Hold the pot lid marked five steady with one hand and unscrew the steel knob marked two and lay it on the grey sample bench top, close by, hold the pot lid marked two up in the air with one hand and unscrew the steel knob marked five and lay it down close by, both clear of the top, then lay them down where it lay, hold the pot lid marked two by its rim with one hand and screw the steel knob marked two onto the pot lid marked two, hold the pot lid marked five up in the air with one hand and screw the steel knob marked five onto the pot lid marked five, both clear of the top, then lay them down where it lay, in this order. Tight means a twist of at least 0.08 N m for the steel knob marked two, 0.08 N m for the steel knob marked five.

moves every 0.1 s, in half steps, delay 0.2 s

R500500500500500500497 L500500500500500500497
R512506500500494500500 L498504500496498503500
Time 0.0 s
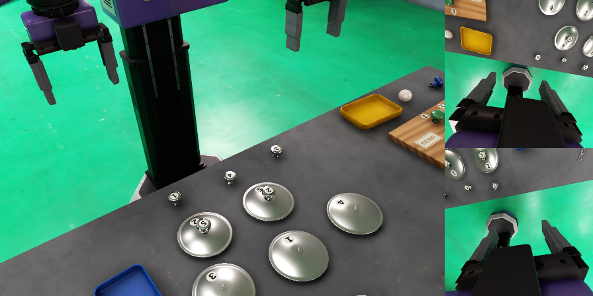C539 R439578386500600500415500447094e372554426 L541579425500600500416500446094e532504506

R532516497500484498493 L492508503489496508495
R559530492499474496500 L487516506478492516500
R585542489499470494494 L483522509468488524494
R602550489497470492500 L480526512462486527500
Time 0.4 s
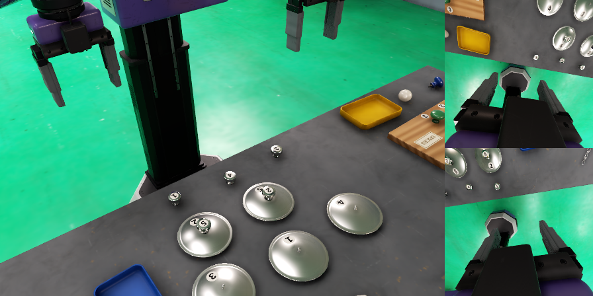C539 R446581385502600500422501438079e375555425 L539581425494599491418490444080e533502509

R609556487497470492494 L480526512460486529495
R611556485496470490500 L478524512460486529500
R611556483496470490494 L477524510460486529495
R611556483494470491500 L479524510458484529500
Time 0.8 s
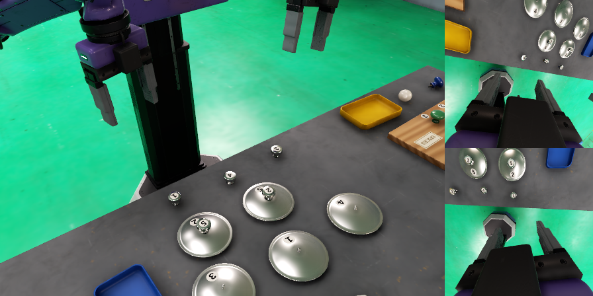C539 R463590383505600500433503426073e389560420 L536585427481593469426466442075e542498520

R609558485494470491494 L479524510459484531494
R609556487492470491500 L480524512461484531500
R611556485492470491494 L480522512460486529495
R611556485492472491500 L480522514460486529500
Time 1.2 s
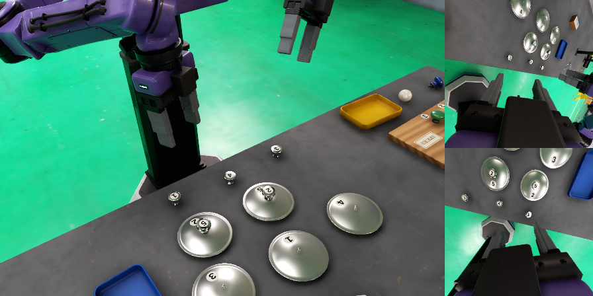C539 R482600381511599499449505414061e404565419 L532589429469577445440439448064e556502529

R611556483492472491494 L482520513458486529494
R609556483492472491500 L482520513459484531500
R607556484492470491497 L484520513458484529495
R589560485493470493500 L484518515460484529500
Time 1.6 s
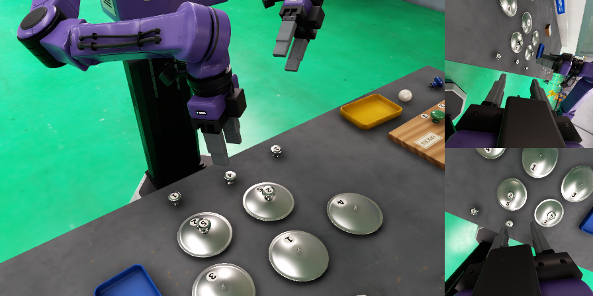C539 R502610378516599498465504406049e422568421 L528593431463555425457418462053e574520539

R562564485491472495500 L488518514460486529500e548686569
R534554486494478499500 L491516510460484529495
R513532492496486499500 L493516505458484529500e502664548
L493516497458484529495
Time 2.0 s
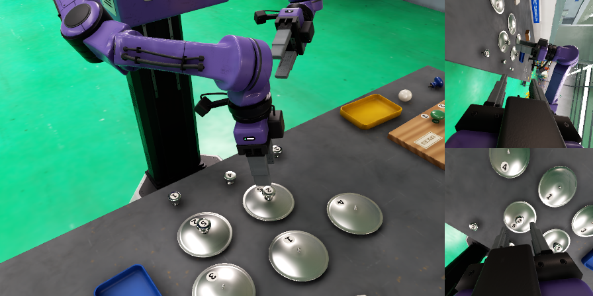C539 R515621376518598498482501402046e437569426 L525597433463528411476405480043e583551550

L494514489458486529500
L492514479458486529496
L494514475459486531500
L492512479466488526500
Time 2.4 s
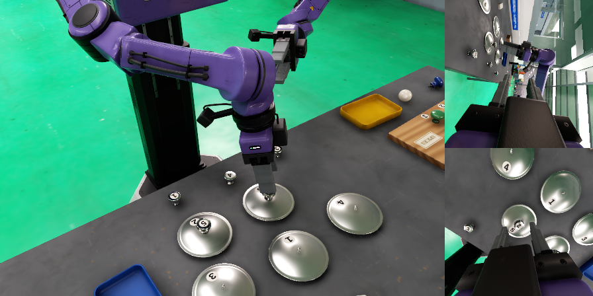C539 R516623375519598497485500401046e438569427 L524599432470499405494400504034e580573553

L494508487
L497502494491498506500
R500498500
hold
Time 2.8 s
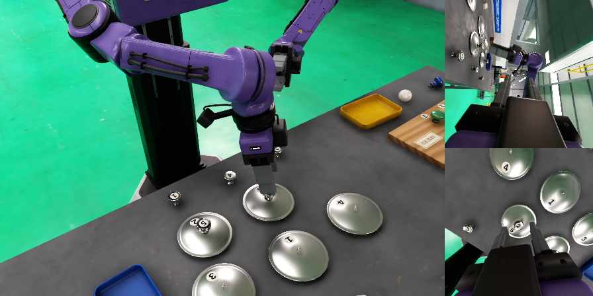C539 R516623375519598497485500401046e438569427 L524600429476481405504402519034e577582549

hold
hold
R502518500500500500494
R502536502500500500492
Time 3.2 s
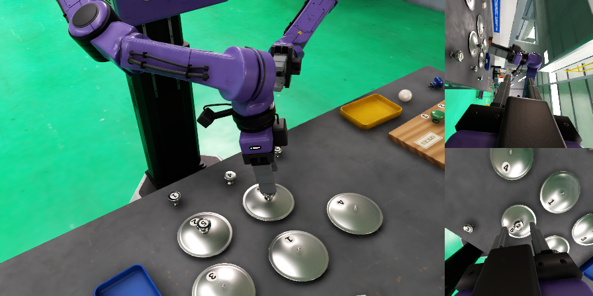C539 R516623375519598497485500401044e438569427 L524601429476480405505402519034e577582549

R503546504
R502540502
R500530500
R500520500
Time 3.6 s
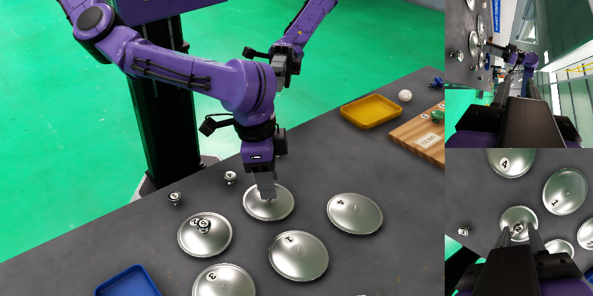C539 R516630375519598497485500401038e440571428 L524601429476480405505402519034e577582549

hold
R500504502
hold
hold
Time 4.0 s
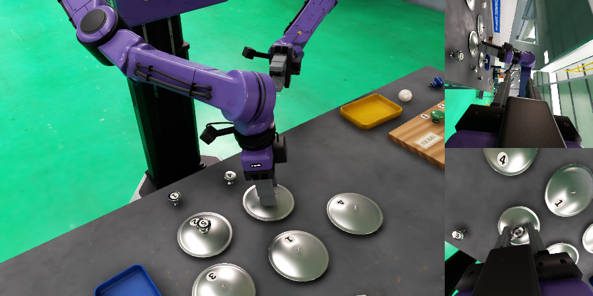C539 R516632375519598497485500401038e440572429 L524601429476480405505402519034e577582549

hold
R500500500498500500462
hold
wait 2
R498488500
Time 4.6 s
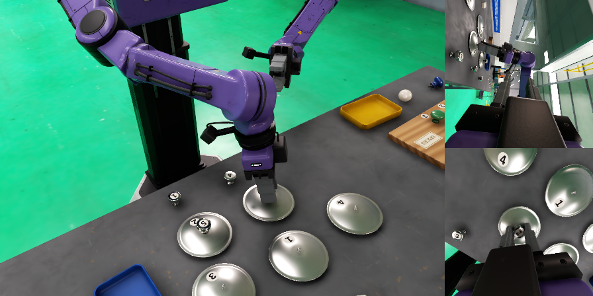C539 R516632375519598496484499401025e440573429 L524601429476480405505402519034e577582549

R496466503
R497436509
R495410519
R499400541e466480479
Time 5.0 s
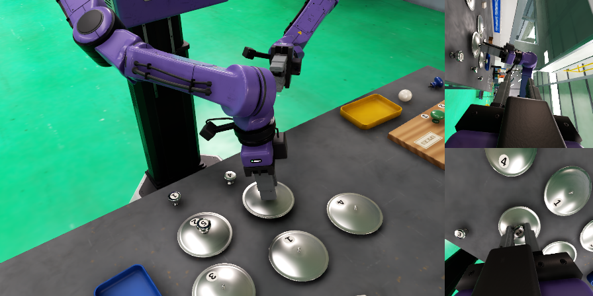C539 R516625376519598496484499401025e437571427 L524601429476480405505402519034e577582549

R503408566
R511418587
R513424599
R514426603
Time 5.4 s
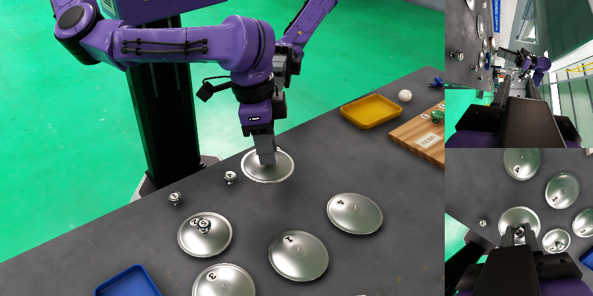C539 R516611386519598496484499401025e431569424 L524601429476480405505402519034e577582549

R514430603
R512440593
R509456578
R505474554
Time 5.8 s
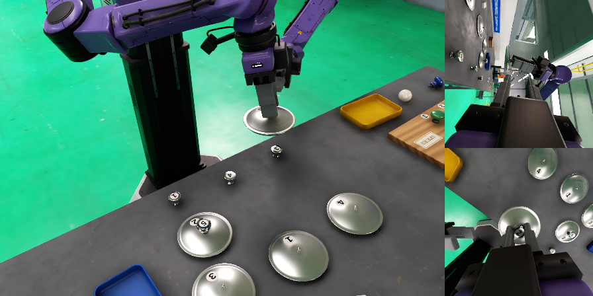C539 R519598404519598496484499401025e429566422 L524601429476480405505402519034e577582549

R503488528
R502496510502500500500
hold
hold
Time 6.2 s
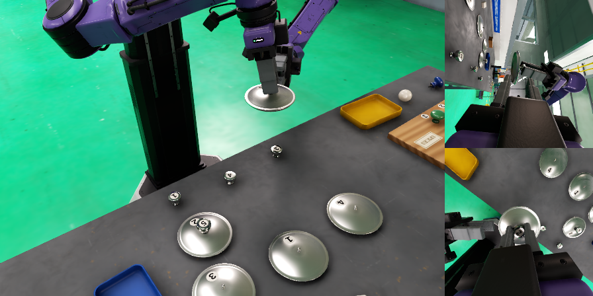C539 R519595410519598497484500401025e429565422 L524601429476480405505402519034e577582549

L492496475500498500494
L486492452500498500490
L483492446
L489496461
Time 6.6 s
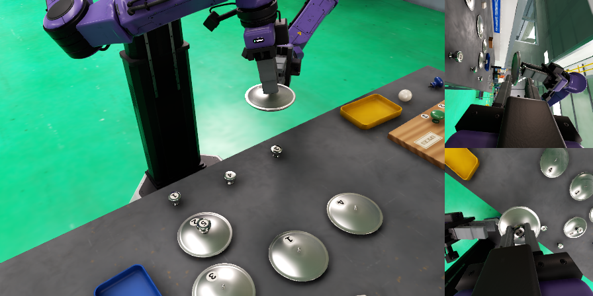C539 R520595411519598497484500401025e429565422 L522600423477480405505402519024e576583545

L495500483
L499500494
L500500500
hold
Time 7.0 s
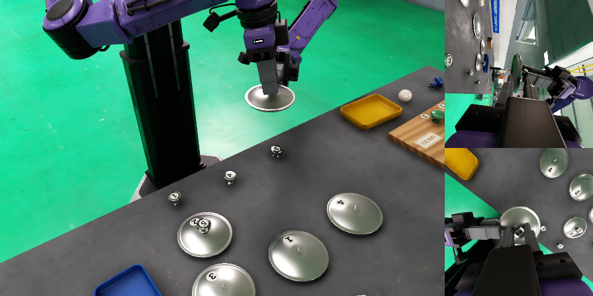C539 R519595410519598497484500401025e429565422 L521600420477480405504402519024e575583540

hold
L500500500500500500476
hold
hold
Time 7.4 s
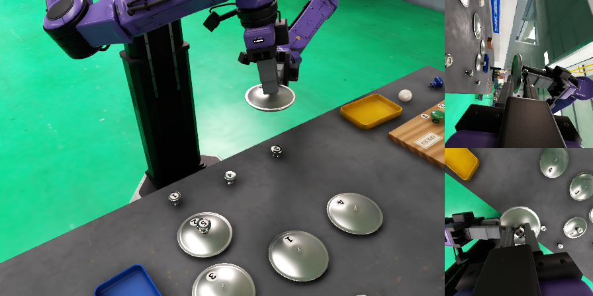C539 R519595410519598497484500401025e429565422 L521600420477480405504402519013e575583540

hold
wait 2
R500500500500500500510
hold
hold
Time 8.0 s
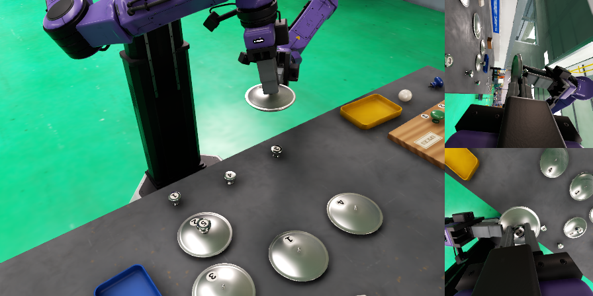C539 R520595410519598497484500401034e429565422 L521600420477480405504402519008e575583540

L498498500
R498498500501510506500
R498498500507526515500
R496498501508540525500
R498500500509546529500
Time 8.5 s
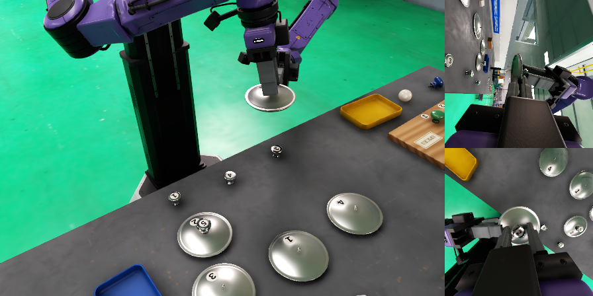C539 R519595410515599497478500402035e431563423 L521600420477481405504402519008e575583540

R498498500506540523500
R498498500502524514500
hold
hold
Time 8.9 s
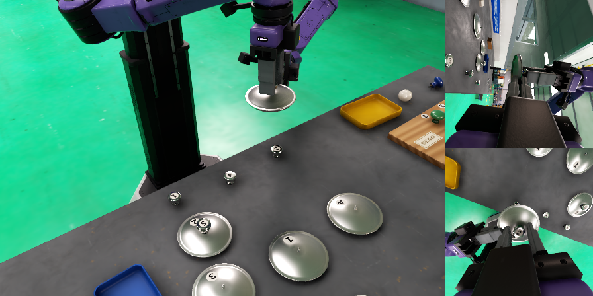C539 R519595410500600500455500411035e438558425 L521600420477480405505402519008e575583540

hold
hold
R500500500500500500465
hold
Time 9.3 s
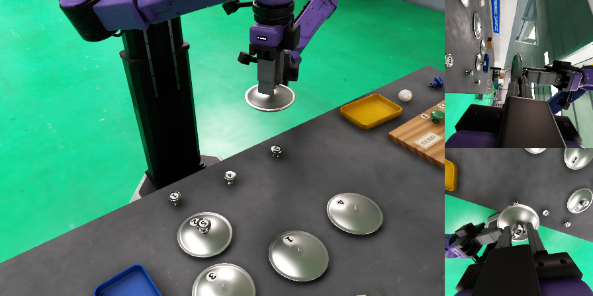C539 R519595410500600499455499411035e438558425 L521600420477481405504402519008e575583540

hold
hold
R500500500500474500500
R500500500500430500500
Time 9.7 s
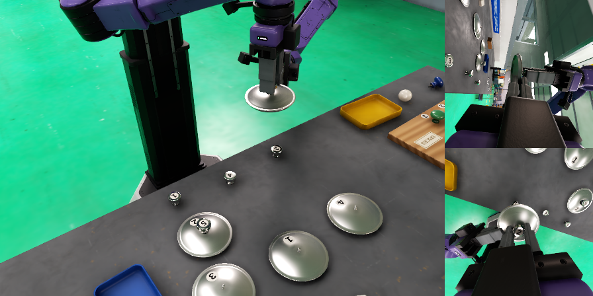C539 R519595410500600500455500411025e438558425 L521600420477481405504402519008e575583540

R500500500500390500500
R500500500500372500500
R498500500500368500500
R498500500500368500500
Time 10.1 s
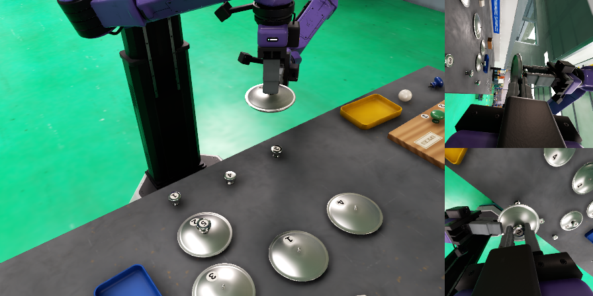C539 R519595410500600500519500402025e438555424 L521600420477481405505402519008e574583540

R498500500500368500500
R500498500498368502500 L500498500500500500500
R500498500498366502500
R500498500500366500500e500484500
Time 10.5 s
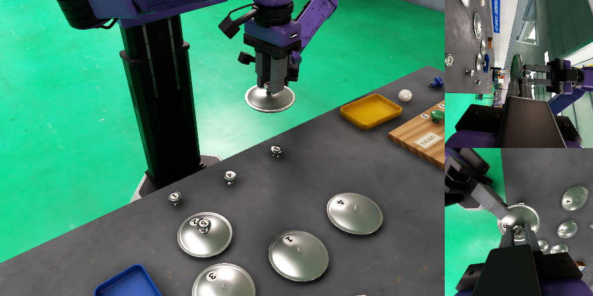C539 R519595410501600500580499440025e436551424 L521600420477481405505402519008e575583540

R500500500500366500500 L500500502
R498500500500368500500
R498500500500368502500
R498498500498368502500
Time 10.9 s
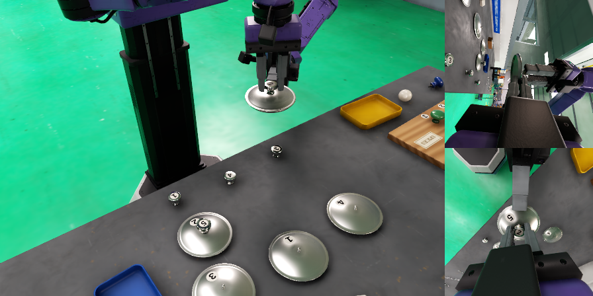C539 R519595410501600500598499519025e436548424 L521600420477481405505402518008e575583540

R500500500498368502500
R498500500498368500500
R498500498500366500500
R498500498500366500500
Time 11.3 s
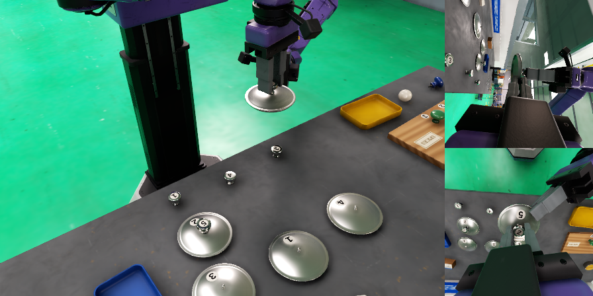C539 R519595410501600501552499585025e436544424 L521600420477481405505402519008e575583540

R500500498498366500500
R500500500498368500500e505488503
R500500500498368500500
R498500500498368500500
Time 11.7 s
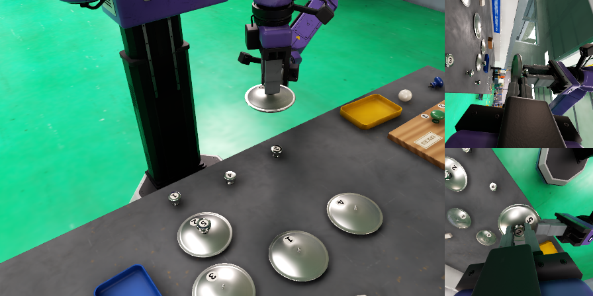C539 R519595410500600501461499592025e436541425 L521600420477481405505402519008e575583540

R498498500498366500500
R498500500500366500500
R500500500500368502500
R500500500500368502500
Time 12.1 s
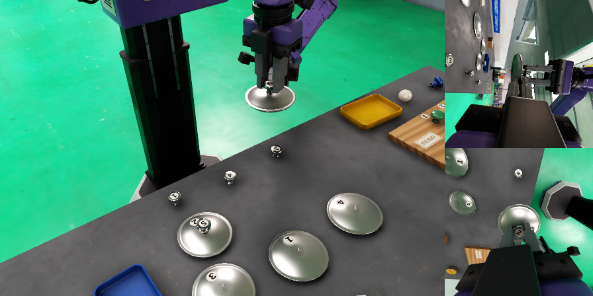C539 R519594410500600500409500543025e436539425 L521600420477481405505402519008e575583540

R500498500500392502500
R498500500500436502500
R498500500500476502510
R498500500498496502508
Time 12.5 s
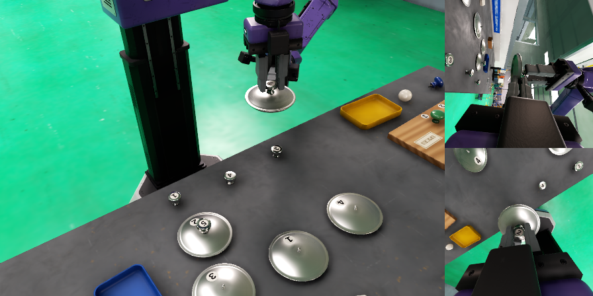C539 R519594410500600500403500475027e437537426 L521600420477481405505402519008e575583540

hold
hold
R500500500500522500500
R498500500500564500500e497512496
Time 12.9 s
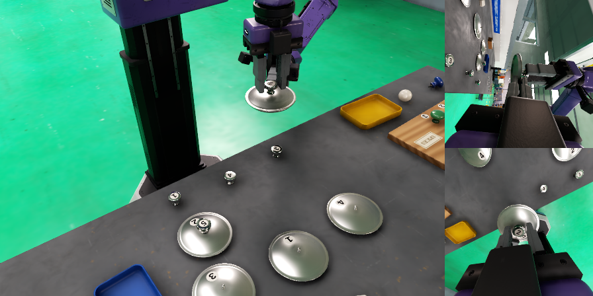C539 R519595410499600500403499475033e437537426 L521600420477481405505402519008e575583541

R498500500500602500500
R500500500500620500500
R500500500500624498500
R500498500500624498500
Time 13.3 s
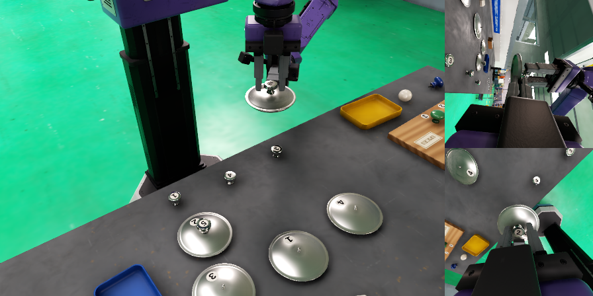C539 R519595410499600500406499535033e437538425 L521600420477481405505402519008e575583541

R498500502500624500500
R500500500500624500500
R500500500500624500500
R500500500498624500500e497520496
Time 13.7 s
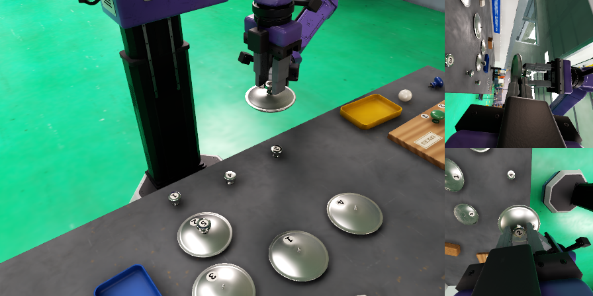C539 R519595410500600501450499587033e436540425 L521600420477481405505402519008e575583540

R500500502498624500500
R500500502500624500500
R500498500500624500500
R500500500500624500500
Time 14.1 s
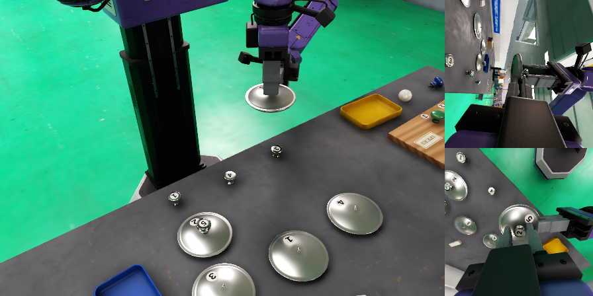C539 R519594410500600500535500594033e436543424 L521600420477481405505402519008e575583540

R500500500500624500500
R500500502500624500500
R500500500500624500500
R500500500498624500500
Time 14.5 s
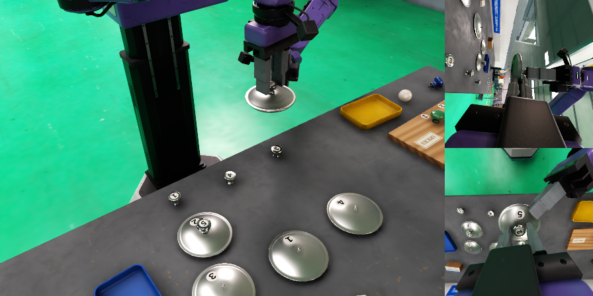C539 R519595410500600501591499542033e436546424 L521600420477481405505402519008e575583540

R500500500498624500500
R498500500500624500500
R500498500500624500500
R498500500500624500500e504524501 Le500500498
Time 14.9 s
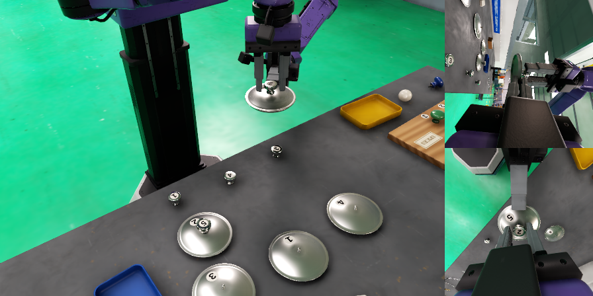C539 R519594410501600500597499475033e436549424 L521600420477481405505402519008e575583540

R500500502500624500500
R500500502500624500500
R500500500500624500500
R500500500500624500500
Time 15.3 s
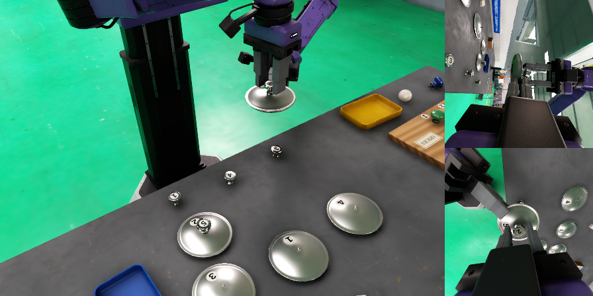C539 R519594410500600500551499414033e437553424 L521600420477481405505402519008e575583540

R500500500500624500500
R500500500500624500500
R498500500500600500500
R500500500500558500500
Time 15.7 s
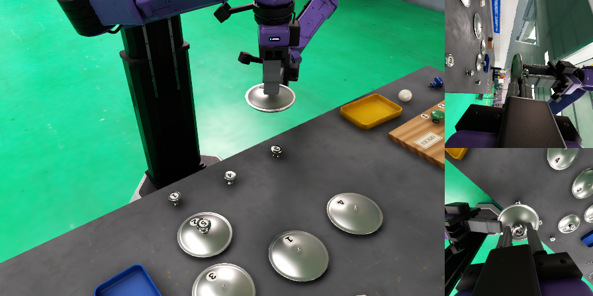C539 R519594410500600500476500403033e438556425 L521600420477481405505402519008e575583540

hold
hold
R500498502500500500467
hold
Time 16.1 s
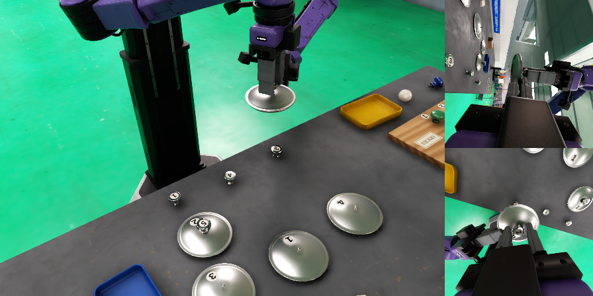C539 R519595410500600500452500412029e438558425 L521600420477481405505402519008e575583540

R498498500
hold
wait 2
R500500500500454500500
R500500500500406500500
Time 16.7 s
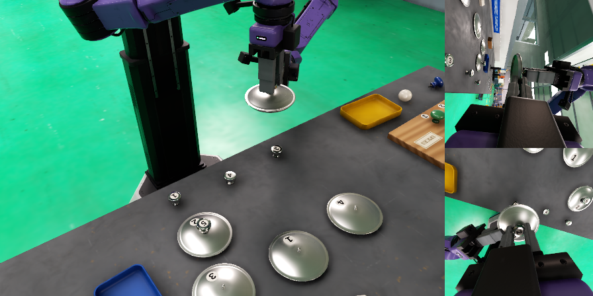C539 R519595410500600500452500412025e438558425 L521600420477481405505402519008e575583540

R500498500500374500500
R498498500500368500500
R498498500500368500500
R498500500500368502500
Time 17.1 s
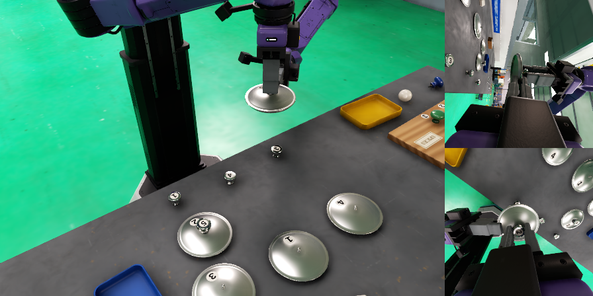C539 R519595410500600500506500400025e437554424 L521600420477481405505402519008e575583540

R500498500498368502500
R500498500500368500500e502484500
R500498500500368500500
R498500500500368500500
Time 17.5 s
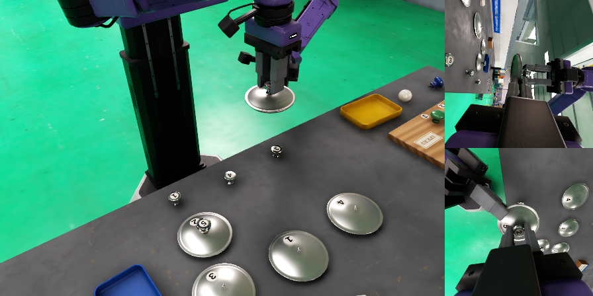C539 R519595410500600500584499446025e437550424 L521600420477481405505402518008e575583540

R498498500500366500500
R498500500500366502500
R498498500498366502500
R498500500498368502500
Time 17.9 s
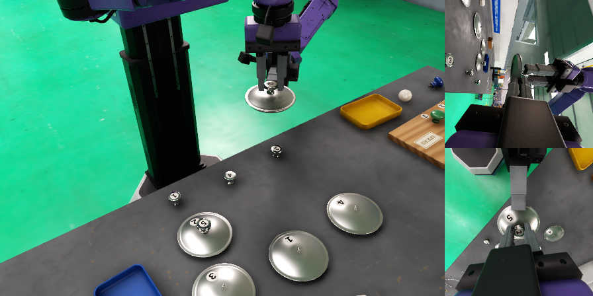C539 R519594410501600501599499516025e436547424 L521600420477481405505402518008e575583540

R498500500498368500500
R498500500500368500500
R498500498498368500500
R500500498498366502500
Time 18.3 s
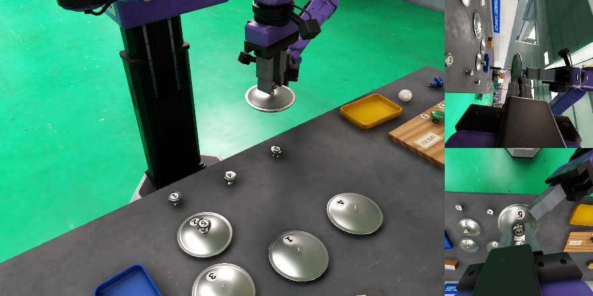C539 R519594410501600501555499584025e436543424 L521600420477481405505402519008e575583540

R500500500498366502500
R500500500498366500500e502492502
R498500500500368500500
R498500500500368500500
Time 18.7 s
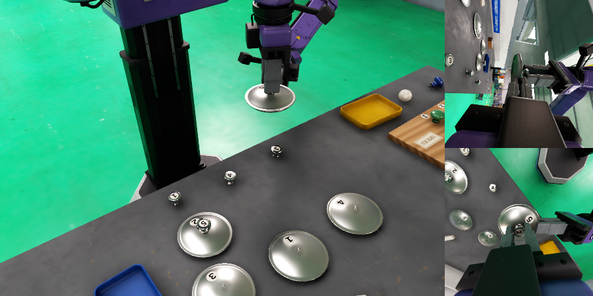C539 R519594410500600501474499597025e437540425 L521600420477481405505402519008e575583540

R498500498500368500500
R500500500500366500500
R500500500500366500500
R498500500498374502500
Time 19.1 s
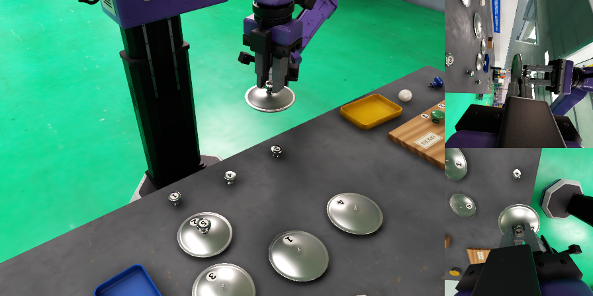C539 R519594410500600501407500536025e436539425 L521600420477481405505402518008e575583540

R498500500498414502500
R498500500500458502510
R498500500500490502508
hold
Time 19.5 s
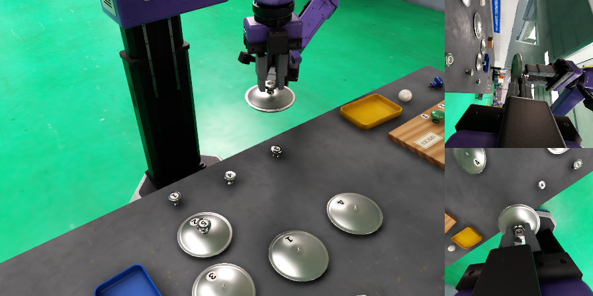C539 R519594410500600500402500480025e436537425 L521600420477481405505402518008e575583540

hold
R500498500500508500500
R500498500500546500500
R500498500500590500500
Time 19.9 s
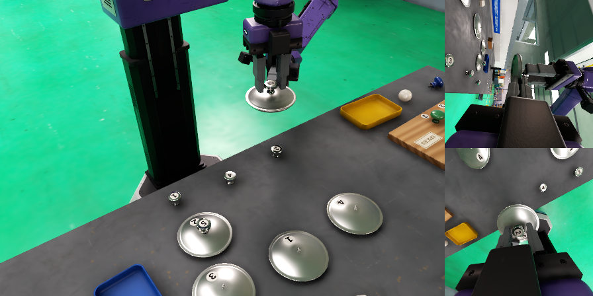C539 R519594410500600500402500478033e437537426 L521600420477481405505402519008e575583540

R500500500500620500500
R500500502500630500500e499516496
R500500500500632500500
R500500500500634500500
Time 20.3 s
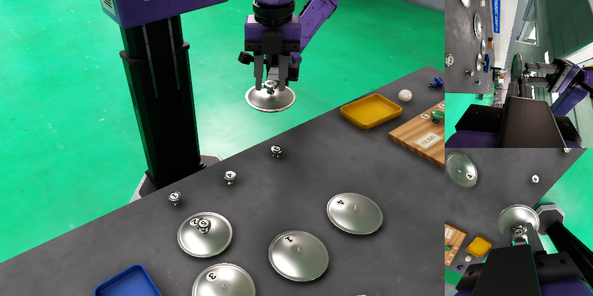C539 R519594410500600500405500533033e437538425 L521600420477481405505402519008e575583540

R498500500498634500500
R498500502498632500500
R500500502500632500500
R500500500500632500500
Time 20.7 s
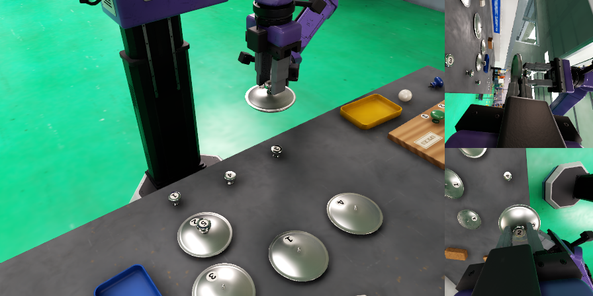C539 R519594410500600500461499592033e436541425 L521600420477481405505402519008e575583540

R500500500500632500500e497524496
R500500500498632500500
R500500500498632500500
R500500500498634500500
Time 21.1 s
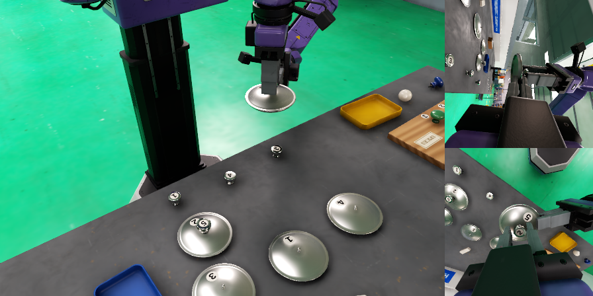C539 R519594410500600501542499591033e436544424 L521600420477481405505402519008e575583540

R500500502500634500500
R500500502500632500500
R500500500500632500500
R500500500500632500500
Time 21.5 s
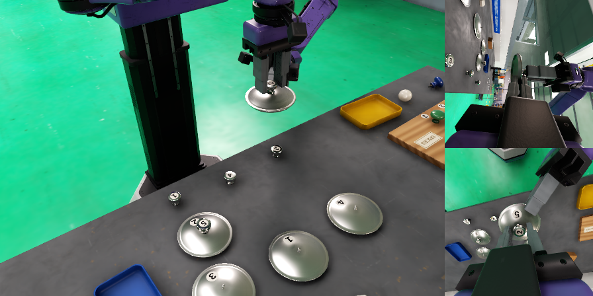C539 R519594410500600500596500530033e436547424 L521600420477481405505402519008e575583540

R500500500500632500500
R498500500500632500500
R500500500498632500500
R500498500498634500500
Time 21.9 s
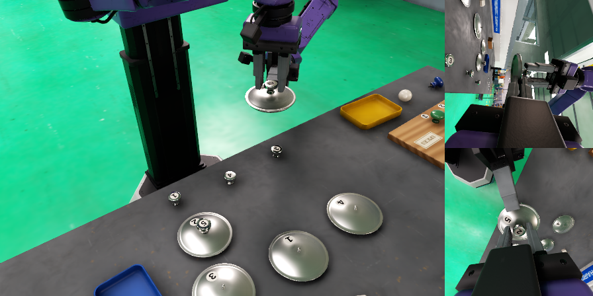C539 R519594410500600500586500449033e437550424 L521600420477481405505402519008e575583540

R500500502500634500500e507526503 Le500500498
R500500502500632500500
R498500500500632500500
R498500500500624500500
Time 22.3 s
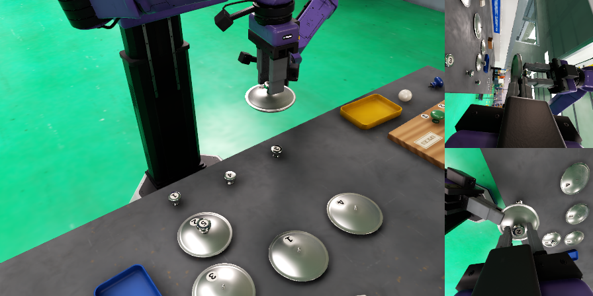C539 R519594410500600500520500402033e438554424 L521600420477481405505402519008e575583540

R498500500500586500500
R500500502500542500500
hold
R500498500500502500467
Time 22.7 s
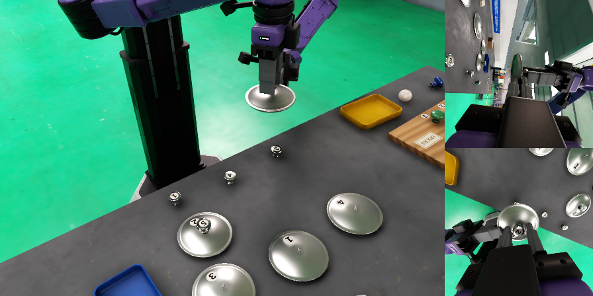C539 R519594410500600500453500412033e438557425 L521600420477481405505402519008e575583540

hold
hold
R500500500
hold
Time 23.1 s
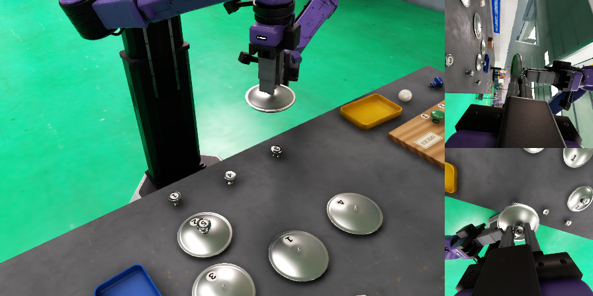C539 R519594410500600500452500412025e438557425 L521600420477481405504402519008e575583540

hold
R500498500500452500500
R500498500500406500500
R500498500500374500500
R498500500500370500500
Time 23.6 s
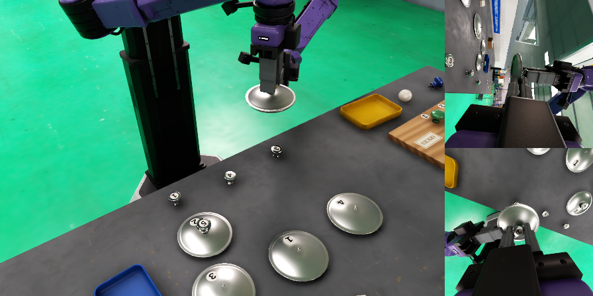C539 R519594410500600500476500403025e438556425 L521600420477481405505402519008e575583540

R498498500500368500500
R500498500500368500500
R500498500500366500500
R500500500500368502500
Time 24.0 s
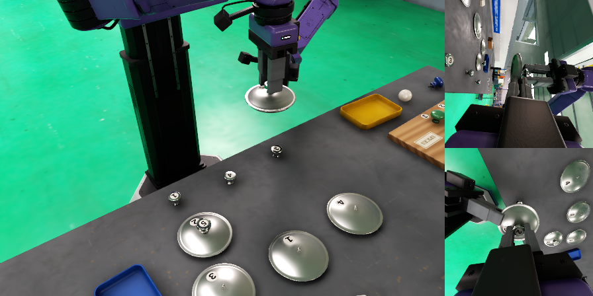C539 R519594410501600500564499423025e437552424 L521600420477481405505402519008e575583540

R498500502500368502500
R498498502500368502500e502486502
R498498502500366500500
R500498500500366500500
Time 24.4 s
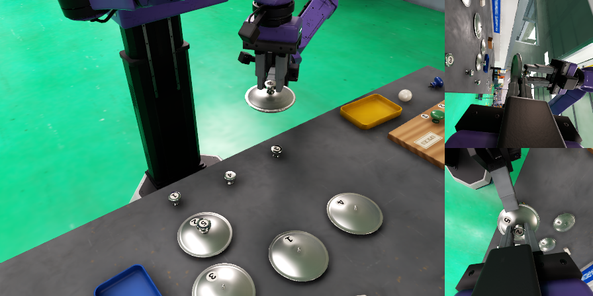C539 R519594410501600500600499495025e436548424 L521600420477481405505402519008e575583540

R500500500500368502500
R498500500500368502500
R498500500498368502500
R498500500498366500500
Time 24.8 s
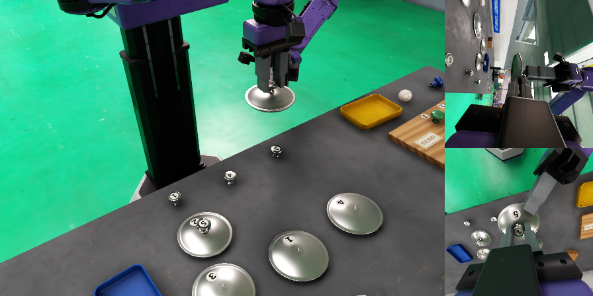C539 R519594410501600501578499563025e436545424 L521600420477481405505402519008e575584540

R498500500498366500500
R498500500500366500500
R498500498498368502500
R498500498498368502500
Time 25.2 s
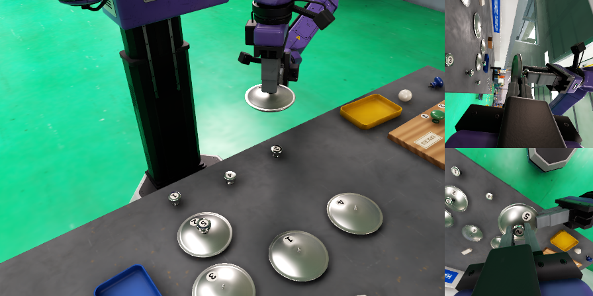C539 R519594410501600501505499600025e436542425 L521600420476481405505402519008e575584540

R498500500498368500500
R498500500500368500500
R498500500500368500500
R498500498500366502500
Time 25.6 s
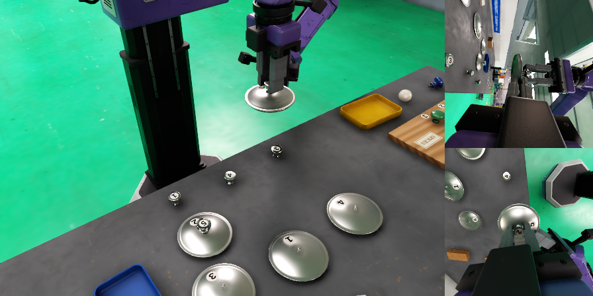C539 R519594410500600500422500563025e436539425 L521600420476481405505402518008e575583540

R500500498500366502500
R500500498500374502500e502496502
R498500500500414500500 Le496504503
R498500500498458500510
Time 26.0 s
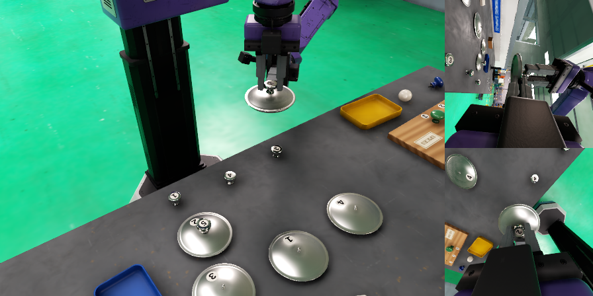C539 R519594410500600500400500496025e437537426 L521600420477481405505402518008e575583540

R498500500498488502508
hold
hold
R500500500500510500500
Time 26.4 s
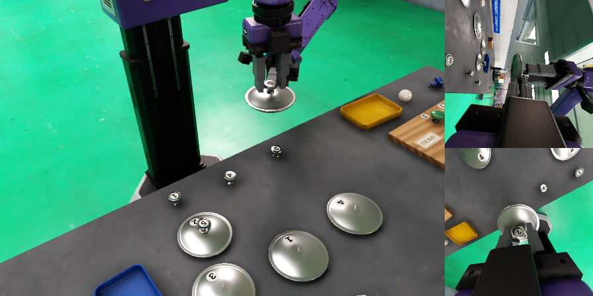C539 R519594410500600500403500477033e437537426 L521600420477481405504402519008e575584541

R498500500500548500500
R498500500500590500500
R498500500500620500500
R500500500500630500500
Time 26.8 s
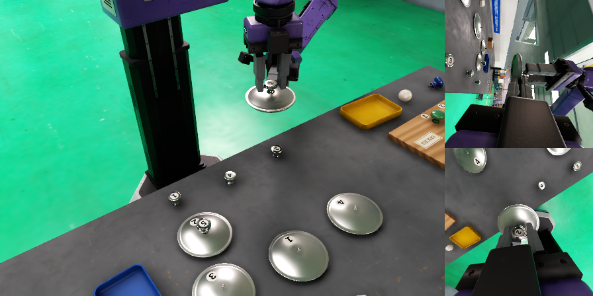C539 R519594410499600500400499502033e437538426 L521600420477481405505402519008e575584541

R500500500500634500500
R500498500500634500500
R500500500498632500500
R500500500498632498500
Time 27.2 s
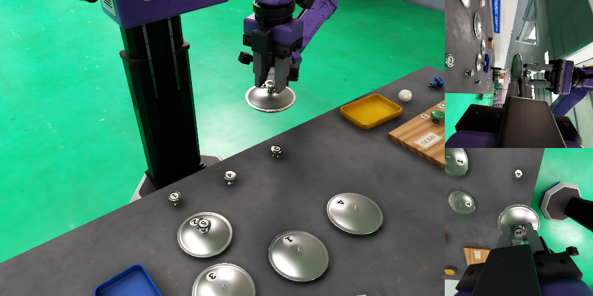C539 R519594410499600501434499575033e437539425 L521600420477481405505402519008e575584541

R500500502498632498500
R500500502500634500500e497520496
R500498502500632500500
R500500500500632500500
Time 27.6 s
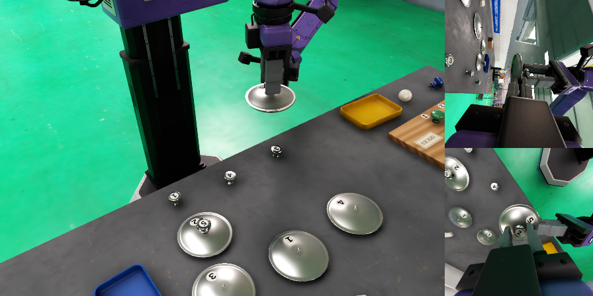C539 R519594410500600500522500598033e436541425 L521600420477481405505402519008e575584541

R500500500500632500500
R500500500500634500500
R500500500500634500500
R500500500498632500500
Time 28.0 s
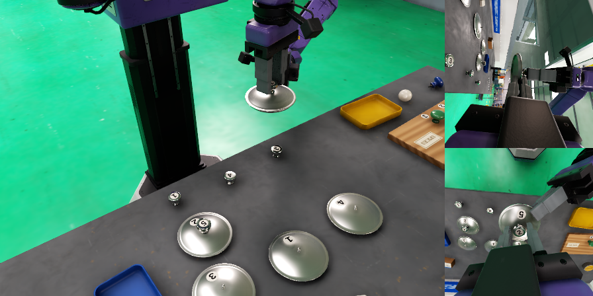C539 R519594410500600501581499558033e436545424 L521600420477481405505402519008e575584541

R498500500498632500500
R500500500498632500500e502524500
R500500500500632500500
R500500502500632500500
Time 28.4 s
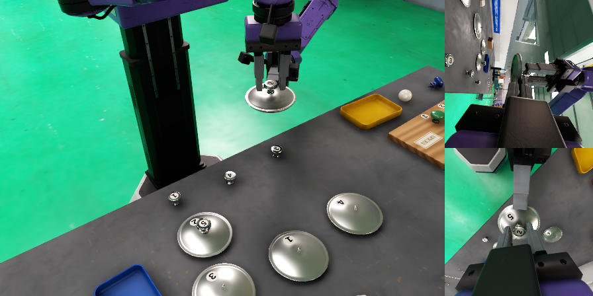C539 R519594410500600500598500479033e436548424 L521600420477481405505402519008e575584541

R500500500500632500500
R500500502500632500500
R498500500500634500500
R500498500500634500500
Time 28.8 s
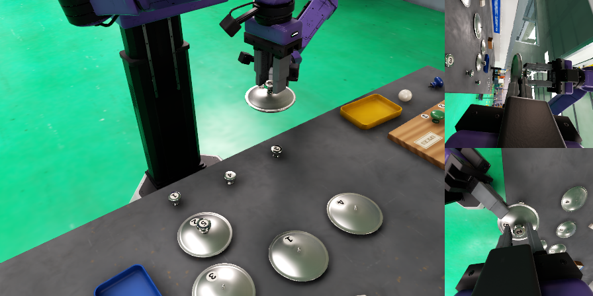C539 R519594410500600500550500413033e437552424 L521600420477481405505402519008e575584541

R500500500500632500500
R500500500500624500500
R498500500500586500500
R498500502500542500500
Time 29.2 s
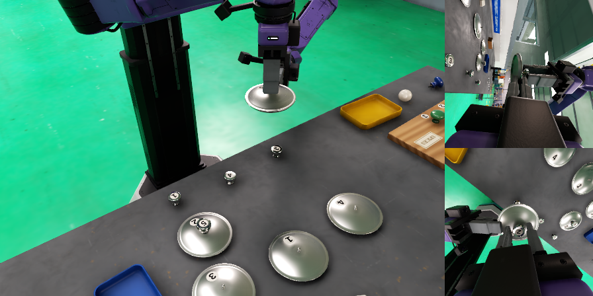C539 R519594410500600500470500405033e438555425 L521600420477481405505402519008e575584541

R500500502
R500500502500502500467
hold
hold
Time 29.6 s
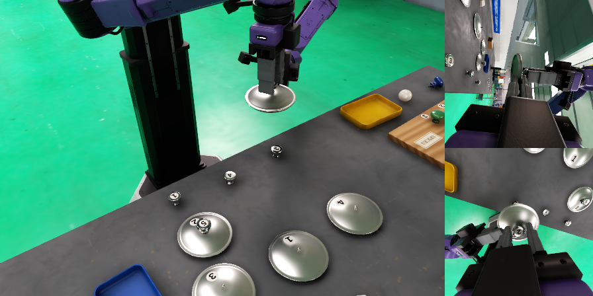C539 R519594410500600500453500412025e438556425 L521600420477481405505402518008e575584541

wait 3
R500500500500452500500
R500500500500406500500
R500498500500374500500
R498498500500370500500
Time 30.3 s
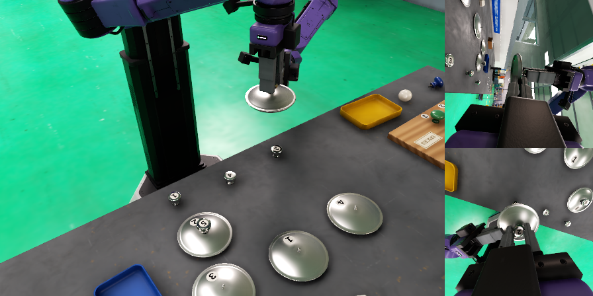C539 R519594410500600500476500403025e438555424 L521600420477481405505402518008e575584541

R498498500500368500500
R498500500500368500500e500484498
R500500500500366500500
R500500500500366500500
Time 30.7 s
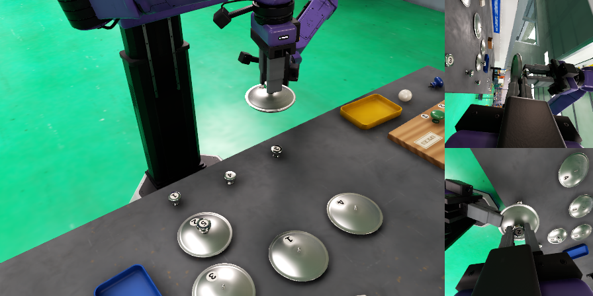C539 R519594410501600500547500412025e437551424 L521600420477481405505402519008e575584541

R500498500500368500500
R498498500498368502500
R498498500498368502500
R498500500500366502500
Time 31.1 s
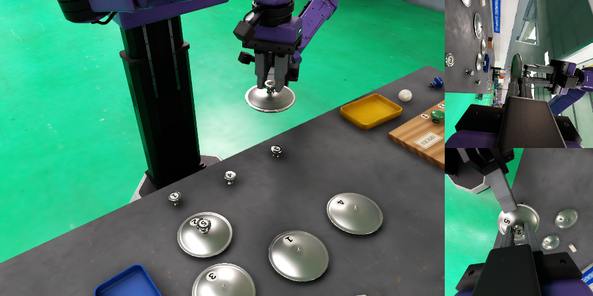C539 R519594410501600500599499485025e436548424 L521600420477481405505402518008e575584541

R498500500500368502500
R498500500500368502500
R498500500498368500500
R498500500498366500500
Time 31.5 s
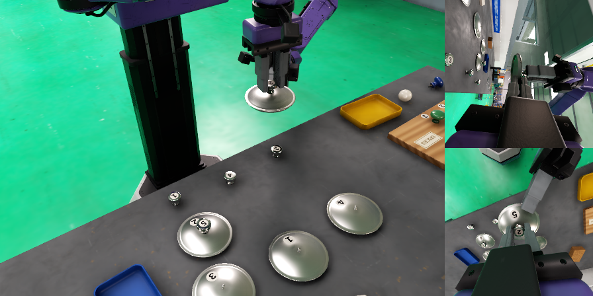C539 R519594410501600501583499555025e436544424 L521600420477481405505402519008e575584541

R498500500498366500500
R498500500498368502500
R500500500498368502500e505492503
R500500500500368502500
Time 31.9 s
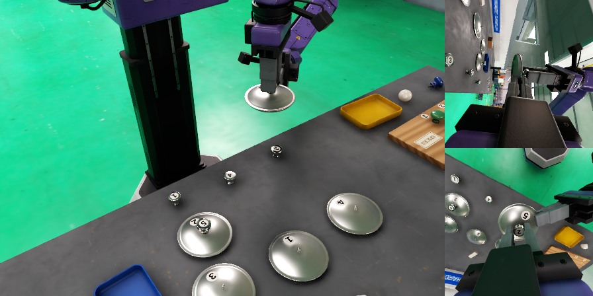C539 R519594410501600501515499599025e436541425 L521600420476481405505402519008e575584541

R500500500500366500500
R498500498500366500500
R498500500500366500500
R498500500500368500500
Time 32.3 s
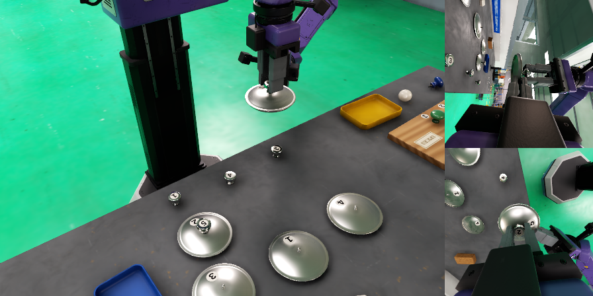C539 R519594410500600500429500570025e436539425 L521600420477481405505402518008e575584541

R498500500500368502500
R498500500500376502500
R498500500500414502500
R498500500500458502510
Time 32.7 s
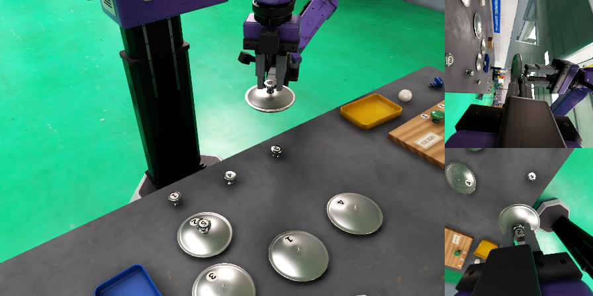C539 R519594410500600500400500505025e436537426 L521600420477481405505402518008e575584541

R498500498498488502508
hold
R500498500
R500498502500508500500
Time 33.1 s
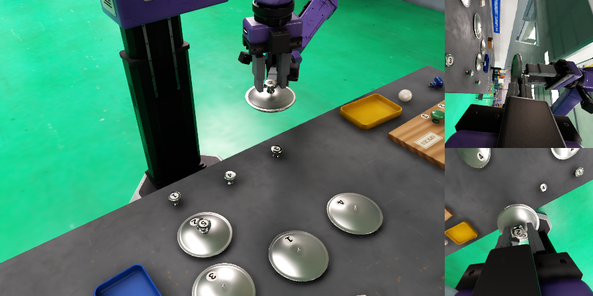C539 R519594410500600500403500477033e437536426 L521600420477481405505402519008e575584541

R500500502500546500500
R500500500500590500500
R500500500500620500500
R500498500500630500500e497514496
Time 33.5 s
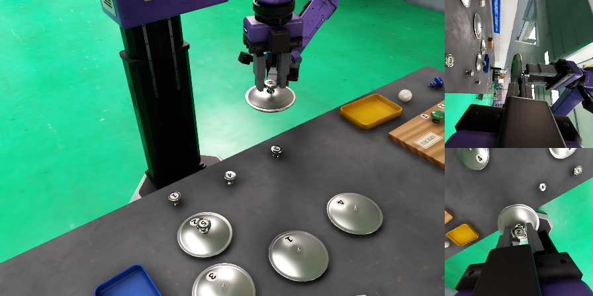C539 R519594410499600500400499493033e437537426 L521600420477481405505402519008e575584541

R500500502500632500500
R500500500500634500500
R500500500498634500500
R500500500498632500500
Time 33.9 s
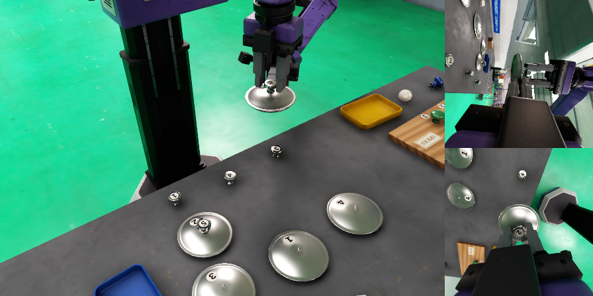C539 R519594410499600501426499567033e437539425 L521600420477481405505402519008e575584541

R498500500498632500500
R498500500500632498500
R500498500500632498500e495520495
R500500502500632500500
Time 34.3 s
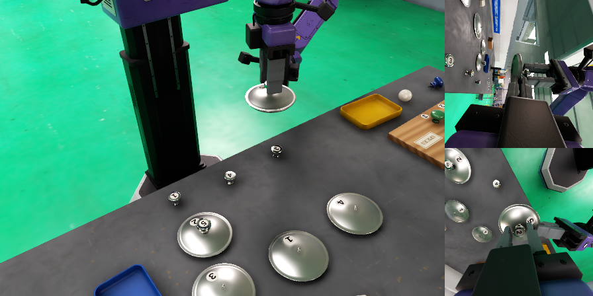C539 R519594410499600500500500600033e436541425 L521600420477481405505402519008e575584541

R500500502500632500500
R500500502498632500500
R500500500498632500500
R500500500500632500500
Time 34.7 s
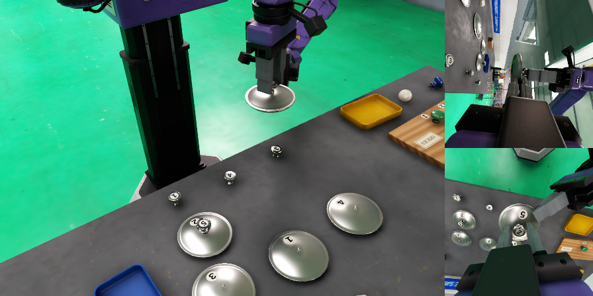C539 R519594410500600500574499567033e436544424 L521600420477481405505402519008e575584541

R500500500500634500500
R500500500500634500500e502524500
R500498500500632500500
R500500502500632500500
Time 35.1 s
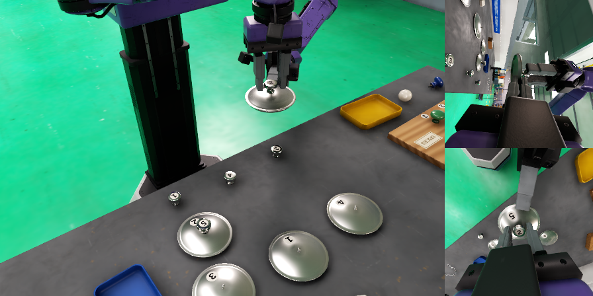C539 R519594410500600500599500490033e436547424 L521600420477481405505402519008e575584541

R500500500500632500500
R498500500500632500500
R500500500500632500500
R500500502500632500500
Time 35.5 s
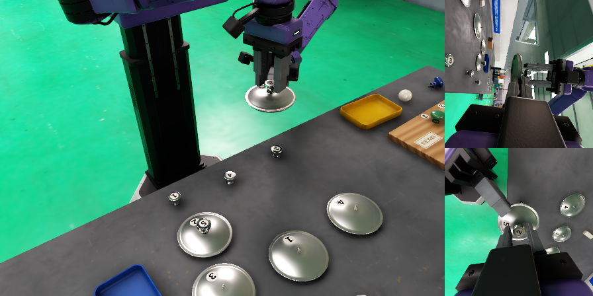C539 R519594410500600500560500420033e437551424 L521600420477481405505402519008e575584541

R500500502500632500500
R498500500500624500500
R498500500500586500500
R500500500500542500500
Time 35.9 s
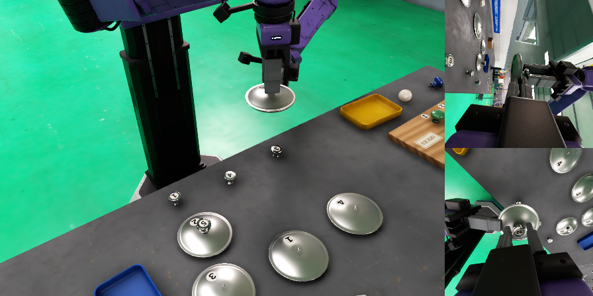C539 R519594410500600500481500402033e438555424 L521600420477481405505402519008e574584541

R500500500
R500500500500502500467
hold
hold
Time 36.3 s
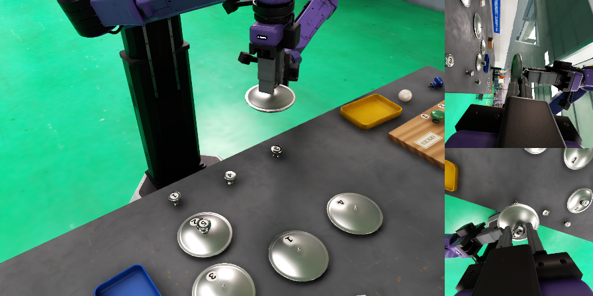C539 R519594410500600500454500411033e438556425 L521600420477481405505402519008e575584541

hold
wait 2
R500498500500454500500
R500498500500406500500
R500498500500374500500
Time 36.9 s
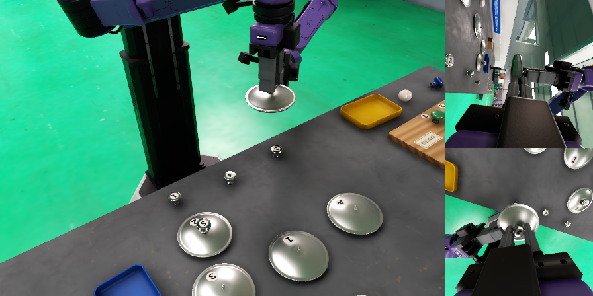C539 R519594410500600500455500411025e438556424 L521600420477481405505402518008e574584541

R498500500500368500500
R498500500500368500500
R498500500500368502500e500482500
R500498500498368502500
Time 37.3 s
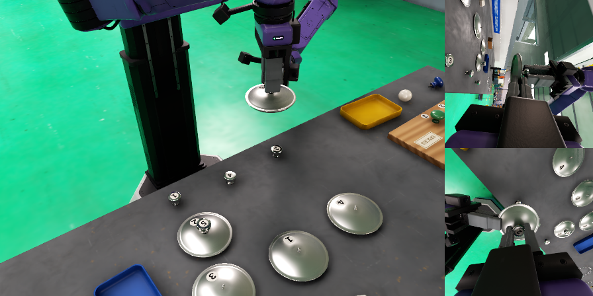C539 R519594410501600500529500404025e437552424 L521600420477481405505402519008e574584541

R500498502500368500500
R500498502500366500500
R498500500500366500500
R498500500500366502500
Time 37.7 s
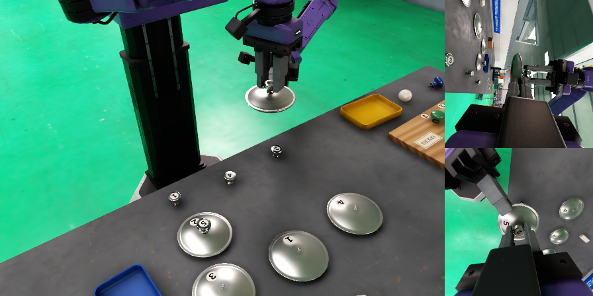C539 R519594410501600500590499457025e436548424 L521600420477481405505402518008e575584541

R498500500500368502500
R500498500500368502500
R498498500498368500500
R498500500498368500500
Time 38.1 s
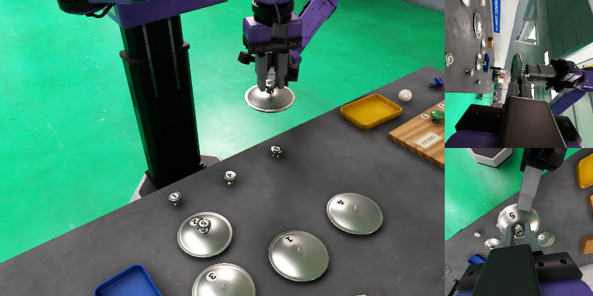C539 R519594410501600501592499538025e436544424 L521600420477481405505402519008e574584541

R498500500498368500500
R498500500500366502500e505490503
R498500500498366502500
R500500500498366502500
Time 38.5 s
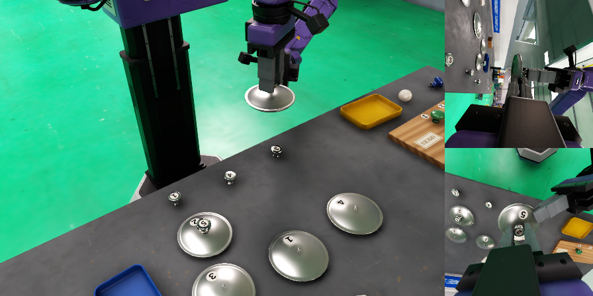C539 R519594410501600501534499594025e436541424 L521600420477481405505402519008e574584541

R500500500498368500500
R498500500500368500500
R498500500500368500500
R498500498500366500500
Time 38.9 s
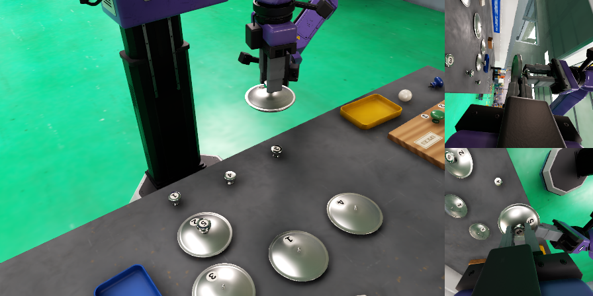C539 R519594410500600500453500588025e436539425 L521600420477481405504402519008e574584541

R498500498500368500500
R500500500500368502500
R498500500498376502500
R498500500498412502500
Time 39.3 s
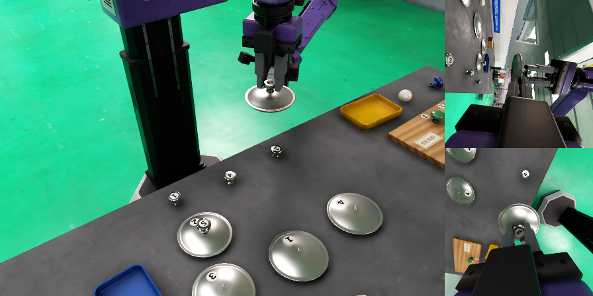C539 R519594410500600500401500514025e436537425 L521600420477481405505402518008e574584541

R498500500500456500510
R498500498500488502508
hold
hold
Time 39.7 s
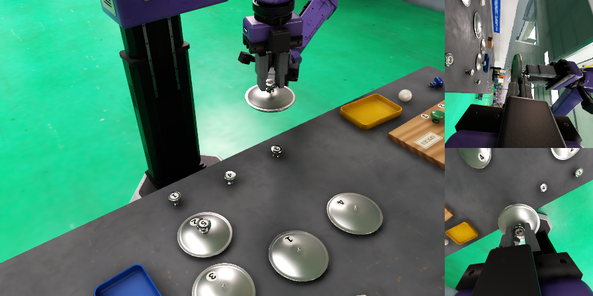C539 R519594410500600500403500475034e436536426 L521600420477481405505402519008e574584541

R500498502500508500500
R500498502500546500500
R500500502500590500500e497516496
R500500500500622500500
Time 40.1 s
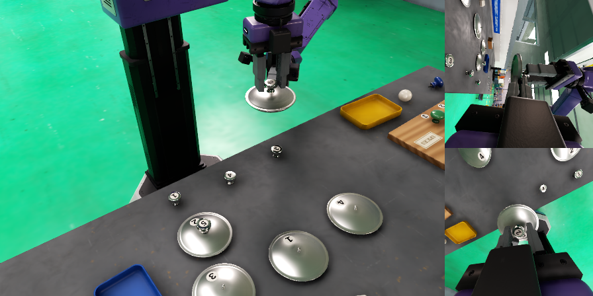C539 R519594410500600500402500478033e437536426 L521600420477481405505402519008e574584541

R500500500500632500500
R500500500498634500500
R500500500498632500500
R500500500498632500500
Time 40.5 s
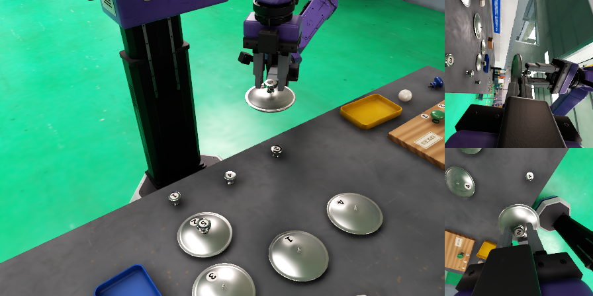C539 R519594410500600501419499558033e437539425 L521600420477481405505402518008e574584541

R500500500500632500500
R500500500500632498500
R498500500500632500500
R500498502500632500500
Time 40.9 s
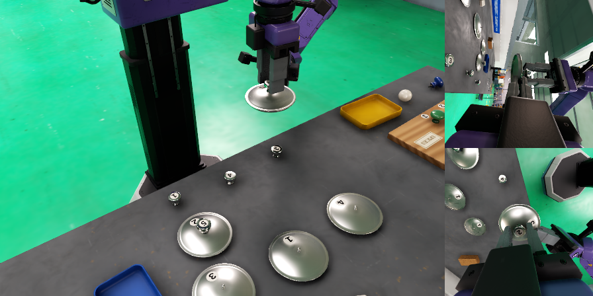C539 R519594410500600501489499599033e437540425 L521600420477481405505402519008e575584541

R500500502500634500500
R500500502498634500500e497524496
R500500500498632500500
R500500500500632500500
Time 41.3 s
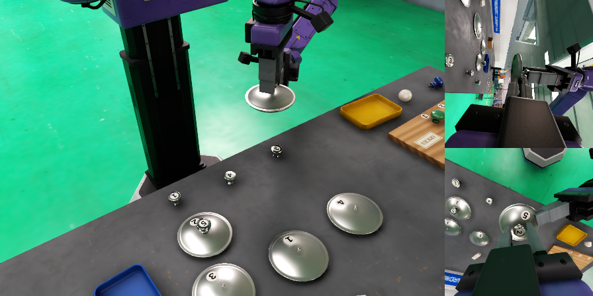C539 R519594410500600500566500575033e436543424 L521600420477481405505402519008e574584541

R500500500500632500500
R498500500500632500500
R500500500500632500500
R500500500500634500500
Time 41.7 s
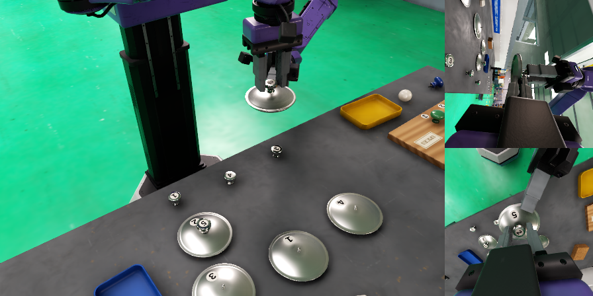C539 R519594410501600500599499512033e436547424 L521600420477481405505402519008e574583541

R500498500500634500500
R498500502500632500500
R500500500500632500500
R500500500500632502500
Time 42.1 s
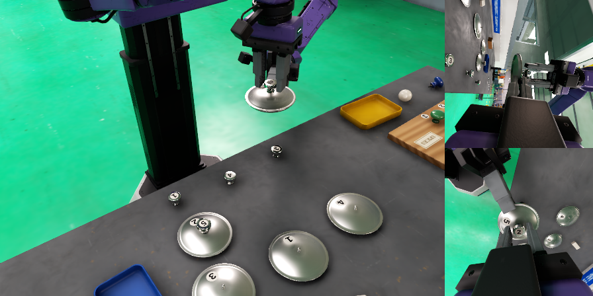C539 R519594410501600500568500427033e437550424 L521600420477481405505402519008e574583541

R500500500500632502500
R500500500500632500500
R500500500498626500500
R498500500500586500500
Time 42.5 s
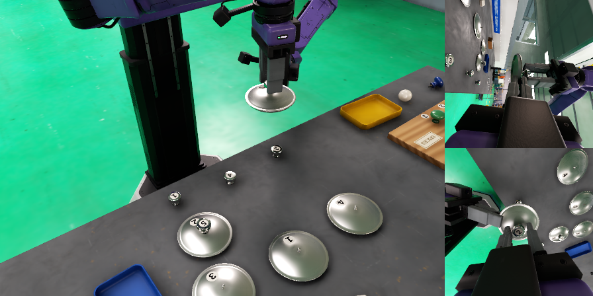C539 R519594410500600500502500400033e438553424 L521600420477481405505402519008e574583541

R498500502500542500500
hold
R500498500500502500467
R500500500
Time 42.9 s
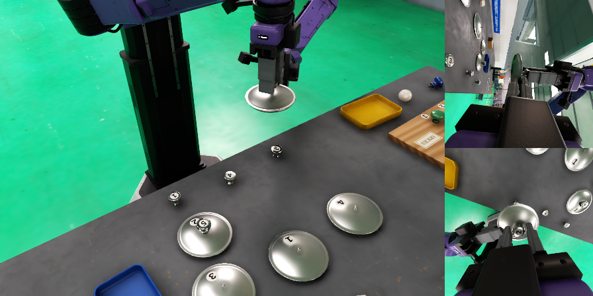C539 R519594410500600500455500411033e438555424 L521600420477481405505402519008e574583541

hold
R500500500
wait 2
R500500500500452500500
R500500500500406500500
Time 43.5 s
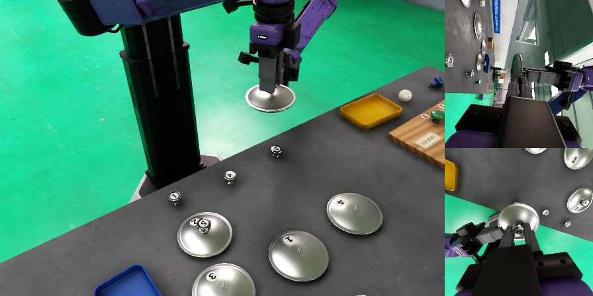C539 R519594410500600500455500411025e438555425 L521600420477481405505402518008e574583541

R500498500500374500500
R498498500500370500500
R500498500500368500500
R500500500500368500500e500486500
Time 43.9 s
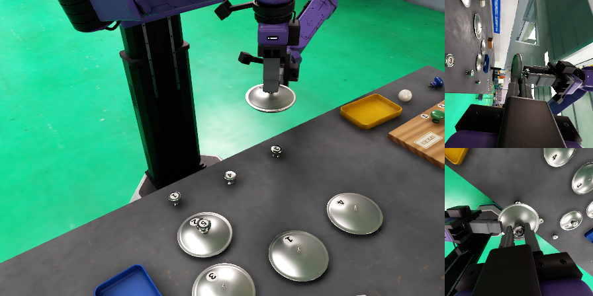C539 R519594410500600500519500402025e437552424 L521600420477481405505402519008e574584541

R500500500500366500500
R500500502500366500500
R500496500498368500500
R498498502500368500500
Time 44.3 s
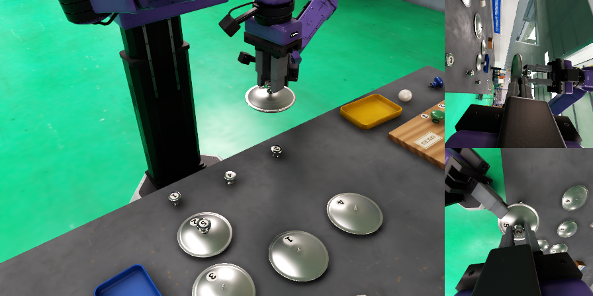C539 R519594410500600500580500440025e437549424 L521600420477481405505402518008e575585541

R498500502500368500500
R498500500500366502500
R498500500500366502500
R498500500498368502500
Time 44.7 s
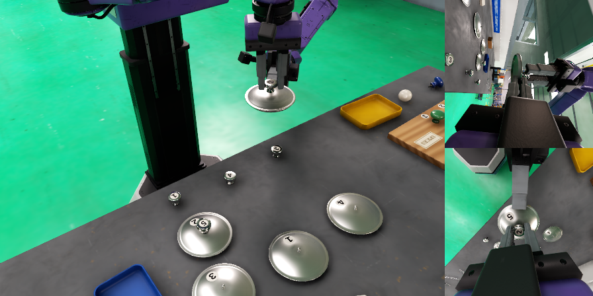C539 R519594410501600500598499519025e436545424 L521600420477481405505402519008e575585541

R498500500498368500500
R498500500498368500500
R498500500500366500500
R498500500500368502500
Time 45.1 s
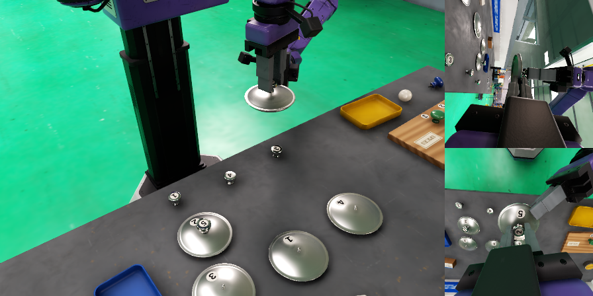C539 R519594410501600500552499585025e436542424 L521600420476481405505402519008e575584541

R498500500498368502500
R500500500498368500500
R498500500498366500500
R498500498500366500500
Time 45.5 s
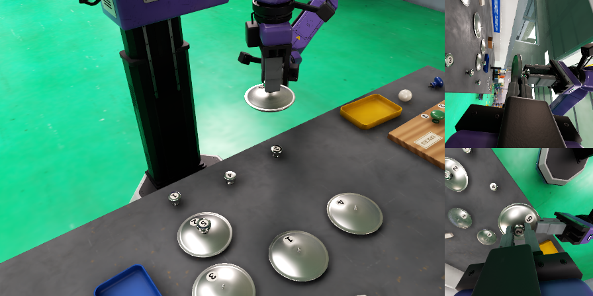C539 R519594410500600501462499592025e436539425 L521600420476481405504402519008e575584541

R498500498500368500500
R498500498500368502500e502492502
R500500498498368500500
R498500500498374500500
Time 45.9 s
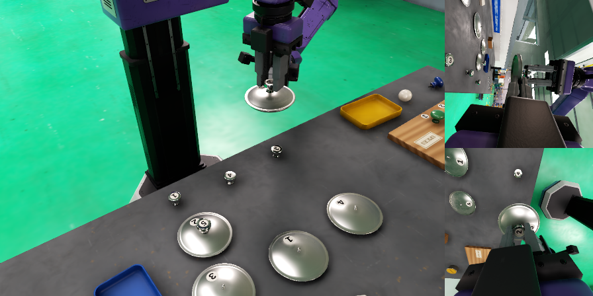C539 R519594410500600501410500543025e436537426 L521600420476481405505402518008e575584541

R498500500500414502500
R498500498500458502510
R500500498500488502508
hold
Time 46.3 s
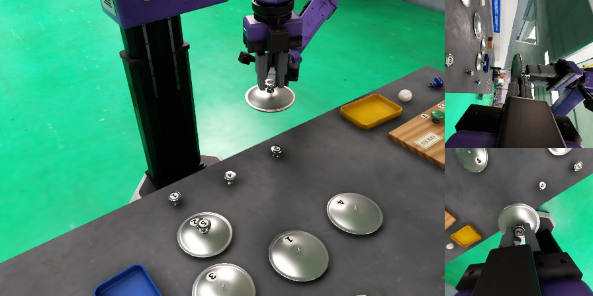C539 R519594410500600500403501477025e436536426 L521600420477481405505402519008e574584541

hold
R498500502498508500500
R498500502498548500500
R500500502500590500500
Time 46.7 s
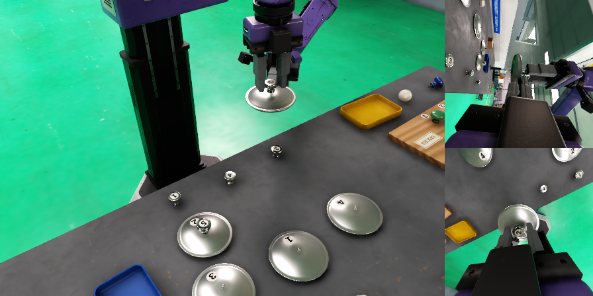C539 R519594410500600500403500476033e437536426 L521600420477481405505402519008e575584541

R500498500500622500500
R500500500500630500500
R500498500500632500500e499516496
R500500500500632500500
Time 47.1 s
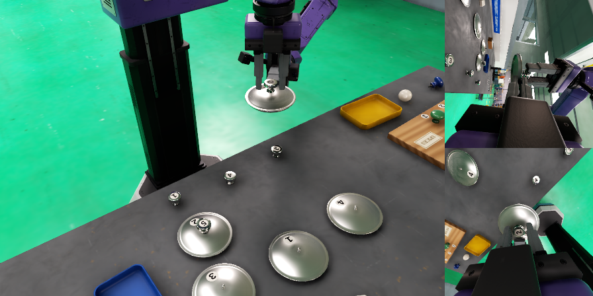C539 R519594410500600500408500540033e437537426 L521600420477481405505402519008e575584541

R498500500500634500500
R500500500500634500500
R500500500498632500500
R500500502498632500500
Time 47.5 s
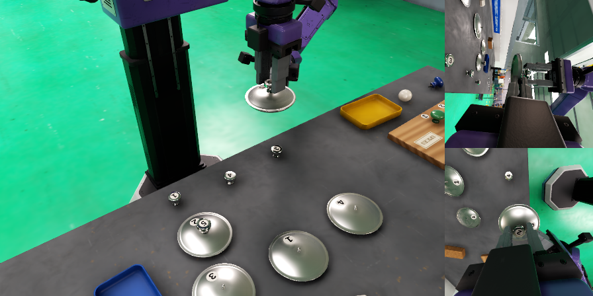C539 R519594410500600501468499595033e436540425 L521600420477481405505402519008e575584541

R500500502498632500500
R500498502500632498500
R498500500500632500500
R500500500500634500500e502522498
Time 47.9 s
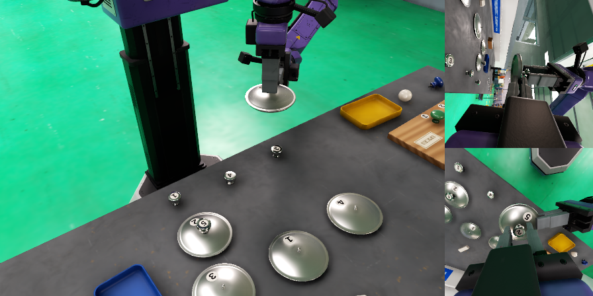C539 R519594410500600500548500588033e436542425 L521600420477481405505402519008e575584541

R500500500500634500500
R500500500500632500500
R500500500498632500500
R500500500498632500500
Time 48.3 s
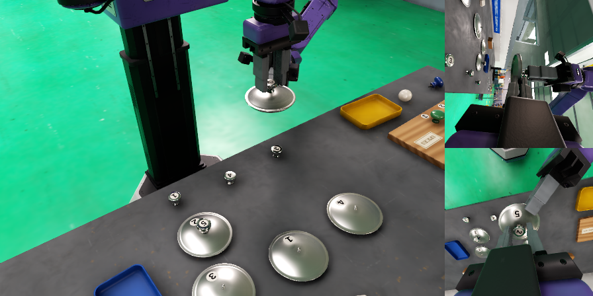C539 R519594410501600500595499533033e436545424 L521600420477481405505402518008e575584541

R500500500500632500500
R500498500500632500500
R498500500500634500500
R498500502500634500500
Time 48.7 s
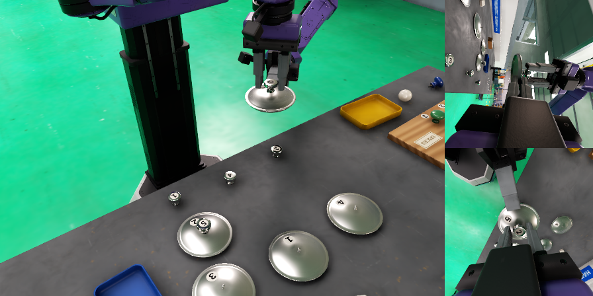C539 R519594410501600500588499452033e437548424 L521600420477481405505402519008e575584541

R500500502500632500500e506526501
R500500500500632500500
R500500500500632500500
R500500500500626500500
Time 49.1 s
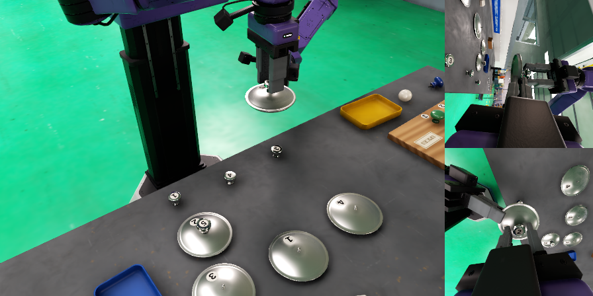C539 R519594410500600500523500403033e437552424 L521600420477481405505402519008e575584541

R498500502500586500500
R500500500500542500500
hold
R500500500500502500467
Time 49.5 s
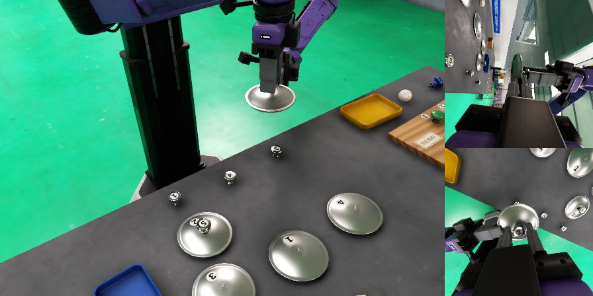C539 R519594410500600500457500410033e438555424 L521600420477481405505402519008e575584541

hold
hold
hold
hold
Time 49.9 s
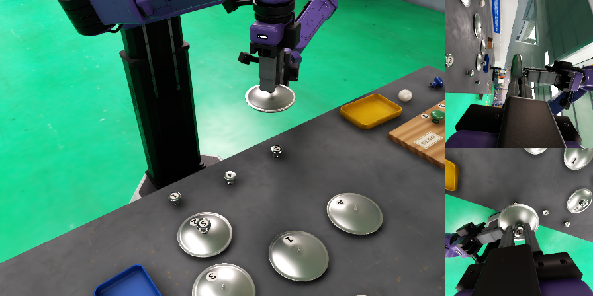C539 R519594410500600500455500411025e438555424 L521600420477481405505402519008e575584541

hold
R500500500500452500500
R500500500500406500500
R498498500500374500500
R498498500500368500500
R498498500500368500500
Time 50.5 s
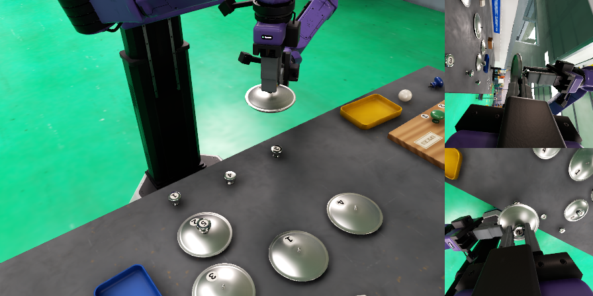C539 R519594410500600500489500401025e437553424 L521600420477481405505402518008e575584541

R500498500500368502500
R500500500500368502500
R500500500500368500500
R498500502500368500500
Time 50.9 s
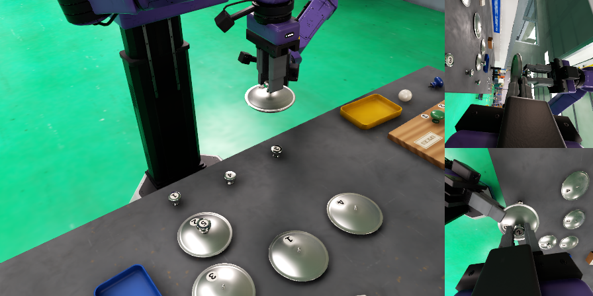C539 R519594410500600500566500425025e437549424 L521600420477481405505402518008e575584541

R498498500500366500500
R498498500500366502500
R498498500500368502500
R498500500498368500500e500488500
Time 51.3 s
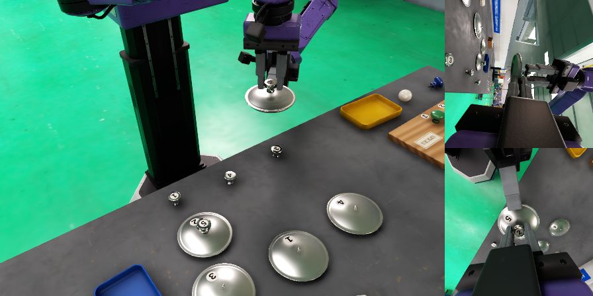C539 R519594410501600501600499509025e436545424 L521600420477481405505402519008e575584541

R500500500498368500500
R498500500498366500500
R498500500498368502500
R498500500498366502500
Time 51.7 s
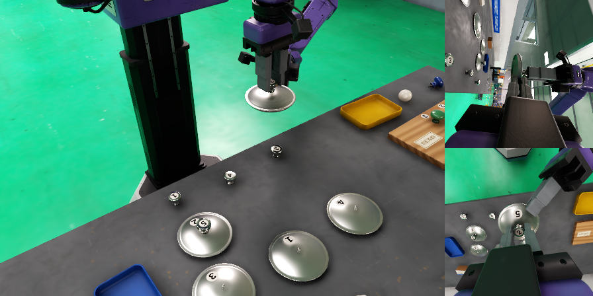C539 R519593410501600501560499580025e436543424 L521600420477481405505402519008e574584541

R500500500498368502500
R500500500500366500500
R498500500500368500500
R498500500500368500500
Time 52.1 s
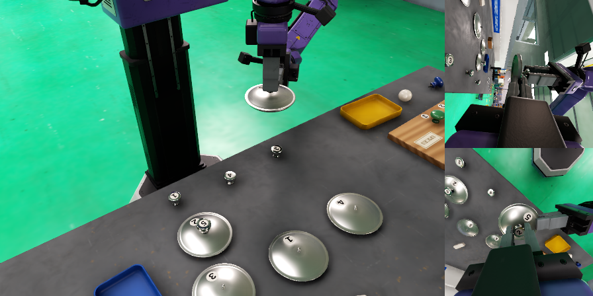C539 R519593410500600501481499598025e436539425 L521600420477481405505402519008e574584541

R498500500500368500500
R500500500500366500500
R500500500500366500500e502496502
R498500500500366500500
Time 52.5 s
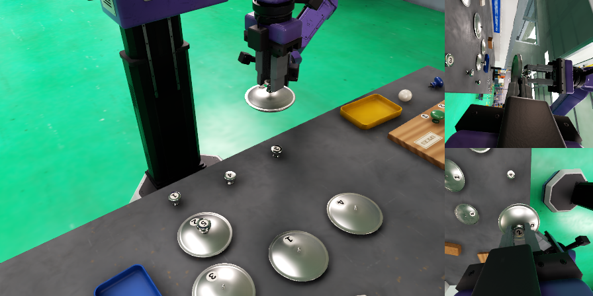C539 R519593410500600501415500552025e436537425 L521600420477481405505402518008e575584541

R498500500500376502500
R498500500498414502500
R498500500498458502510
R498500500498488502508
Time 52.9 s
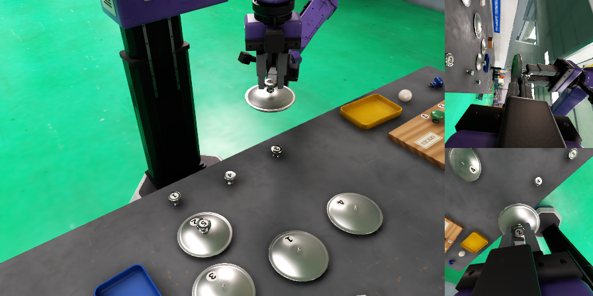C539 R519593410500600501401500485025e436536426 L521600420477481405505402518008e575584541

hold
R500500500500500500500
R500500500500508500500
R500500500500546500500
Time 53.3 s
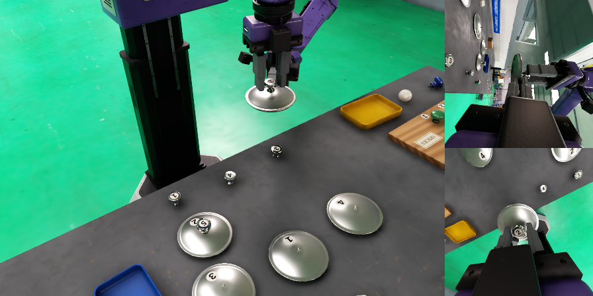C539 R519593410499600500403499474033e437536426 L521600420477481405505402519008e575584541

R500498500500590500500
R500500500500622500500
R500500500500632500500
R500500500500632500500
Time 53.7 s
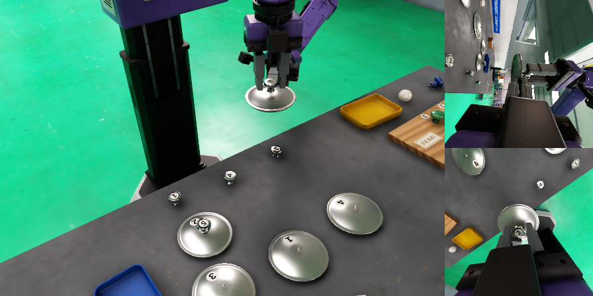C539 R519593410499600500400499509033e437537426 L521600420477481405505402519008e575584541

R500498500500632500500
R498500500498632500500
R500500502498634500500e497516496
R500500502498634500500
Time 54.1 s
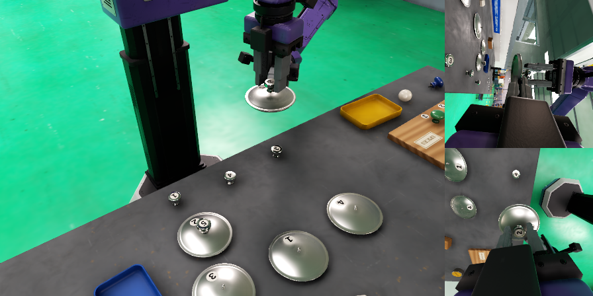C539 R519593410500600501440499580033e437538425 L521600420477481405505402519008e575584541

R500500502500632498500
R500500500500632498500
R500498500500632500500
R500500500500634500500
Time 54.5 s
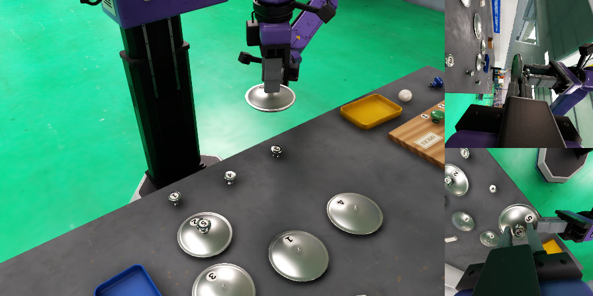C539 R519594410500600500519499598033e436541425 L521600420477481405505402519008e575584541

R500500502500632500500
R500500500498632500500e502520498
R500498500500632500500
R498500500500634500500
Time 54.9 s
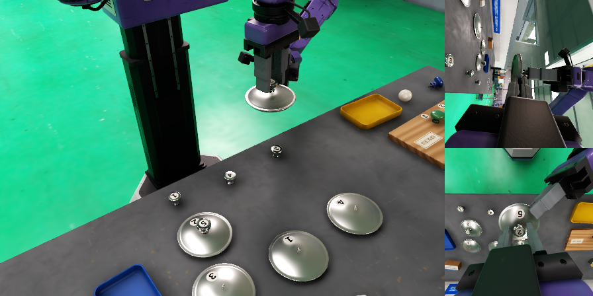C539 R519593410501600500585499552033e436544424 L521600420477481405505402519008e575584541

R498500500500634500500
R500500500500632500500
R500500502500632500500
R500500502500632500500
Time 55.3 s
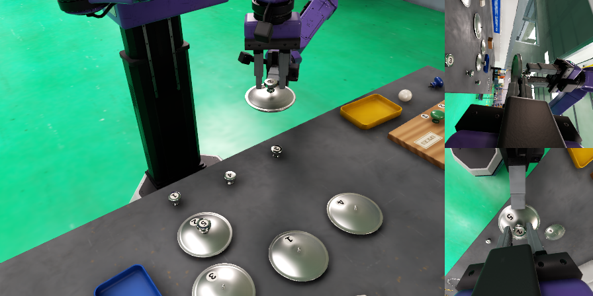C539 R519593410501600500592499462033e436547424 L521600420477481405505402519008e575584541

R500500502500632502500
R500500500500632500500e508524501
R500500500500634500500
R498500500500634500500
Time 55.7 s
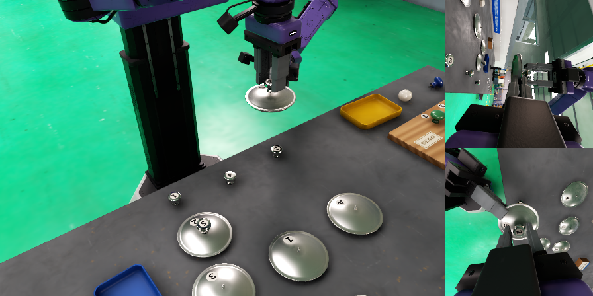C539 R519593410500600500543500410033e437550424 L521600420477481405505402519008e575584541

R498500500500626500500
R498500500500586500500
hold
R500500500500510500500
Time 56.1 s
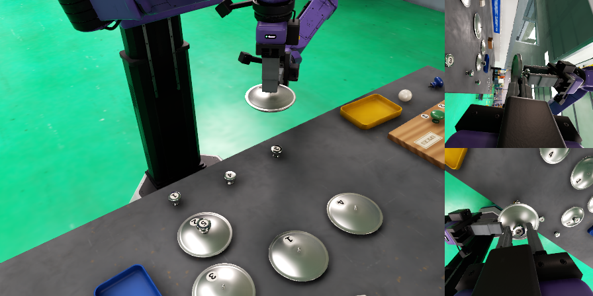C539 R519593410500600500465500406033e438554424 L521600420477481405505402519008e574584541

R500500500500502500467
R500500500500500500500
hold
hold
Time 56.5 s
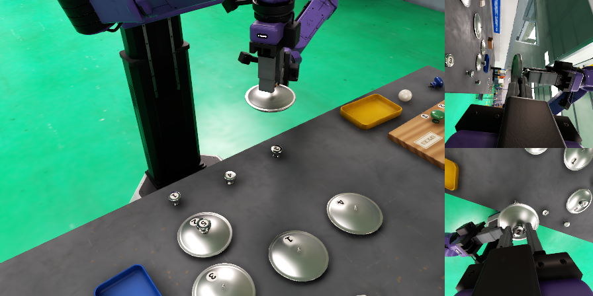C539 R519593410500600500455500411025e438555424 L521600420477481405505402519008e575584541

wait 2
R500500500500454500500
R500500500500406500500
R500500500500374500500
R498498500500368500500
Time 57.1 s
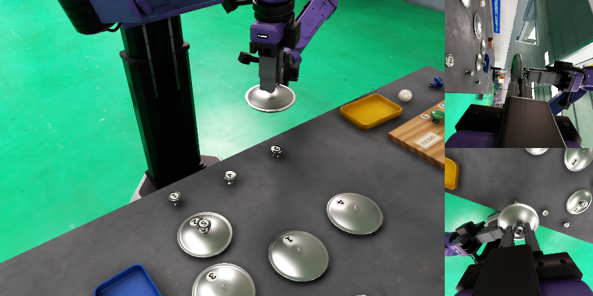C539 R519594410500600500470500405025e437553424 L521600420477481405505402518008e574584541

R498498500500368500500
R500498500498368500500
R500500502498368500500
R500500502500368502500
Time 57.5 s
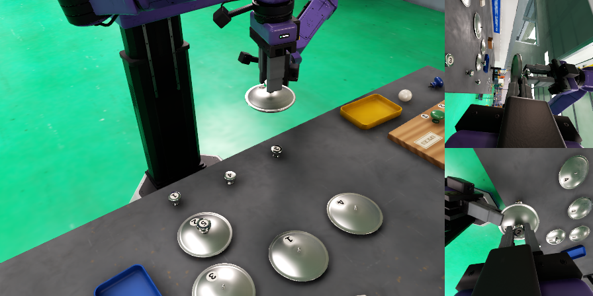C539 R519593410501600500549500413025e436549424 L521600420477481405505402519008e574584541

R500500502500366502500
R500498500500366502500
R498500500500368500500e500488500
R498500500500368500500
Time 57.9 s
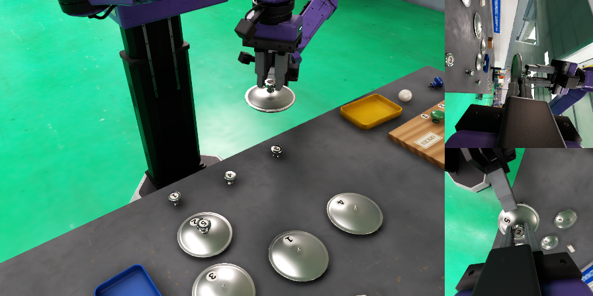C539 R519593410500600500598500478025e436545424 L521600420477481405505402518008e575584541

R498500500500368500500
R498500500500366502500
R498500500498368502500
R498500500498368502500
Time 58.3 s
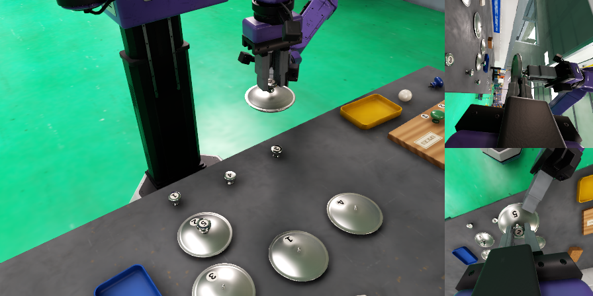C539 R519593410501600501582499558025e436543424 L521600420477481405505402519008e574584541

R498500500498368500500
R498500500500366500500
R498500500500366500500
R500500500498366500500
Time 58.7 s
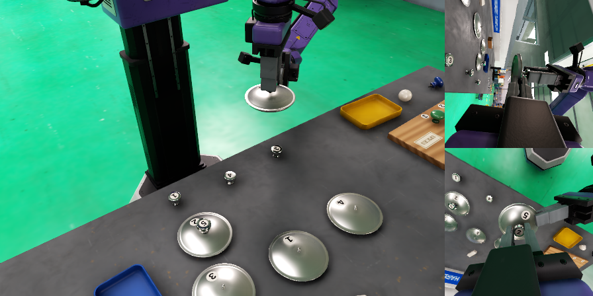C539 R519593410501600501502499600025e436540425 L521600420476481405505402519008e574584541

R500500500498368500500
R500500500498368500500
R498500500500368500500e502494502
R498500498500366502500
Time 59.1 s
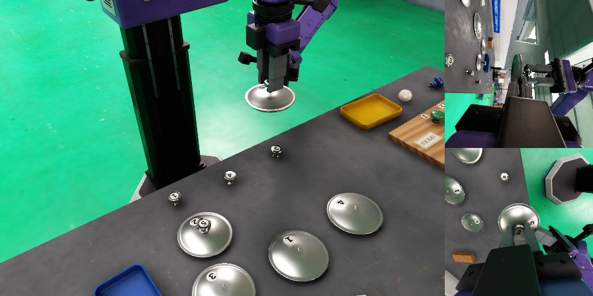C539 R519593410500600500434500575025e436537425 L521600420477481405504402519008e575584541

R498500498500366502500
R498500498500374500500
R498500500500414500500
R498500500498458502510
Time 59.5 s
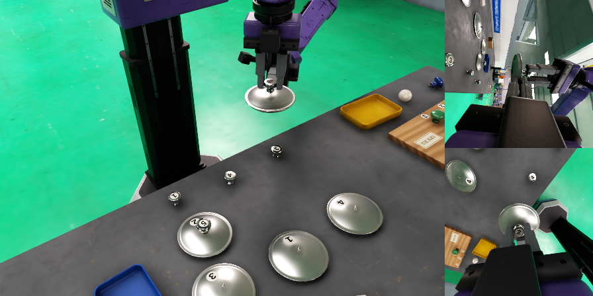C539 R519593410500600500400500502025e436536426 L521600420477481405505402518008e575584541

R498500500498488502508
hold
hold
R500498500500510500500
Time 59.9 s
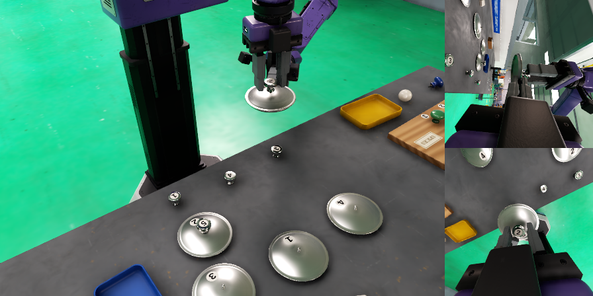C539 R519593410500600500404500473033e436535426 L521600420477481405505402519008e575584541

R500498500500548500500
R500500500500590500500
R500500502500620500500
R500500502500630500500
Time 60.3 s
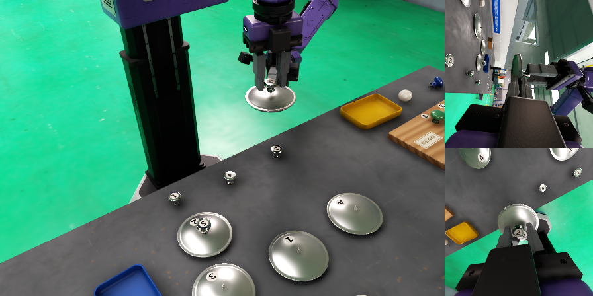C539 R519593410500600500400500490033e437536426 L521600420477481405505402519008e575584541

R500500500500634500500e499514496
R500500500500634500500
R500500500500632500500
R498500500500632500500
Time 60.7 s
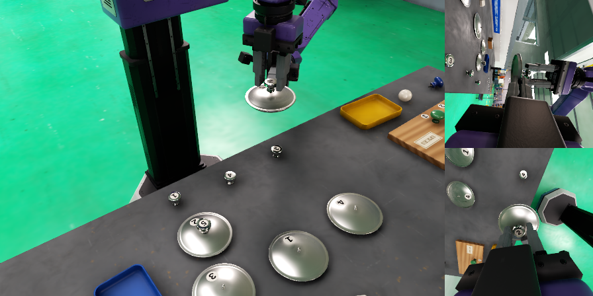C539 R519593410500600501424499565033e437538425 L521600420477481405505402519008e575584541

R500500500498632500500
R500498502498632500500
R500500502498632500500e499520496
R500500502500634500500
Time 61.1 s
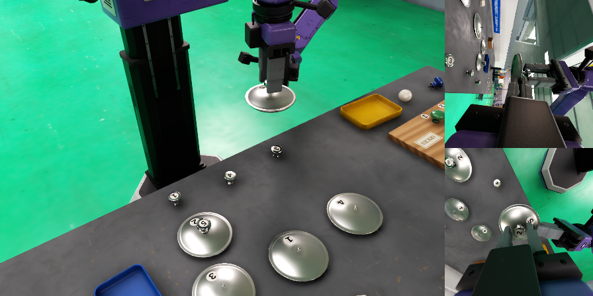C539 R519593410500600501497499600033e436540425 L521600420477481405505402519008e575584541

R500500500500634500500
R500500500500632500500
R500500500498632500500
R498500500498632500500
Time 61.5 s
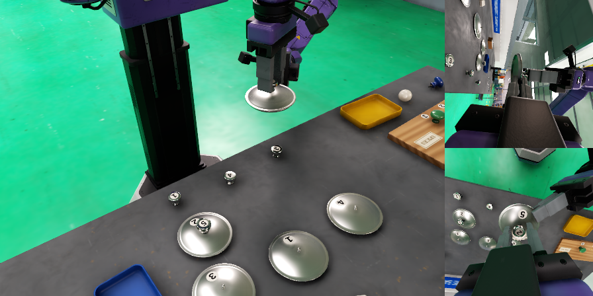C539 R519593410500600501573500569033e436543424 L521600420477481405505402519008e574584541

R500500500500632500500
R500500500500632500500
R500500500500634500500
R500500500498634500500
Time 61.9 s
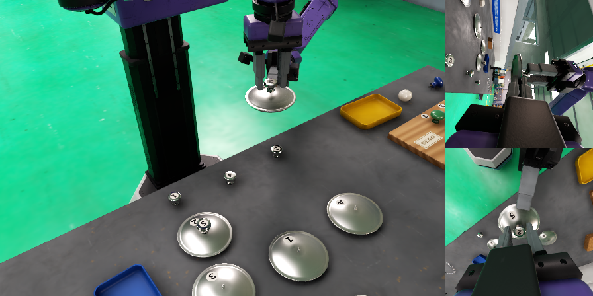C539 R519593410500600500598500482033e436546424 L521600420477481405505402519008e574584541

R500498502500632500500
R500500502500632500500e506526501
R498500500500632500500
R498500500500632500500
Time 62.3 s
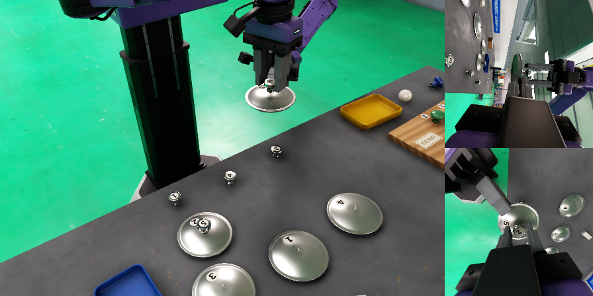C539 R519593410500600500561500421033e437549424 L521600420477481405505402519008e575584541

R500498500500632500500
R500500502500626500500
R500500500500586500500
R498500500500542500500
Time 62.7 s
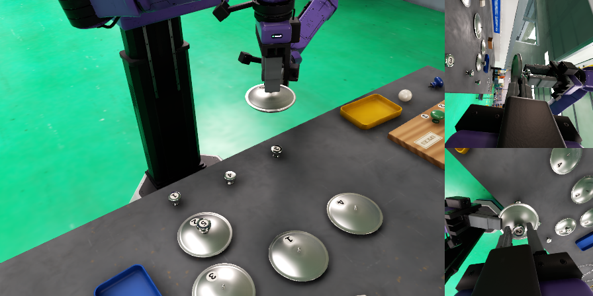C539 R519593410500600500474500404033e438553424 L521600420477481405505402518008e575584541

hold
R500500500500502500467
R500500500
hold
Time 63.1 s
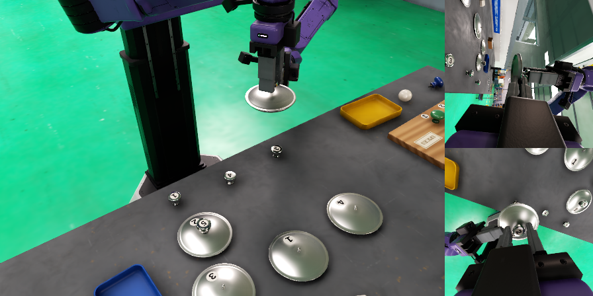C539 R519593410500600500456500410025e438554424 L521600420477481405505402519008e575584541

hold
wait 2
R500500500500454500500
R500500500500406500500
R500498500500374500500
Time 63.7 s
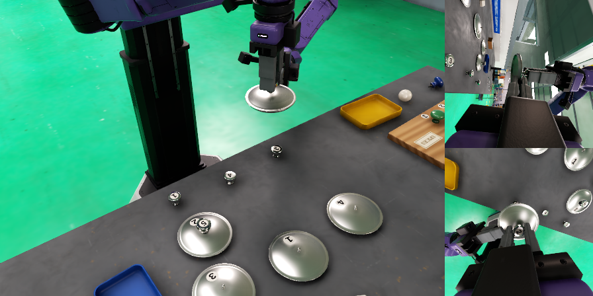C539 R519593410500600500462500408025e438554424 L521600420477481405505402518008e575584541

R498498500500368500500
R500498500498368500500
R500500502500368500500
R500500502500368500500
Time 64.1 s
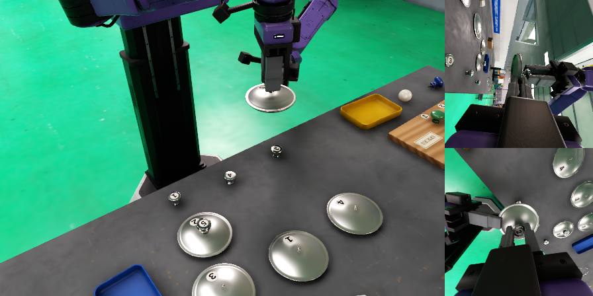C539 R519593410500600500531500405025e437550424 L521600420477481405505402519008e575585541

R500500502500368500500
R498500502500366500500
R498500500500366502500
R498500500500368502500
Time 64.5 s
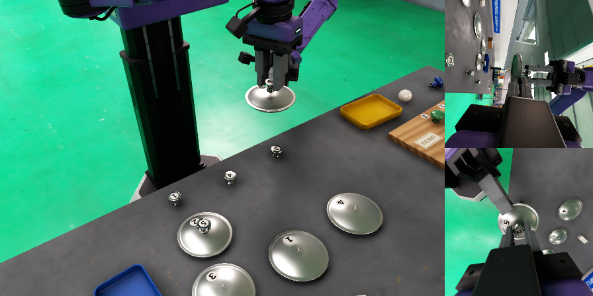C539 R519593410501600500591499459025e436546424 L521600420477481405505402518008e575585541

R500500500500368502500
R500500502500368500500
R498500502498366500500
R498500502498366500500
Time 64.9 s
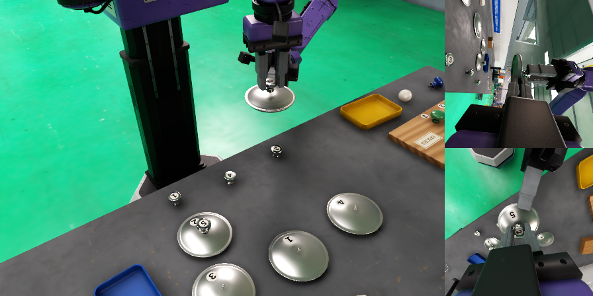C539 R519593410501600501587499549025e436543424 L521600420477481405505402519008e575585541

R498500500498366502500e502490502
R498500500500368502500
R498500500500368502500
R498502500500368500500
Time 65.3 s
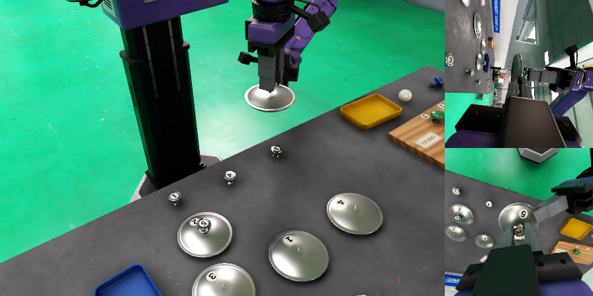C539 R519593410501600500531499595025e436540425 L521600420476481405505402519008e574584541

R498500500500366500500
R498500500500368500500
R498500498498368500500
R498500498498368500500
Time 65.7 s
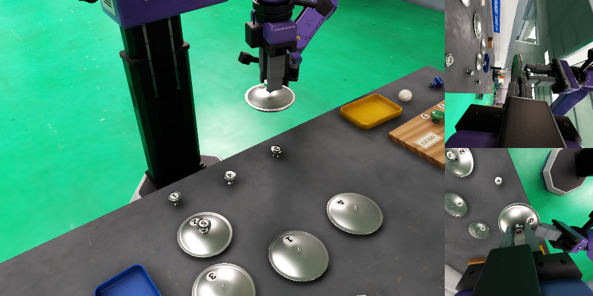C539 R519593410500600501451499587025e436538425 L521600420476481405504402519008e574584541

R498500498500366500500
R498500500500366502500
R500500500500374502500
R500500500498414502500
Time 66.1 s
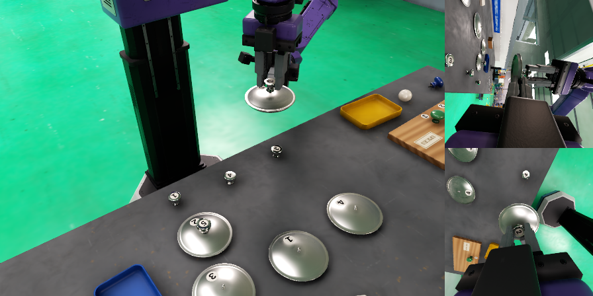C539 R519593410501600501402500522025e436536426 L521600420476481405505402518008e574584541

R498500500498458502510
R498500500498488502508
hold
hold
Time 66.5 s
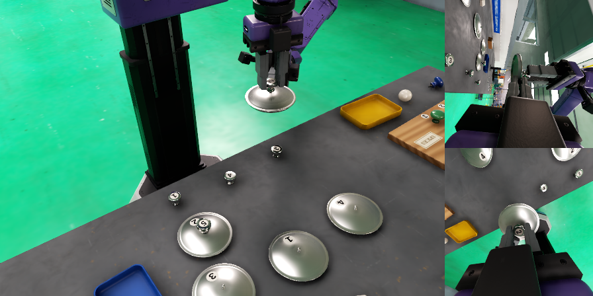C539 R519593410500600500404500474035e437535426 L521600420477481405505402519008e574584541

R500498500500510500500
R500498500500548500500
R500498500500590500500e497514496
R500500500500620500500
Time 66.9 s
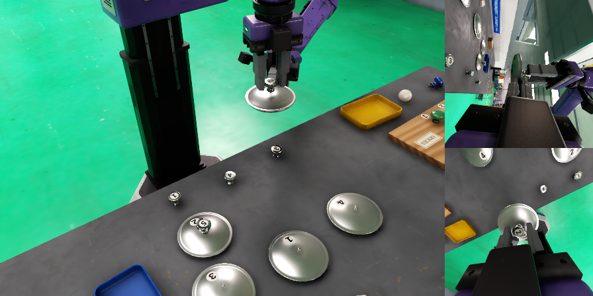C539 R519593410500600500403499477033e437535426 L521600420477481405505402519008e574584541

R500500500500630500500
R500500500500632500500
R498500500498634500500
R498500502498634498500
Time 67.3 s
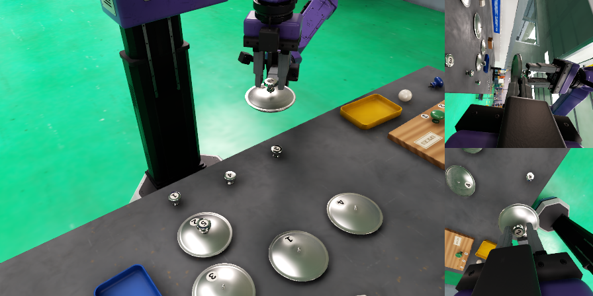C539 R519593410499600500417499556033e437537426 L521600420477481405505402519008e574584541

R500500500498632498500
R500500500500632498500
R500500500500632500500
R500500502500634500500
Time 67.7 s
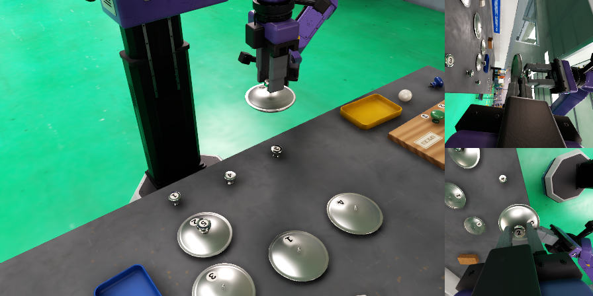C539 R519593410500600500486500599033e436539425 L521600420477481405505402519008e574584541

R500500502500632500500
R500498502500632500500
R500500500500632500500e502518498
R500500500500634500500
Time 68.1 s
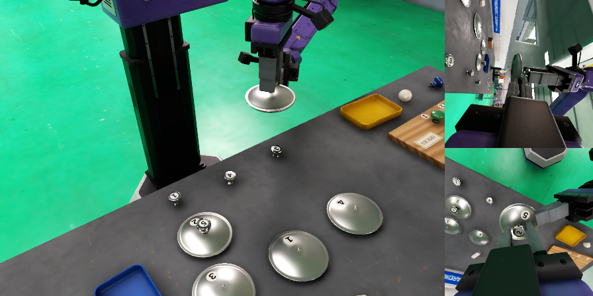C539 R519593410500600500556500583033e436541425 L521600420477481405505402519008e574584541

R500500500498634500500
R500500500500632500500
R500500500500632500500
R498500500500632500500
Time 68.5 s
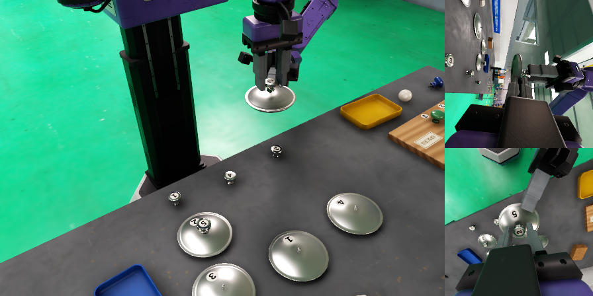C539 R519593410500600500600500503033e436544424 L521600420477481405505402519008e574584541

R498500500500632500500e502524498
R500500500500632500500
R500500500500634500500
R500500502500634500500
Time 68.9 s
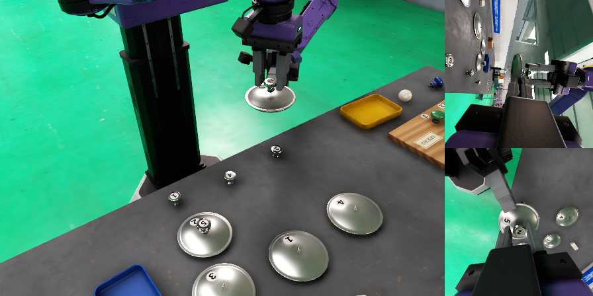C539 R519593410501600500577499436033e436548424 L521600420477481405505402519008e574583541

R500500502500632500500
R500500502500632500500
R500500500500624500500
R498500500500586500500
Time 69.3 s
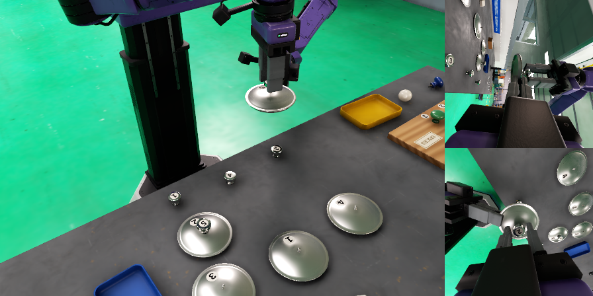C539 R519593410500600500504500400033e437552424 L521600420477481405505402518008e574583541

R498500500500542500500
hold
R500500500500502500467
hold
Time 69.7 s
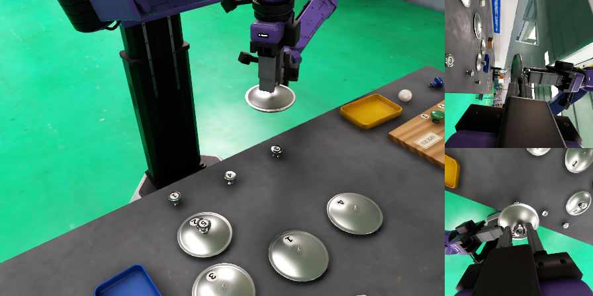C539 R519593410500600500457500410033e437554424 L521600420477481405505402519008e574583541

hold
hold
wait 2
R500498500500452500500
R500498500500406500500
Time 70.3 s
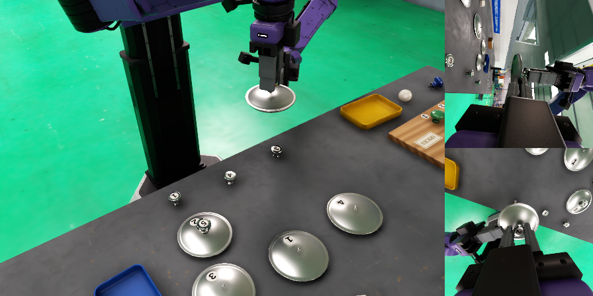C539 R519593410500600500456500410025e438554424 L521600420477481405505402519008e574583541

R500498500500374500500
R500500500500370500500
R500500500500368502500
R500498500500368500500
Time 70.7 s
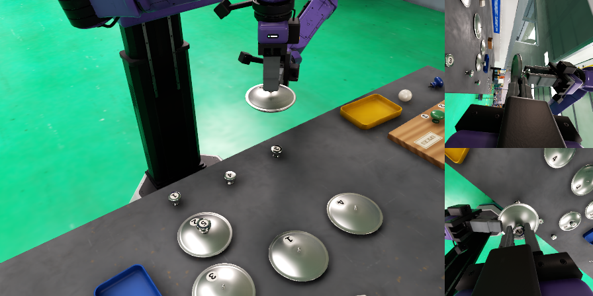C539 R519593410501600500511500401025e437550424 L521600420477481405505402519008e574583541

R500498502498366500500
R498498502500368500500
R498500502500368500500e498486500
R498500500500368502500
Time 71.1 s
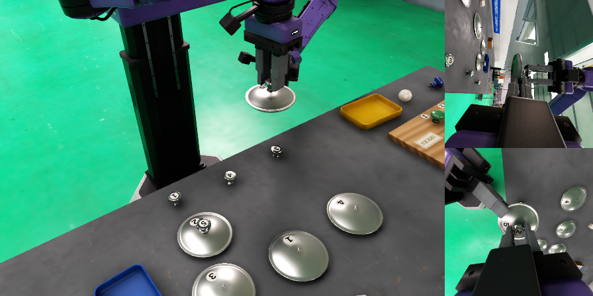C539 R519593410501600500581499441025e436546424 L521600420477481405505402519008e574583541

R500500500500366502500
R500498500500366502500
R498500502500368500500
R498500502498368500500
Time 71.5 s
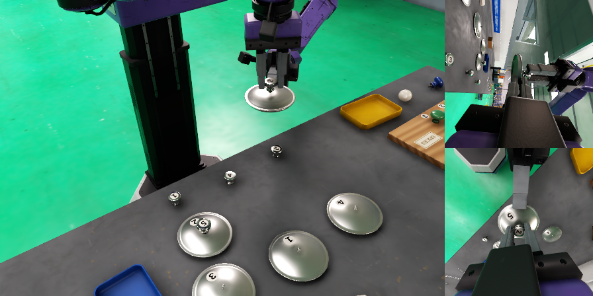C539 R519593410501600501595499531025e436543424 L521600420477481405505402519008e574583541

R498500500498368500500
R498500500498366502500
R498500500500366502500e501492504
R498500500498368502500
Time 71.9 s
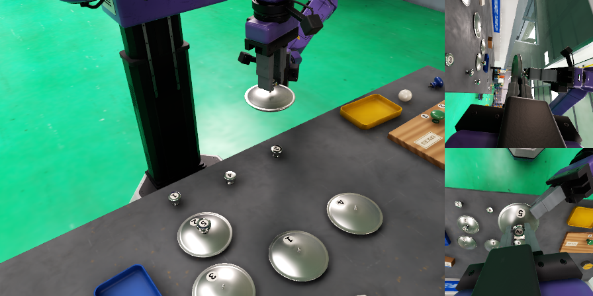C539 R519593410501600501541499591025e436540425 L521600420476481405505402519008e574583541

R498500500500368500500
R498500498500368500500
R498500498500366500500
R500500498498366500500
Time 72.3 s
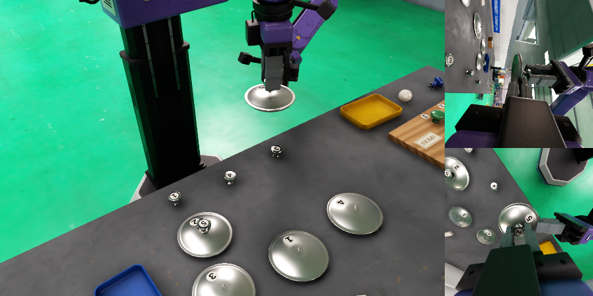C539 R519593410500600501460499592025e436539425 L521600420476481405504402519008e574584541

R500500500498366500500
R500500500498368500500
R498500500500368500500
R498498500500376500500
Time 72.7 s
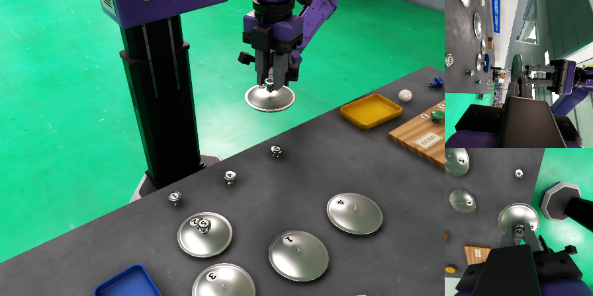C539 R519593410500600500409500541025e437536426 L521600420477481405504402518008e574584541

R498496498500414502500
R500492498500458502500
R500492500500488500500
R500494500
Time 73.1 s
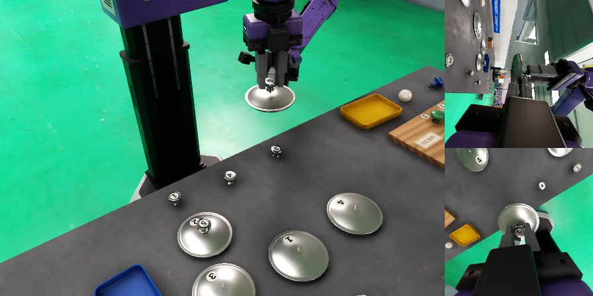C539 R519592410500600500403500474025e437534426 L521600420477481405505402519008e574584541

hold
hold
hold
R500490500
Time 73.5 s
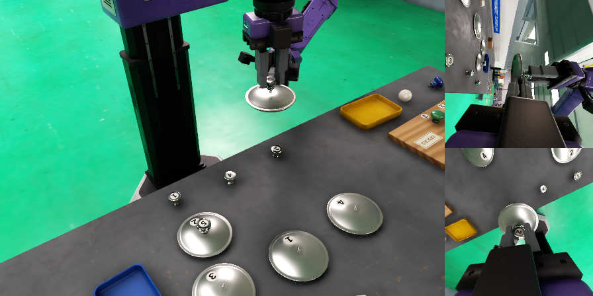C539 R519592410500600500404500473025e437534426 L521600420477481405505402519008e574584541

R497482496500504500500
R484478476500522500500
R469482450500542500500
R452490421500556500500
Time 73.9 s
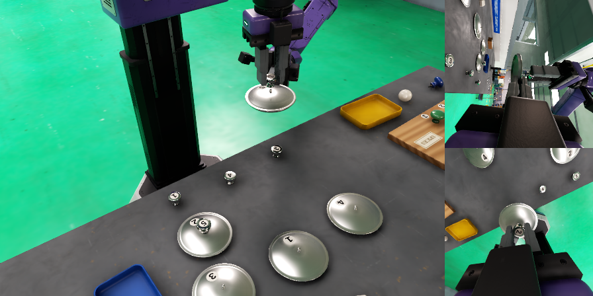C539 R518589408500600500402500480025e436533426 L521600420477481405505402519008e574584541

R443500404500560500500
R440516401500562500500
R446532410500562500500
R455560427498562502500
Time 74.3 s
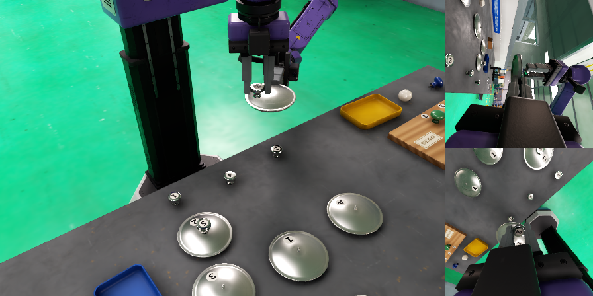C539 R509589393500600501401500513025e431534424 L521600420477481405505402519008e574584541

R466586443498562502500
R471606452498562500500
R474610456498560498500
R474610458498560498500
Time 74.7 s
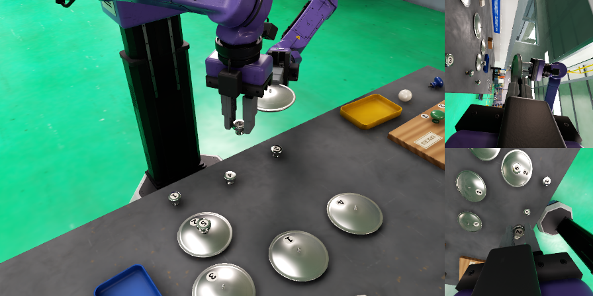C539 R502603381499600501414499551025e429542422 L521600420477481405505402519008e574584541

R475608460500560500500
R480602469500562500500
R488594480498558500500
R496576490498540498500
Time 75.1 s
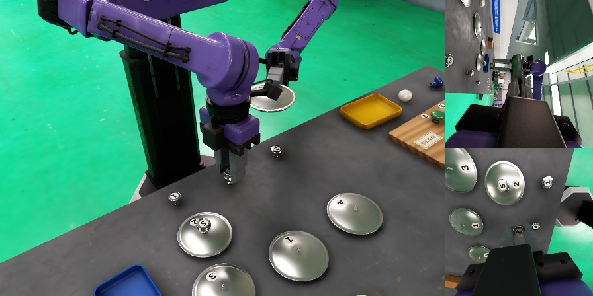C539 R497625374499600501443499582025e430553421 L521600420477481405505402519008e574584541

R500556498
R500536500
R500524502
hold
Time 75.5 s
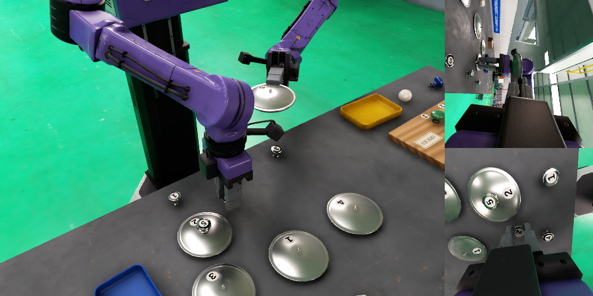C539 R497635373500600500454500589025e432560422 L521600420477481405505402519008e574584541

hold
hold
R500502500500500500515
hold
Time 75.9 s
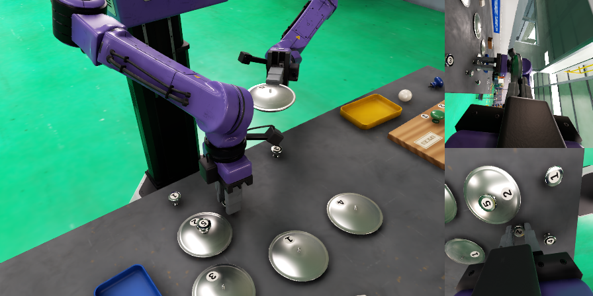C539 R497636373500600500454500589025e432560423 L521600420477481405505402519008e574584541

hold
hold
R500488502
R500470502e491492495
R500442502500512500500
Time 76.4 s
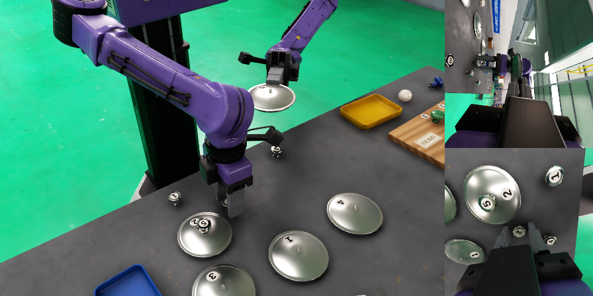C539 R497636373500600500454500589040e432560423 L521600420477481405505402519008e574584541

R505416507500530498500
R511400514497548496500
R519396527495556493500
R522398535492558491500
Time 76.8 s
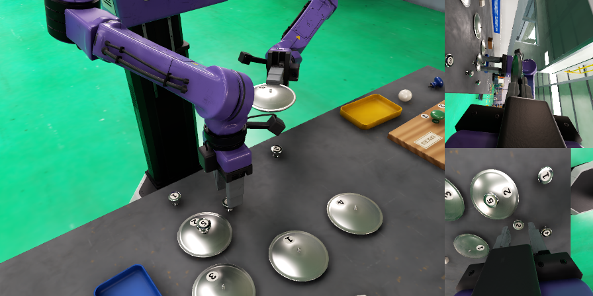C539 R497625374501600500464501593040e428554421 L521600420477481405505402519008e574584541

R527398538492558487500
R527398540494558487500
R529400542493558485500
R532412547496558487497
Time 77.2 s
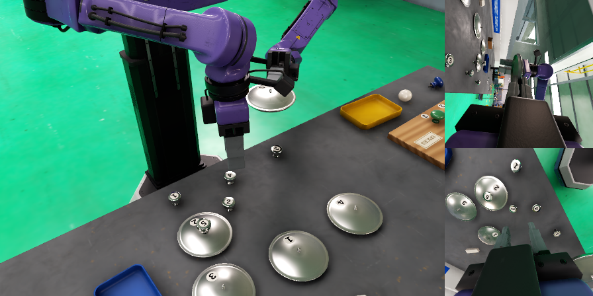C539 R502604380507599493505507600040e422545419 L521600420477481405505402519008e574584541

R539432560500558488500
R545458573502558489495
R553480586505558491500
R556494592507558491494
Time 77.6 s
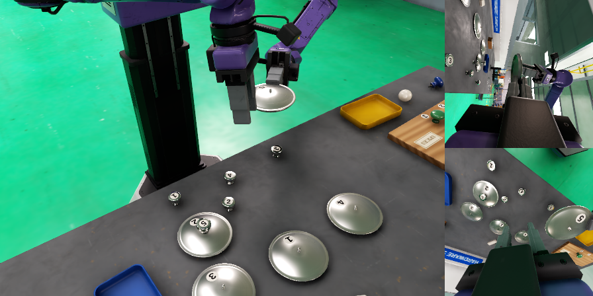C539 R508591389511599488536507593032e422540420 L521600420477481405505402519008e574584541

R559500595507558493500
R546500579507546495500
R526500546504528497500
R509500517502510498500
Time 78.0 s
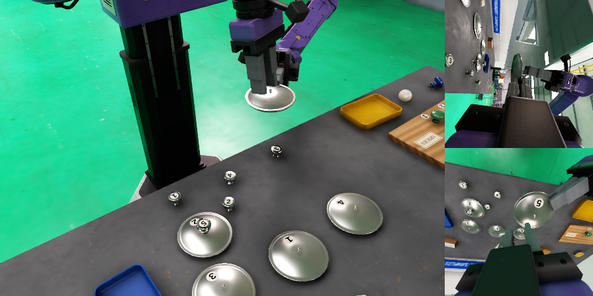C539 R518590405512598487567501574026e429540422 L521600420477481405505402519008e574584541

hold
hold
hold
R502518502500500500496
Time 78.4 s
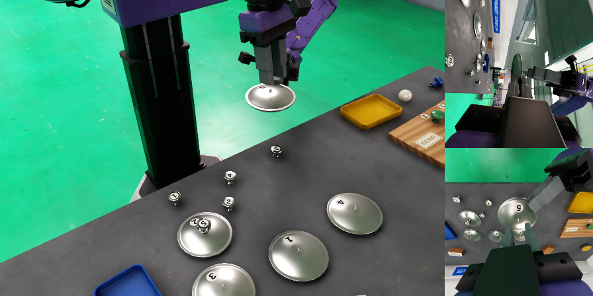C539 R520590409512598487573500568026e430540422 L521600420477481405505402519008e574584541

R504536501
R502540502
R500528500
hold
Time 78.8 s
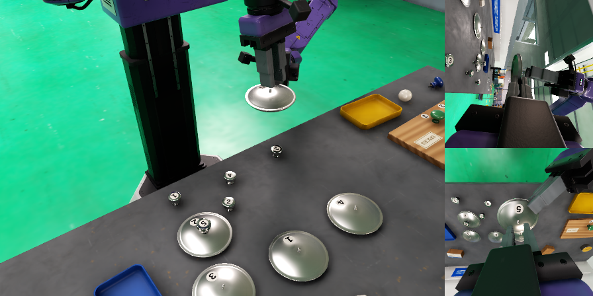C539 R521594409512598488573500568022e430543422 L521600420477481405505402519008e574584541

R500504500
hold
hold
R500500500500498500478
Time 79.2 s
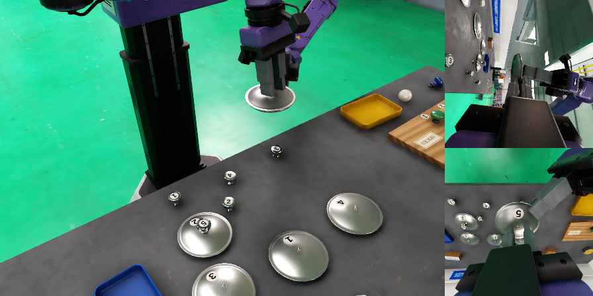C539 R521596409512598487573500568022e430544422 L521600420477481405505402519008e574584541

hold
hold
hold
hold
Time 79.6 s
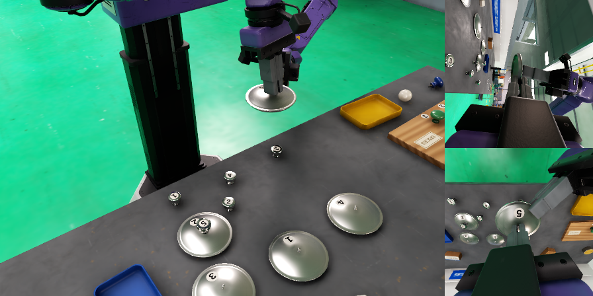C539 R521596409512598488572500569004e430544422 L521600420477481405505402519008e574584541

hold
L498498498500500500527
hold
hold
hold
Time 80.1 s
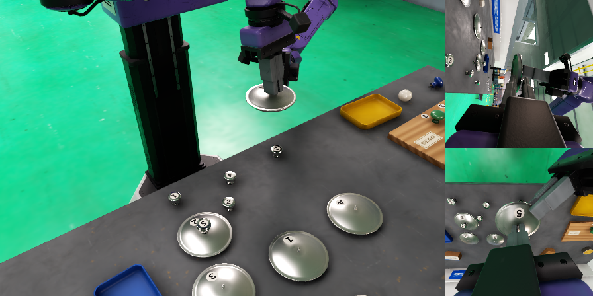C539 R521596409512598488572500569004e430544422 L521599420477481405505402519035e574584541

R497500494 L504500510
R495500485 L509500527
R493506469 L511500543
R490514451 L512500549
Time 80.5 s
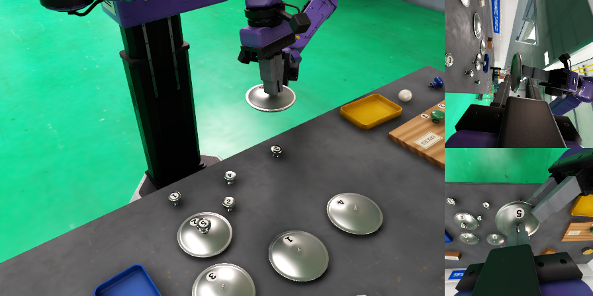C539 R520596408512598488572500569004e430544422 L522599422477481405505402519035e575583542

R489532433 L511500541
R488550417
R488566409
R488572405
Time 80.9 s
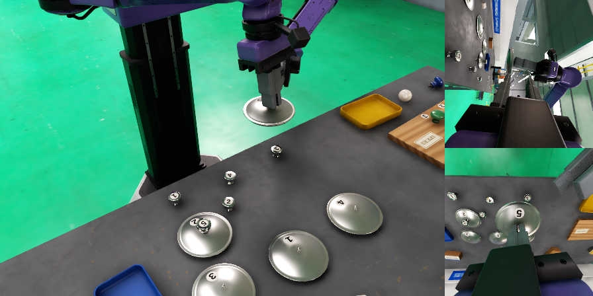C539 R518603395512599488572500569004e430546421 L524599429477481405505402519035e577581549

R488574409
R491572414
R494578430
R500586453
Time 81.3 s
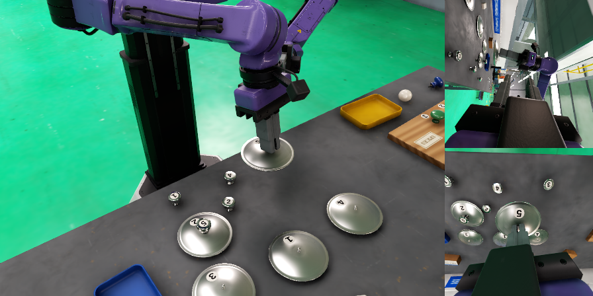C539 R517615381512599488572499569004e434554423 L524600428477481405505402519035e577581548

R503584473
R504570489
R503550495
R502532500
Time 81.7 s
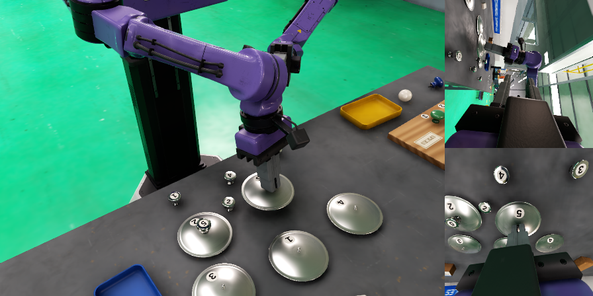C539 R517629374512599488572500569004e441562427 L524600428477481405505402519035e577581548

R502516500
hold
R500502502
hold
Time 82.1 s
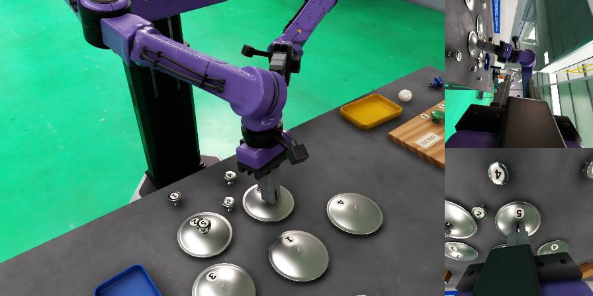C539 R517634374512598487572500569004e443564428 L523599429477481405505402519035e577581548

hold
R500502500500500500524
hold
hold
hold
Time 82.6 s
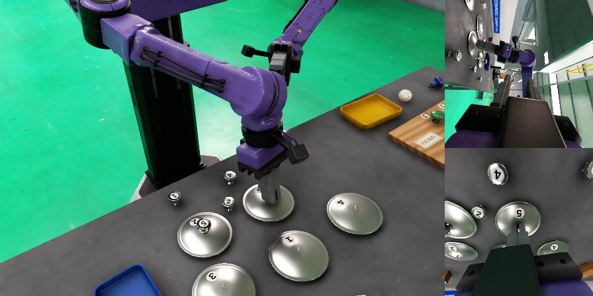C539 R517634374512598487572500569028e443564428 L523599429477481405505402519035e577581548

R500496500
R500486500
R498474500502508500500
R498458498505542495500
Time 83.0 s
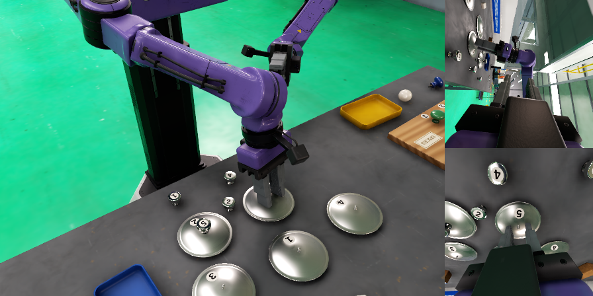C539 R517633374512598487572500569028e442564428 L524599429477481405505402519035e577581548

R493448497510580490503
R482450491514606487500e475490486
R469464485516614487500e467496485
R457480475518616487500
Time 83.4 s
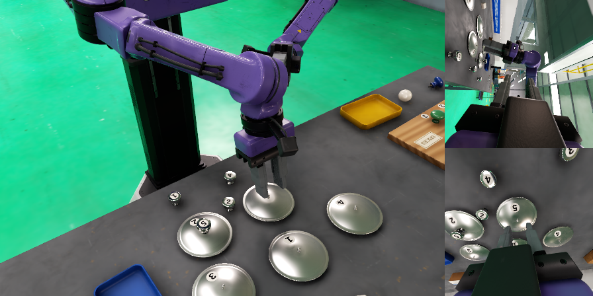C539 R516625373512599488593493535031e440560426 L524600429477481405505402519035e577581548

R448492470518616487506
R442500467518616489500
R440502468518616489503
R439500466519616491500
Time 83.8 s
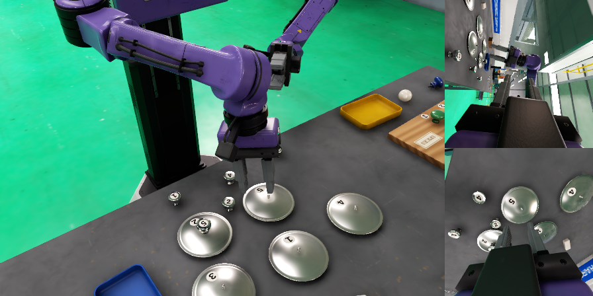C539 R507623368512599490592485463037e433561423 L524599428477481405505402519035e577581548

R439500466519616491503
R441500465519616493500
R440500468519616493503
R440500468519616495500
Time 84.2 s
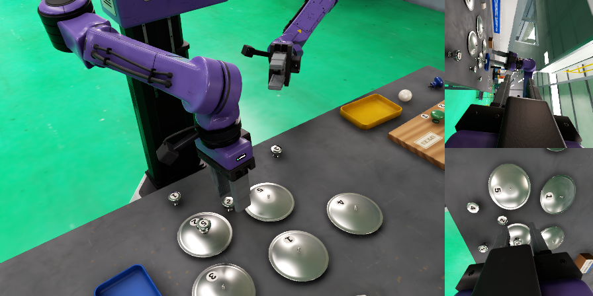C539 R495623361512599494533490406046e427562421 L523599429477481405505402519035e577581548

R442500469517608495500
R462500478512574498500
R482500489506536499500
hold
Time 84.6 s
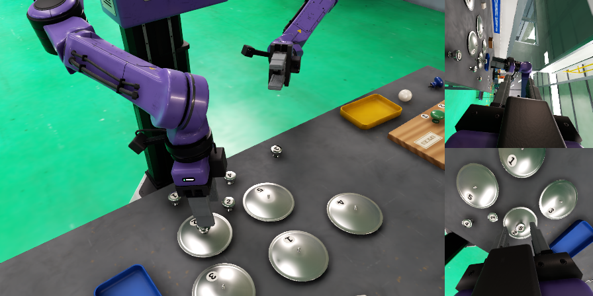C539 R486623356512599496478499402046e423562420 L523599429477481405505402519035e577581548

L500500502
hold
R500502502500500500494
R499518504
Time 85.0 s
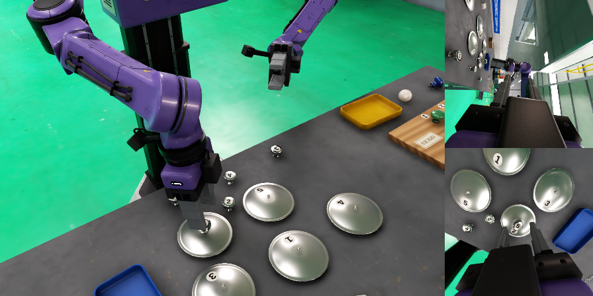C539 R486623356511599497474500404046e423562420 L523600429477481405505402519035e577581549

R499534506500500502496
R499542504
R500540502
R500530502
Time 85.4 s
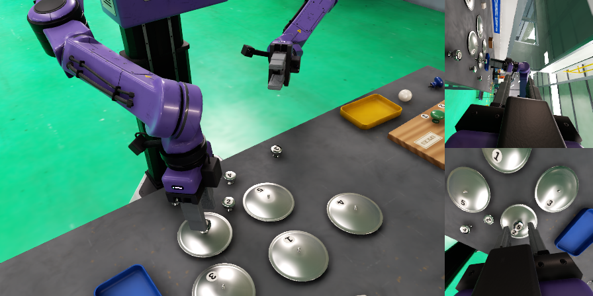C539 R486627357511599497474500404038e424564421 L523600429477481405505402519035e577581549

R500520500
hold
R500504500
hold
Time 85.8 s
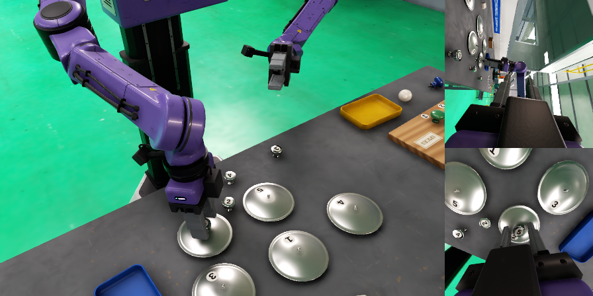C539 R486632357511599497474500404038e425566421 L523600429477481405505402519035e577581549

hold
R500500500500500502462
hold
hold
hold
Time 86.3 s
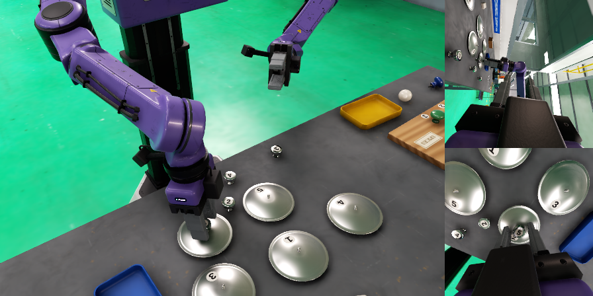C539 R486632357510599497474500404026e426566421 L523600429477481405505402519035e577581549

R498488502
R497470505
R497442509
R503420516
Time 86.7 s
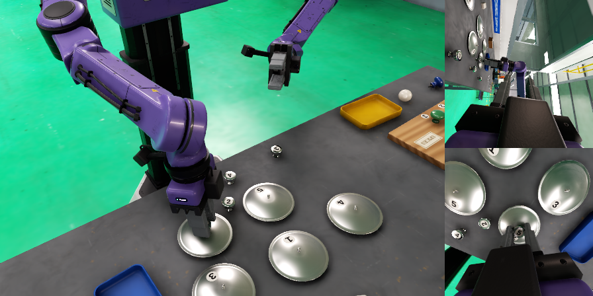C539 R486630357510599497474500404025e424565421 L523600429477481405505402519035e577581549

R513414530
R530426554
R545442573
R553454584
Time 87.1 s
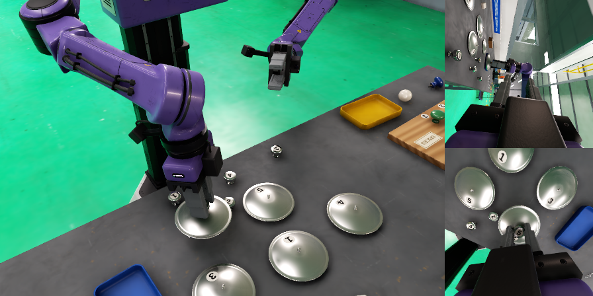C539 R487618361510599497474499404025e419560419 L523599429477481405505402519035e577581549

R558458589
R558460591e510494500
R560460591
R560460591
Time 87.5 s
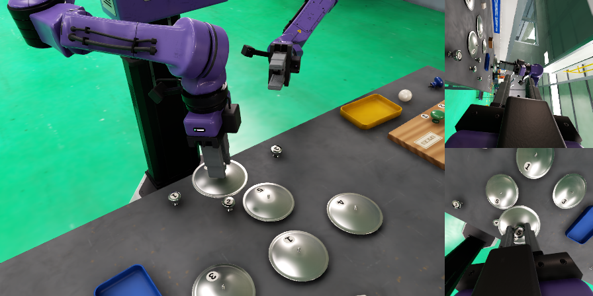C539 R496609376510599496474499404025e418557419 L523600429477481405505402519035e577581549

R560458589
R560460589
R558460589
R556462588
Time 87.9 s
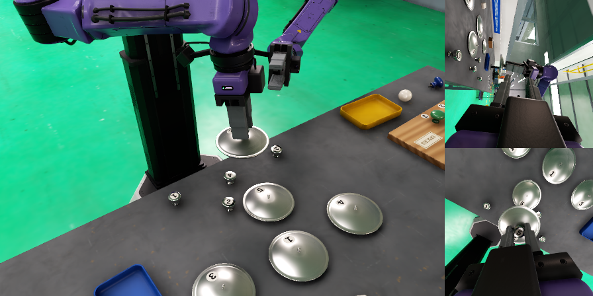C539 R507602392510599497474499404025e423555419 L523600429477481405505402519035e577581549

R550466577
R539476560
R525486540
hold
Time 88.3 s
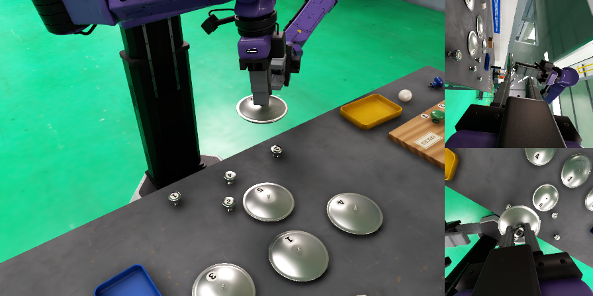C539 R517596407510599497474499404025e430552421 L523599429477481405505402519035e577581549

hold
hold
L492498475500502500493
L486498452500502500490
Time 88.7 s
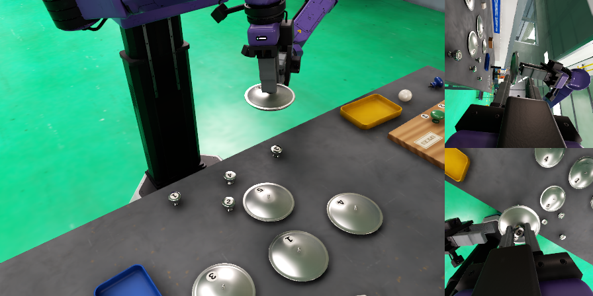C539 R519594411510599497474500404025e431552422 L523600429477481405505402519035e577581549

L485498448
R500500498 L490500463
L495500483
hold
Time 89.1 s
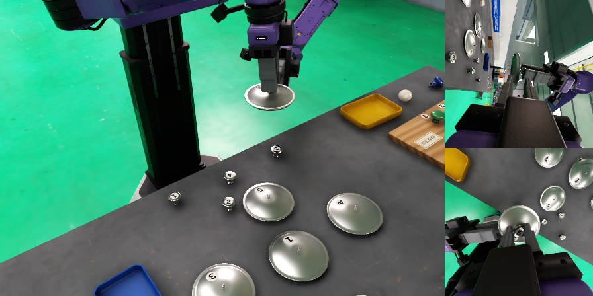C539 R519595410510599497474500404025e431552422 L521599421476481405505402519025e575583541

L500500500
hold
L500500498500500500476
L500500500
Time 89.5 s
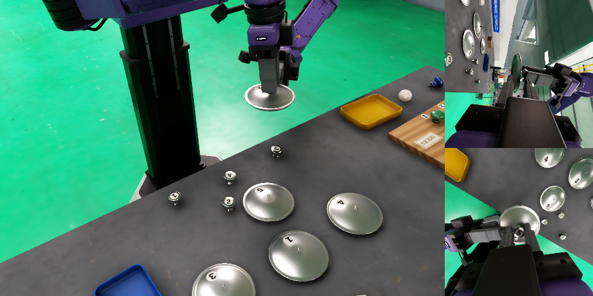C539 R519594411510599497474500404025e431552422 L521599420476481405505402519025e575583541

hold
hold
hold
hold
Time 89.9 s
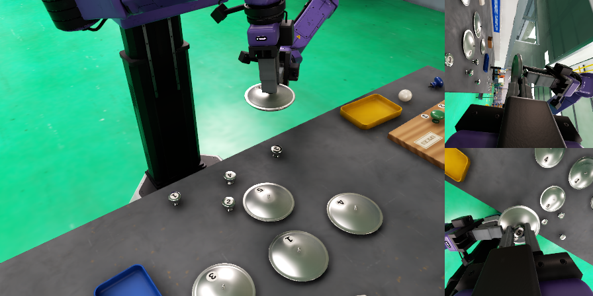C539 R519594411510599497474500404025e431552422 L521599420476481405505402519007e575583541

R500500500500500500510
hold
hold
hold
R498500500501504506500
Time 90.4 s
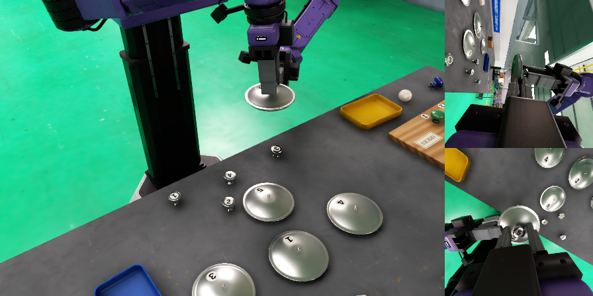C539 R519594411510599497474500404035e431552422 L521599420476481405505402519007e575583541

R496500501505512515500
R496498503507514519500
R499498504504510513500
R500498502
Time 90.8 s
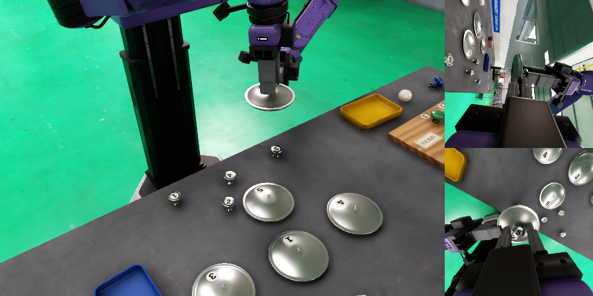C539 R519594411502600500468500405035e435550423 L521599420476481405505402519007e575583541

hold
hold
hold
R500500502500500500465
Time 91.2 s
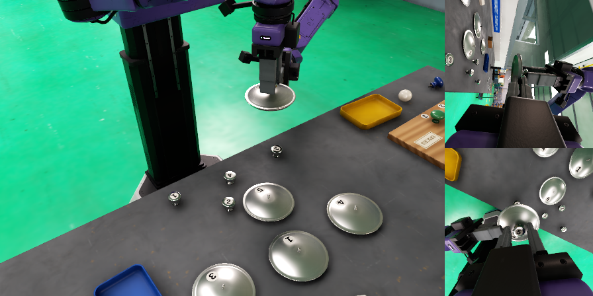C539 R519594411500600500467500406035e436549424 L521599420476481405505402519007e575583541

hold
hold
hold
R500500500500476500500
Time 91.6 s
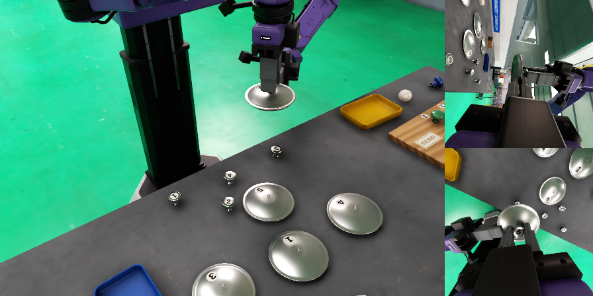C539 R519594411500600500467500406025e436549424 L521599420476481405505402519007e575583541

R500500500500430500500
R500500500500392502500
R498500500500372502500
R498500500500368500500
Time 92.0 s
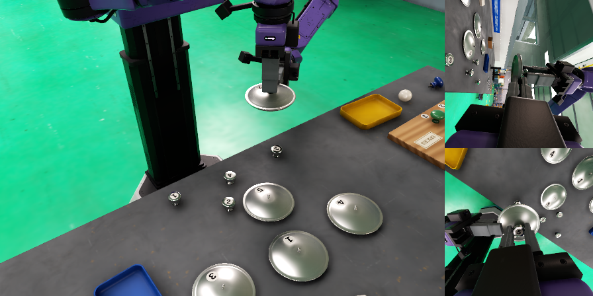C539 R519594411500600500511500401025e436548424 L521600420476481405505402518007e575583541

R498500500500366500500
R500500500500366500500
R500500500500368500500
R500500500500368500500
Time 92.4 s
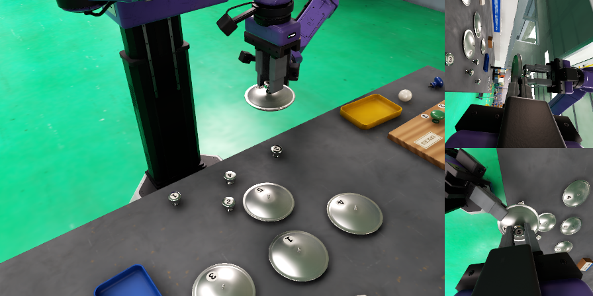C539 R519594411501600500575500434025e436544424 L521600420476481405505402518007e575583541

R498500500500368500500
R498500500498366502500
R498500500498366502500
R498500500498368502500
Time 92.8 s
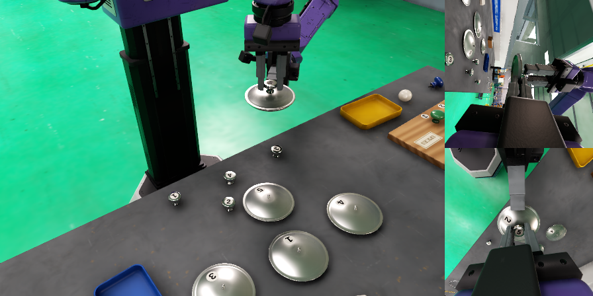C539 R519594411501600501599499511025e436541424 L521599420476481405505402518007e575583541

R500500500500368500500
R498500500500368502500
R498500500500366502500
R498500500498366500500
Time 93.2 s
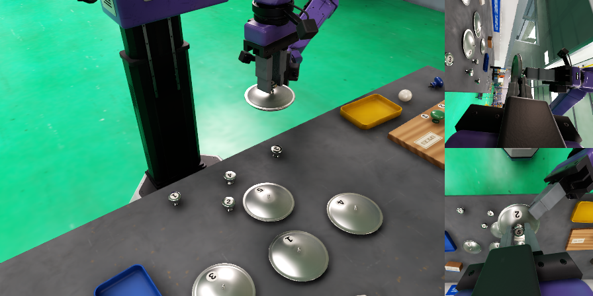C539 R519594411501600501559499581025e436539425 L521599420476481405505402519007e575583541

R500500500498366500500
R498500500498368500500
R500500500498368500500
R498500500500368500500e500498500
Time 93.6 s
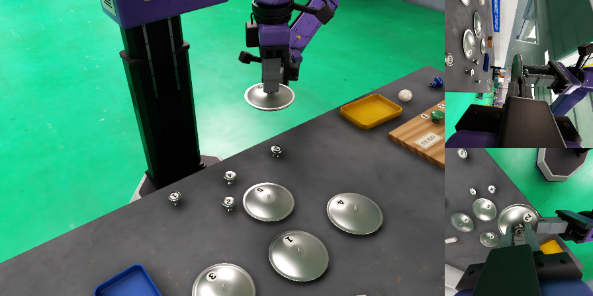C539 R519594411500600500479500598025e436536426 L521599420476481405505402519007e575583541

R498500500500368502500
R498500500500366502500
R500500500500366500500
R500500500500366500500
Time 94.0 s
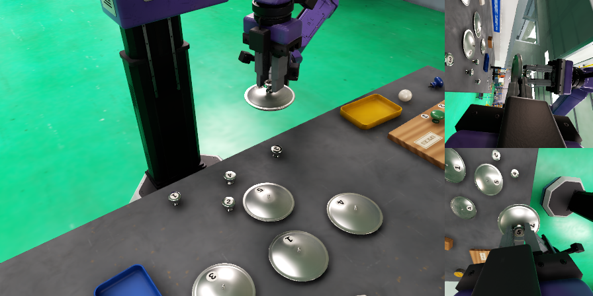C539 R519594411500600500409500541025e436535426 L521599420476481405505402518007e575583541

R500500500500368500500
R498500500500392502500
R498500500500438502500
R498500500498476502510
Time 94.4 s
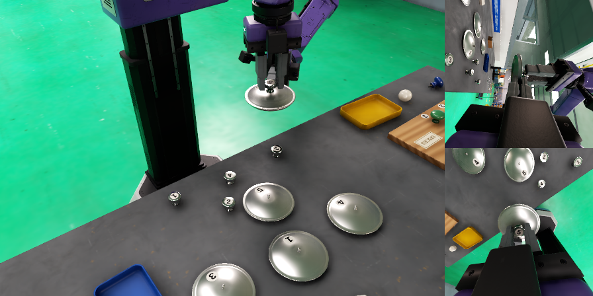C539 R519594411501600500404501473025e436534426 L521599420476481405505402518007e575583541

R498500500498496500508
hold
R500500500500500500500
R500500500500522500500
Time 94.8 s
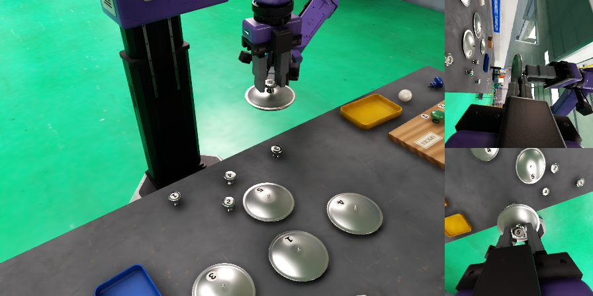C539 R519594411500600500407500463033e436534426 L521599420476481405505402519007e575583541

R500500500500564500500
R500498500500602500500
R500500500500620500500
R500500500500624500500
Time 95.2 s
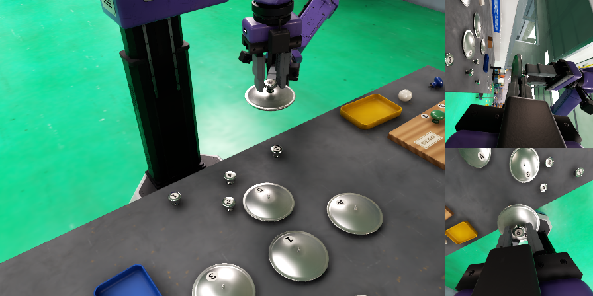C539 R519594411500600500400500504033e436534426 L521599420476481405505402519007e575583541

R500500500500624500500
R500498500500624500500
R500498500500622500500
R498500500500622500500
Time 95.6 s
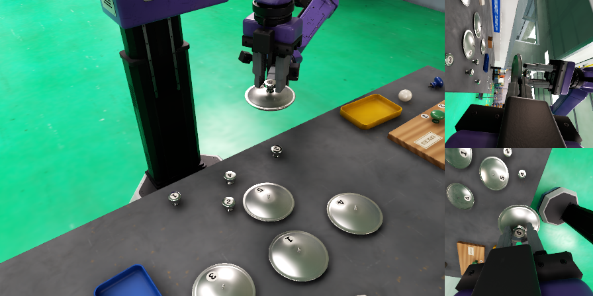C539 R519594411500600500425500566033e437535426 L521599420476481405505402519007e575583541

R498500500500624500500e497516494
R500500502498624500500
R500500502498624500500
R500500500498624500500
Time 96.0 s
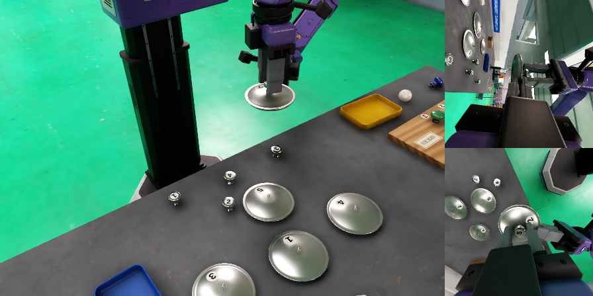C539 R519594411500600500493500600033e436537425 L521599420476481405505402519007e575583541

R500500500500624498500
R500500500500624498500
R500500500500622500500
R500500502500622500500
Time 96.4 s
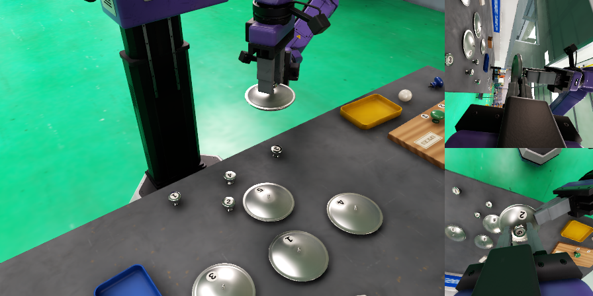C539 R519594411500600500565500576033e436539425 L521599420476481405505402519007e575583541

R500500502500624500500
R500500502500624500500
R498498500500624500500
R498500500500624500500
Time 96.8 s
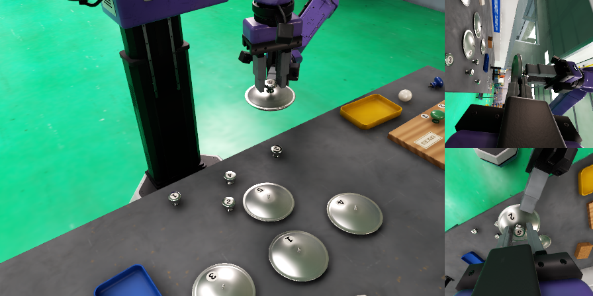C539 R519594411500600500600500509033e436541424 L521599420476481405505402519007e575583541

R500500500500624500500
R500500500500622500500
R500498500500622500500e502520498
R500500500500624502500
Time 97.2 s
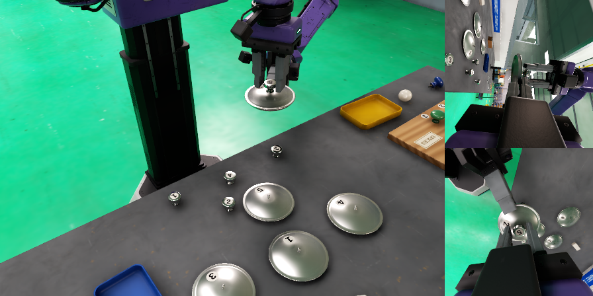C539 R519594411501600500577500436033e436543424 L521599420476481405505402519007e575583541

R500500500500624502500
R500500502500624500500
R500500500498622500500
R498500500500600500500
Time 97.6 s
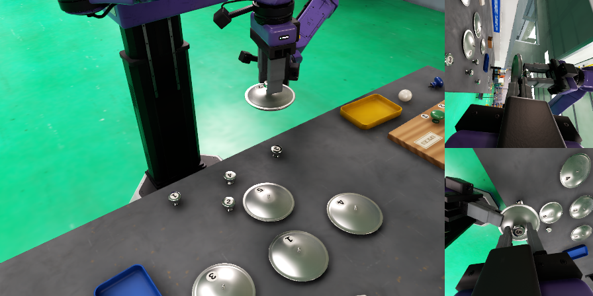C539 R519594411500600500500500400033e436547424 L521599420476481405505402518007e575583541

R500500500500558500500
hold
R500500502500504500500
R500500502500500500467
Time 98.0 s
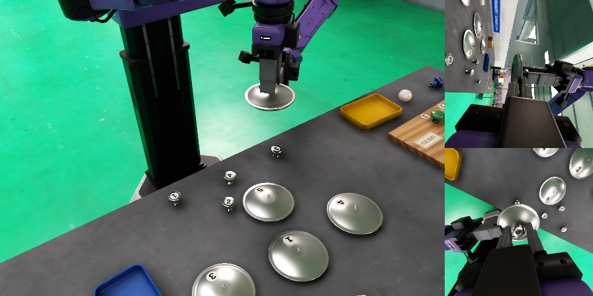C539 R519594411500600500466500406033e437549424 L521599420476481405505402519007e575583541

hold
hold
R498500500
hold
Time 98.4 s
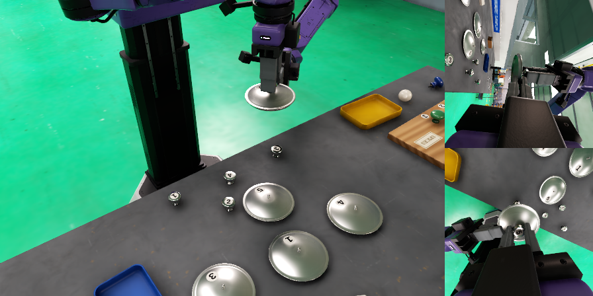C539 R519594411500600500466500406025e437549424 L521599420476481405505402519007e575583541

hold
R500500500500454500500
R500500500500408500500
R500498500500374500500
R500498500500368500500
R498500500500368500500
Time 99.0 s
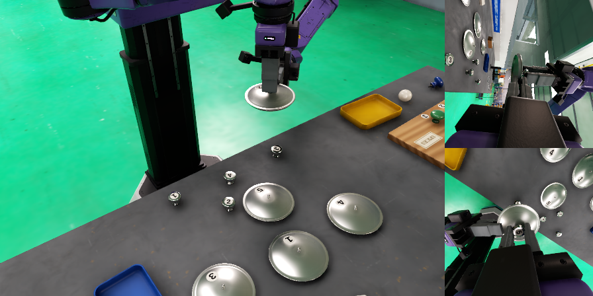C539 R519594411500600500510500401025e436547424 L521599420476481405505402519007e575583541

R498500500500368500500
R498500500500368500500
R500498500498368500500
R500500500498368500500
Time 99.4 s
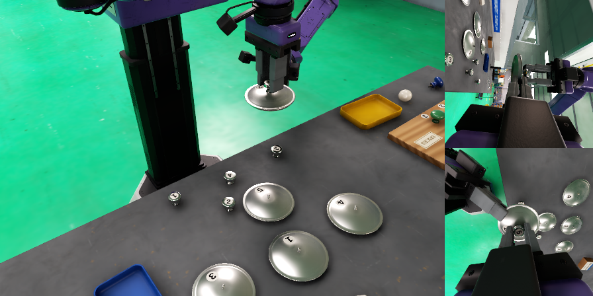C539 R519594411501600501580500441025e436543424 L521599420476481405505402518007e575583541

R500500500498366500500
R498500500500366502500
R498500500500366502500
R498500500500368502500
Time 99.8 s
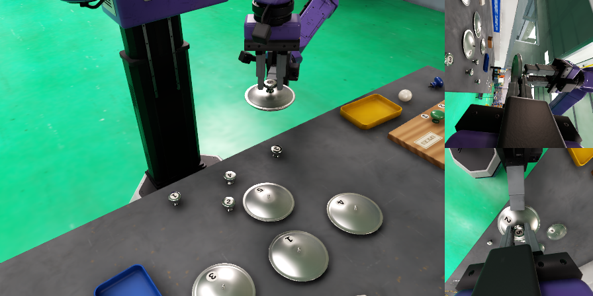C539 R519594411501600500600499510025e436540425 L521599420476481405505402519007e575583541

R498500500500368500500
R498500500498368500500
R498500500498366500500
R500500500498366500500
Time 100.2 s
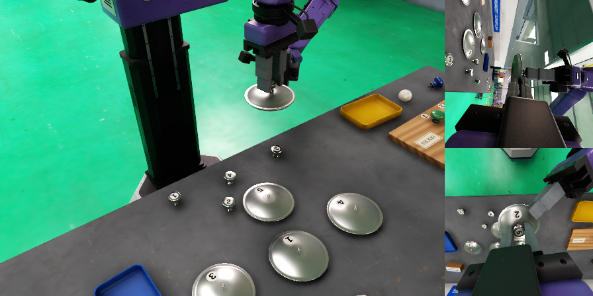C539 R519594411501600501551499586025e436538425 L521599420476481405505402519007e575583541

R500500500498368502500e503496504
R500500500498368502500
R500500500500368500500
R498500498500366500500
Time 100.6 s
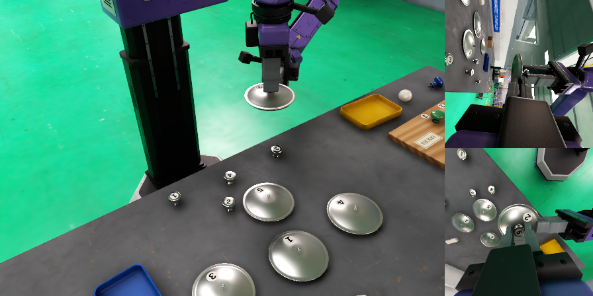C539 R519594411500600500481500598025e436537426 L521599420476481405505402519007e575583541

R498500498500366500500
R498500500500368500500
R500500500500368500500
R500500500500368500500
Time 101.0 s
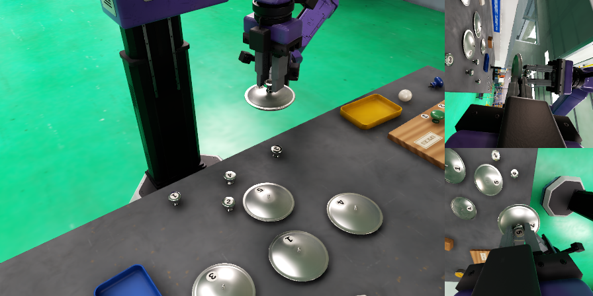C539 R519594411500600500414500551025e436535426 L521599420476481405505402518007e575583541

R500500500500374500500
R498500500498414500500
R498500500498458500510
R498500500498488502508
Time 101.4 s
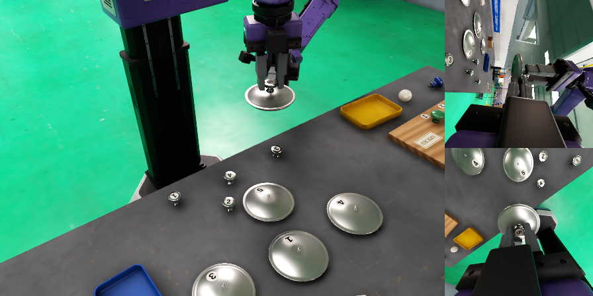C539 R519594411501600500405501469025e436534426 L521599420476481405505402518007e575583541

hold
R500498500500500500500
R500498500500508500500
R500500500500546500500
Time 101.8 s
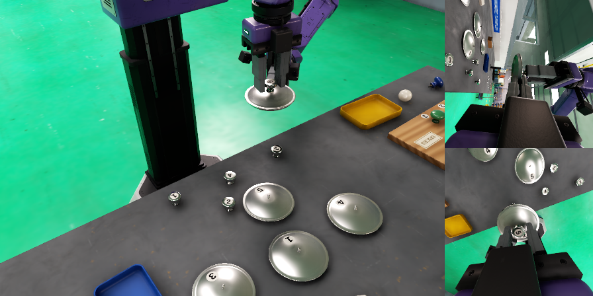C539 R519594411500600500407500464033e437533427 L521599420476481405505402519007e575583541

R500500500500590500500
R500500502500622500500
R500500500500632500500
R500500500500634500500
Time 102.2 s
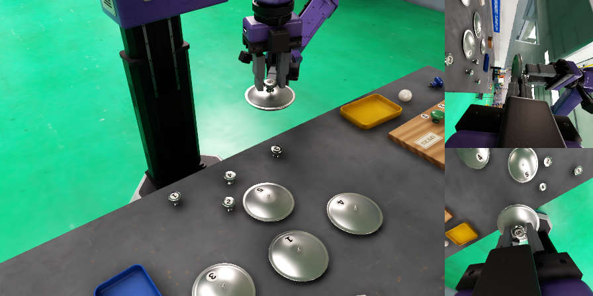C539 R519594411500600500400500498033e437534427 L521599420476481405505402519007e575583541

R500500500500632498500
R500498500498632498500
R498500500498632500500e497516494
R498500500500634500500
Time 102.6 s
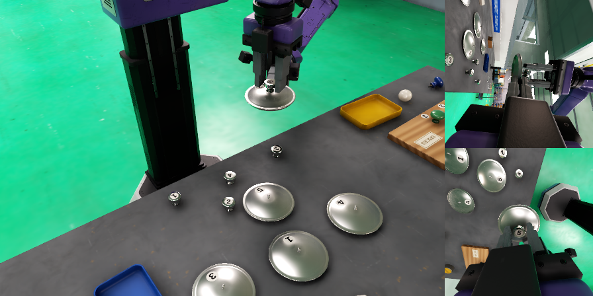C539 R519594411500600500431500573033e436535426 L521599420476481405505402519007e575583541

R500500500500634500500
R500500500500634500500
R500500502500632500500
R500500502500632500500
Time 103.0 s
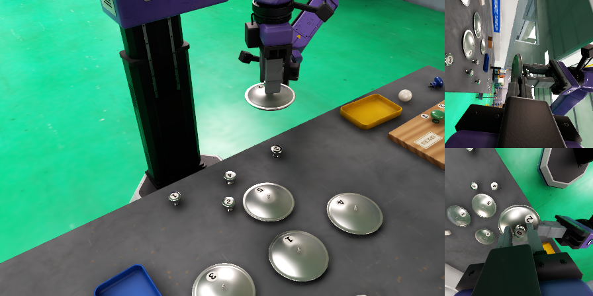C539 R519594411500600500508500600033e436538425 L521599420476481405505402519007e575583541

R500498502498632500500
R500500500498632500500
R500500500498632500500
R500500500500634500500
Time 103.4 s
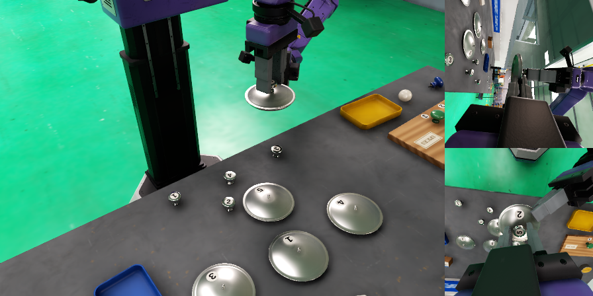C539 R519594411500600500585500552033e436540425 L521599420476481405505402519007e575583541

R500500500500634500500
R500500500500632500500
R498500500500632500500
R498498502500632500500
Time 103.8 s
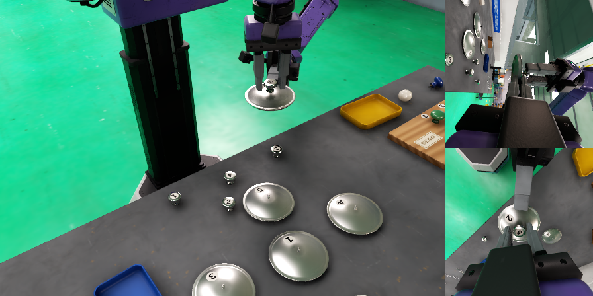C539 R519594411500600500598500482033e436542424 L521599420476481405505402519007e575583541

R500498502500634500500
R500500500500632500500
R500500500500632500500
R500500500500632500500e500526498
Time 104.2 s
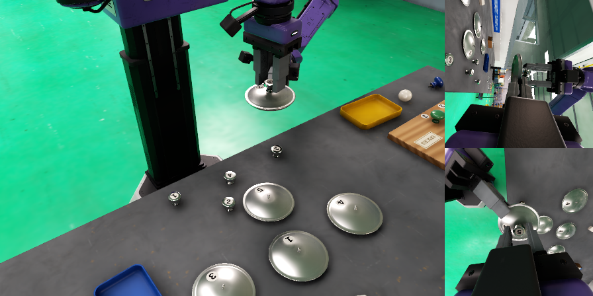C539 R519594411500600500552500415033e436544424 L521599420476481405505402519007e575583541

R500500502500626500500 Le496508503
R500500500500588500500
hold
R500500500
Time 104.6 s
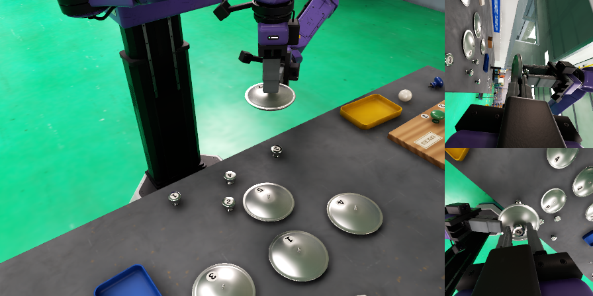C539 R519594411501600500475500403033e436549424 L521599420476481405505402518007e575584541

R500500502500500500467
hold
hold
hold
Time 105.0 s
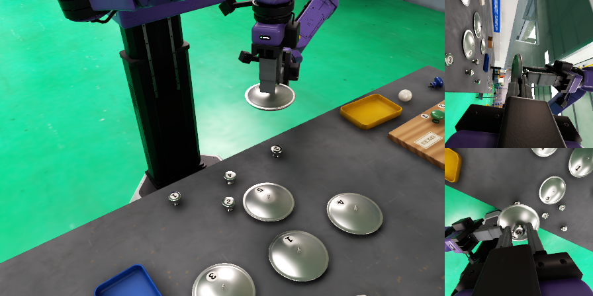C539 R519594411500600500465500406025e436549424 L521599420476481405505402519007e575584541

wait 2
R498500500500454500500
R498500500500408500500
R498500500500374500500
R500498500500368500500
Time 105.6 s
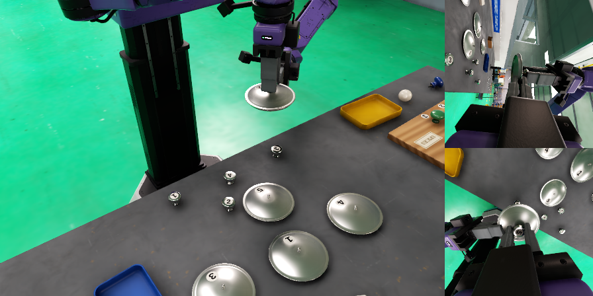C539 R519594411501600500490500401025e436548424 L521600420476481405505402518007e575584541

R500498500498368502500
R500498500498368500500
R498500500500368500500
R498500500500368500500
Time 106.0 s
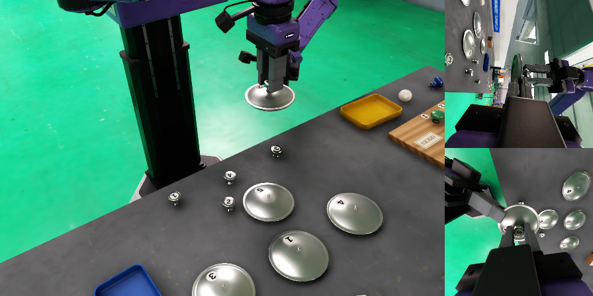C539 R519594411500600500566500425025e436544424 L521599420476481405505402519007e575584541

R498500500500368502500
R498500500500366502500
R500498500500366502500
R500500500500366500500
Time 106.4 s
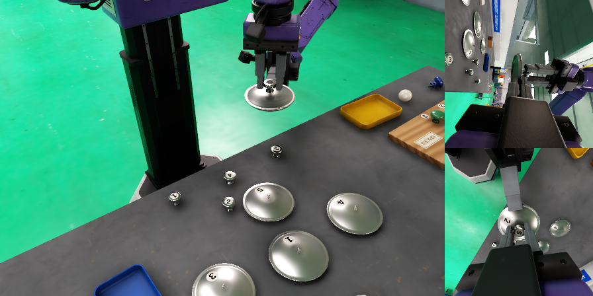C539 R519594411500600500600500499025e436541424 L521599420476481405505402518007e575584541

R498500500498368500500
R498500500498368500500
R498500500498368502500
R498500500498368502500
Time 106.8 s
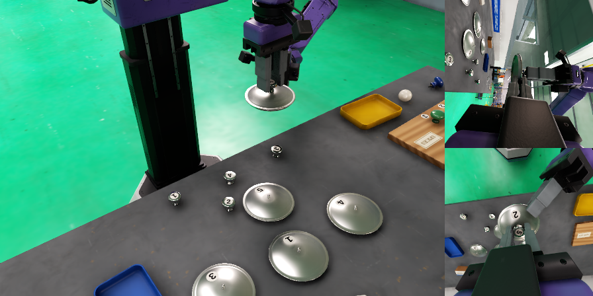C539 R519594411501600500568499573025e436539425 L521599420476481405505402519007e575584541

R500500500500366500500
R500500500500366500500
R498500500500366500500
R498500500498368500500
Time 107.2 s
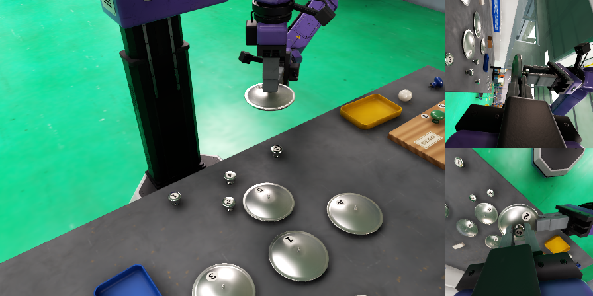C539 R519594411500600501491499600025e436536426 L521600420476481405505402518007e575584541

R498500500498368500500
R500500500498368500500
R500500500500366500500
R500500500500366502500
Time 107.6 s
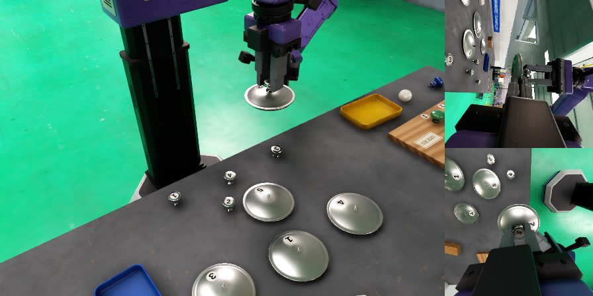C539 R519594411500600500420500560025e436534426 L521599420476481405505402519007e575584541

R498500500500368502500
R498500500500376500500
R498500500500414500500
R500500500500458500510
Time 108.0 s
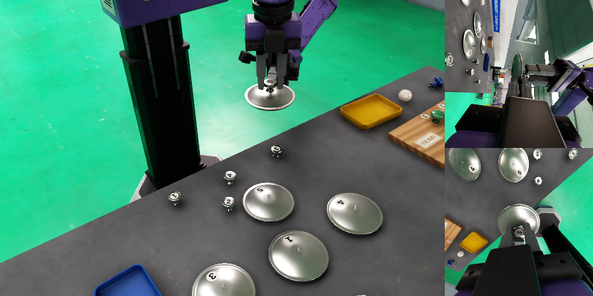C539 R519594411501600500403501474025e436533427 L521599420476481405505402518007e575584541

R500500500498488502508
R500500500498506500500
R500498500500542500500
R500498500500584500500e499512496
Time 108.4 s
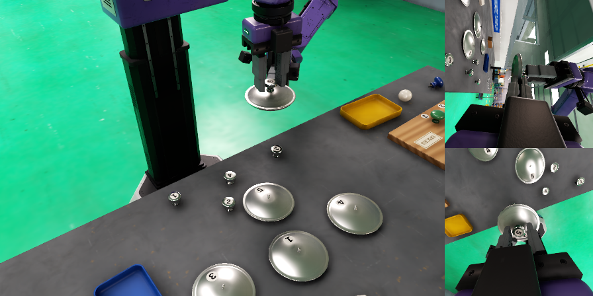C539 R519594411500600500406500465033e437533427 L521599420476481405505402519007e575584541

R498498500500612500500
R500500500500622500500
R500500500500624500500
R500500500500624500500
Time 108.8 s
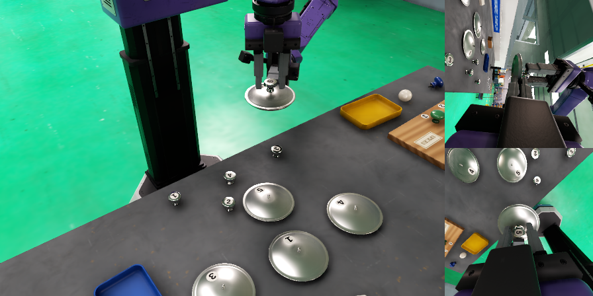C539 R519594411500600500403500524033e436534426 L521599420476481405505402519007e575584541

R500500500500624500500
R498500500498624500500
R498500500498624500500
R500500502500622500500
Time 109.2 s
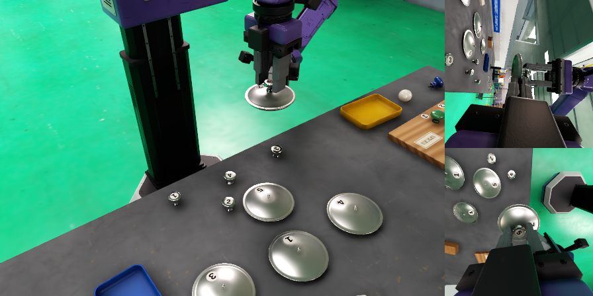C539 R519594411500600500457500590033e437536426 L521599420476481405505402519007e575584541

R500500500500622500500
R500500500500624500500
R500500500498624500500
R500500500498624500500
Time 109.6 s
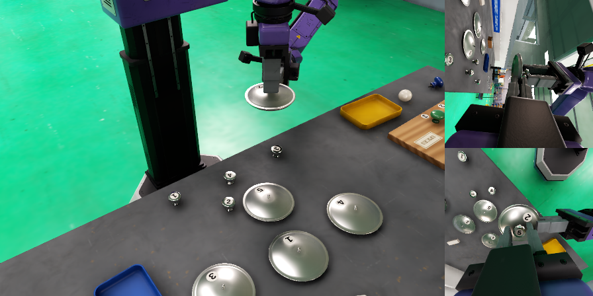C539 R519594411500600501523500597033e436537425 L521599420476481405505402519007e575584541

R500500502498622500500
R500498502500622498500
R498498500500624500500
R498500500500624500500
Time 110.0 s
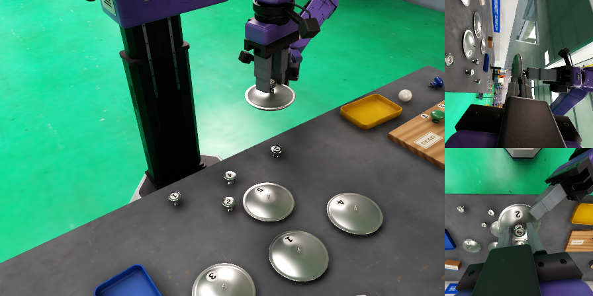C539 R519594411500600500584500554033e436539425 L521599420476481405505402519007e575584541

R500500500500624500500e499522496
R500500502500622500500
R500500500500624500500
R500500500498624500500
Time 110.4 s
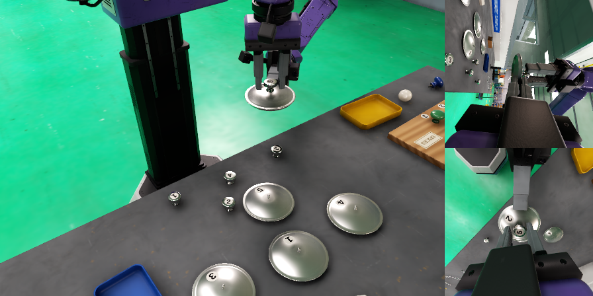C539 R519594411500600501598500479033e436542424 L521599420476481405505402519007e575583541

R500500500498624500500
R500500502500622500500
R500500502500622500500
R500500500500622500500
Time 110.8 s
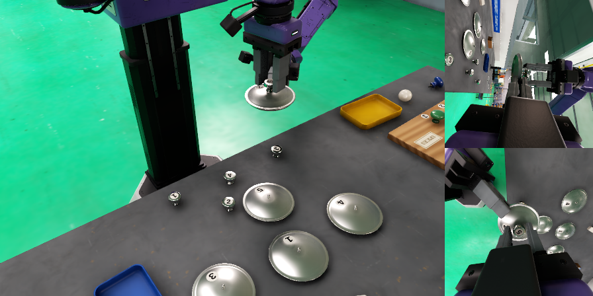C539 R519594411500600500547500412033e436544424 L521599420476481405505402519007e575583541

R500500500500624500500
R500500500500616500500
R498500500500580500500
R500500500500540500500
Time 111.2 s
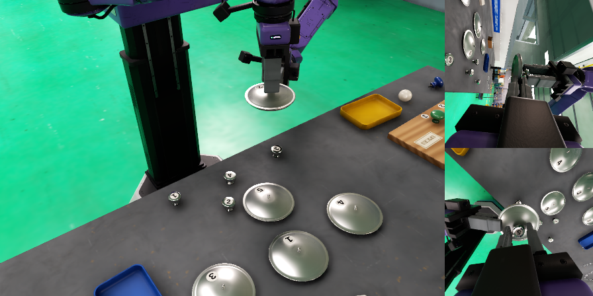C539 R519594411500600500474500403033e436547424 L521599420476481405505402519007e575583541

hold
R500500502500502500467
hold
R498498500500498500500
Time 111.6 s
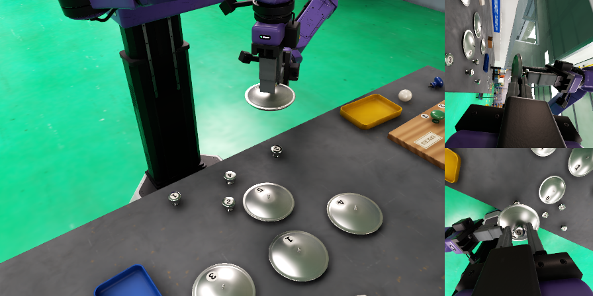C539 R519594411500600500464500407025e437548424 L521599420476481405505402519007e575583541

hold
hold
R500500500
hold
hold
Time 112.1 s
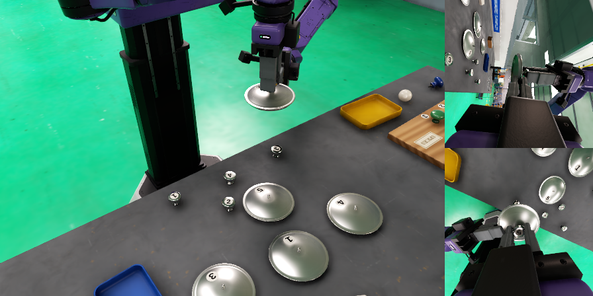C539 R519594411500600500465500406025e436548424 L521599420476481405505402519007e575583541

R500500500500454500500
R498498500500408500500
R498498500500374500500
R498498500500368500500
R500500500500368500500
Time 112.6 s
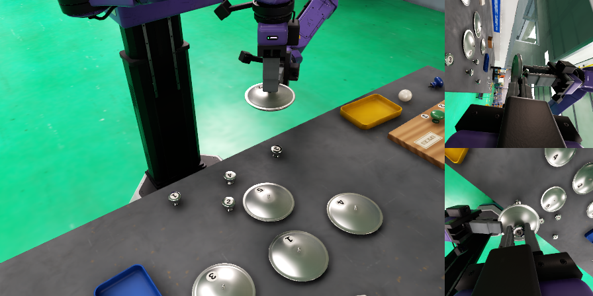C539 R519594411500600500510500400025e436546424 L521599420476481405505402519007e575583541

R500498500500368500500
R500500500500368502500
R498498500498368502500
R498500500498366500500
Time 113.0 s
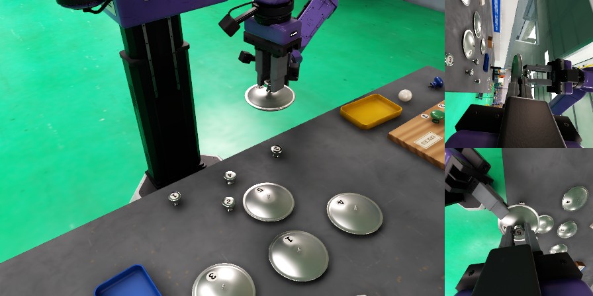C539 R519594411500600500586500449025e436543424 L521599420476481405505402518007e575583541

R498498500500366500500
R498500500500366502500
R498500500500368502500
R500500500500368502500
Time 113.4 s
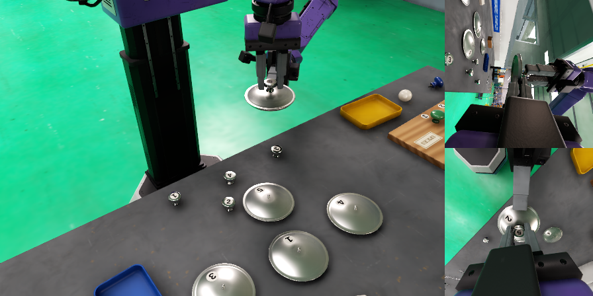C539 R519594411501600500598499520025e436540425 L521599420476481405505402519007e575584541

R500500500500368500500
R498498500498368500500
R498498500498366500500
R498500500498366500500
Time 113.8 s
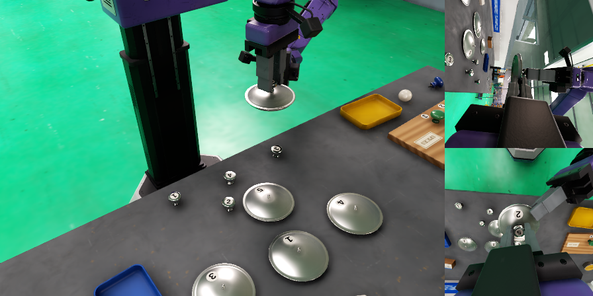C539 R519594411500600501552499586025e436537425 L521599420476481405505402519007e575584541

R498500500498366502500
R500500500498368500500
R500500500500368500500
R500500500500368500500
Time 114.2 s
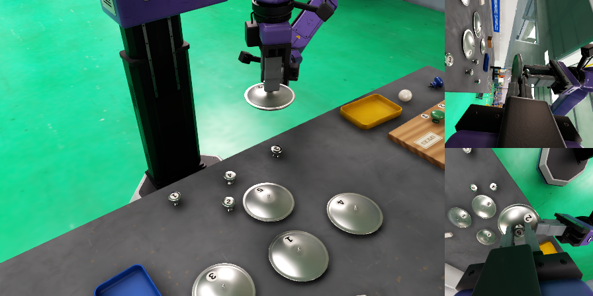C539 R519594411500600500471500596025e436535426 L521599420476481405505402519007e575584541

R498500500500366500500e502496502
R498500500500366500500
R500500500500368500500
R500498500500368500500
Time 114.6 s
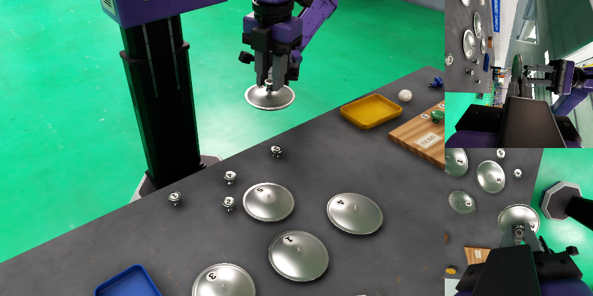C539 R519594411500600500405500533025e436534426 L521599420476481405505402519007e575584541

R500500500500376500500
R498500500500412500500
R498500500500458500510
R500500500498488500508
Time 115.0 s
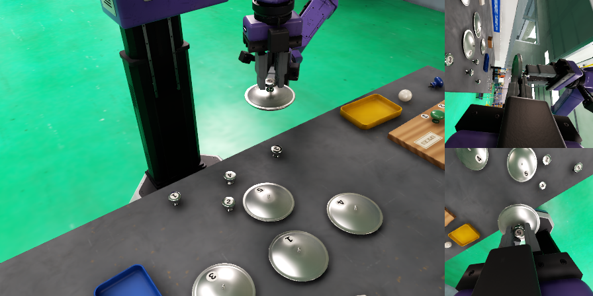C539 R519594411500600500406500466025e437533427 L521599420476481405505402518007e575584541

R500500500
hold
hold
hold
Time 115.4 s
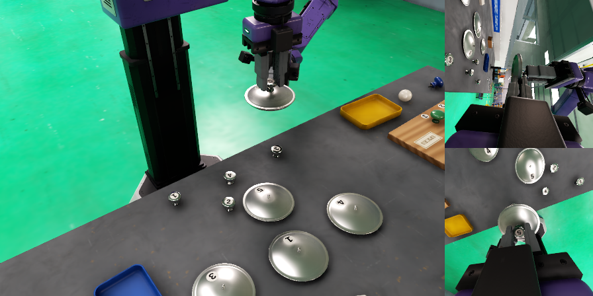C539 R519594411500600500407500464033e437533427 L521599420476481405505402519007e575584541

R500498500500508500500
R500498500500546500500
R500500500500590500500
R500500500500622500500
R500500500500630500500
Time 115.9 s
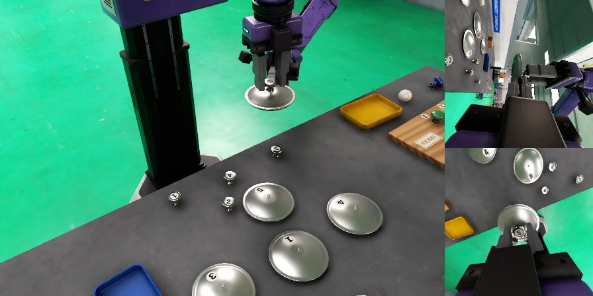C539 R519594411500600500402500480033e437533427 L521599420476481405505402519007e575584541

R498500500500632500500
R498500502500632500500
R498500500500634498500e495514493
R500500500498634498500
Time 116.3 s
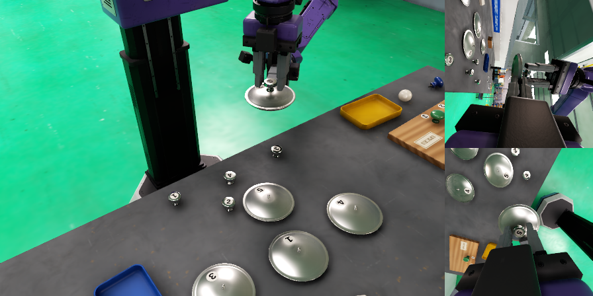C539 R519594411500600500418500557033e437534426 L521599420476481405505402519007e575584541

R500500500500632500500
R500500500500632500500
R500500500500632500500
R500498500498634500500
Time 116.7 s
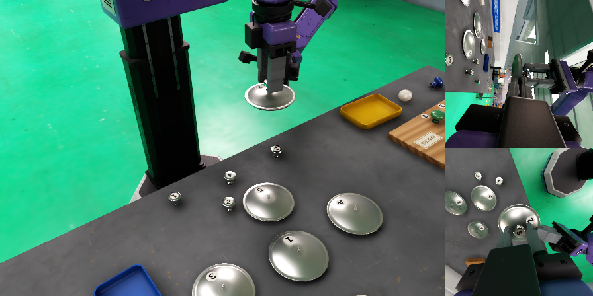C539 R519594411500600500497500600033e436536426 L521599420476481405505402519007e575584541

R500498502500632500500
R500500500500632500500
R498500500500632500500
R498500500498634500500
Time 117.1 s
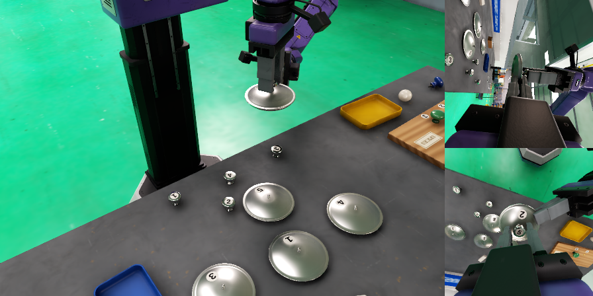C539 R519594411500600500572500569033e436538425 L521599420476481405505402519007e575584541

R500500500498632500500e497520496
R500500502500632500500
R500500502500632500500
R500500500500632500500
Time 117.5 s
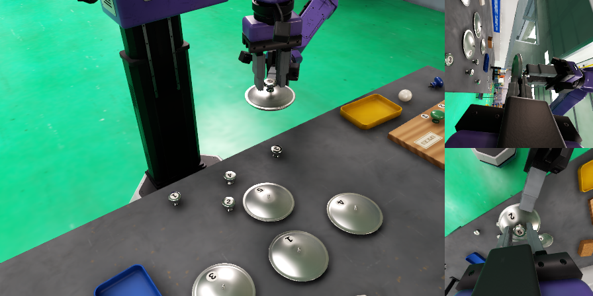C539 R519594411500600500600500493033e436541425 L521599420476481405505402519007e575584541

R500500500500632500500
R500500500500632500500
R500500500500634500500
R500500502500634500500
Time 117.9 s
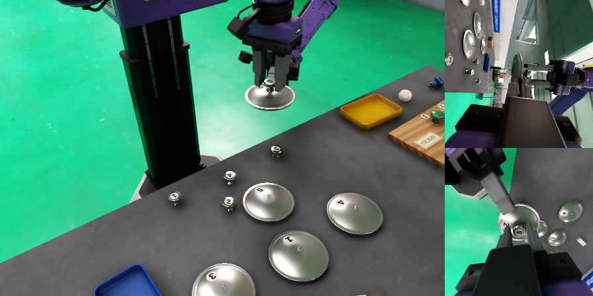C539 R519594411500600500570500428033e436544424 L521599420476481405505402519007e575584541

R500500502500632500500
R498500502500624500500
R498500500500586500500
R500498500500542500500
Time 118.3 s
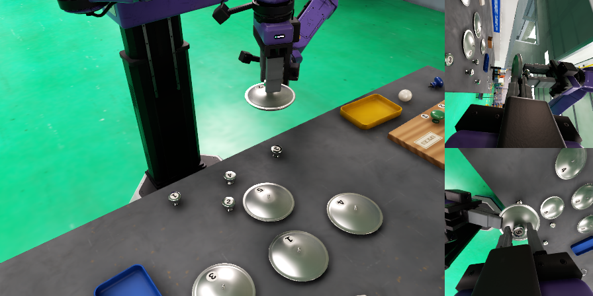C539 R519594411500600500484500401033e436547424 L521599420476481405505402519007e575584541

R500500500500512500500
R500500500500502500467
hold
hold
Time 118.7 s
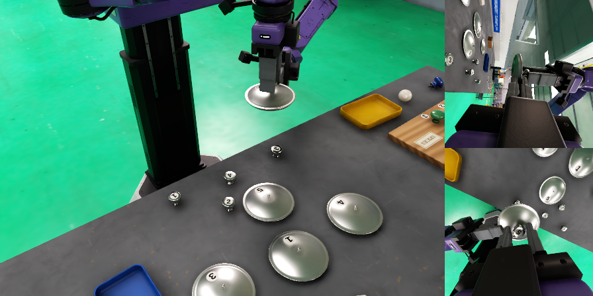C539 R519594411500600500465500406032e436547424 L521599420476481405505402519007e575584541

hold
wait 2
R500498500500452500500
R500498500500406500500
R500500500500374500500
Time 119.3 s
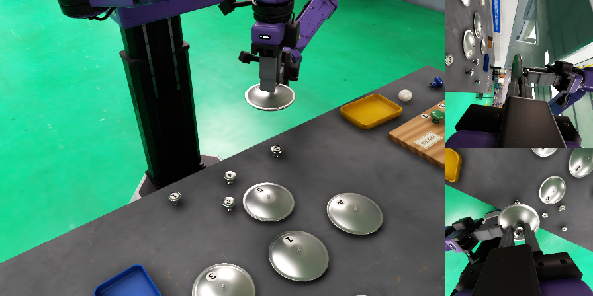C539 R519594411500600500467500406025e436547424 L521599420476481405505402518007e575584541

R498500500500370500500
R498500500500368500500
R498498500500368500500
R500498500498366500500
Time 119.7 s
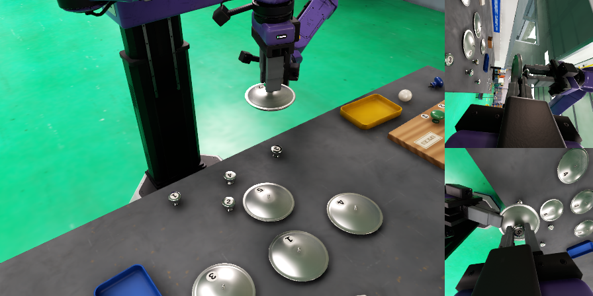C539 R519594411501600500540500409025e436544424 L521599420476481405505402518007e575584541

R500500502498368500500
R500500502498368500500
R498500502500368502500
R498500500500366502500
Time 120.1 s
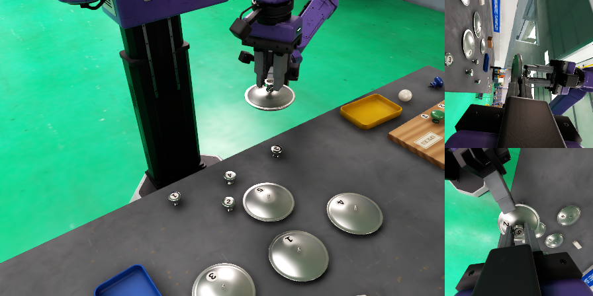C539 R519594411501600500595500468025e436541424 L521599420476481405505402519007e575584541

R498498500500366502500
R500500500500366500500
R500500500500368500500
R498500500500368500500
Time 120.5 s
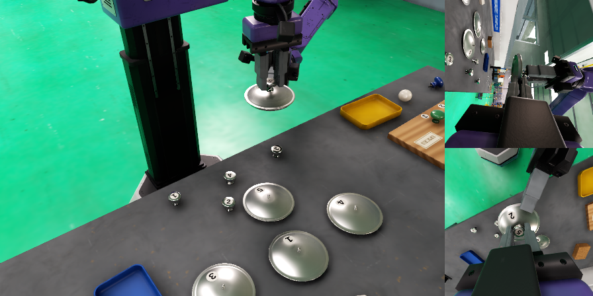C539 R519594411500600500587499550025e436538425 L521599420476481405505402519007e575584541

R498500500498368502500
R498500500498366502500
R498500500498366500500
R500500500500368500500
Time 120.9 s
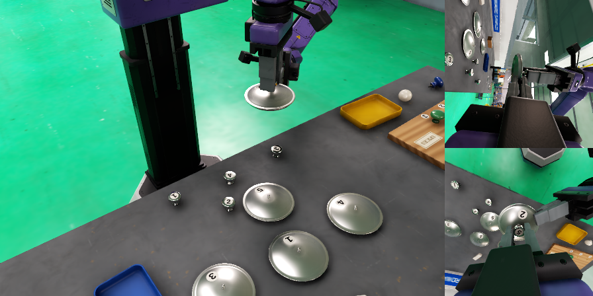C539 R519594411500600501522499598025e436536426 L521600420476481405505402519007e575584541

R498500498500368500500
R498500498500368500500
R498500498500366500500
R500500500498366500500
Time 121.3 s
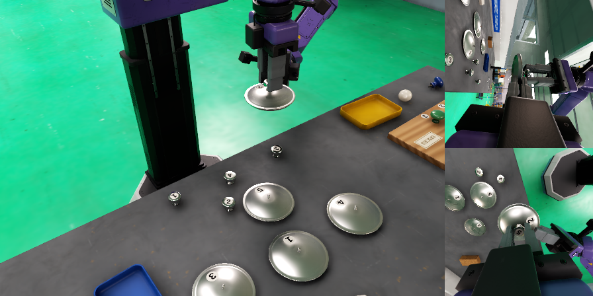C539 R519594411500600501442500582025e436534426 L521599420476481405505402519007e575584541

R500500500498368500500
R500500500498368500500
R500500500500376500500
R498500500500412500500
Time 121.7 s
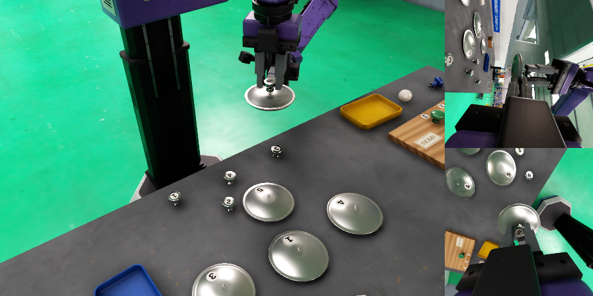C539 R519594411500600500401500512025e437533427 L521599420476481405505402518007e575584541

R498500500500456500510
R498500500500488500508
hold
hold
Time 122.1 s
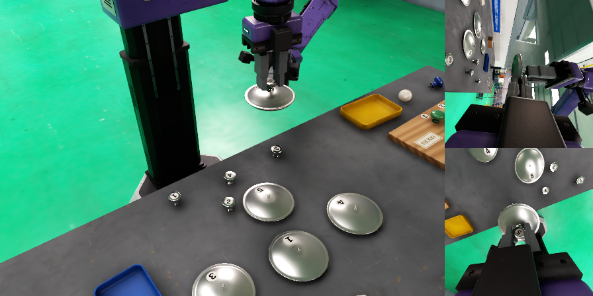C539 R519594411500600500407500463035e436532427 L521599420476481405505402519007e575584541

R500498500500508500500
R500498500500546500500e502508498
R500500500500590500500
R500500500500622500500
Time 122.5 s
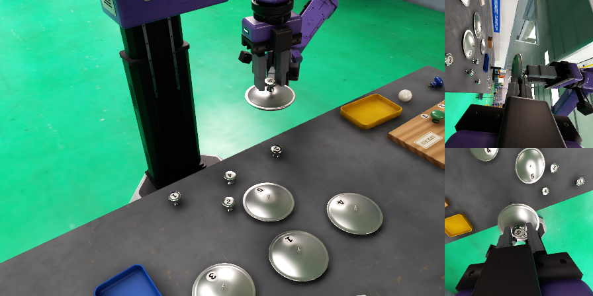C539 R519593411500600500406500466033e436533427 L521599420476481405505402519007e575584541

R500500500500632500500
R500500500500632500500
R500500500500632500500
R500498500500632500500
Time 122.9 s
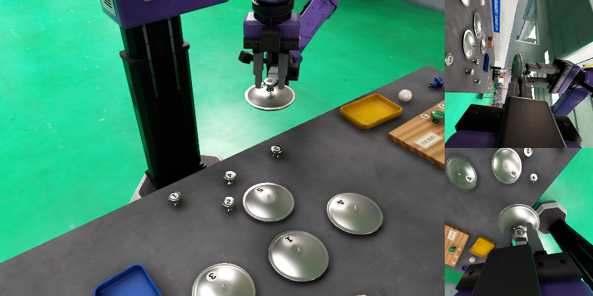C539 R519594411500600500412500548033e436534426 L521599420476481405505402519007e575584541

R500498500498634500500
R498500500498632500500
R498500502500632500500
R500500500500632500500
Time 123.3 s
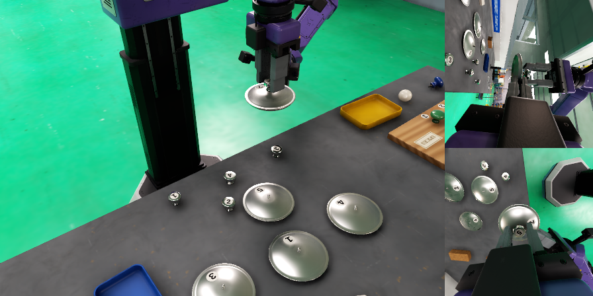C539 R519593411500600500466500594033e436535426 L521599420476481405505402519007e575584541

R500500500500632500500e499516496
R500500500500632500500
R500500500500634500500
R500500500498634500500
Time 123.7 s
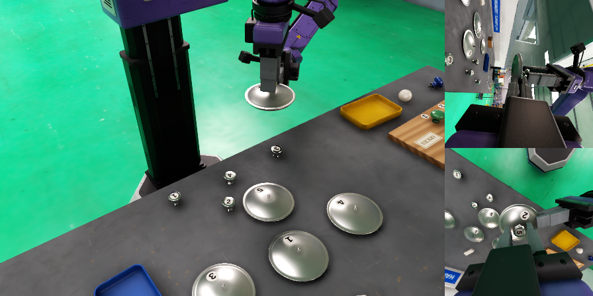C539 R519594411500600500547500588033e436538425 L521599420476481405505402519007e575584541

R500500502498632500500
R500500502498632500500
R500500500500632500500
R498500500500632500500
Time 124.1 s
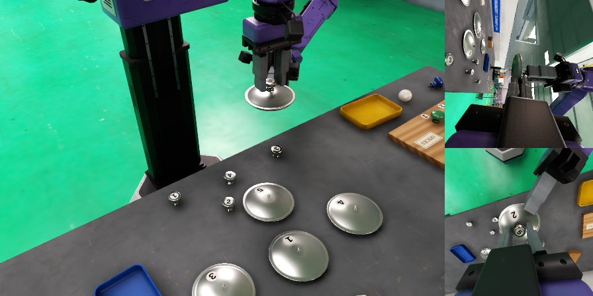C539 R519594411500600500597500525033e436539425 L521599420476481405505402519007e575584541

R500498500500632500500
R500498502500632500500
R500500502500632500500
R500500500500632500500e497524496
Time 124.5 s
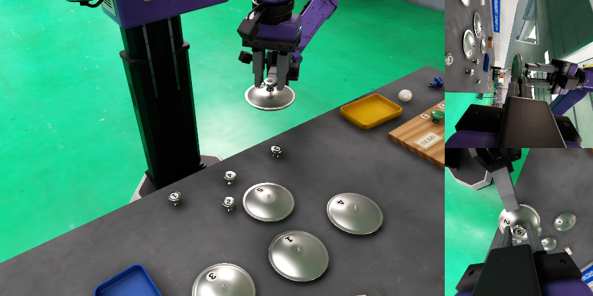C539 R519593411500600500577500436033e436542424 L521599420476481405505402519007e575584541

R500500500500632500500
R498500500500634500500
R498502500500626500500
R500500500500586500500
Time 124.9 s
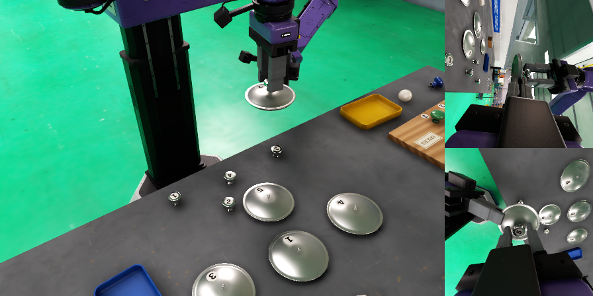C539 R519593411500600500515500401033e436546424 L521599420476481405505402519007e575583541

R500500502500542500500
hold
R500500500500502500467
hold
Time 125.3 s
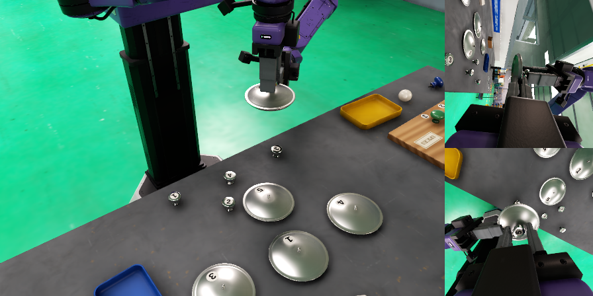C539 R519594411500600500467500406033e436547424 L521599420476481405505402519007e575583541

R500500500
hold
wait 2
R498500500500452500500
R498500500500406500500
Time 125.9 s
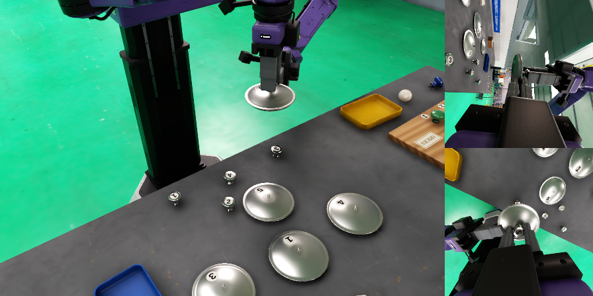C539 R519594411500600500466500406025e436547424 L521599420476481405505402518007e575583541

R500498500500374500500
R500500500498370500500
R500498500498368500500
R498500500500368500500
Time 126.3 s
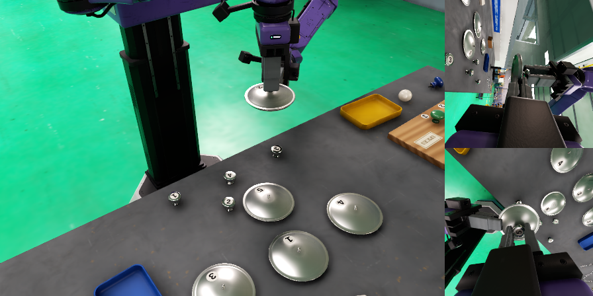C539 R519594411500600500522500402025e436544424 L521599420476481405505402519007e575583541

R498500500500366500500
R498500500500366500500
R500500500500366500500
R500498500498368500500
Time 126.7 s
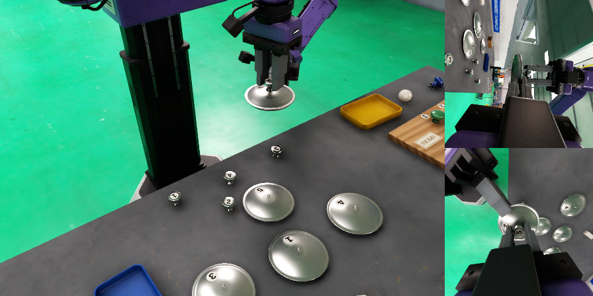C539 R519594411501600501587500451025e436541424 L521600420476481405505402518007e575583541

R500500500498368500500
R498500500498368500500
R498500500500368502500
R498500500500366502500
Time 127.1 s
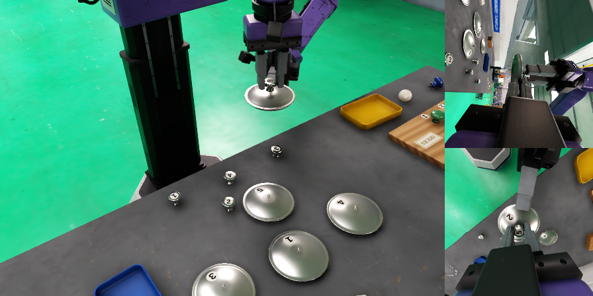C539 R519593411501600500595499531025e436539425 L521599420476481405505402519007e574583541

R500500500498366502500
R500500500498366500500
R498500500498368500500
R498500500500368500500
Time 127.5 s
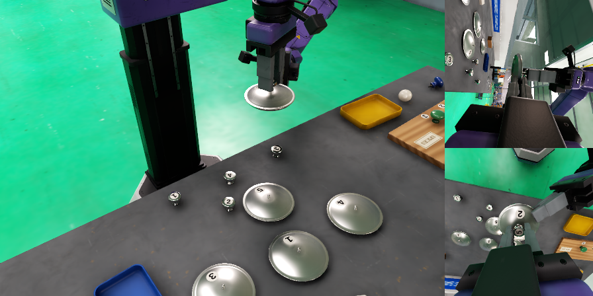C539 R519593411500600500540500592025e436536426 L521599420476481405505402519007e574583541

R498500500500368500500
R498500500500368500500
R500500500498366500500
R500500500498366500500e502498502
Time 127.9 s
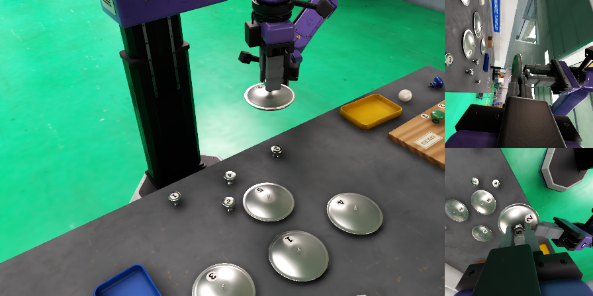C539 R519593411500600500450500587025e436534426 L521599420476481405505402519007e575583541

R500500498498366500500
R498500498500368500500
R498500498500368500500
R498500500500376500500
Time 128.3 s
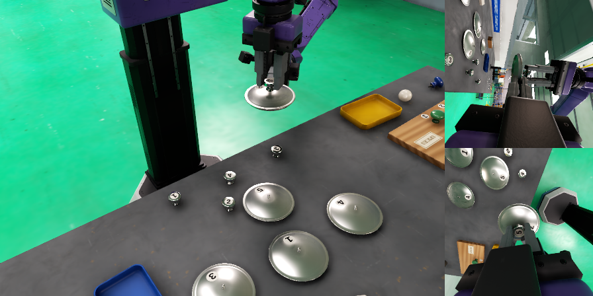C539 R519593411500600500405500531025e436534426 L521600420476481405505402518007e575584541

R500500500498414502500
R500500500498458502510
R500500500500488500508
R500500500500498500500
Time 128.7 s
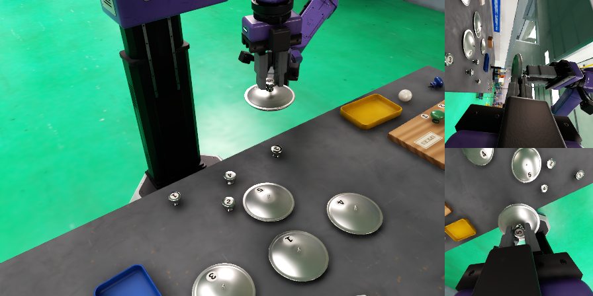C539 R519593411500600500406500465025e437533427 L521599420476481405505402518007e575584541

hold
R500498500500508500500
R500498502500544500500
R500498502500584500500
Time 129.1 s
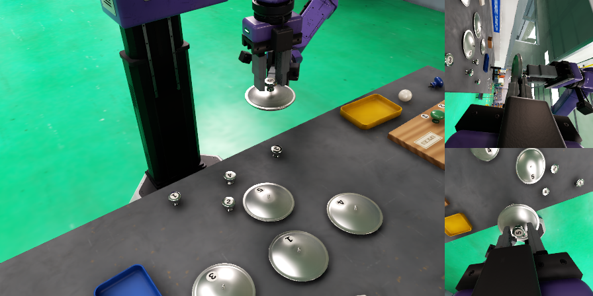C539 R519593411500600500407500463035e437533427 L521599420476481405505402519007e575584541

R498500500500612500500
R498500500500622500500
R498500500498624500500
R500500500498624500500
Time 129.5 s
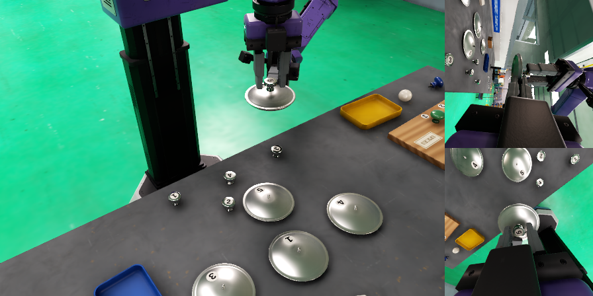C539 R519593411500600500401500513033e436533426 L521599420476481405505402519007e575584541

R500500500500622500500
R500500500500622500500
R500500500500624500500
R500500500500624500500
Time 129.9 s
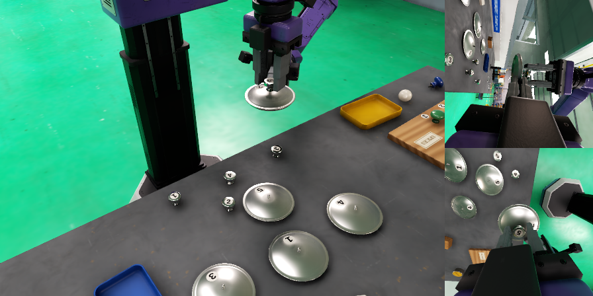C539 R519593411500600500446500584033e437534426 L521599420476481405505402519007e575584541

R500500502500624500500e497514496
R500500500498622500500
R500500500498622500500
R500498500498624500500
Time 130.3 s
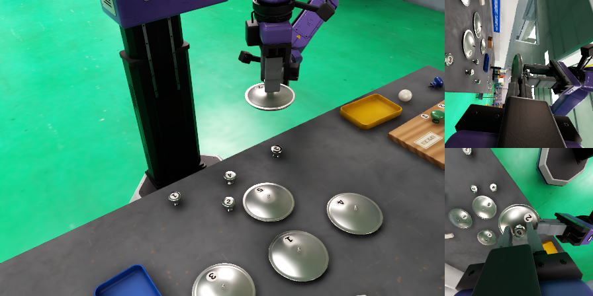C539 R519593411500600500521500598033e437536426 L521599420476481405505402518007e575584541

R500498500500624498500
R498500500500624500500
R498500502500622500500
R500500502500622500500
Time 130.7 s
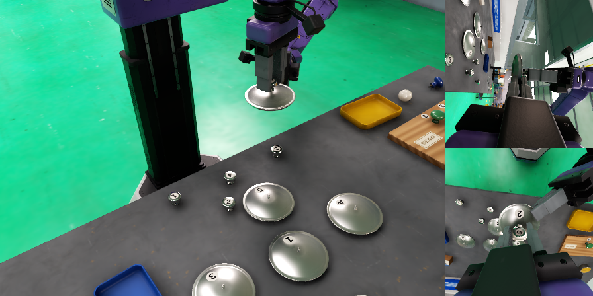C539 R519593411500600500578500563033e436538425 L521599420476481405505402519007e575584541

R500500502498622500500
R500500500500624500500
R500500500500624500500
R500500500500624500500e504518497
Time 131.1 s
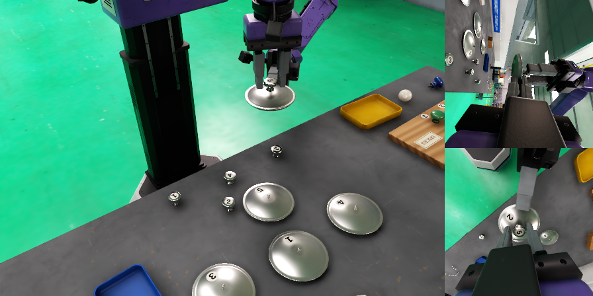C539 R519593411500600500600500491033e436540425 L521599420476481405505402519007e575584541

R500500500500624500500
R500500502500622500500
R500500500500622500500
R498500500500622500500
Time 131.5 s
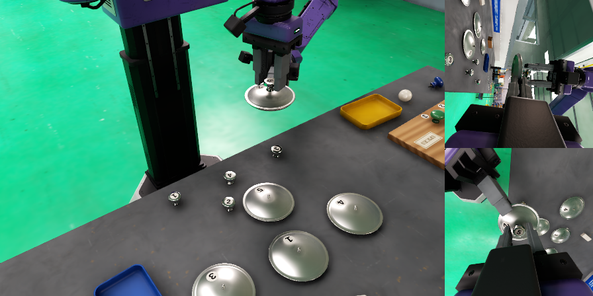C539 R519593411500600500564500423033e436543424 L521599420476481405505402518007e575584541

R498500500500624500500
R500498500500616500500
R500500500500580500500
R500500500500540500500
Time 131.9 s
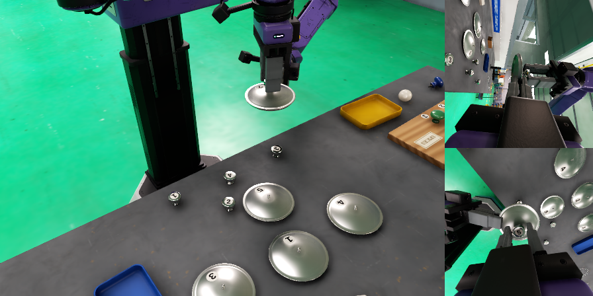C539 R519593411500600500492500400033e436545424 L521599420476481405505402519007e575584541

hold
R500498502500502500467
hold
R500500500
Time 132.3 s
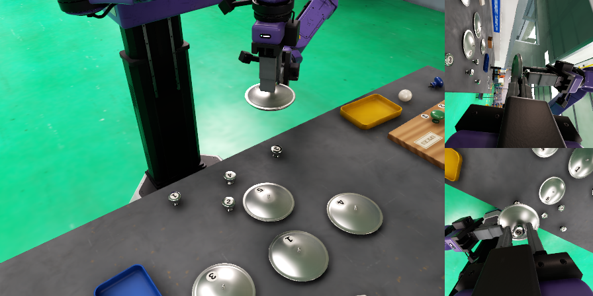C539 R519593411500600500466500406033e436546424 L521599420476481405505402519007e575584541

hold
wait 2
R498500500500452500500
R500498500500406500500
R500498500500374500500
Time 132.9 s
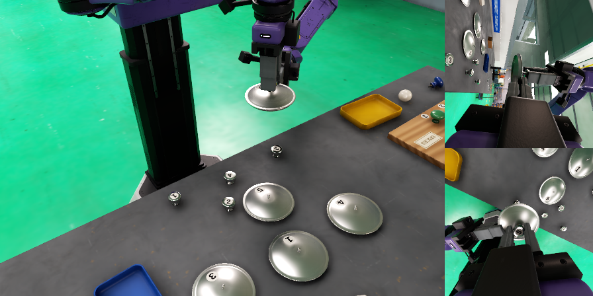C539 R519593411500600500473500404025e436546424 L521599420476481405505402518007e575584541

R500500500500370500500
R498500502500368500500
R498500502500368500500
R498500500498366500500
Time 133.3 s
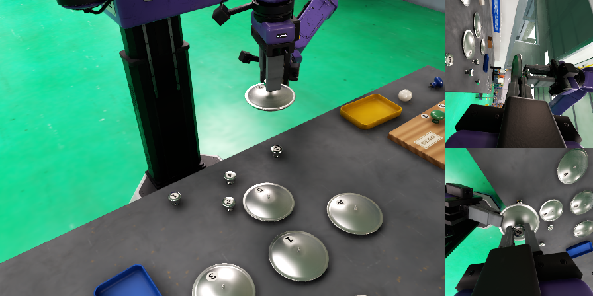C539 R519593411501600500541500409025e436543424 L521599420476481405505402519007e575584541

R500498500498366500500
R500498500500366502500
R500500500500368502500
R498500502500368502500
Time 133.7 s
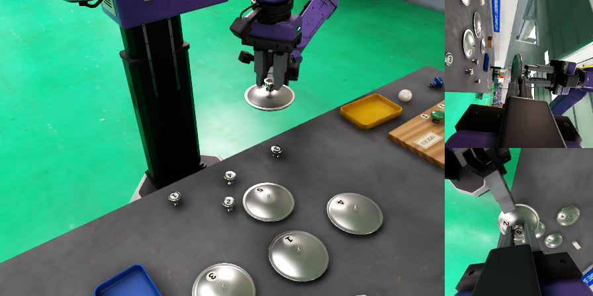C539 R519593411501600500595499470025e436540425 L521599420476481405505402519007e575584541

R498500500500368500500
R498498500500368500500
R498500500498368502500
R498500500498366502500
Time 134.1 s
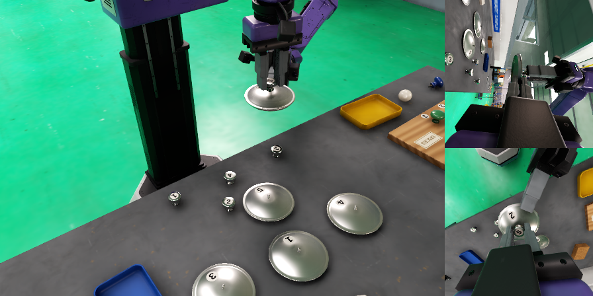C539 R519593411501600501586499550025e436538425 L521599420476481405505402519007e575584541

R500500500498366502500
R500500500500368500500
R498500500500368500500
R498500500500366500500
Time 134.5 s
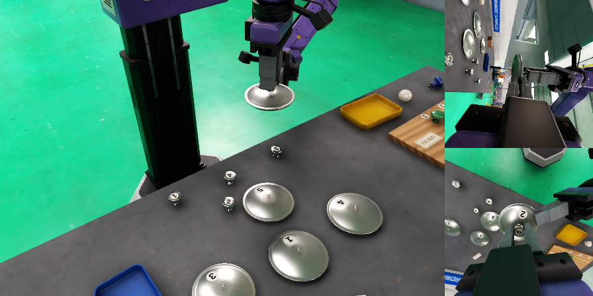C539 R519593411500600500510500599025e437535426 L521599420476481405505402519007e575584541

R498500500500366500500
R498500500498368500500
R500500500498368500500
R500500500500368500500
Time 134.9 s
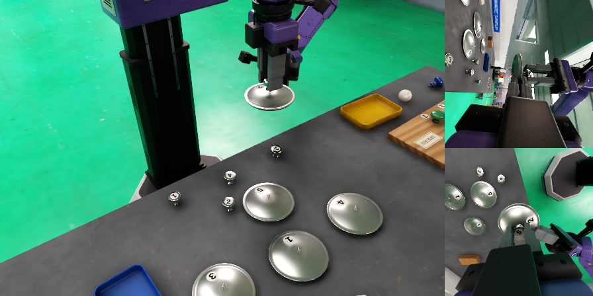C539 R519593411500600501441500581025e436534426 L521599420476481405505402519007e575584541

R500500498500366500500
R498500498500366500500
R498500500498374500500
R498500500498414500500
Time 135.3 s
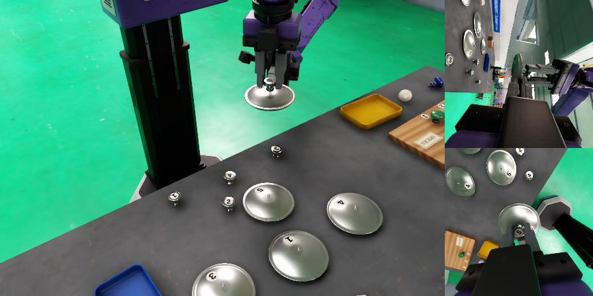C539 R519593411500600500401500511025e436532427 L521599420476481405505402518007e575584541

R500500500498458502510
R500500500500488502508
hold
hold
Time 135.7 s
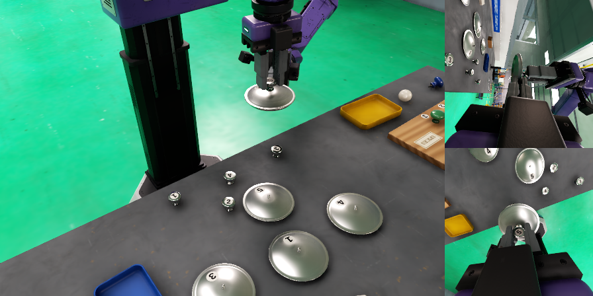C539 R519593411500600500407500462034e437532427 L521599420476481405505402519007e575584541

R500500500500508500500
R500500500500548500500e497510496
R500500500500592500500
R500500500498622500500
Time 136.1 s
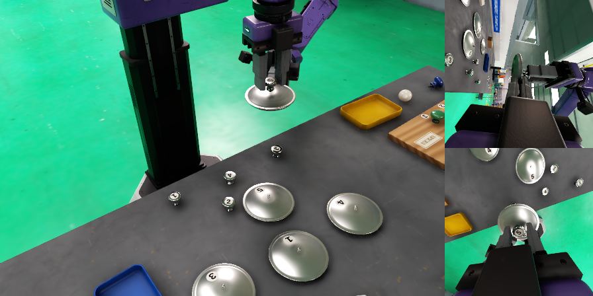C539 R519593411500600500404500470033e437532427 L521599420476481405505402519007e575584541

R500498500498630500500
R498500502498632500500
R498500502500632498500
R498500500500632498500
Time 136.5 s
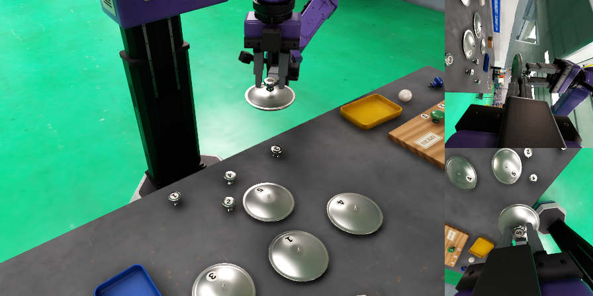C539 R519593411499600500407500537033e437534427 L521599420476481405505402518007e575584541

R500498500500632498500
R500498500500632500500
R500500500500632500500
R500500500500632500500
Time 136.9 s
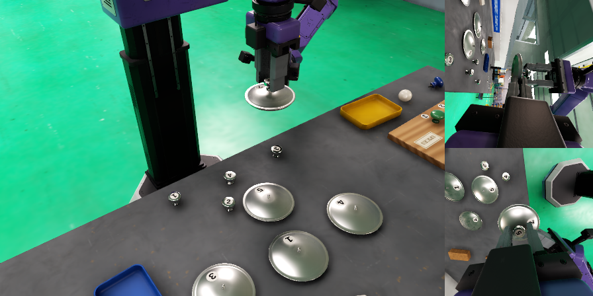C539 R519593411500600500475500597033e436535426 L521599420476481405505402518007e575584541

R500500500500634500500
R500500500500634500500
R500500500498632500500
R500500500498632500500
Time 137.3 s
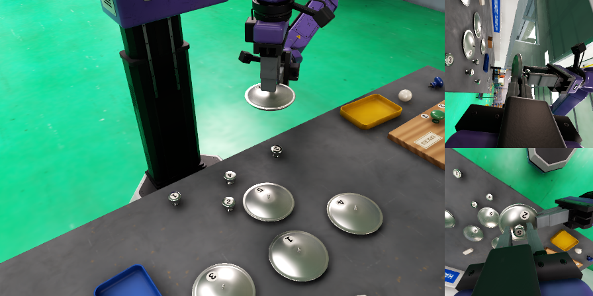C539 R519593411500600500546500589033e436537426 L521599420476481405505402519007e575584541

R500500500500632500500e499518496
R500500502500632500500
R498500500500632500500
R500498500500632500500
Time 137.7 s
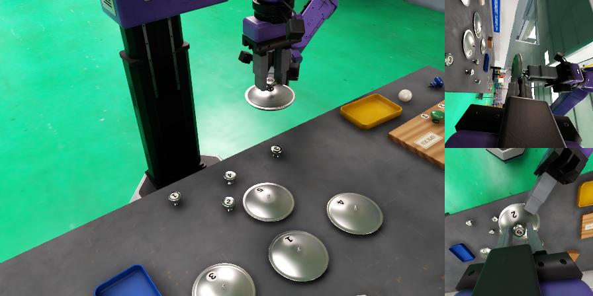C539 R519593411500600500599500515033e436539425 L521600420476481405505402519007e575584541

R498500502500634500500
R500500502500634500500
R500500500500632500500
R500500500500632500500
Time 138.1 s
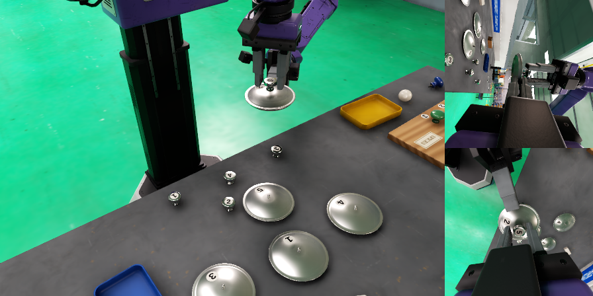C539 R519593411500600500584500445033e436541424 L521599420476481405505402519007e575584541

R500500500500632500500
R498500500500632500500
R500500502500624500500
R500498500500586500500
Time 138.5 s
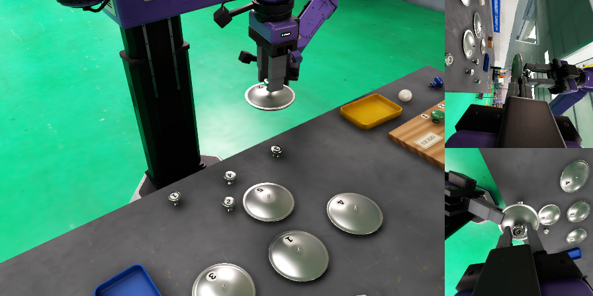C539 R519593411500600500516500401033e436544424 L521599420476481405505402519007e575584541

R500500500500542500500
R500500500
R498500500500502500467
hold
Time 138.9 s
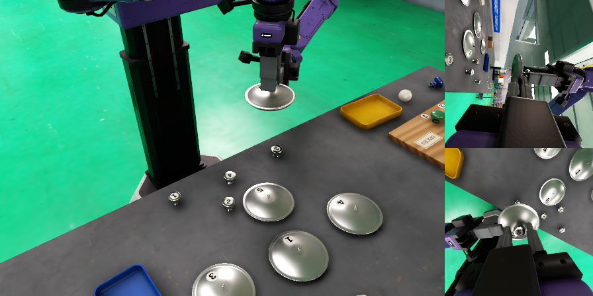C539 R519593411500600500468500405033e436546424 L521599420476481405505402519007e575584541

hold
hold
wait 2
R500500500500452500500
R500500500500406500500
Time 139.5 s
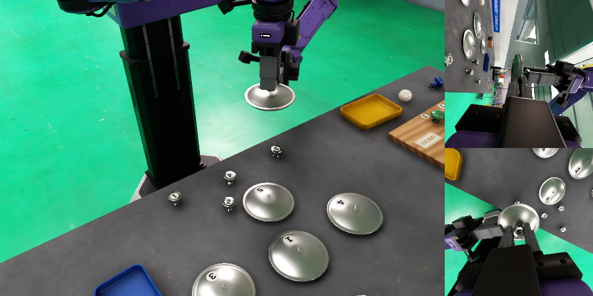C539 R519593411500600500468500405025e436546424 L521599420476481405505402519007e575584541

R500498500500374500500
R500498502500370500500
R500498502500368500500
R498500502500368502500
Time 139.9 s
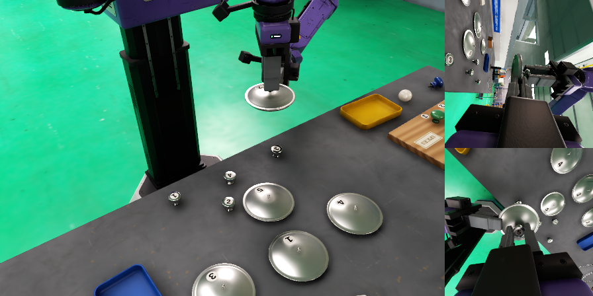C539 R519593411501600500523500403025e436543424 L521599420476481405505402518007e575584541

R498500500500366500500
R498500500500366500500
R500498500500368500500
R500498500498368500500
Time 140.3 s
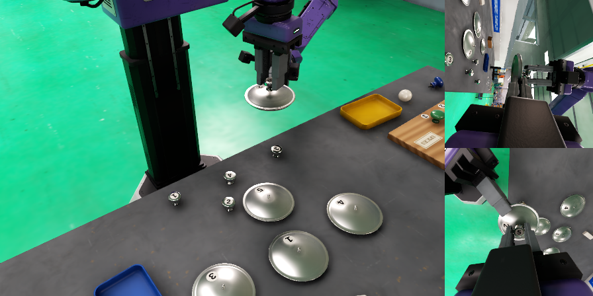C539 R519593411501600501588500452025e436540425 L521599420476481405505402518007e575584541

R500500500498368500500
R498500500498366500500
R498500500500366502500
R498500500500368502500
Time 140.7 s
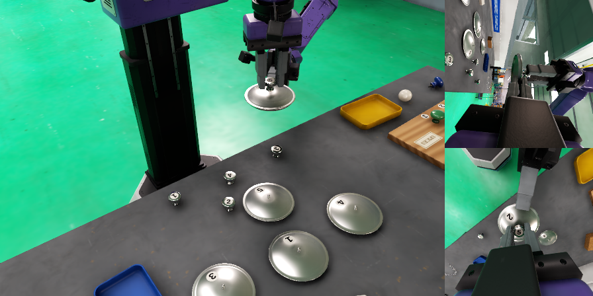C539 R519593411501600500595499532025e436538425 L521599420476481405505402519007e575584541

R498500500498368502500
R498500500498368500500
R498500500498366500500
R498500500500366500500
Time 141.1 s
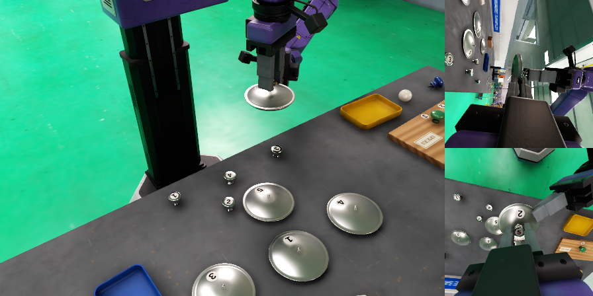C539 R519593411500600500530500595025e436535426 L521599420476481405505402519007e575584541

R500500500498366500500
R500500500498368500500
R500500500498368500500e502500500
R500500498500368500500
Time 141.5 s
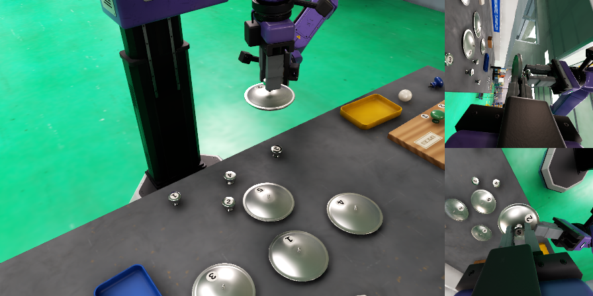C539 R519593411500600500458500591025e436534426 L521599420476481405505402519007e575584541

R498500498500368500500
R498500498500368500500
R498500500500366500500
R500500500498374500500
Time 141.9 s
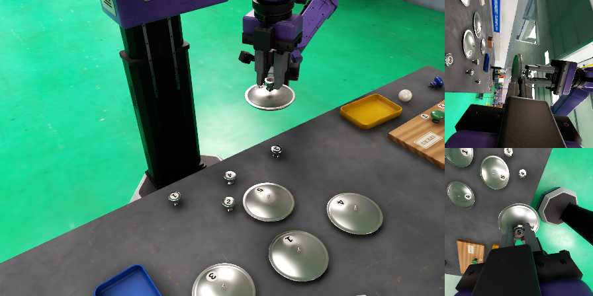C539 R519593411500600500402500520025e436533426 L521599420476481405504402518007e575584541

R500500500498412500500
R500500500500458500510
R500500500500488500508
R500500500500506500500
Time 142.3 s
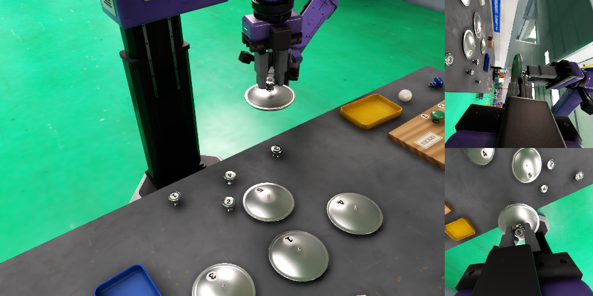C539 R519593411500600500407500463029e436532427 L521599420476481405505402518007e575584541

R500498500498546500500
R500498500500592500500
R500498502500622500500
R500500502500632500500
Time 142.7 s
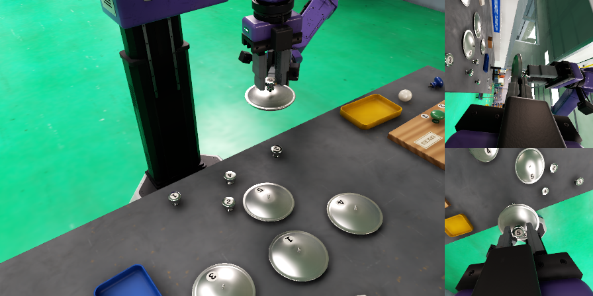C539 R519593411500600500401500485033e436533427 L521599420476481405505402519007e575584541

R498500500500632500500
R498500500500632500500
R498500500500632500500
R500500500500634500500
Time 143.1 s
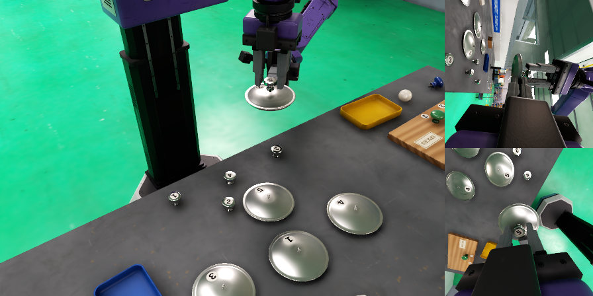C539 R519593411500600500416500555033e436534426 L521599420476481405505402519007e575584541

R500500500498634500500
R500500500498632500500
R500500500500632500500
R500500500500632500500
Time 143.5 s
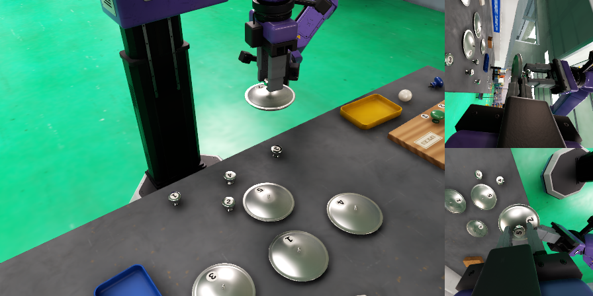C539 R519593411500600500485500599033e437535426 L521599420476481405505402519007e575584541

R500498500500634500500e497514496
R500500502498632500500
R500500500498632500500
R500500500498632500500
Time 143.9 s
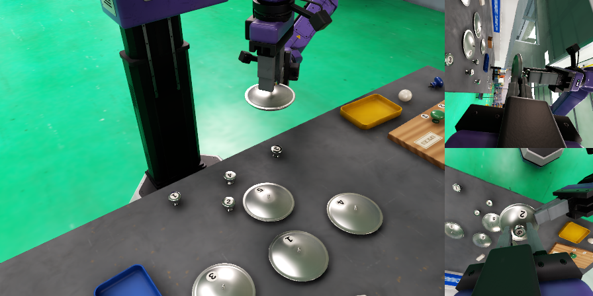C539 R519593411500600500571500571033e436537425 L521599420476481405505402519007e575584541

R498500500500634500500
R498500500500634500500
R500500500500632500500
R500500502500632500500
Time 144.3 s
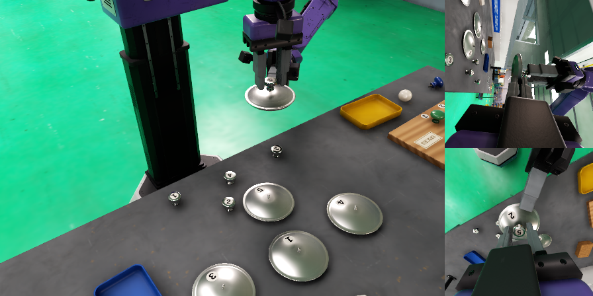C539 R519593411500600500600500506033e436539425 L521599420476481405505402519007e575584541

R500500502500632500500
R500498502498632500500
R500500500498632500500e502518498
R500500500500632500500
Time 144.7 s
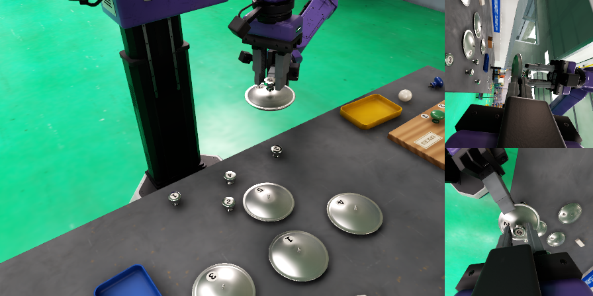C539 R519593411500600500571500430033e436541425 L521599420476481405505402519007e575584541

R500500500500634500500
R500500500500626500500
R500500502500586500500
R500500502500542500500
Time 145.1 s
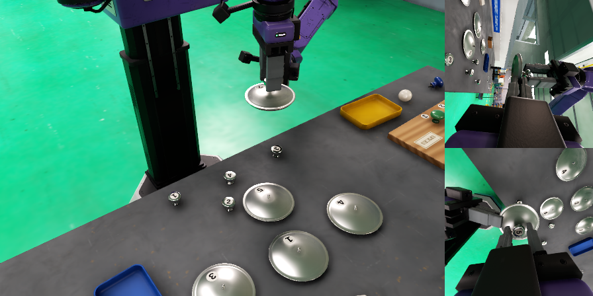C539 R519593411500600500496500400033e436544424 L521599420476481405505402518007e575584541

hold
R498500500500502500467
hold
hold
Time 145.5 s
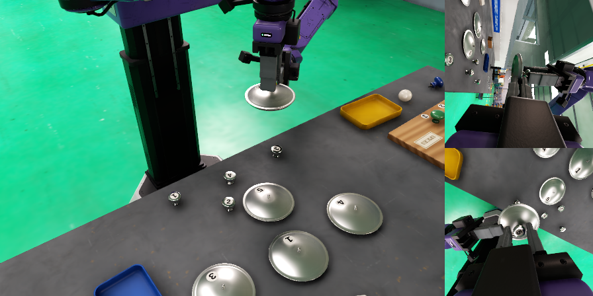C539 R519593411500600500468500405033e436545424 L521599420476481405505402519007e575584541

hold
hold
hold
R500500500500452500500
R500500500500406500500
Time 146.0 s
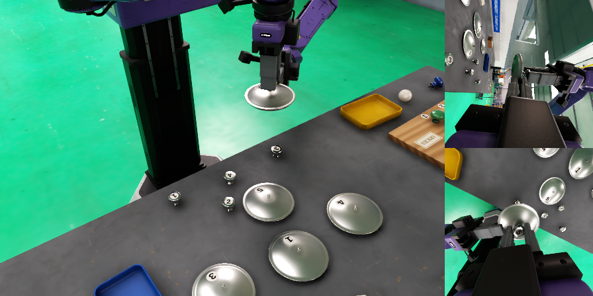C539 R519593411500600500468500405025e436545424 L521599420476481405505402519007e575584541

R500498500500374500500
R500498500500368500500
R500498500500368500500
R498500500500368500500
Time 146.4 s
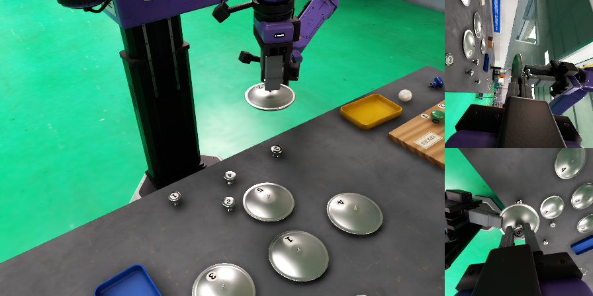C539 R519593411500600500533500406025e436543424 L521599420476481405505402519007e575584541

R498500500500368500500
R498500500500368500500
R500498500500366500500
R500498500498366500500
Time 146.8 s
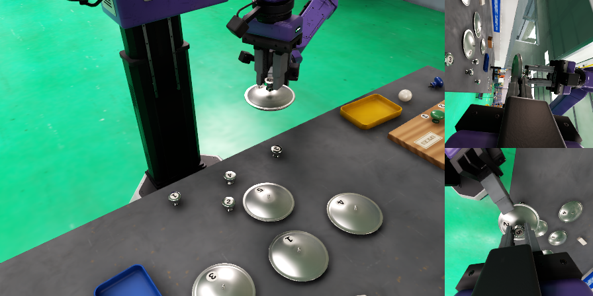C539 R519593411500600501592500461025e436540425 L521599420476481405505402518007e575584541

R500500502498366500500
R498500500500368500500
R498500500500368502500
R498500500500368502500
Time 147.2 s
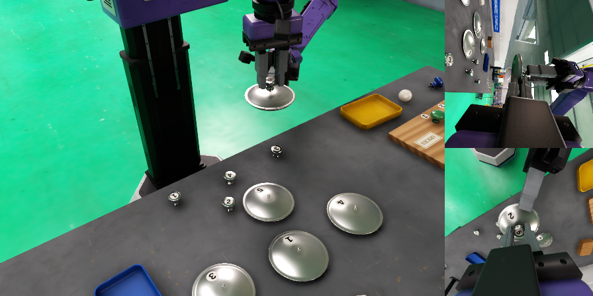C539 R519593411500600500586499552025e436537425 L521599420476481405505402519007e575584541

R500500500498366500500
R500500500500368500500
R498500500500368500500
R498500500500368500500
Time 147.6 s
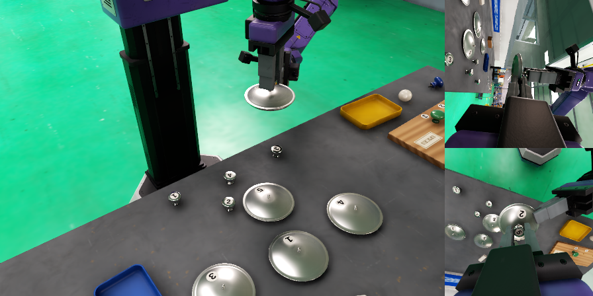C539 R519593411500600500529500596025e436535426 L521599420476481405505402519007e575584541

R498500500498366500500
R498500500498366500500
R500500500498366500500
R500500500500368500500
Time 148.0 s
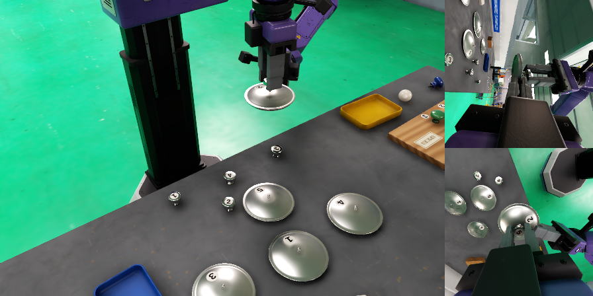C539 R519593411500600500440500580025e436534426 L521599420476481405505402519007e575584541

R500500500500368500500
R498500498500368500500
R498500500500366500500
R500500500498374500500
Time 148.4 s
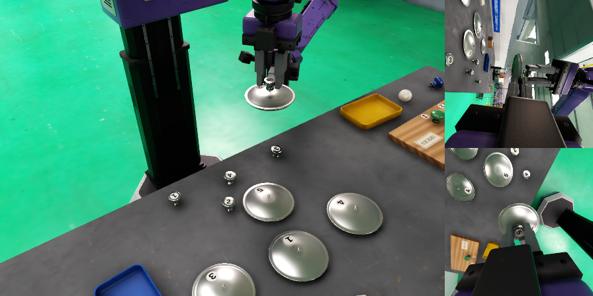C539 R519593411500600500400500509025e436532427 L521599420476481405505402518007e575584541

R500500500498414500500
R500500500500458500510
R500500500500488500508
hold
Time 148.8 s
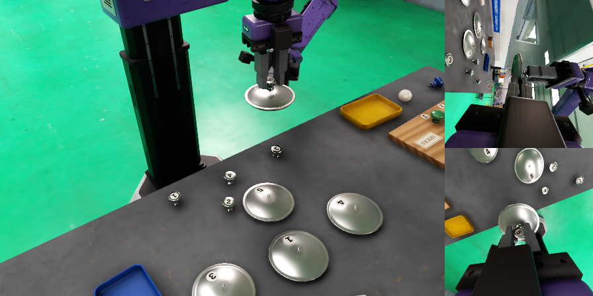C539 R519593411500600500408500462035e437532427 L521599420476481405505402519007e575584541

hold
R498498500500508500500
R498498500500544500500
R500498500500584500500e497510496
R500500500500612500500
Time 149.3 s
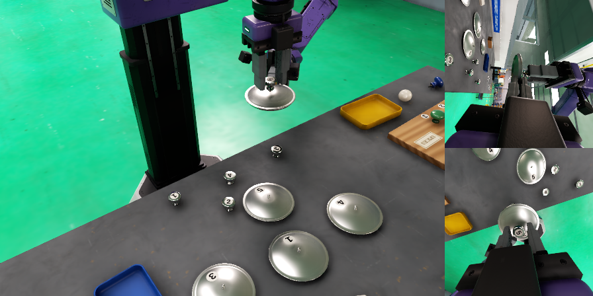C539 R519593411500600500405500468033e436532427 L521599420476481405505402519007e575584541

R500502500500622500500
R500500500500624500500
R500500500500624500500
R500498500500624500500
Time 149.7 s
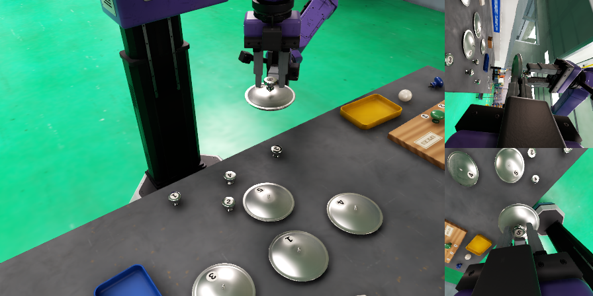C539 R519593411500600500405500531033e436533426 L521599420476481405505402518007e575584541

R500500500500624500500
R498500500500622500500
R498500500500622500500
R498498502500622500500
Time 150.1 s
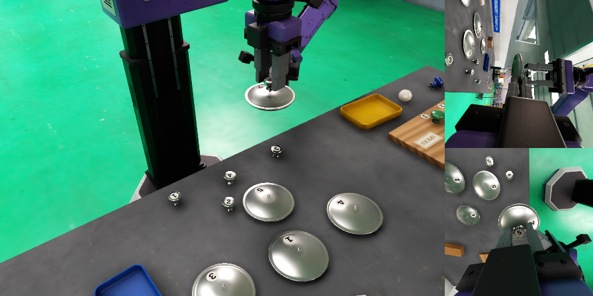C539 R519593411500600500463500593033e436535426 L521599420476481405505402519007e575584541

R500498502498624500500
R500500500498624500500
R500500500500624500500
R500500500500624500500
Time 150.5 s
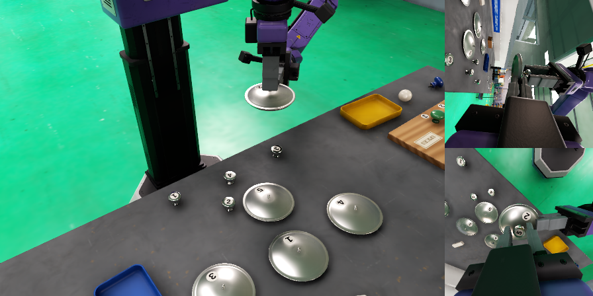C539 R519593411500600500529500596033e436536426 L521599420476481405505402519007e575584541

R500500500500624500500
R500500500500622500500
R500500500500622500500e499516496
R500500502500622500500
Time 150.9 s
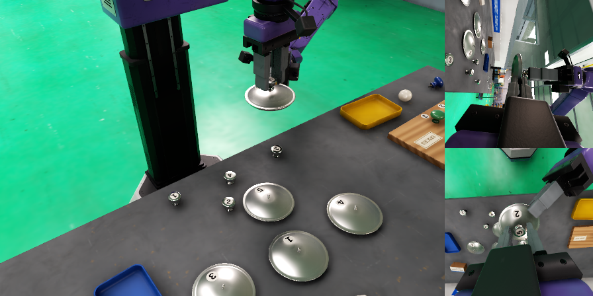C539 R519593411500600500592500539033e436537425 L521599420476481405505402519007e575584541

R500500502500624500500
R500500500498624500500
R498500500500624500500
R500500500500622500500
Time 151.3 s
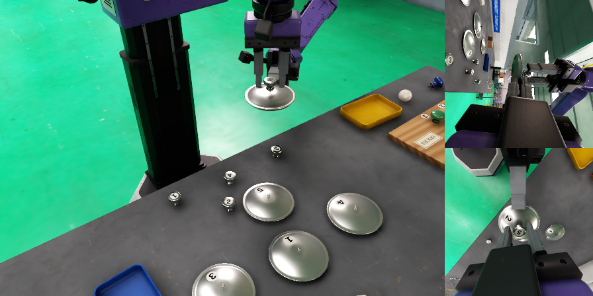C539 R519593411500600500593500463033e436540425 L521599420476481405505402519007e575584541

R500500500500622500500
R500500502500624500500
R500500502500624500500
R500498502500624500500
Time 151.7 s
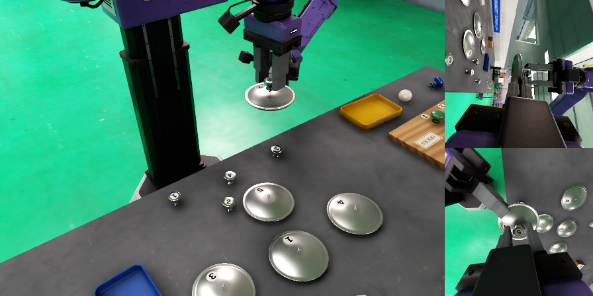C539 R519593411500600500550500413033e436542424 L521599420476481405505402519007e575584541

R498500500500616500500
R500500500500580500500
hold
R500498500500510500500
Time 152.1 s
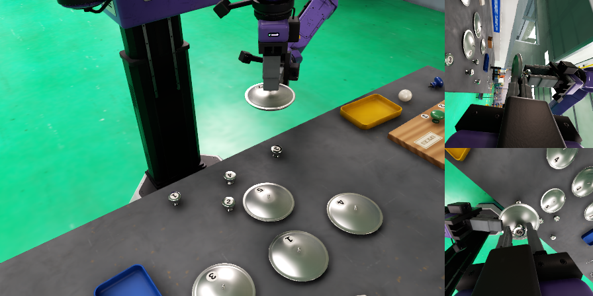C539 R519593411500600500472500404033e436544424 L521599420476481405505402519007e575584541

R500500500500502500467
R498500500500500500500
hold
hold
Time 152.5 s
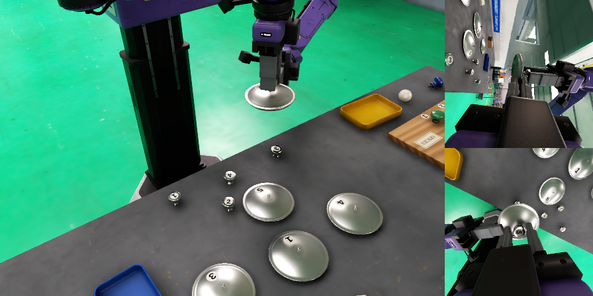C539 R519593411500600500468500405025e436545424 L521599420476481405505402518007e575584541

R500500500
hold
hold
R500500500500454500500
R500500500500406500500
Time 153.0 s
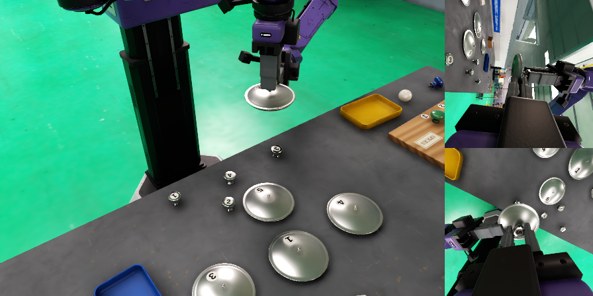C539 R519593411500600500468500405025e436545424 L521599420476481405505402518007e575584541

R498498500500374500500
R498498500500368500500
R498500500500368500500
R500500500500368500500
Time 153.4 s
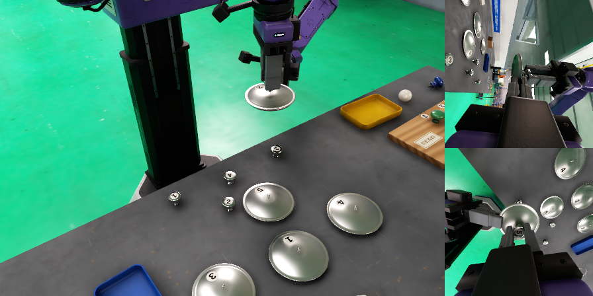C539 R519593411501600500533500406025e436542424 L521599420476481405505402518007e575584541

R500500500498368500500
R500500500498368500500
R498500502498366500500
R498500500500366502500
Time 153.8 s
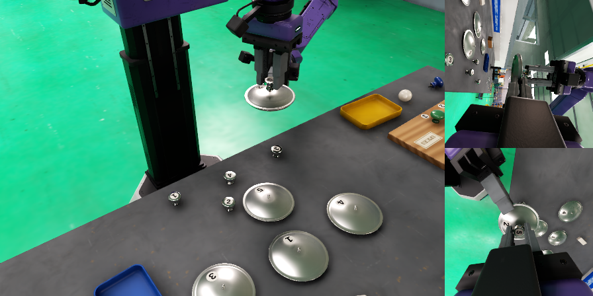C539 R519593411501600500596499471025e436539425 L521599420476481405505402519007e575584541

R498500500500366502500
R500498500500368502500
R500500500500368500500
R498500500500368500500
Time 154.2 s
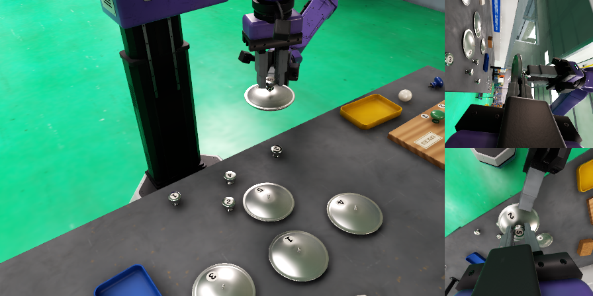C539 R519593411500600501590500543025e436537425 L521599420476481405505402519007e575584541

R498500500498368500500
R498500500498368500500
R498500500498366500500
R500500500498366502500e500500502
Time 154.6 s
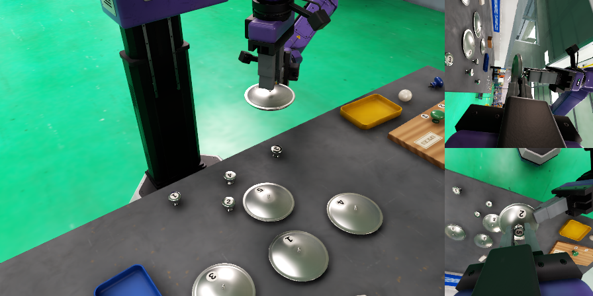C539 R519593411501600500530499596025e436535426 L521599420476481405505402519007e575584541

R500500500498366502500
R500500500500368500500
R500500498500368500500
R498500500500368500500
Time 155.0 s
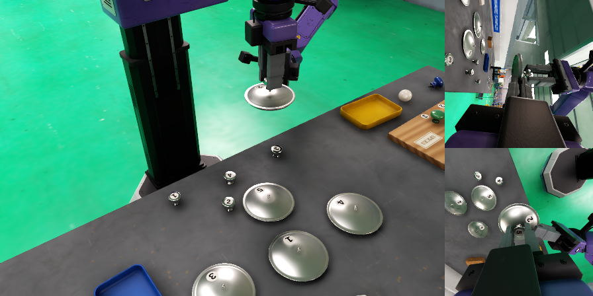C539 R519593411500600500449500586025e437535426 L521600420476481405505402519007e575584541

R498500500500366500500
R498500500500366500500
R500500500500368500500
R500500500500376500500
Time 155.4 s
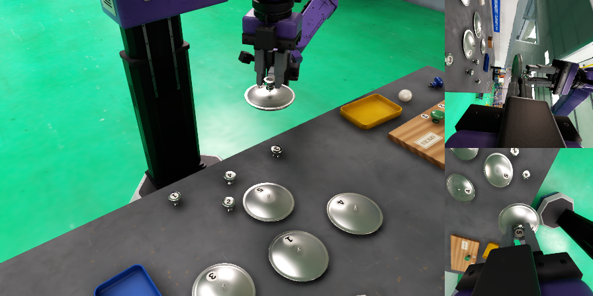C539 R519593411500600500402500519025e436533427 L521599420476481405505402518007e575584541

R500496500500414500500
R500492500500456500500
R500492500
hold
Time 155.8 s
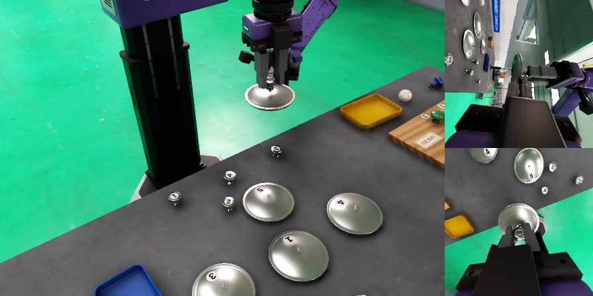C539 R519592411500600500408500461025e436532427 L521599420476481405505402519007e575584541

hold
hold
R498490500
R496482499500504500500
R479478483500520500500
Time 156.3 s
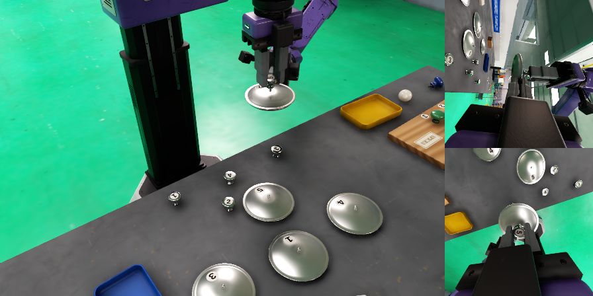C539 R519591411500600500408500461025e436531427 L521599420476481405505402519007e575584541

R459480464500538500500
R437488440500550500500
R423498428500554500500
R415508421500556502500
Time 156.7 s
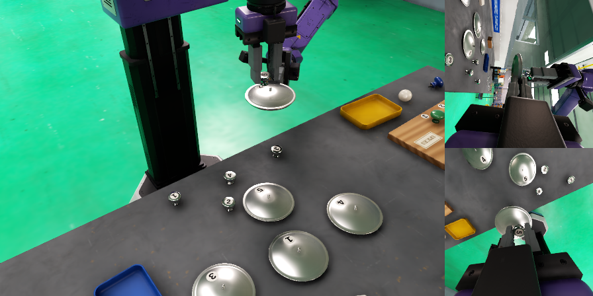C539 R513588405500600500402500479025e431530425 L521599420476481405505402519007e575584541

R416518423500556502500
R423536430500554502500
R428554435500554500500
R432568437500554500500
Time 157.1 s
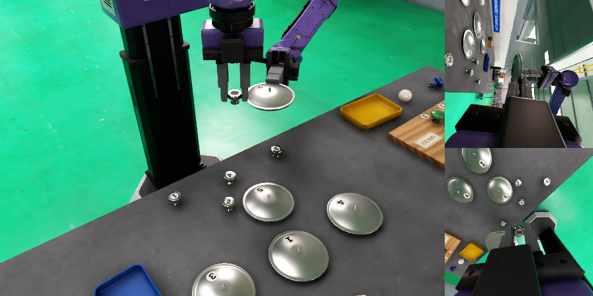C539 R498591391500600500401500514025e420531422 L521599420476481405505402519007e575584541

R432572437498554500500
R433576439498554500500
R433574440498554500500
R435574440500554500500
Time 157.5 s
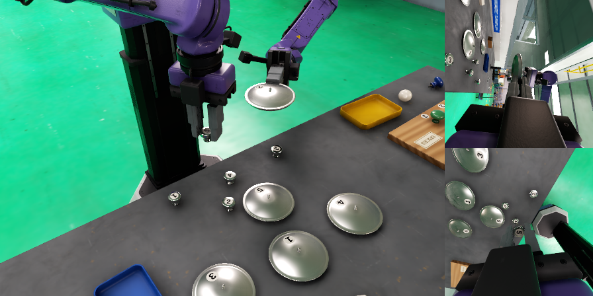C539 R484606378500600500414500550025e413538419 L521599420476481405505402519007e575584541

R435574440500554500500
R435574440500554500500
R440574445498554500500
R454574459498554500500
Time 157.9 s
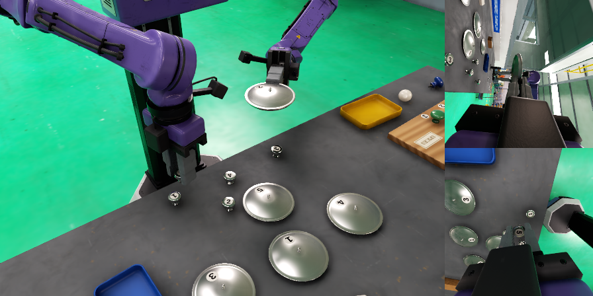C539 R474618369500600501433499574025e409546418 L521599420476481405505402519007e575584541

R474572476498552500500
R490562490498534500500
R497550496498516500500
R500534500
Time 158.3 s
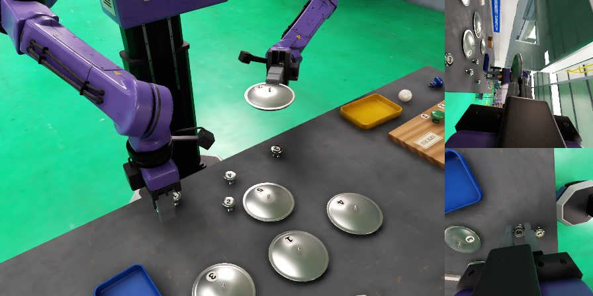C539 R468631363499600500458499591025e409553418 L521599420476481405505402519007e575584541

R500520502
R500510502
hold
hold
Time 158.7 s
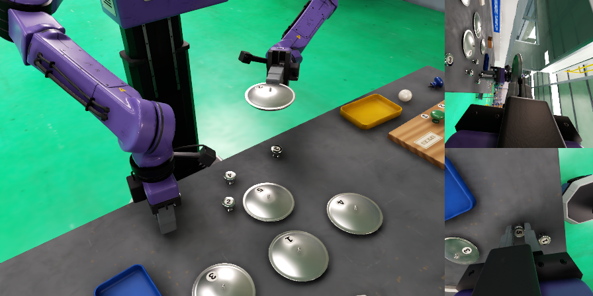C539 R467636363499600500460500592025e410555418 L521599420476481405505402519007e575584541

R500500500500500500515
hold
hold
hold
R500496500
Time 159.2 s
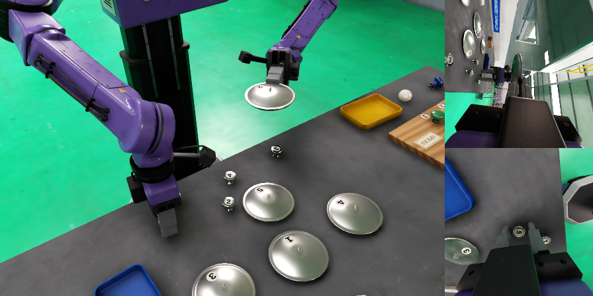C539 R467636363499600500460500592040e410555418 L521599420476481405505402519007e575584541

R500478500
R502454502500504498500
R510428510500520498500
R522410521500540498500
R541408538498552498500
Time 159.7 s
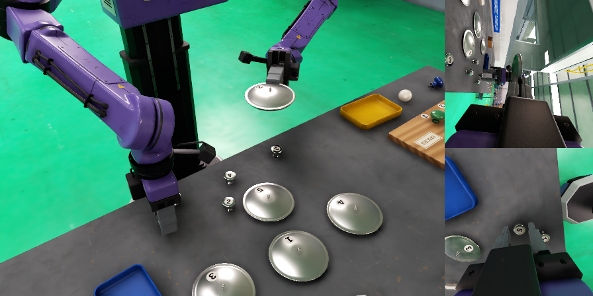C539 R468629363500600500464500593040e408552418 L521599420476481405505402519007e575584541

R557416551495556497500e496464503
R567424561495556497500e505468503
R572426563495558497500e513474504
R572424563497558494500e521468505
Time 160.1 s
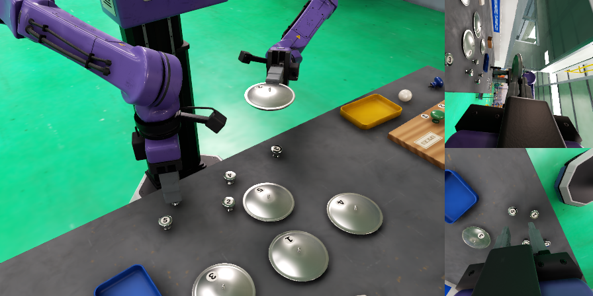C539 R477613371502600497496503600040e407545418 L521599420476481405505402519007e575584541

R574424564497558492500e525468506
R572426565497556492500e530466507
R572428565497556492497e538474506
R574436566499556494500e546478508
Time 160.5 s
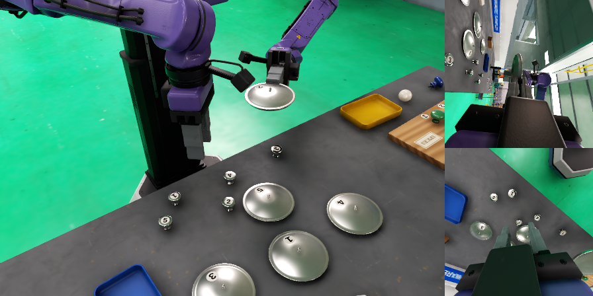C539 R489601381504600494528505596040e411539419 L521599420476481405505402519007e575584541

R577450570499558494495e553482511
R584470575501558494500
R587488579501556494494
R589498582503556493500
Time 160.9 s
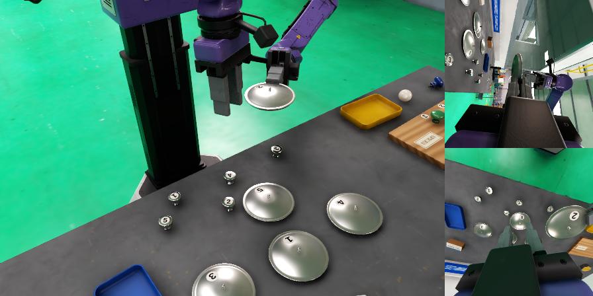C539 R502591394505599491560504580032e420535421 L521599420476481405505402519007e575584541

R585500579503554495500
R558500555501538496500
R527500526502518498500
R505500505
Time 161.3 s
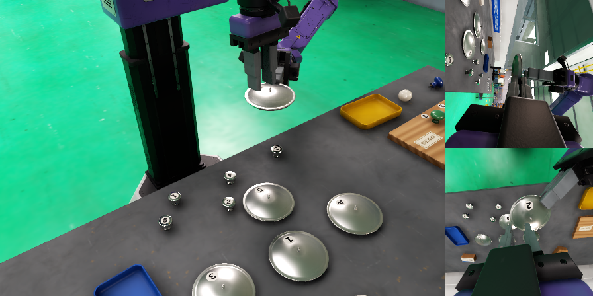C539 R518590408505599491584501554026e433536424 L521599420476481405505402519007e575584541

hold
hold
R500520500500500500496
R500536502
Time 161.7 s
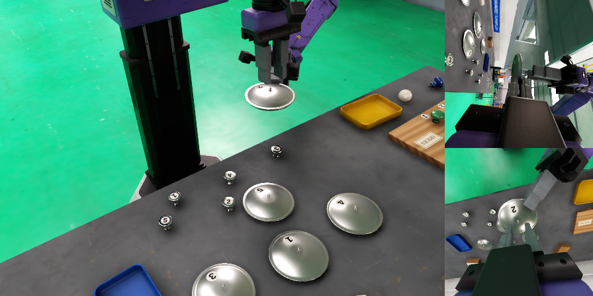C539 R520590410505599491586500551026e434536425 L521599420476481405505402519007e575584541

R500540502
R500528500
hold
hold
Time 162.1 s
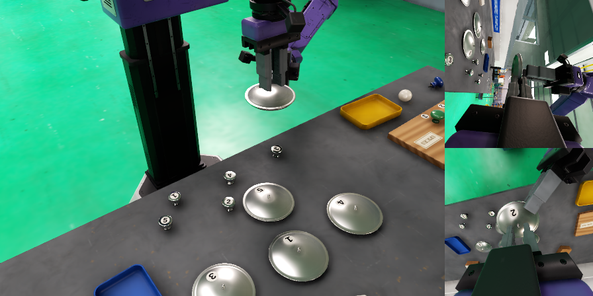C539 R520596410505600491586500551022e434539424 L521599420476481405505402519007e575584541

R500500500498498498500
hold
hold
R500500500500500500478
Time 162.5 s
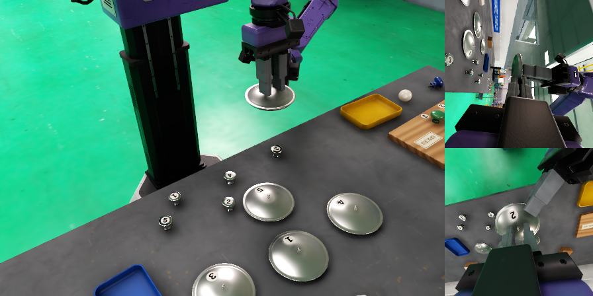C539 R520596410506599491586500551022e433539424 L521599420476481405505402519007e575584541

hold
hold
hold
hold
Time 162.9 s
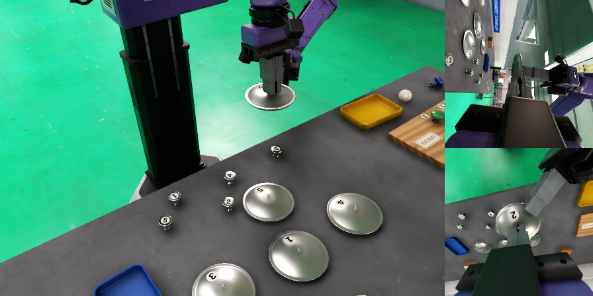C539 R520596410506599491586500551004e433539424 L521599420476481405505402519007e575584541

hold
L498500498500500500527
hold
hold
hold
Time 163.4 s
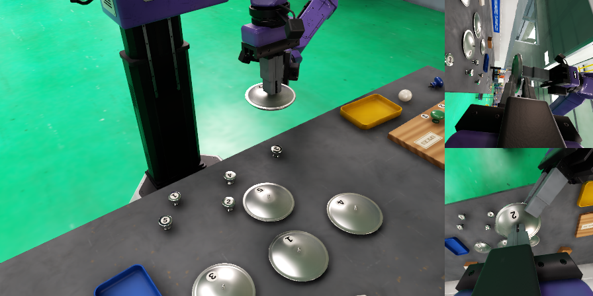C539 R520596410506599491586500551004e433539424 L521599420476481405505402519034e575584541

R497498494 L504500510
R495498485 L508500525
R486502468 L513500540
R475510448 L512498547
R460522430 L509500539
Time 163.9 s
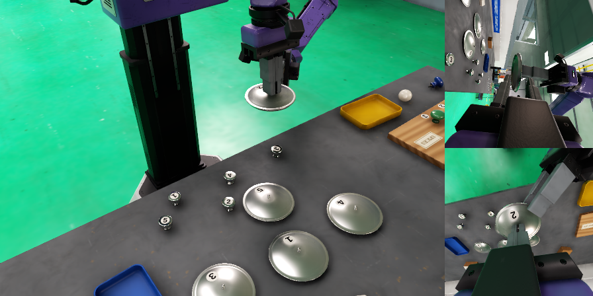C539 R519596408506599491586500551004e433539424 L522599422476481405505402519034e576583544

R447532416 L504500522
R438540409
R433544406
R433544406
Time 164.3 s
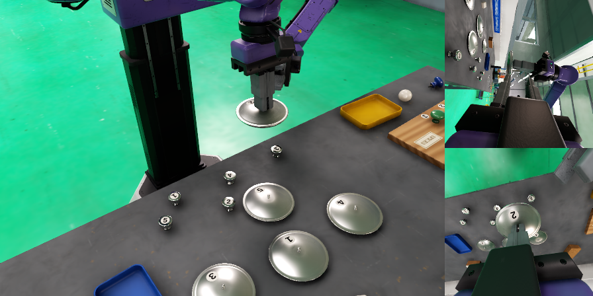C539 R511602393506599491586500551004e427542421 L523599429476481405505402518034e577582549

R433544406
R433542406
R433544408
R435544408
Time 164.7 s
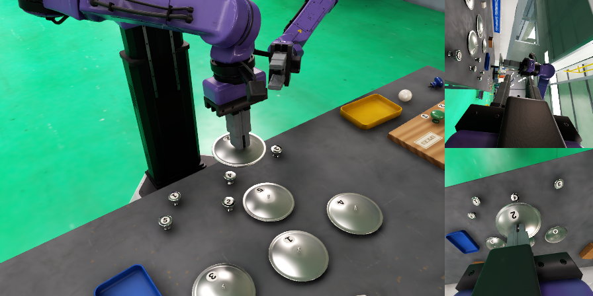C539 R500609378506599491586500551004e421547419 L523599429476481405505402519034e577582549

R438548413
R451556425
R471572448
R489578469
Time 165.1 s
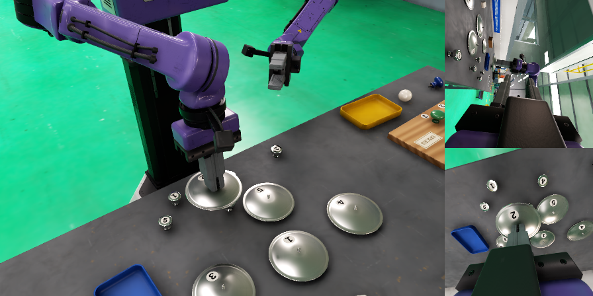C539 R488617362506599491586500551004e421552419 L523599429476481405505402519034e577582549

R500572486
R503554495
R504534501
R502516502
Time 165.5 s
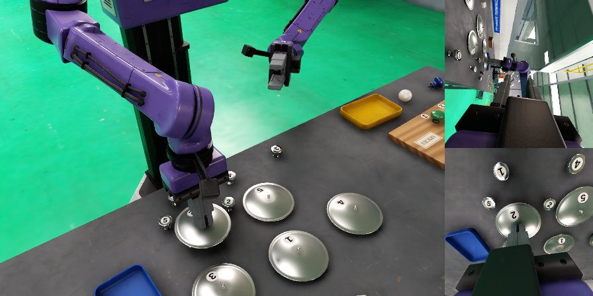C539 R486631356505599491586500551004e426560421 L524599429476481405505402519034e577582549

hold
R500502500
hold
hold
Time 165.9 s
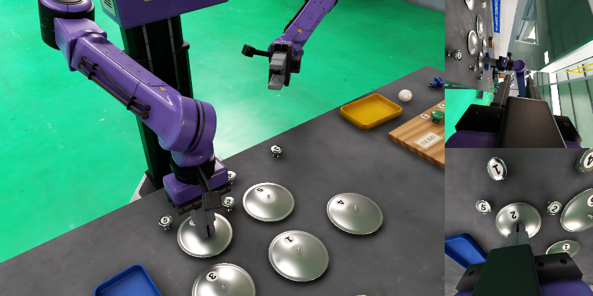C539 R486634356506599490586500551004e427561421 L523599429476481405505402519034e577582549

R500500502500500500524
hold
hold
hold
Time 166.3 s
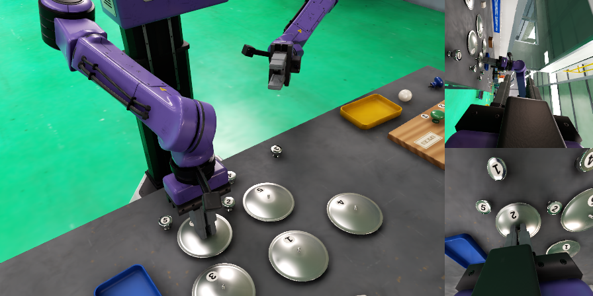C539 R486634356506599490586500551028e427561421 L523599429476481405505402519034e577582549

R500496500
R500482500
R500464500
R500454500
R500454500
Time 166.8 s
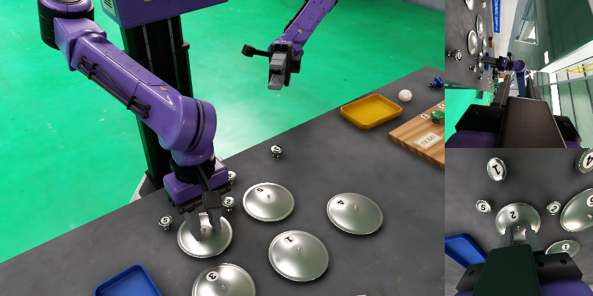C539 R486631356506599490586500551028e426559420 L523599429476481405505402519034e577582549

R500468500
hold
hold
hold
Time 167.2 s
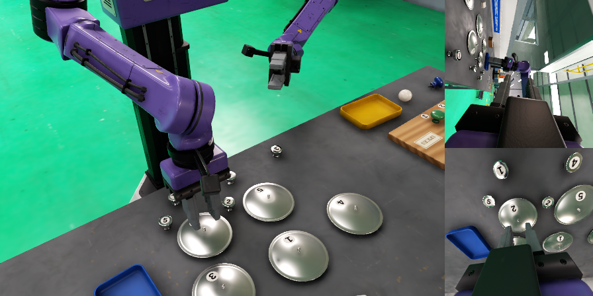C539 R486625356506599490586500551028e425556420 L523599429476481405505402519034e577582549

R500526500502500500494
R500550500502502502500
R500554500
R500538500
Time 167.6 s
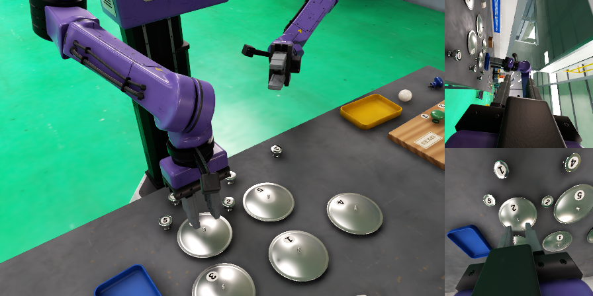C539 R486629356505599491586500551022e427558420 L523599429476481405505402519034e577582549

hold
hold
R500500500
R500500500
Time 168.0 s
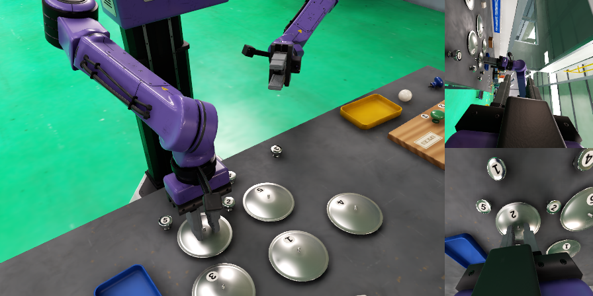C539 R486634356505600492586500550022e428561421 L524599429476481405505402519034e577582549

hold
R500500500500500500478
hold
hold
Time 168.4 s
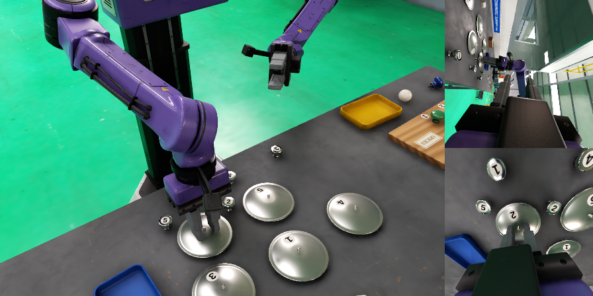C539 R486634356505600491586500550011e428561421 L524599429476481405505402519034e577582549

hold
R500496502
R498480502
R499458504
R500430510
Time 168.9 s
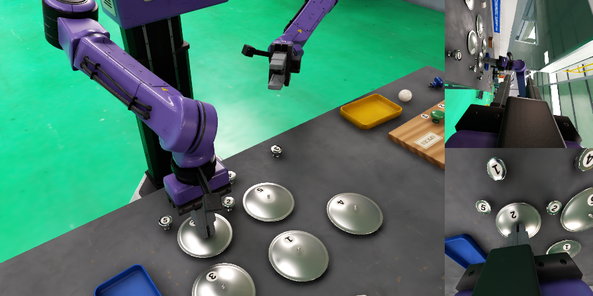C539 R486633356505600491586500550004e428561421 L524599429476481405505402519034e577582549

R506414521
R520418543
R535434565
R550450581
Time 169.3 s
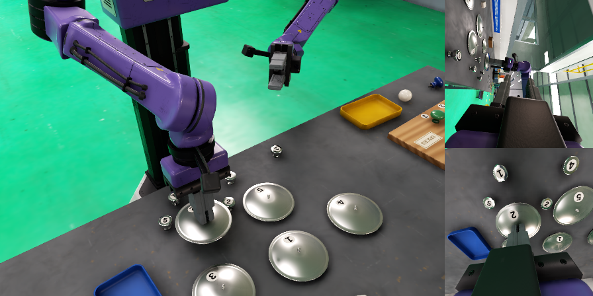C539 R487621358505599491586500550004e422553419 L523599429476481405505402519034e577582549

R558458588
R560460589
R560460589e513484504
R558460591e517484505
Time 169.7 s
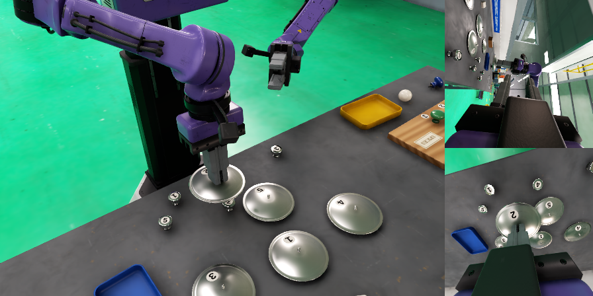C539 R495612372505599491586500550004e421547419 L523599429476481405505402519034e577582549

R558460591
R560460589
R560460589
R558462588
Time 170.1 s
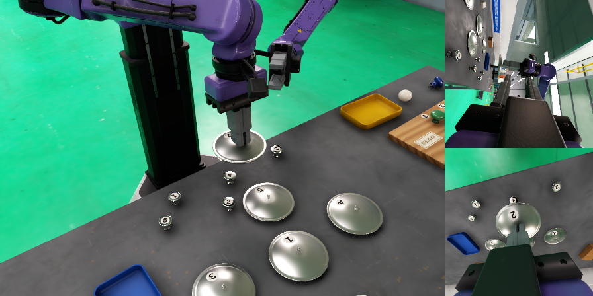C539 R507604391505599491586500550004e425543420 L523599429476481405505402519034e577581549

R553464582
R544472569
R533480551
R519490529
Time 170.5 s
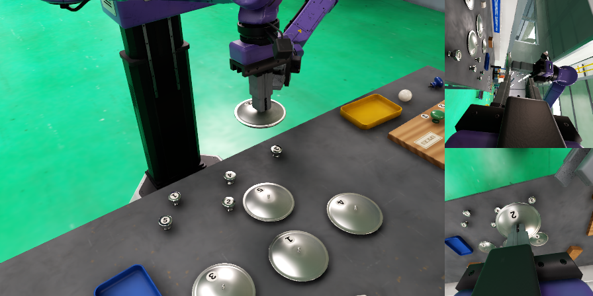C539 R516598404505599491586500550004e432540423 L523599429476481405505402519034e577581549

hold
hold
hold
L494500475498500498493
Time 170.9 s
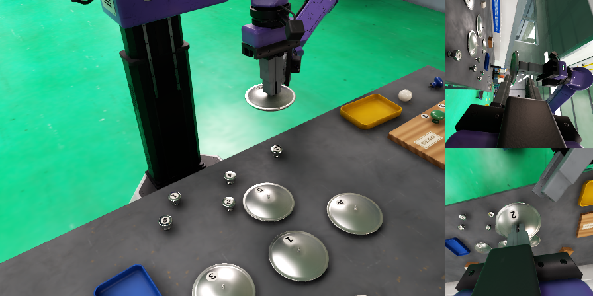C539 R520596409505600491586500550004e434539424 L524599429476481405505402519034e577581549

L490500453498500498490
L489498449
L492500465
L495500483
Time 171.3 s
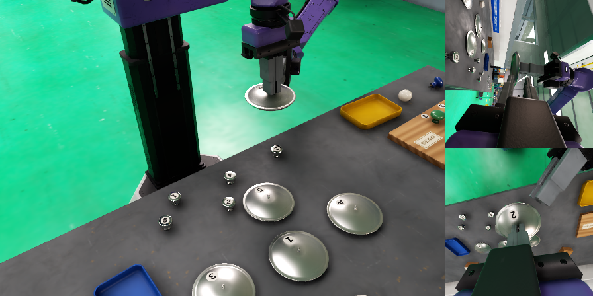C539 R520596410505600491586500550004e434539424 L522599424476480405504402520024e575583543

hold
hold
L500500500
L500500500500500500476
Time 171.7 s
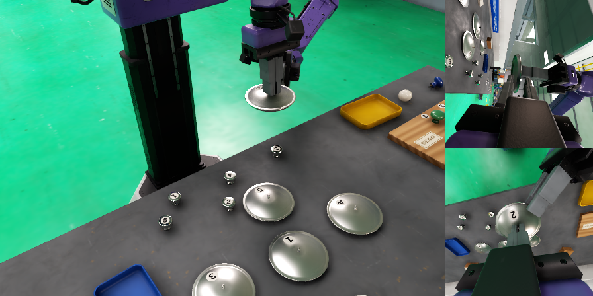C539 R520596409505600492586500550004e434539424 L522599420476480405504402520024e575583541

hold
hold
hold
hold
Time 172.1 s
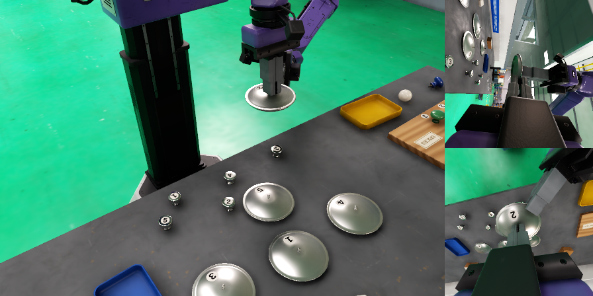C539 R520596409505600492586500550004e434539424 L522599420476480405504402520007e575583541

hold
R498500500500500500520
hold
hold
R500500500
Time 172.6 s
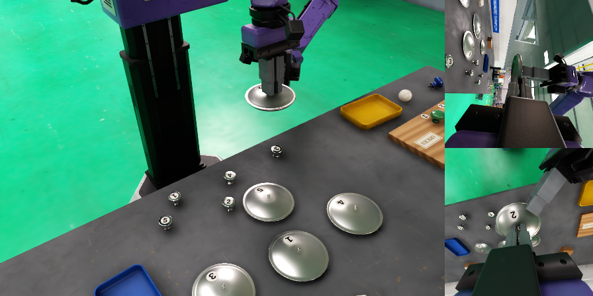C539 R520596409505600492586500550024e433539424 L522599420476480405504402520007e575583541

R500490500
R500474498
R489464484
R472470456
R455484429
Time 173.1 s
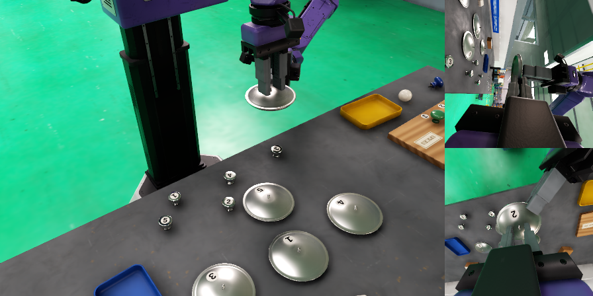C539 R519593409505600491586500550024e433537424 L522599420476480405504402520007e575583541

R446496410
R444508408
R447520414
R453540427502500502500
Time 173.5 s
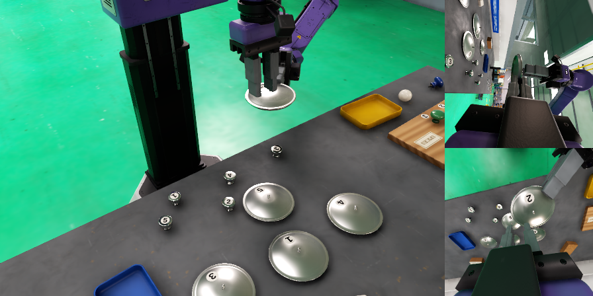C539 R511591394505600492586500550024e427537422 L522599420476480405504402520007e575583541

R461564440505500503500
R467584451507498505500
R470594456507498505500 L500500498
R473598458507500505500
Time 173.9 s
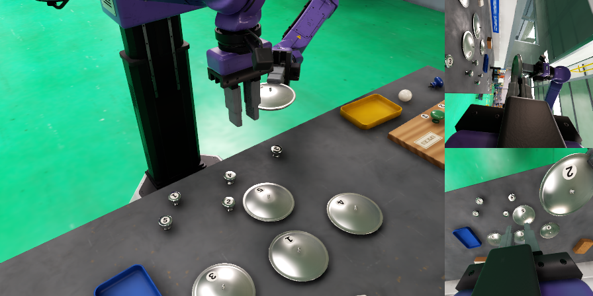C539 R504599383504600494586500551024e425542421 L522599420476480405504402520007e575583541

R473598460507500505500
R476594466507500503522
R481584475
R489562484502500502500
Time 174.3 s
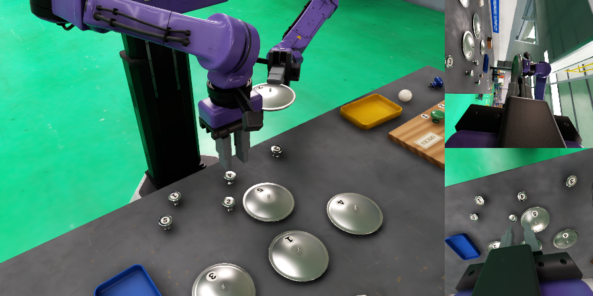C539 R499617375501600499586500551028e429552421 L522599420476480405504402520007e575583541

R495532493
R500510498
hold
hold
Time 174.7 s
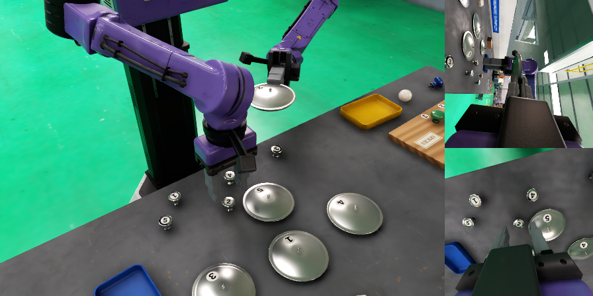C539 R497627373500600501586500551046e431556422 L522599420476480405504402520007e575583541

hold
hold
hold
R500524500498500498492
R500548500
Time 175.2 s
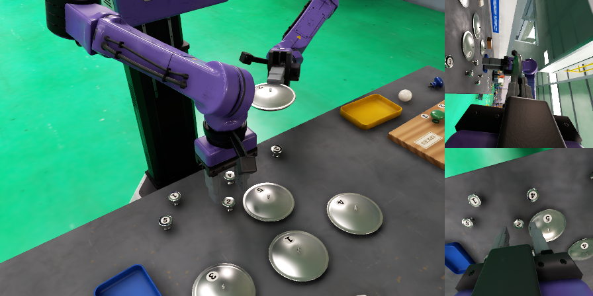C539 R497627373500600501586500551046e431556422 L522599420476480405504402520007e575583541

R500552500
R500536500
hold
R500506502
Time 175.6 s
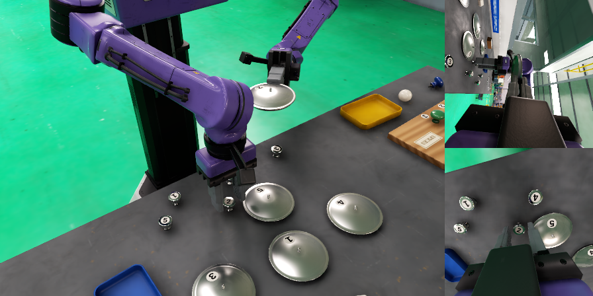C539 R497635373500600500586500551038e432560422 L522600420476480405504402520007e575583541

hold
hold
hold
R500500500500500500462
hold
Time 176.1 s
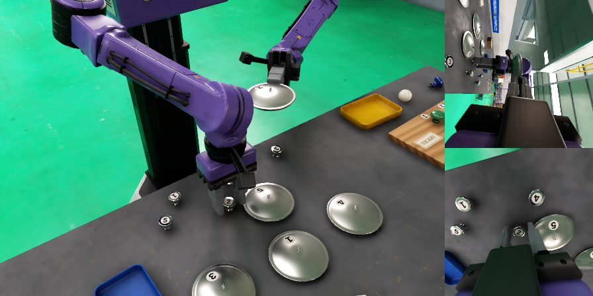C539 R497636373500600500586500551038e432561422 L522599420476480405504402520007e575583541

hold
hold
R500490500
R500472500
R500448502500478500500
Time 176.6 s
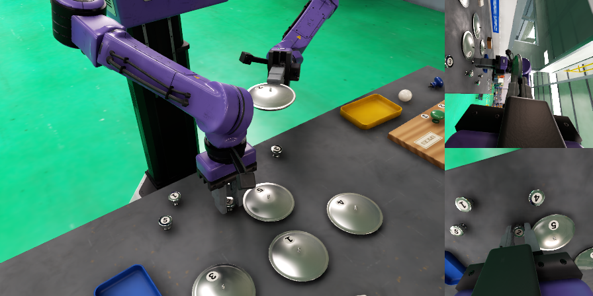C539 R497636373500600500586500551025e432561422 L522599420476480405504402520007e575583541

R501426506500438500500
R506412513500402500500
R512408522500384500500
R517408530502380500500
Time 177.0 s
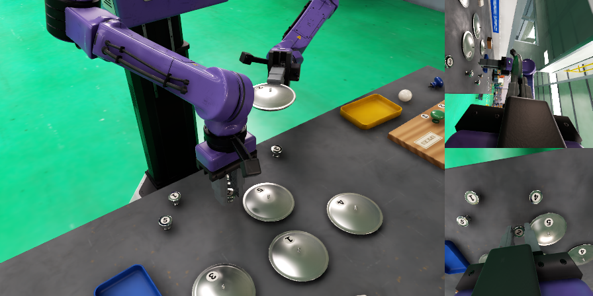C539 R497626373500600499572500569025e429554421 L522599420476480405504402520007e575583541

R520410535502380502500
R523410537500380502500
R523412539500380500500
R521412539500380500500
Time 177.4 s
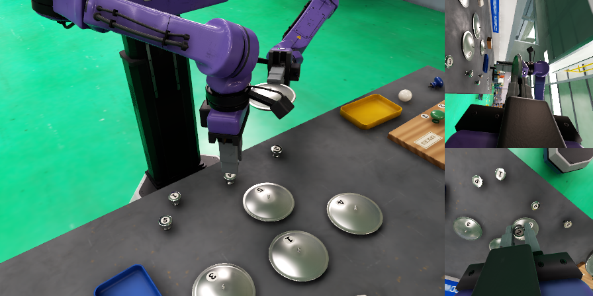C539 R501608379500600500496500600025e428544421 L522599420476480405504402520007e575583541

R521416539502378502500
R526426546502378502500
R534446555502380502500
R542468568500380500500
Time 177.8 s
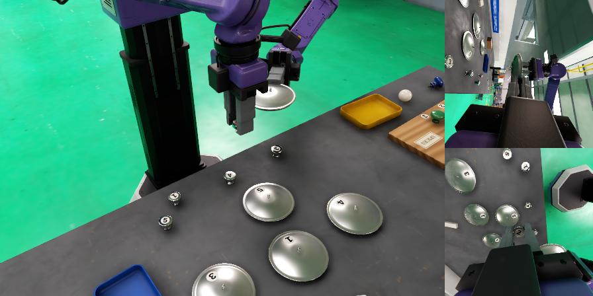C539 R504594385500600500435500576025e429535423 L522599420476480405504402520007e575583541

R545486575500380500500
R548498581500380500500
R546502579502380500500
R540504570502402500500
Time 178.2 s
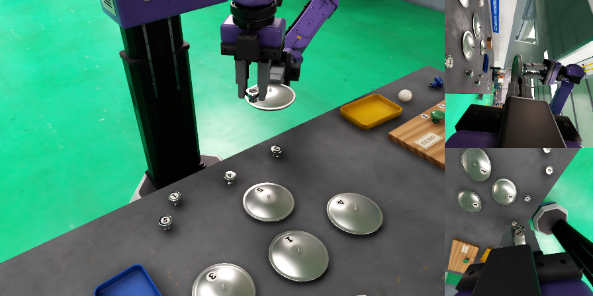C539 R512588398500600500401500511025e433531426 L522599420476480405504402520007e575583541

R531506553500442500500
R520506533500478500500
R509504517
hold
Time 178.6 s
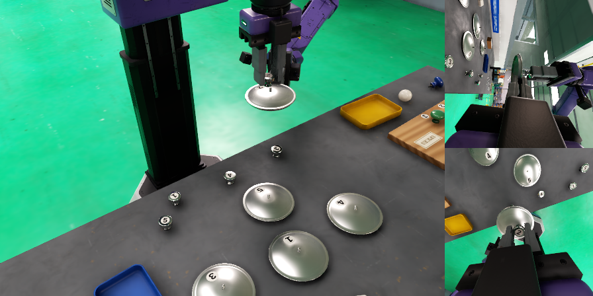C539 R519589410500600500409500458025e437530428 L522599420476480405504402520007e575583541

hold
hold
R500506498
R500514498
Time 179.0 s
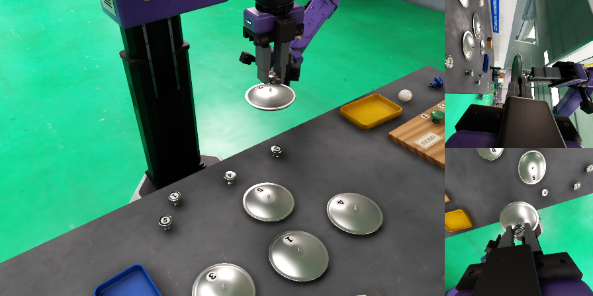C539 R519590411500600500409500458025e437530428 L522599420476480405504402520007e575583541

R498516498
R498512498
R498508498
R500506500e499512496
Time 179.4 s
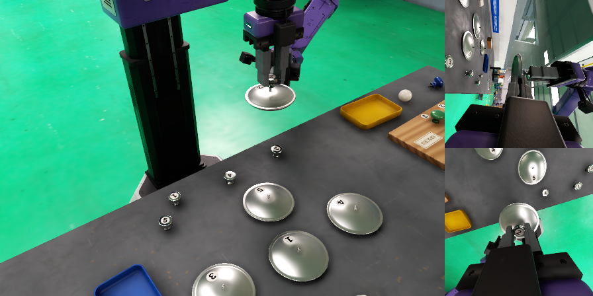C539 R519592410500600500409500458025e437531427 L522599420476480405504402520007e575583541

R500506500
R500506500500508500500
R500504500500546500500
R500502500498590500500
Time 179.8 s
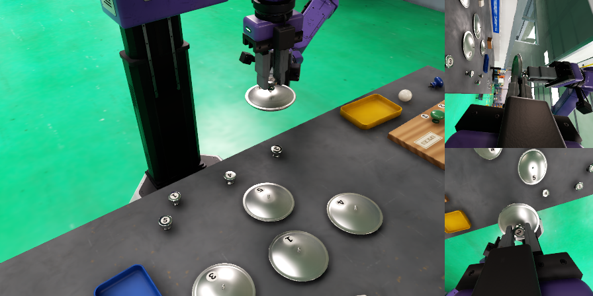C539 R519593410500600501409500459025e437533427 L522600420476481405504402519007e575583541

R500502500498620500500
R500502500498632500500
R498504500498634500500
R498502500498634500500
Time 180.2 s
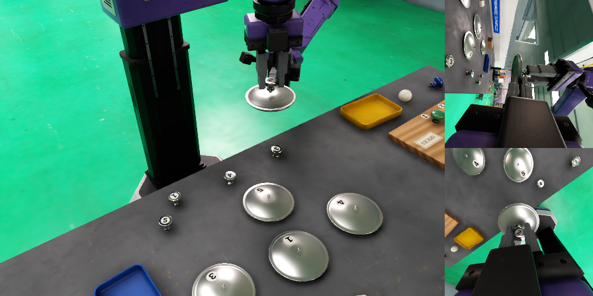C539 R519593410500600500402500522025e437534426 L522600420476481405504402519007e575583541

R500502500498634500500
R500502500500634500500
R500504500498634500500
R500504500498634500500
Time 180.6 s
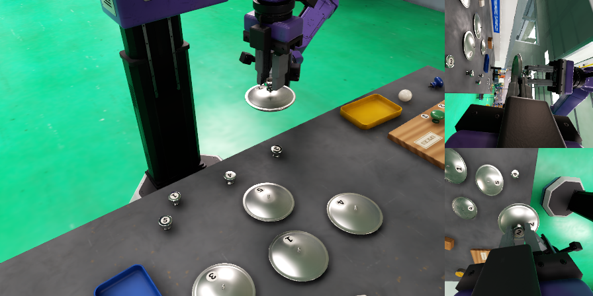C539 R519593410500600500442500581025e437535426 L522600420476481405504402519007e575583541

R500504500498634500500
R498504500498634500500
R498504500498634500500
R498502500498634500500
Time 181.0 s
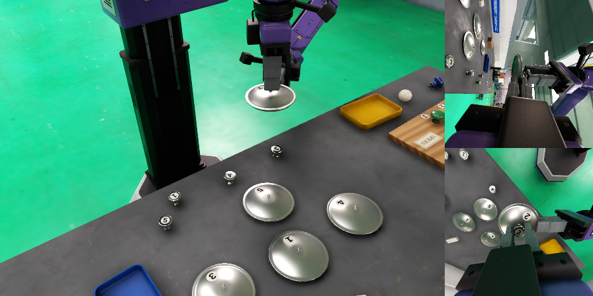C539 R519593410500600501521500598025e437536426 L522600420476480405504402519007e575583541

R500504500498634502500
R500504500498634502500
R500504500498634502500e504520497
R498504500498634502500
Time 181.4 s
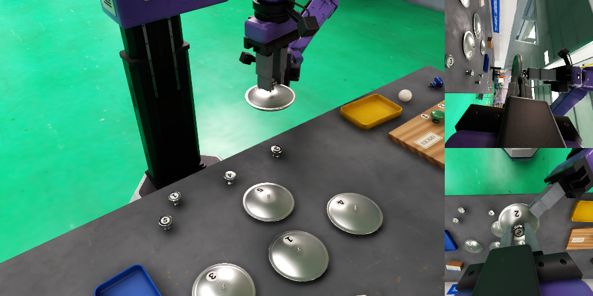C539 R519593410500600501587500550025e437538425 L522600420476480405504402519007e575583541

R498504500498634502500
R498504500498634502500
R500504502498634502500
R500502502500634500500
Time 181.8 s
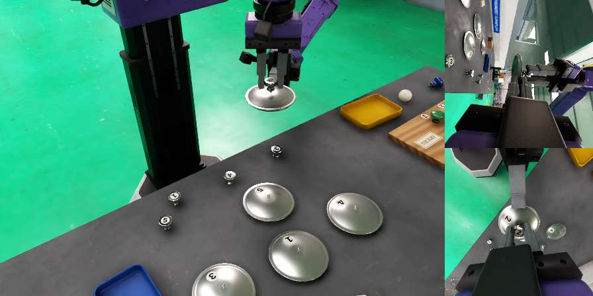C539 R519593410500600500595500469025e437541425 L522600420476481405505402519007e575583541

R500502502500634500500
R500502500500634500500
R500504500500634500500
R500502500498626500500
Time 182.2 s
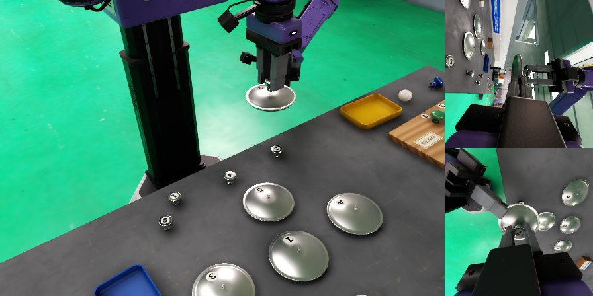C539 R519593410500600500541501409025e437544424 L522600420476481405504402519007e575583541

R500496502498588500500
R500490500498544500500
hold
R500494500
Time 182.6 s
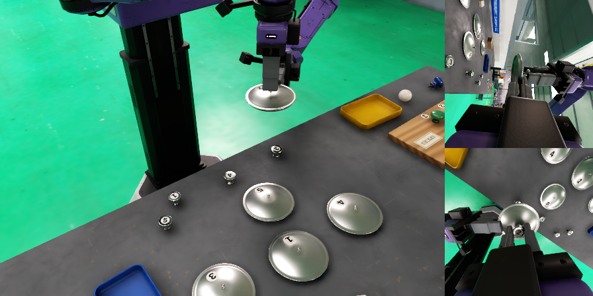C539 R519593410500600501474500403025e437546424 L522599420476480405504402520007e575583541

hold
hold
R500496500502500500510
R500496500502500500508
hold
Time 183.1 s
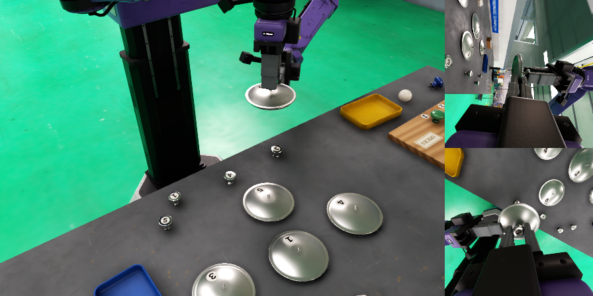C539 R519592410500600500472500404025e437546424 L522599420476480405504402520007e575583541

R500500502500500500500
R500500502500476500500
R500500502500432500500
R498500500500394500500
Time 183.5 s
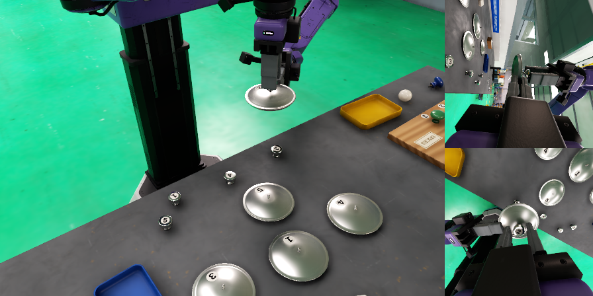C539 R519592410500600501473500404033e437545424 L522600420476480405504402519007e575583541

R498502500500376500500
R498502500502372500500
R500500500502370500500
R500500500502370500500
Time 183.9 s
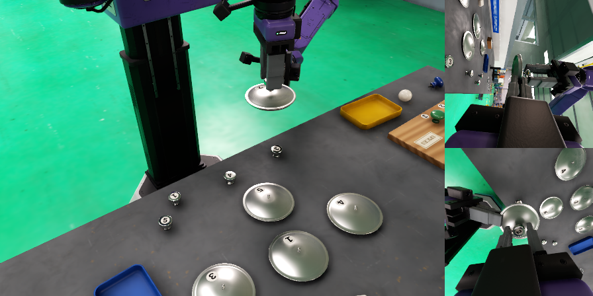C539 R519592410500600500535500406033e437543425 L522599420476480405504402520007e575583541

R500500500500370500500
R500500500500372500500
R500500500500372500500
R500500500500372500500
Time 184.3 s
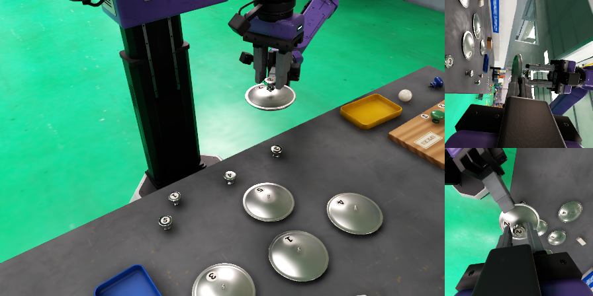C539 R519592410499600500596501471033e437540425 L522599420476480405504402520007e575583541

R500500500502370500500
R500500500502370500500
R498500500502370500500
R498502500500370500500
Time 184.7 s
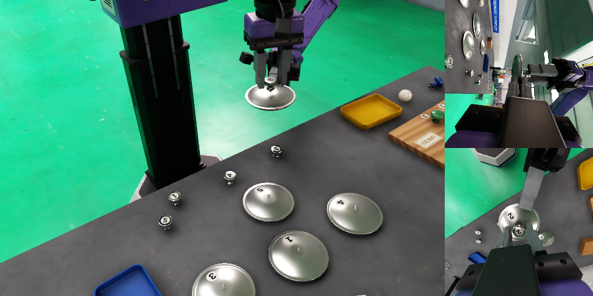C539 R519592410499600500591501541033e437537426 L522599420476480405504402520007e575583541

R500500500502372500500
R500500500502372500500
R500500500502372500500
R500500500500370498500
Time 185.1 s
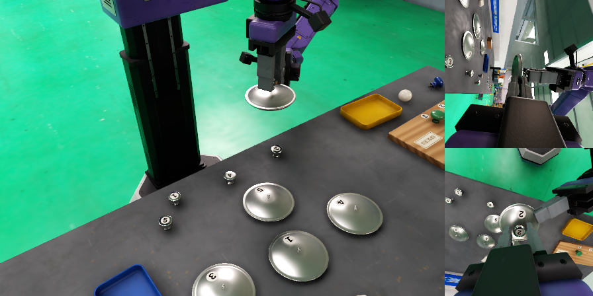C539 R519593410499600500533500594033e437535426 L522599420476480405504402520007e575583541

R500500502502370500500
R500500500502370500500
R500500500502370500500
R500500500502370500500
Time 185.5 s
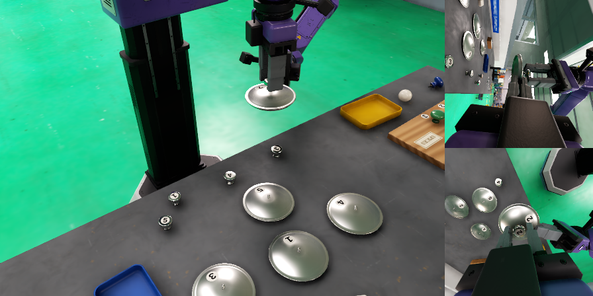C539 R519593410499600500454500589033e437534427 L522599420476480405504402520007e575583541

R498500500500372500500
R498502500500372500500
R500500500502370500500
R500500502502394500500
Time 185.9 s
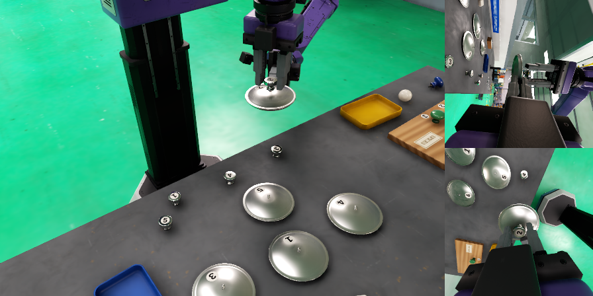C539 R519593410500600500402500518033e437533427 L522599420476480405504402520007e575583541

R500500502500438500500
hold
R500500500500496500500
hold
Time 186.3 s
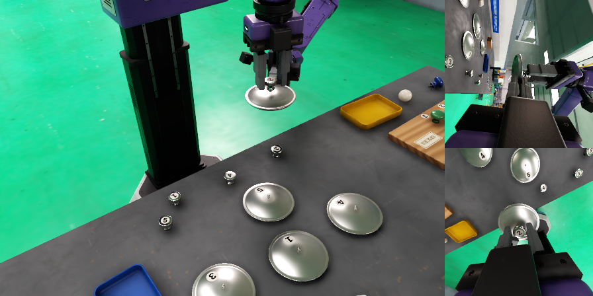C539 R519593411500600500404500471033e437532427 L522600420476480405504402520007e575583541

hold
hold
R498500498500500500467
hold
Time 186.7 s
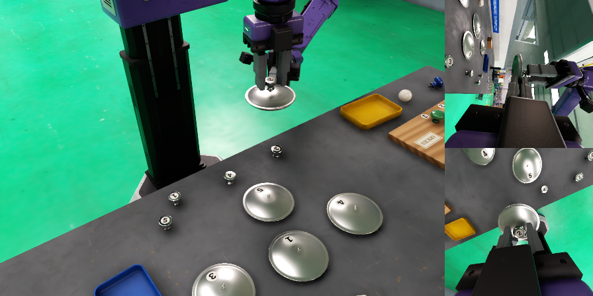C539 R519593410500600500404500471033e437532427 L522600420476480405504402519007e575583541

hold
hold
R500498500500508500500
R500498500498546500500e500508498
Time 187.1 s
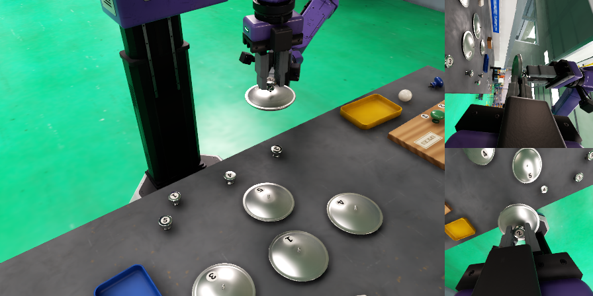C539 R519593410500600501404500471025e437532427 L522600420476480405504402519007e575583541

R500500500498590500500
R500500500498620500500
R500500498500628500500 L500498502500500500500
R498500500500630500500
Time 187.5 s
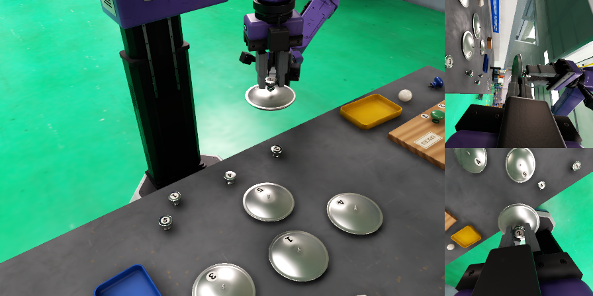C539 R519593410500600500401500515025e437534427 L522599420476480405504402519007e575583541

R498500500498630500500
R498500500498630502500
R500500498498630502500
R500500498498632500500
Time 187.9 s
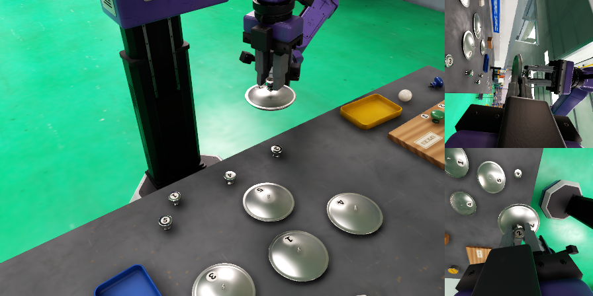C539 R519593410500600500435500576025e437535426 L522599420476480405505402519007e575583541

R500500498498632500500
R498500498498632500500
R498500498498630500500
R498500498498630502500
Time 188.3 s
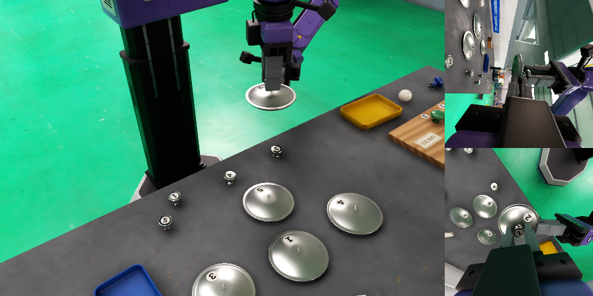C539 R519593410500600500522500598025e437536426 L522599420476480405505402519007e575583541

R500500498498630502500
R500500498498632502500e502516498 L500500502
R500500498498632500500
R498500498498632500500
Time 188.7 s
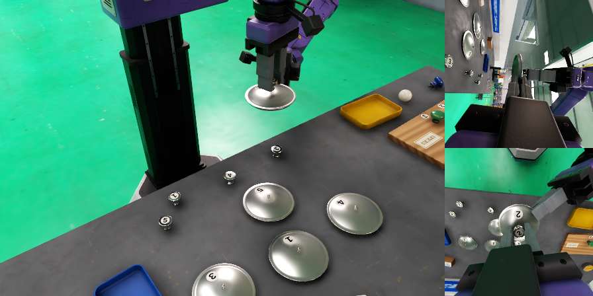C539 R519593410500600501586500551025e437538426 L522599420476480405505402519007e575583541

R498500498498630502500
R498500498498630502500
R500500500498632502500
R498500500498632502500
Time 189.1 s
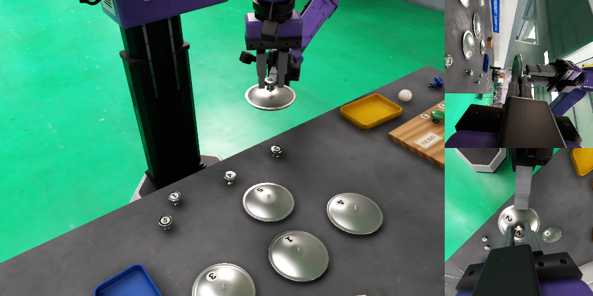C539 R519593410500600501598500481025e436541425 L522599420476480405505402519007e575583541

R498500500500632502500
R498500498500630502500
R500500498500630502500
R500500500500630502500
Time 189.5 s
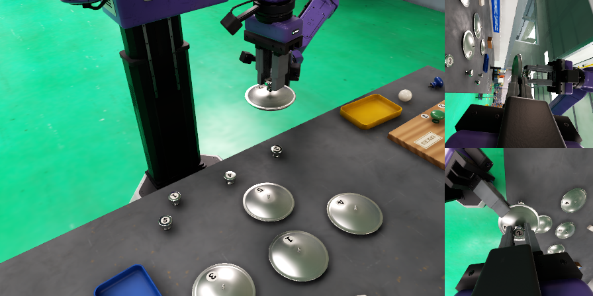C539 R519593410500600500552500415025e436543424 L522599420476481405505402519007e575583541

R500500500500624500500
R498498500500586500500
R498498500500542500510
R498498500500512500508
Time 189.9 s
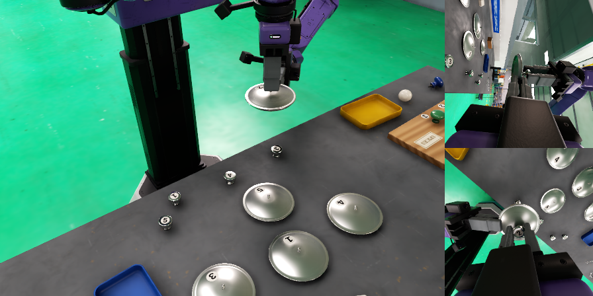C539 R519593410500600501477500403025e437546424 L522599420476480405504402519007e575583541

R500500502500494500500
R500500502500456500500
R500500500500414500500
R500500500500386500500
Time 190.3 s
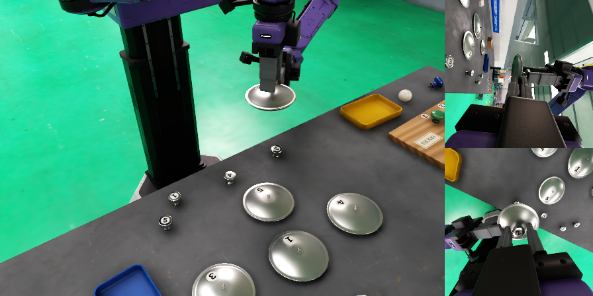C539 R519593410500600500469500405033e437545424 L522600420476480405504402519007e575583541

R500500500500378500500
R500498500500376500500
R500498500502376500500
R498500500502376502500
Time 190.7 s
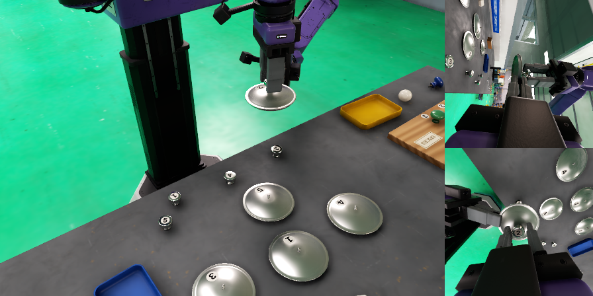C539 R519593410500600500536500407033e437543425 L522600420476480405504402519007e575583541

R498500500500376500500
R500500500500376500500
R500498500500378500500
R500498500502378500500
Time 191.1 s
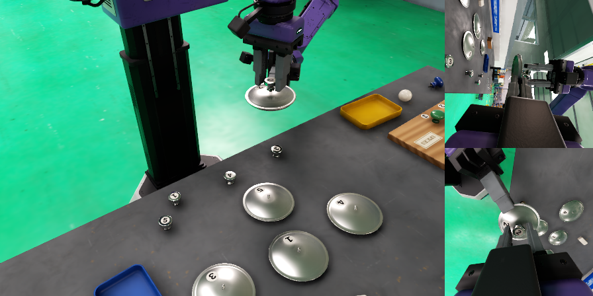C539 R519593410499600500592501460033e437540425 L522599420476480405504402519007e575583541

R500500500502376500500
R500500500502376500500
R500500500500376500500
R500498500500376500500
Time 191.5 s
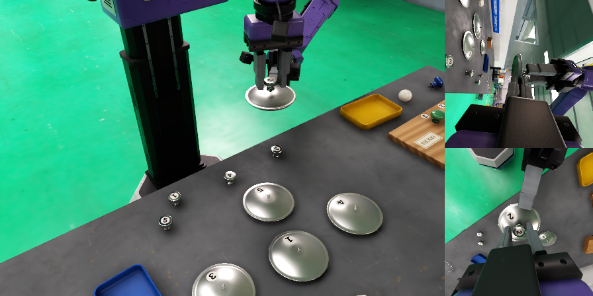C539 R519593410499600500593501535033e437538426 L522599420476480405504402519007e575583541

R498500502502376500500
R500498500502376500500
R500500500502378500500
R500500500502378500500
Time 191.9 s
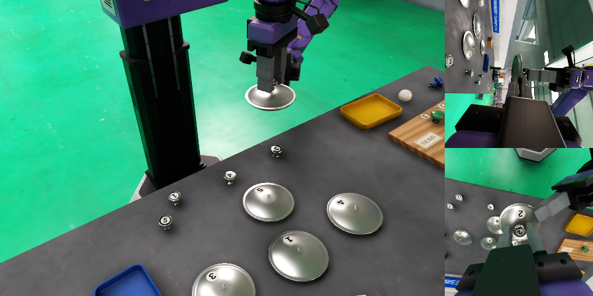C539 R519593410499600500541500591033e437536426 L522599420476480405504402519007e575583541

R500500502502376500500
R500498500502376498500e498500498
R500498500502376498500
R498500500500376500500
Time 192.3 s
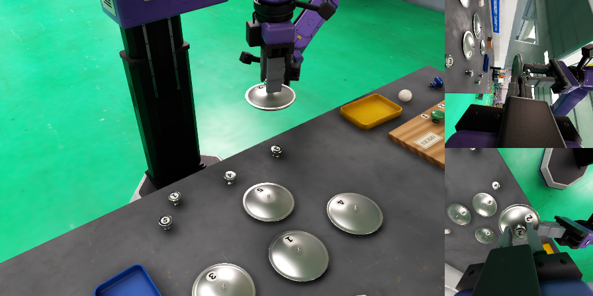C539 R519593410499600500457500590033e437534427 L522599420476480405504402519007e575583541

R498500500500376500500
R500500502500376500500
R500500500502376500500
R500500500502376500500
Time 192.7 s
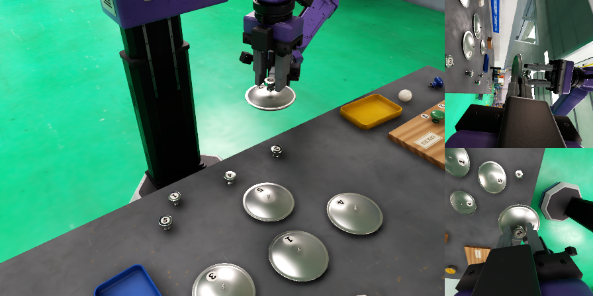C539 R519593410500600500406500534033e437534427 L522599420476480405504402519007e575583541

R500500500500384500500
R500498500500420500500
hold
hold
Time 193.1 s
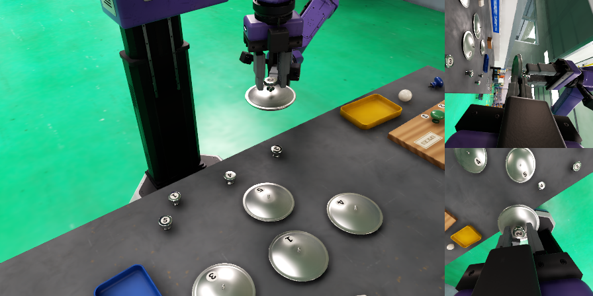C539 R519593410500600500405500470033e437533427 L522599420476480405504402519007e575583541

R498500502500498500467
R498500500500500500500
hold
R500500500
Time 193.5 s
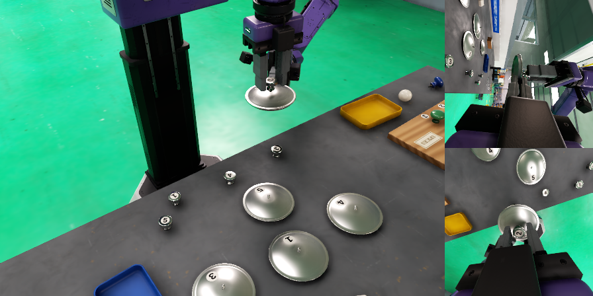C539 R519593410500600500408500461025e437533427 L522599420476480405504402519007e575583541

hold
hold
R500500500500546500500
R500500500500592500500
R500500500498624500500
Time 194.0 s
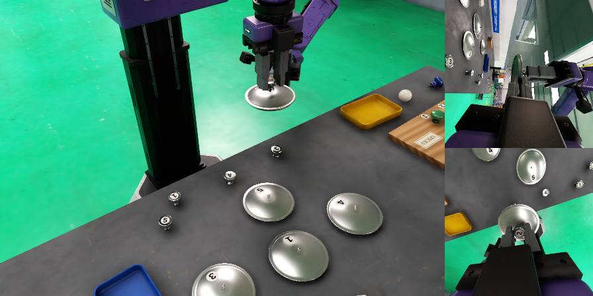C539 R519593410500600500406500467025e437533427 L522600420476480405504402519007e575583541

R500500500498630500500
R500500500498630500500
R500500500498630500500
R500500500498630500500
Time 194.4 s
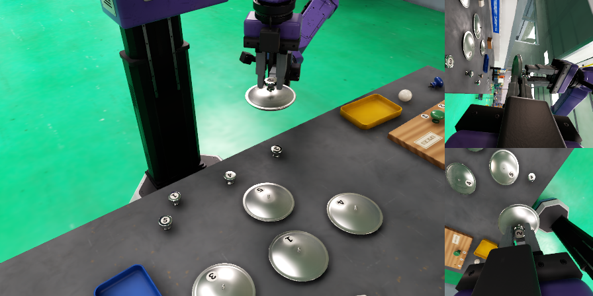C539 R519593410500600500415500553025e437533427 L522600420477480405505402519007e575583541

R500500500498630500500
R500500500498630500500
R500500500498632500500e499514496
R500500498498632500500
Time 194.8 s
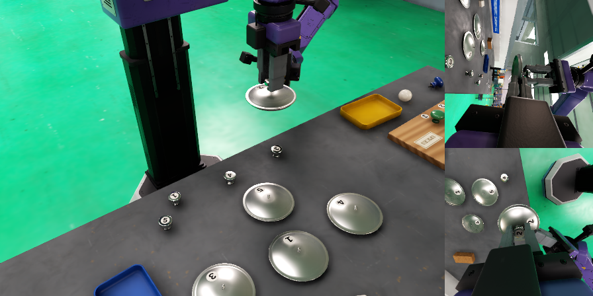C539 R519593410499600500481500598025e437535426 L522600420477480405505402519007e575583541

R500500498498632500500
R500500498498630500500
R500500498498630500500
R500500498496630501500
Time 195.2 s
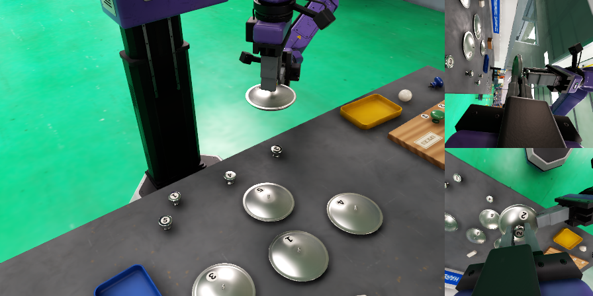C539 R519593410499600501551500586025e437537426 L522600420477480405505402519007e575583541

R498500498498632500500
R498500498498632502500
R497502496498632502500
R500500498498630502500
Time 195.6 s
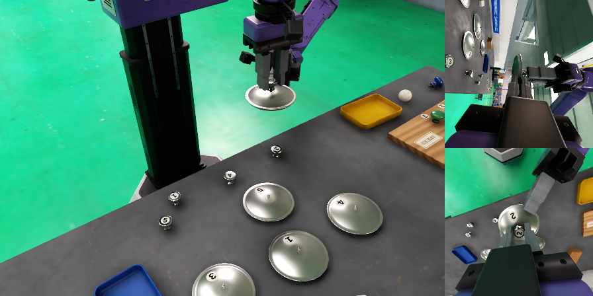C539 R519593411500600501598500522025e436539425 L522600420476481405505402519007e575583541

R500500498498630502500
R498500498498630502500
R498500498498632502500
R498500498498632502500e502522498
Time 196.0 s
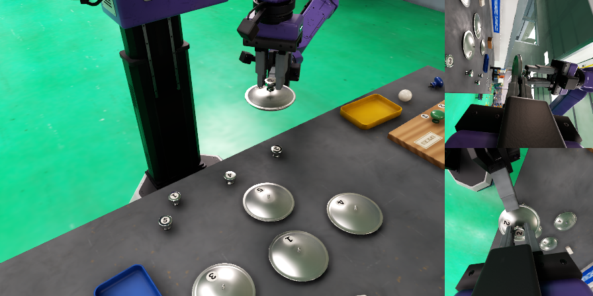C539 R519593411500600501582500443025e436541425 L522599420476481405505402519007e575583541

R500500498500632502500
R500500498500630502500
R500500498500624500500
R498500500500586500500
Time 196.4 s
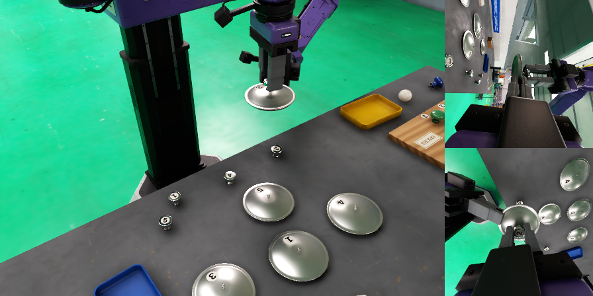C539 R519593410500600500514501401025e437545424 L522599420476481405505402519007e575583541

R498500500500542500510
R498500500500510500508
hold
hold
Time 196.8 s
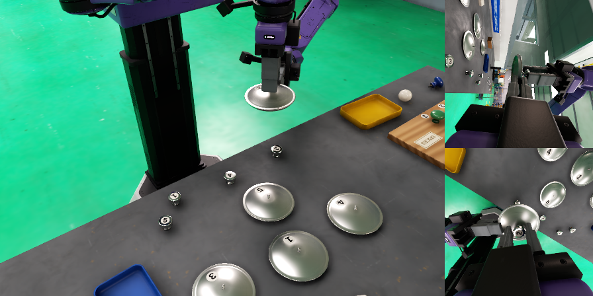C539 R519593410500600501476501403034e437546424 L522600420476480405504402519007e575583541

R500498500500492500500
R500498500500454500500
R500498500500412500500
R500500502500382500500
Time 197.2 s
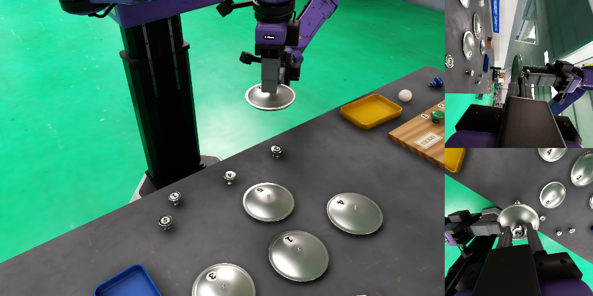C539 R519593410500600501485500401033e437546424 L522600420476480405504402519007e575583541

R500500502500372500500
R500500500500370500500
R500498500500368500500
R498500500502368500500
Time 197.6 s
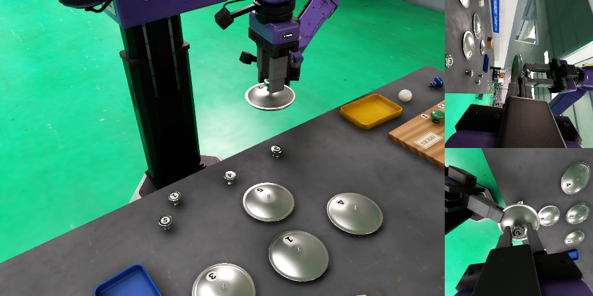C539 R519593410500600500558500418033e437543425 L522599420476480405504402519007e575583541

R498500500502370500500
R500500500500370500500
R500500500500370500500
R500498500500370500500
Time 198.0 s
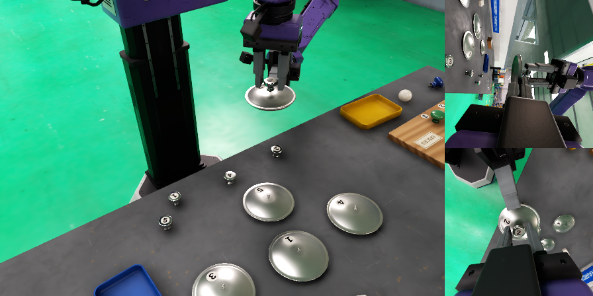C539 R519593410499600500600501497033e437540425 L522599420476480405504402519007e575583541

R498500500502370500500
R500498500502370500500
R500498500502368500500
R500498500500370500500
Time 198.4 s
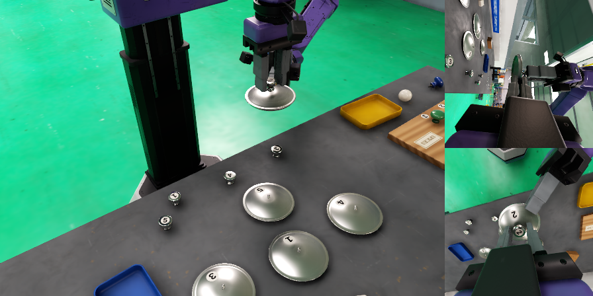C539 R519593410499600500577500564033e437537426 L522599420476480405504402519007e575583541

R500500500500370500500
R500500500500370500500
R500500500502368500500
R500500500502368500500
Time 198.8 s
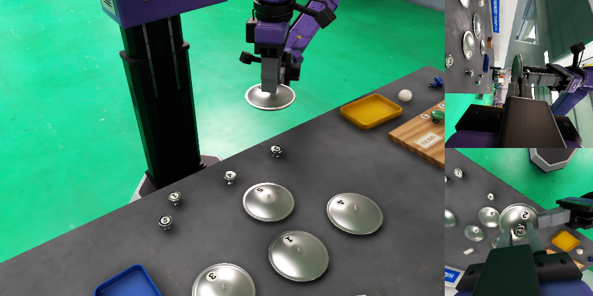C539 R519593410499600500506500600033e437535426 L522599420476480405504402519007e575583541

R500500500502370500500
R498500500502370500500
R498498502502370500500
R500498502502370500500
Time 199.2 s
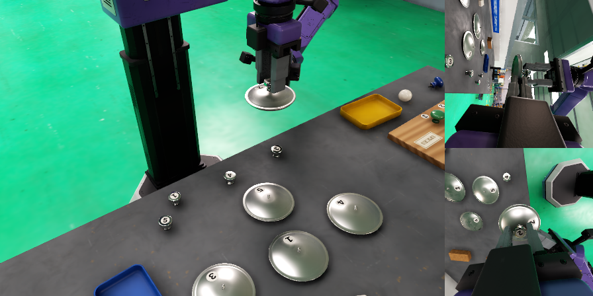C539 R519593410500600500431500572033e437534427 L522599420476480405504402519007e575583541

R500500500500370500500
R500500500500370500500
R500500500502376500500
R500498500502414500500
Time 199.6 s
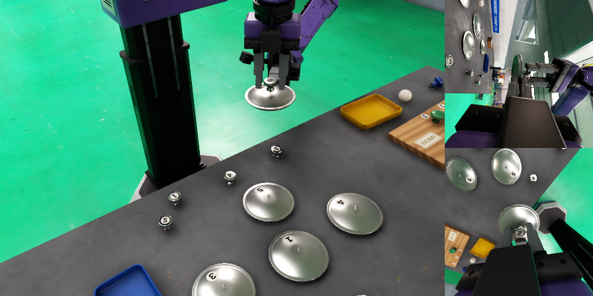C539 R519593410500600500400500499033e437532427 L522599420476480405504402519007e575583541

R500500500500458500500
hold
R498500500500498500467
hold
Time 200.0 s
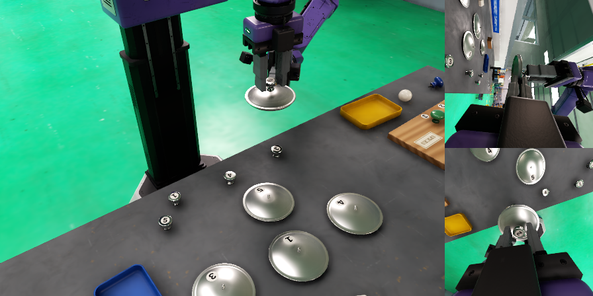C539 R519593410500600500408500461033e437532427 L522599420476480405504402519007e575583541

hold
hold
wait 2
R500500500500546500500
R500500500498592500500
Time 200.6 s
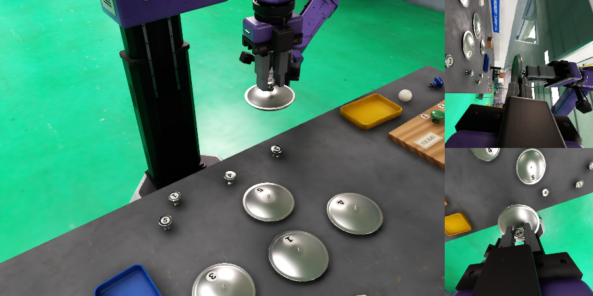C539 R519593410500600500408500461025e437532427 L522599420476480405504402519007e575583541

R500500500498624500500e499514496
R500500500498630500500
R500500500500632500500
R500500500498630500500
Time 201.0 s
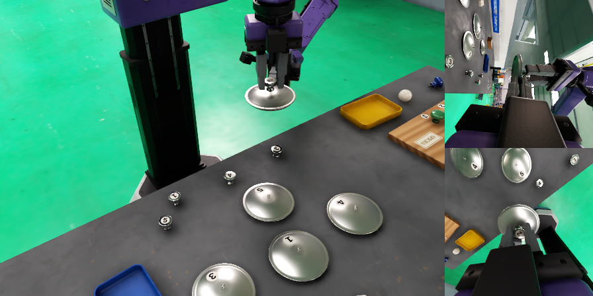C539 R519593410500600500401500515025e437534427 L522600420476480405504402519007e575583541

R500500500498630500500
R500500500498630500500
R500500500498632500500
R500500500498632500500
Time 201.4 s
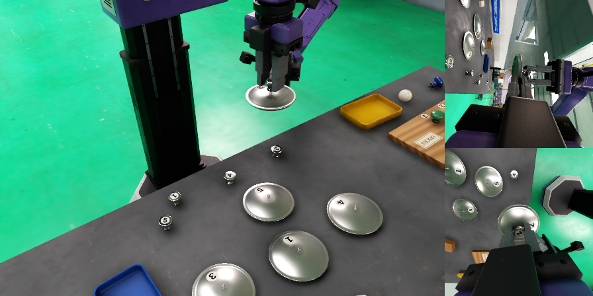C539 R519593410499600500453499588025e437535426 L522600420477480405505402519007e575583541

R500500500498632500500
R500500498498630500500
R500500498498630500500
R500500498498630500500
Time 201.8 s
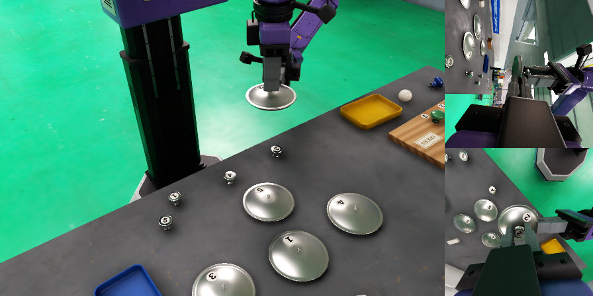C539 R519593411499600501533500595025e437536426 L522600420477480405505402519007e575583541

R500500498498632500500
R500500498498632502500
R500500498498632502500
R500500498496630503500
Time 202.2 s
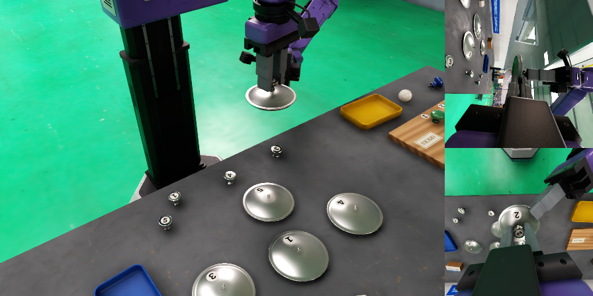C539 R519593411500600501587499550025e437538425 L522599420477480405505402519007e575583541

R498500498496630503500
R497500496498630502500
R497500496500632502500
R498500498500632502500
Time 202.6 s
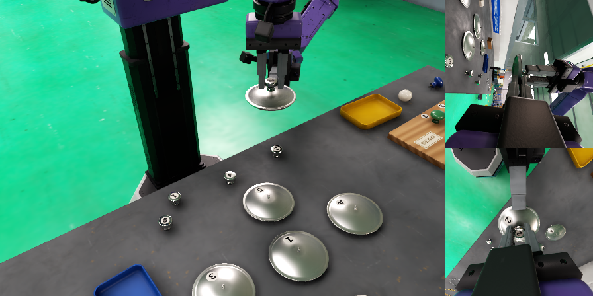C539 R519593411500600500592500461025e437540425 L522599420476481405505402519007e575583541

R498500498498632502500e502520498
R498500500498630502500
R500500500500630502500
R500500498500624500500
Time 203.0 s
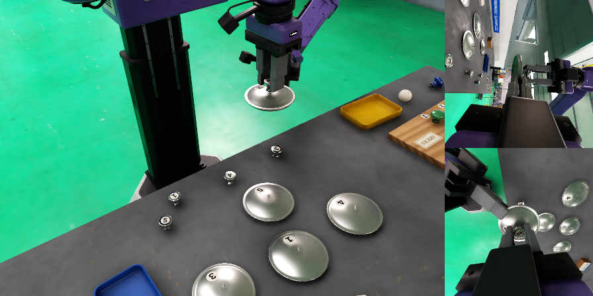C539 R519593410500600500543500410025e437543424 L521599420476481405505402519007e575583541

R500500498500586500500
R498500500500542500510
R498500500500512500508
R498498502500494500500
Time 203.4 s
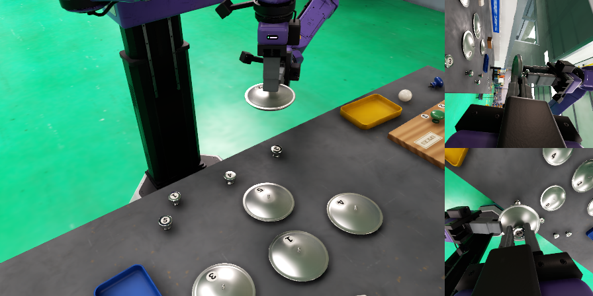C539 R519594410500600501478500402029e437546424 L522599420476480405504402519007e575583541

R500498500500454500500
R500500500500410500500
R500500500500380500500
R500500502500370500500
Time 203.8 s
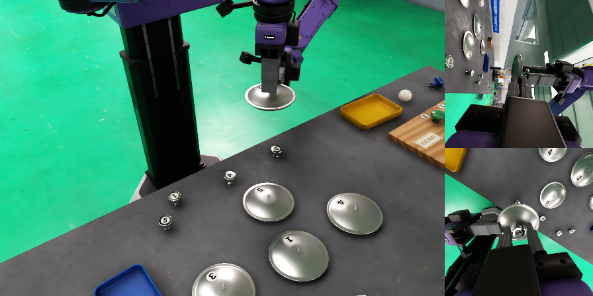C539 R519593410500600500500500400033e437545424 L522600420476480405504402519007e575583541

R500498502500368500500
R500500502500368502500
R500500500502370500500
R500500498502370500500
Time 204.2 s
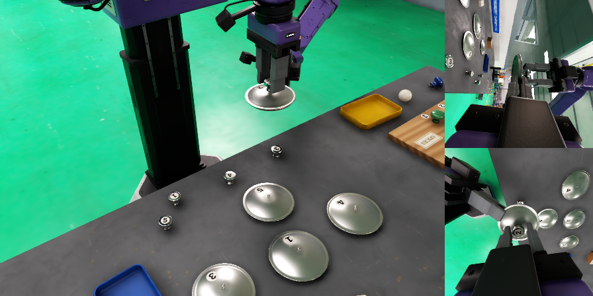C539 R519594410500600500566500425033e437541425 L522599420476480405504402519007e575583541

R498500498502370500500
R498498500500370500500
R498498500500370500500
R500498502500370500500
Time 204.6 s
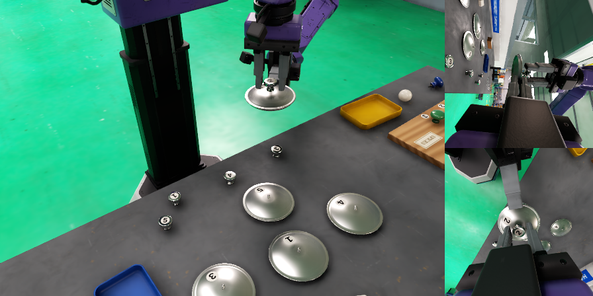C539 R519594410499600500600501497033e437539425 L522599420476480405504402519007e575583541

R500500500502370500500
R500500500502368500500
R500500500502368500500
R500498500502370498500
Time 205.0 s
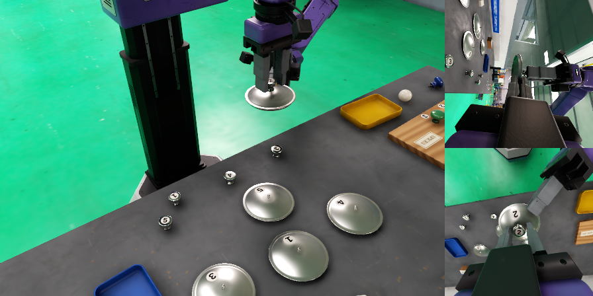C539 R519594410499600500571501571033e437537426 L522599420476480405504402519007e575583541

R500498500502370500500
R500500500500370500500
R500500500500370500500
R500500500502370500500
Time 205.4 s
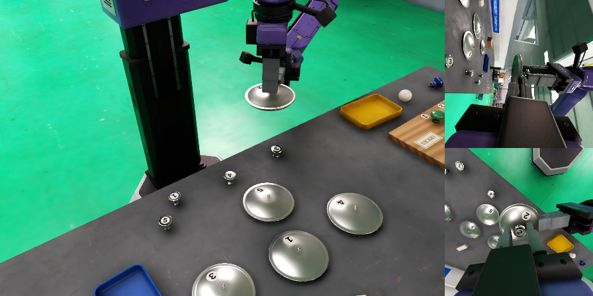C539 R519593410499600500486500599033e437535426 L522599420476480405504402519007e575583541

R500498502502370500500
R500500500502368500500
R498500502502368500500
R498500500500368500500
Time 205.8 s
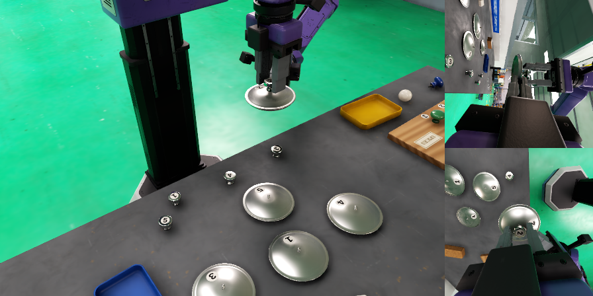C539 R519593410500600500418500557033e437533427 L522599420476480405504402519007e575583541

R500498500500370500500
R500500500502378500500
R500500500502416500500
R500500500500458500500
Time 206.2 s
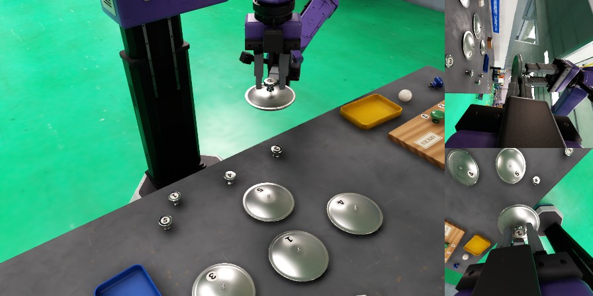C539 R519593410500600500401500489033e437532427 L522599420476480405504402519007e575583541

hold
R500500502500498500467
hold
hold
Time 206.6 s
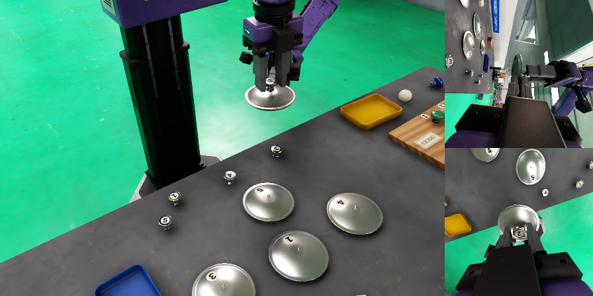C539 R519594410500600500408500462033e437532427 L522599420476480405504402519007e575583541

hold
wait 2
R498498500500546500500
R498500500500592500500
R500500500500624500500e497512496
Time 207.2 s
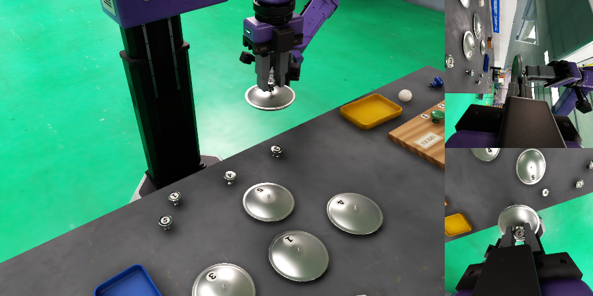C539 R519594410500600500407500463025e437532427 L522600420476480405504402519007e575583541

R500500500498630500500
R500500500498630500500
R500500500498630500500
R500500500498630500500
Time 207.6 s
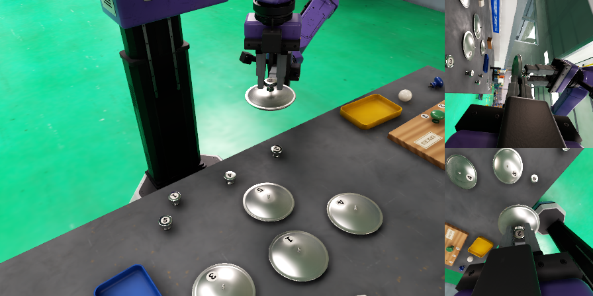C539 R519593410500600500411500545025e437534427 L522600420477480405505402519007e575583541

R500500500498632500500
R500500500498632500500
R500500500498632500500
R500500500498630500500
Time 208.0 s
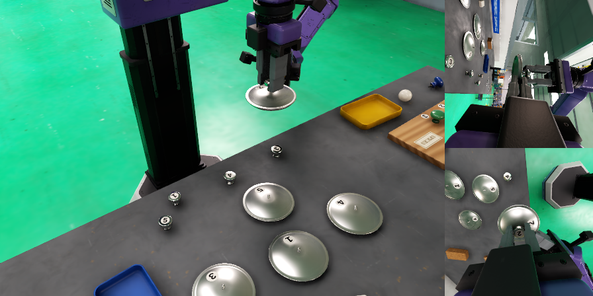C539 R519594410499600500462500593025e437535426 L522600420477480405505402519007e575583541

R500500498498630500500
R500500498498630500500
R500500498498632500500
R500500498498632500500e499514496
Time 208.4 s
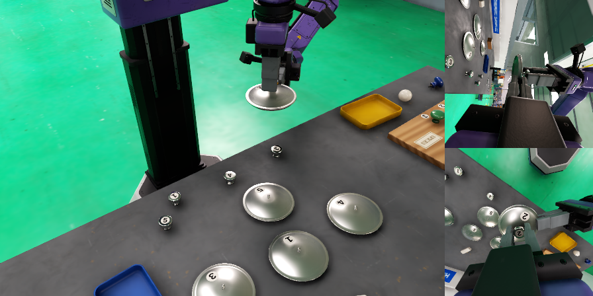C539 R519593411499600501551500586025e437536426 L522599420477480405505402519007e575583541

R500500498496632501500
R499500496496630501500
R499502496498630502500
R497502496498632502500
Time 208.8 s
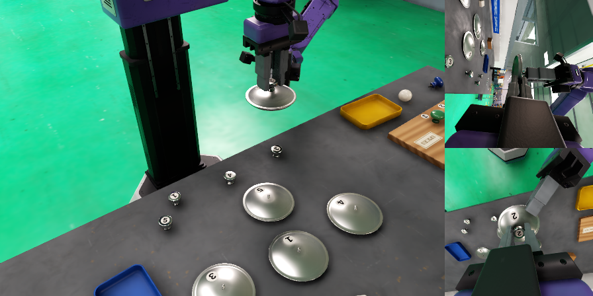C539 R519593411500600500598500521025e437539425 L522599420477480405505402519007e575583541

R497500496498632502500
R498500498498632502500
R498500498498630502500
R500500498500630502500
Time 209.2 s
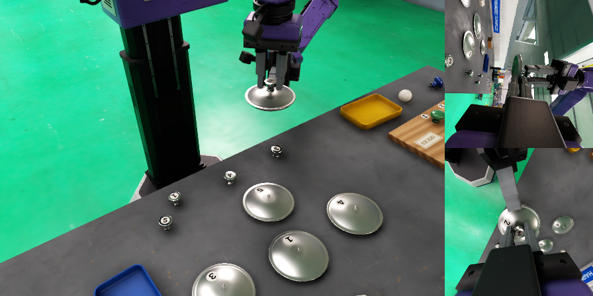C539 R519594411500600500587500451025e436541425 L522599420476481405505402519007e575583541

R500500498500630502500
R500500498500632502500e504522499
R498500498498624500500
R498500500500586500500
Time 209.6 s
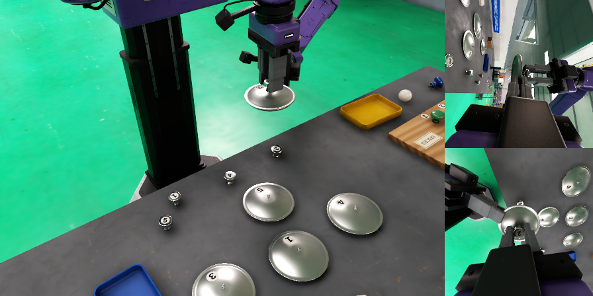C539 R519594410500600501524501403025e437543425 L522599420476481405505402519007e575583541

R498498500500542500510
R498500500500512500508
R500500500500494500500
R500500500500454500500
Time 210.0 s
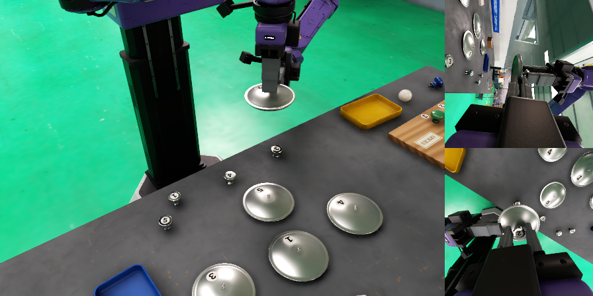C539 R519594410500600501476501403035e437545424 L522599420476480405504402519007e575583541

R500500500500410502500
R500498502500380500500
R500498502500370500500
R498498500502370500500
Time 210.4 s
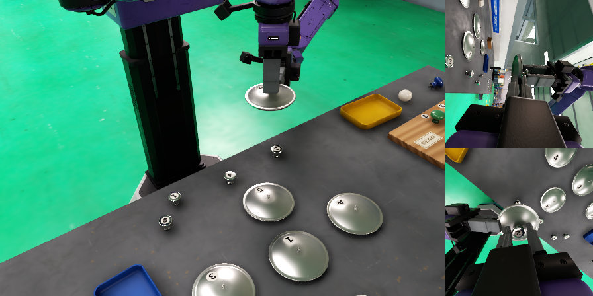C539 R519594410499600500510500400033e437544425 L522600420476480405504402519007e575583541

R498500500500368500500
R500500500500370500500
R500500500500368500500
R500498500502370500500
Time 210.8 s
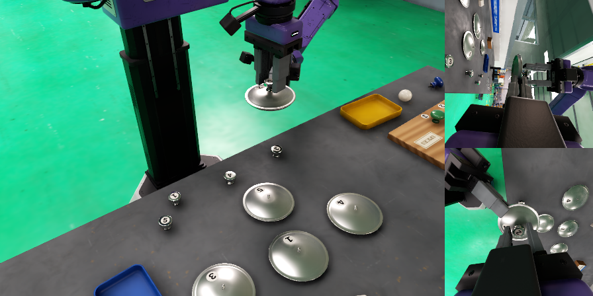C539 R519594410499600500585501448033e437541425 L522599420476480405504402519007e575583541

R500498500502370500500
R500500500502370500500
R500500500500368500500
R500500500500368500500
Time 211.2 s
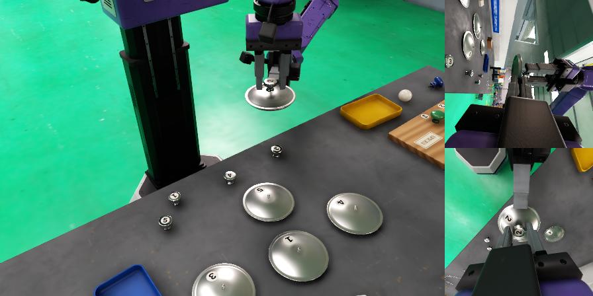C539 R519594410499600500599501517033e437538426 L522599420476480405504402519007e575583541

R498500500500370500500
R498498500502370500500
R500498500502370500500
R500500500502368500500
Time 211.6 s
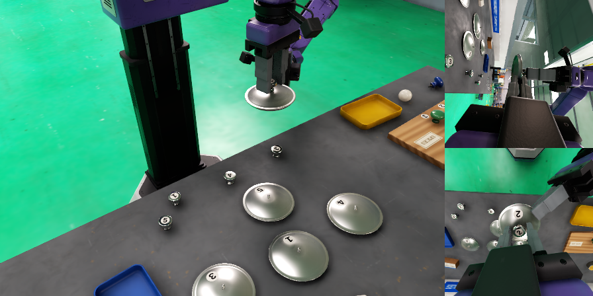C539 R519594410499600500554501584033e437536426 L522599420476480405504402519007e575583541

R500500500502368500500
R500500500500370500500
R500500500502370500500
R500500502502370500500
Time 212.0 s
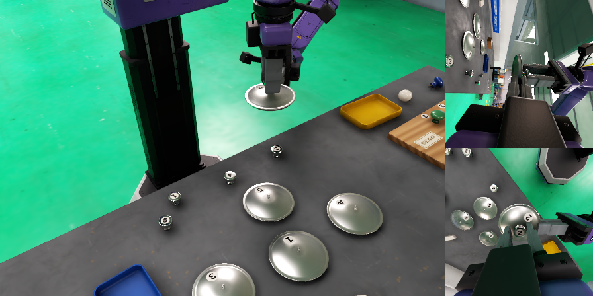C539 R519594410499600500475500597033e437535427 L522599420476480405504402519007e575583541

R500500500502368500500
R500500500500368500500
R500498500500370500500
R498498502502370500500
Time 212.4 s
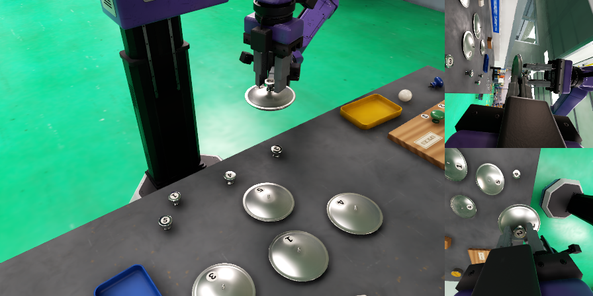C539 R519594410500600500412500548033e437533427 L522599420476480405504402519007e575583541

R498498502502378500500
R498500500502414500500
R500500500500458500500
hold
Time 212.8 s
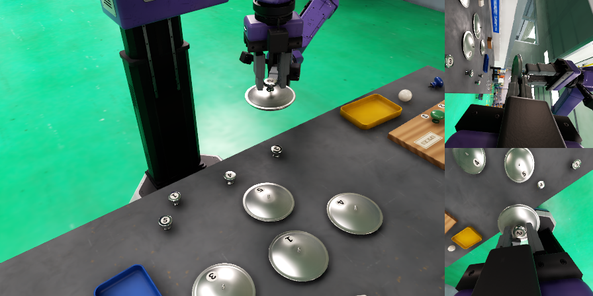C539 R519594410500600500404500471033e437532427 L522599420476480405504402519007e575583541

R500500500500498500467
hold
hold
hold
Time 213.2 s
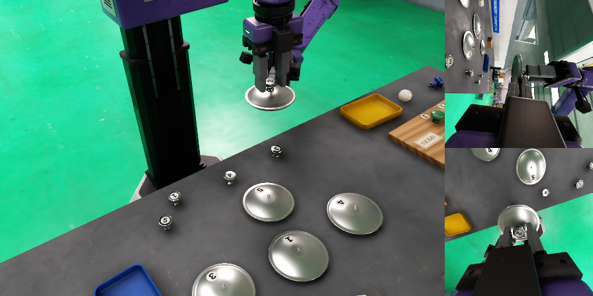C539 R519594410500600500408500461025e437532427 L522599420476480405504402519007e575583541

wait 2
R500500500500546500500
R500500500498592500500
R500500500498624500500
R500500500498630500500
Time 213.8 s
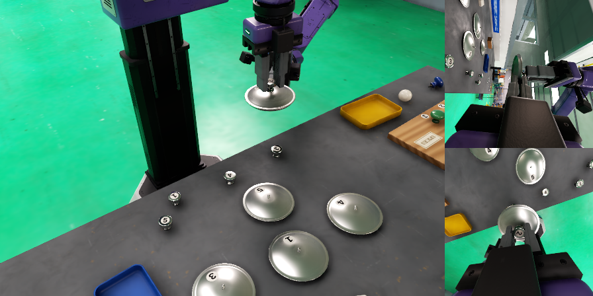C539 R519594410500600501403500475025e437533427 L522599420476480405504402519007e575583541

R500500500498630500500
R500500500498630500500e499512494
R500500500498632500500
R500500500498632500500
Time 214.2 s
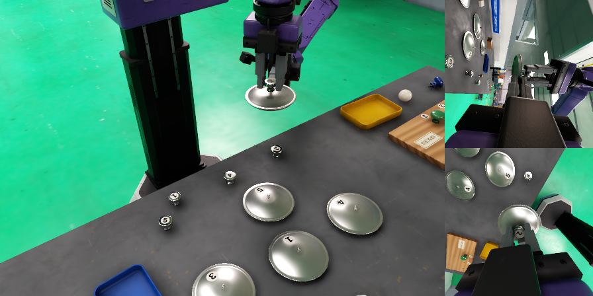C539 R519594410499600500421499561025e437534427 L522600420477480405505402519007e575583541

R500500500498632500500
R500500500498630500500
R500500500498630500500
R500500498498630500500
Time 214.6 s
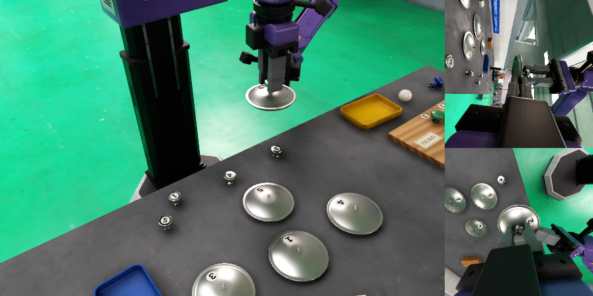C539 R519594410499600500482500598025e437535426 L522600420477480405505402519007e575583541

R500500498498632500500
R500500498498632500500
R500500498498630500500
R500500498496630501500
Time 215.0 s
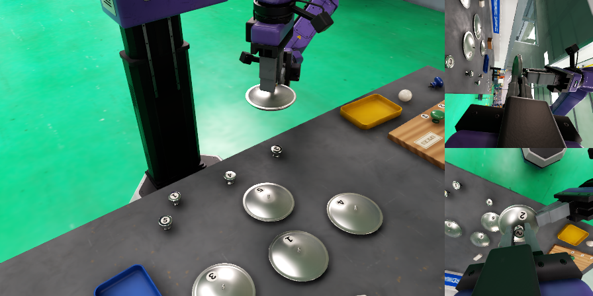C539 R519594411499600501560500580025e437537426 L522600420477480405505402519007e575583541

R500500498498630502500
R498500498498632502500
R498500498498632502500
R498500498498632502500
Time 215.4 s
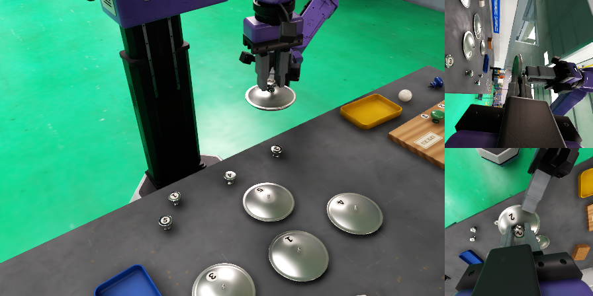C539 R519594411500600501599500511025e437539425 L522600420477480405505402519007e575583541

R498500498498630502500
R498500498498630502500
R500500498500632502500e506518499
R500500498500632502500
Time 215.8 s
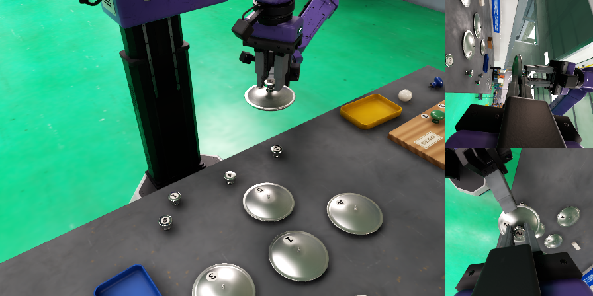C539 R519594411500600500569500427025e436541425 L522599420476481405505402519007e575583541

R500500498500632502500
R498500500500622500500
R498500500500584500500
R498500500500542500510
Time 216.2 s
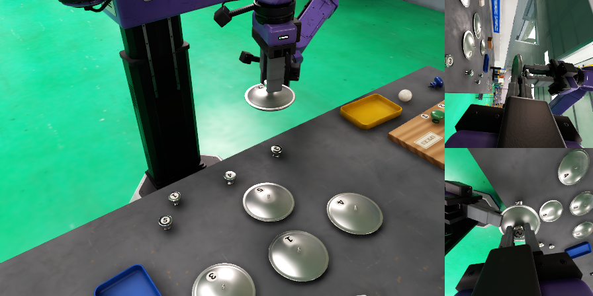C539 R519594410500600501494501400025e437544424 L522600420476481405505402519007e575583541

R500500500500512502508
R500500500
hold
R500498500500492500500
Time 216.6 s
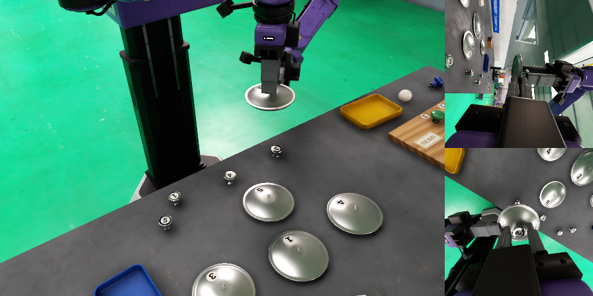C539 R519594410500600501476501403033e437545424 L522600420476480405504402519007e575583541

R498498500500454500500
R498500500500410500500
R498500500500380500500
R500500500502372500500
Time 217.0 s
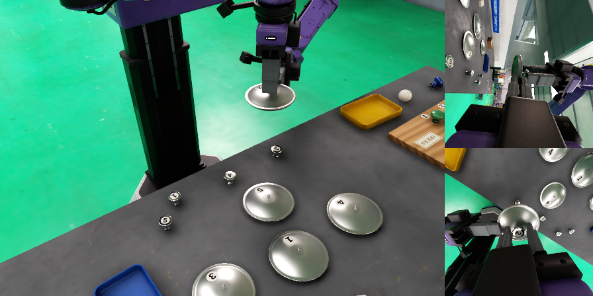C539 R519594410499600501501501400033e437544425 L522599420476480405504402519007e575583541

R500500502502370500500
R500498502502370500500
R500498500500370498500
R500500500500370500500
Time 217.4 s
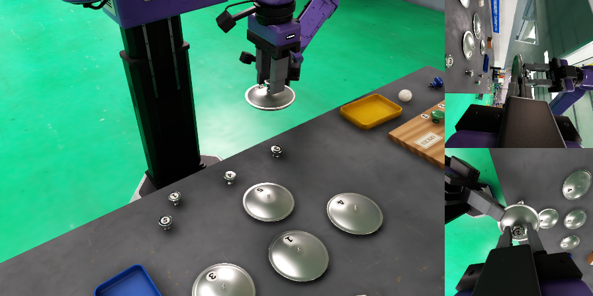C539 R519594410499600501573501432033e437541425 L522599420476480405504402519007e575583541

R500498500500368500500
R500500500502368500500
R500500500502370500500
R500500500502370500500
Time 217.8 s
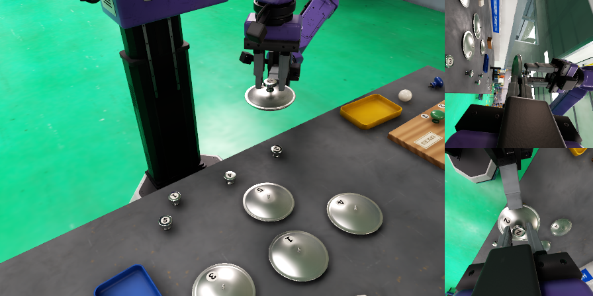C539 R519594410499600500600501497033e437538426 L522599420476480405504402519007e575583541

R498498500500370500500
R498500500500370500500
R500498500502370500500
R500500500502370500500
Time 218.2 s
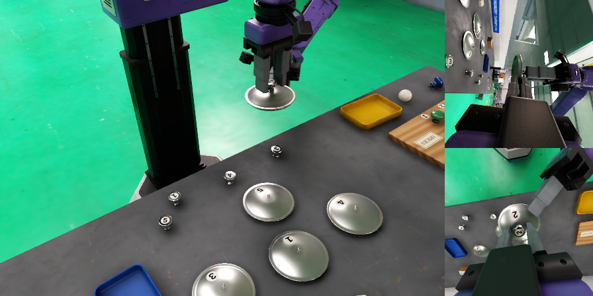C539 R519594410499600500563501578033e437536426 L522599420476480405504402519007e575583541

R500500500502368500500
R500500500502368500500
R500498500502370500500
R500498502502370500500
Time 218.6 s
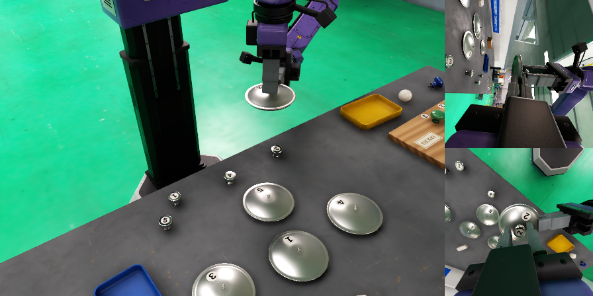C539 R519594410499600500485500599033e437535426 L522599420476480405504402519007e575583541

R500500502500370500500
R500500500500370500500
R500500500502370500500
R500498500502370500500
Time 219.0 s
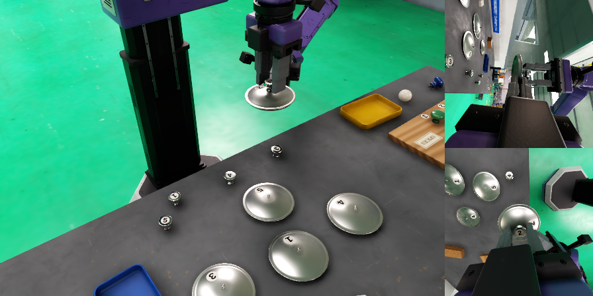C539 R519594410499600500424500565033e437533427 L522599420476480405504402519007e575583541

R498500500502368500500
R498500500500376500500
R498500500500414500500
hold
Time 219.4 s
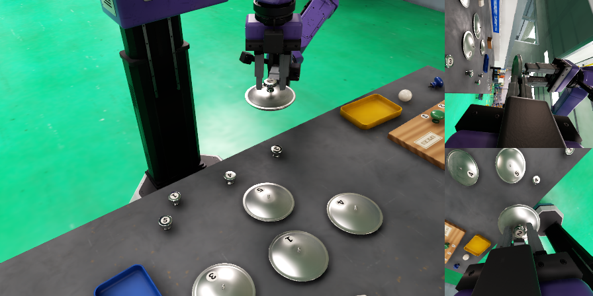C539 R519594410500600500401500488033e437532427 L522599420476480405504402519007e575583541

hold
R500500500500500500467
hold
hold
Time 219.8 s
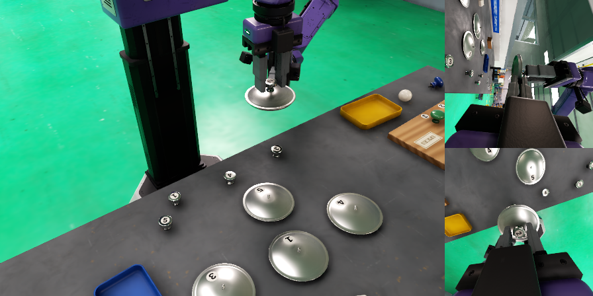C539 R519594410500600500408500462033e437532427 L522599420476480405504402519007e575583541

hold
hold
hold
hold
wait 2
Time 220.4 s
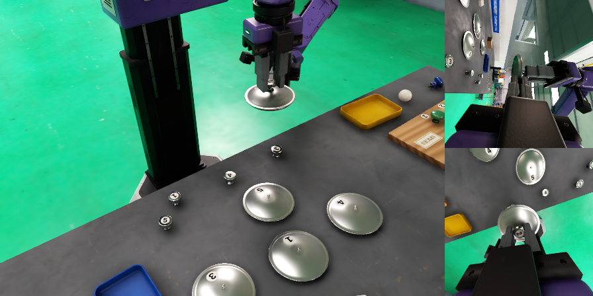C539 R519594410500600500407500462025e437532427 L522599420476480405504402519007e575583541

hold
R500498500500544500500
R500500500500590500500
R500500500500624500500e499512496
R500500500500630500500
R500500500498630500500
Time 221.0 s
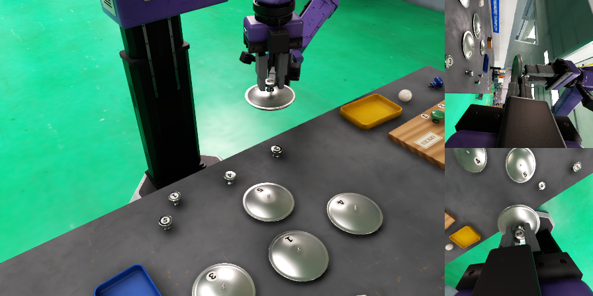C539 R519594410500600500400500505025e437533427 L522599420476480405504402519007e575583541

R500500500498630500500
R500500500498630500500
R500500500498632500500
R500500500498632500500
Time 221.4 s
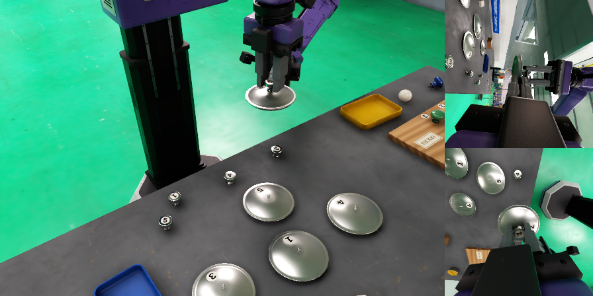C539 R519594410500600500436499577025e437534427 L522600420477480405505402519007e575583541

R500500500498630500500
R500500500498630500500
R500500500498630500500
R500500498498632500500
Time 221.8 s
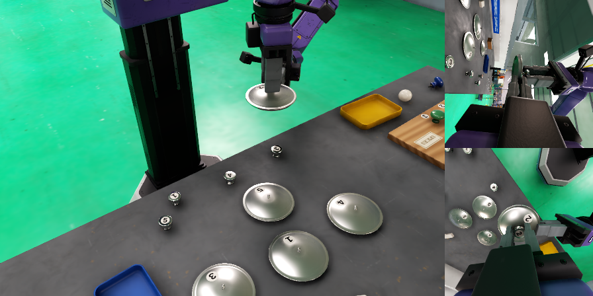C539 R519594410499600500512500599025e437535426 L522600420477480405505402519007e575583541

R500500498498632500500
R500500498498632500500
R500500498498630502500
R500500498498630502500e502516498
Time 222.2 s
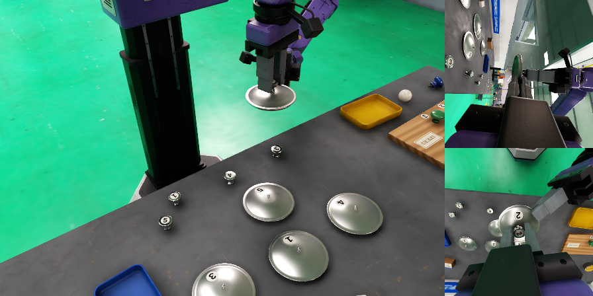C539 R519594411500600501587500549025e437537426 L522600420477480405505402519007e575583541

R500500498498630502500
R497500496498632502500
R497500496498632502500
R497500496498632502500
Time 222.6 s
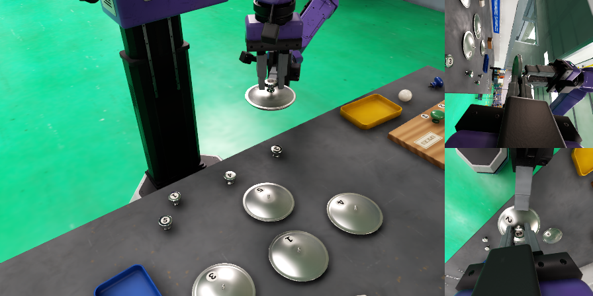C539 R519594411500600501598500480025e437540425 L522599420477481405505402519007e575583541

R498500498498632502500
R500500498498630502500
R500500498498630502500
R500500498500630502500
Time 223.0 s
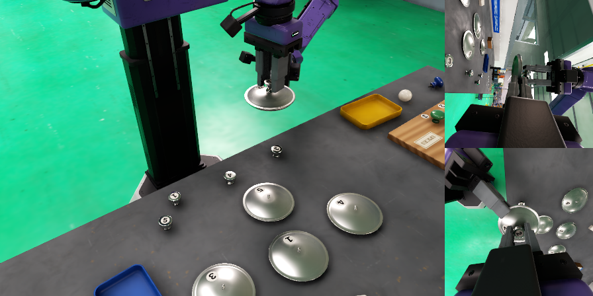C539 R519594410500600500543500410025e436542425 L522599420476481405505402519007e575583541

R498500500500624500500
R498500500500586500500
R498498500500542500510
R500498500500512502508
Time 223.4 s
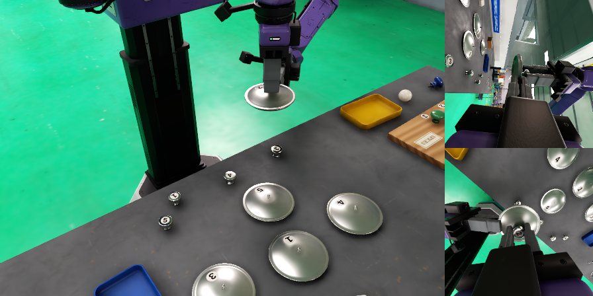C539 R519594410500600500481500402025e436544424 L522600420476480405504402519007e575583541

hold
hold
R498500500500492500500
R498500500500454500500
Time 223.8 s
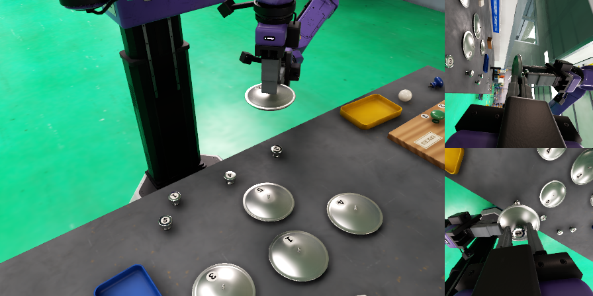C539 R519594410499600501476500403033e437544425 L522600420476480405504402519007e575583541

R498500500500410500500
R500498500502380500500
R500500500502370500500
R500500500502370500500
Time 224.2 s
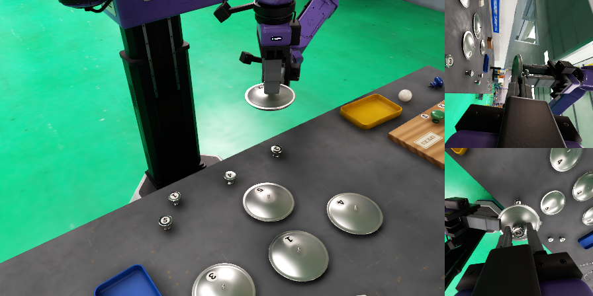C539 R519594410499600501530501405033e437543425 L522599420476480405504402519007e575583541

R500500500500368498500
R500498500500368500500
R498498500500368500500
R500498500502370500500
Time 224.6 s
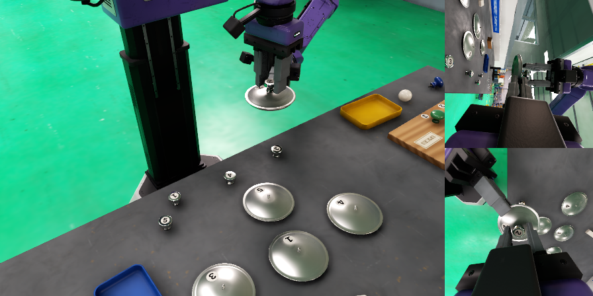C539 R519594410499600500586501449033e437540425 L522599420476480405504402519007e575583541

R500500500502370500500
R500500500502370500500
R500500500500368500500
R498500502500368500500
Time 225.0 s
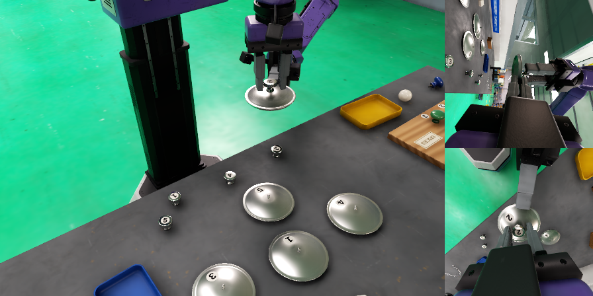C539 R519594410499600500593501537033e437538426 L522599420476480405504402519007e575583541

R500500500500368500500
R500498500502370500500
R500500500502370500500
R500500500502370500500
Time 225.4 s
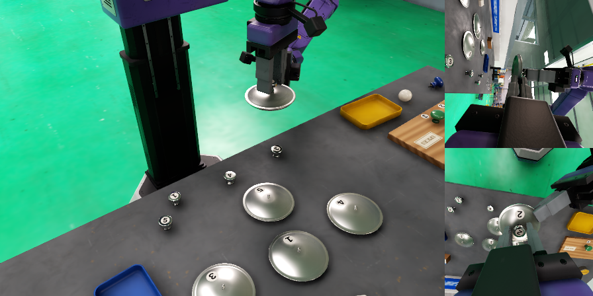C539 R519594410499600500535501594033e437536426 L522599420476480405504402519007e575583541

R500500500502368500500
R500498500502368500500
R500498500502368500500
R500500500502370500500
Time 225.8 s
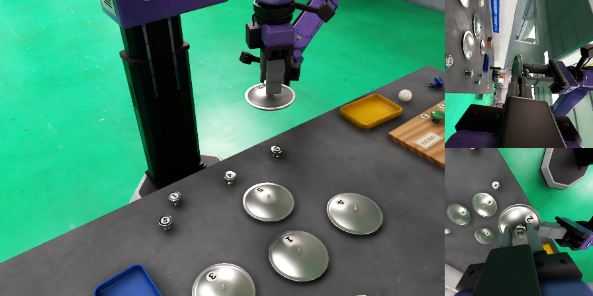C539 R519594410499600500464500593033e437534427 L522599420476480405504402519007e575583541

R498500502502370500500
R498500502500370500500
R498500500500368500500
R500500500500368500500
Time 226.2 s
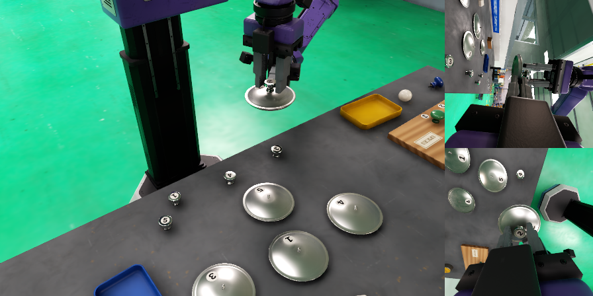C539 R519594410500600500404500528033e437533427 L522599420476480405504402519007e575583541

R500498500502376500500
R500498500502416500500
R500500500502458500500
R500500500
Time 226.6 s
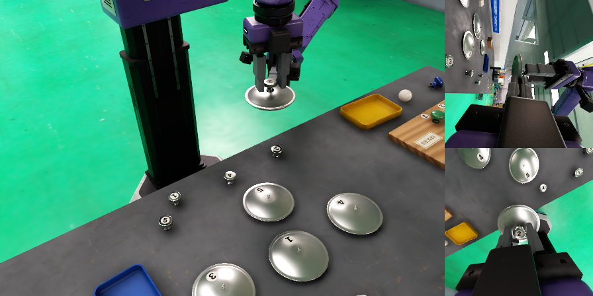C539 R519594410500600500407500462033e437532427 L522599420476480405504402519007e575583541

R500500500500498500467
hold
hold
hold
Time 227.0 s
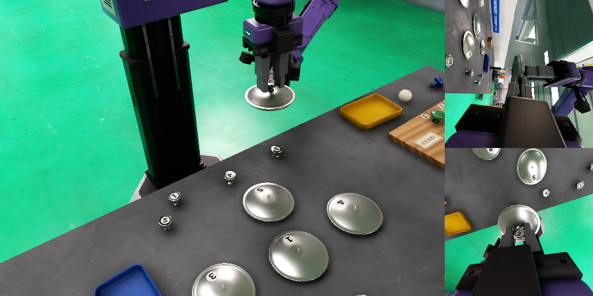C539 R519594410500600501408500460025e437532427 L522599420476480405504402519007e575583541

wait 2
R500500500498546500500
R500500500498592500500
R500500500498624500500e497512496
R498500500500630500500
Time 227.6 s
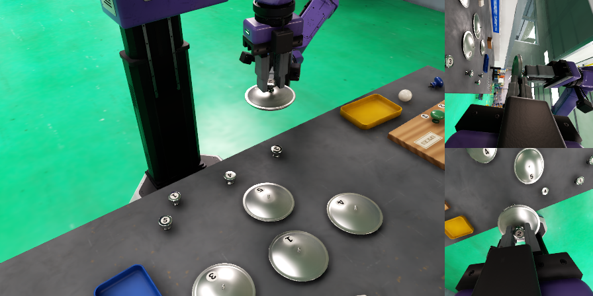C539 R519594410500600500401500484025e437532427 L522600420476480405504402519007e575583541

R500500500500630500500
R500500500498630500500
R500500502498630500500
R500500502498632500500
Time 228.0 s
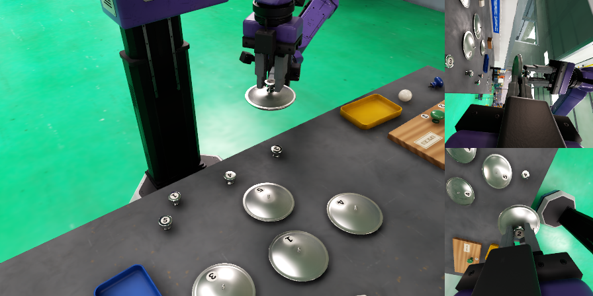C539 R519594410500600500420500561025e437534427 L522599420477480405505402519007e575583541

R500500500500632500500
R500500500500632500500
R500500498500630500500
R500500498498630500500
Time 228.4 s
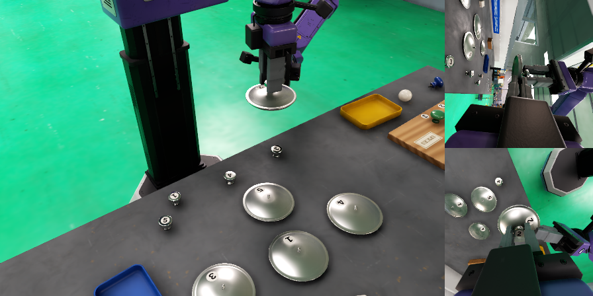C539 R519594410500600500491500600025e437535426 L522600420477481405505402519007e575583541

R500500498498630500500
R500500498498632500500
R500500498498632500500
R500500498498632502500
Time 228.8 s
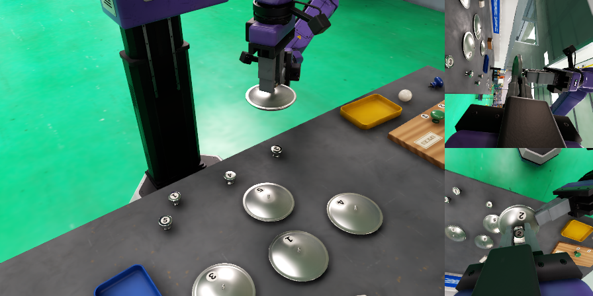C539 R519594411500600501574500568025e437537426 L522600420477481405505402519007e575583541

R500500498498632502500
R500500498498630502500
R499500496498630502500
R497500496498630502500e499520496
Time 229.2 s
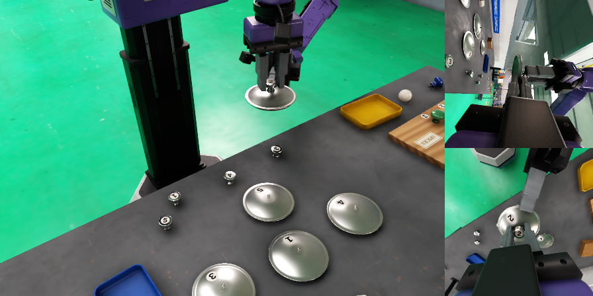C539 R519594411500600501600500492025e437538425 L522599420477481405505402519007e575583541

R497500496498632502500
R498500498498632502500
R498500498498632502500
R500500498500632500500
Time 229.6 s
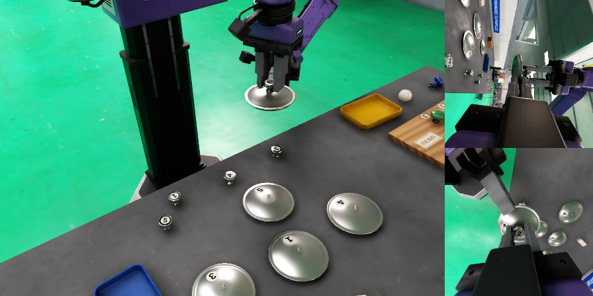C539 R519594410500600500570500428025e437542425 L522599420476481405505402519007e575583541

R500500498500630500500
R500500498500624500500
R498500500500586502500
R498500500500542502510
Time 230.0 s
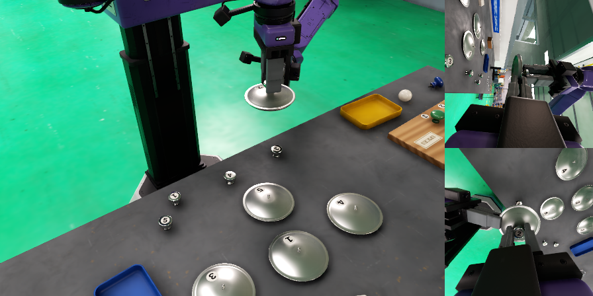C539 R519594410500600501487501401025e437544424 L522599420476480405504402519007e575583541

R498500500500510502508
R500500500500494500500
R500498500500454500500
R500500500500410500500
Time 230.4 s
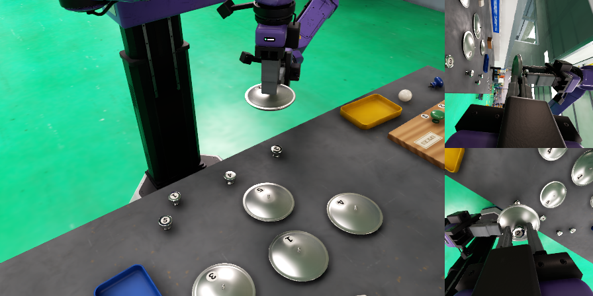C539 R519594410499600501480501402033e437545424 L522600420476480405504402519007e575583541

R498500502500380500500
R500498502502372500500
R500498500502370500500
R500498500502370500500
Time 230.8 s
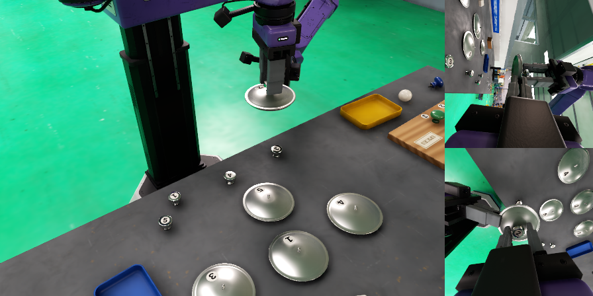C539 R519594410499600500541501409033e437542425 L522600420476480405504402519007e575583541

R500500500500370500500
R498500500500370500500
R500500500502370498500
R500498500502370500500
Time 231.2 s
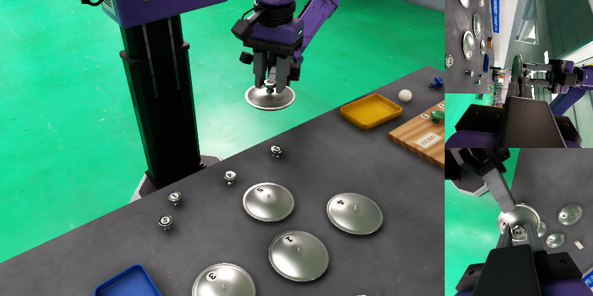C539 R519594410499600500597501477033e437540425 L522599420476480405504402519007e575583541

R500500500502370500500
R500500500500368500500
R500500500500368500500
R498500500500370500500
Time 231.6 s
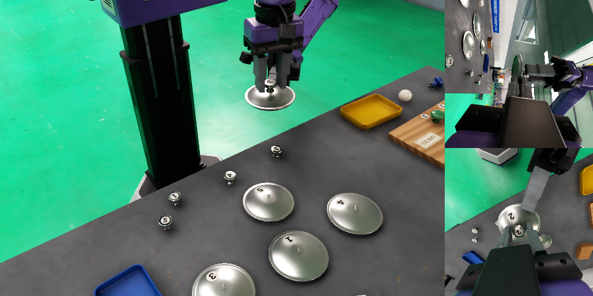C539 R519594410499600500583501556033e437537426 L522599420476480405504402519007e575583541

R498498500502370500500
R500498500502370500500
R500498500502370500500
R500500502502370500500
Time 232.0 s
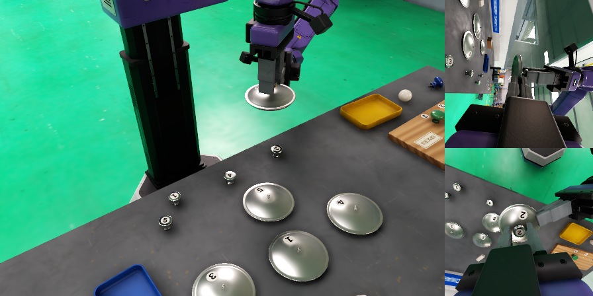C539 R519594410499600500515500599033e437535426 L522599420476480405504402519007e575583541

R500500500502370500500
R500500500502370500500
R500498500502370500500
R500500502502370500500
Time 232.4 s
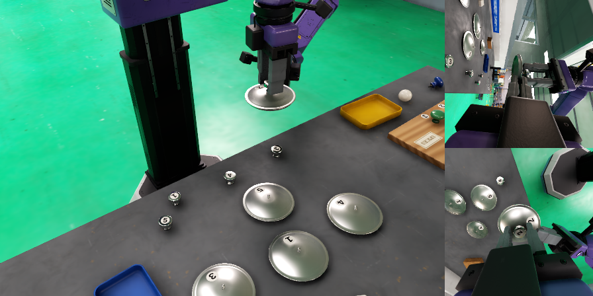C539 R519594410499600500447500585033e437534427 L522599420476480405504402519007e575583541

R500500502502370500500
R500500500500370500500
R498500500500368500500
R498500500500376500500
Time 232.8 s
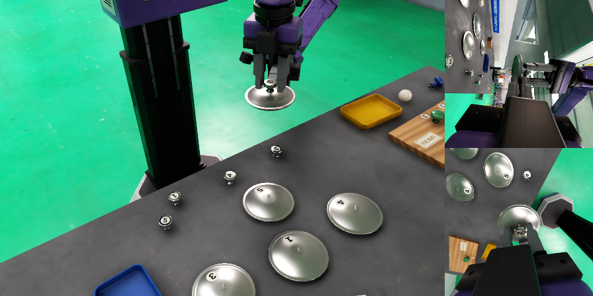C539 R519594410500600500400500509033e437533427 L522599420476480405504402519007e575583541

R500498500502414500500
R500498500
hold
R500500500500500500467
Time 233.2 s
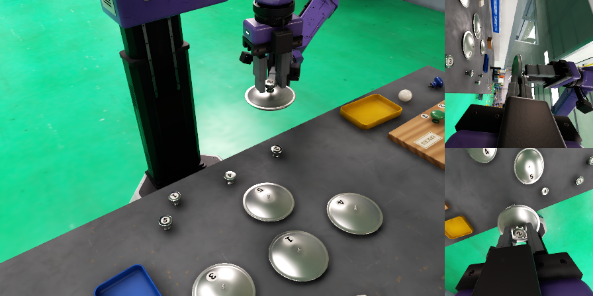C539 R519594410500600500408500462033e437532427 L522599420476480405504402519007e575583541

hold
hold
hold
hold
hold
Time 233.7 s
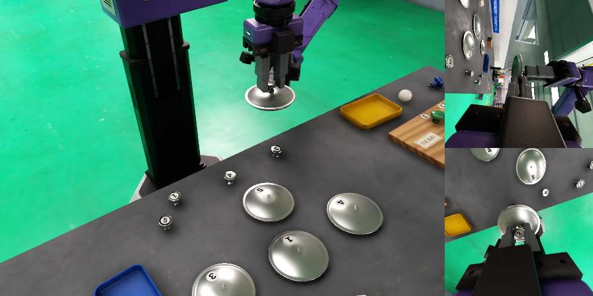C539 R519594410500600500408500462025e437532427 L522599420476480405504402519007e575583541

R498500500500546500500
R498500500498590500500
R500500500498622500500
R500500500498628500500
R500500500498630500500e499512496
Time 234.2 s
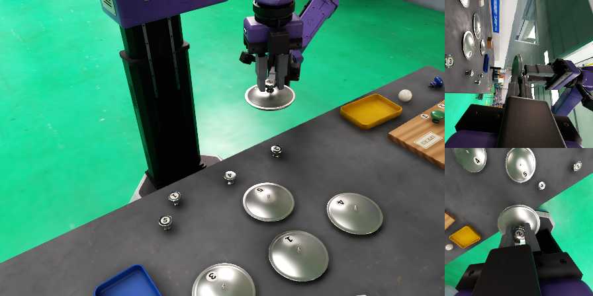C539 R519594410500600500400500505025e437532427 L522600420476480405504402519007e575583541

R500500500498632500500
R500500500498632500500
R500500500498632500500
R500500500498630500500
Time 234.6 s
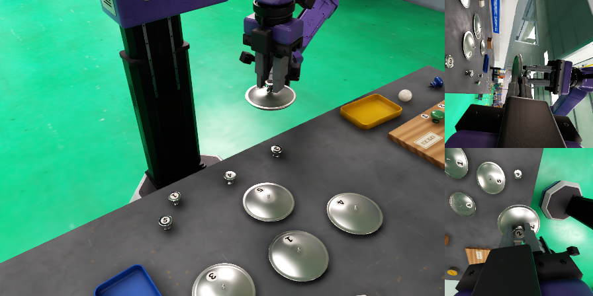C539 R519594410500600500436500577025e437534426 L522600420477480405505402519007e575583541

R500500500498630500500
R500500500498630500500
R500500500498632500500
R500500498498632500500
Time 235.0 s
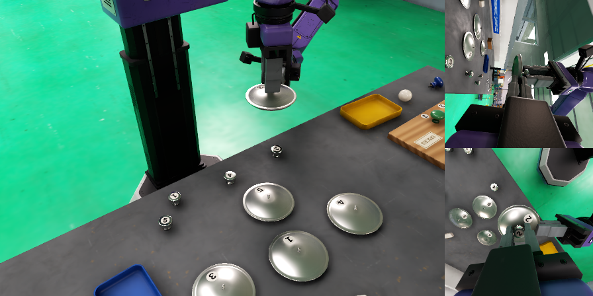C539 R519594410499600500522500598025e437535426 L522599420477480405505402519007e575583541

R500502498498632500500
R500502498498630500500
R500500498498630500500
R500500498498630500500
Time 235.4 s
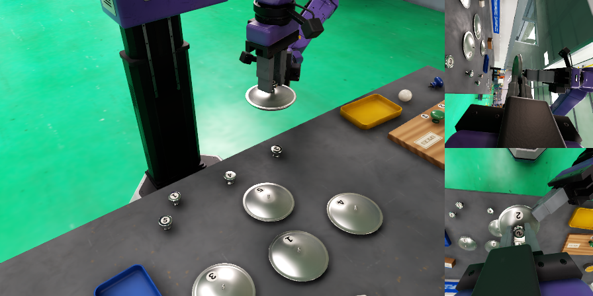C539 R519594411500600501581500558025e437537426 L522600420477481405505402519007e575583541

R498500498498632502500
R498500498498632502500
R498500498498632502500
R498502498498632502500
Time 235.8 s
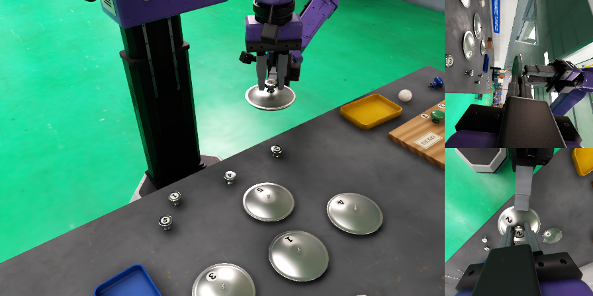C539 R519594411500600500596500470025e436539425 L522599420476481405505402519007e575583541

R500502498500630502500
R500500498500630502500e504518499
R500500498500630502500
R498500498500632502500
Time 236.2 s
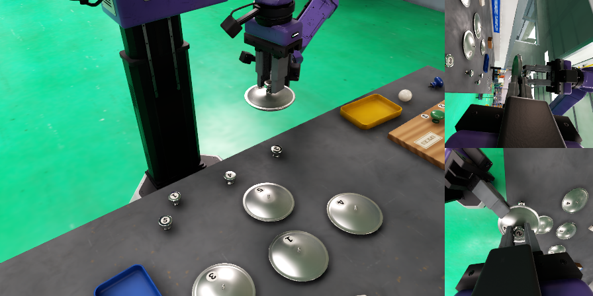C539 R519594410500600500552500415025e437541425 L522599420476481405505402519007e575583541

R498500500500624500500
R498500500500586500500
R498500500500542500510
R500500500500512502508
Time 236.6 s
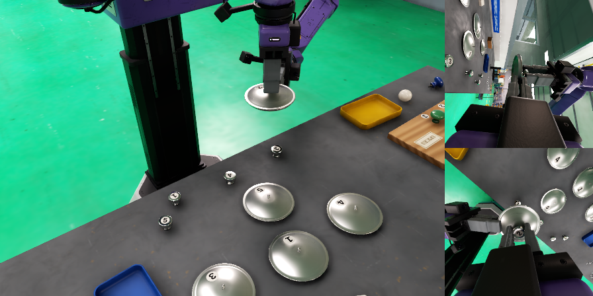C539 R519594410500600501481501402025e436544424 L522600420476481405504402519007e575583541

hold
hold
R500498500500490500500
R498498500500454500500
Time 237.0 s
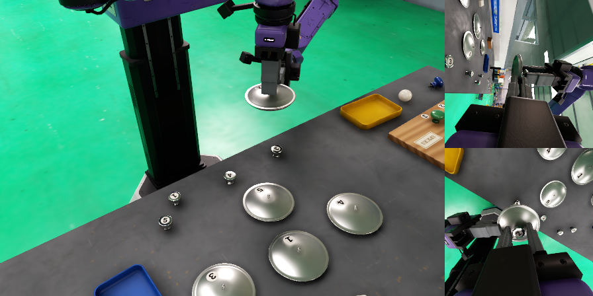C539 R519595410499600501476501403033e437544424 L522599420476480405504402519007e575583541

R498498500500410500500
R498500500500380500500
R500500502502370500500
R500500500502370500500
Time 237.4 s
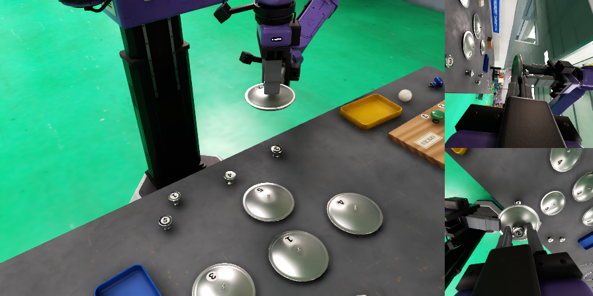C539 R519594410499600500521500402033e437542425 L522599420476480405504402519007e575583541

R500498500502370500500
R498500500500370500500
R500498500500368500500
R500500500500368500500
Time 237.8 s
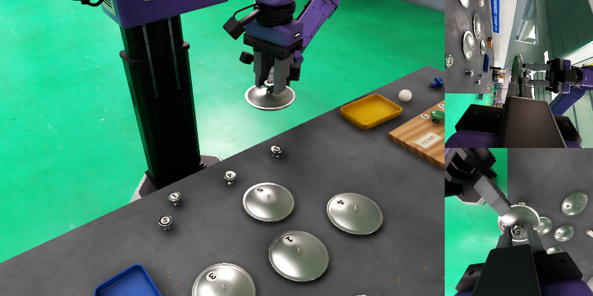C539 R519594410499600500586501448033e437540425 L522599420476480405504402519007e575583541

R500500500502370500500
R500500500502370500500
R500498500502370500500
R500500500502368500500
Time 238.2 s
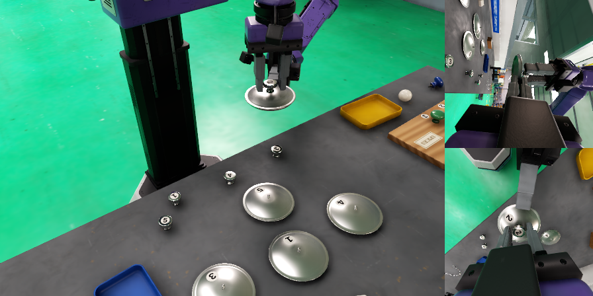C539 R519594410499600500596501528033e437538426 L522599420476480405504402519007e575583541

R500500500502368500500
R500500500502370500500
R500498500502370498500
R500498500500370498500
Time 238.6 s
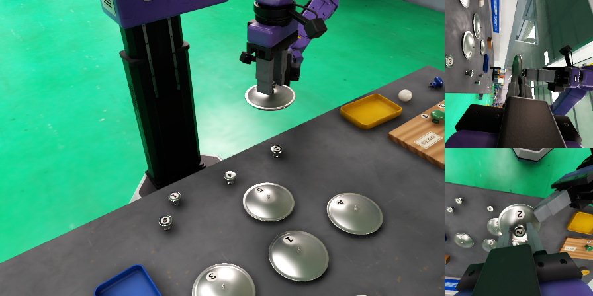C539 R519594410499600500545500589033e437536426 L522599420476480405504402519007e575583541

R498500500500370500500
R498500502500370500500
R500500502502368500500
R500500500502368500500
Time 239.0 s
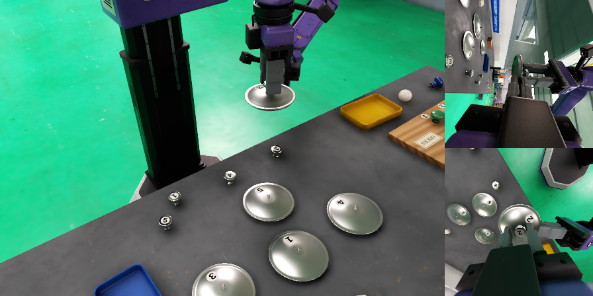C539 R519594410500600500465500594033e437534427 L522599420476480405504402519007e575583541

R500500500502368500500
R500498500500370500500
R500498502500370500500
R500500500500370500500
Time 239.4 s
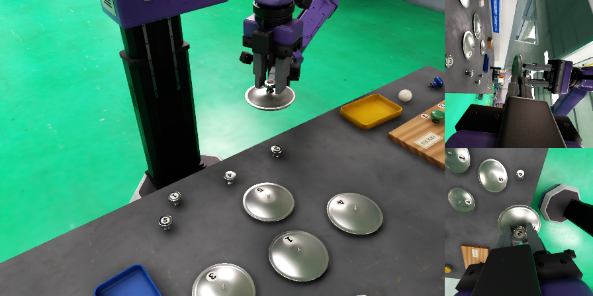C539 R519594410500600500404500528033e437533427 L522599420476480405504402519007e575583541

R500500500502376500500
R500500500502414502500
hold
hold
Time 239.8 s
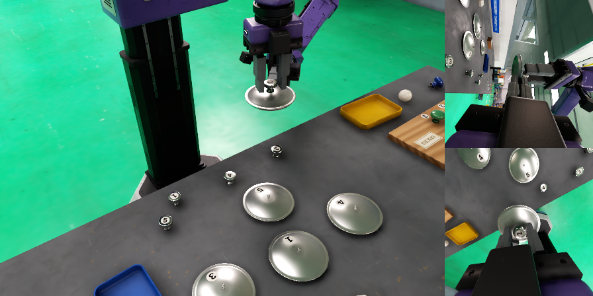C539 R519594410500600501407500463033e437532427 L522599420476480405504402519007e575583541

R498500500500500500467
hold
hold
hold
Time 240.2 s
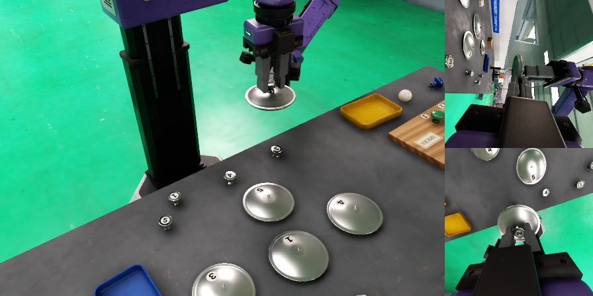C539 R519594410500600501408500461025e437532427 L522599420476480405504402519007e575583541

hold
hold
R500500500498546500500
R500500500498592500500
R500500500498624500500
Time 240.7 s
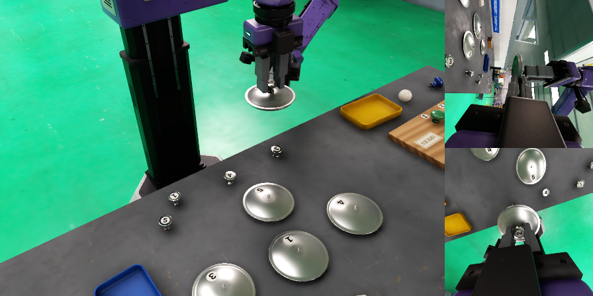C539 R519594410500600501405500467025e437532427 L522599420476480405504402519007e575583541

R500500500498630500500e497510496
R500500500498632500500
R500500500498632500500
R498500500498632500500
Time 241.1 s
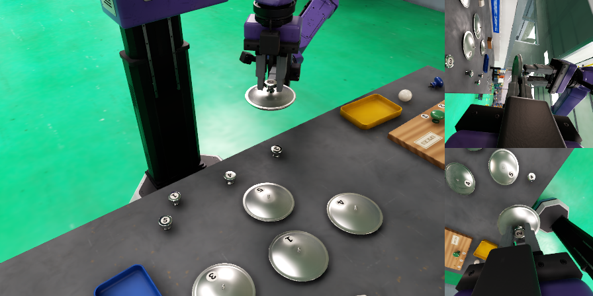C539 R519594410500600500411500545025e437534427 L522600420477480405505402519007e575583541

R498500500498632500500
R500500500498632500500
R500500500500632500500
R500500500498632500500
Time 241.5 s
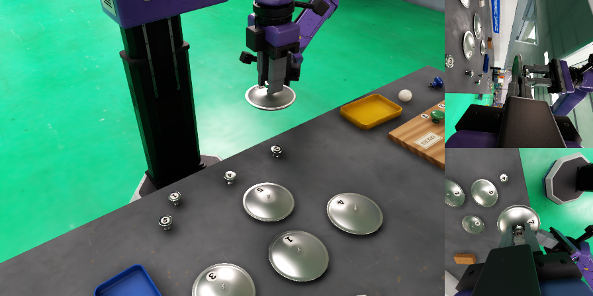C539 R519594410499600500473500596025e437535426 L522600420477481405505402519007e575583541

R500500500498632500500
R500500500498632500500
R500500498498632500500
R500500498498632500500
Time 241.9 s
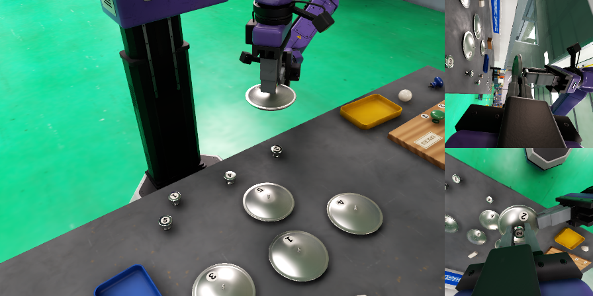C539 R519594411499600500552500585025e437536426 L522600420477480405505402519007e575583541

R500500498498632500500
R500500498498634500500
R500500498498634502500e502518498
R498500498498632502500
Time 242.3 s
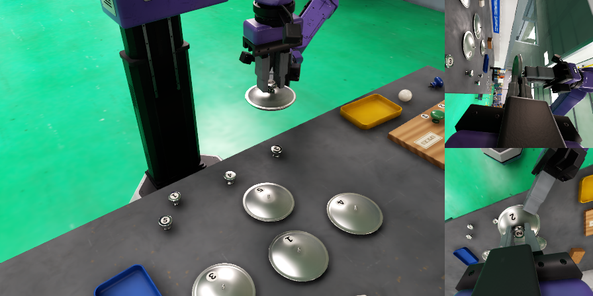C539 R519594411500600500598500519025e436538425 L522599420477480405505402519007e575583541

R498500498500632502500
R498502498500632502500
R498500498500632502500
R500500498498632502500
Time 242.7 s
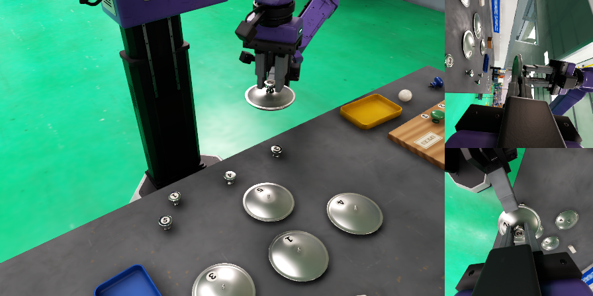C539 R519595410500600501580500440025e436541425 L522599420476481405505402519007e575583541

R500500498498630502500
R500500500500614502500
R498500500500592500500
R498500500500568500500
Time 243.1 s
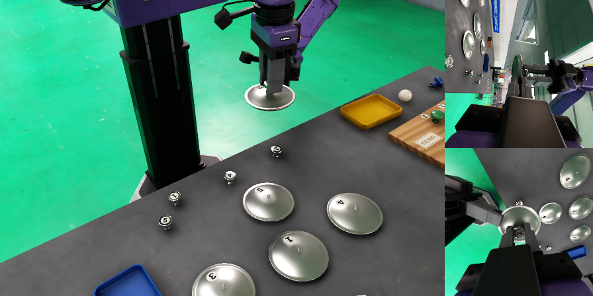C539 R519595410500600500506500400025e437543425 L522599420476481405505402519007e575583541

R498498500500550500500
R500498500500528500500
R500498500500512500500
R500500500
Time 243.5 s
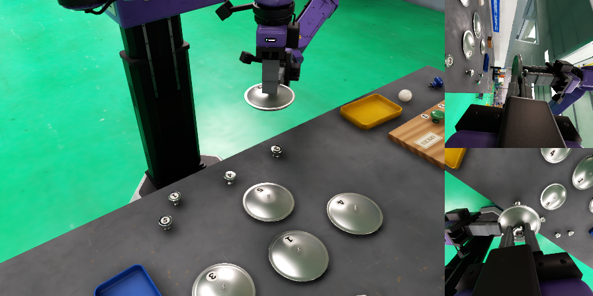C539 R519595410500600500478500402025e436544424 L522599420476480405504402519007e575583541

hold
hold
R500498500500502500510
hold
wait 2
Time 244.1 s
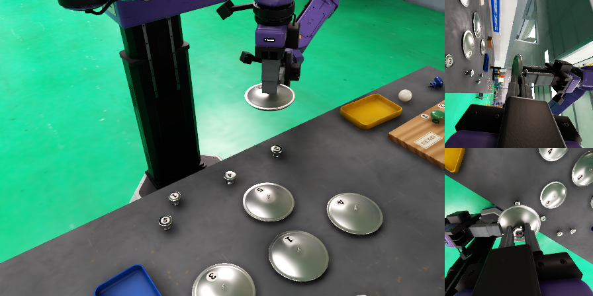C539 R519595410500600501477501403035e437544424 L522599420476480405504402519007e575583541

R500500500497502494500
R500500498495506485500
R499500496495508481500
R497500496497506484500
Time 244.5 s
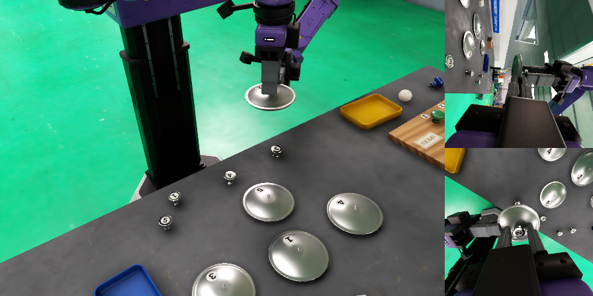C539 R519594410502600500476500403035e435545423 L522600420476480405504402519007e575583541

R500498498499504492465
hold
R502500500498500500500
hold
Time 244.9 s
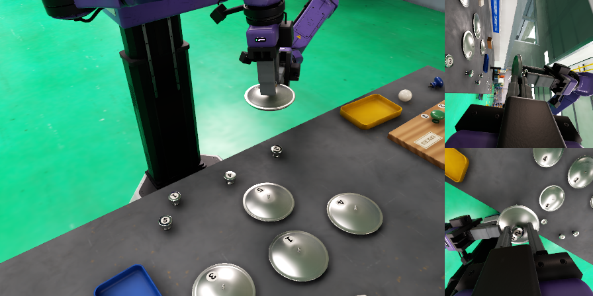C539 R519594410510599498473501404025e431547422 L522599420476480405504402519007e575583541

hold
R498498498
hold
hold
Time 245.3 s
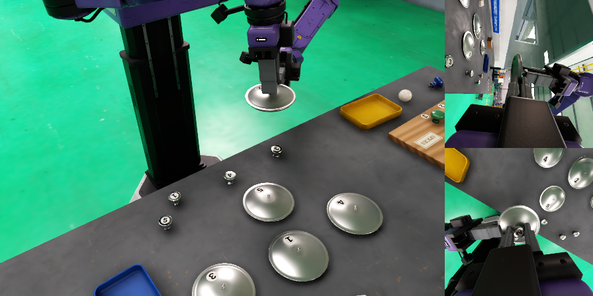C539 R519595410510599497473500404025e431547422 L522599420476480405504402519007e575583541

hold
L500500502500500500527
hold
hold
hold
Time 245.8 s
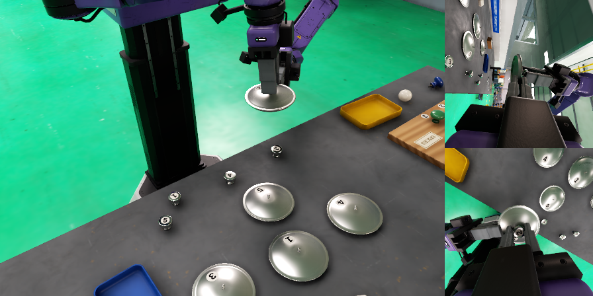C539 R519594410510599497473500404025e431547422 L522599420476480405504402519028e575583541

R499498496 L502500510
R496498487 L504500526
R489504469 L509500539e510496537
R475510449 L510498545e511494543
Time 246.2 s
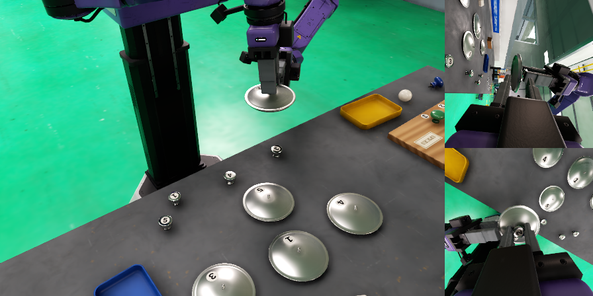C539 R519594409510599497473500404025e431547422 L522599421476480405504402519034e575582542

R462522431 L508498537e508496535
R447532418 L504500522
R438540409
R433542406
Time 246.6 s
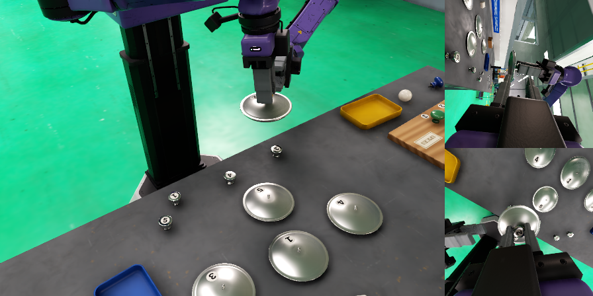C539 R513598398510599497473500404025e427549420 L524599429476480405504402519034e577582549

R432544408
R434544410
R434542410
R433542408
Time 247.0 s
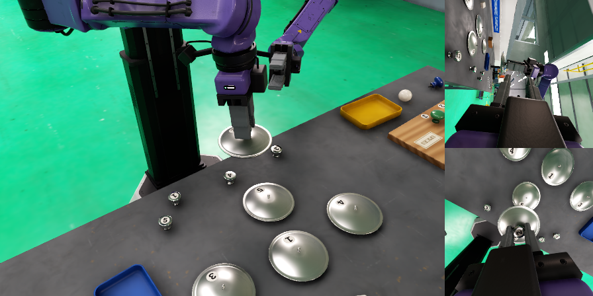C539 R501606381510599498473500404025e420552419 L524600429476480405504402519034e577582549

R436544410
R438548413
R451558429
R471572450
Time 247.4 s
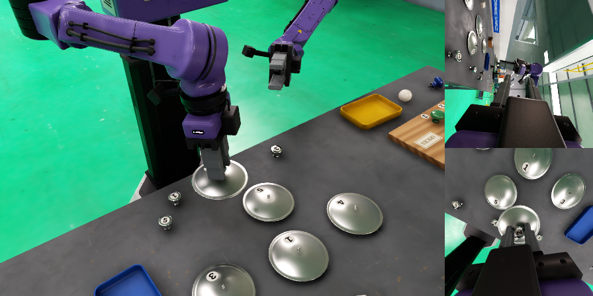C539 R491613366510599498473501404025e419556419 L524600429476480405504402519034e577582549

R489578473
R500570486
R503552495
R502532500
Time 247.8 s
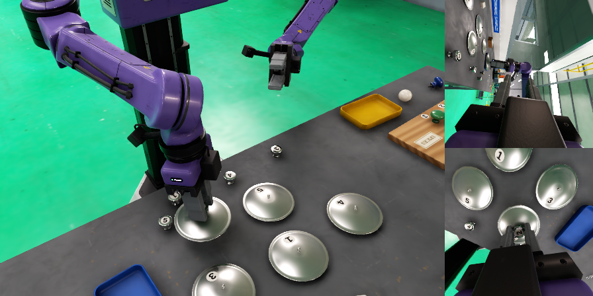C539 R485626357510599498473500404025e424562420 L524600429476480405504402519034e577582549

R500518502
hold
hold
hold
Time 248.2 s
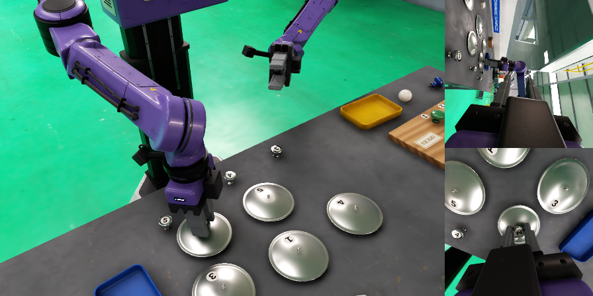C539 R485632357510599497473500404025e425564421 L524599429476480405504402519034e577582549

R502500500502500500515
hold
R500500500
hold
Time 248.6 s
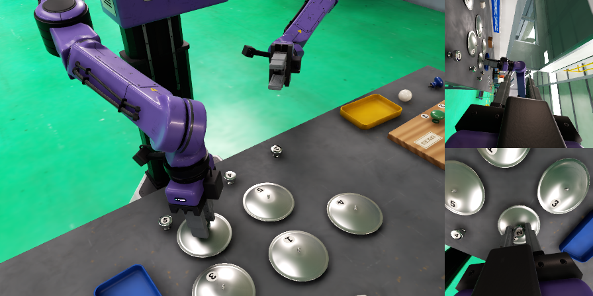C539 R486632357510599497473500404040e426564421 L524599429476480405504402519034e577582549

R498498500
R500488500
R500476500498494500500
R505464503496460501500
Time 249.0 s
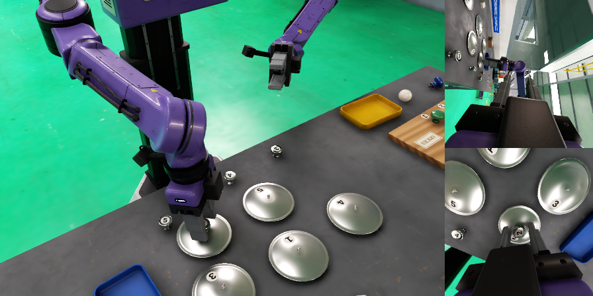C539 R486632357510599498473500404040e426564421 L524599429476480405504402519034e577582549

R511458506492420501497
R525466514489392504500
R538480520485384505500
R549494528483384505500
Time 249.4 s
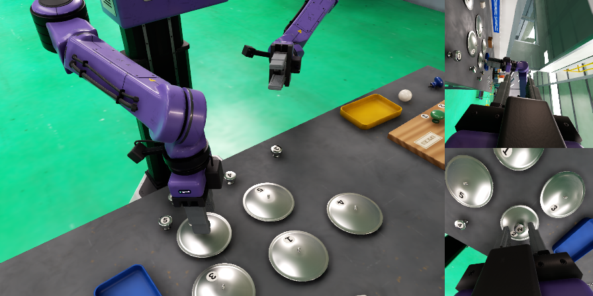C539 R487625358510599497512496401037e425560420 L523599429476480405504402519034e577582549

R556498529483384505497
R556500531483384505500
R556502531483384507500
R556502531483384507500
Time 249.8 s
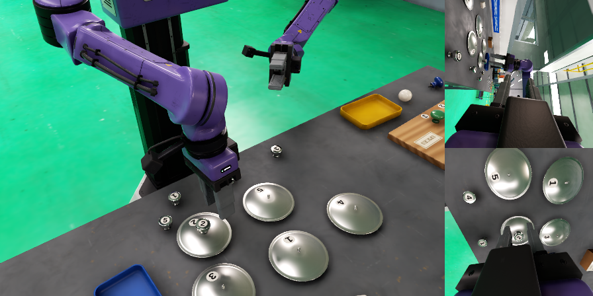C539 R496624362510599494569489429034e428559421 L524599429476480405504402519034e577582549

R556500531481384509496
R556500529481384509500
R556500531481384509500
R556500529482384511500
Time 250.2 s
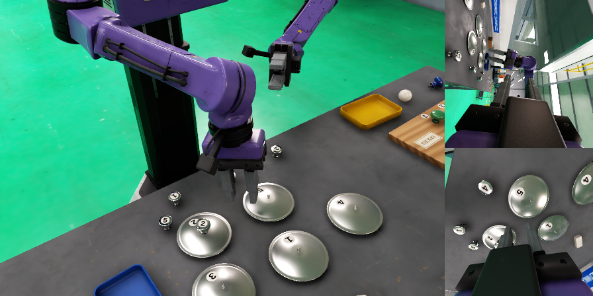C539 R507625369511599490599490504030e434558423 L524599429476480405504402519034e577582549

R554500529484392511500
R538500520489426508500
R518500509494464503500
R502500502498490500500
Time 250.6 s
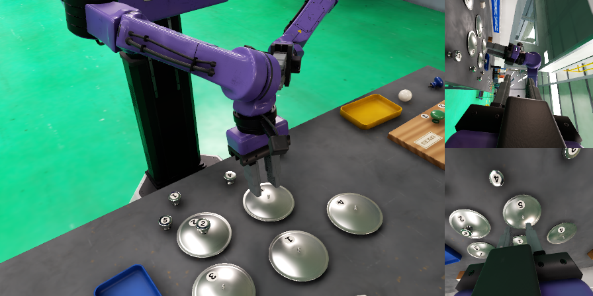C539 R516625373512599488579498561030e440558426 L524599429476480405504402519034e577582549

hold
hold
R500526500500500500492
R502550502
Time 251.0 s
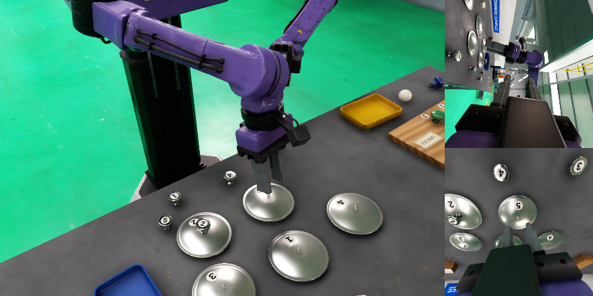C539 R517625374512598487573500568030e440557426 L523599429476480405504402519034e577582549

R500556502
R500538500
R500518500500500500500
hold
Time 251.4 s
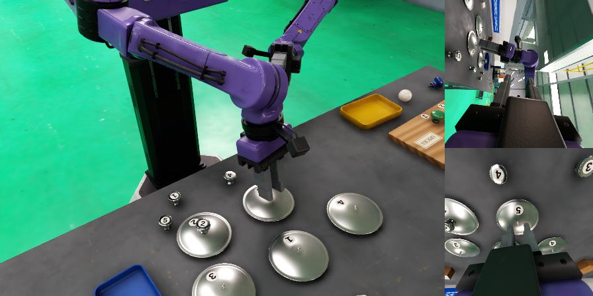C539 R517632374512598487573500568022e442562427 L524600429476480405504402519034e577582549

R500500500
hold
hold
R500500500500500500478
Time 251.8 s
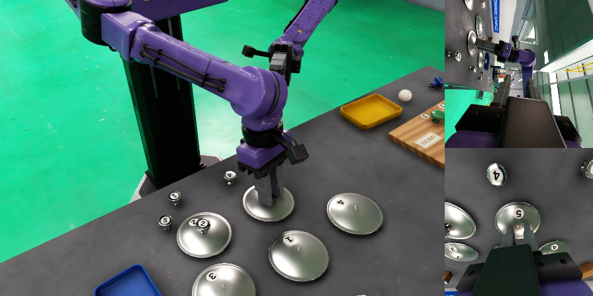C539 R517634374512598487573500568022e443562428 L524599429476480405504402519034e577582549

hold
hold
hold
R498496500
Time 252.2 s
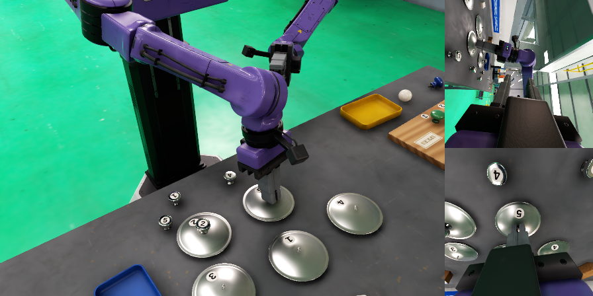C539 R517634374512598487573500568004e443562428 L524599429476480405504402519034e577582549

R496476503
R497452505
R496422515
R497404527
R501402553
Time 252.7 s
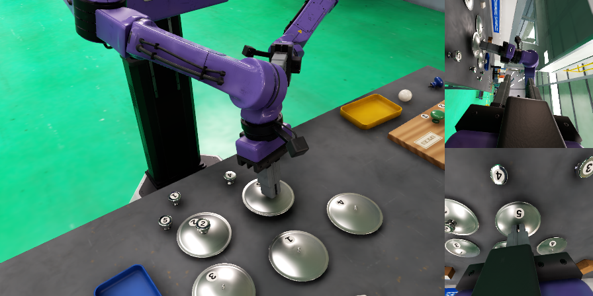C539 R517627375512598487573500568004e439558425 L524600429476480405504402519034e577582549

R507412578e461450484
R510422596e470456489
R514426603e475462494
R514428603
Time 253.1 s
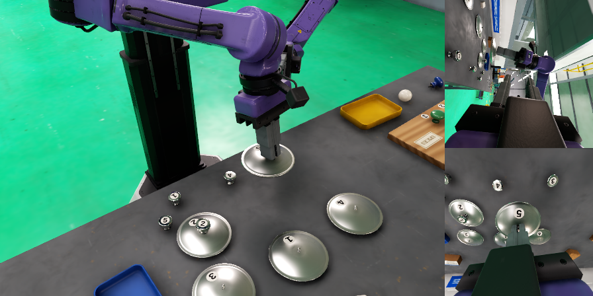C539 R517610387512598487573500568004e432549422 L524600429476480405504402519034e577582549

R513432599
R510448583
R507466566
R505484540
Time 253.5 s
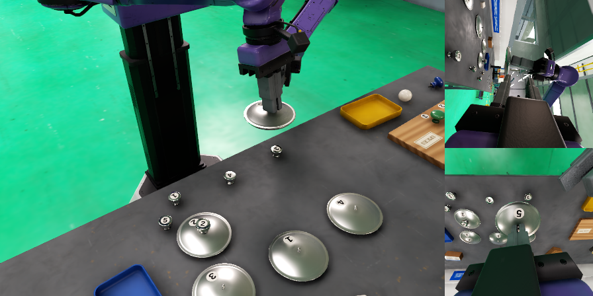C539 R520597406512598487573500568004e430542422 L524599429476480405504402519034e577582549

hold
R501498504
hold
hold
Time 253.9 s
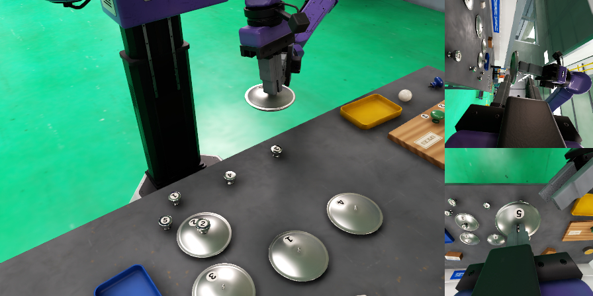C539 R520596409512598488573500568004e430540422 L524600429476480405504402519034e577582549

L494498475500500500493
L488498453500500500490
L487498449
L490502465
L495502483
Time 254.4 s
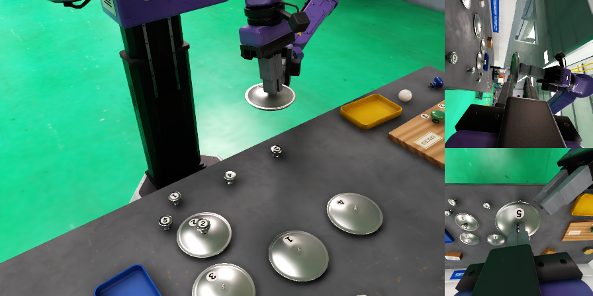C539 R520596409512598487573500568004e430540422 L522599422476480405505402520024e575583543

hold
hold
hold
L500500500500500500476
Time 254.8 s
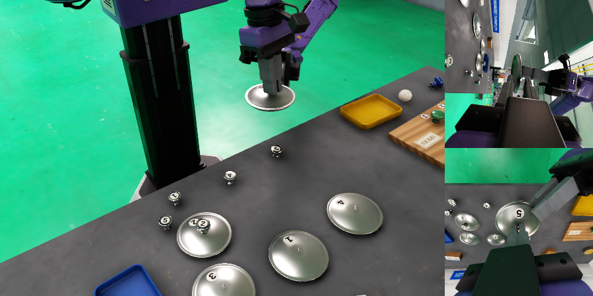C539 R520596409512598487573500568004e430540422 L522599420476480405504402519024e575583541

hold
hold
L500498500
hold
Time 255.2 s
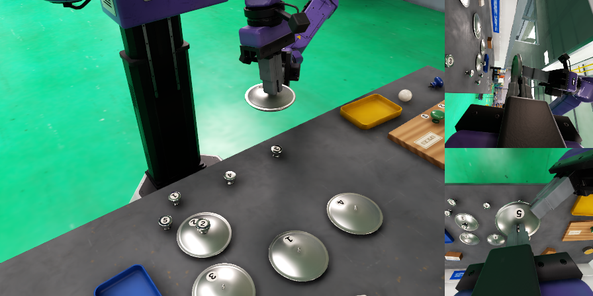C539 R520596409512598487573500568004e430540422 L522600420476480405505402519007e575583541

hold
hold
R500500500500500500520
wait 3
R498496500
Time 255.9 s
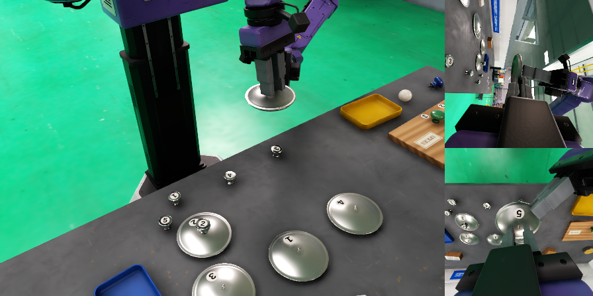C539 R520596409512598487573500568024e430540422 L522599420476480405504402519007e575583541

R498480500
R493464495
R469466473
R440480447
R418494427
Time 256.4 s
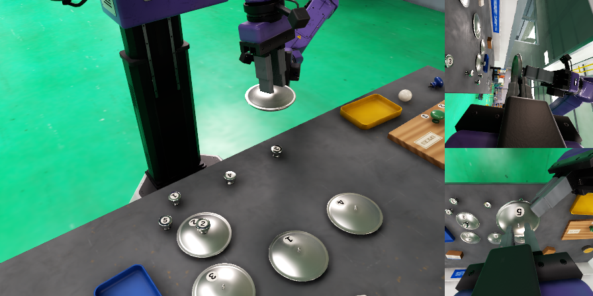C539 R519591408512598487573500568024e428538422 L522599420476480405504402519007e575583541

R411504420
R412516422502500502500
R416530427503500506500
R421548432505500507500
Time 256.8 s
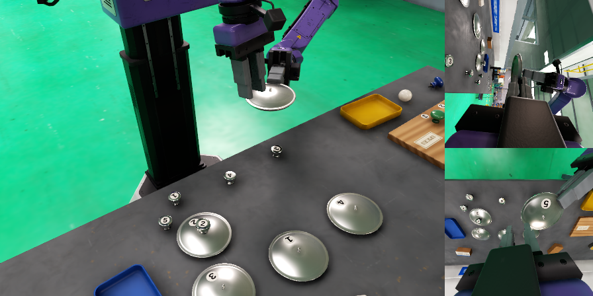C539 R505591396512598487573500568024e415538419 L521599420476480405504402519007e575583541

R424562434507500507500
R426570436507500507500
R426574436508500509500
R426574438508500509500
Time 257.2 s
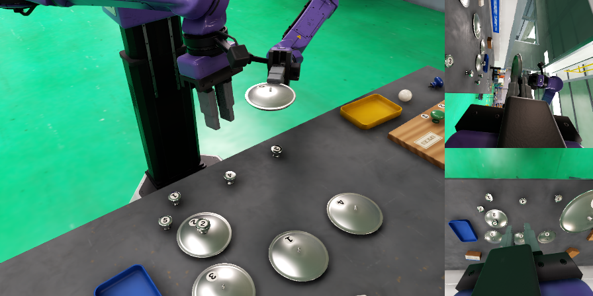C539 R490602382508599492573500568024e408543418 L522599420476480405504402519007e575583541

R427572440508500509500
R426572438507500507500
R429572439507500507522
R441570451505500505500
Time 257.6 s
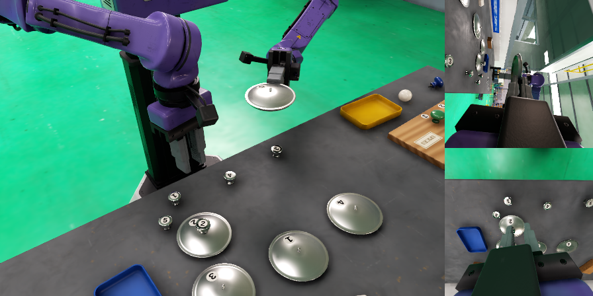C539 R478614372503600496573500569024e405548418 L522599420476480405504402519007e575583541

R460562466503500506500
R479542483
hold
hold
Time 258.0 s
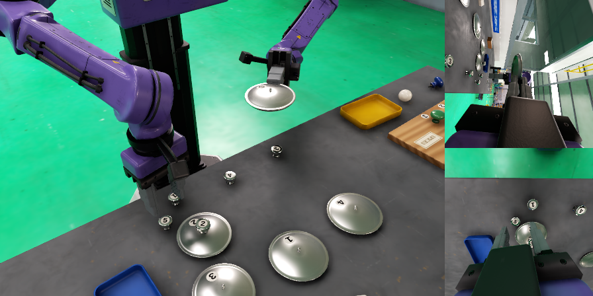C539 R468626363500600500573500569046e407553418 L521599420476480405504402519007e575583541

hold
hold
hold
R500500500
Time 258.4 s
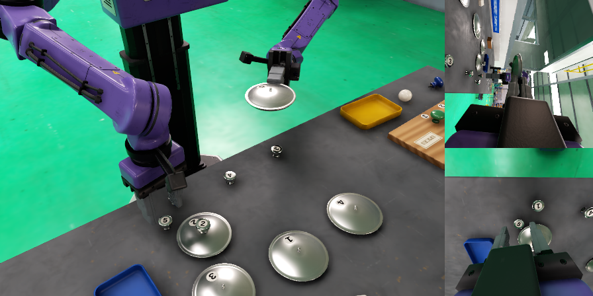C539 R467627363500600500573501569046e407554418 L522599420476480405504402519007e575583541

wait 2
R500526500502500500492
R500548500
R500552500
R500534500500500498500
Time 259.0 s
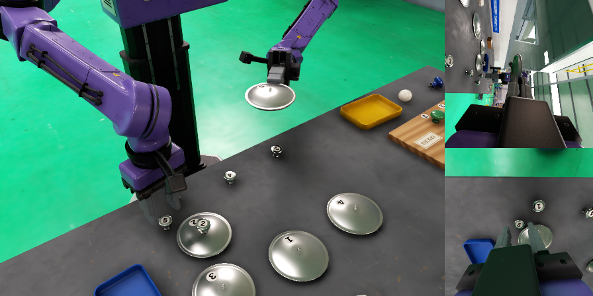C539 R467633363500600501573500569038e408556418 L522599420476480405504402519007e575583541

R500516500
hold
hold
hold
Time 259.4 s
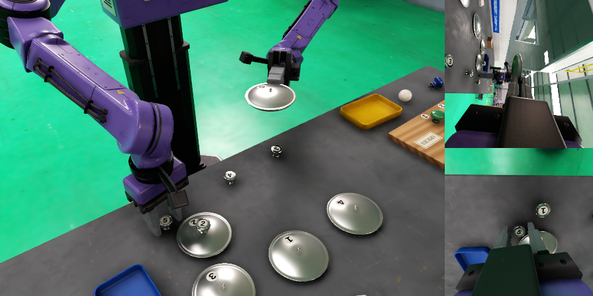C539 R467636363500600500573499569038e408558418 L522599420476480405504402519007e575583541

R500500500500500500462
hold
hold
hold
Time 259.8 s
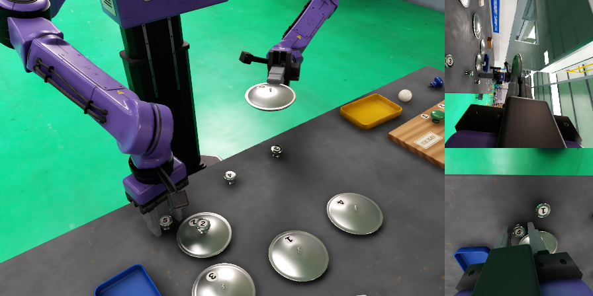C539 R467636363500600500573499569025e408558418 L522599420476480405504402519007e575583541

R500496502
R500478502
R502456502500494500500
R510428509500462500500
R519410519500424500500
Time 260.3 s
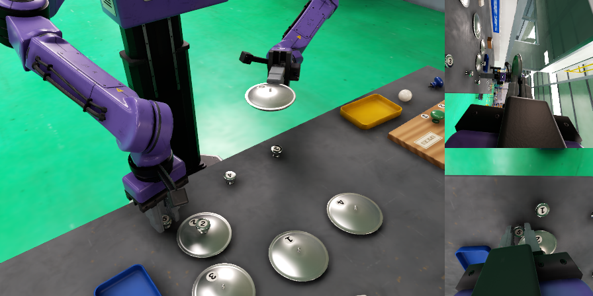C539 R467633363500600500572499569025e407556418 L522599420476480405504402519007e575583541

R539408536500398500500
R553416550500390502500e509458503
R565422560500388502500
R568424563502388502500
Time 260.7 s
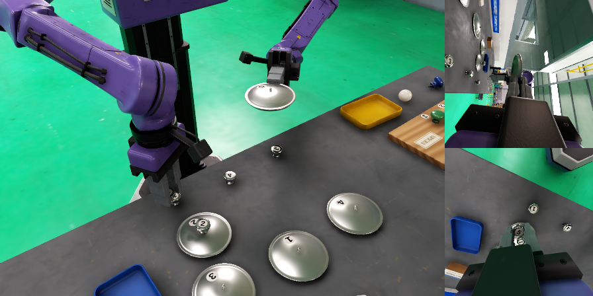C539 R473617368500600500526500597025e407548418 L521599420476480405504402519007e575583541

R570424565502388500500
R568424563502388500500
R568426563500388500500
R568426563500388500500
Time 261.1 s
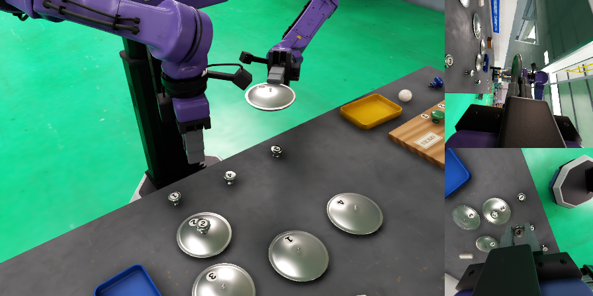C539 R486603380500600500457500590025e412540419 L522599420476480405504402519007e575583541

R570432565500388500500
R572442567502388500500
R577462572502388500500
R582482575500388500500
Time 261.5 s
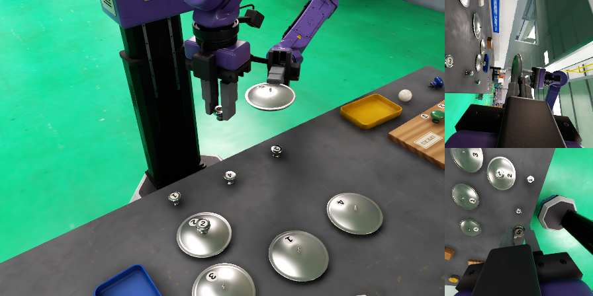C539 R498591391500600500409500540025e420532422 L522599420476480405504402519007e575583541

R584496577500388500500
R580502574500396500500
R563506560500428500500
R544508543
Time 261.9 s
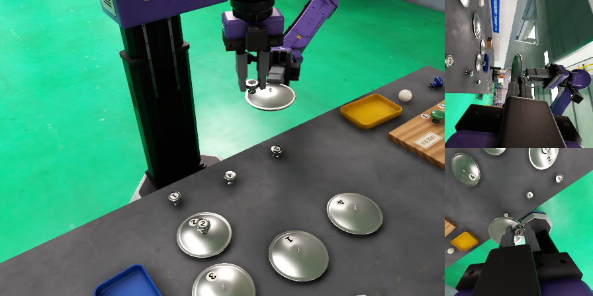C539 R513589405499600500404499472025e432530426 L522599420476480405504402519007e575583541

R522506523
hold
hold
hold
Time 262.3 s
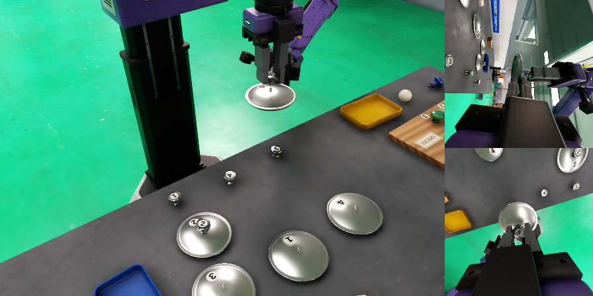C539 R519590411500600500409500458025e437531428 L522599420476480405504402519007e575583541

hold
R502506498
R502512498
R500516498
R500512498
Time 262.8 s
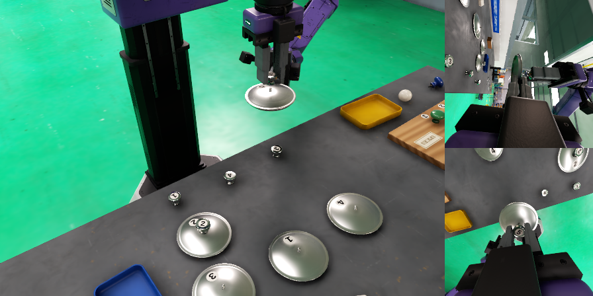C539 R519590411500600500409500458025e437531427 L522599420476480405504402519007e575583541

R498508500
R500506500
hold
R500504500500506500500
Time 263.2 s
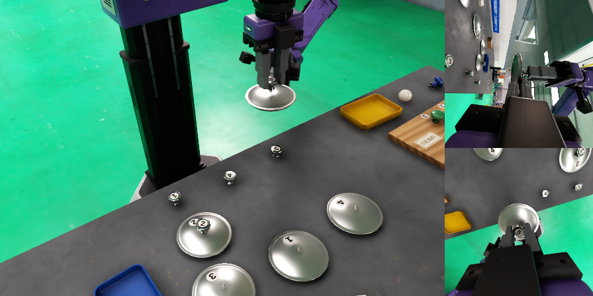C539 R519593410500600500409500458025e437532427 L522599420476480405505402519008e575583541

R500504500500546500500
R498504500500590500500
R498502500498622500500
R500502500498632500500e497514496
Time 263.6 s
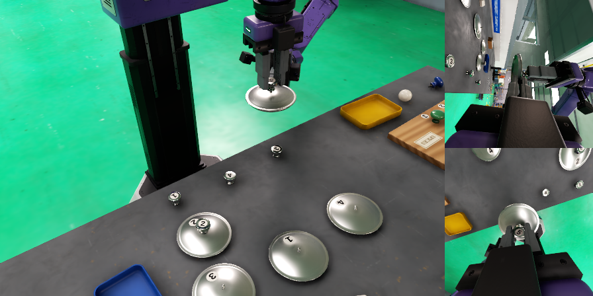C539 R519593410500600500404500473025e437533427 L522600420476481405504402518007e575583541

R500502500498634500500
R500504500500634498500
R500502498500634498500
R500502500498634498500
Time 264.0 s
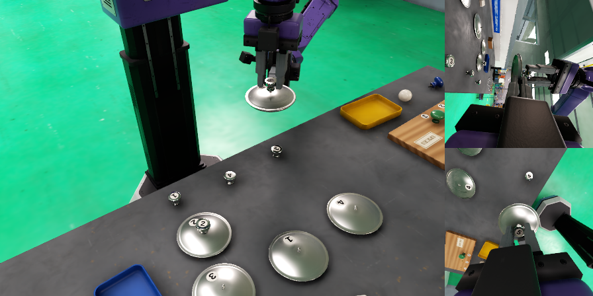C539 R519593410499600500414500551025e437535426 L522600420476481405504402519007e575583541

R500502500498634498500 L498496500498500502500
R500504500498634498500
R500504500498634498500
R500504498498634500500
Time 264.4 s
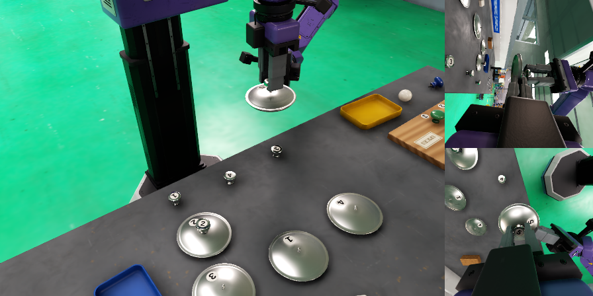C539 R519593410500600500490500600025e437536426 L522600420476481405504402519007e575583541

R500502498498634500500
R500504500498634500500
R500504500498634498500
R498504500498634498500
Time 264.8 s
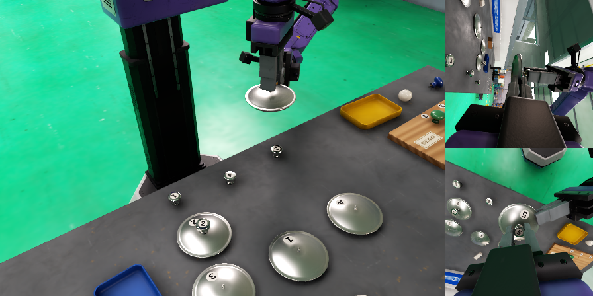C539 R519593410500600500559500581025e437538426 L522600420476481405505402519007e575583541

R498502500498634500500
R500502500500634500500e502520498
R500502500500634498500
R500504502500634498500
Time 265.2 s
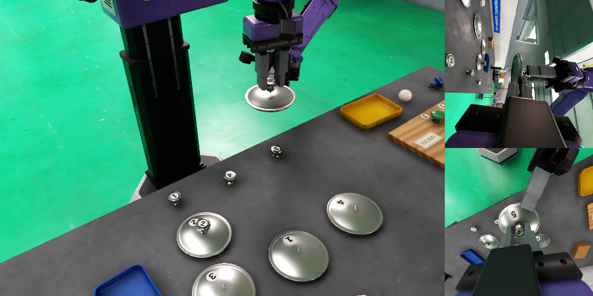C539 R519593410500600499600500500025e437540425 L521600420476481405504402519007e575583541

R500502500500634498500 L500498500
R500502500500634498500
R500502500498634498500
R502502500498634498500
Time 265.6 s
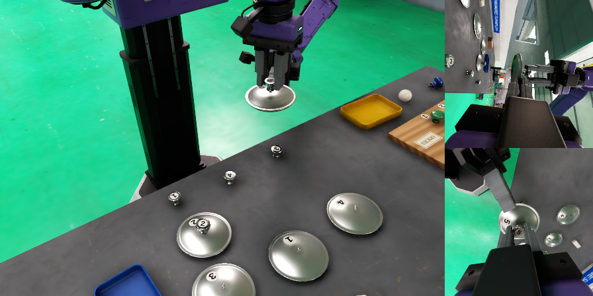C539 R519593410500600500574500433025e437543425 L522600420476481405504402519007e575583541

R502504500498634498500
R500502500500628498500
R500496500500588498500
R500490500500544500500
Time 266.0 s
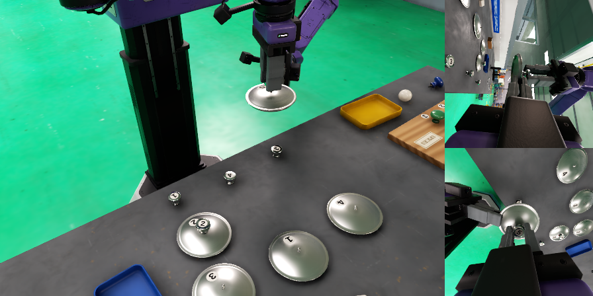C539 R519593410499600500501500400025e437546424 L522600420476481405504402519007e575583541

R500490500
R500492500
hold
hold
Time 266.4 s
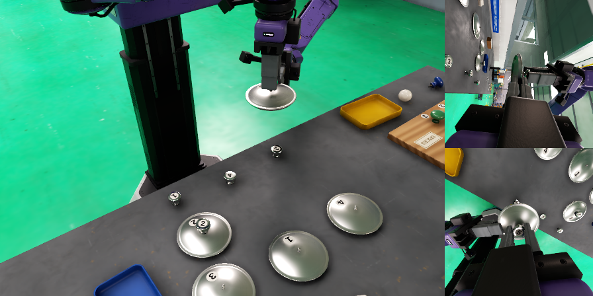C539 R519592410499600499472499404025e437546424 L522599420476480405505402520007e575583541

R500500500500500500500
hold
hold
hold
hold
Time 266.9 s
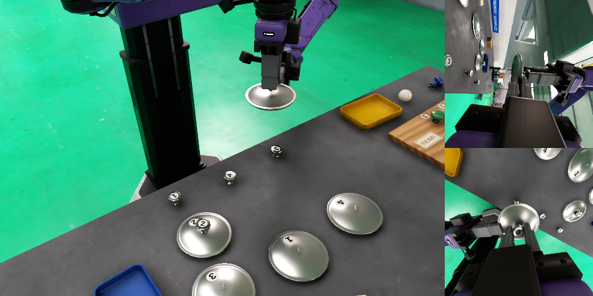C539 R519593410499600499472499404025e437546424 L522599420476480405505402519007e575583541

R500498500500500500510
R500498500500500500508
hold
hold
R498500500500490498500
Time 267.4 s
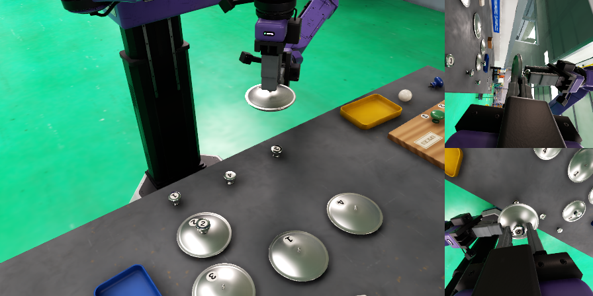C539 R519592410499600499472499404033e437546425 L522600420476480405505402519007e575583541

R498498500502452498500
R500496500502408500500
R500496500500380500500
R500500502500372500500
R500500500500372500500
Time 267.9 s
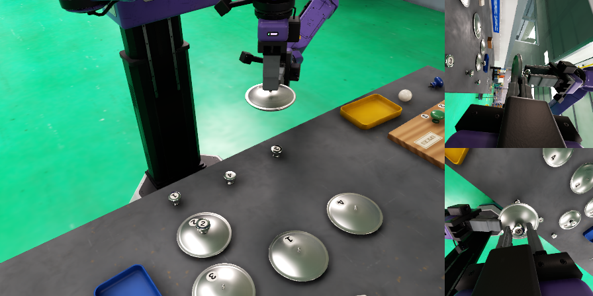C539 R519592410500600500508500400033e437544425 L522600420476480405505402519007e575583541

R500500500500372502500
R500500500500370502500
R500500500500370500500
R500502500500370500500
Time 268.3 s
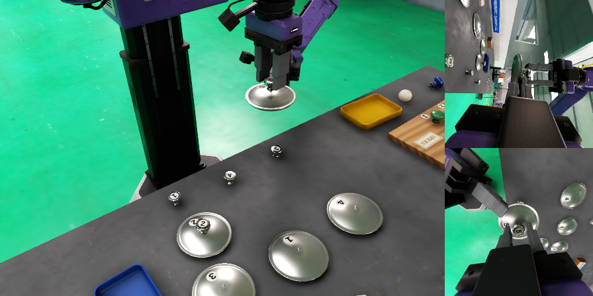C539 R519592410500600499583500445033e437541425 L522600420476480405505402519007e575583541

R500500500500372500500
R498500500500372500500
R500500500500372500500
R500500500500370500500
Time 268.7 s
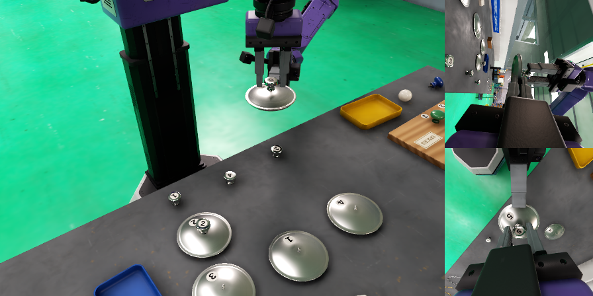C539 R519592410500600499599500513033e437539425 L522600420476480405505402519007e575583541

R500500500500370502500
R498500500500370502500
R500500500500372500500
R500500500502372500500
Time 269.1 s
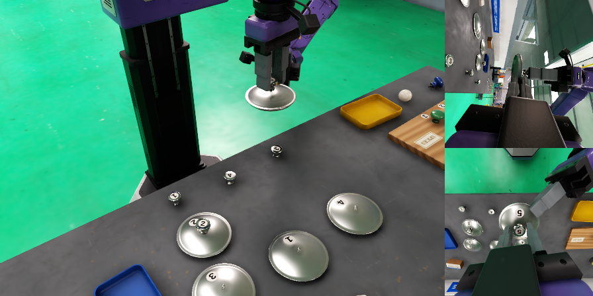C539 R519593410500600499550501587033e437536426 L522600420476480405505402519007e575583541

R500500500502372500500
R500500500500370502500
R500500502500370500500
R500500502500370500500
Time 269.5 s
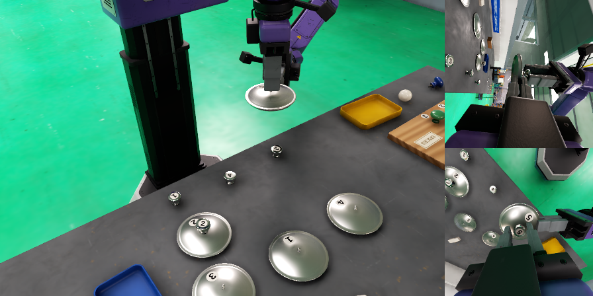C539 R519593410500600500482500598033e437535426 L522600420476480405505402519007e575583541

R498502502500370500500
R498502500500370502500
R500500500500372502500
R500500500500372502500
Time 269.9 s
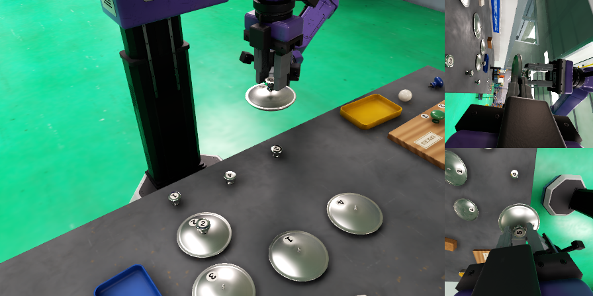C539 R519593410500600500411500545033e437533427 L522600420476480405505402519007e575583541

R500500500502382500500
R498500500502420500500
R498500500500462500500
R500500500
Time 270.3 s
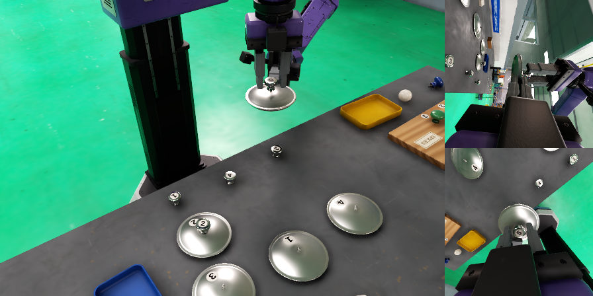C539 R519593410500600500403500476033e437532427 L522600420476480405505402519007e575583541

hold
hold
R500500500500500500467
hold
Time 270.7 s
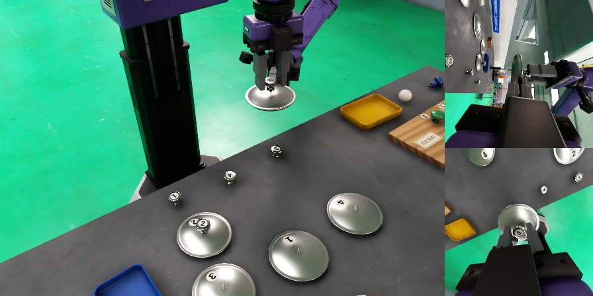C539 R519593410500600500404500471033e437532427 L522600420476480405505402519007e575583541

hold
hold
hold
hold
R498498500500512500500
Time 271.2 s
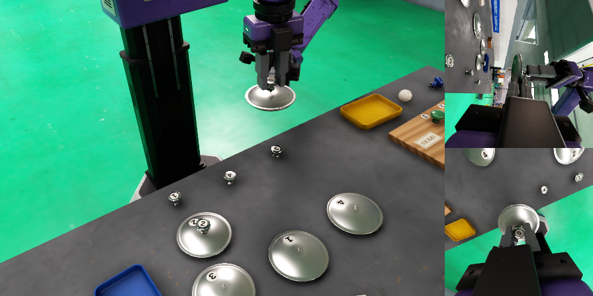C539 R519593410500600500404500471025e437532427 L522600420476480405505402519007e575583541

R498500500500550500500
R500500500500594500500
R500500500500620500500e499514496
R500500500500628500500
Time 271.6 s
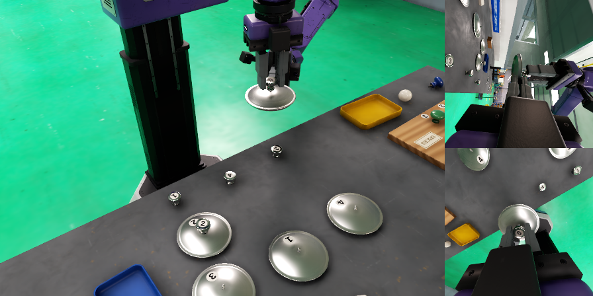C539 R519593410500600500400500498025e437533427 L522600420476480405505402519007e575583541

R500500500500630498500
R500500500498632498500
R500498500498632498500
R500498500498630500500
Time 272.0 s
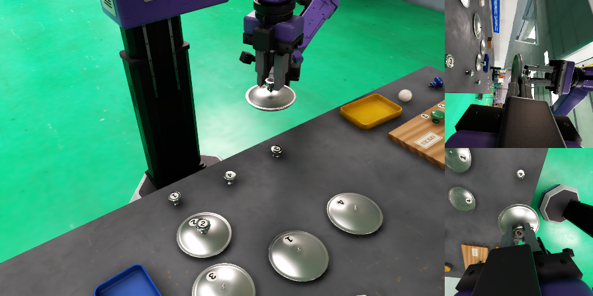C539 R519593410500600500438500578025e437535426 L522600420476480405505402519007e575583541

R500500500498630498500
R500500500498630498500
R500500500498632498500
R500500498500632498500
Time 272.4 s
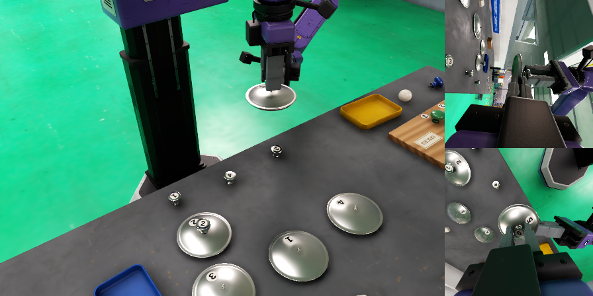C539 R519593410500600500504500600025e437536426 L522600420476480405505402519007e575584541

R500500498500632500500
R500500498498630500500
R500500498498630500500
R500500498498630500500
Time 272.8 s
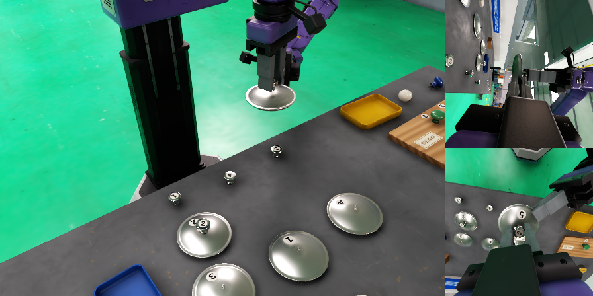C539 R519593410500600500576500565025e437538426 L522600420476481405505402519007e575583541

R500500498498632500500
R500500498498632500500e504516497
R500500498498632500500
R500500498498630500500
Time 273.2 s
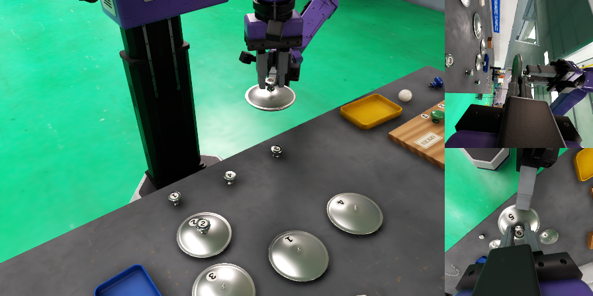C539 R519593410500600500598500478025e437540425 L522599420476481405505402519007e575583541

R500500498498630500500
R498500498500630500500
R498500500500632500500
R498500500500632500500
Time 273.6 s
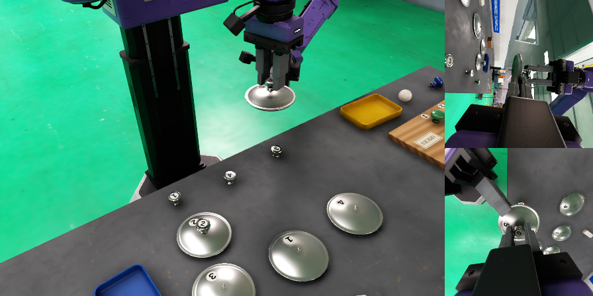C539 R519593410500600499559500419025e437542425 L521600420476481405505402519007e575583541

R500500500500630500500
R500500500500620500500
R500500500500580500500
R500500500500538500510
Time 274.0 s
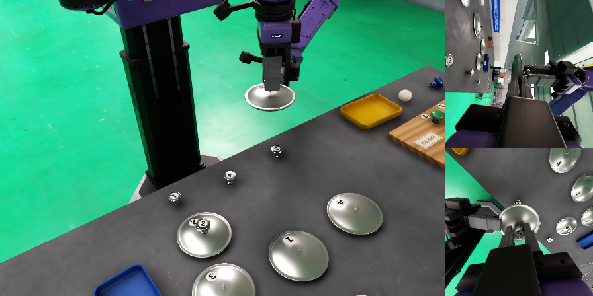C539 R519593410500600500482500402025e437545424 L521600420476481405505402519007e575583541

R498500500500510500508
hold
hold
R500498502500490500500
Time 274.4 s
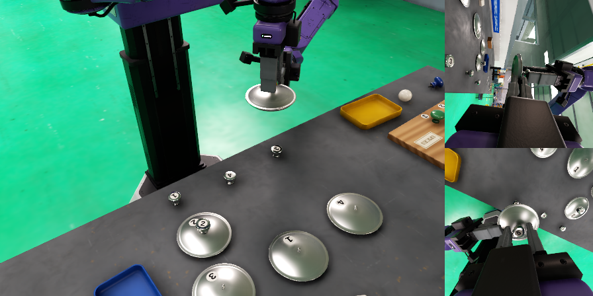C539 R519593410500600500466500406033e437546424 L522600420476480405505402519007e575583541

R500498500500452500500
R500498500500412500500
R500500500500386500500
R500500500500378500500
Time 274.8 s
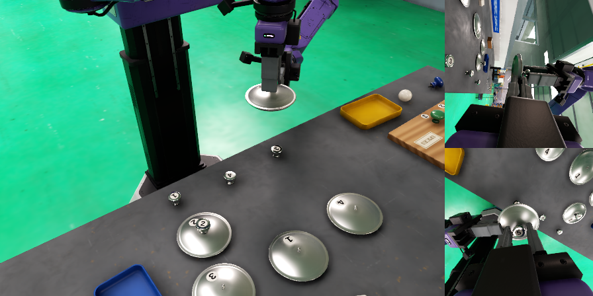C539 R519593410500600500500500400033e437545424 L522600420476480405505402519007e575583541

R500500500500376502500
R500500500500376502500
R500500502500376502500
R500498500500376500500
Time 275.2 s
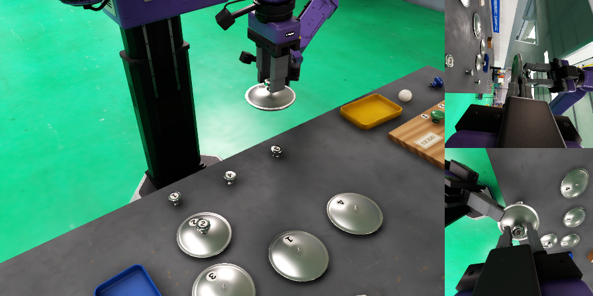C539 R519593410499600499563500422033e437542425 L522600420476480405505402519007e575583541

R498498500500376500500
R498498500500376500500
R500500500502376500500
R500500500500376500500
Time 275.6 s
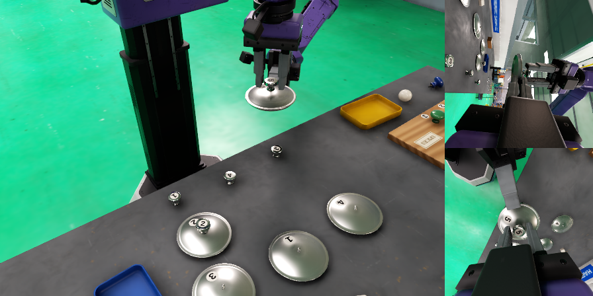C539 R519593410500600499600500499033e437539425 L522600420476480405505402519007e575583541

R500500500500376500500
R500500500500376500500
R500500500500376502500
R500498500500376500500
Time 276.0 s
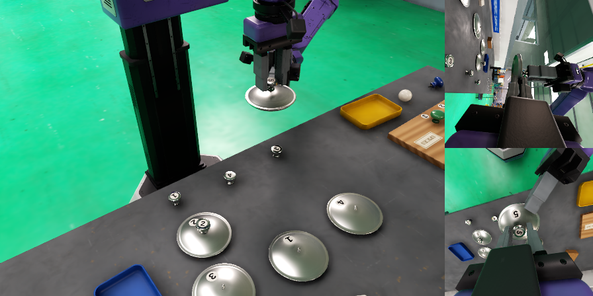C539 R519593410500600499578500562033e436537426 L522600420476480405505402519007e575583541

R500498500500378500500
R498498500502378500500
R498500500500376502500
R500500500500376502500e502500502
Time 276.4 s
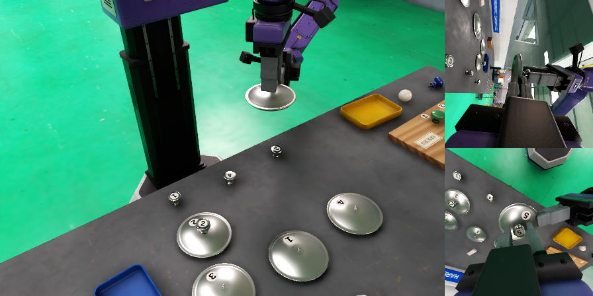C539 R519593410500600500513500599033e437535426 L522600420476480405505402519007e575583541

R500500502500376500500
R500500502502376500500
R500500500500376500500
R500498500500376502500
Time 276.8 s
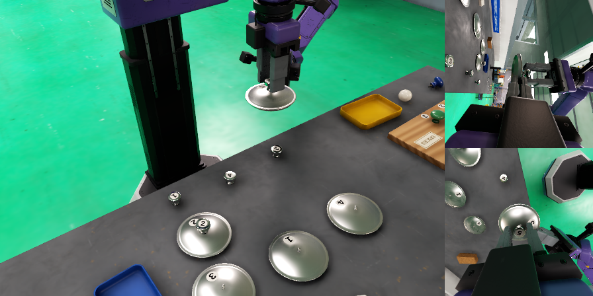C539 R519593410500600500439500579033e437535426 L522600420476480405505402519007e575583541

R500500500500376502500
R500500500500376502500
R498500500502376500500
R498498500502386500500
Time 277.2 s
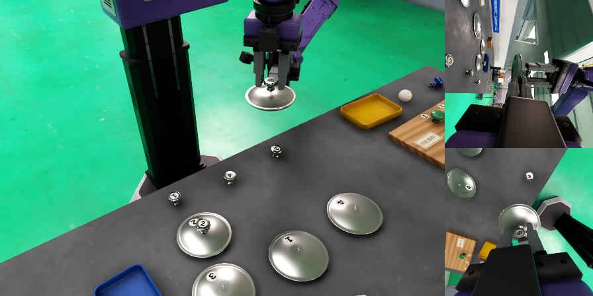C539 R519593410500600500401500513033e437533427 L522600420476480405505402519007e575583541

R498498500500424500500
hold
hold
R500500500500500500467
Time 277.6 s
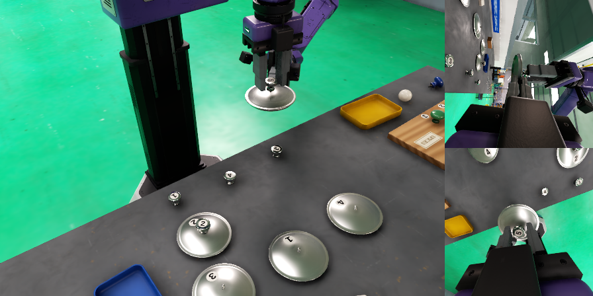C539 R519593410500600500408500462033e437533427 L522600420476480405505402519007e575583541

R500500500
R500500500
hold
hold
hold
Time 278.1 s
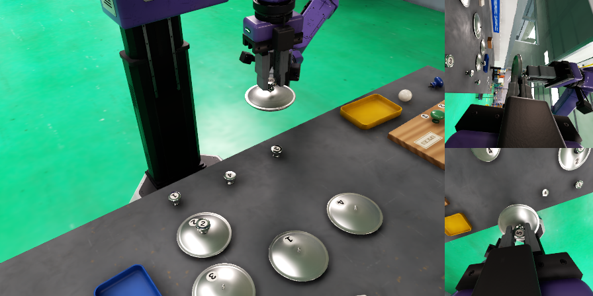C539 R519593410500600500408500461025e437533427 L522600420476480405505402519007e575583541

R500500500500546500500
R500500500500590500500
R500500500500622500500
R500500500500628498500
R500500500498630498500 L498498500
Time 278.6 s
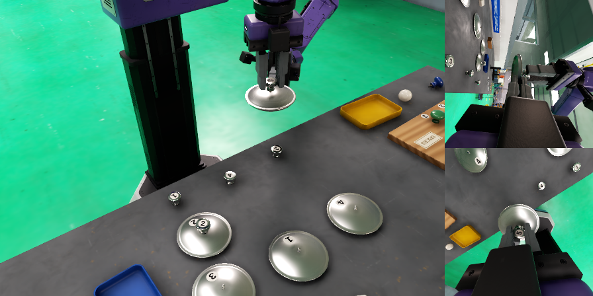C539 R519593410499600500401499515025e437533427 L522600420476480405505402519007e575583541

R500500500498632498500
R500500500498632498500
R500500500500632498500
R500500500500630498500
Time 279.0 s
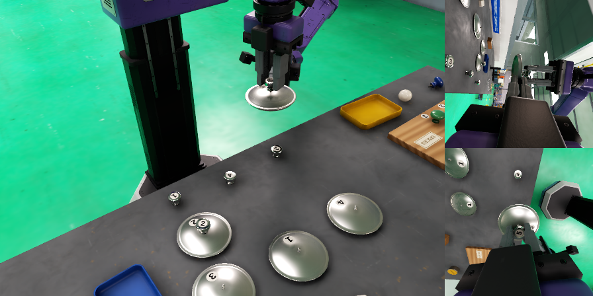C539 R519593410500600500436500576025e437534427 L522600420477480405505402519007e575583541

R502500500498630498500
R502500500498630500500e500512498
R502500500498630500500
R500502498498632498500
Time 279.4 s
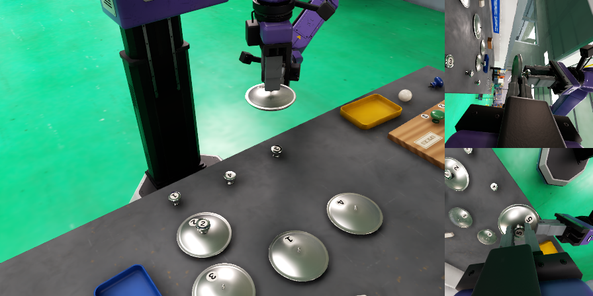C539 R519593410500600500522500598025e437536426 L522600420477480405505402519007e575583541

R500502498498632498500
R500500498498632498500
R500500498498630500500
R500500498498630500500
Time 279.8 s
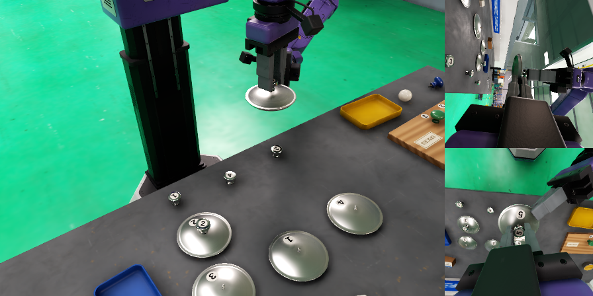C539 R519593410500600500581500559025e436538425 L522600420477481405505402519007e575583541

R500502498498630500500
R500502498498632500500
R500500498498632500500e502520498
R500500498500632500500
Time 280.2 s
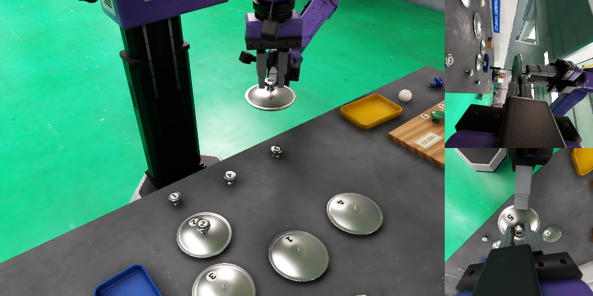C539 R519593410500600499598500481025e436539425 L522600420477481405505402519007e575583541

R500500498500630500500
R500500498500630500500
R500500500500630500500
R500500500500632500500
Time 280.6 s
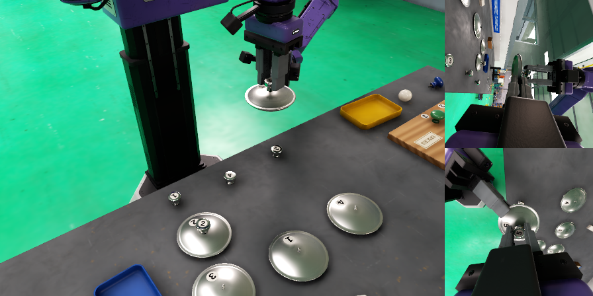C539 R519593410500600500553500415025e437543425 L522599420476481405505402519007e575583541

R500500500500624500500
R498500500500586500500
R500500500500542500510
R498500500500512500508
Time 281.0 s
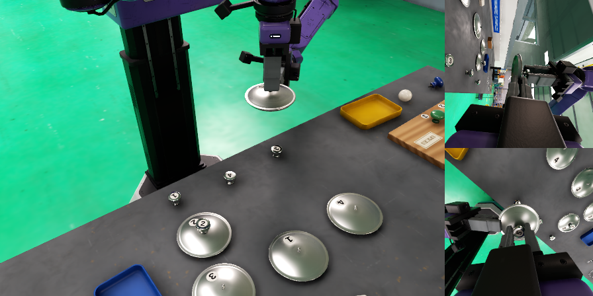C539 R519593410499600500478500402025e437545424 L522599420476481405505402519007e575583541

hold
hold
R500500502500490500500
R500500502500454500500
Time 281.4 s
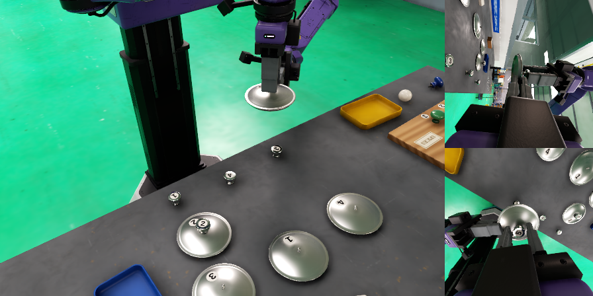C539 R519593410499600500476500403033e437546424 L522599420476480405505402519007e575583541

R500500500500410500500
R500500500500380500500
R500498500500370500500
R500498500500370500500
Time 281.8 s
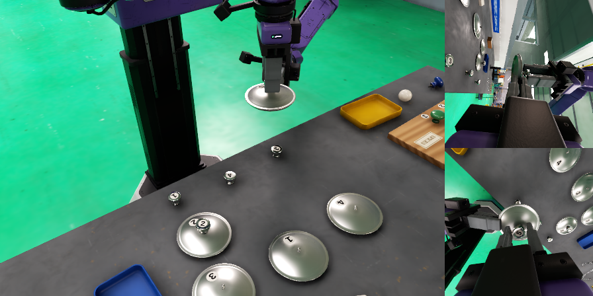C539 R519593410500600499531500405033e437544424 L522599420476480405505402519007e575583541

R500500500500370500500
R500500500500370502500
R500500500500370502500
R500498500500368502500
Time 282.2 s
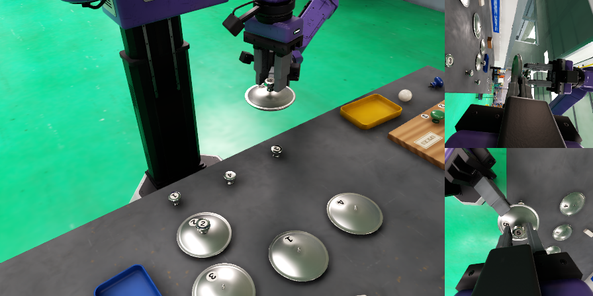C539 R519593410500600499586500448033e437541425 L522599420476480405505402519007e575583541

R500498500500368500500
R498500500500370500500
R498500500502370500500
R500500500502370500500
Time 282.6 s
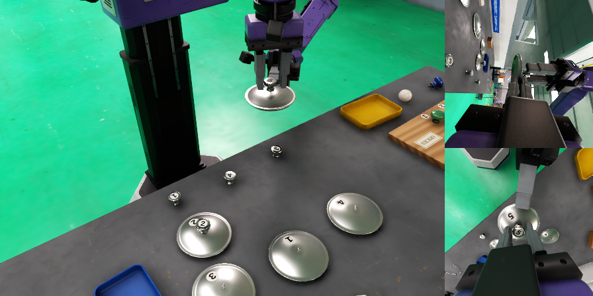C539 R519593410500600499596500528033e437538425 L522599420476480405505402519007e575583541

R500498500500370500500
R500498500500370500500
R500498500500368500500
R500500500500368502500
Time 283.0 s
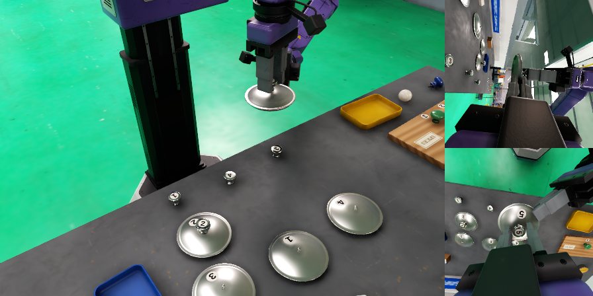C539 R519593410500600500536500593033e436536426 L522599420476480405505402519007e575583541

R500500500500368502500
R500500502500370500500
R500500502502370500500
R498500502502370500500
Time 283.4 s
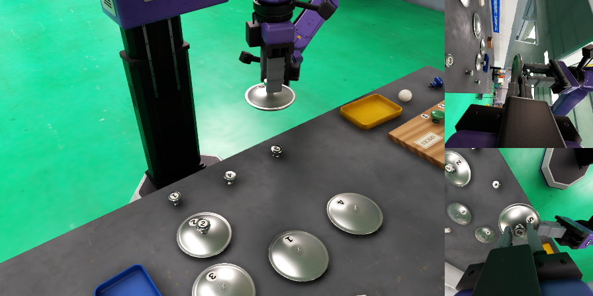C539 R519593410500600499465501594033e437535426 L522599420476480405505402519007e575583541

R498498500500370502500
R500500500500368502500
R500500500500368500500
R500500500500370500500
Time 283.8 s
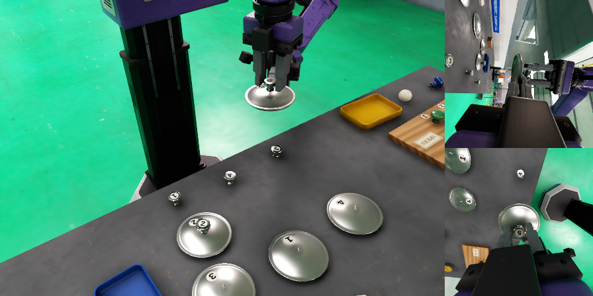C539 R519593410500600500407500538033e437533427 L521599420476480405505402519007e575583541

R498498500500378500500
R498498500500416502500
R500500500500458502500
hold
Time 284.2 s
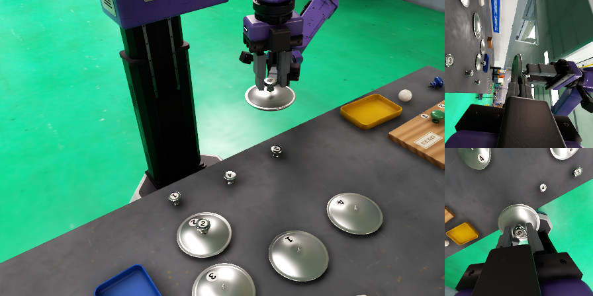C539 R519593410500600500406500466033e437532427 L521599420476480405505402519007e575583541

R500500500500498500467
hold
hold
hold
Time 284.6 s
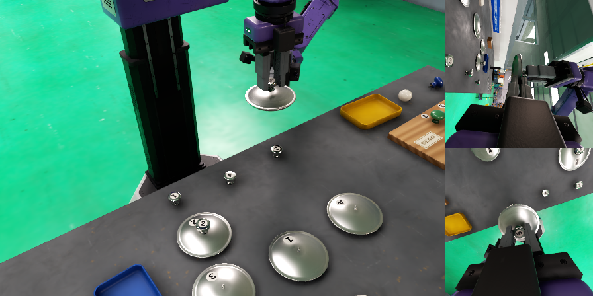C539 R519593410499600500408499461025e437532427 L521599420476480405505402519007e575583541

hold
hold
R500500500500546500500
R500500500500592498500
R500500500500624498500
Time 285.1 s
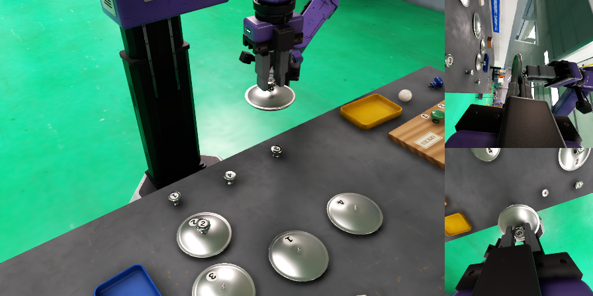C539 R519593410499600500406499467025e437532427 L522599420476480405505402519007e575583541

R500500502500628498500e497516492
R500500502500630500500
R500500500500630498500
R500500500500632498500
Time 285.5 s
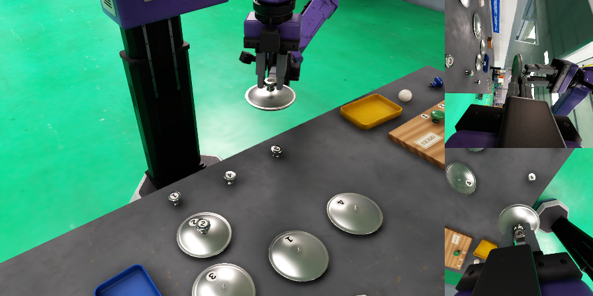C539 R519593410500600500415500553025e437534427 L522599420476480405505402519007e575583541

R500500500498632498500
R500500500498630500500
R500500500498630500500
R502500500498630498500
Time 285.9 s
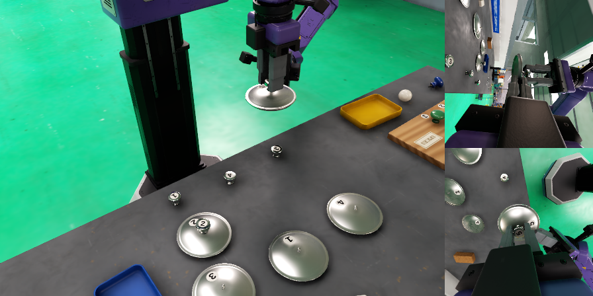C539 R519593410500600500481500598025e437536426 L522600420477480405505402519007e575583541

R500500500498632498500
R500500500498632498500
R500500498500632498500
R500500498500630500500
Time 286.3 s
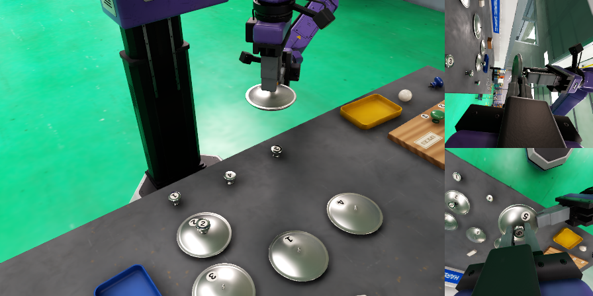C539 R519593410500600500551500586025e436537426 L522600420477480405505402519007e575583541

R500500498500630500500
R500500498498630500500
R500500500498632500500
R500500498498632500500
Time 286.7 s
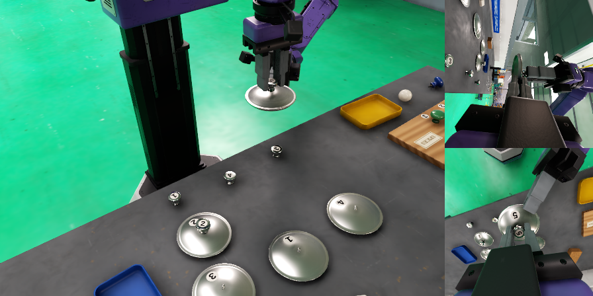C539 R519593410500600500598500522025e436539425 L522599420476481405505402519007e575583541

R500500498498632500500
R500500498500630500500
R500500498500630500500
R500500500500630500500
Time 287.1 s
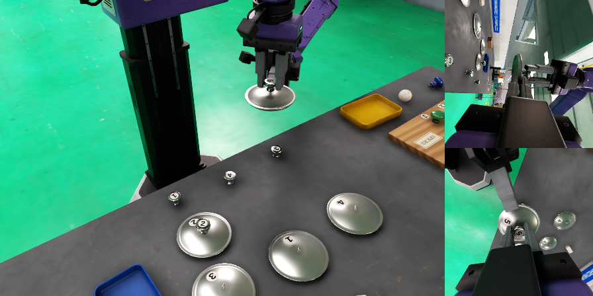C539 R519593410500600499582500443025e436541425 L521599420476481405505402519007e575583541

R498500500500632500500
R498500500500632500500
R500500500500624500500
R500500500500584500500e504516499
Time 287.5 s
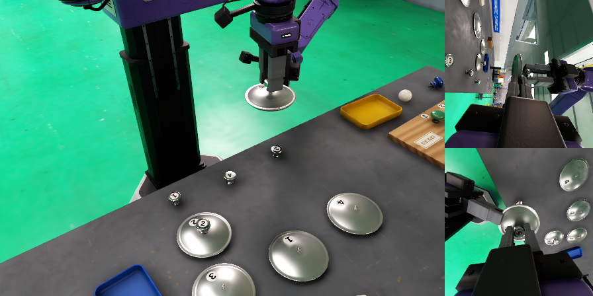C539 R519593410500600499514499401025e437543424 L521599420476481405505402519007e575583541

R500500500500542500510
R498500500500512500508
hold
hold
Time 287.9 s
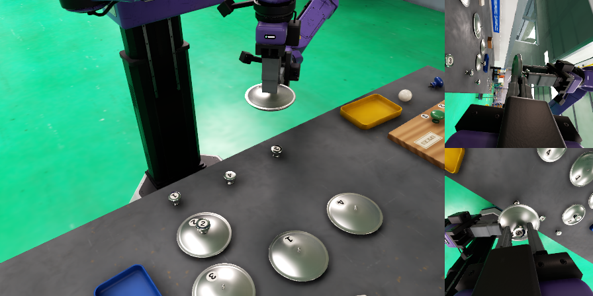C539 R519594410500600499476499403033e437545424 L522600420476480405505402519007e575583541

R500500502500490500500
R500500502500454500500
R500498502500410500500
R500498500500380500500
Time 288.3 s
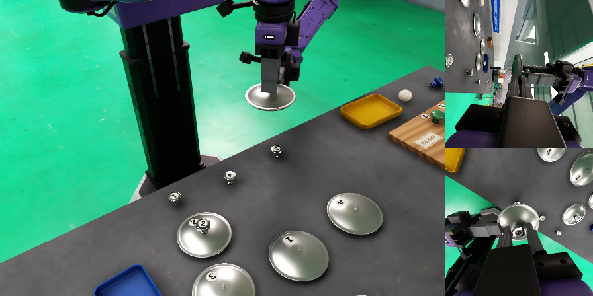C539 R519594410500600499485499401033e437545424 L522600420476480405505402519007e575583541

R500498500500372502500
R500500500500370502500
R500500500500370502500
R500498500500368500500
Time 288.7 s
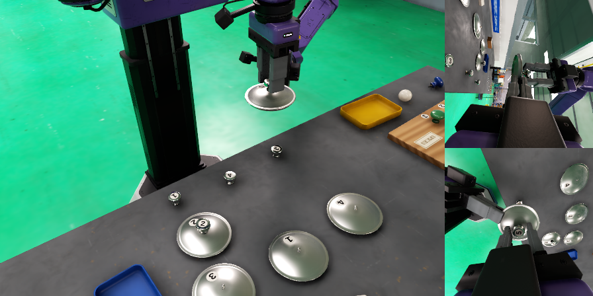C539 R519594410499600499558500419033e437542425 L521599420476480405505402519007e575583541

R500498500502370500500
R498500500500370500500
R500500500500370500500
R500500500500368500500
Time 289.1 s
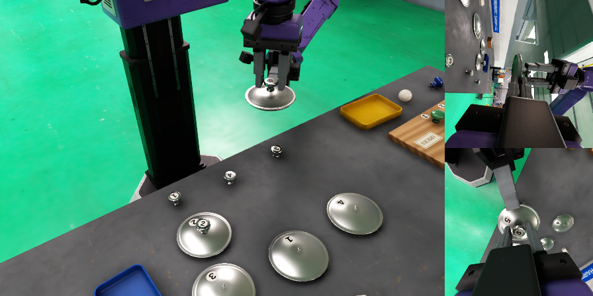C539 R519594410500600499600500497033e437539425 L521599420476480405505402519007e575583541

R500498500500370502500
R500498500500370502500
R500500500500370500500
R500500500502368500500
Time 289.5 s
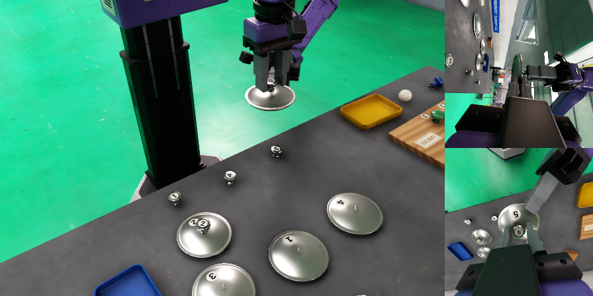C539 R519593410500600499577501564033e437537426 L522599420476480405505402519007e575583541

R498500500502370500500
R498500500500370500500
R500500500500370500500
R500498500500368500500
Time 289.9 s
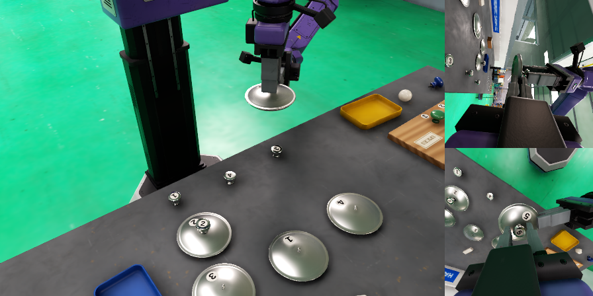C539 R519594410500600500506500600033e437535426 L522599420476480405505402519007e575583541

R500498500500370502500
R500500502500370502500
R500500502500370502500
R500500502502368500500
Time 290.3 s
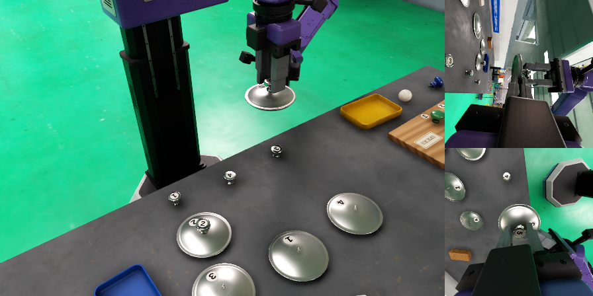C539 R519593410500600500431500572033e437534427 L522599420476480405505402519007e575583541

R500498500502368500500
R498498500500370500500
R498500500500378500500
R498500500500416502500
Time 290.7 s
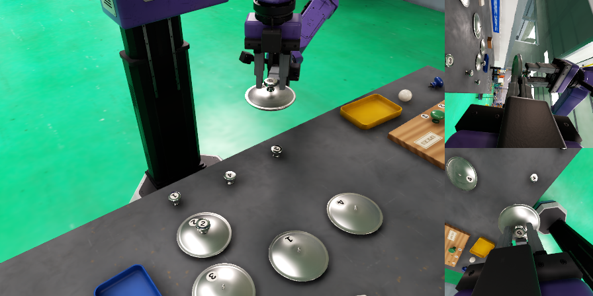C539 R519593410500600500400500498033e437533427 L522599420476480405505402519007e575583541

R500500500500458502500
hold
R500500500500498500467
hold
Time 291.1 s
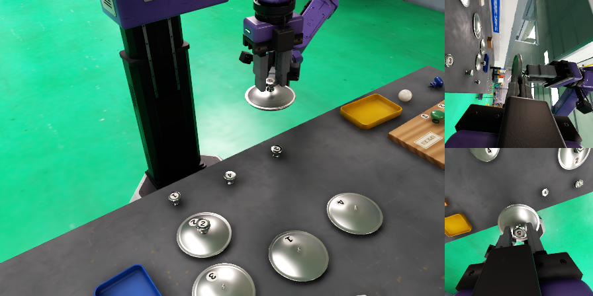C539 R519594410499600500408499461033e438532428 L522599420476480405505402519007e575583541

hold
hold
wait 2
R500500500500546500500
R500500500500592498500
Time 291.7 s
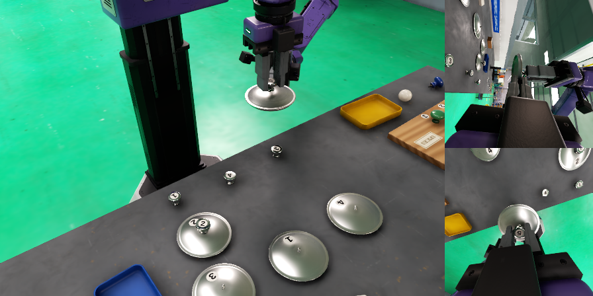C539 R519594410499600500408499461025e437532427 L522599420476480405505402519007e575583541

R500500500500624498500
R500500500500630498500e497510494
R500500500498630500500
R500500500498630500500
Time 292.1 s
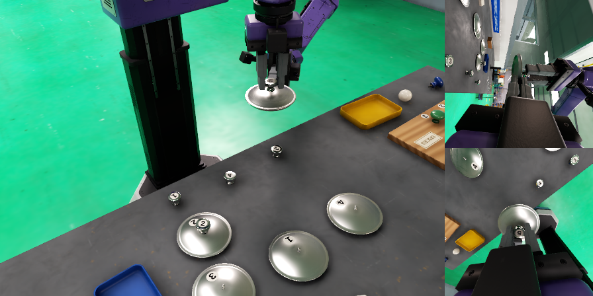C539 R519594410500600500401500515025e437533427 L522599420476480405505402519007e575583541

R500500500498630500500
R500500500498630498500
R500500500498632498500
R500500500498632498500
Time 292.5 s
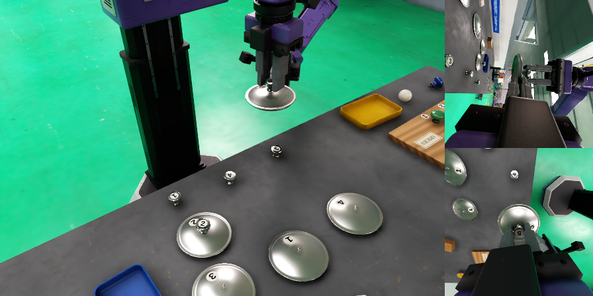C539 R519594410499600500444500583025e437534427 L522600420476480405505402519007e575583541

R500500500500630498500e497514494
R500500500500630498500
R500500500498630500500
R500500500498632500500
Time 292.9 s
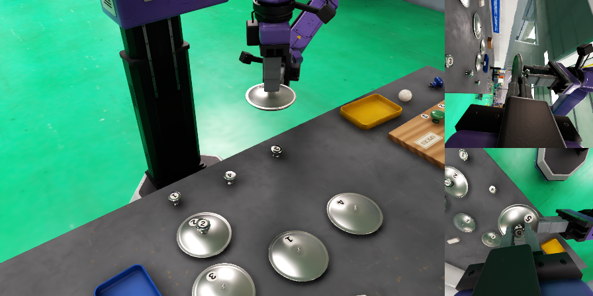C539 R519594410500600500522500598025e436536426 L522600420477480405505402519007e575583541

R500500500498632500500
R500500500498632500500
R500500498500630500500
R500500498500630500500
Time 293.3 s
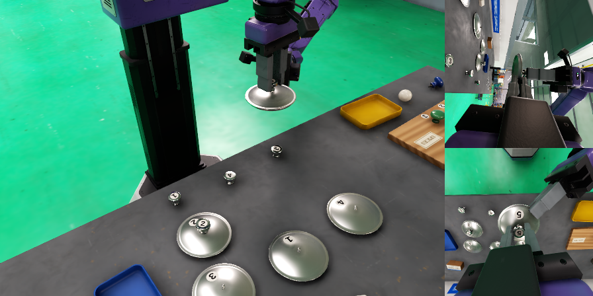C539 R519594410500600499587500550025e437538425 L522599420476480405505402519007e575583541

R500500498500630500500
R500500500498632500500
R500500500498632500500e500516498
R498500500498630500500
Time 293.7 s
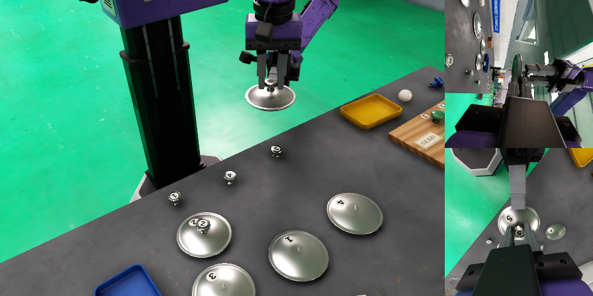C539 R519594410500600500592500461025e437540425 L522599420476481405505402519007e575583541

R498500500500630500500
R500500500500630500500
R500500500500632500500
R500500500500624500500
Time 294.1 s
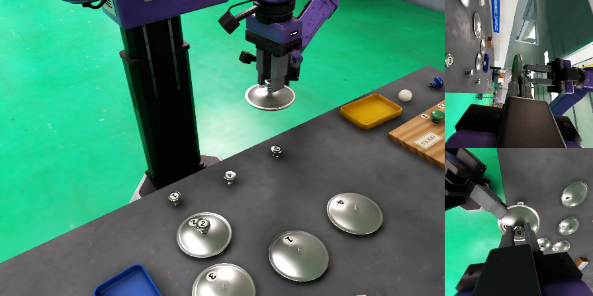C539 R519594410500600499544499410025e437543425 L521599420476481405505402519007e575583541

R498500500500586500500
R498500500500542500510
R498498500500510500508
hold
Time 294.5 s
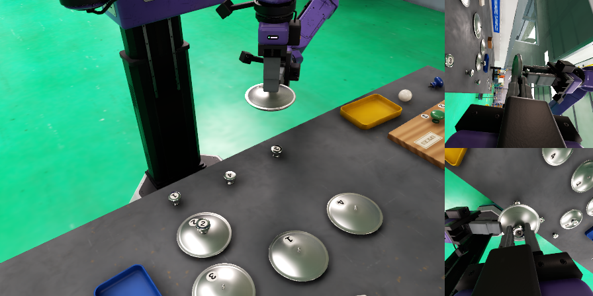C539 R519594410499600500478499402025e437545424 L521600420476481405505402519007e575583541

R500500502
R500500502500492500500
R500500500500454500500
R500500500500412500500
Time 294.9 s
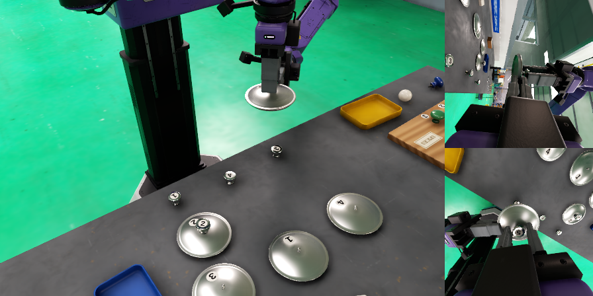C539 R519594410499600500477499403033e437545424 L522599420476480405505402519007e575583541

R500500500500382500500
R500500502500372500500
R500500500500370502500
R500498500500368502500
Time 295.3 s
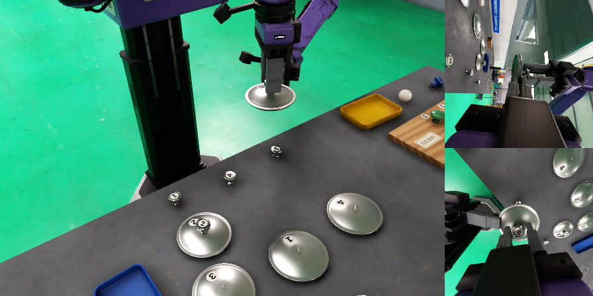C539 R519594410500600499530499405033e437542425 L522599420476480405505402519007e575583541

R500498500502368502500
R500498500502370500500
R500498500502370500500
R498500500500370500500
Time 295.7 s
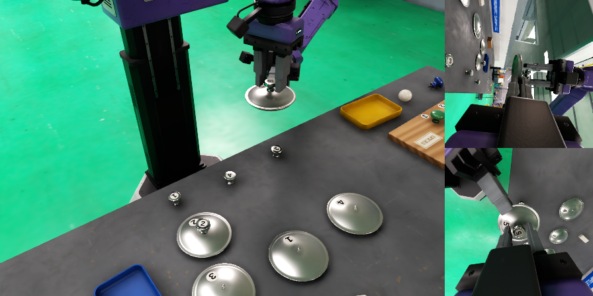C539 R519594410500600500594500467033e437540425 L522599420476480405505402519007e575583541

R500500500500368500500
R500500500500370500500
R500500500500370500500
R500500500500370500500
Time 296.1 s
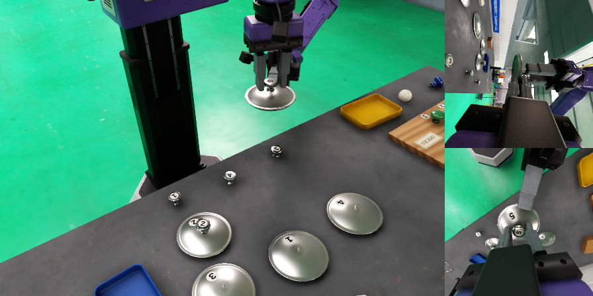C539 R519594410500600499593500538033e437537426 L522599420476480405505402519007e575583541

R498498500500370500500
R500498500500370500500
R500500500500368502500
R500500502502368502500
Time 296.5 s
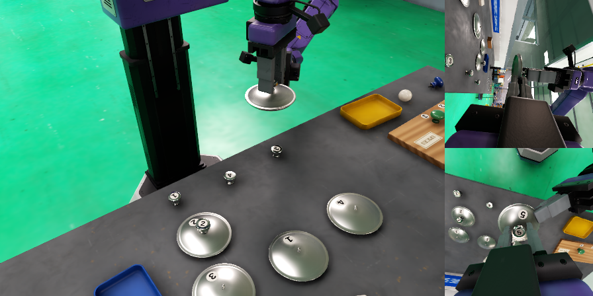C539 R519594410500600499526501597033e436535426 L522599420476480405505402519007e575583541

R500500500502370502500
R500500502502370500500
R500500500500370500500
R498500502500368500500
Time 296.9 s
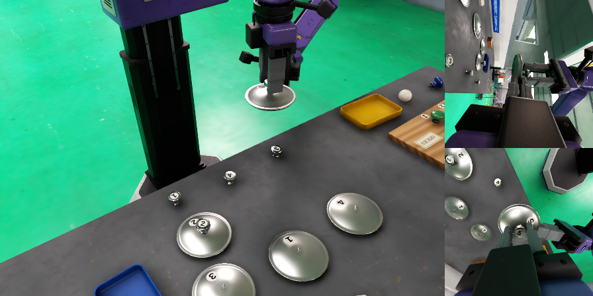C539 R519594410500600500456500590033e437534427 L522599420476480405505402519007e575583541

R498498500500370500500
R500498500500370500500
R500498500500370502500
R500500500500376502500
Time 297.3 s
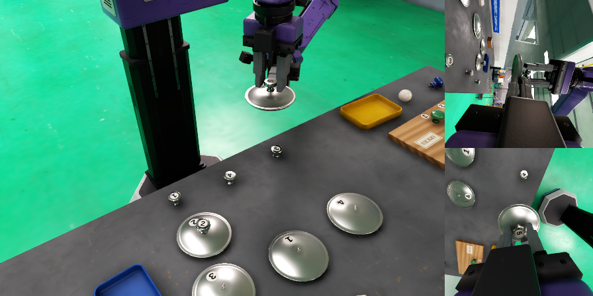C539 R519594410500600500402500519033e437533427 L522599420476480405505402519007e575583541

R500500500500414502500
hold
hold
R498500500500498500467
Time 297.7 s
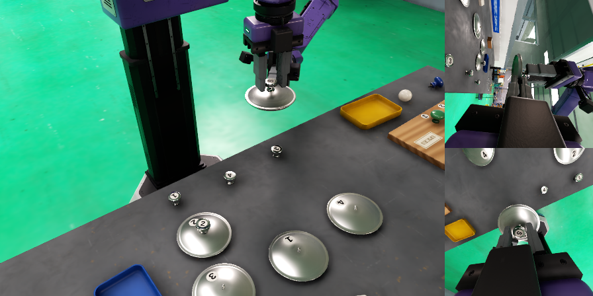C539 R519594410500600500407499463033e438532428 L522599420476480405505402519007e575583541

hold
hold
hold
hold
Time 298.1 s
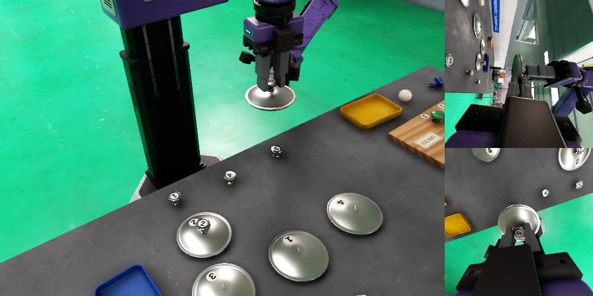C539 R519594410500600500408499461025e437532428 L521599420476480405505402519007e575583541

hold
R500500500500546500500
R500500500500592500500e495510497
R500500500500624498500
R500500500500630498500
R500500500500630498500
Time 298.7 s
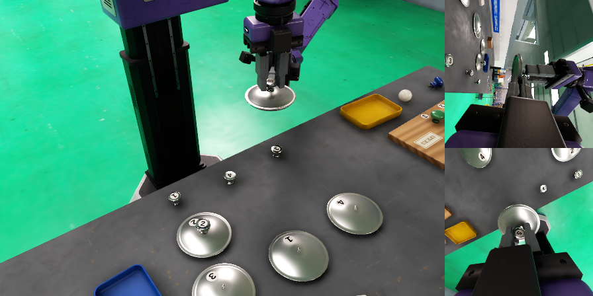C539 R519594410499600500400499495025e437533427 L522599420476480405505402519007e575583541

R500500502500630500500
R500500502500630500500
R500500502498632498500
R500500500498632498500
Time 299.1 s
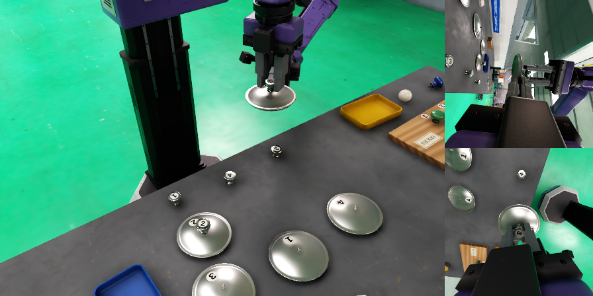C539 R519594410500600500428500569025e437534427 L522599420476480405505402519007e575583541

R500500500498630498500
R500500500500630500500
R500500500500630500500
R500500500498632500500
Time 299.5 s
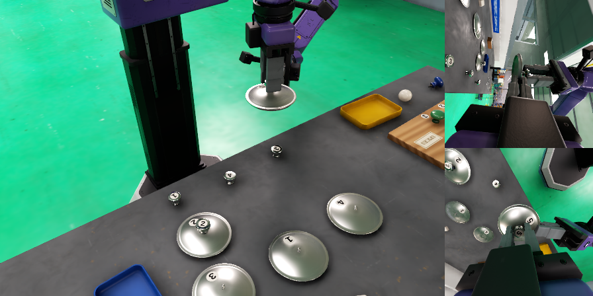C539 R519594410500600500512500599025e437536426 L522600420477480405505402519007e575583541

R500500500498632498500
R500500498498632498500
R500500498500630500500e499518496
R500500498500630500500
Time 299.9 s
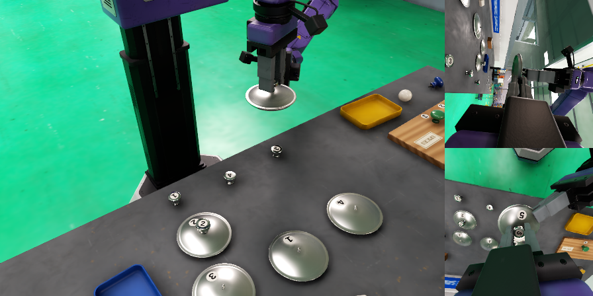C539 R519594411500600500575500566025e436537426 L522600420476480405505402519007e575583541

R500500498500630500500
R500500500498632500500
R500500500498632500500
R500500500498632500500
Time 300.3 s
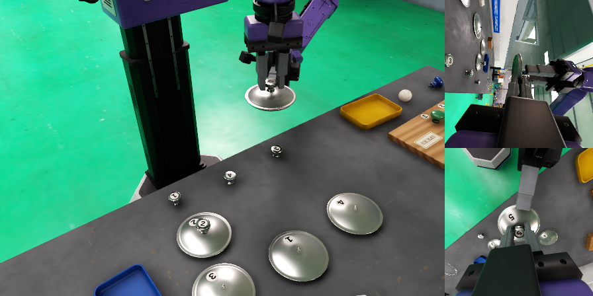C539 R519594410500600500600500491025e436540425 L522599420476481405505402519007e575583541

R500500500500630500500
R500500498500630500500
R498500500500630500500
R498500500500632500500
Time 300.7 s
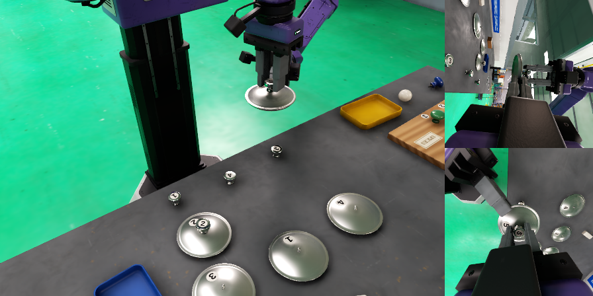C539 R519594410500600499561500421025e437542425 L522599420476481405505402519007e575583541

R498500500500624500500
R500500500500586500500
R500498500500542500510
R500500500500510500508
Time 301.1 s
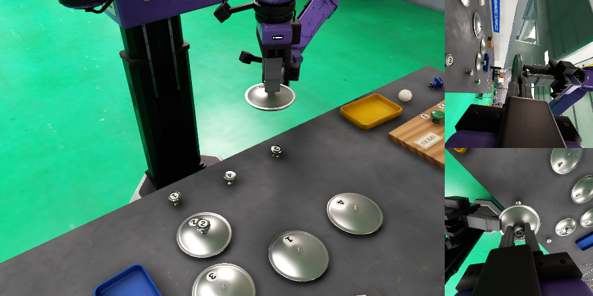C539 R519594410500600500486499401025e437545424 L521600420476481405505402519007e575583541

hold
hold
R498500502500492500500
R498498502500454500500
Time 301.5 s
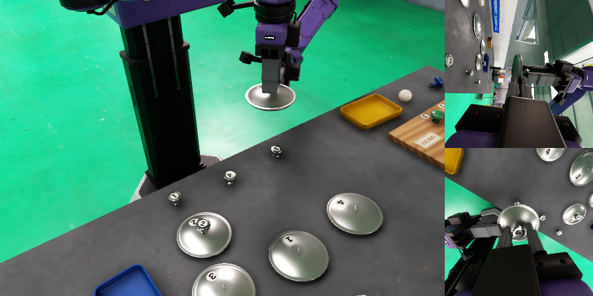C539 R519594410500600500476499403033e437545424 L522599420476480405505402519007e575583541

R500498500500412500500
R500498500500382500500
R500500500500372500500
R500500500500368502500
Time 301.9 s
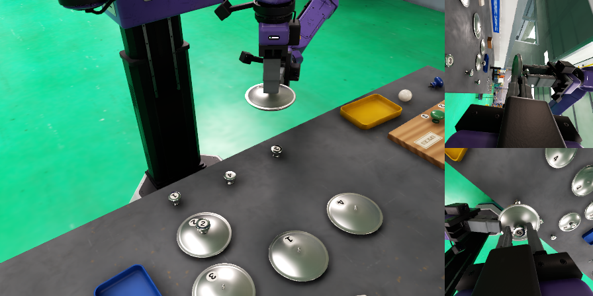C539 R519594410500600499520499402033e437543424 L522599420476480405505402519007e575583541

R500500500500368502500
R500498500500368502500
R500500500500370500500
R500498500502370500500
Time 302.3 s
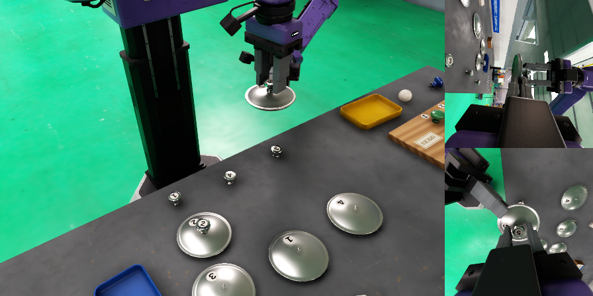C539 R519594410499600499580500440033e437540425 L522599420476480405505402519007e575583541

R498500500502370500500
R500498500500370500500
R500500500500370500500
R500500500500368500500
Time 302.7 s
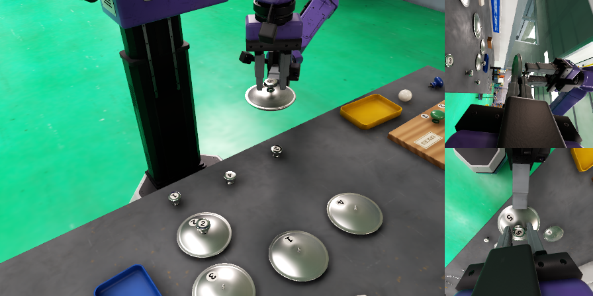C539 R519594410500600500596500528033e437538425 L522599420476480405505402519007e575583541

R500500500500368500500
R500498500500370500500
R500498500500370500500
R498500500500370502500
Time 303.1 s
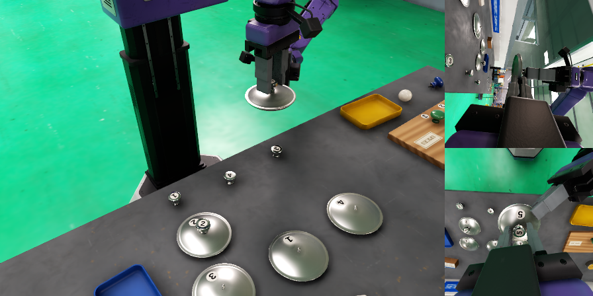C539 R519594410500600499545500589033e437536426 L522599420476480405505402519007e575583541

R498500502500368502500
R500500500500370502500
R500498502502370500500
R500498500502370500500
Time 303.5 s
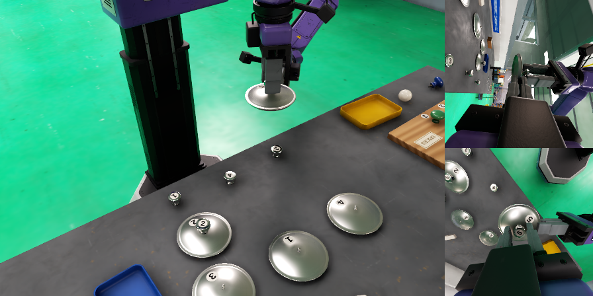C539 R519594410500600499465500594033e437534426 L522599420476480405505402519007e575583541

R498500500502368500500
R500500500500368500500
R500500500500368500500
R500500502500370502500
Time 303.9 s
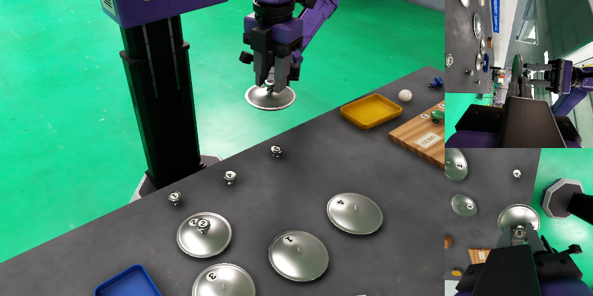C539 R519594410500600500412500547033e437533427 L522599420476480405505402519007e575583541

R500500500500378502500
R500500500500416500500
R500498500500458500500
hold
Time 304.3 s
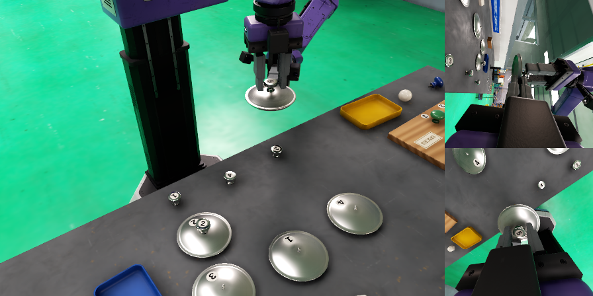C539 R519594410500600500404500471033e437532427 L522599420476480405505402519007e575583541

R498500500500498500467
hold
hold
hold
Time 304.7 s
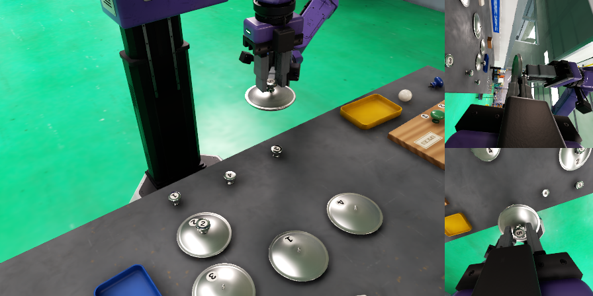C539 R519594410500600500408500461025e437532427 L521600420476481405505402519007e575583541

hold
hold
R500500502500546500500
R500500502500592500500e500508498
R500500500500624500500
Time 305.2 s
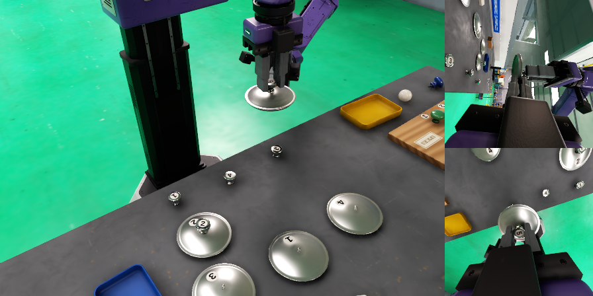C539 R519594410500600500406500467025e437532427 L521600420476481405505402519007e575583541

R500500500500630500500
R500500500500630500500
R500500500498630500500
R500500502498630498500
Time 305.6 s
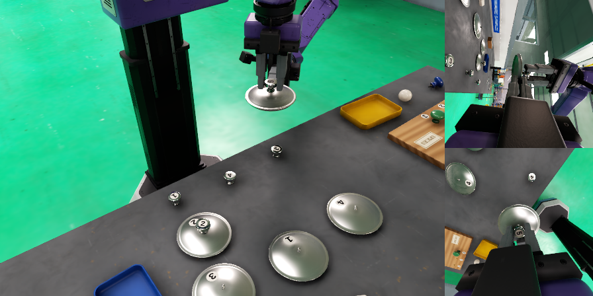C539 R519594410500600500415500553025e437533427 L522600420476481405505402519007e575583541

R500500500498630498500
R500500500500632498500
R500500500500632500500
R500500500500632500500e499514496
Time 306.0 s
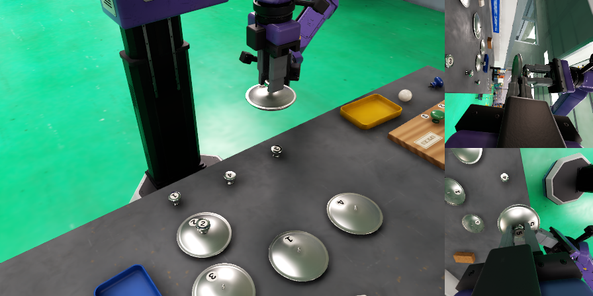C539 R519594410500600500471500596025e437534426 L522600420476480405505402519007e575583541

R500500500498630500500
R500500500498630498500
R500500500498630498500
R500500500500632498500
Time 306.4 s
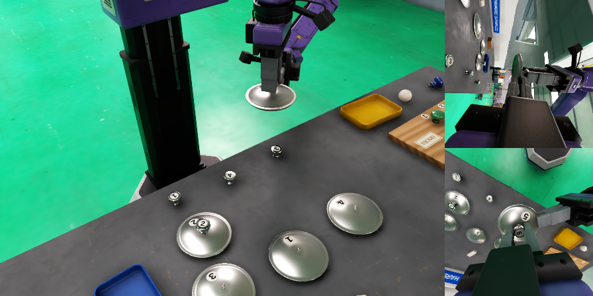C539 R519594410500600500551500586025e437537426 L522599420477480405505402519007e575583541

R500500498500632500500
R500500498500630500500
R500500498498630500500
R500500500498630500500
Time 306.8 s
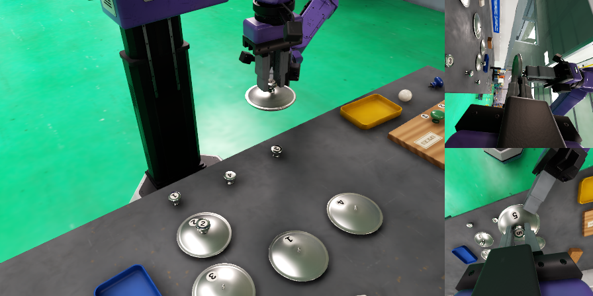C539 R519594410500600500598500521025e437538425 L522599420476481405505402519007e575583541

R500500500498632500500
R500500500500632500500
R500500500500632500500
R498500500500630500500
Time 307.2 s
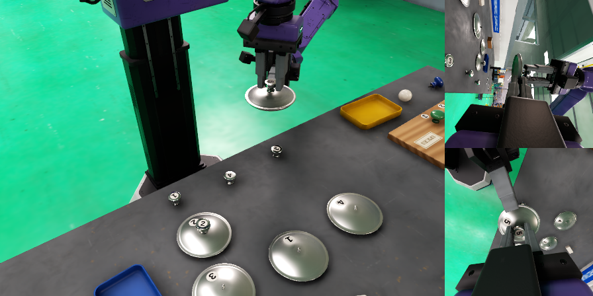C539 R519594410500600499582500443025e437540425 L522599420476480405505402519007e575583541

R498500500498630500500e497524496
R498500500500630500500
R500500500500624500500
R500502500500586500500
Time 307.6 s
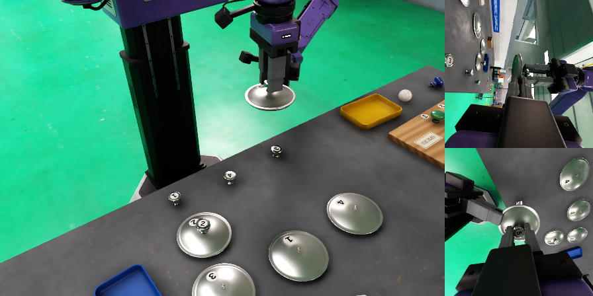C539 R519594410500600499514499401025e437544424 L521599420476480405505402519007e575583541

R500500500500542500510
R500500500500510500508
hold
hold
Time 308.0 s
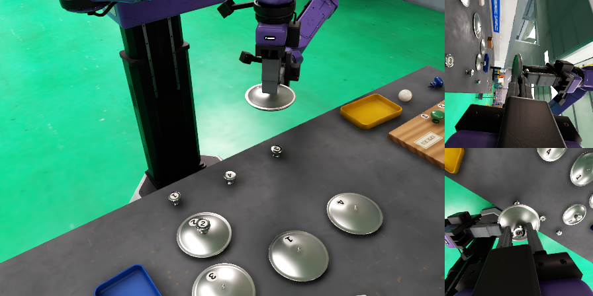C539 R519594410500600500476500403033e437545424 L522600420476480405505402519007e575583541

R500500502500492500500
R500500502500454500500
R498500500500410500500
R498498500500380500500
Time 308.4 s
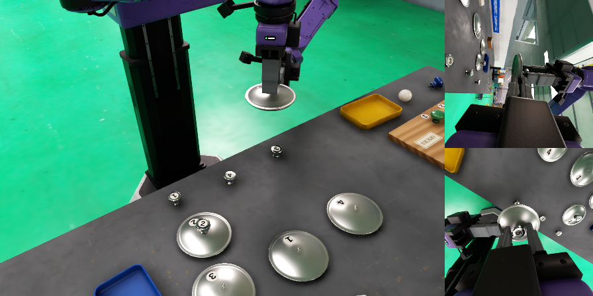C539 R519594410499600500485500401033e437545424 L522600420476480405505402519007e575583541

R498498500500372500500
R500498500500370500500
R500500500500370502500
R500500500500370502500
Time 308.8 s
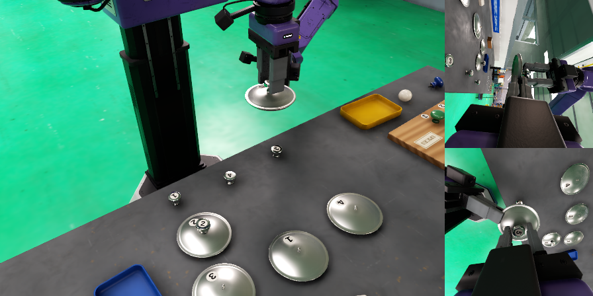C539 R519594410500600499566499425033e436542424 L522599420476480405505402519007e575583541

R500500500500370502500
R500500500500368500500
R500498500502368500500
R500500500502370500500
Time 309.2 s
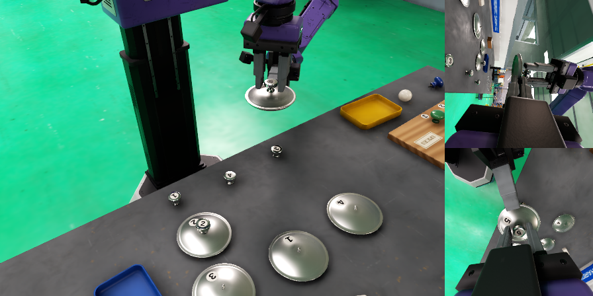C539 R519594410500600499600500498033e437539425 L522599420476480405505402519007e575583541

R500500500500370500500
R500500500500370500500
R500498502500368500500
R498498500500370500500
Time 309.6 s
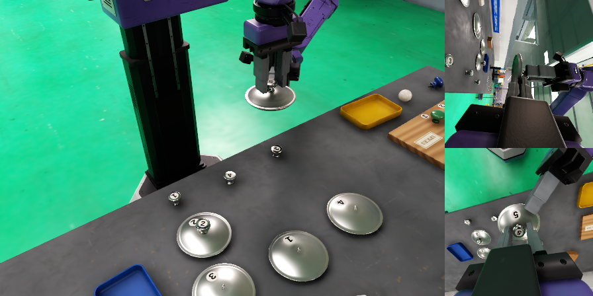C539 R519594410500600499577500564033e437537426 L522599420476480405505402519007e575583541

R498498500500370500500
R498500500500370500500
R500500500500368502500
R500500500500368502500
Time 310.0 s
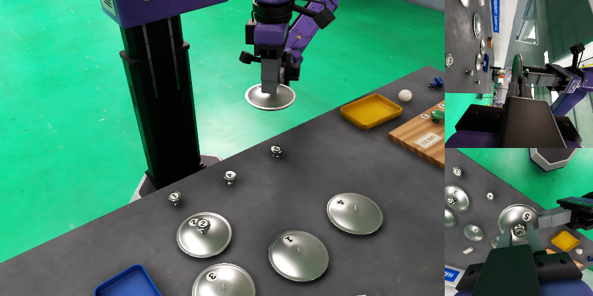C539 R519594410500600499505501600033e436535426 L522599420476480405505402519007e575583541

R500500500500370502500
R500500502502370500500
R500500502502370500500
R500500500502368500500
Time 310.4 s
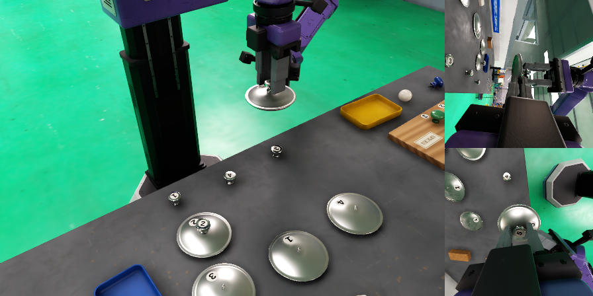C539 R519594410500600500423500564033e437534427 L522599420476480405505402519007e575583541

R500498500500368502500
R500498500500370502500
R500498500500378500500
R500500500500416500500
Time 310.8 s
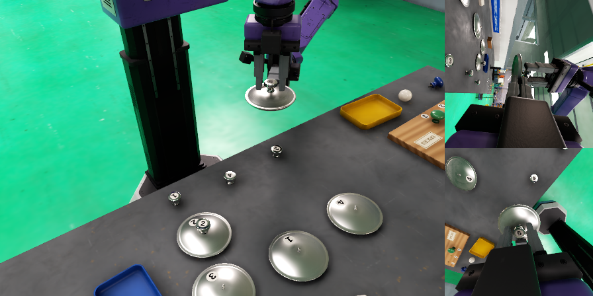C539 R519594410500600500400500497033e437533427 L522599420476480405505402519007e575583541

R498500500500458500500
hold
R500500500500498500467
hold
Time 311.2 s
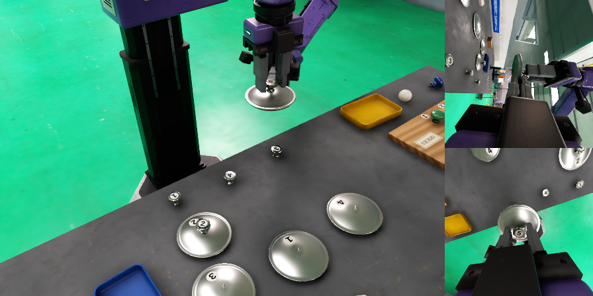C539 R519594410500600500408500461033e437532427 L522599420476480405505402519007e575583541

hold
hold
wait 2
R498500502500546500500
R500500502500592500500
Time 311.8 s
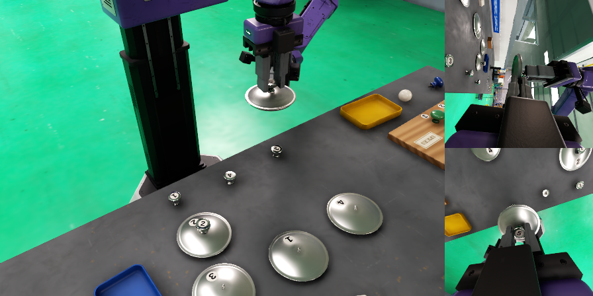C539 R519594410500600500408500461025e437532427 L522599420476480405505402519007e575583541

R500500500500624500500
R500500500500628498500
R500500500498630498500
R500500500498630498500e495512495
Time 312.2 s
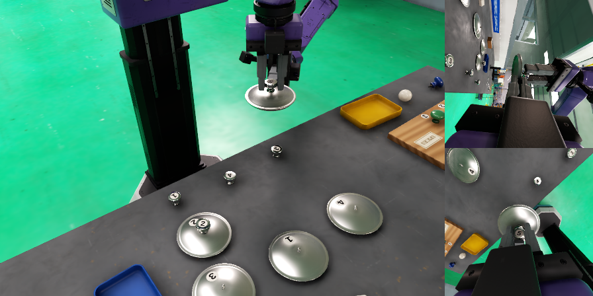C539 R519594410500600500403500524025e437533427 L522600420476480405505402519007e575583541

R500500500500632500500
R500500500500632498500
R500500500500630498500
R500500500498630498500
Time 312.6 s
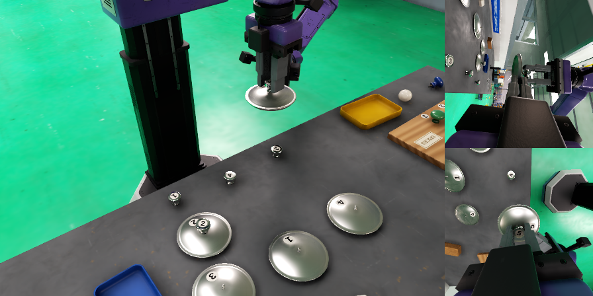C539 R519594410500600500452500588025e437535426 L522600420477481405505402519007e575583541

R500500500500630500500
R500500500500632500500
R500500500498632500500
R500500500498632500500
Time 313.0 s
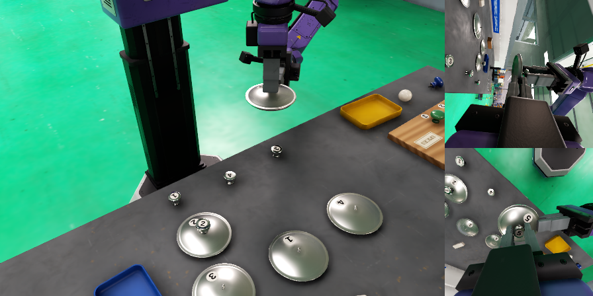C539 R519594410500600500531500595025e437536426 L522599420477481405505402519007e575583541

R500500500498630500500
R500500498500630498500
R500500498500630498500
R500500498500632500500
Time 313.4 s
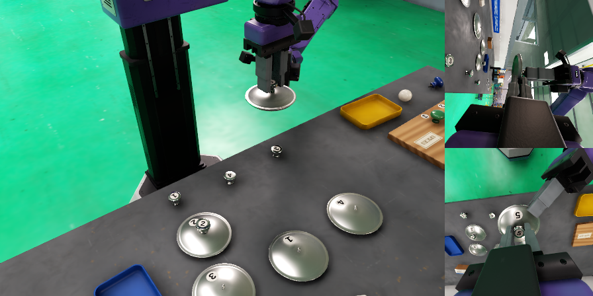C539 R519594410500600500595500532025e437537425 L522599420476481405505402519007e575583541

R500500500498632500500
R500500500498630500500
R500500500498630500500e502518498
R500500500500630500500
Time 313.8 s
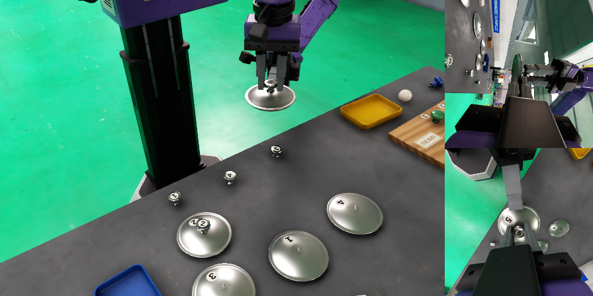C539 R519594410500600499592500461025e436539425 L521599420476480405505402519007e575583541

R500500498500632500500
R500500498500632500500
R500500500500632500500
R498500500500622500500
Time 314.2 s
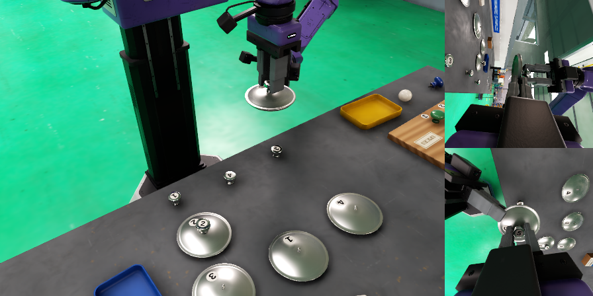C539 R519594410500600499534500406025e437543425 L521599420476481405505402519007e575583541

R498500500500584500500
R498500500500542500510
R500498500500512500508
hold
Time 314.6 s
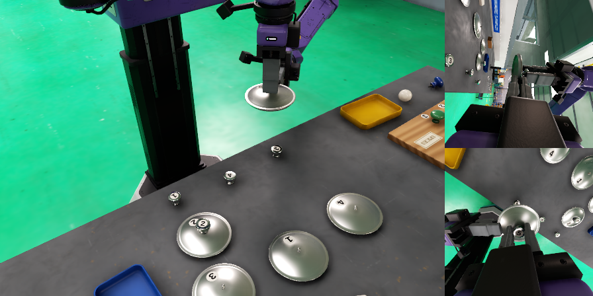C539 R519594410499600500478500403032e437544424 L521600420476481405505402519007e575583541

hold
R500500502500492500500
R500500502500454500500
R498500500500410500500
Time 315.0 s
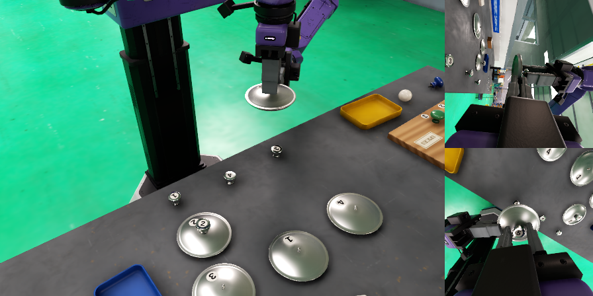C539 R519594410499600500480500402033e437544424 L522599420476480405505402519007e575583541

R498498500500380500500
R498500500500372500500
R500500500500370500500
R500500500500370502500
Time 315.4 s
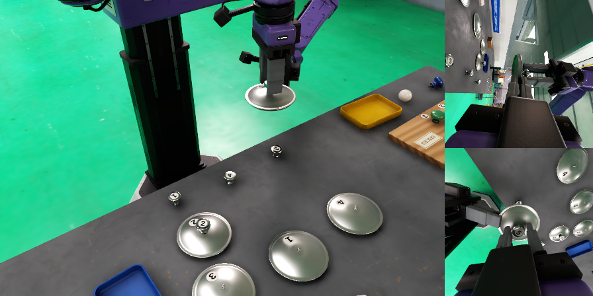C539 R519594410500600499541499409033e436542425 L522599420476480405505402519007e575583541

R500500500500368502500
R500500500500368500500
R500498500502370500500
R500498500502370500500
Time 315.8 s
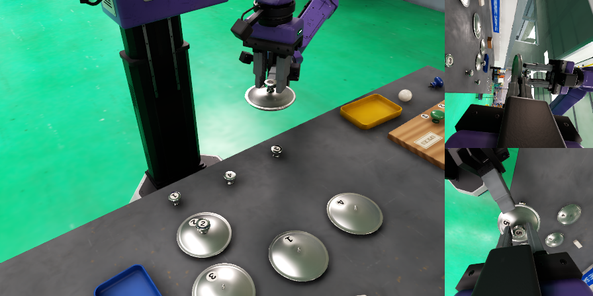C539 R519594410500600499595500468033e437539425 L522599420476480405505402519007e575583541

R500498500500370500500
R500500500500370500500
R500500502500370500500
R500500500500370500500
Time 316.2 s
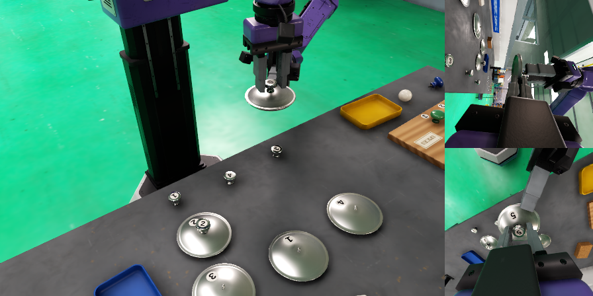C539 R519594410500600500588500547033e437537426 L522599420476480405505402519007e575583541

R500498500500368500500
R500500500500368500500
R498500500500370502500
R498500500500370502500
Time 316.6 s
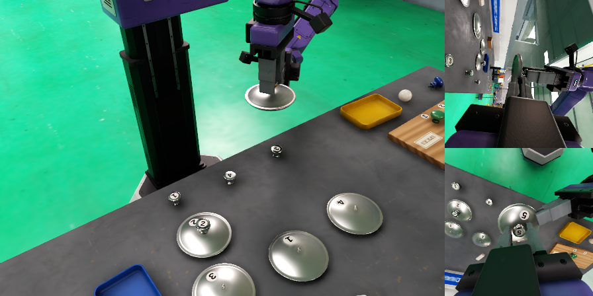C539 R519594410500600500515500599033e437535426 L522599420476480405505402519007e575583541

R500498500500370500500
R500498502502368500500
R500500502502368500500
R498500500500370502500
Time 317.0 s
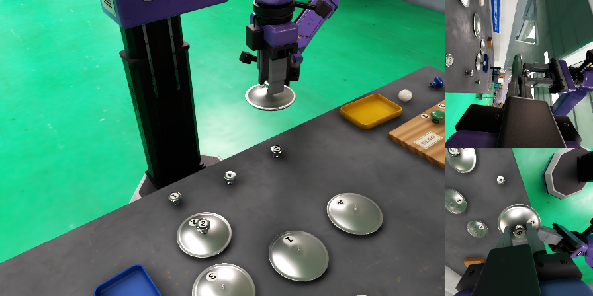C539 R519594410500600500438500578033e437534427 L522599420476480405505402519007e575583541

R500500500500370500500
R500500500500370500500
R500500500500370500500
R500500500500376502500
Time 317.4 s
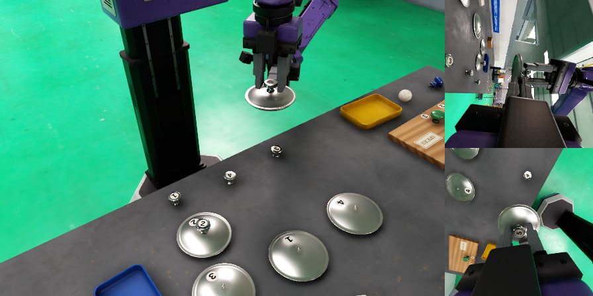C539 R519594410500600500402500518033e437533427 L522599420476480405505402519007e575583541

R500498500500414502500
hold
hold
R498500500500498500467
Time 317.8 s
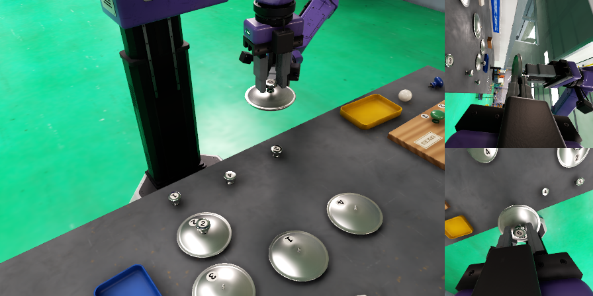C539 R519594410500600500408500461033e438532427 L522599420476480405505402519007e575583541

R498500500500500500500
hold
hold
hold
hold
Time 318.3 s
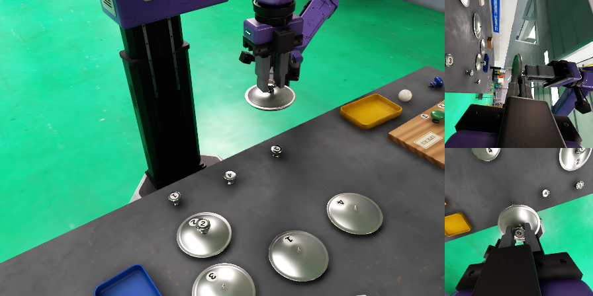C539 R519594410500600500408499461025e437532427 L521599420476480405505402519007e575583541

R500500500500546500500
R500500500500592500500
R500500502500624498500
R500500502500628498500e495510495
R500500502500630498500
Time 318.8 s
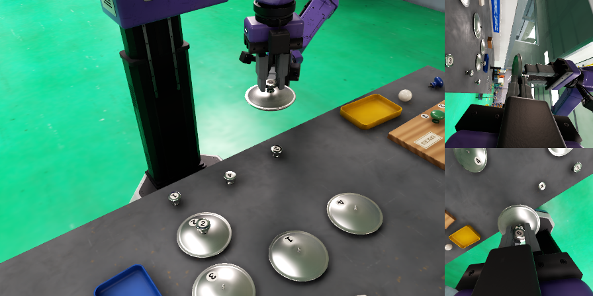C539 R519594410500600500401500515025e437532427 L522600420476480405505402519007e575583541

R500500500500630500500
R500500500500632500500
R500500500498630500500
R500500500498630498500
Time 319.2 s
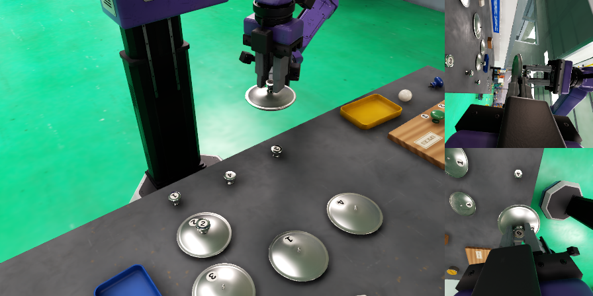C539 R519594410500600500435500576025e437534427 L522599420476480405505402519007e575583541

R500500500498630498500
R500500500500632498500
R500500500500632500500
R500500500500632500500e499514496
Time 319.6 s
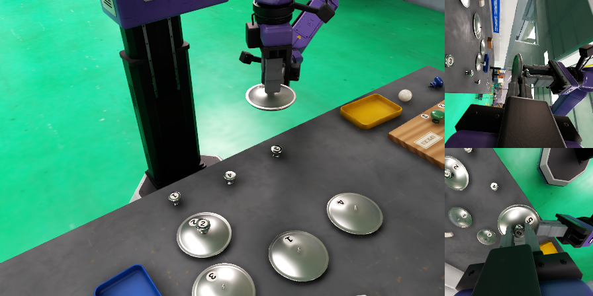C539 R519594410500600500522500598025e437535426 L522600420477480405505402519007e575583541

R500500500498630500500
R500500500498630500500
R500500498498630500500
R500500498500632500500
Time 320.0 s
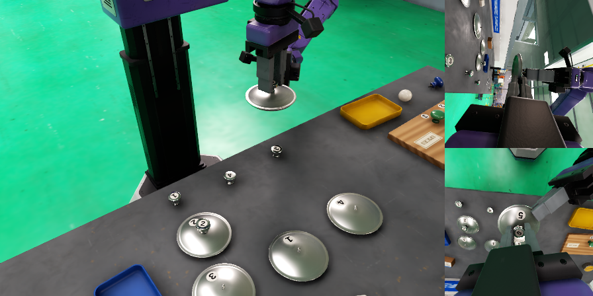C539 R519594410500600500581500559025e437537426 L522600420477480405505402519007e575583541

R500500498500632498500
R500500500498632498500
R500500500498630500500
R500500500500630500500
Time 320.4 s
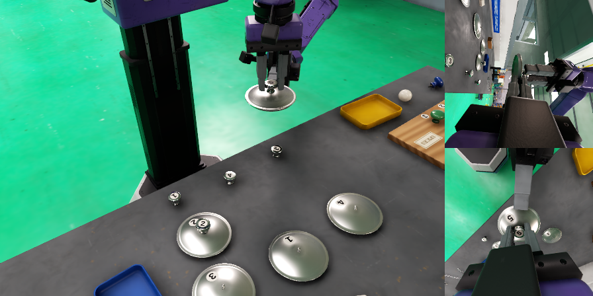C539 R519594410500600500598500481025e436539425 L522599420476481405505402519007e575583541

R500500500500630500500
R500500500500632500500
R498500498500632500500
R498500500500630500500
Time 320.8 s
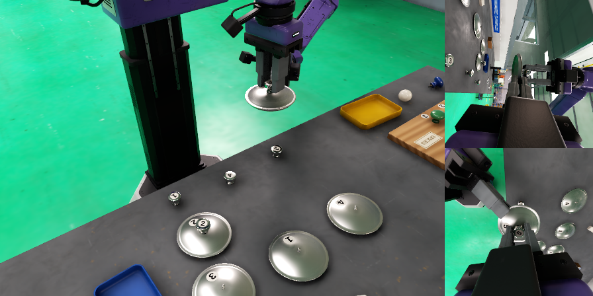C539 R519594410500600499553500415025e437541425 L521599420476481405505402519007e575583541

R498500500500622500500
R500500500500584500500
R500500500500542500510
R500500500500512500508
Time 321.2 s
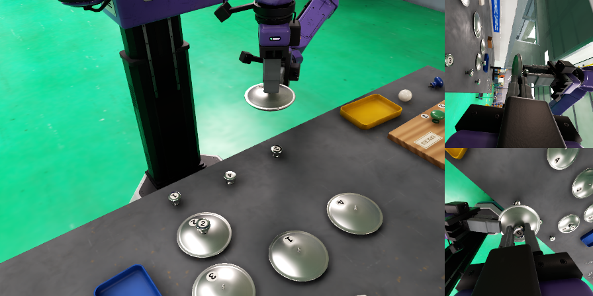C539 R519594410500600500479500402027e437543424 L521599420476481405505402519007e575583541

R498500502500494500500
R498500502500454500500
R500500500500410500500
R500500500500380500500
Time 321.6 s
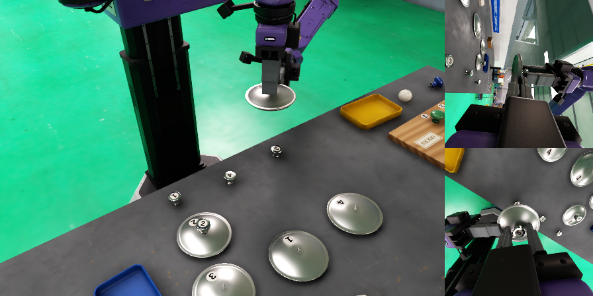C539 R519594410500600500485499401033e437543424 L522599420476480405505402519007e575583541

R500498500500370500500
R500498502500370502500
R500498500500370502500
R500500500500370500500
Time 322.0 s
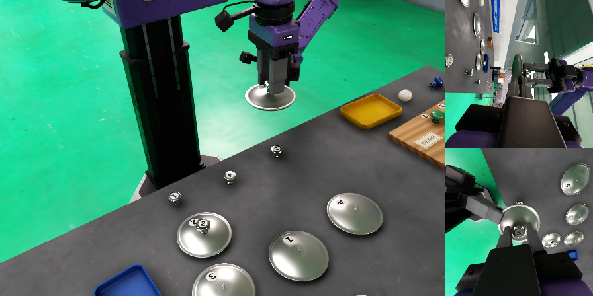C539 R519594410500600499566500425033e436541425 L522599420476480405505402519007e575583541

R500500500500370500500
R500500500500368500500
R500498500500368502500
R500498500500370500500
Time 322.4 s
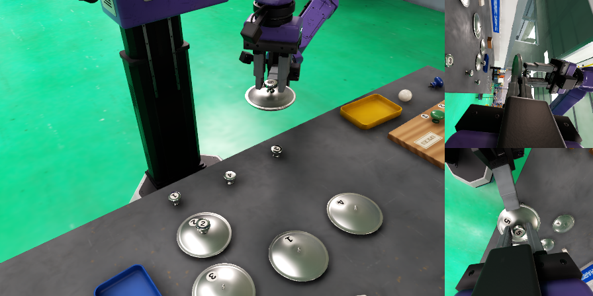C539 R519595410500600499599500488033e437538425 L522599420476480405505402519007e575583541

R500500500500370500500
R498500500500370500500
R498498500500370502500e498500500
R498500500500370502500
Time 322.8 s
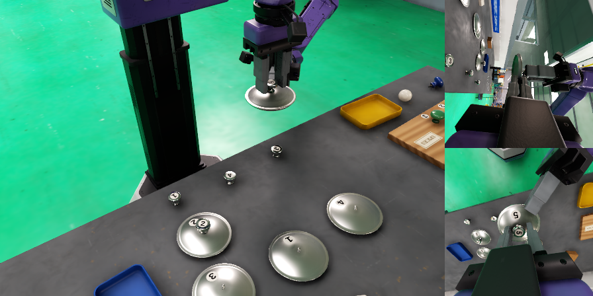C539 R519594410500600499577500564033e437536426 L522599420476480405505402519007e575583541

R500500500502370502500
R500500500502368500500
R500498500500368500500
R500500502500368500500
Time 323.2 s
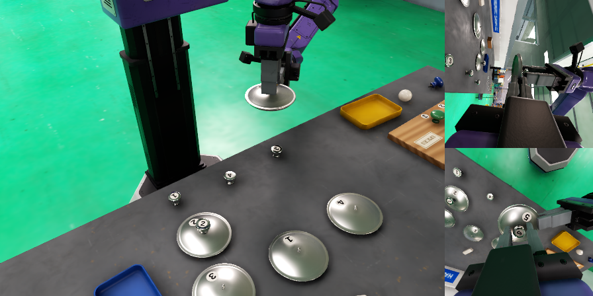C539 R519594410500600500505500600033e437536426 L522599420476480405505402519007e575583541

R500500500500370500500
R500500500502370502500
R500498500500370502500
R500500500500370502500
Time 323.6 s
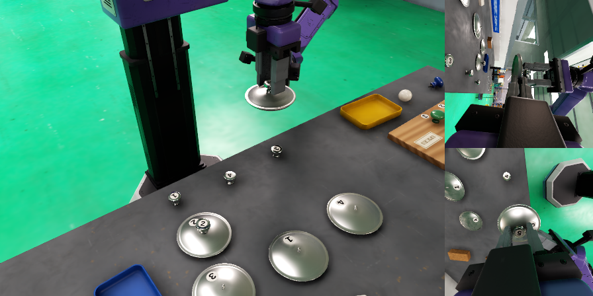C539 R519594410500600500430500572033e437534426 L522599420476480405505402519007e575583541

R498500502500368500500
R498500502502368500500
R500498500502376500500
R500500500500416502500
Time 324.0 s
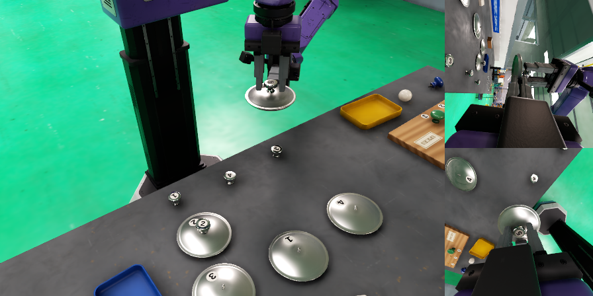C539 R519594410500600500400500497033e437533427 L522599420476480405505402519007e575583541

hold
R500500502500490500500
R500498500500498500467
hold
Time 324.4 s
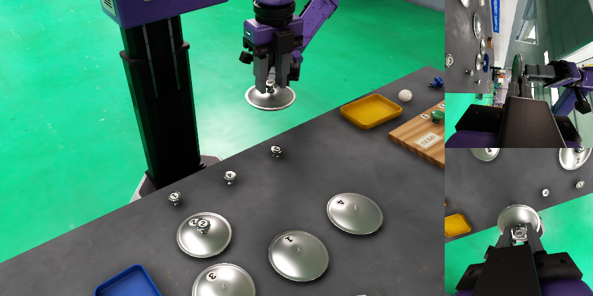C539 R519594410500600500408500461033e437533427 L522599420476480405505402519007e575583541

hold
hold
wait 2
R498500500500546500500
R498500500500592500500
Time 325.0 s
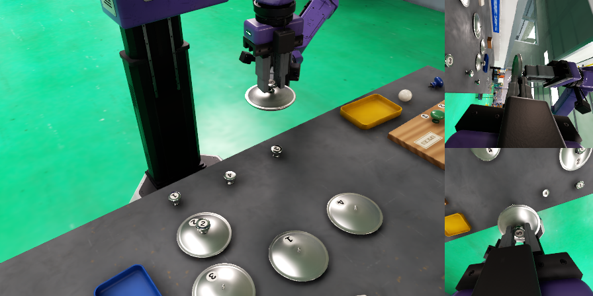C539 R519594410499600500408499462025e438532427 L522599420476480405505402519007e575583541

R500500500500624498500
R500500500500630498500
R500500500500632500500
R500500500500632500500
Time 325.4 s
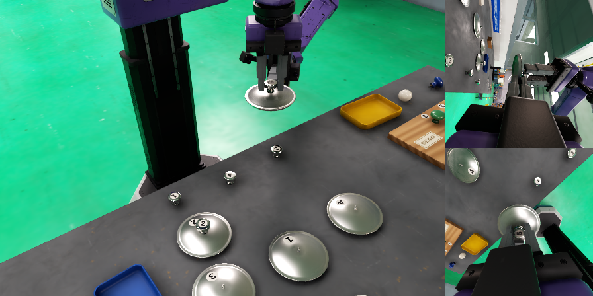C539 R519594410500600500406500534025e437533427 L522599420476480405505402519007e575583541

R500500500498634500500
R500500502498632500500
R500500500498632498500
R500500500500632498500
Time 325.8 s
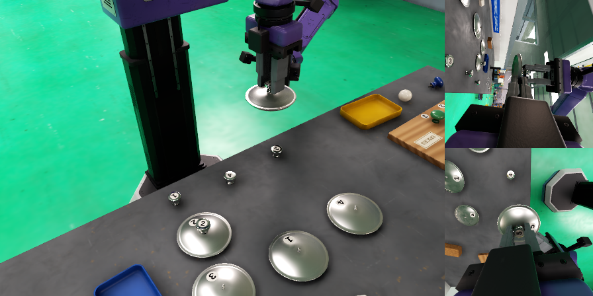C539 R519594410500600500463500593025e437534427 L522599420476480405505402519007e575583541

R500500500500632498500
R500500500500632500500
R500500500498632500500
R500500500498632500500e499516496
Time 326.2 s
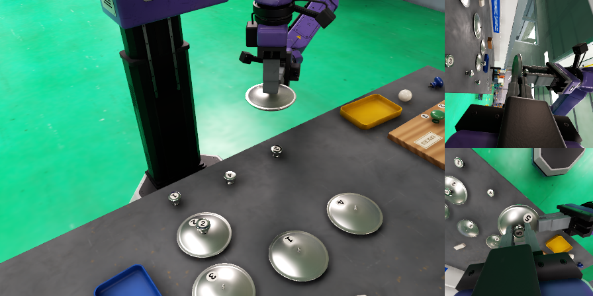C539 R519595410500600500543500590025e437535426 L522600420476481405505402519007e575583541

R500500500498632500500
R500500500500634498500
R500500498500634498500
R500500500500632500500
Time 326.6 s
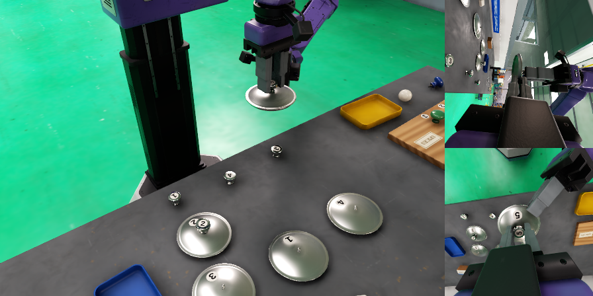C539 R519595410500600500596500529025e437538425 L522600420476481405505402519007e575583541

R500500500500632500500
R500500500500632500500
R500500500500632500500
R498500500500632500500
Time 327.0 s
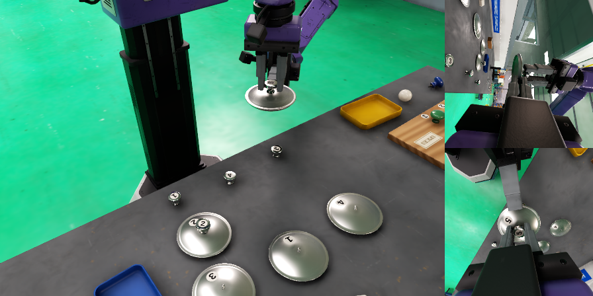C539 R519595410500600500591500458025e437540425 L522600420476481405505402519007e575583541

R498500500500632500500
R498500500500628500500
R500500500500612500500
R500500500500592500500
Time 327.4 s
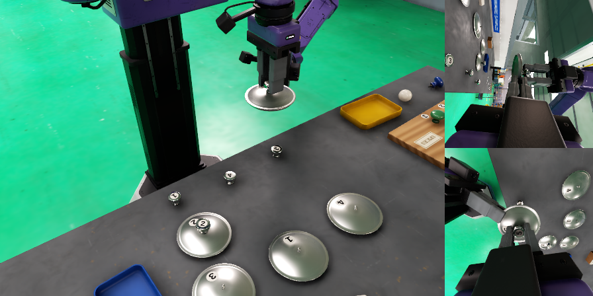C539 R519595410500600500530500405025e436542425 L521600420476481405505402519007e575583541

R500500500500568500500
R500500500500550500500
R500500500500530500500
hold
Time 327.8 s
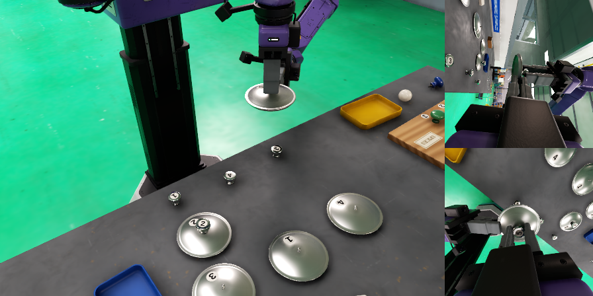C539 R519595410500600500483500401025e437544424 L522600420476481405505402519007e575583541

R500498500
hold
hold
R500500500500502500510
hold
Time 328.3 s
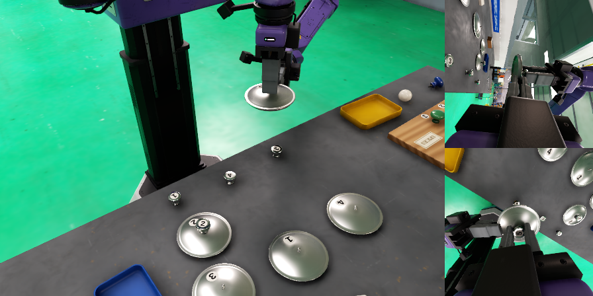C539 R519595410500600500477500403026e437544424 L522599420476480405505402519007e575583541

hold
hold
R500500500499496494500
R500498500497492484500
R498498500496490476500
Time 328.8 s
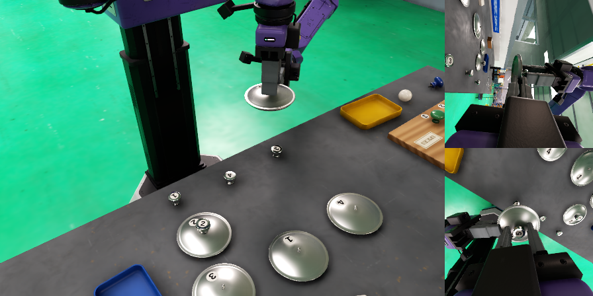C539 R519595410500600500477500403035e436544424 L522599420476480405505402519007e575583541

R498498500495490472500
R498498500496492478500
hold
R502498502499498496465
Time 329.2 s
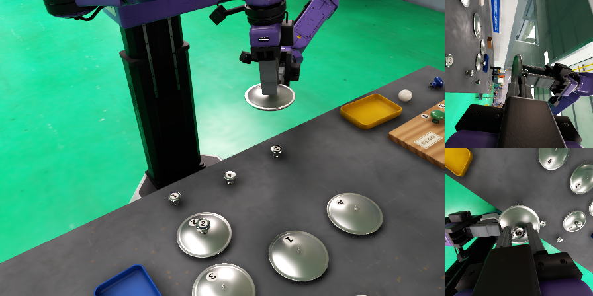C539 R519594410514599497483500402035e428548421 L521599420476480405505402519007e575583541

hold
hold
hold
hold
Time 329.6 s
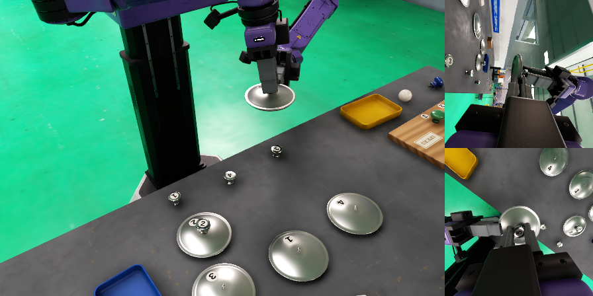C539 R519594410517599497484500401025e427548420 L522599420476480405505402519007e575583541

hold
R500500500
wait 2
L498500500500500500527
hold
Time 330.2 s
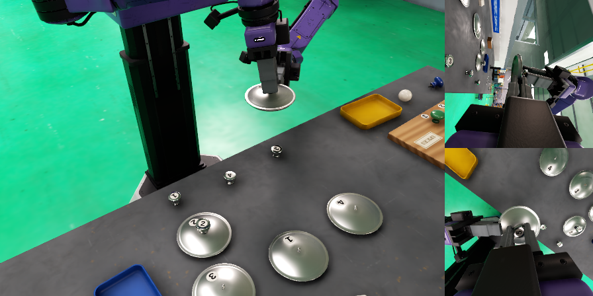C539 R519594410517599497484500401025e427548420 L522599420476480405505402519007e575583541

hold
hold
R497498496 L504498510
R496498487 L506498525
R493504469 L511500541
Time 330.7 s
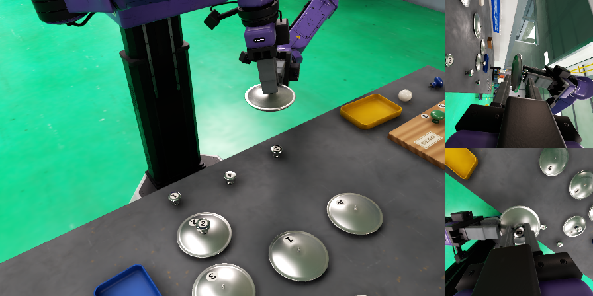C539 R519594410517599497484500401025e427548420 L521599420476480405505402519034e575583541

R490516451 L510500547
R489534433 L508500537
R490552419 L506498521
R491566410
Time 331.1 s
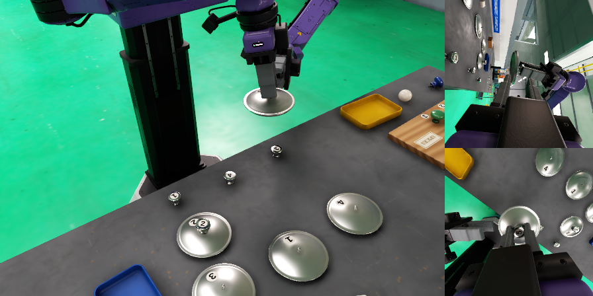C539 R518596404517599497484500401025e426549420 L523599427476481405505402519034e577581548

R490572406 L500500500
R491574410
R492574416
R496580432
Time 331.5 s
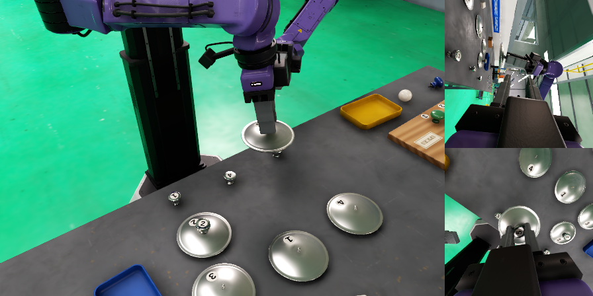C539 R516608388517599498484501401025e430555421 L524599429476480405505402519034e577581548

R500586453
R504584475
R504570489
R503550495
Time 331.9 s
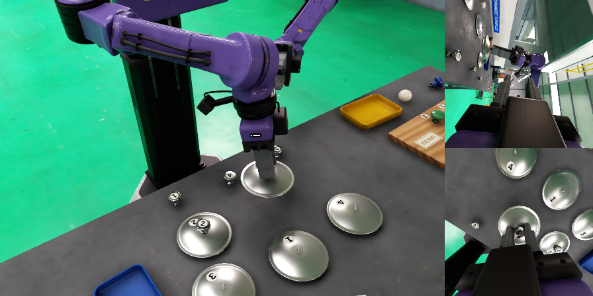C539 R515623376517599498484500401025e438562425 L524599429476480405505402519034e577581548

R502530500
R502516500
hold
hold
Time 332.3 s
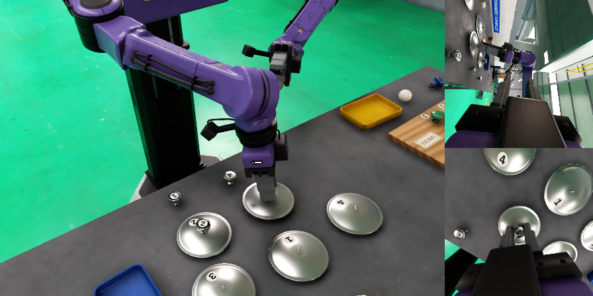C539 R516632375517599497484500401025e441565427 L524599429476480405505402519034e577581548

hold
R498500500500500500525
hold
hold
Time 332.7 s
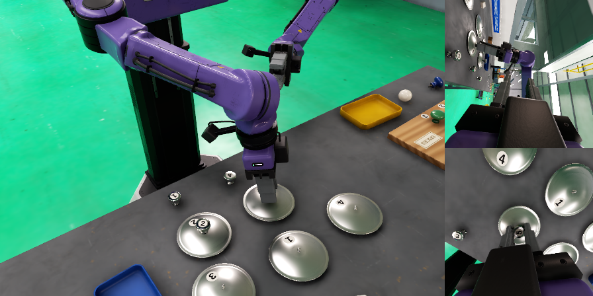C539 R516632375517599497484500401027e441565427 L524599429476480405505402519034e577581548

R500500502
R500494502
R499484504
R495468505500500500505
R493454507
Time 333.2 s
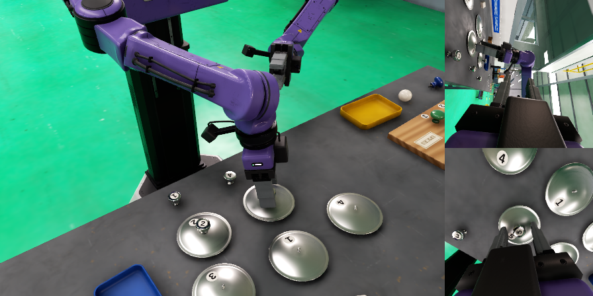C539 R516632375517599497484500401050e440565427 L524599429476480405505402519034e577581548

R491444508500500500506
R493442509
R491442510500500500503
R491442508
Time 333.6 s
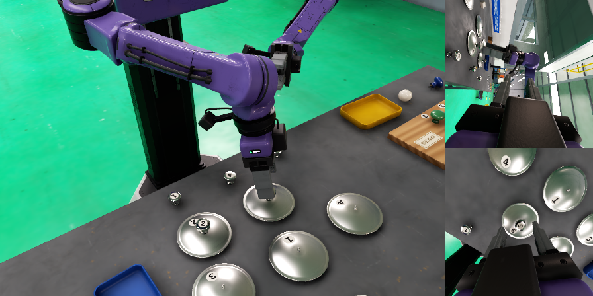C539 R515623377517599497484499401057e435561424 L524599429476480405505402519034e577581548

R493452507
R497472505
R498490502
hold
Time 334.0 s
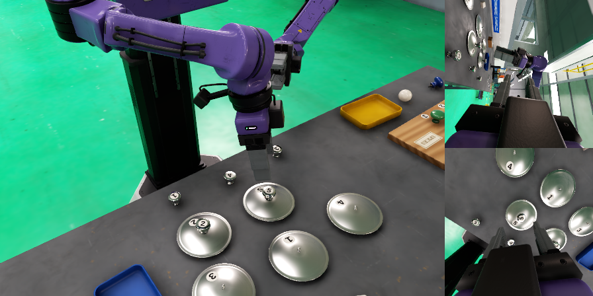C539 R514614378517598496484499401060e432556422 L524599429476480405505402519034e577581548

hold
hold
hold
hold
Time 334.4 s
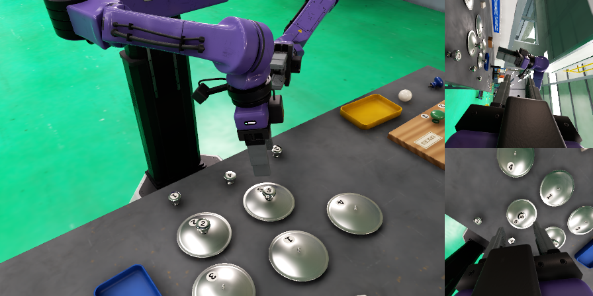C539 R513613378517599497484499401060e432556422 L524599429476480405505402519034e577581548

hold
hold
hold
hold
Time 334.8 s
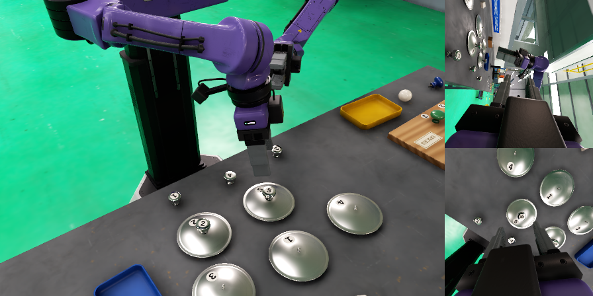C539 R513613378517599497484499401060e432556422 L524599429476480405505402519034e577581548

hold
hold
hold
hold
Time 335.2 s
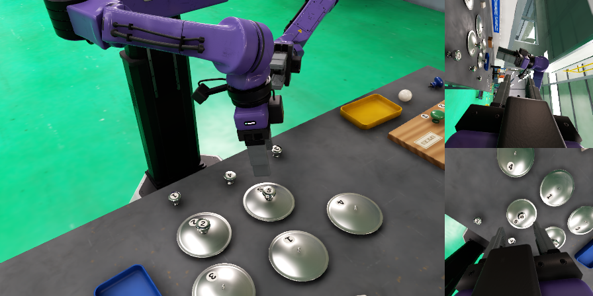C539 R513613378517599497484499401060e432556422 L524599429476480405505402519034e577581548

done
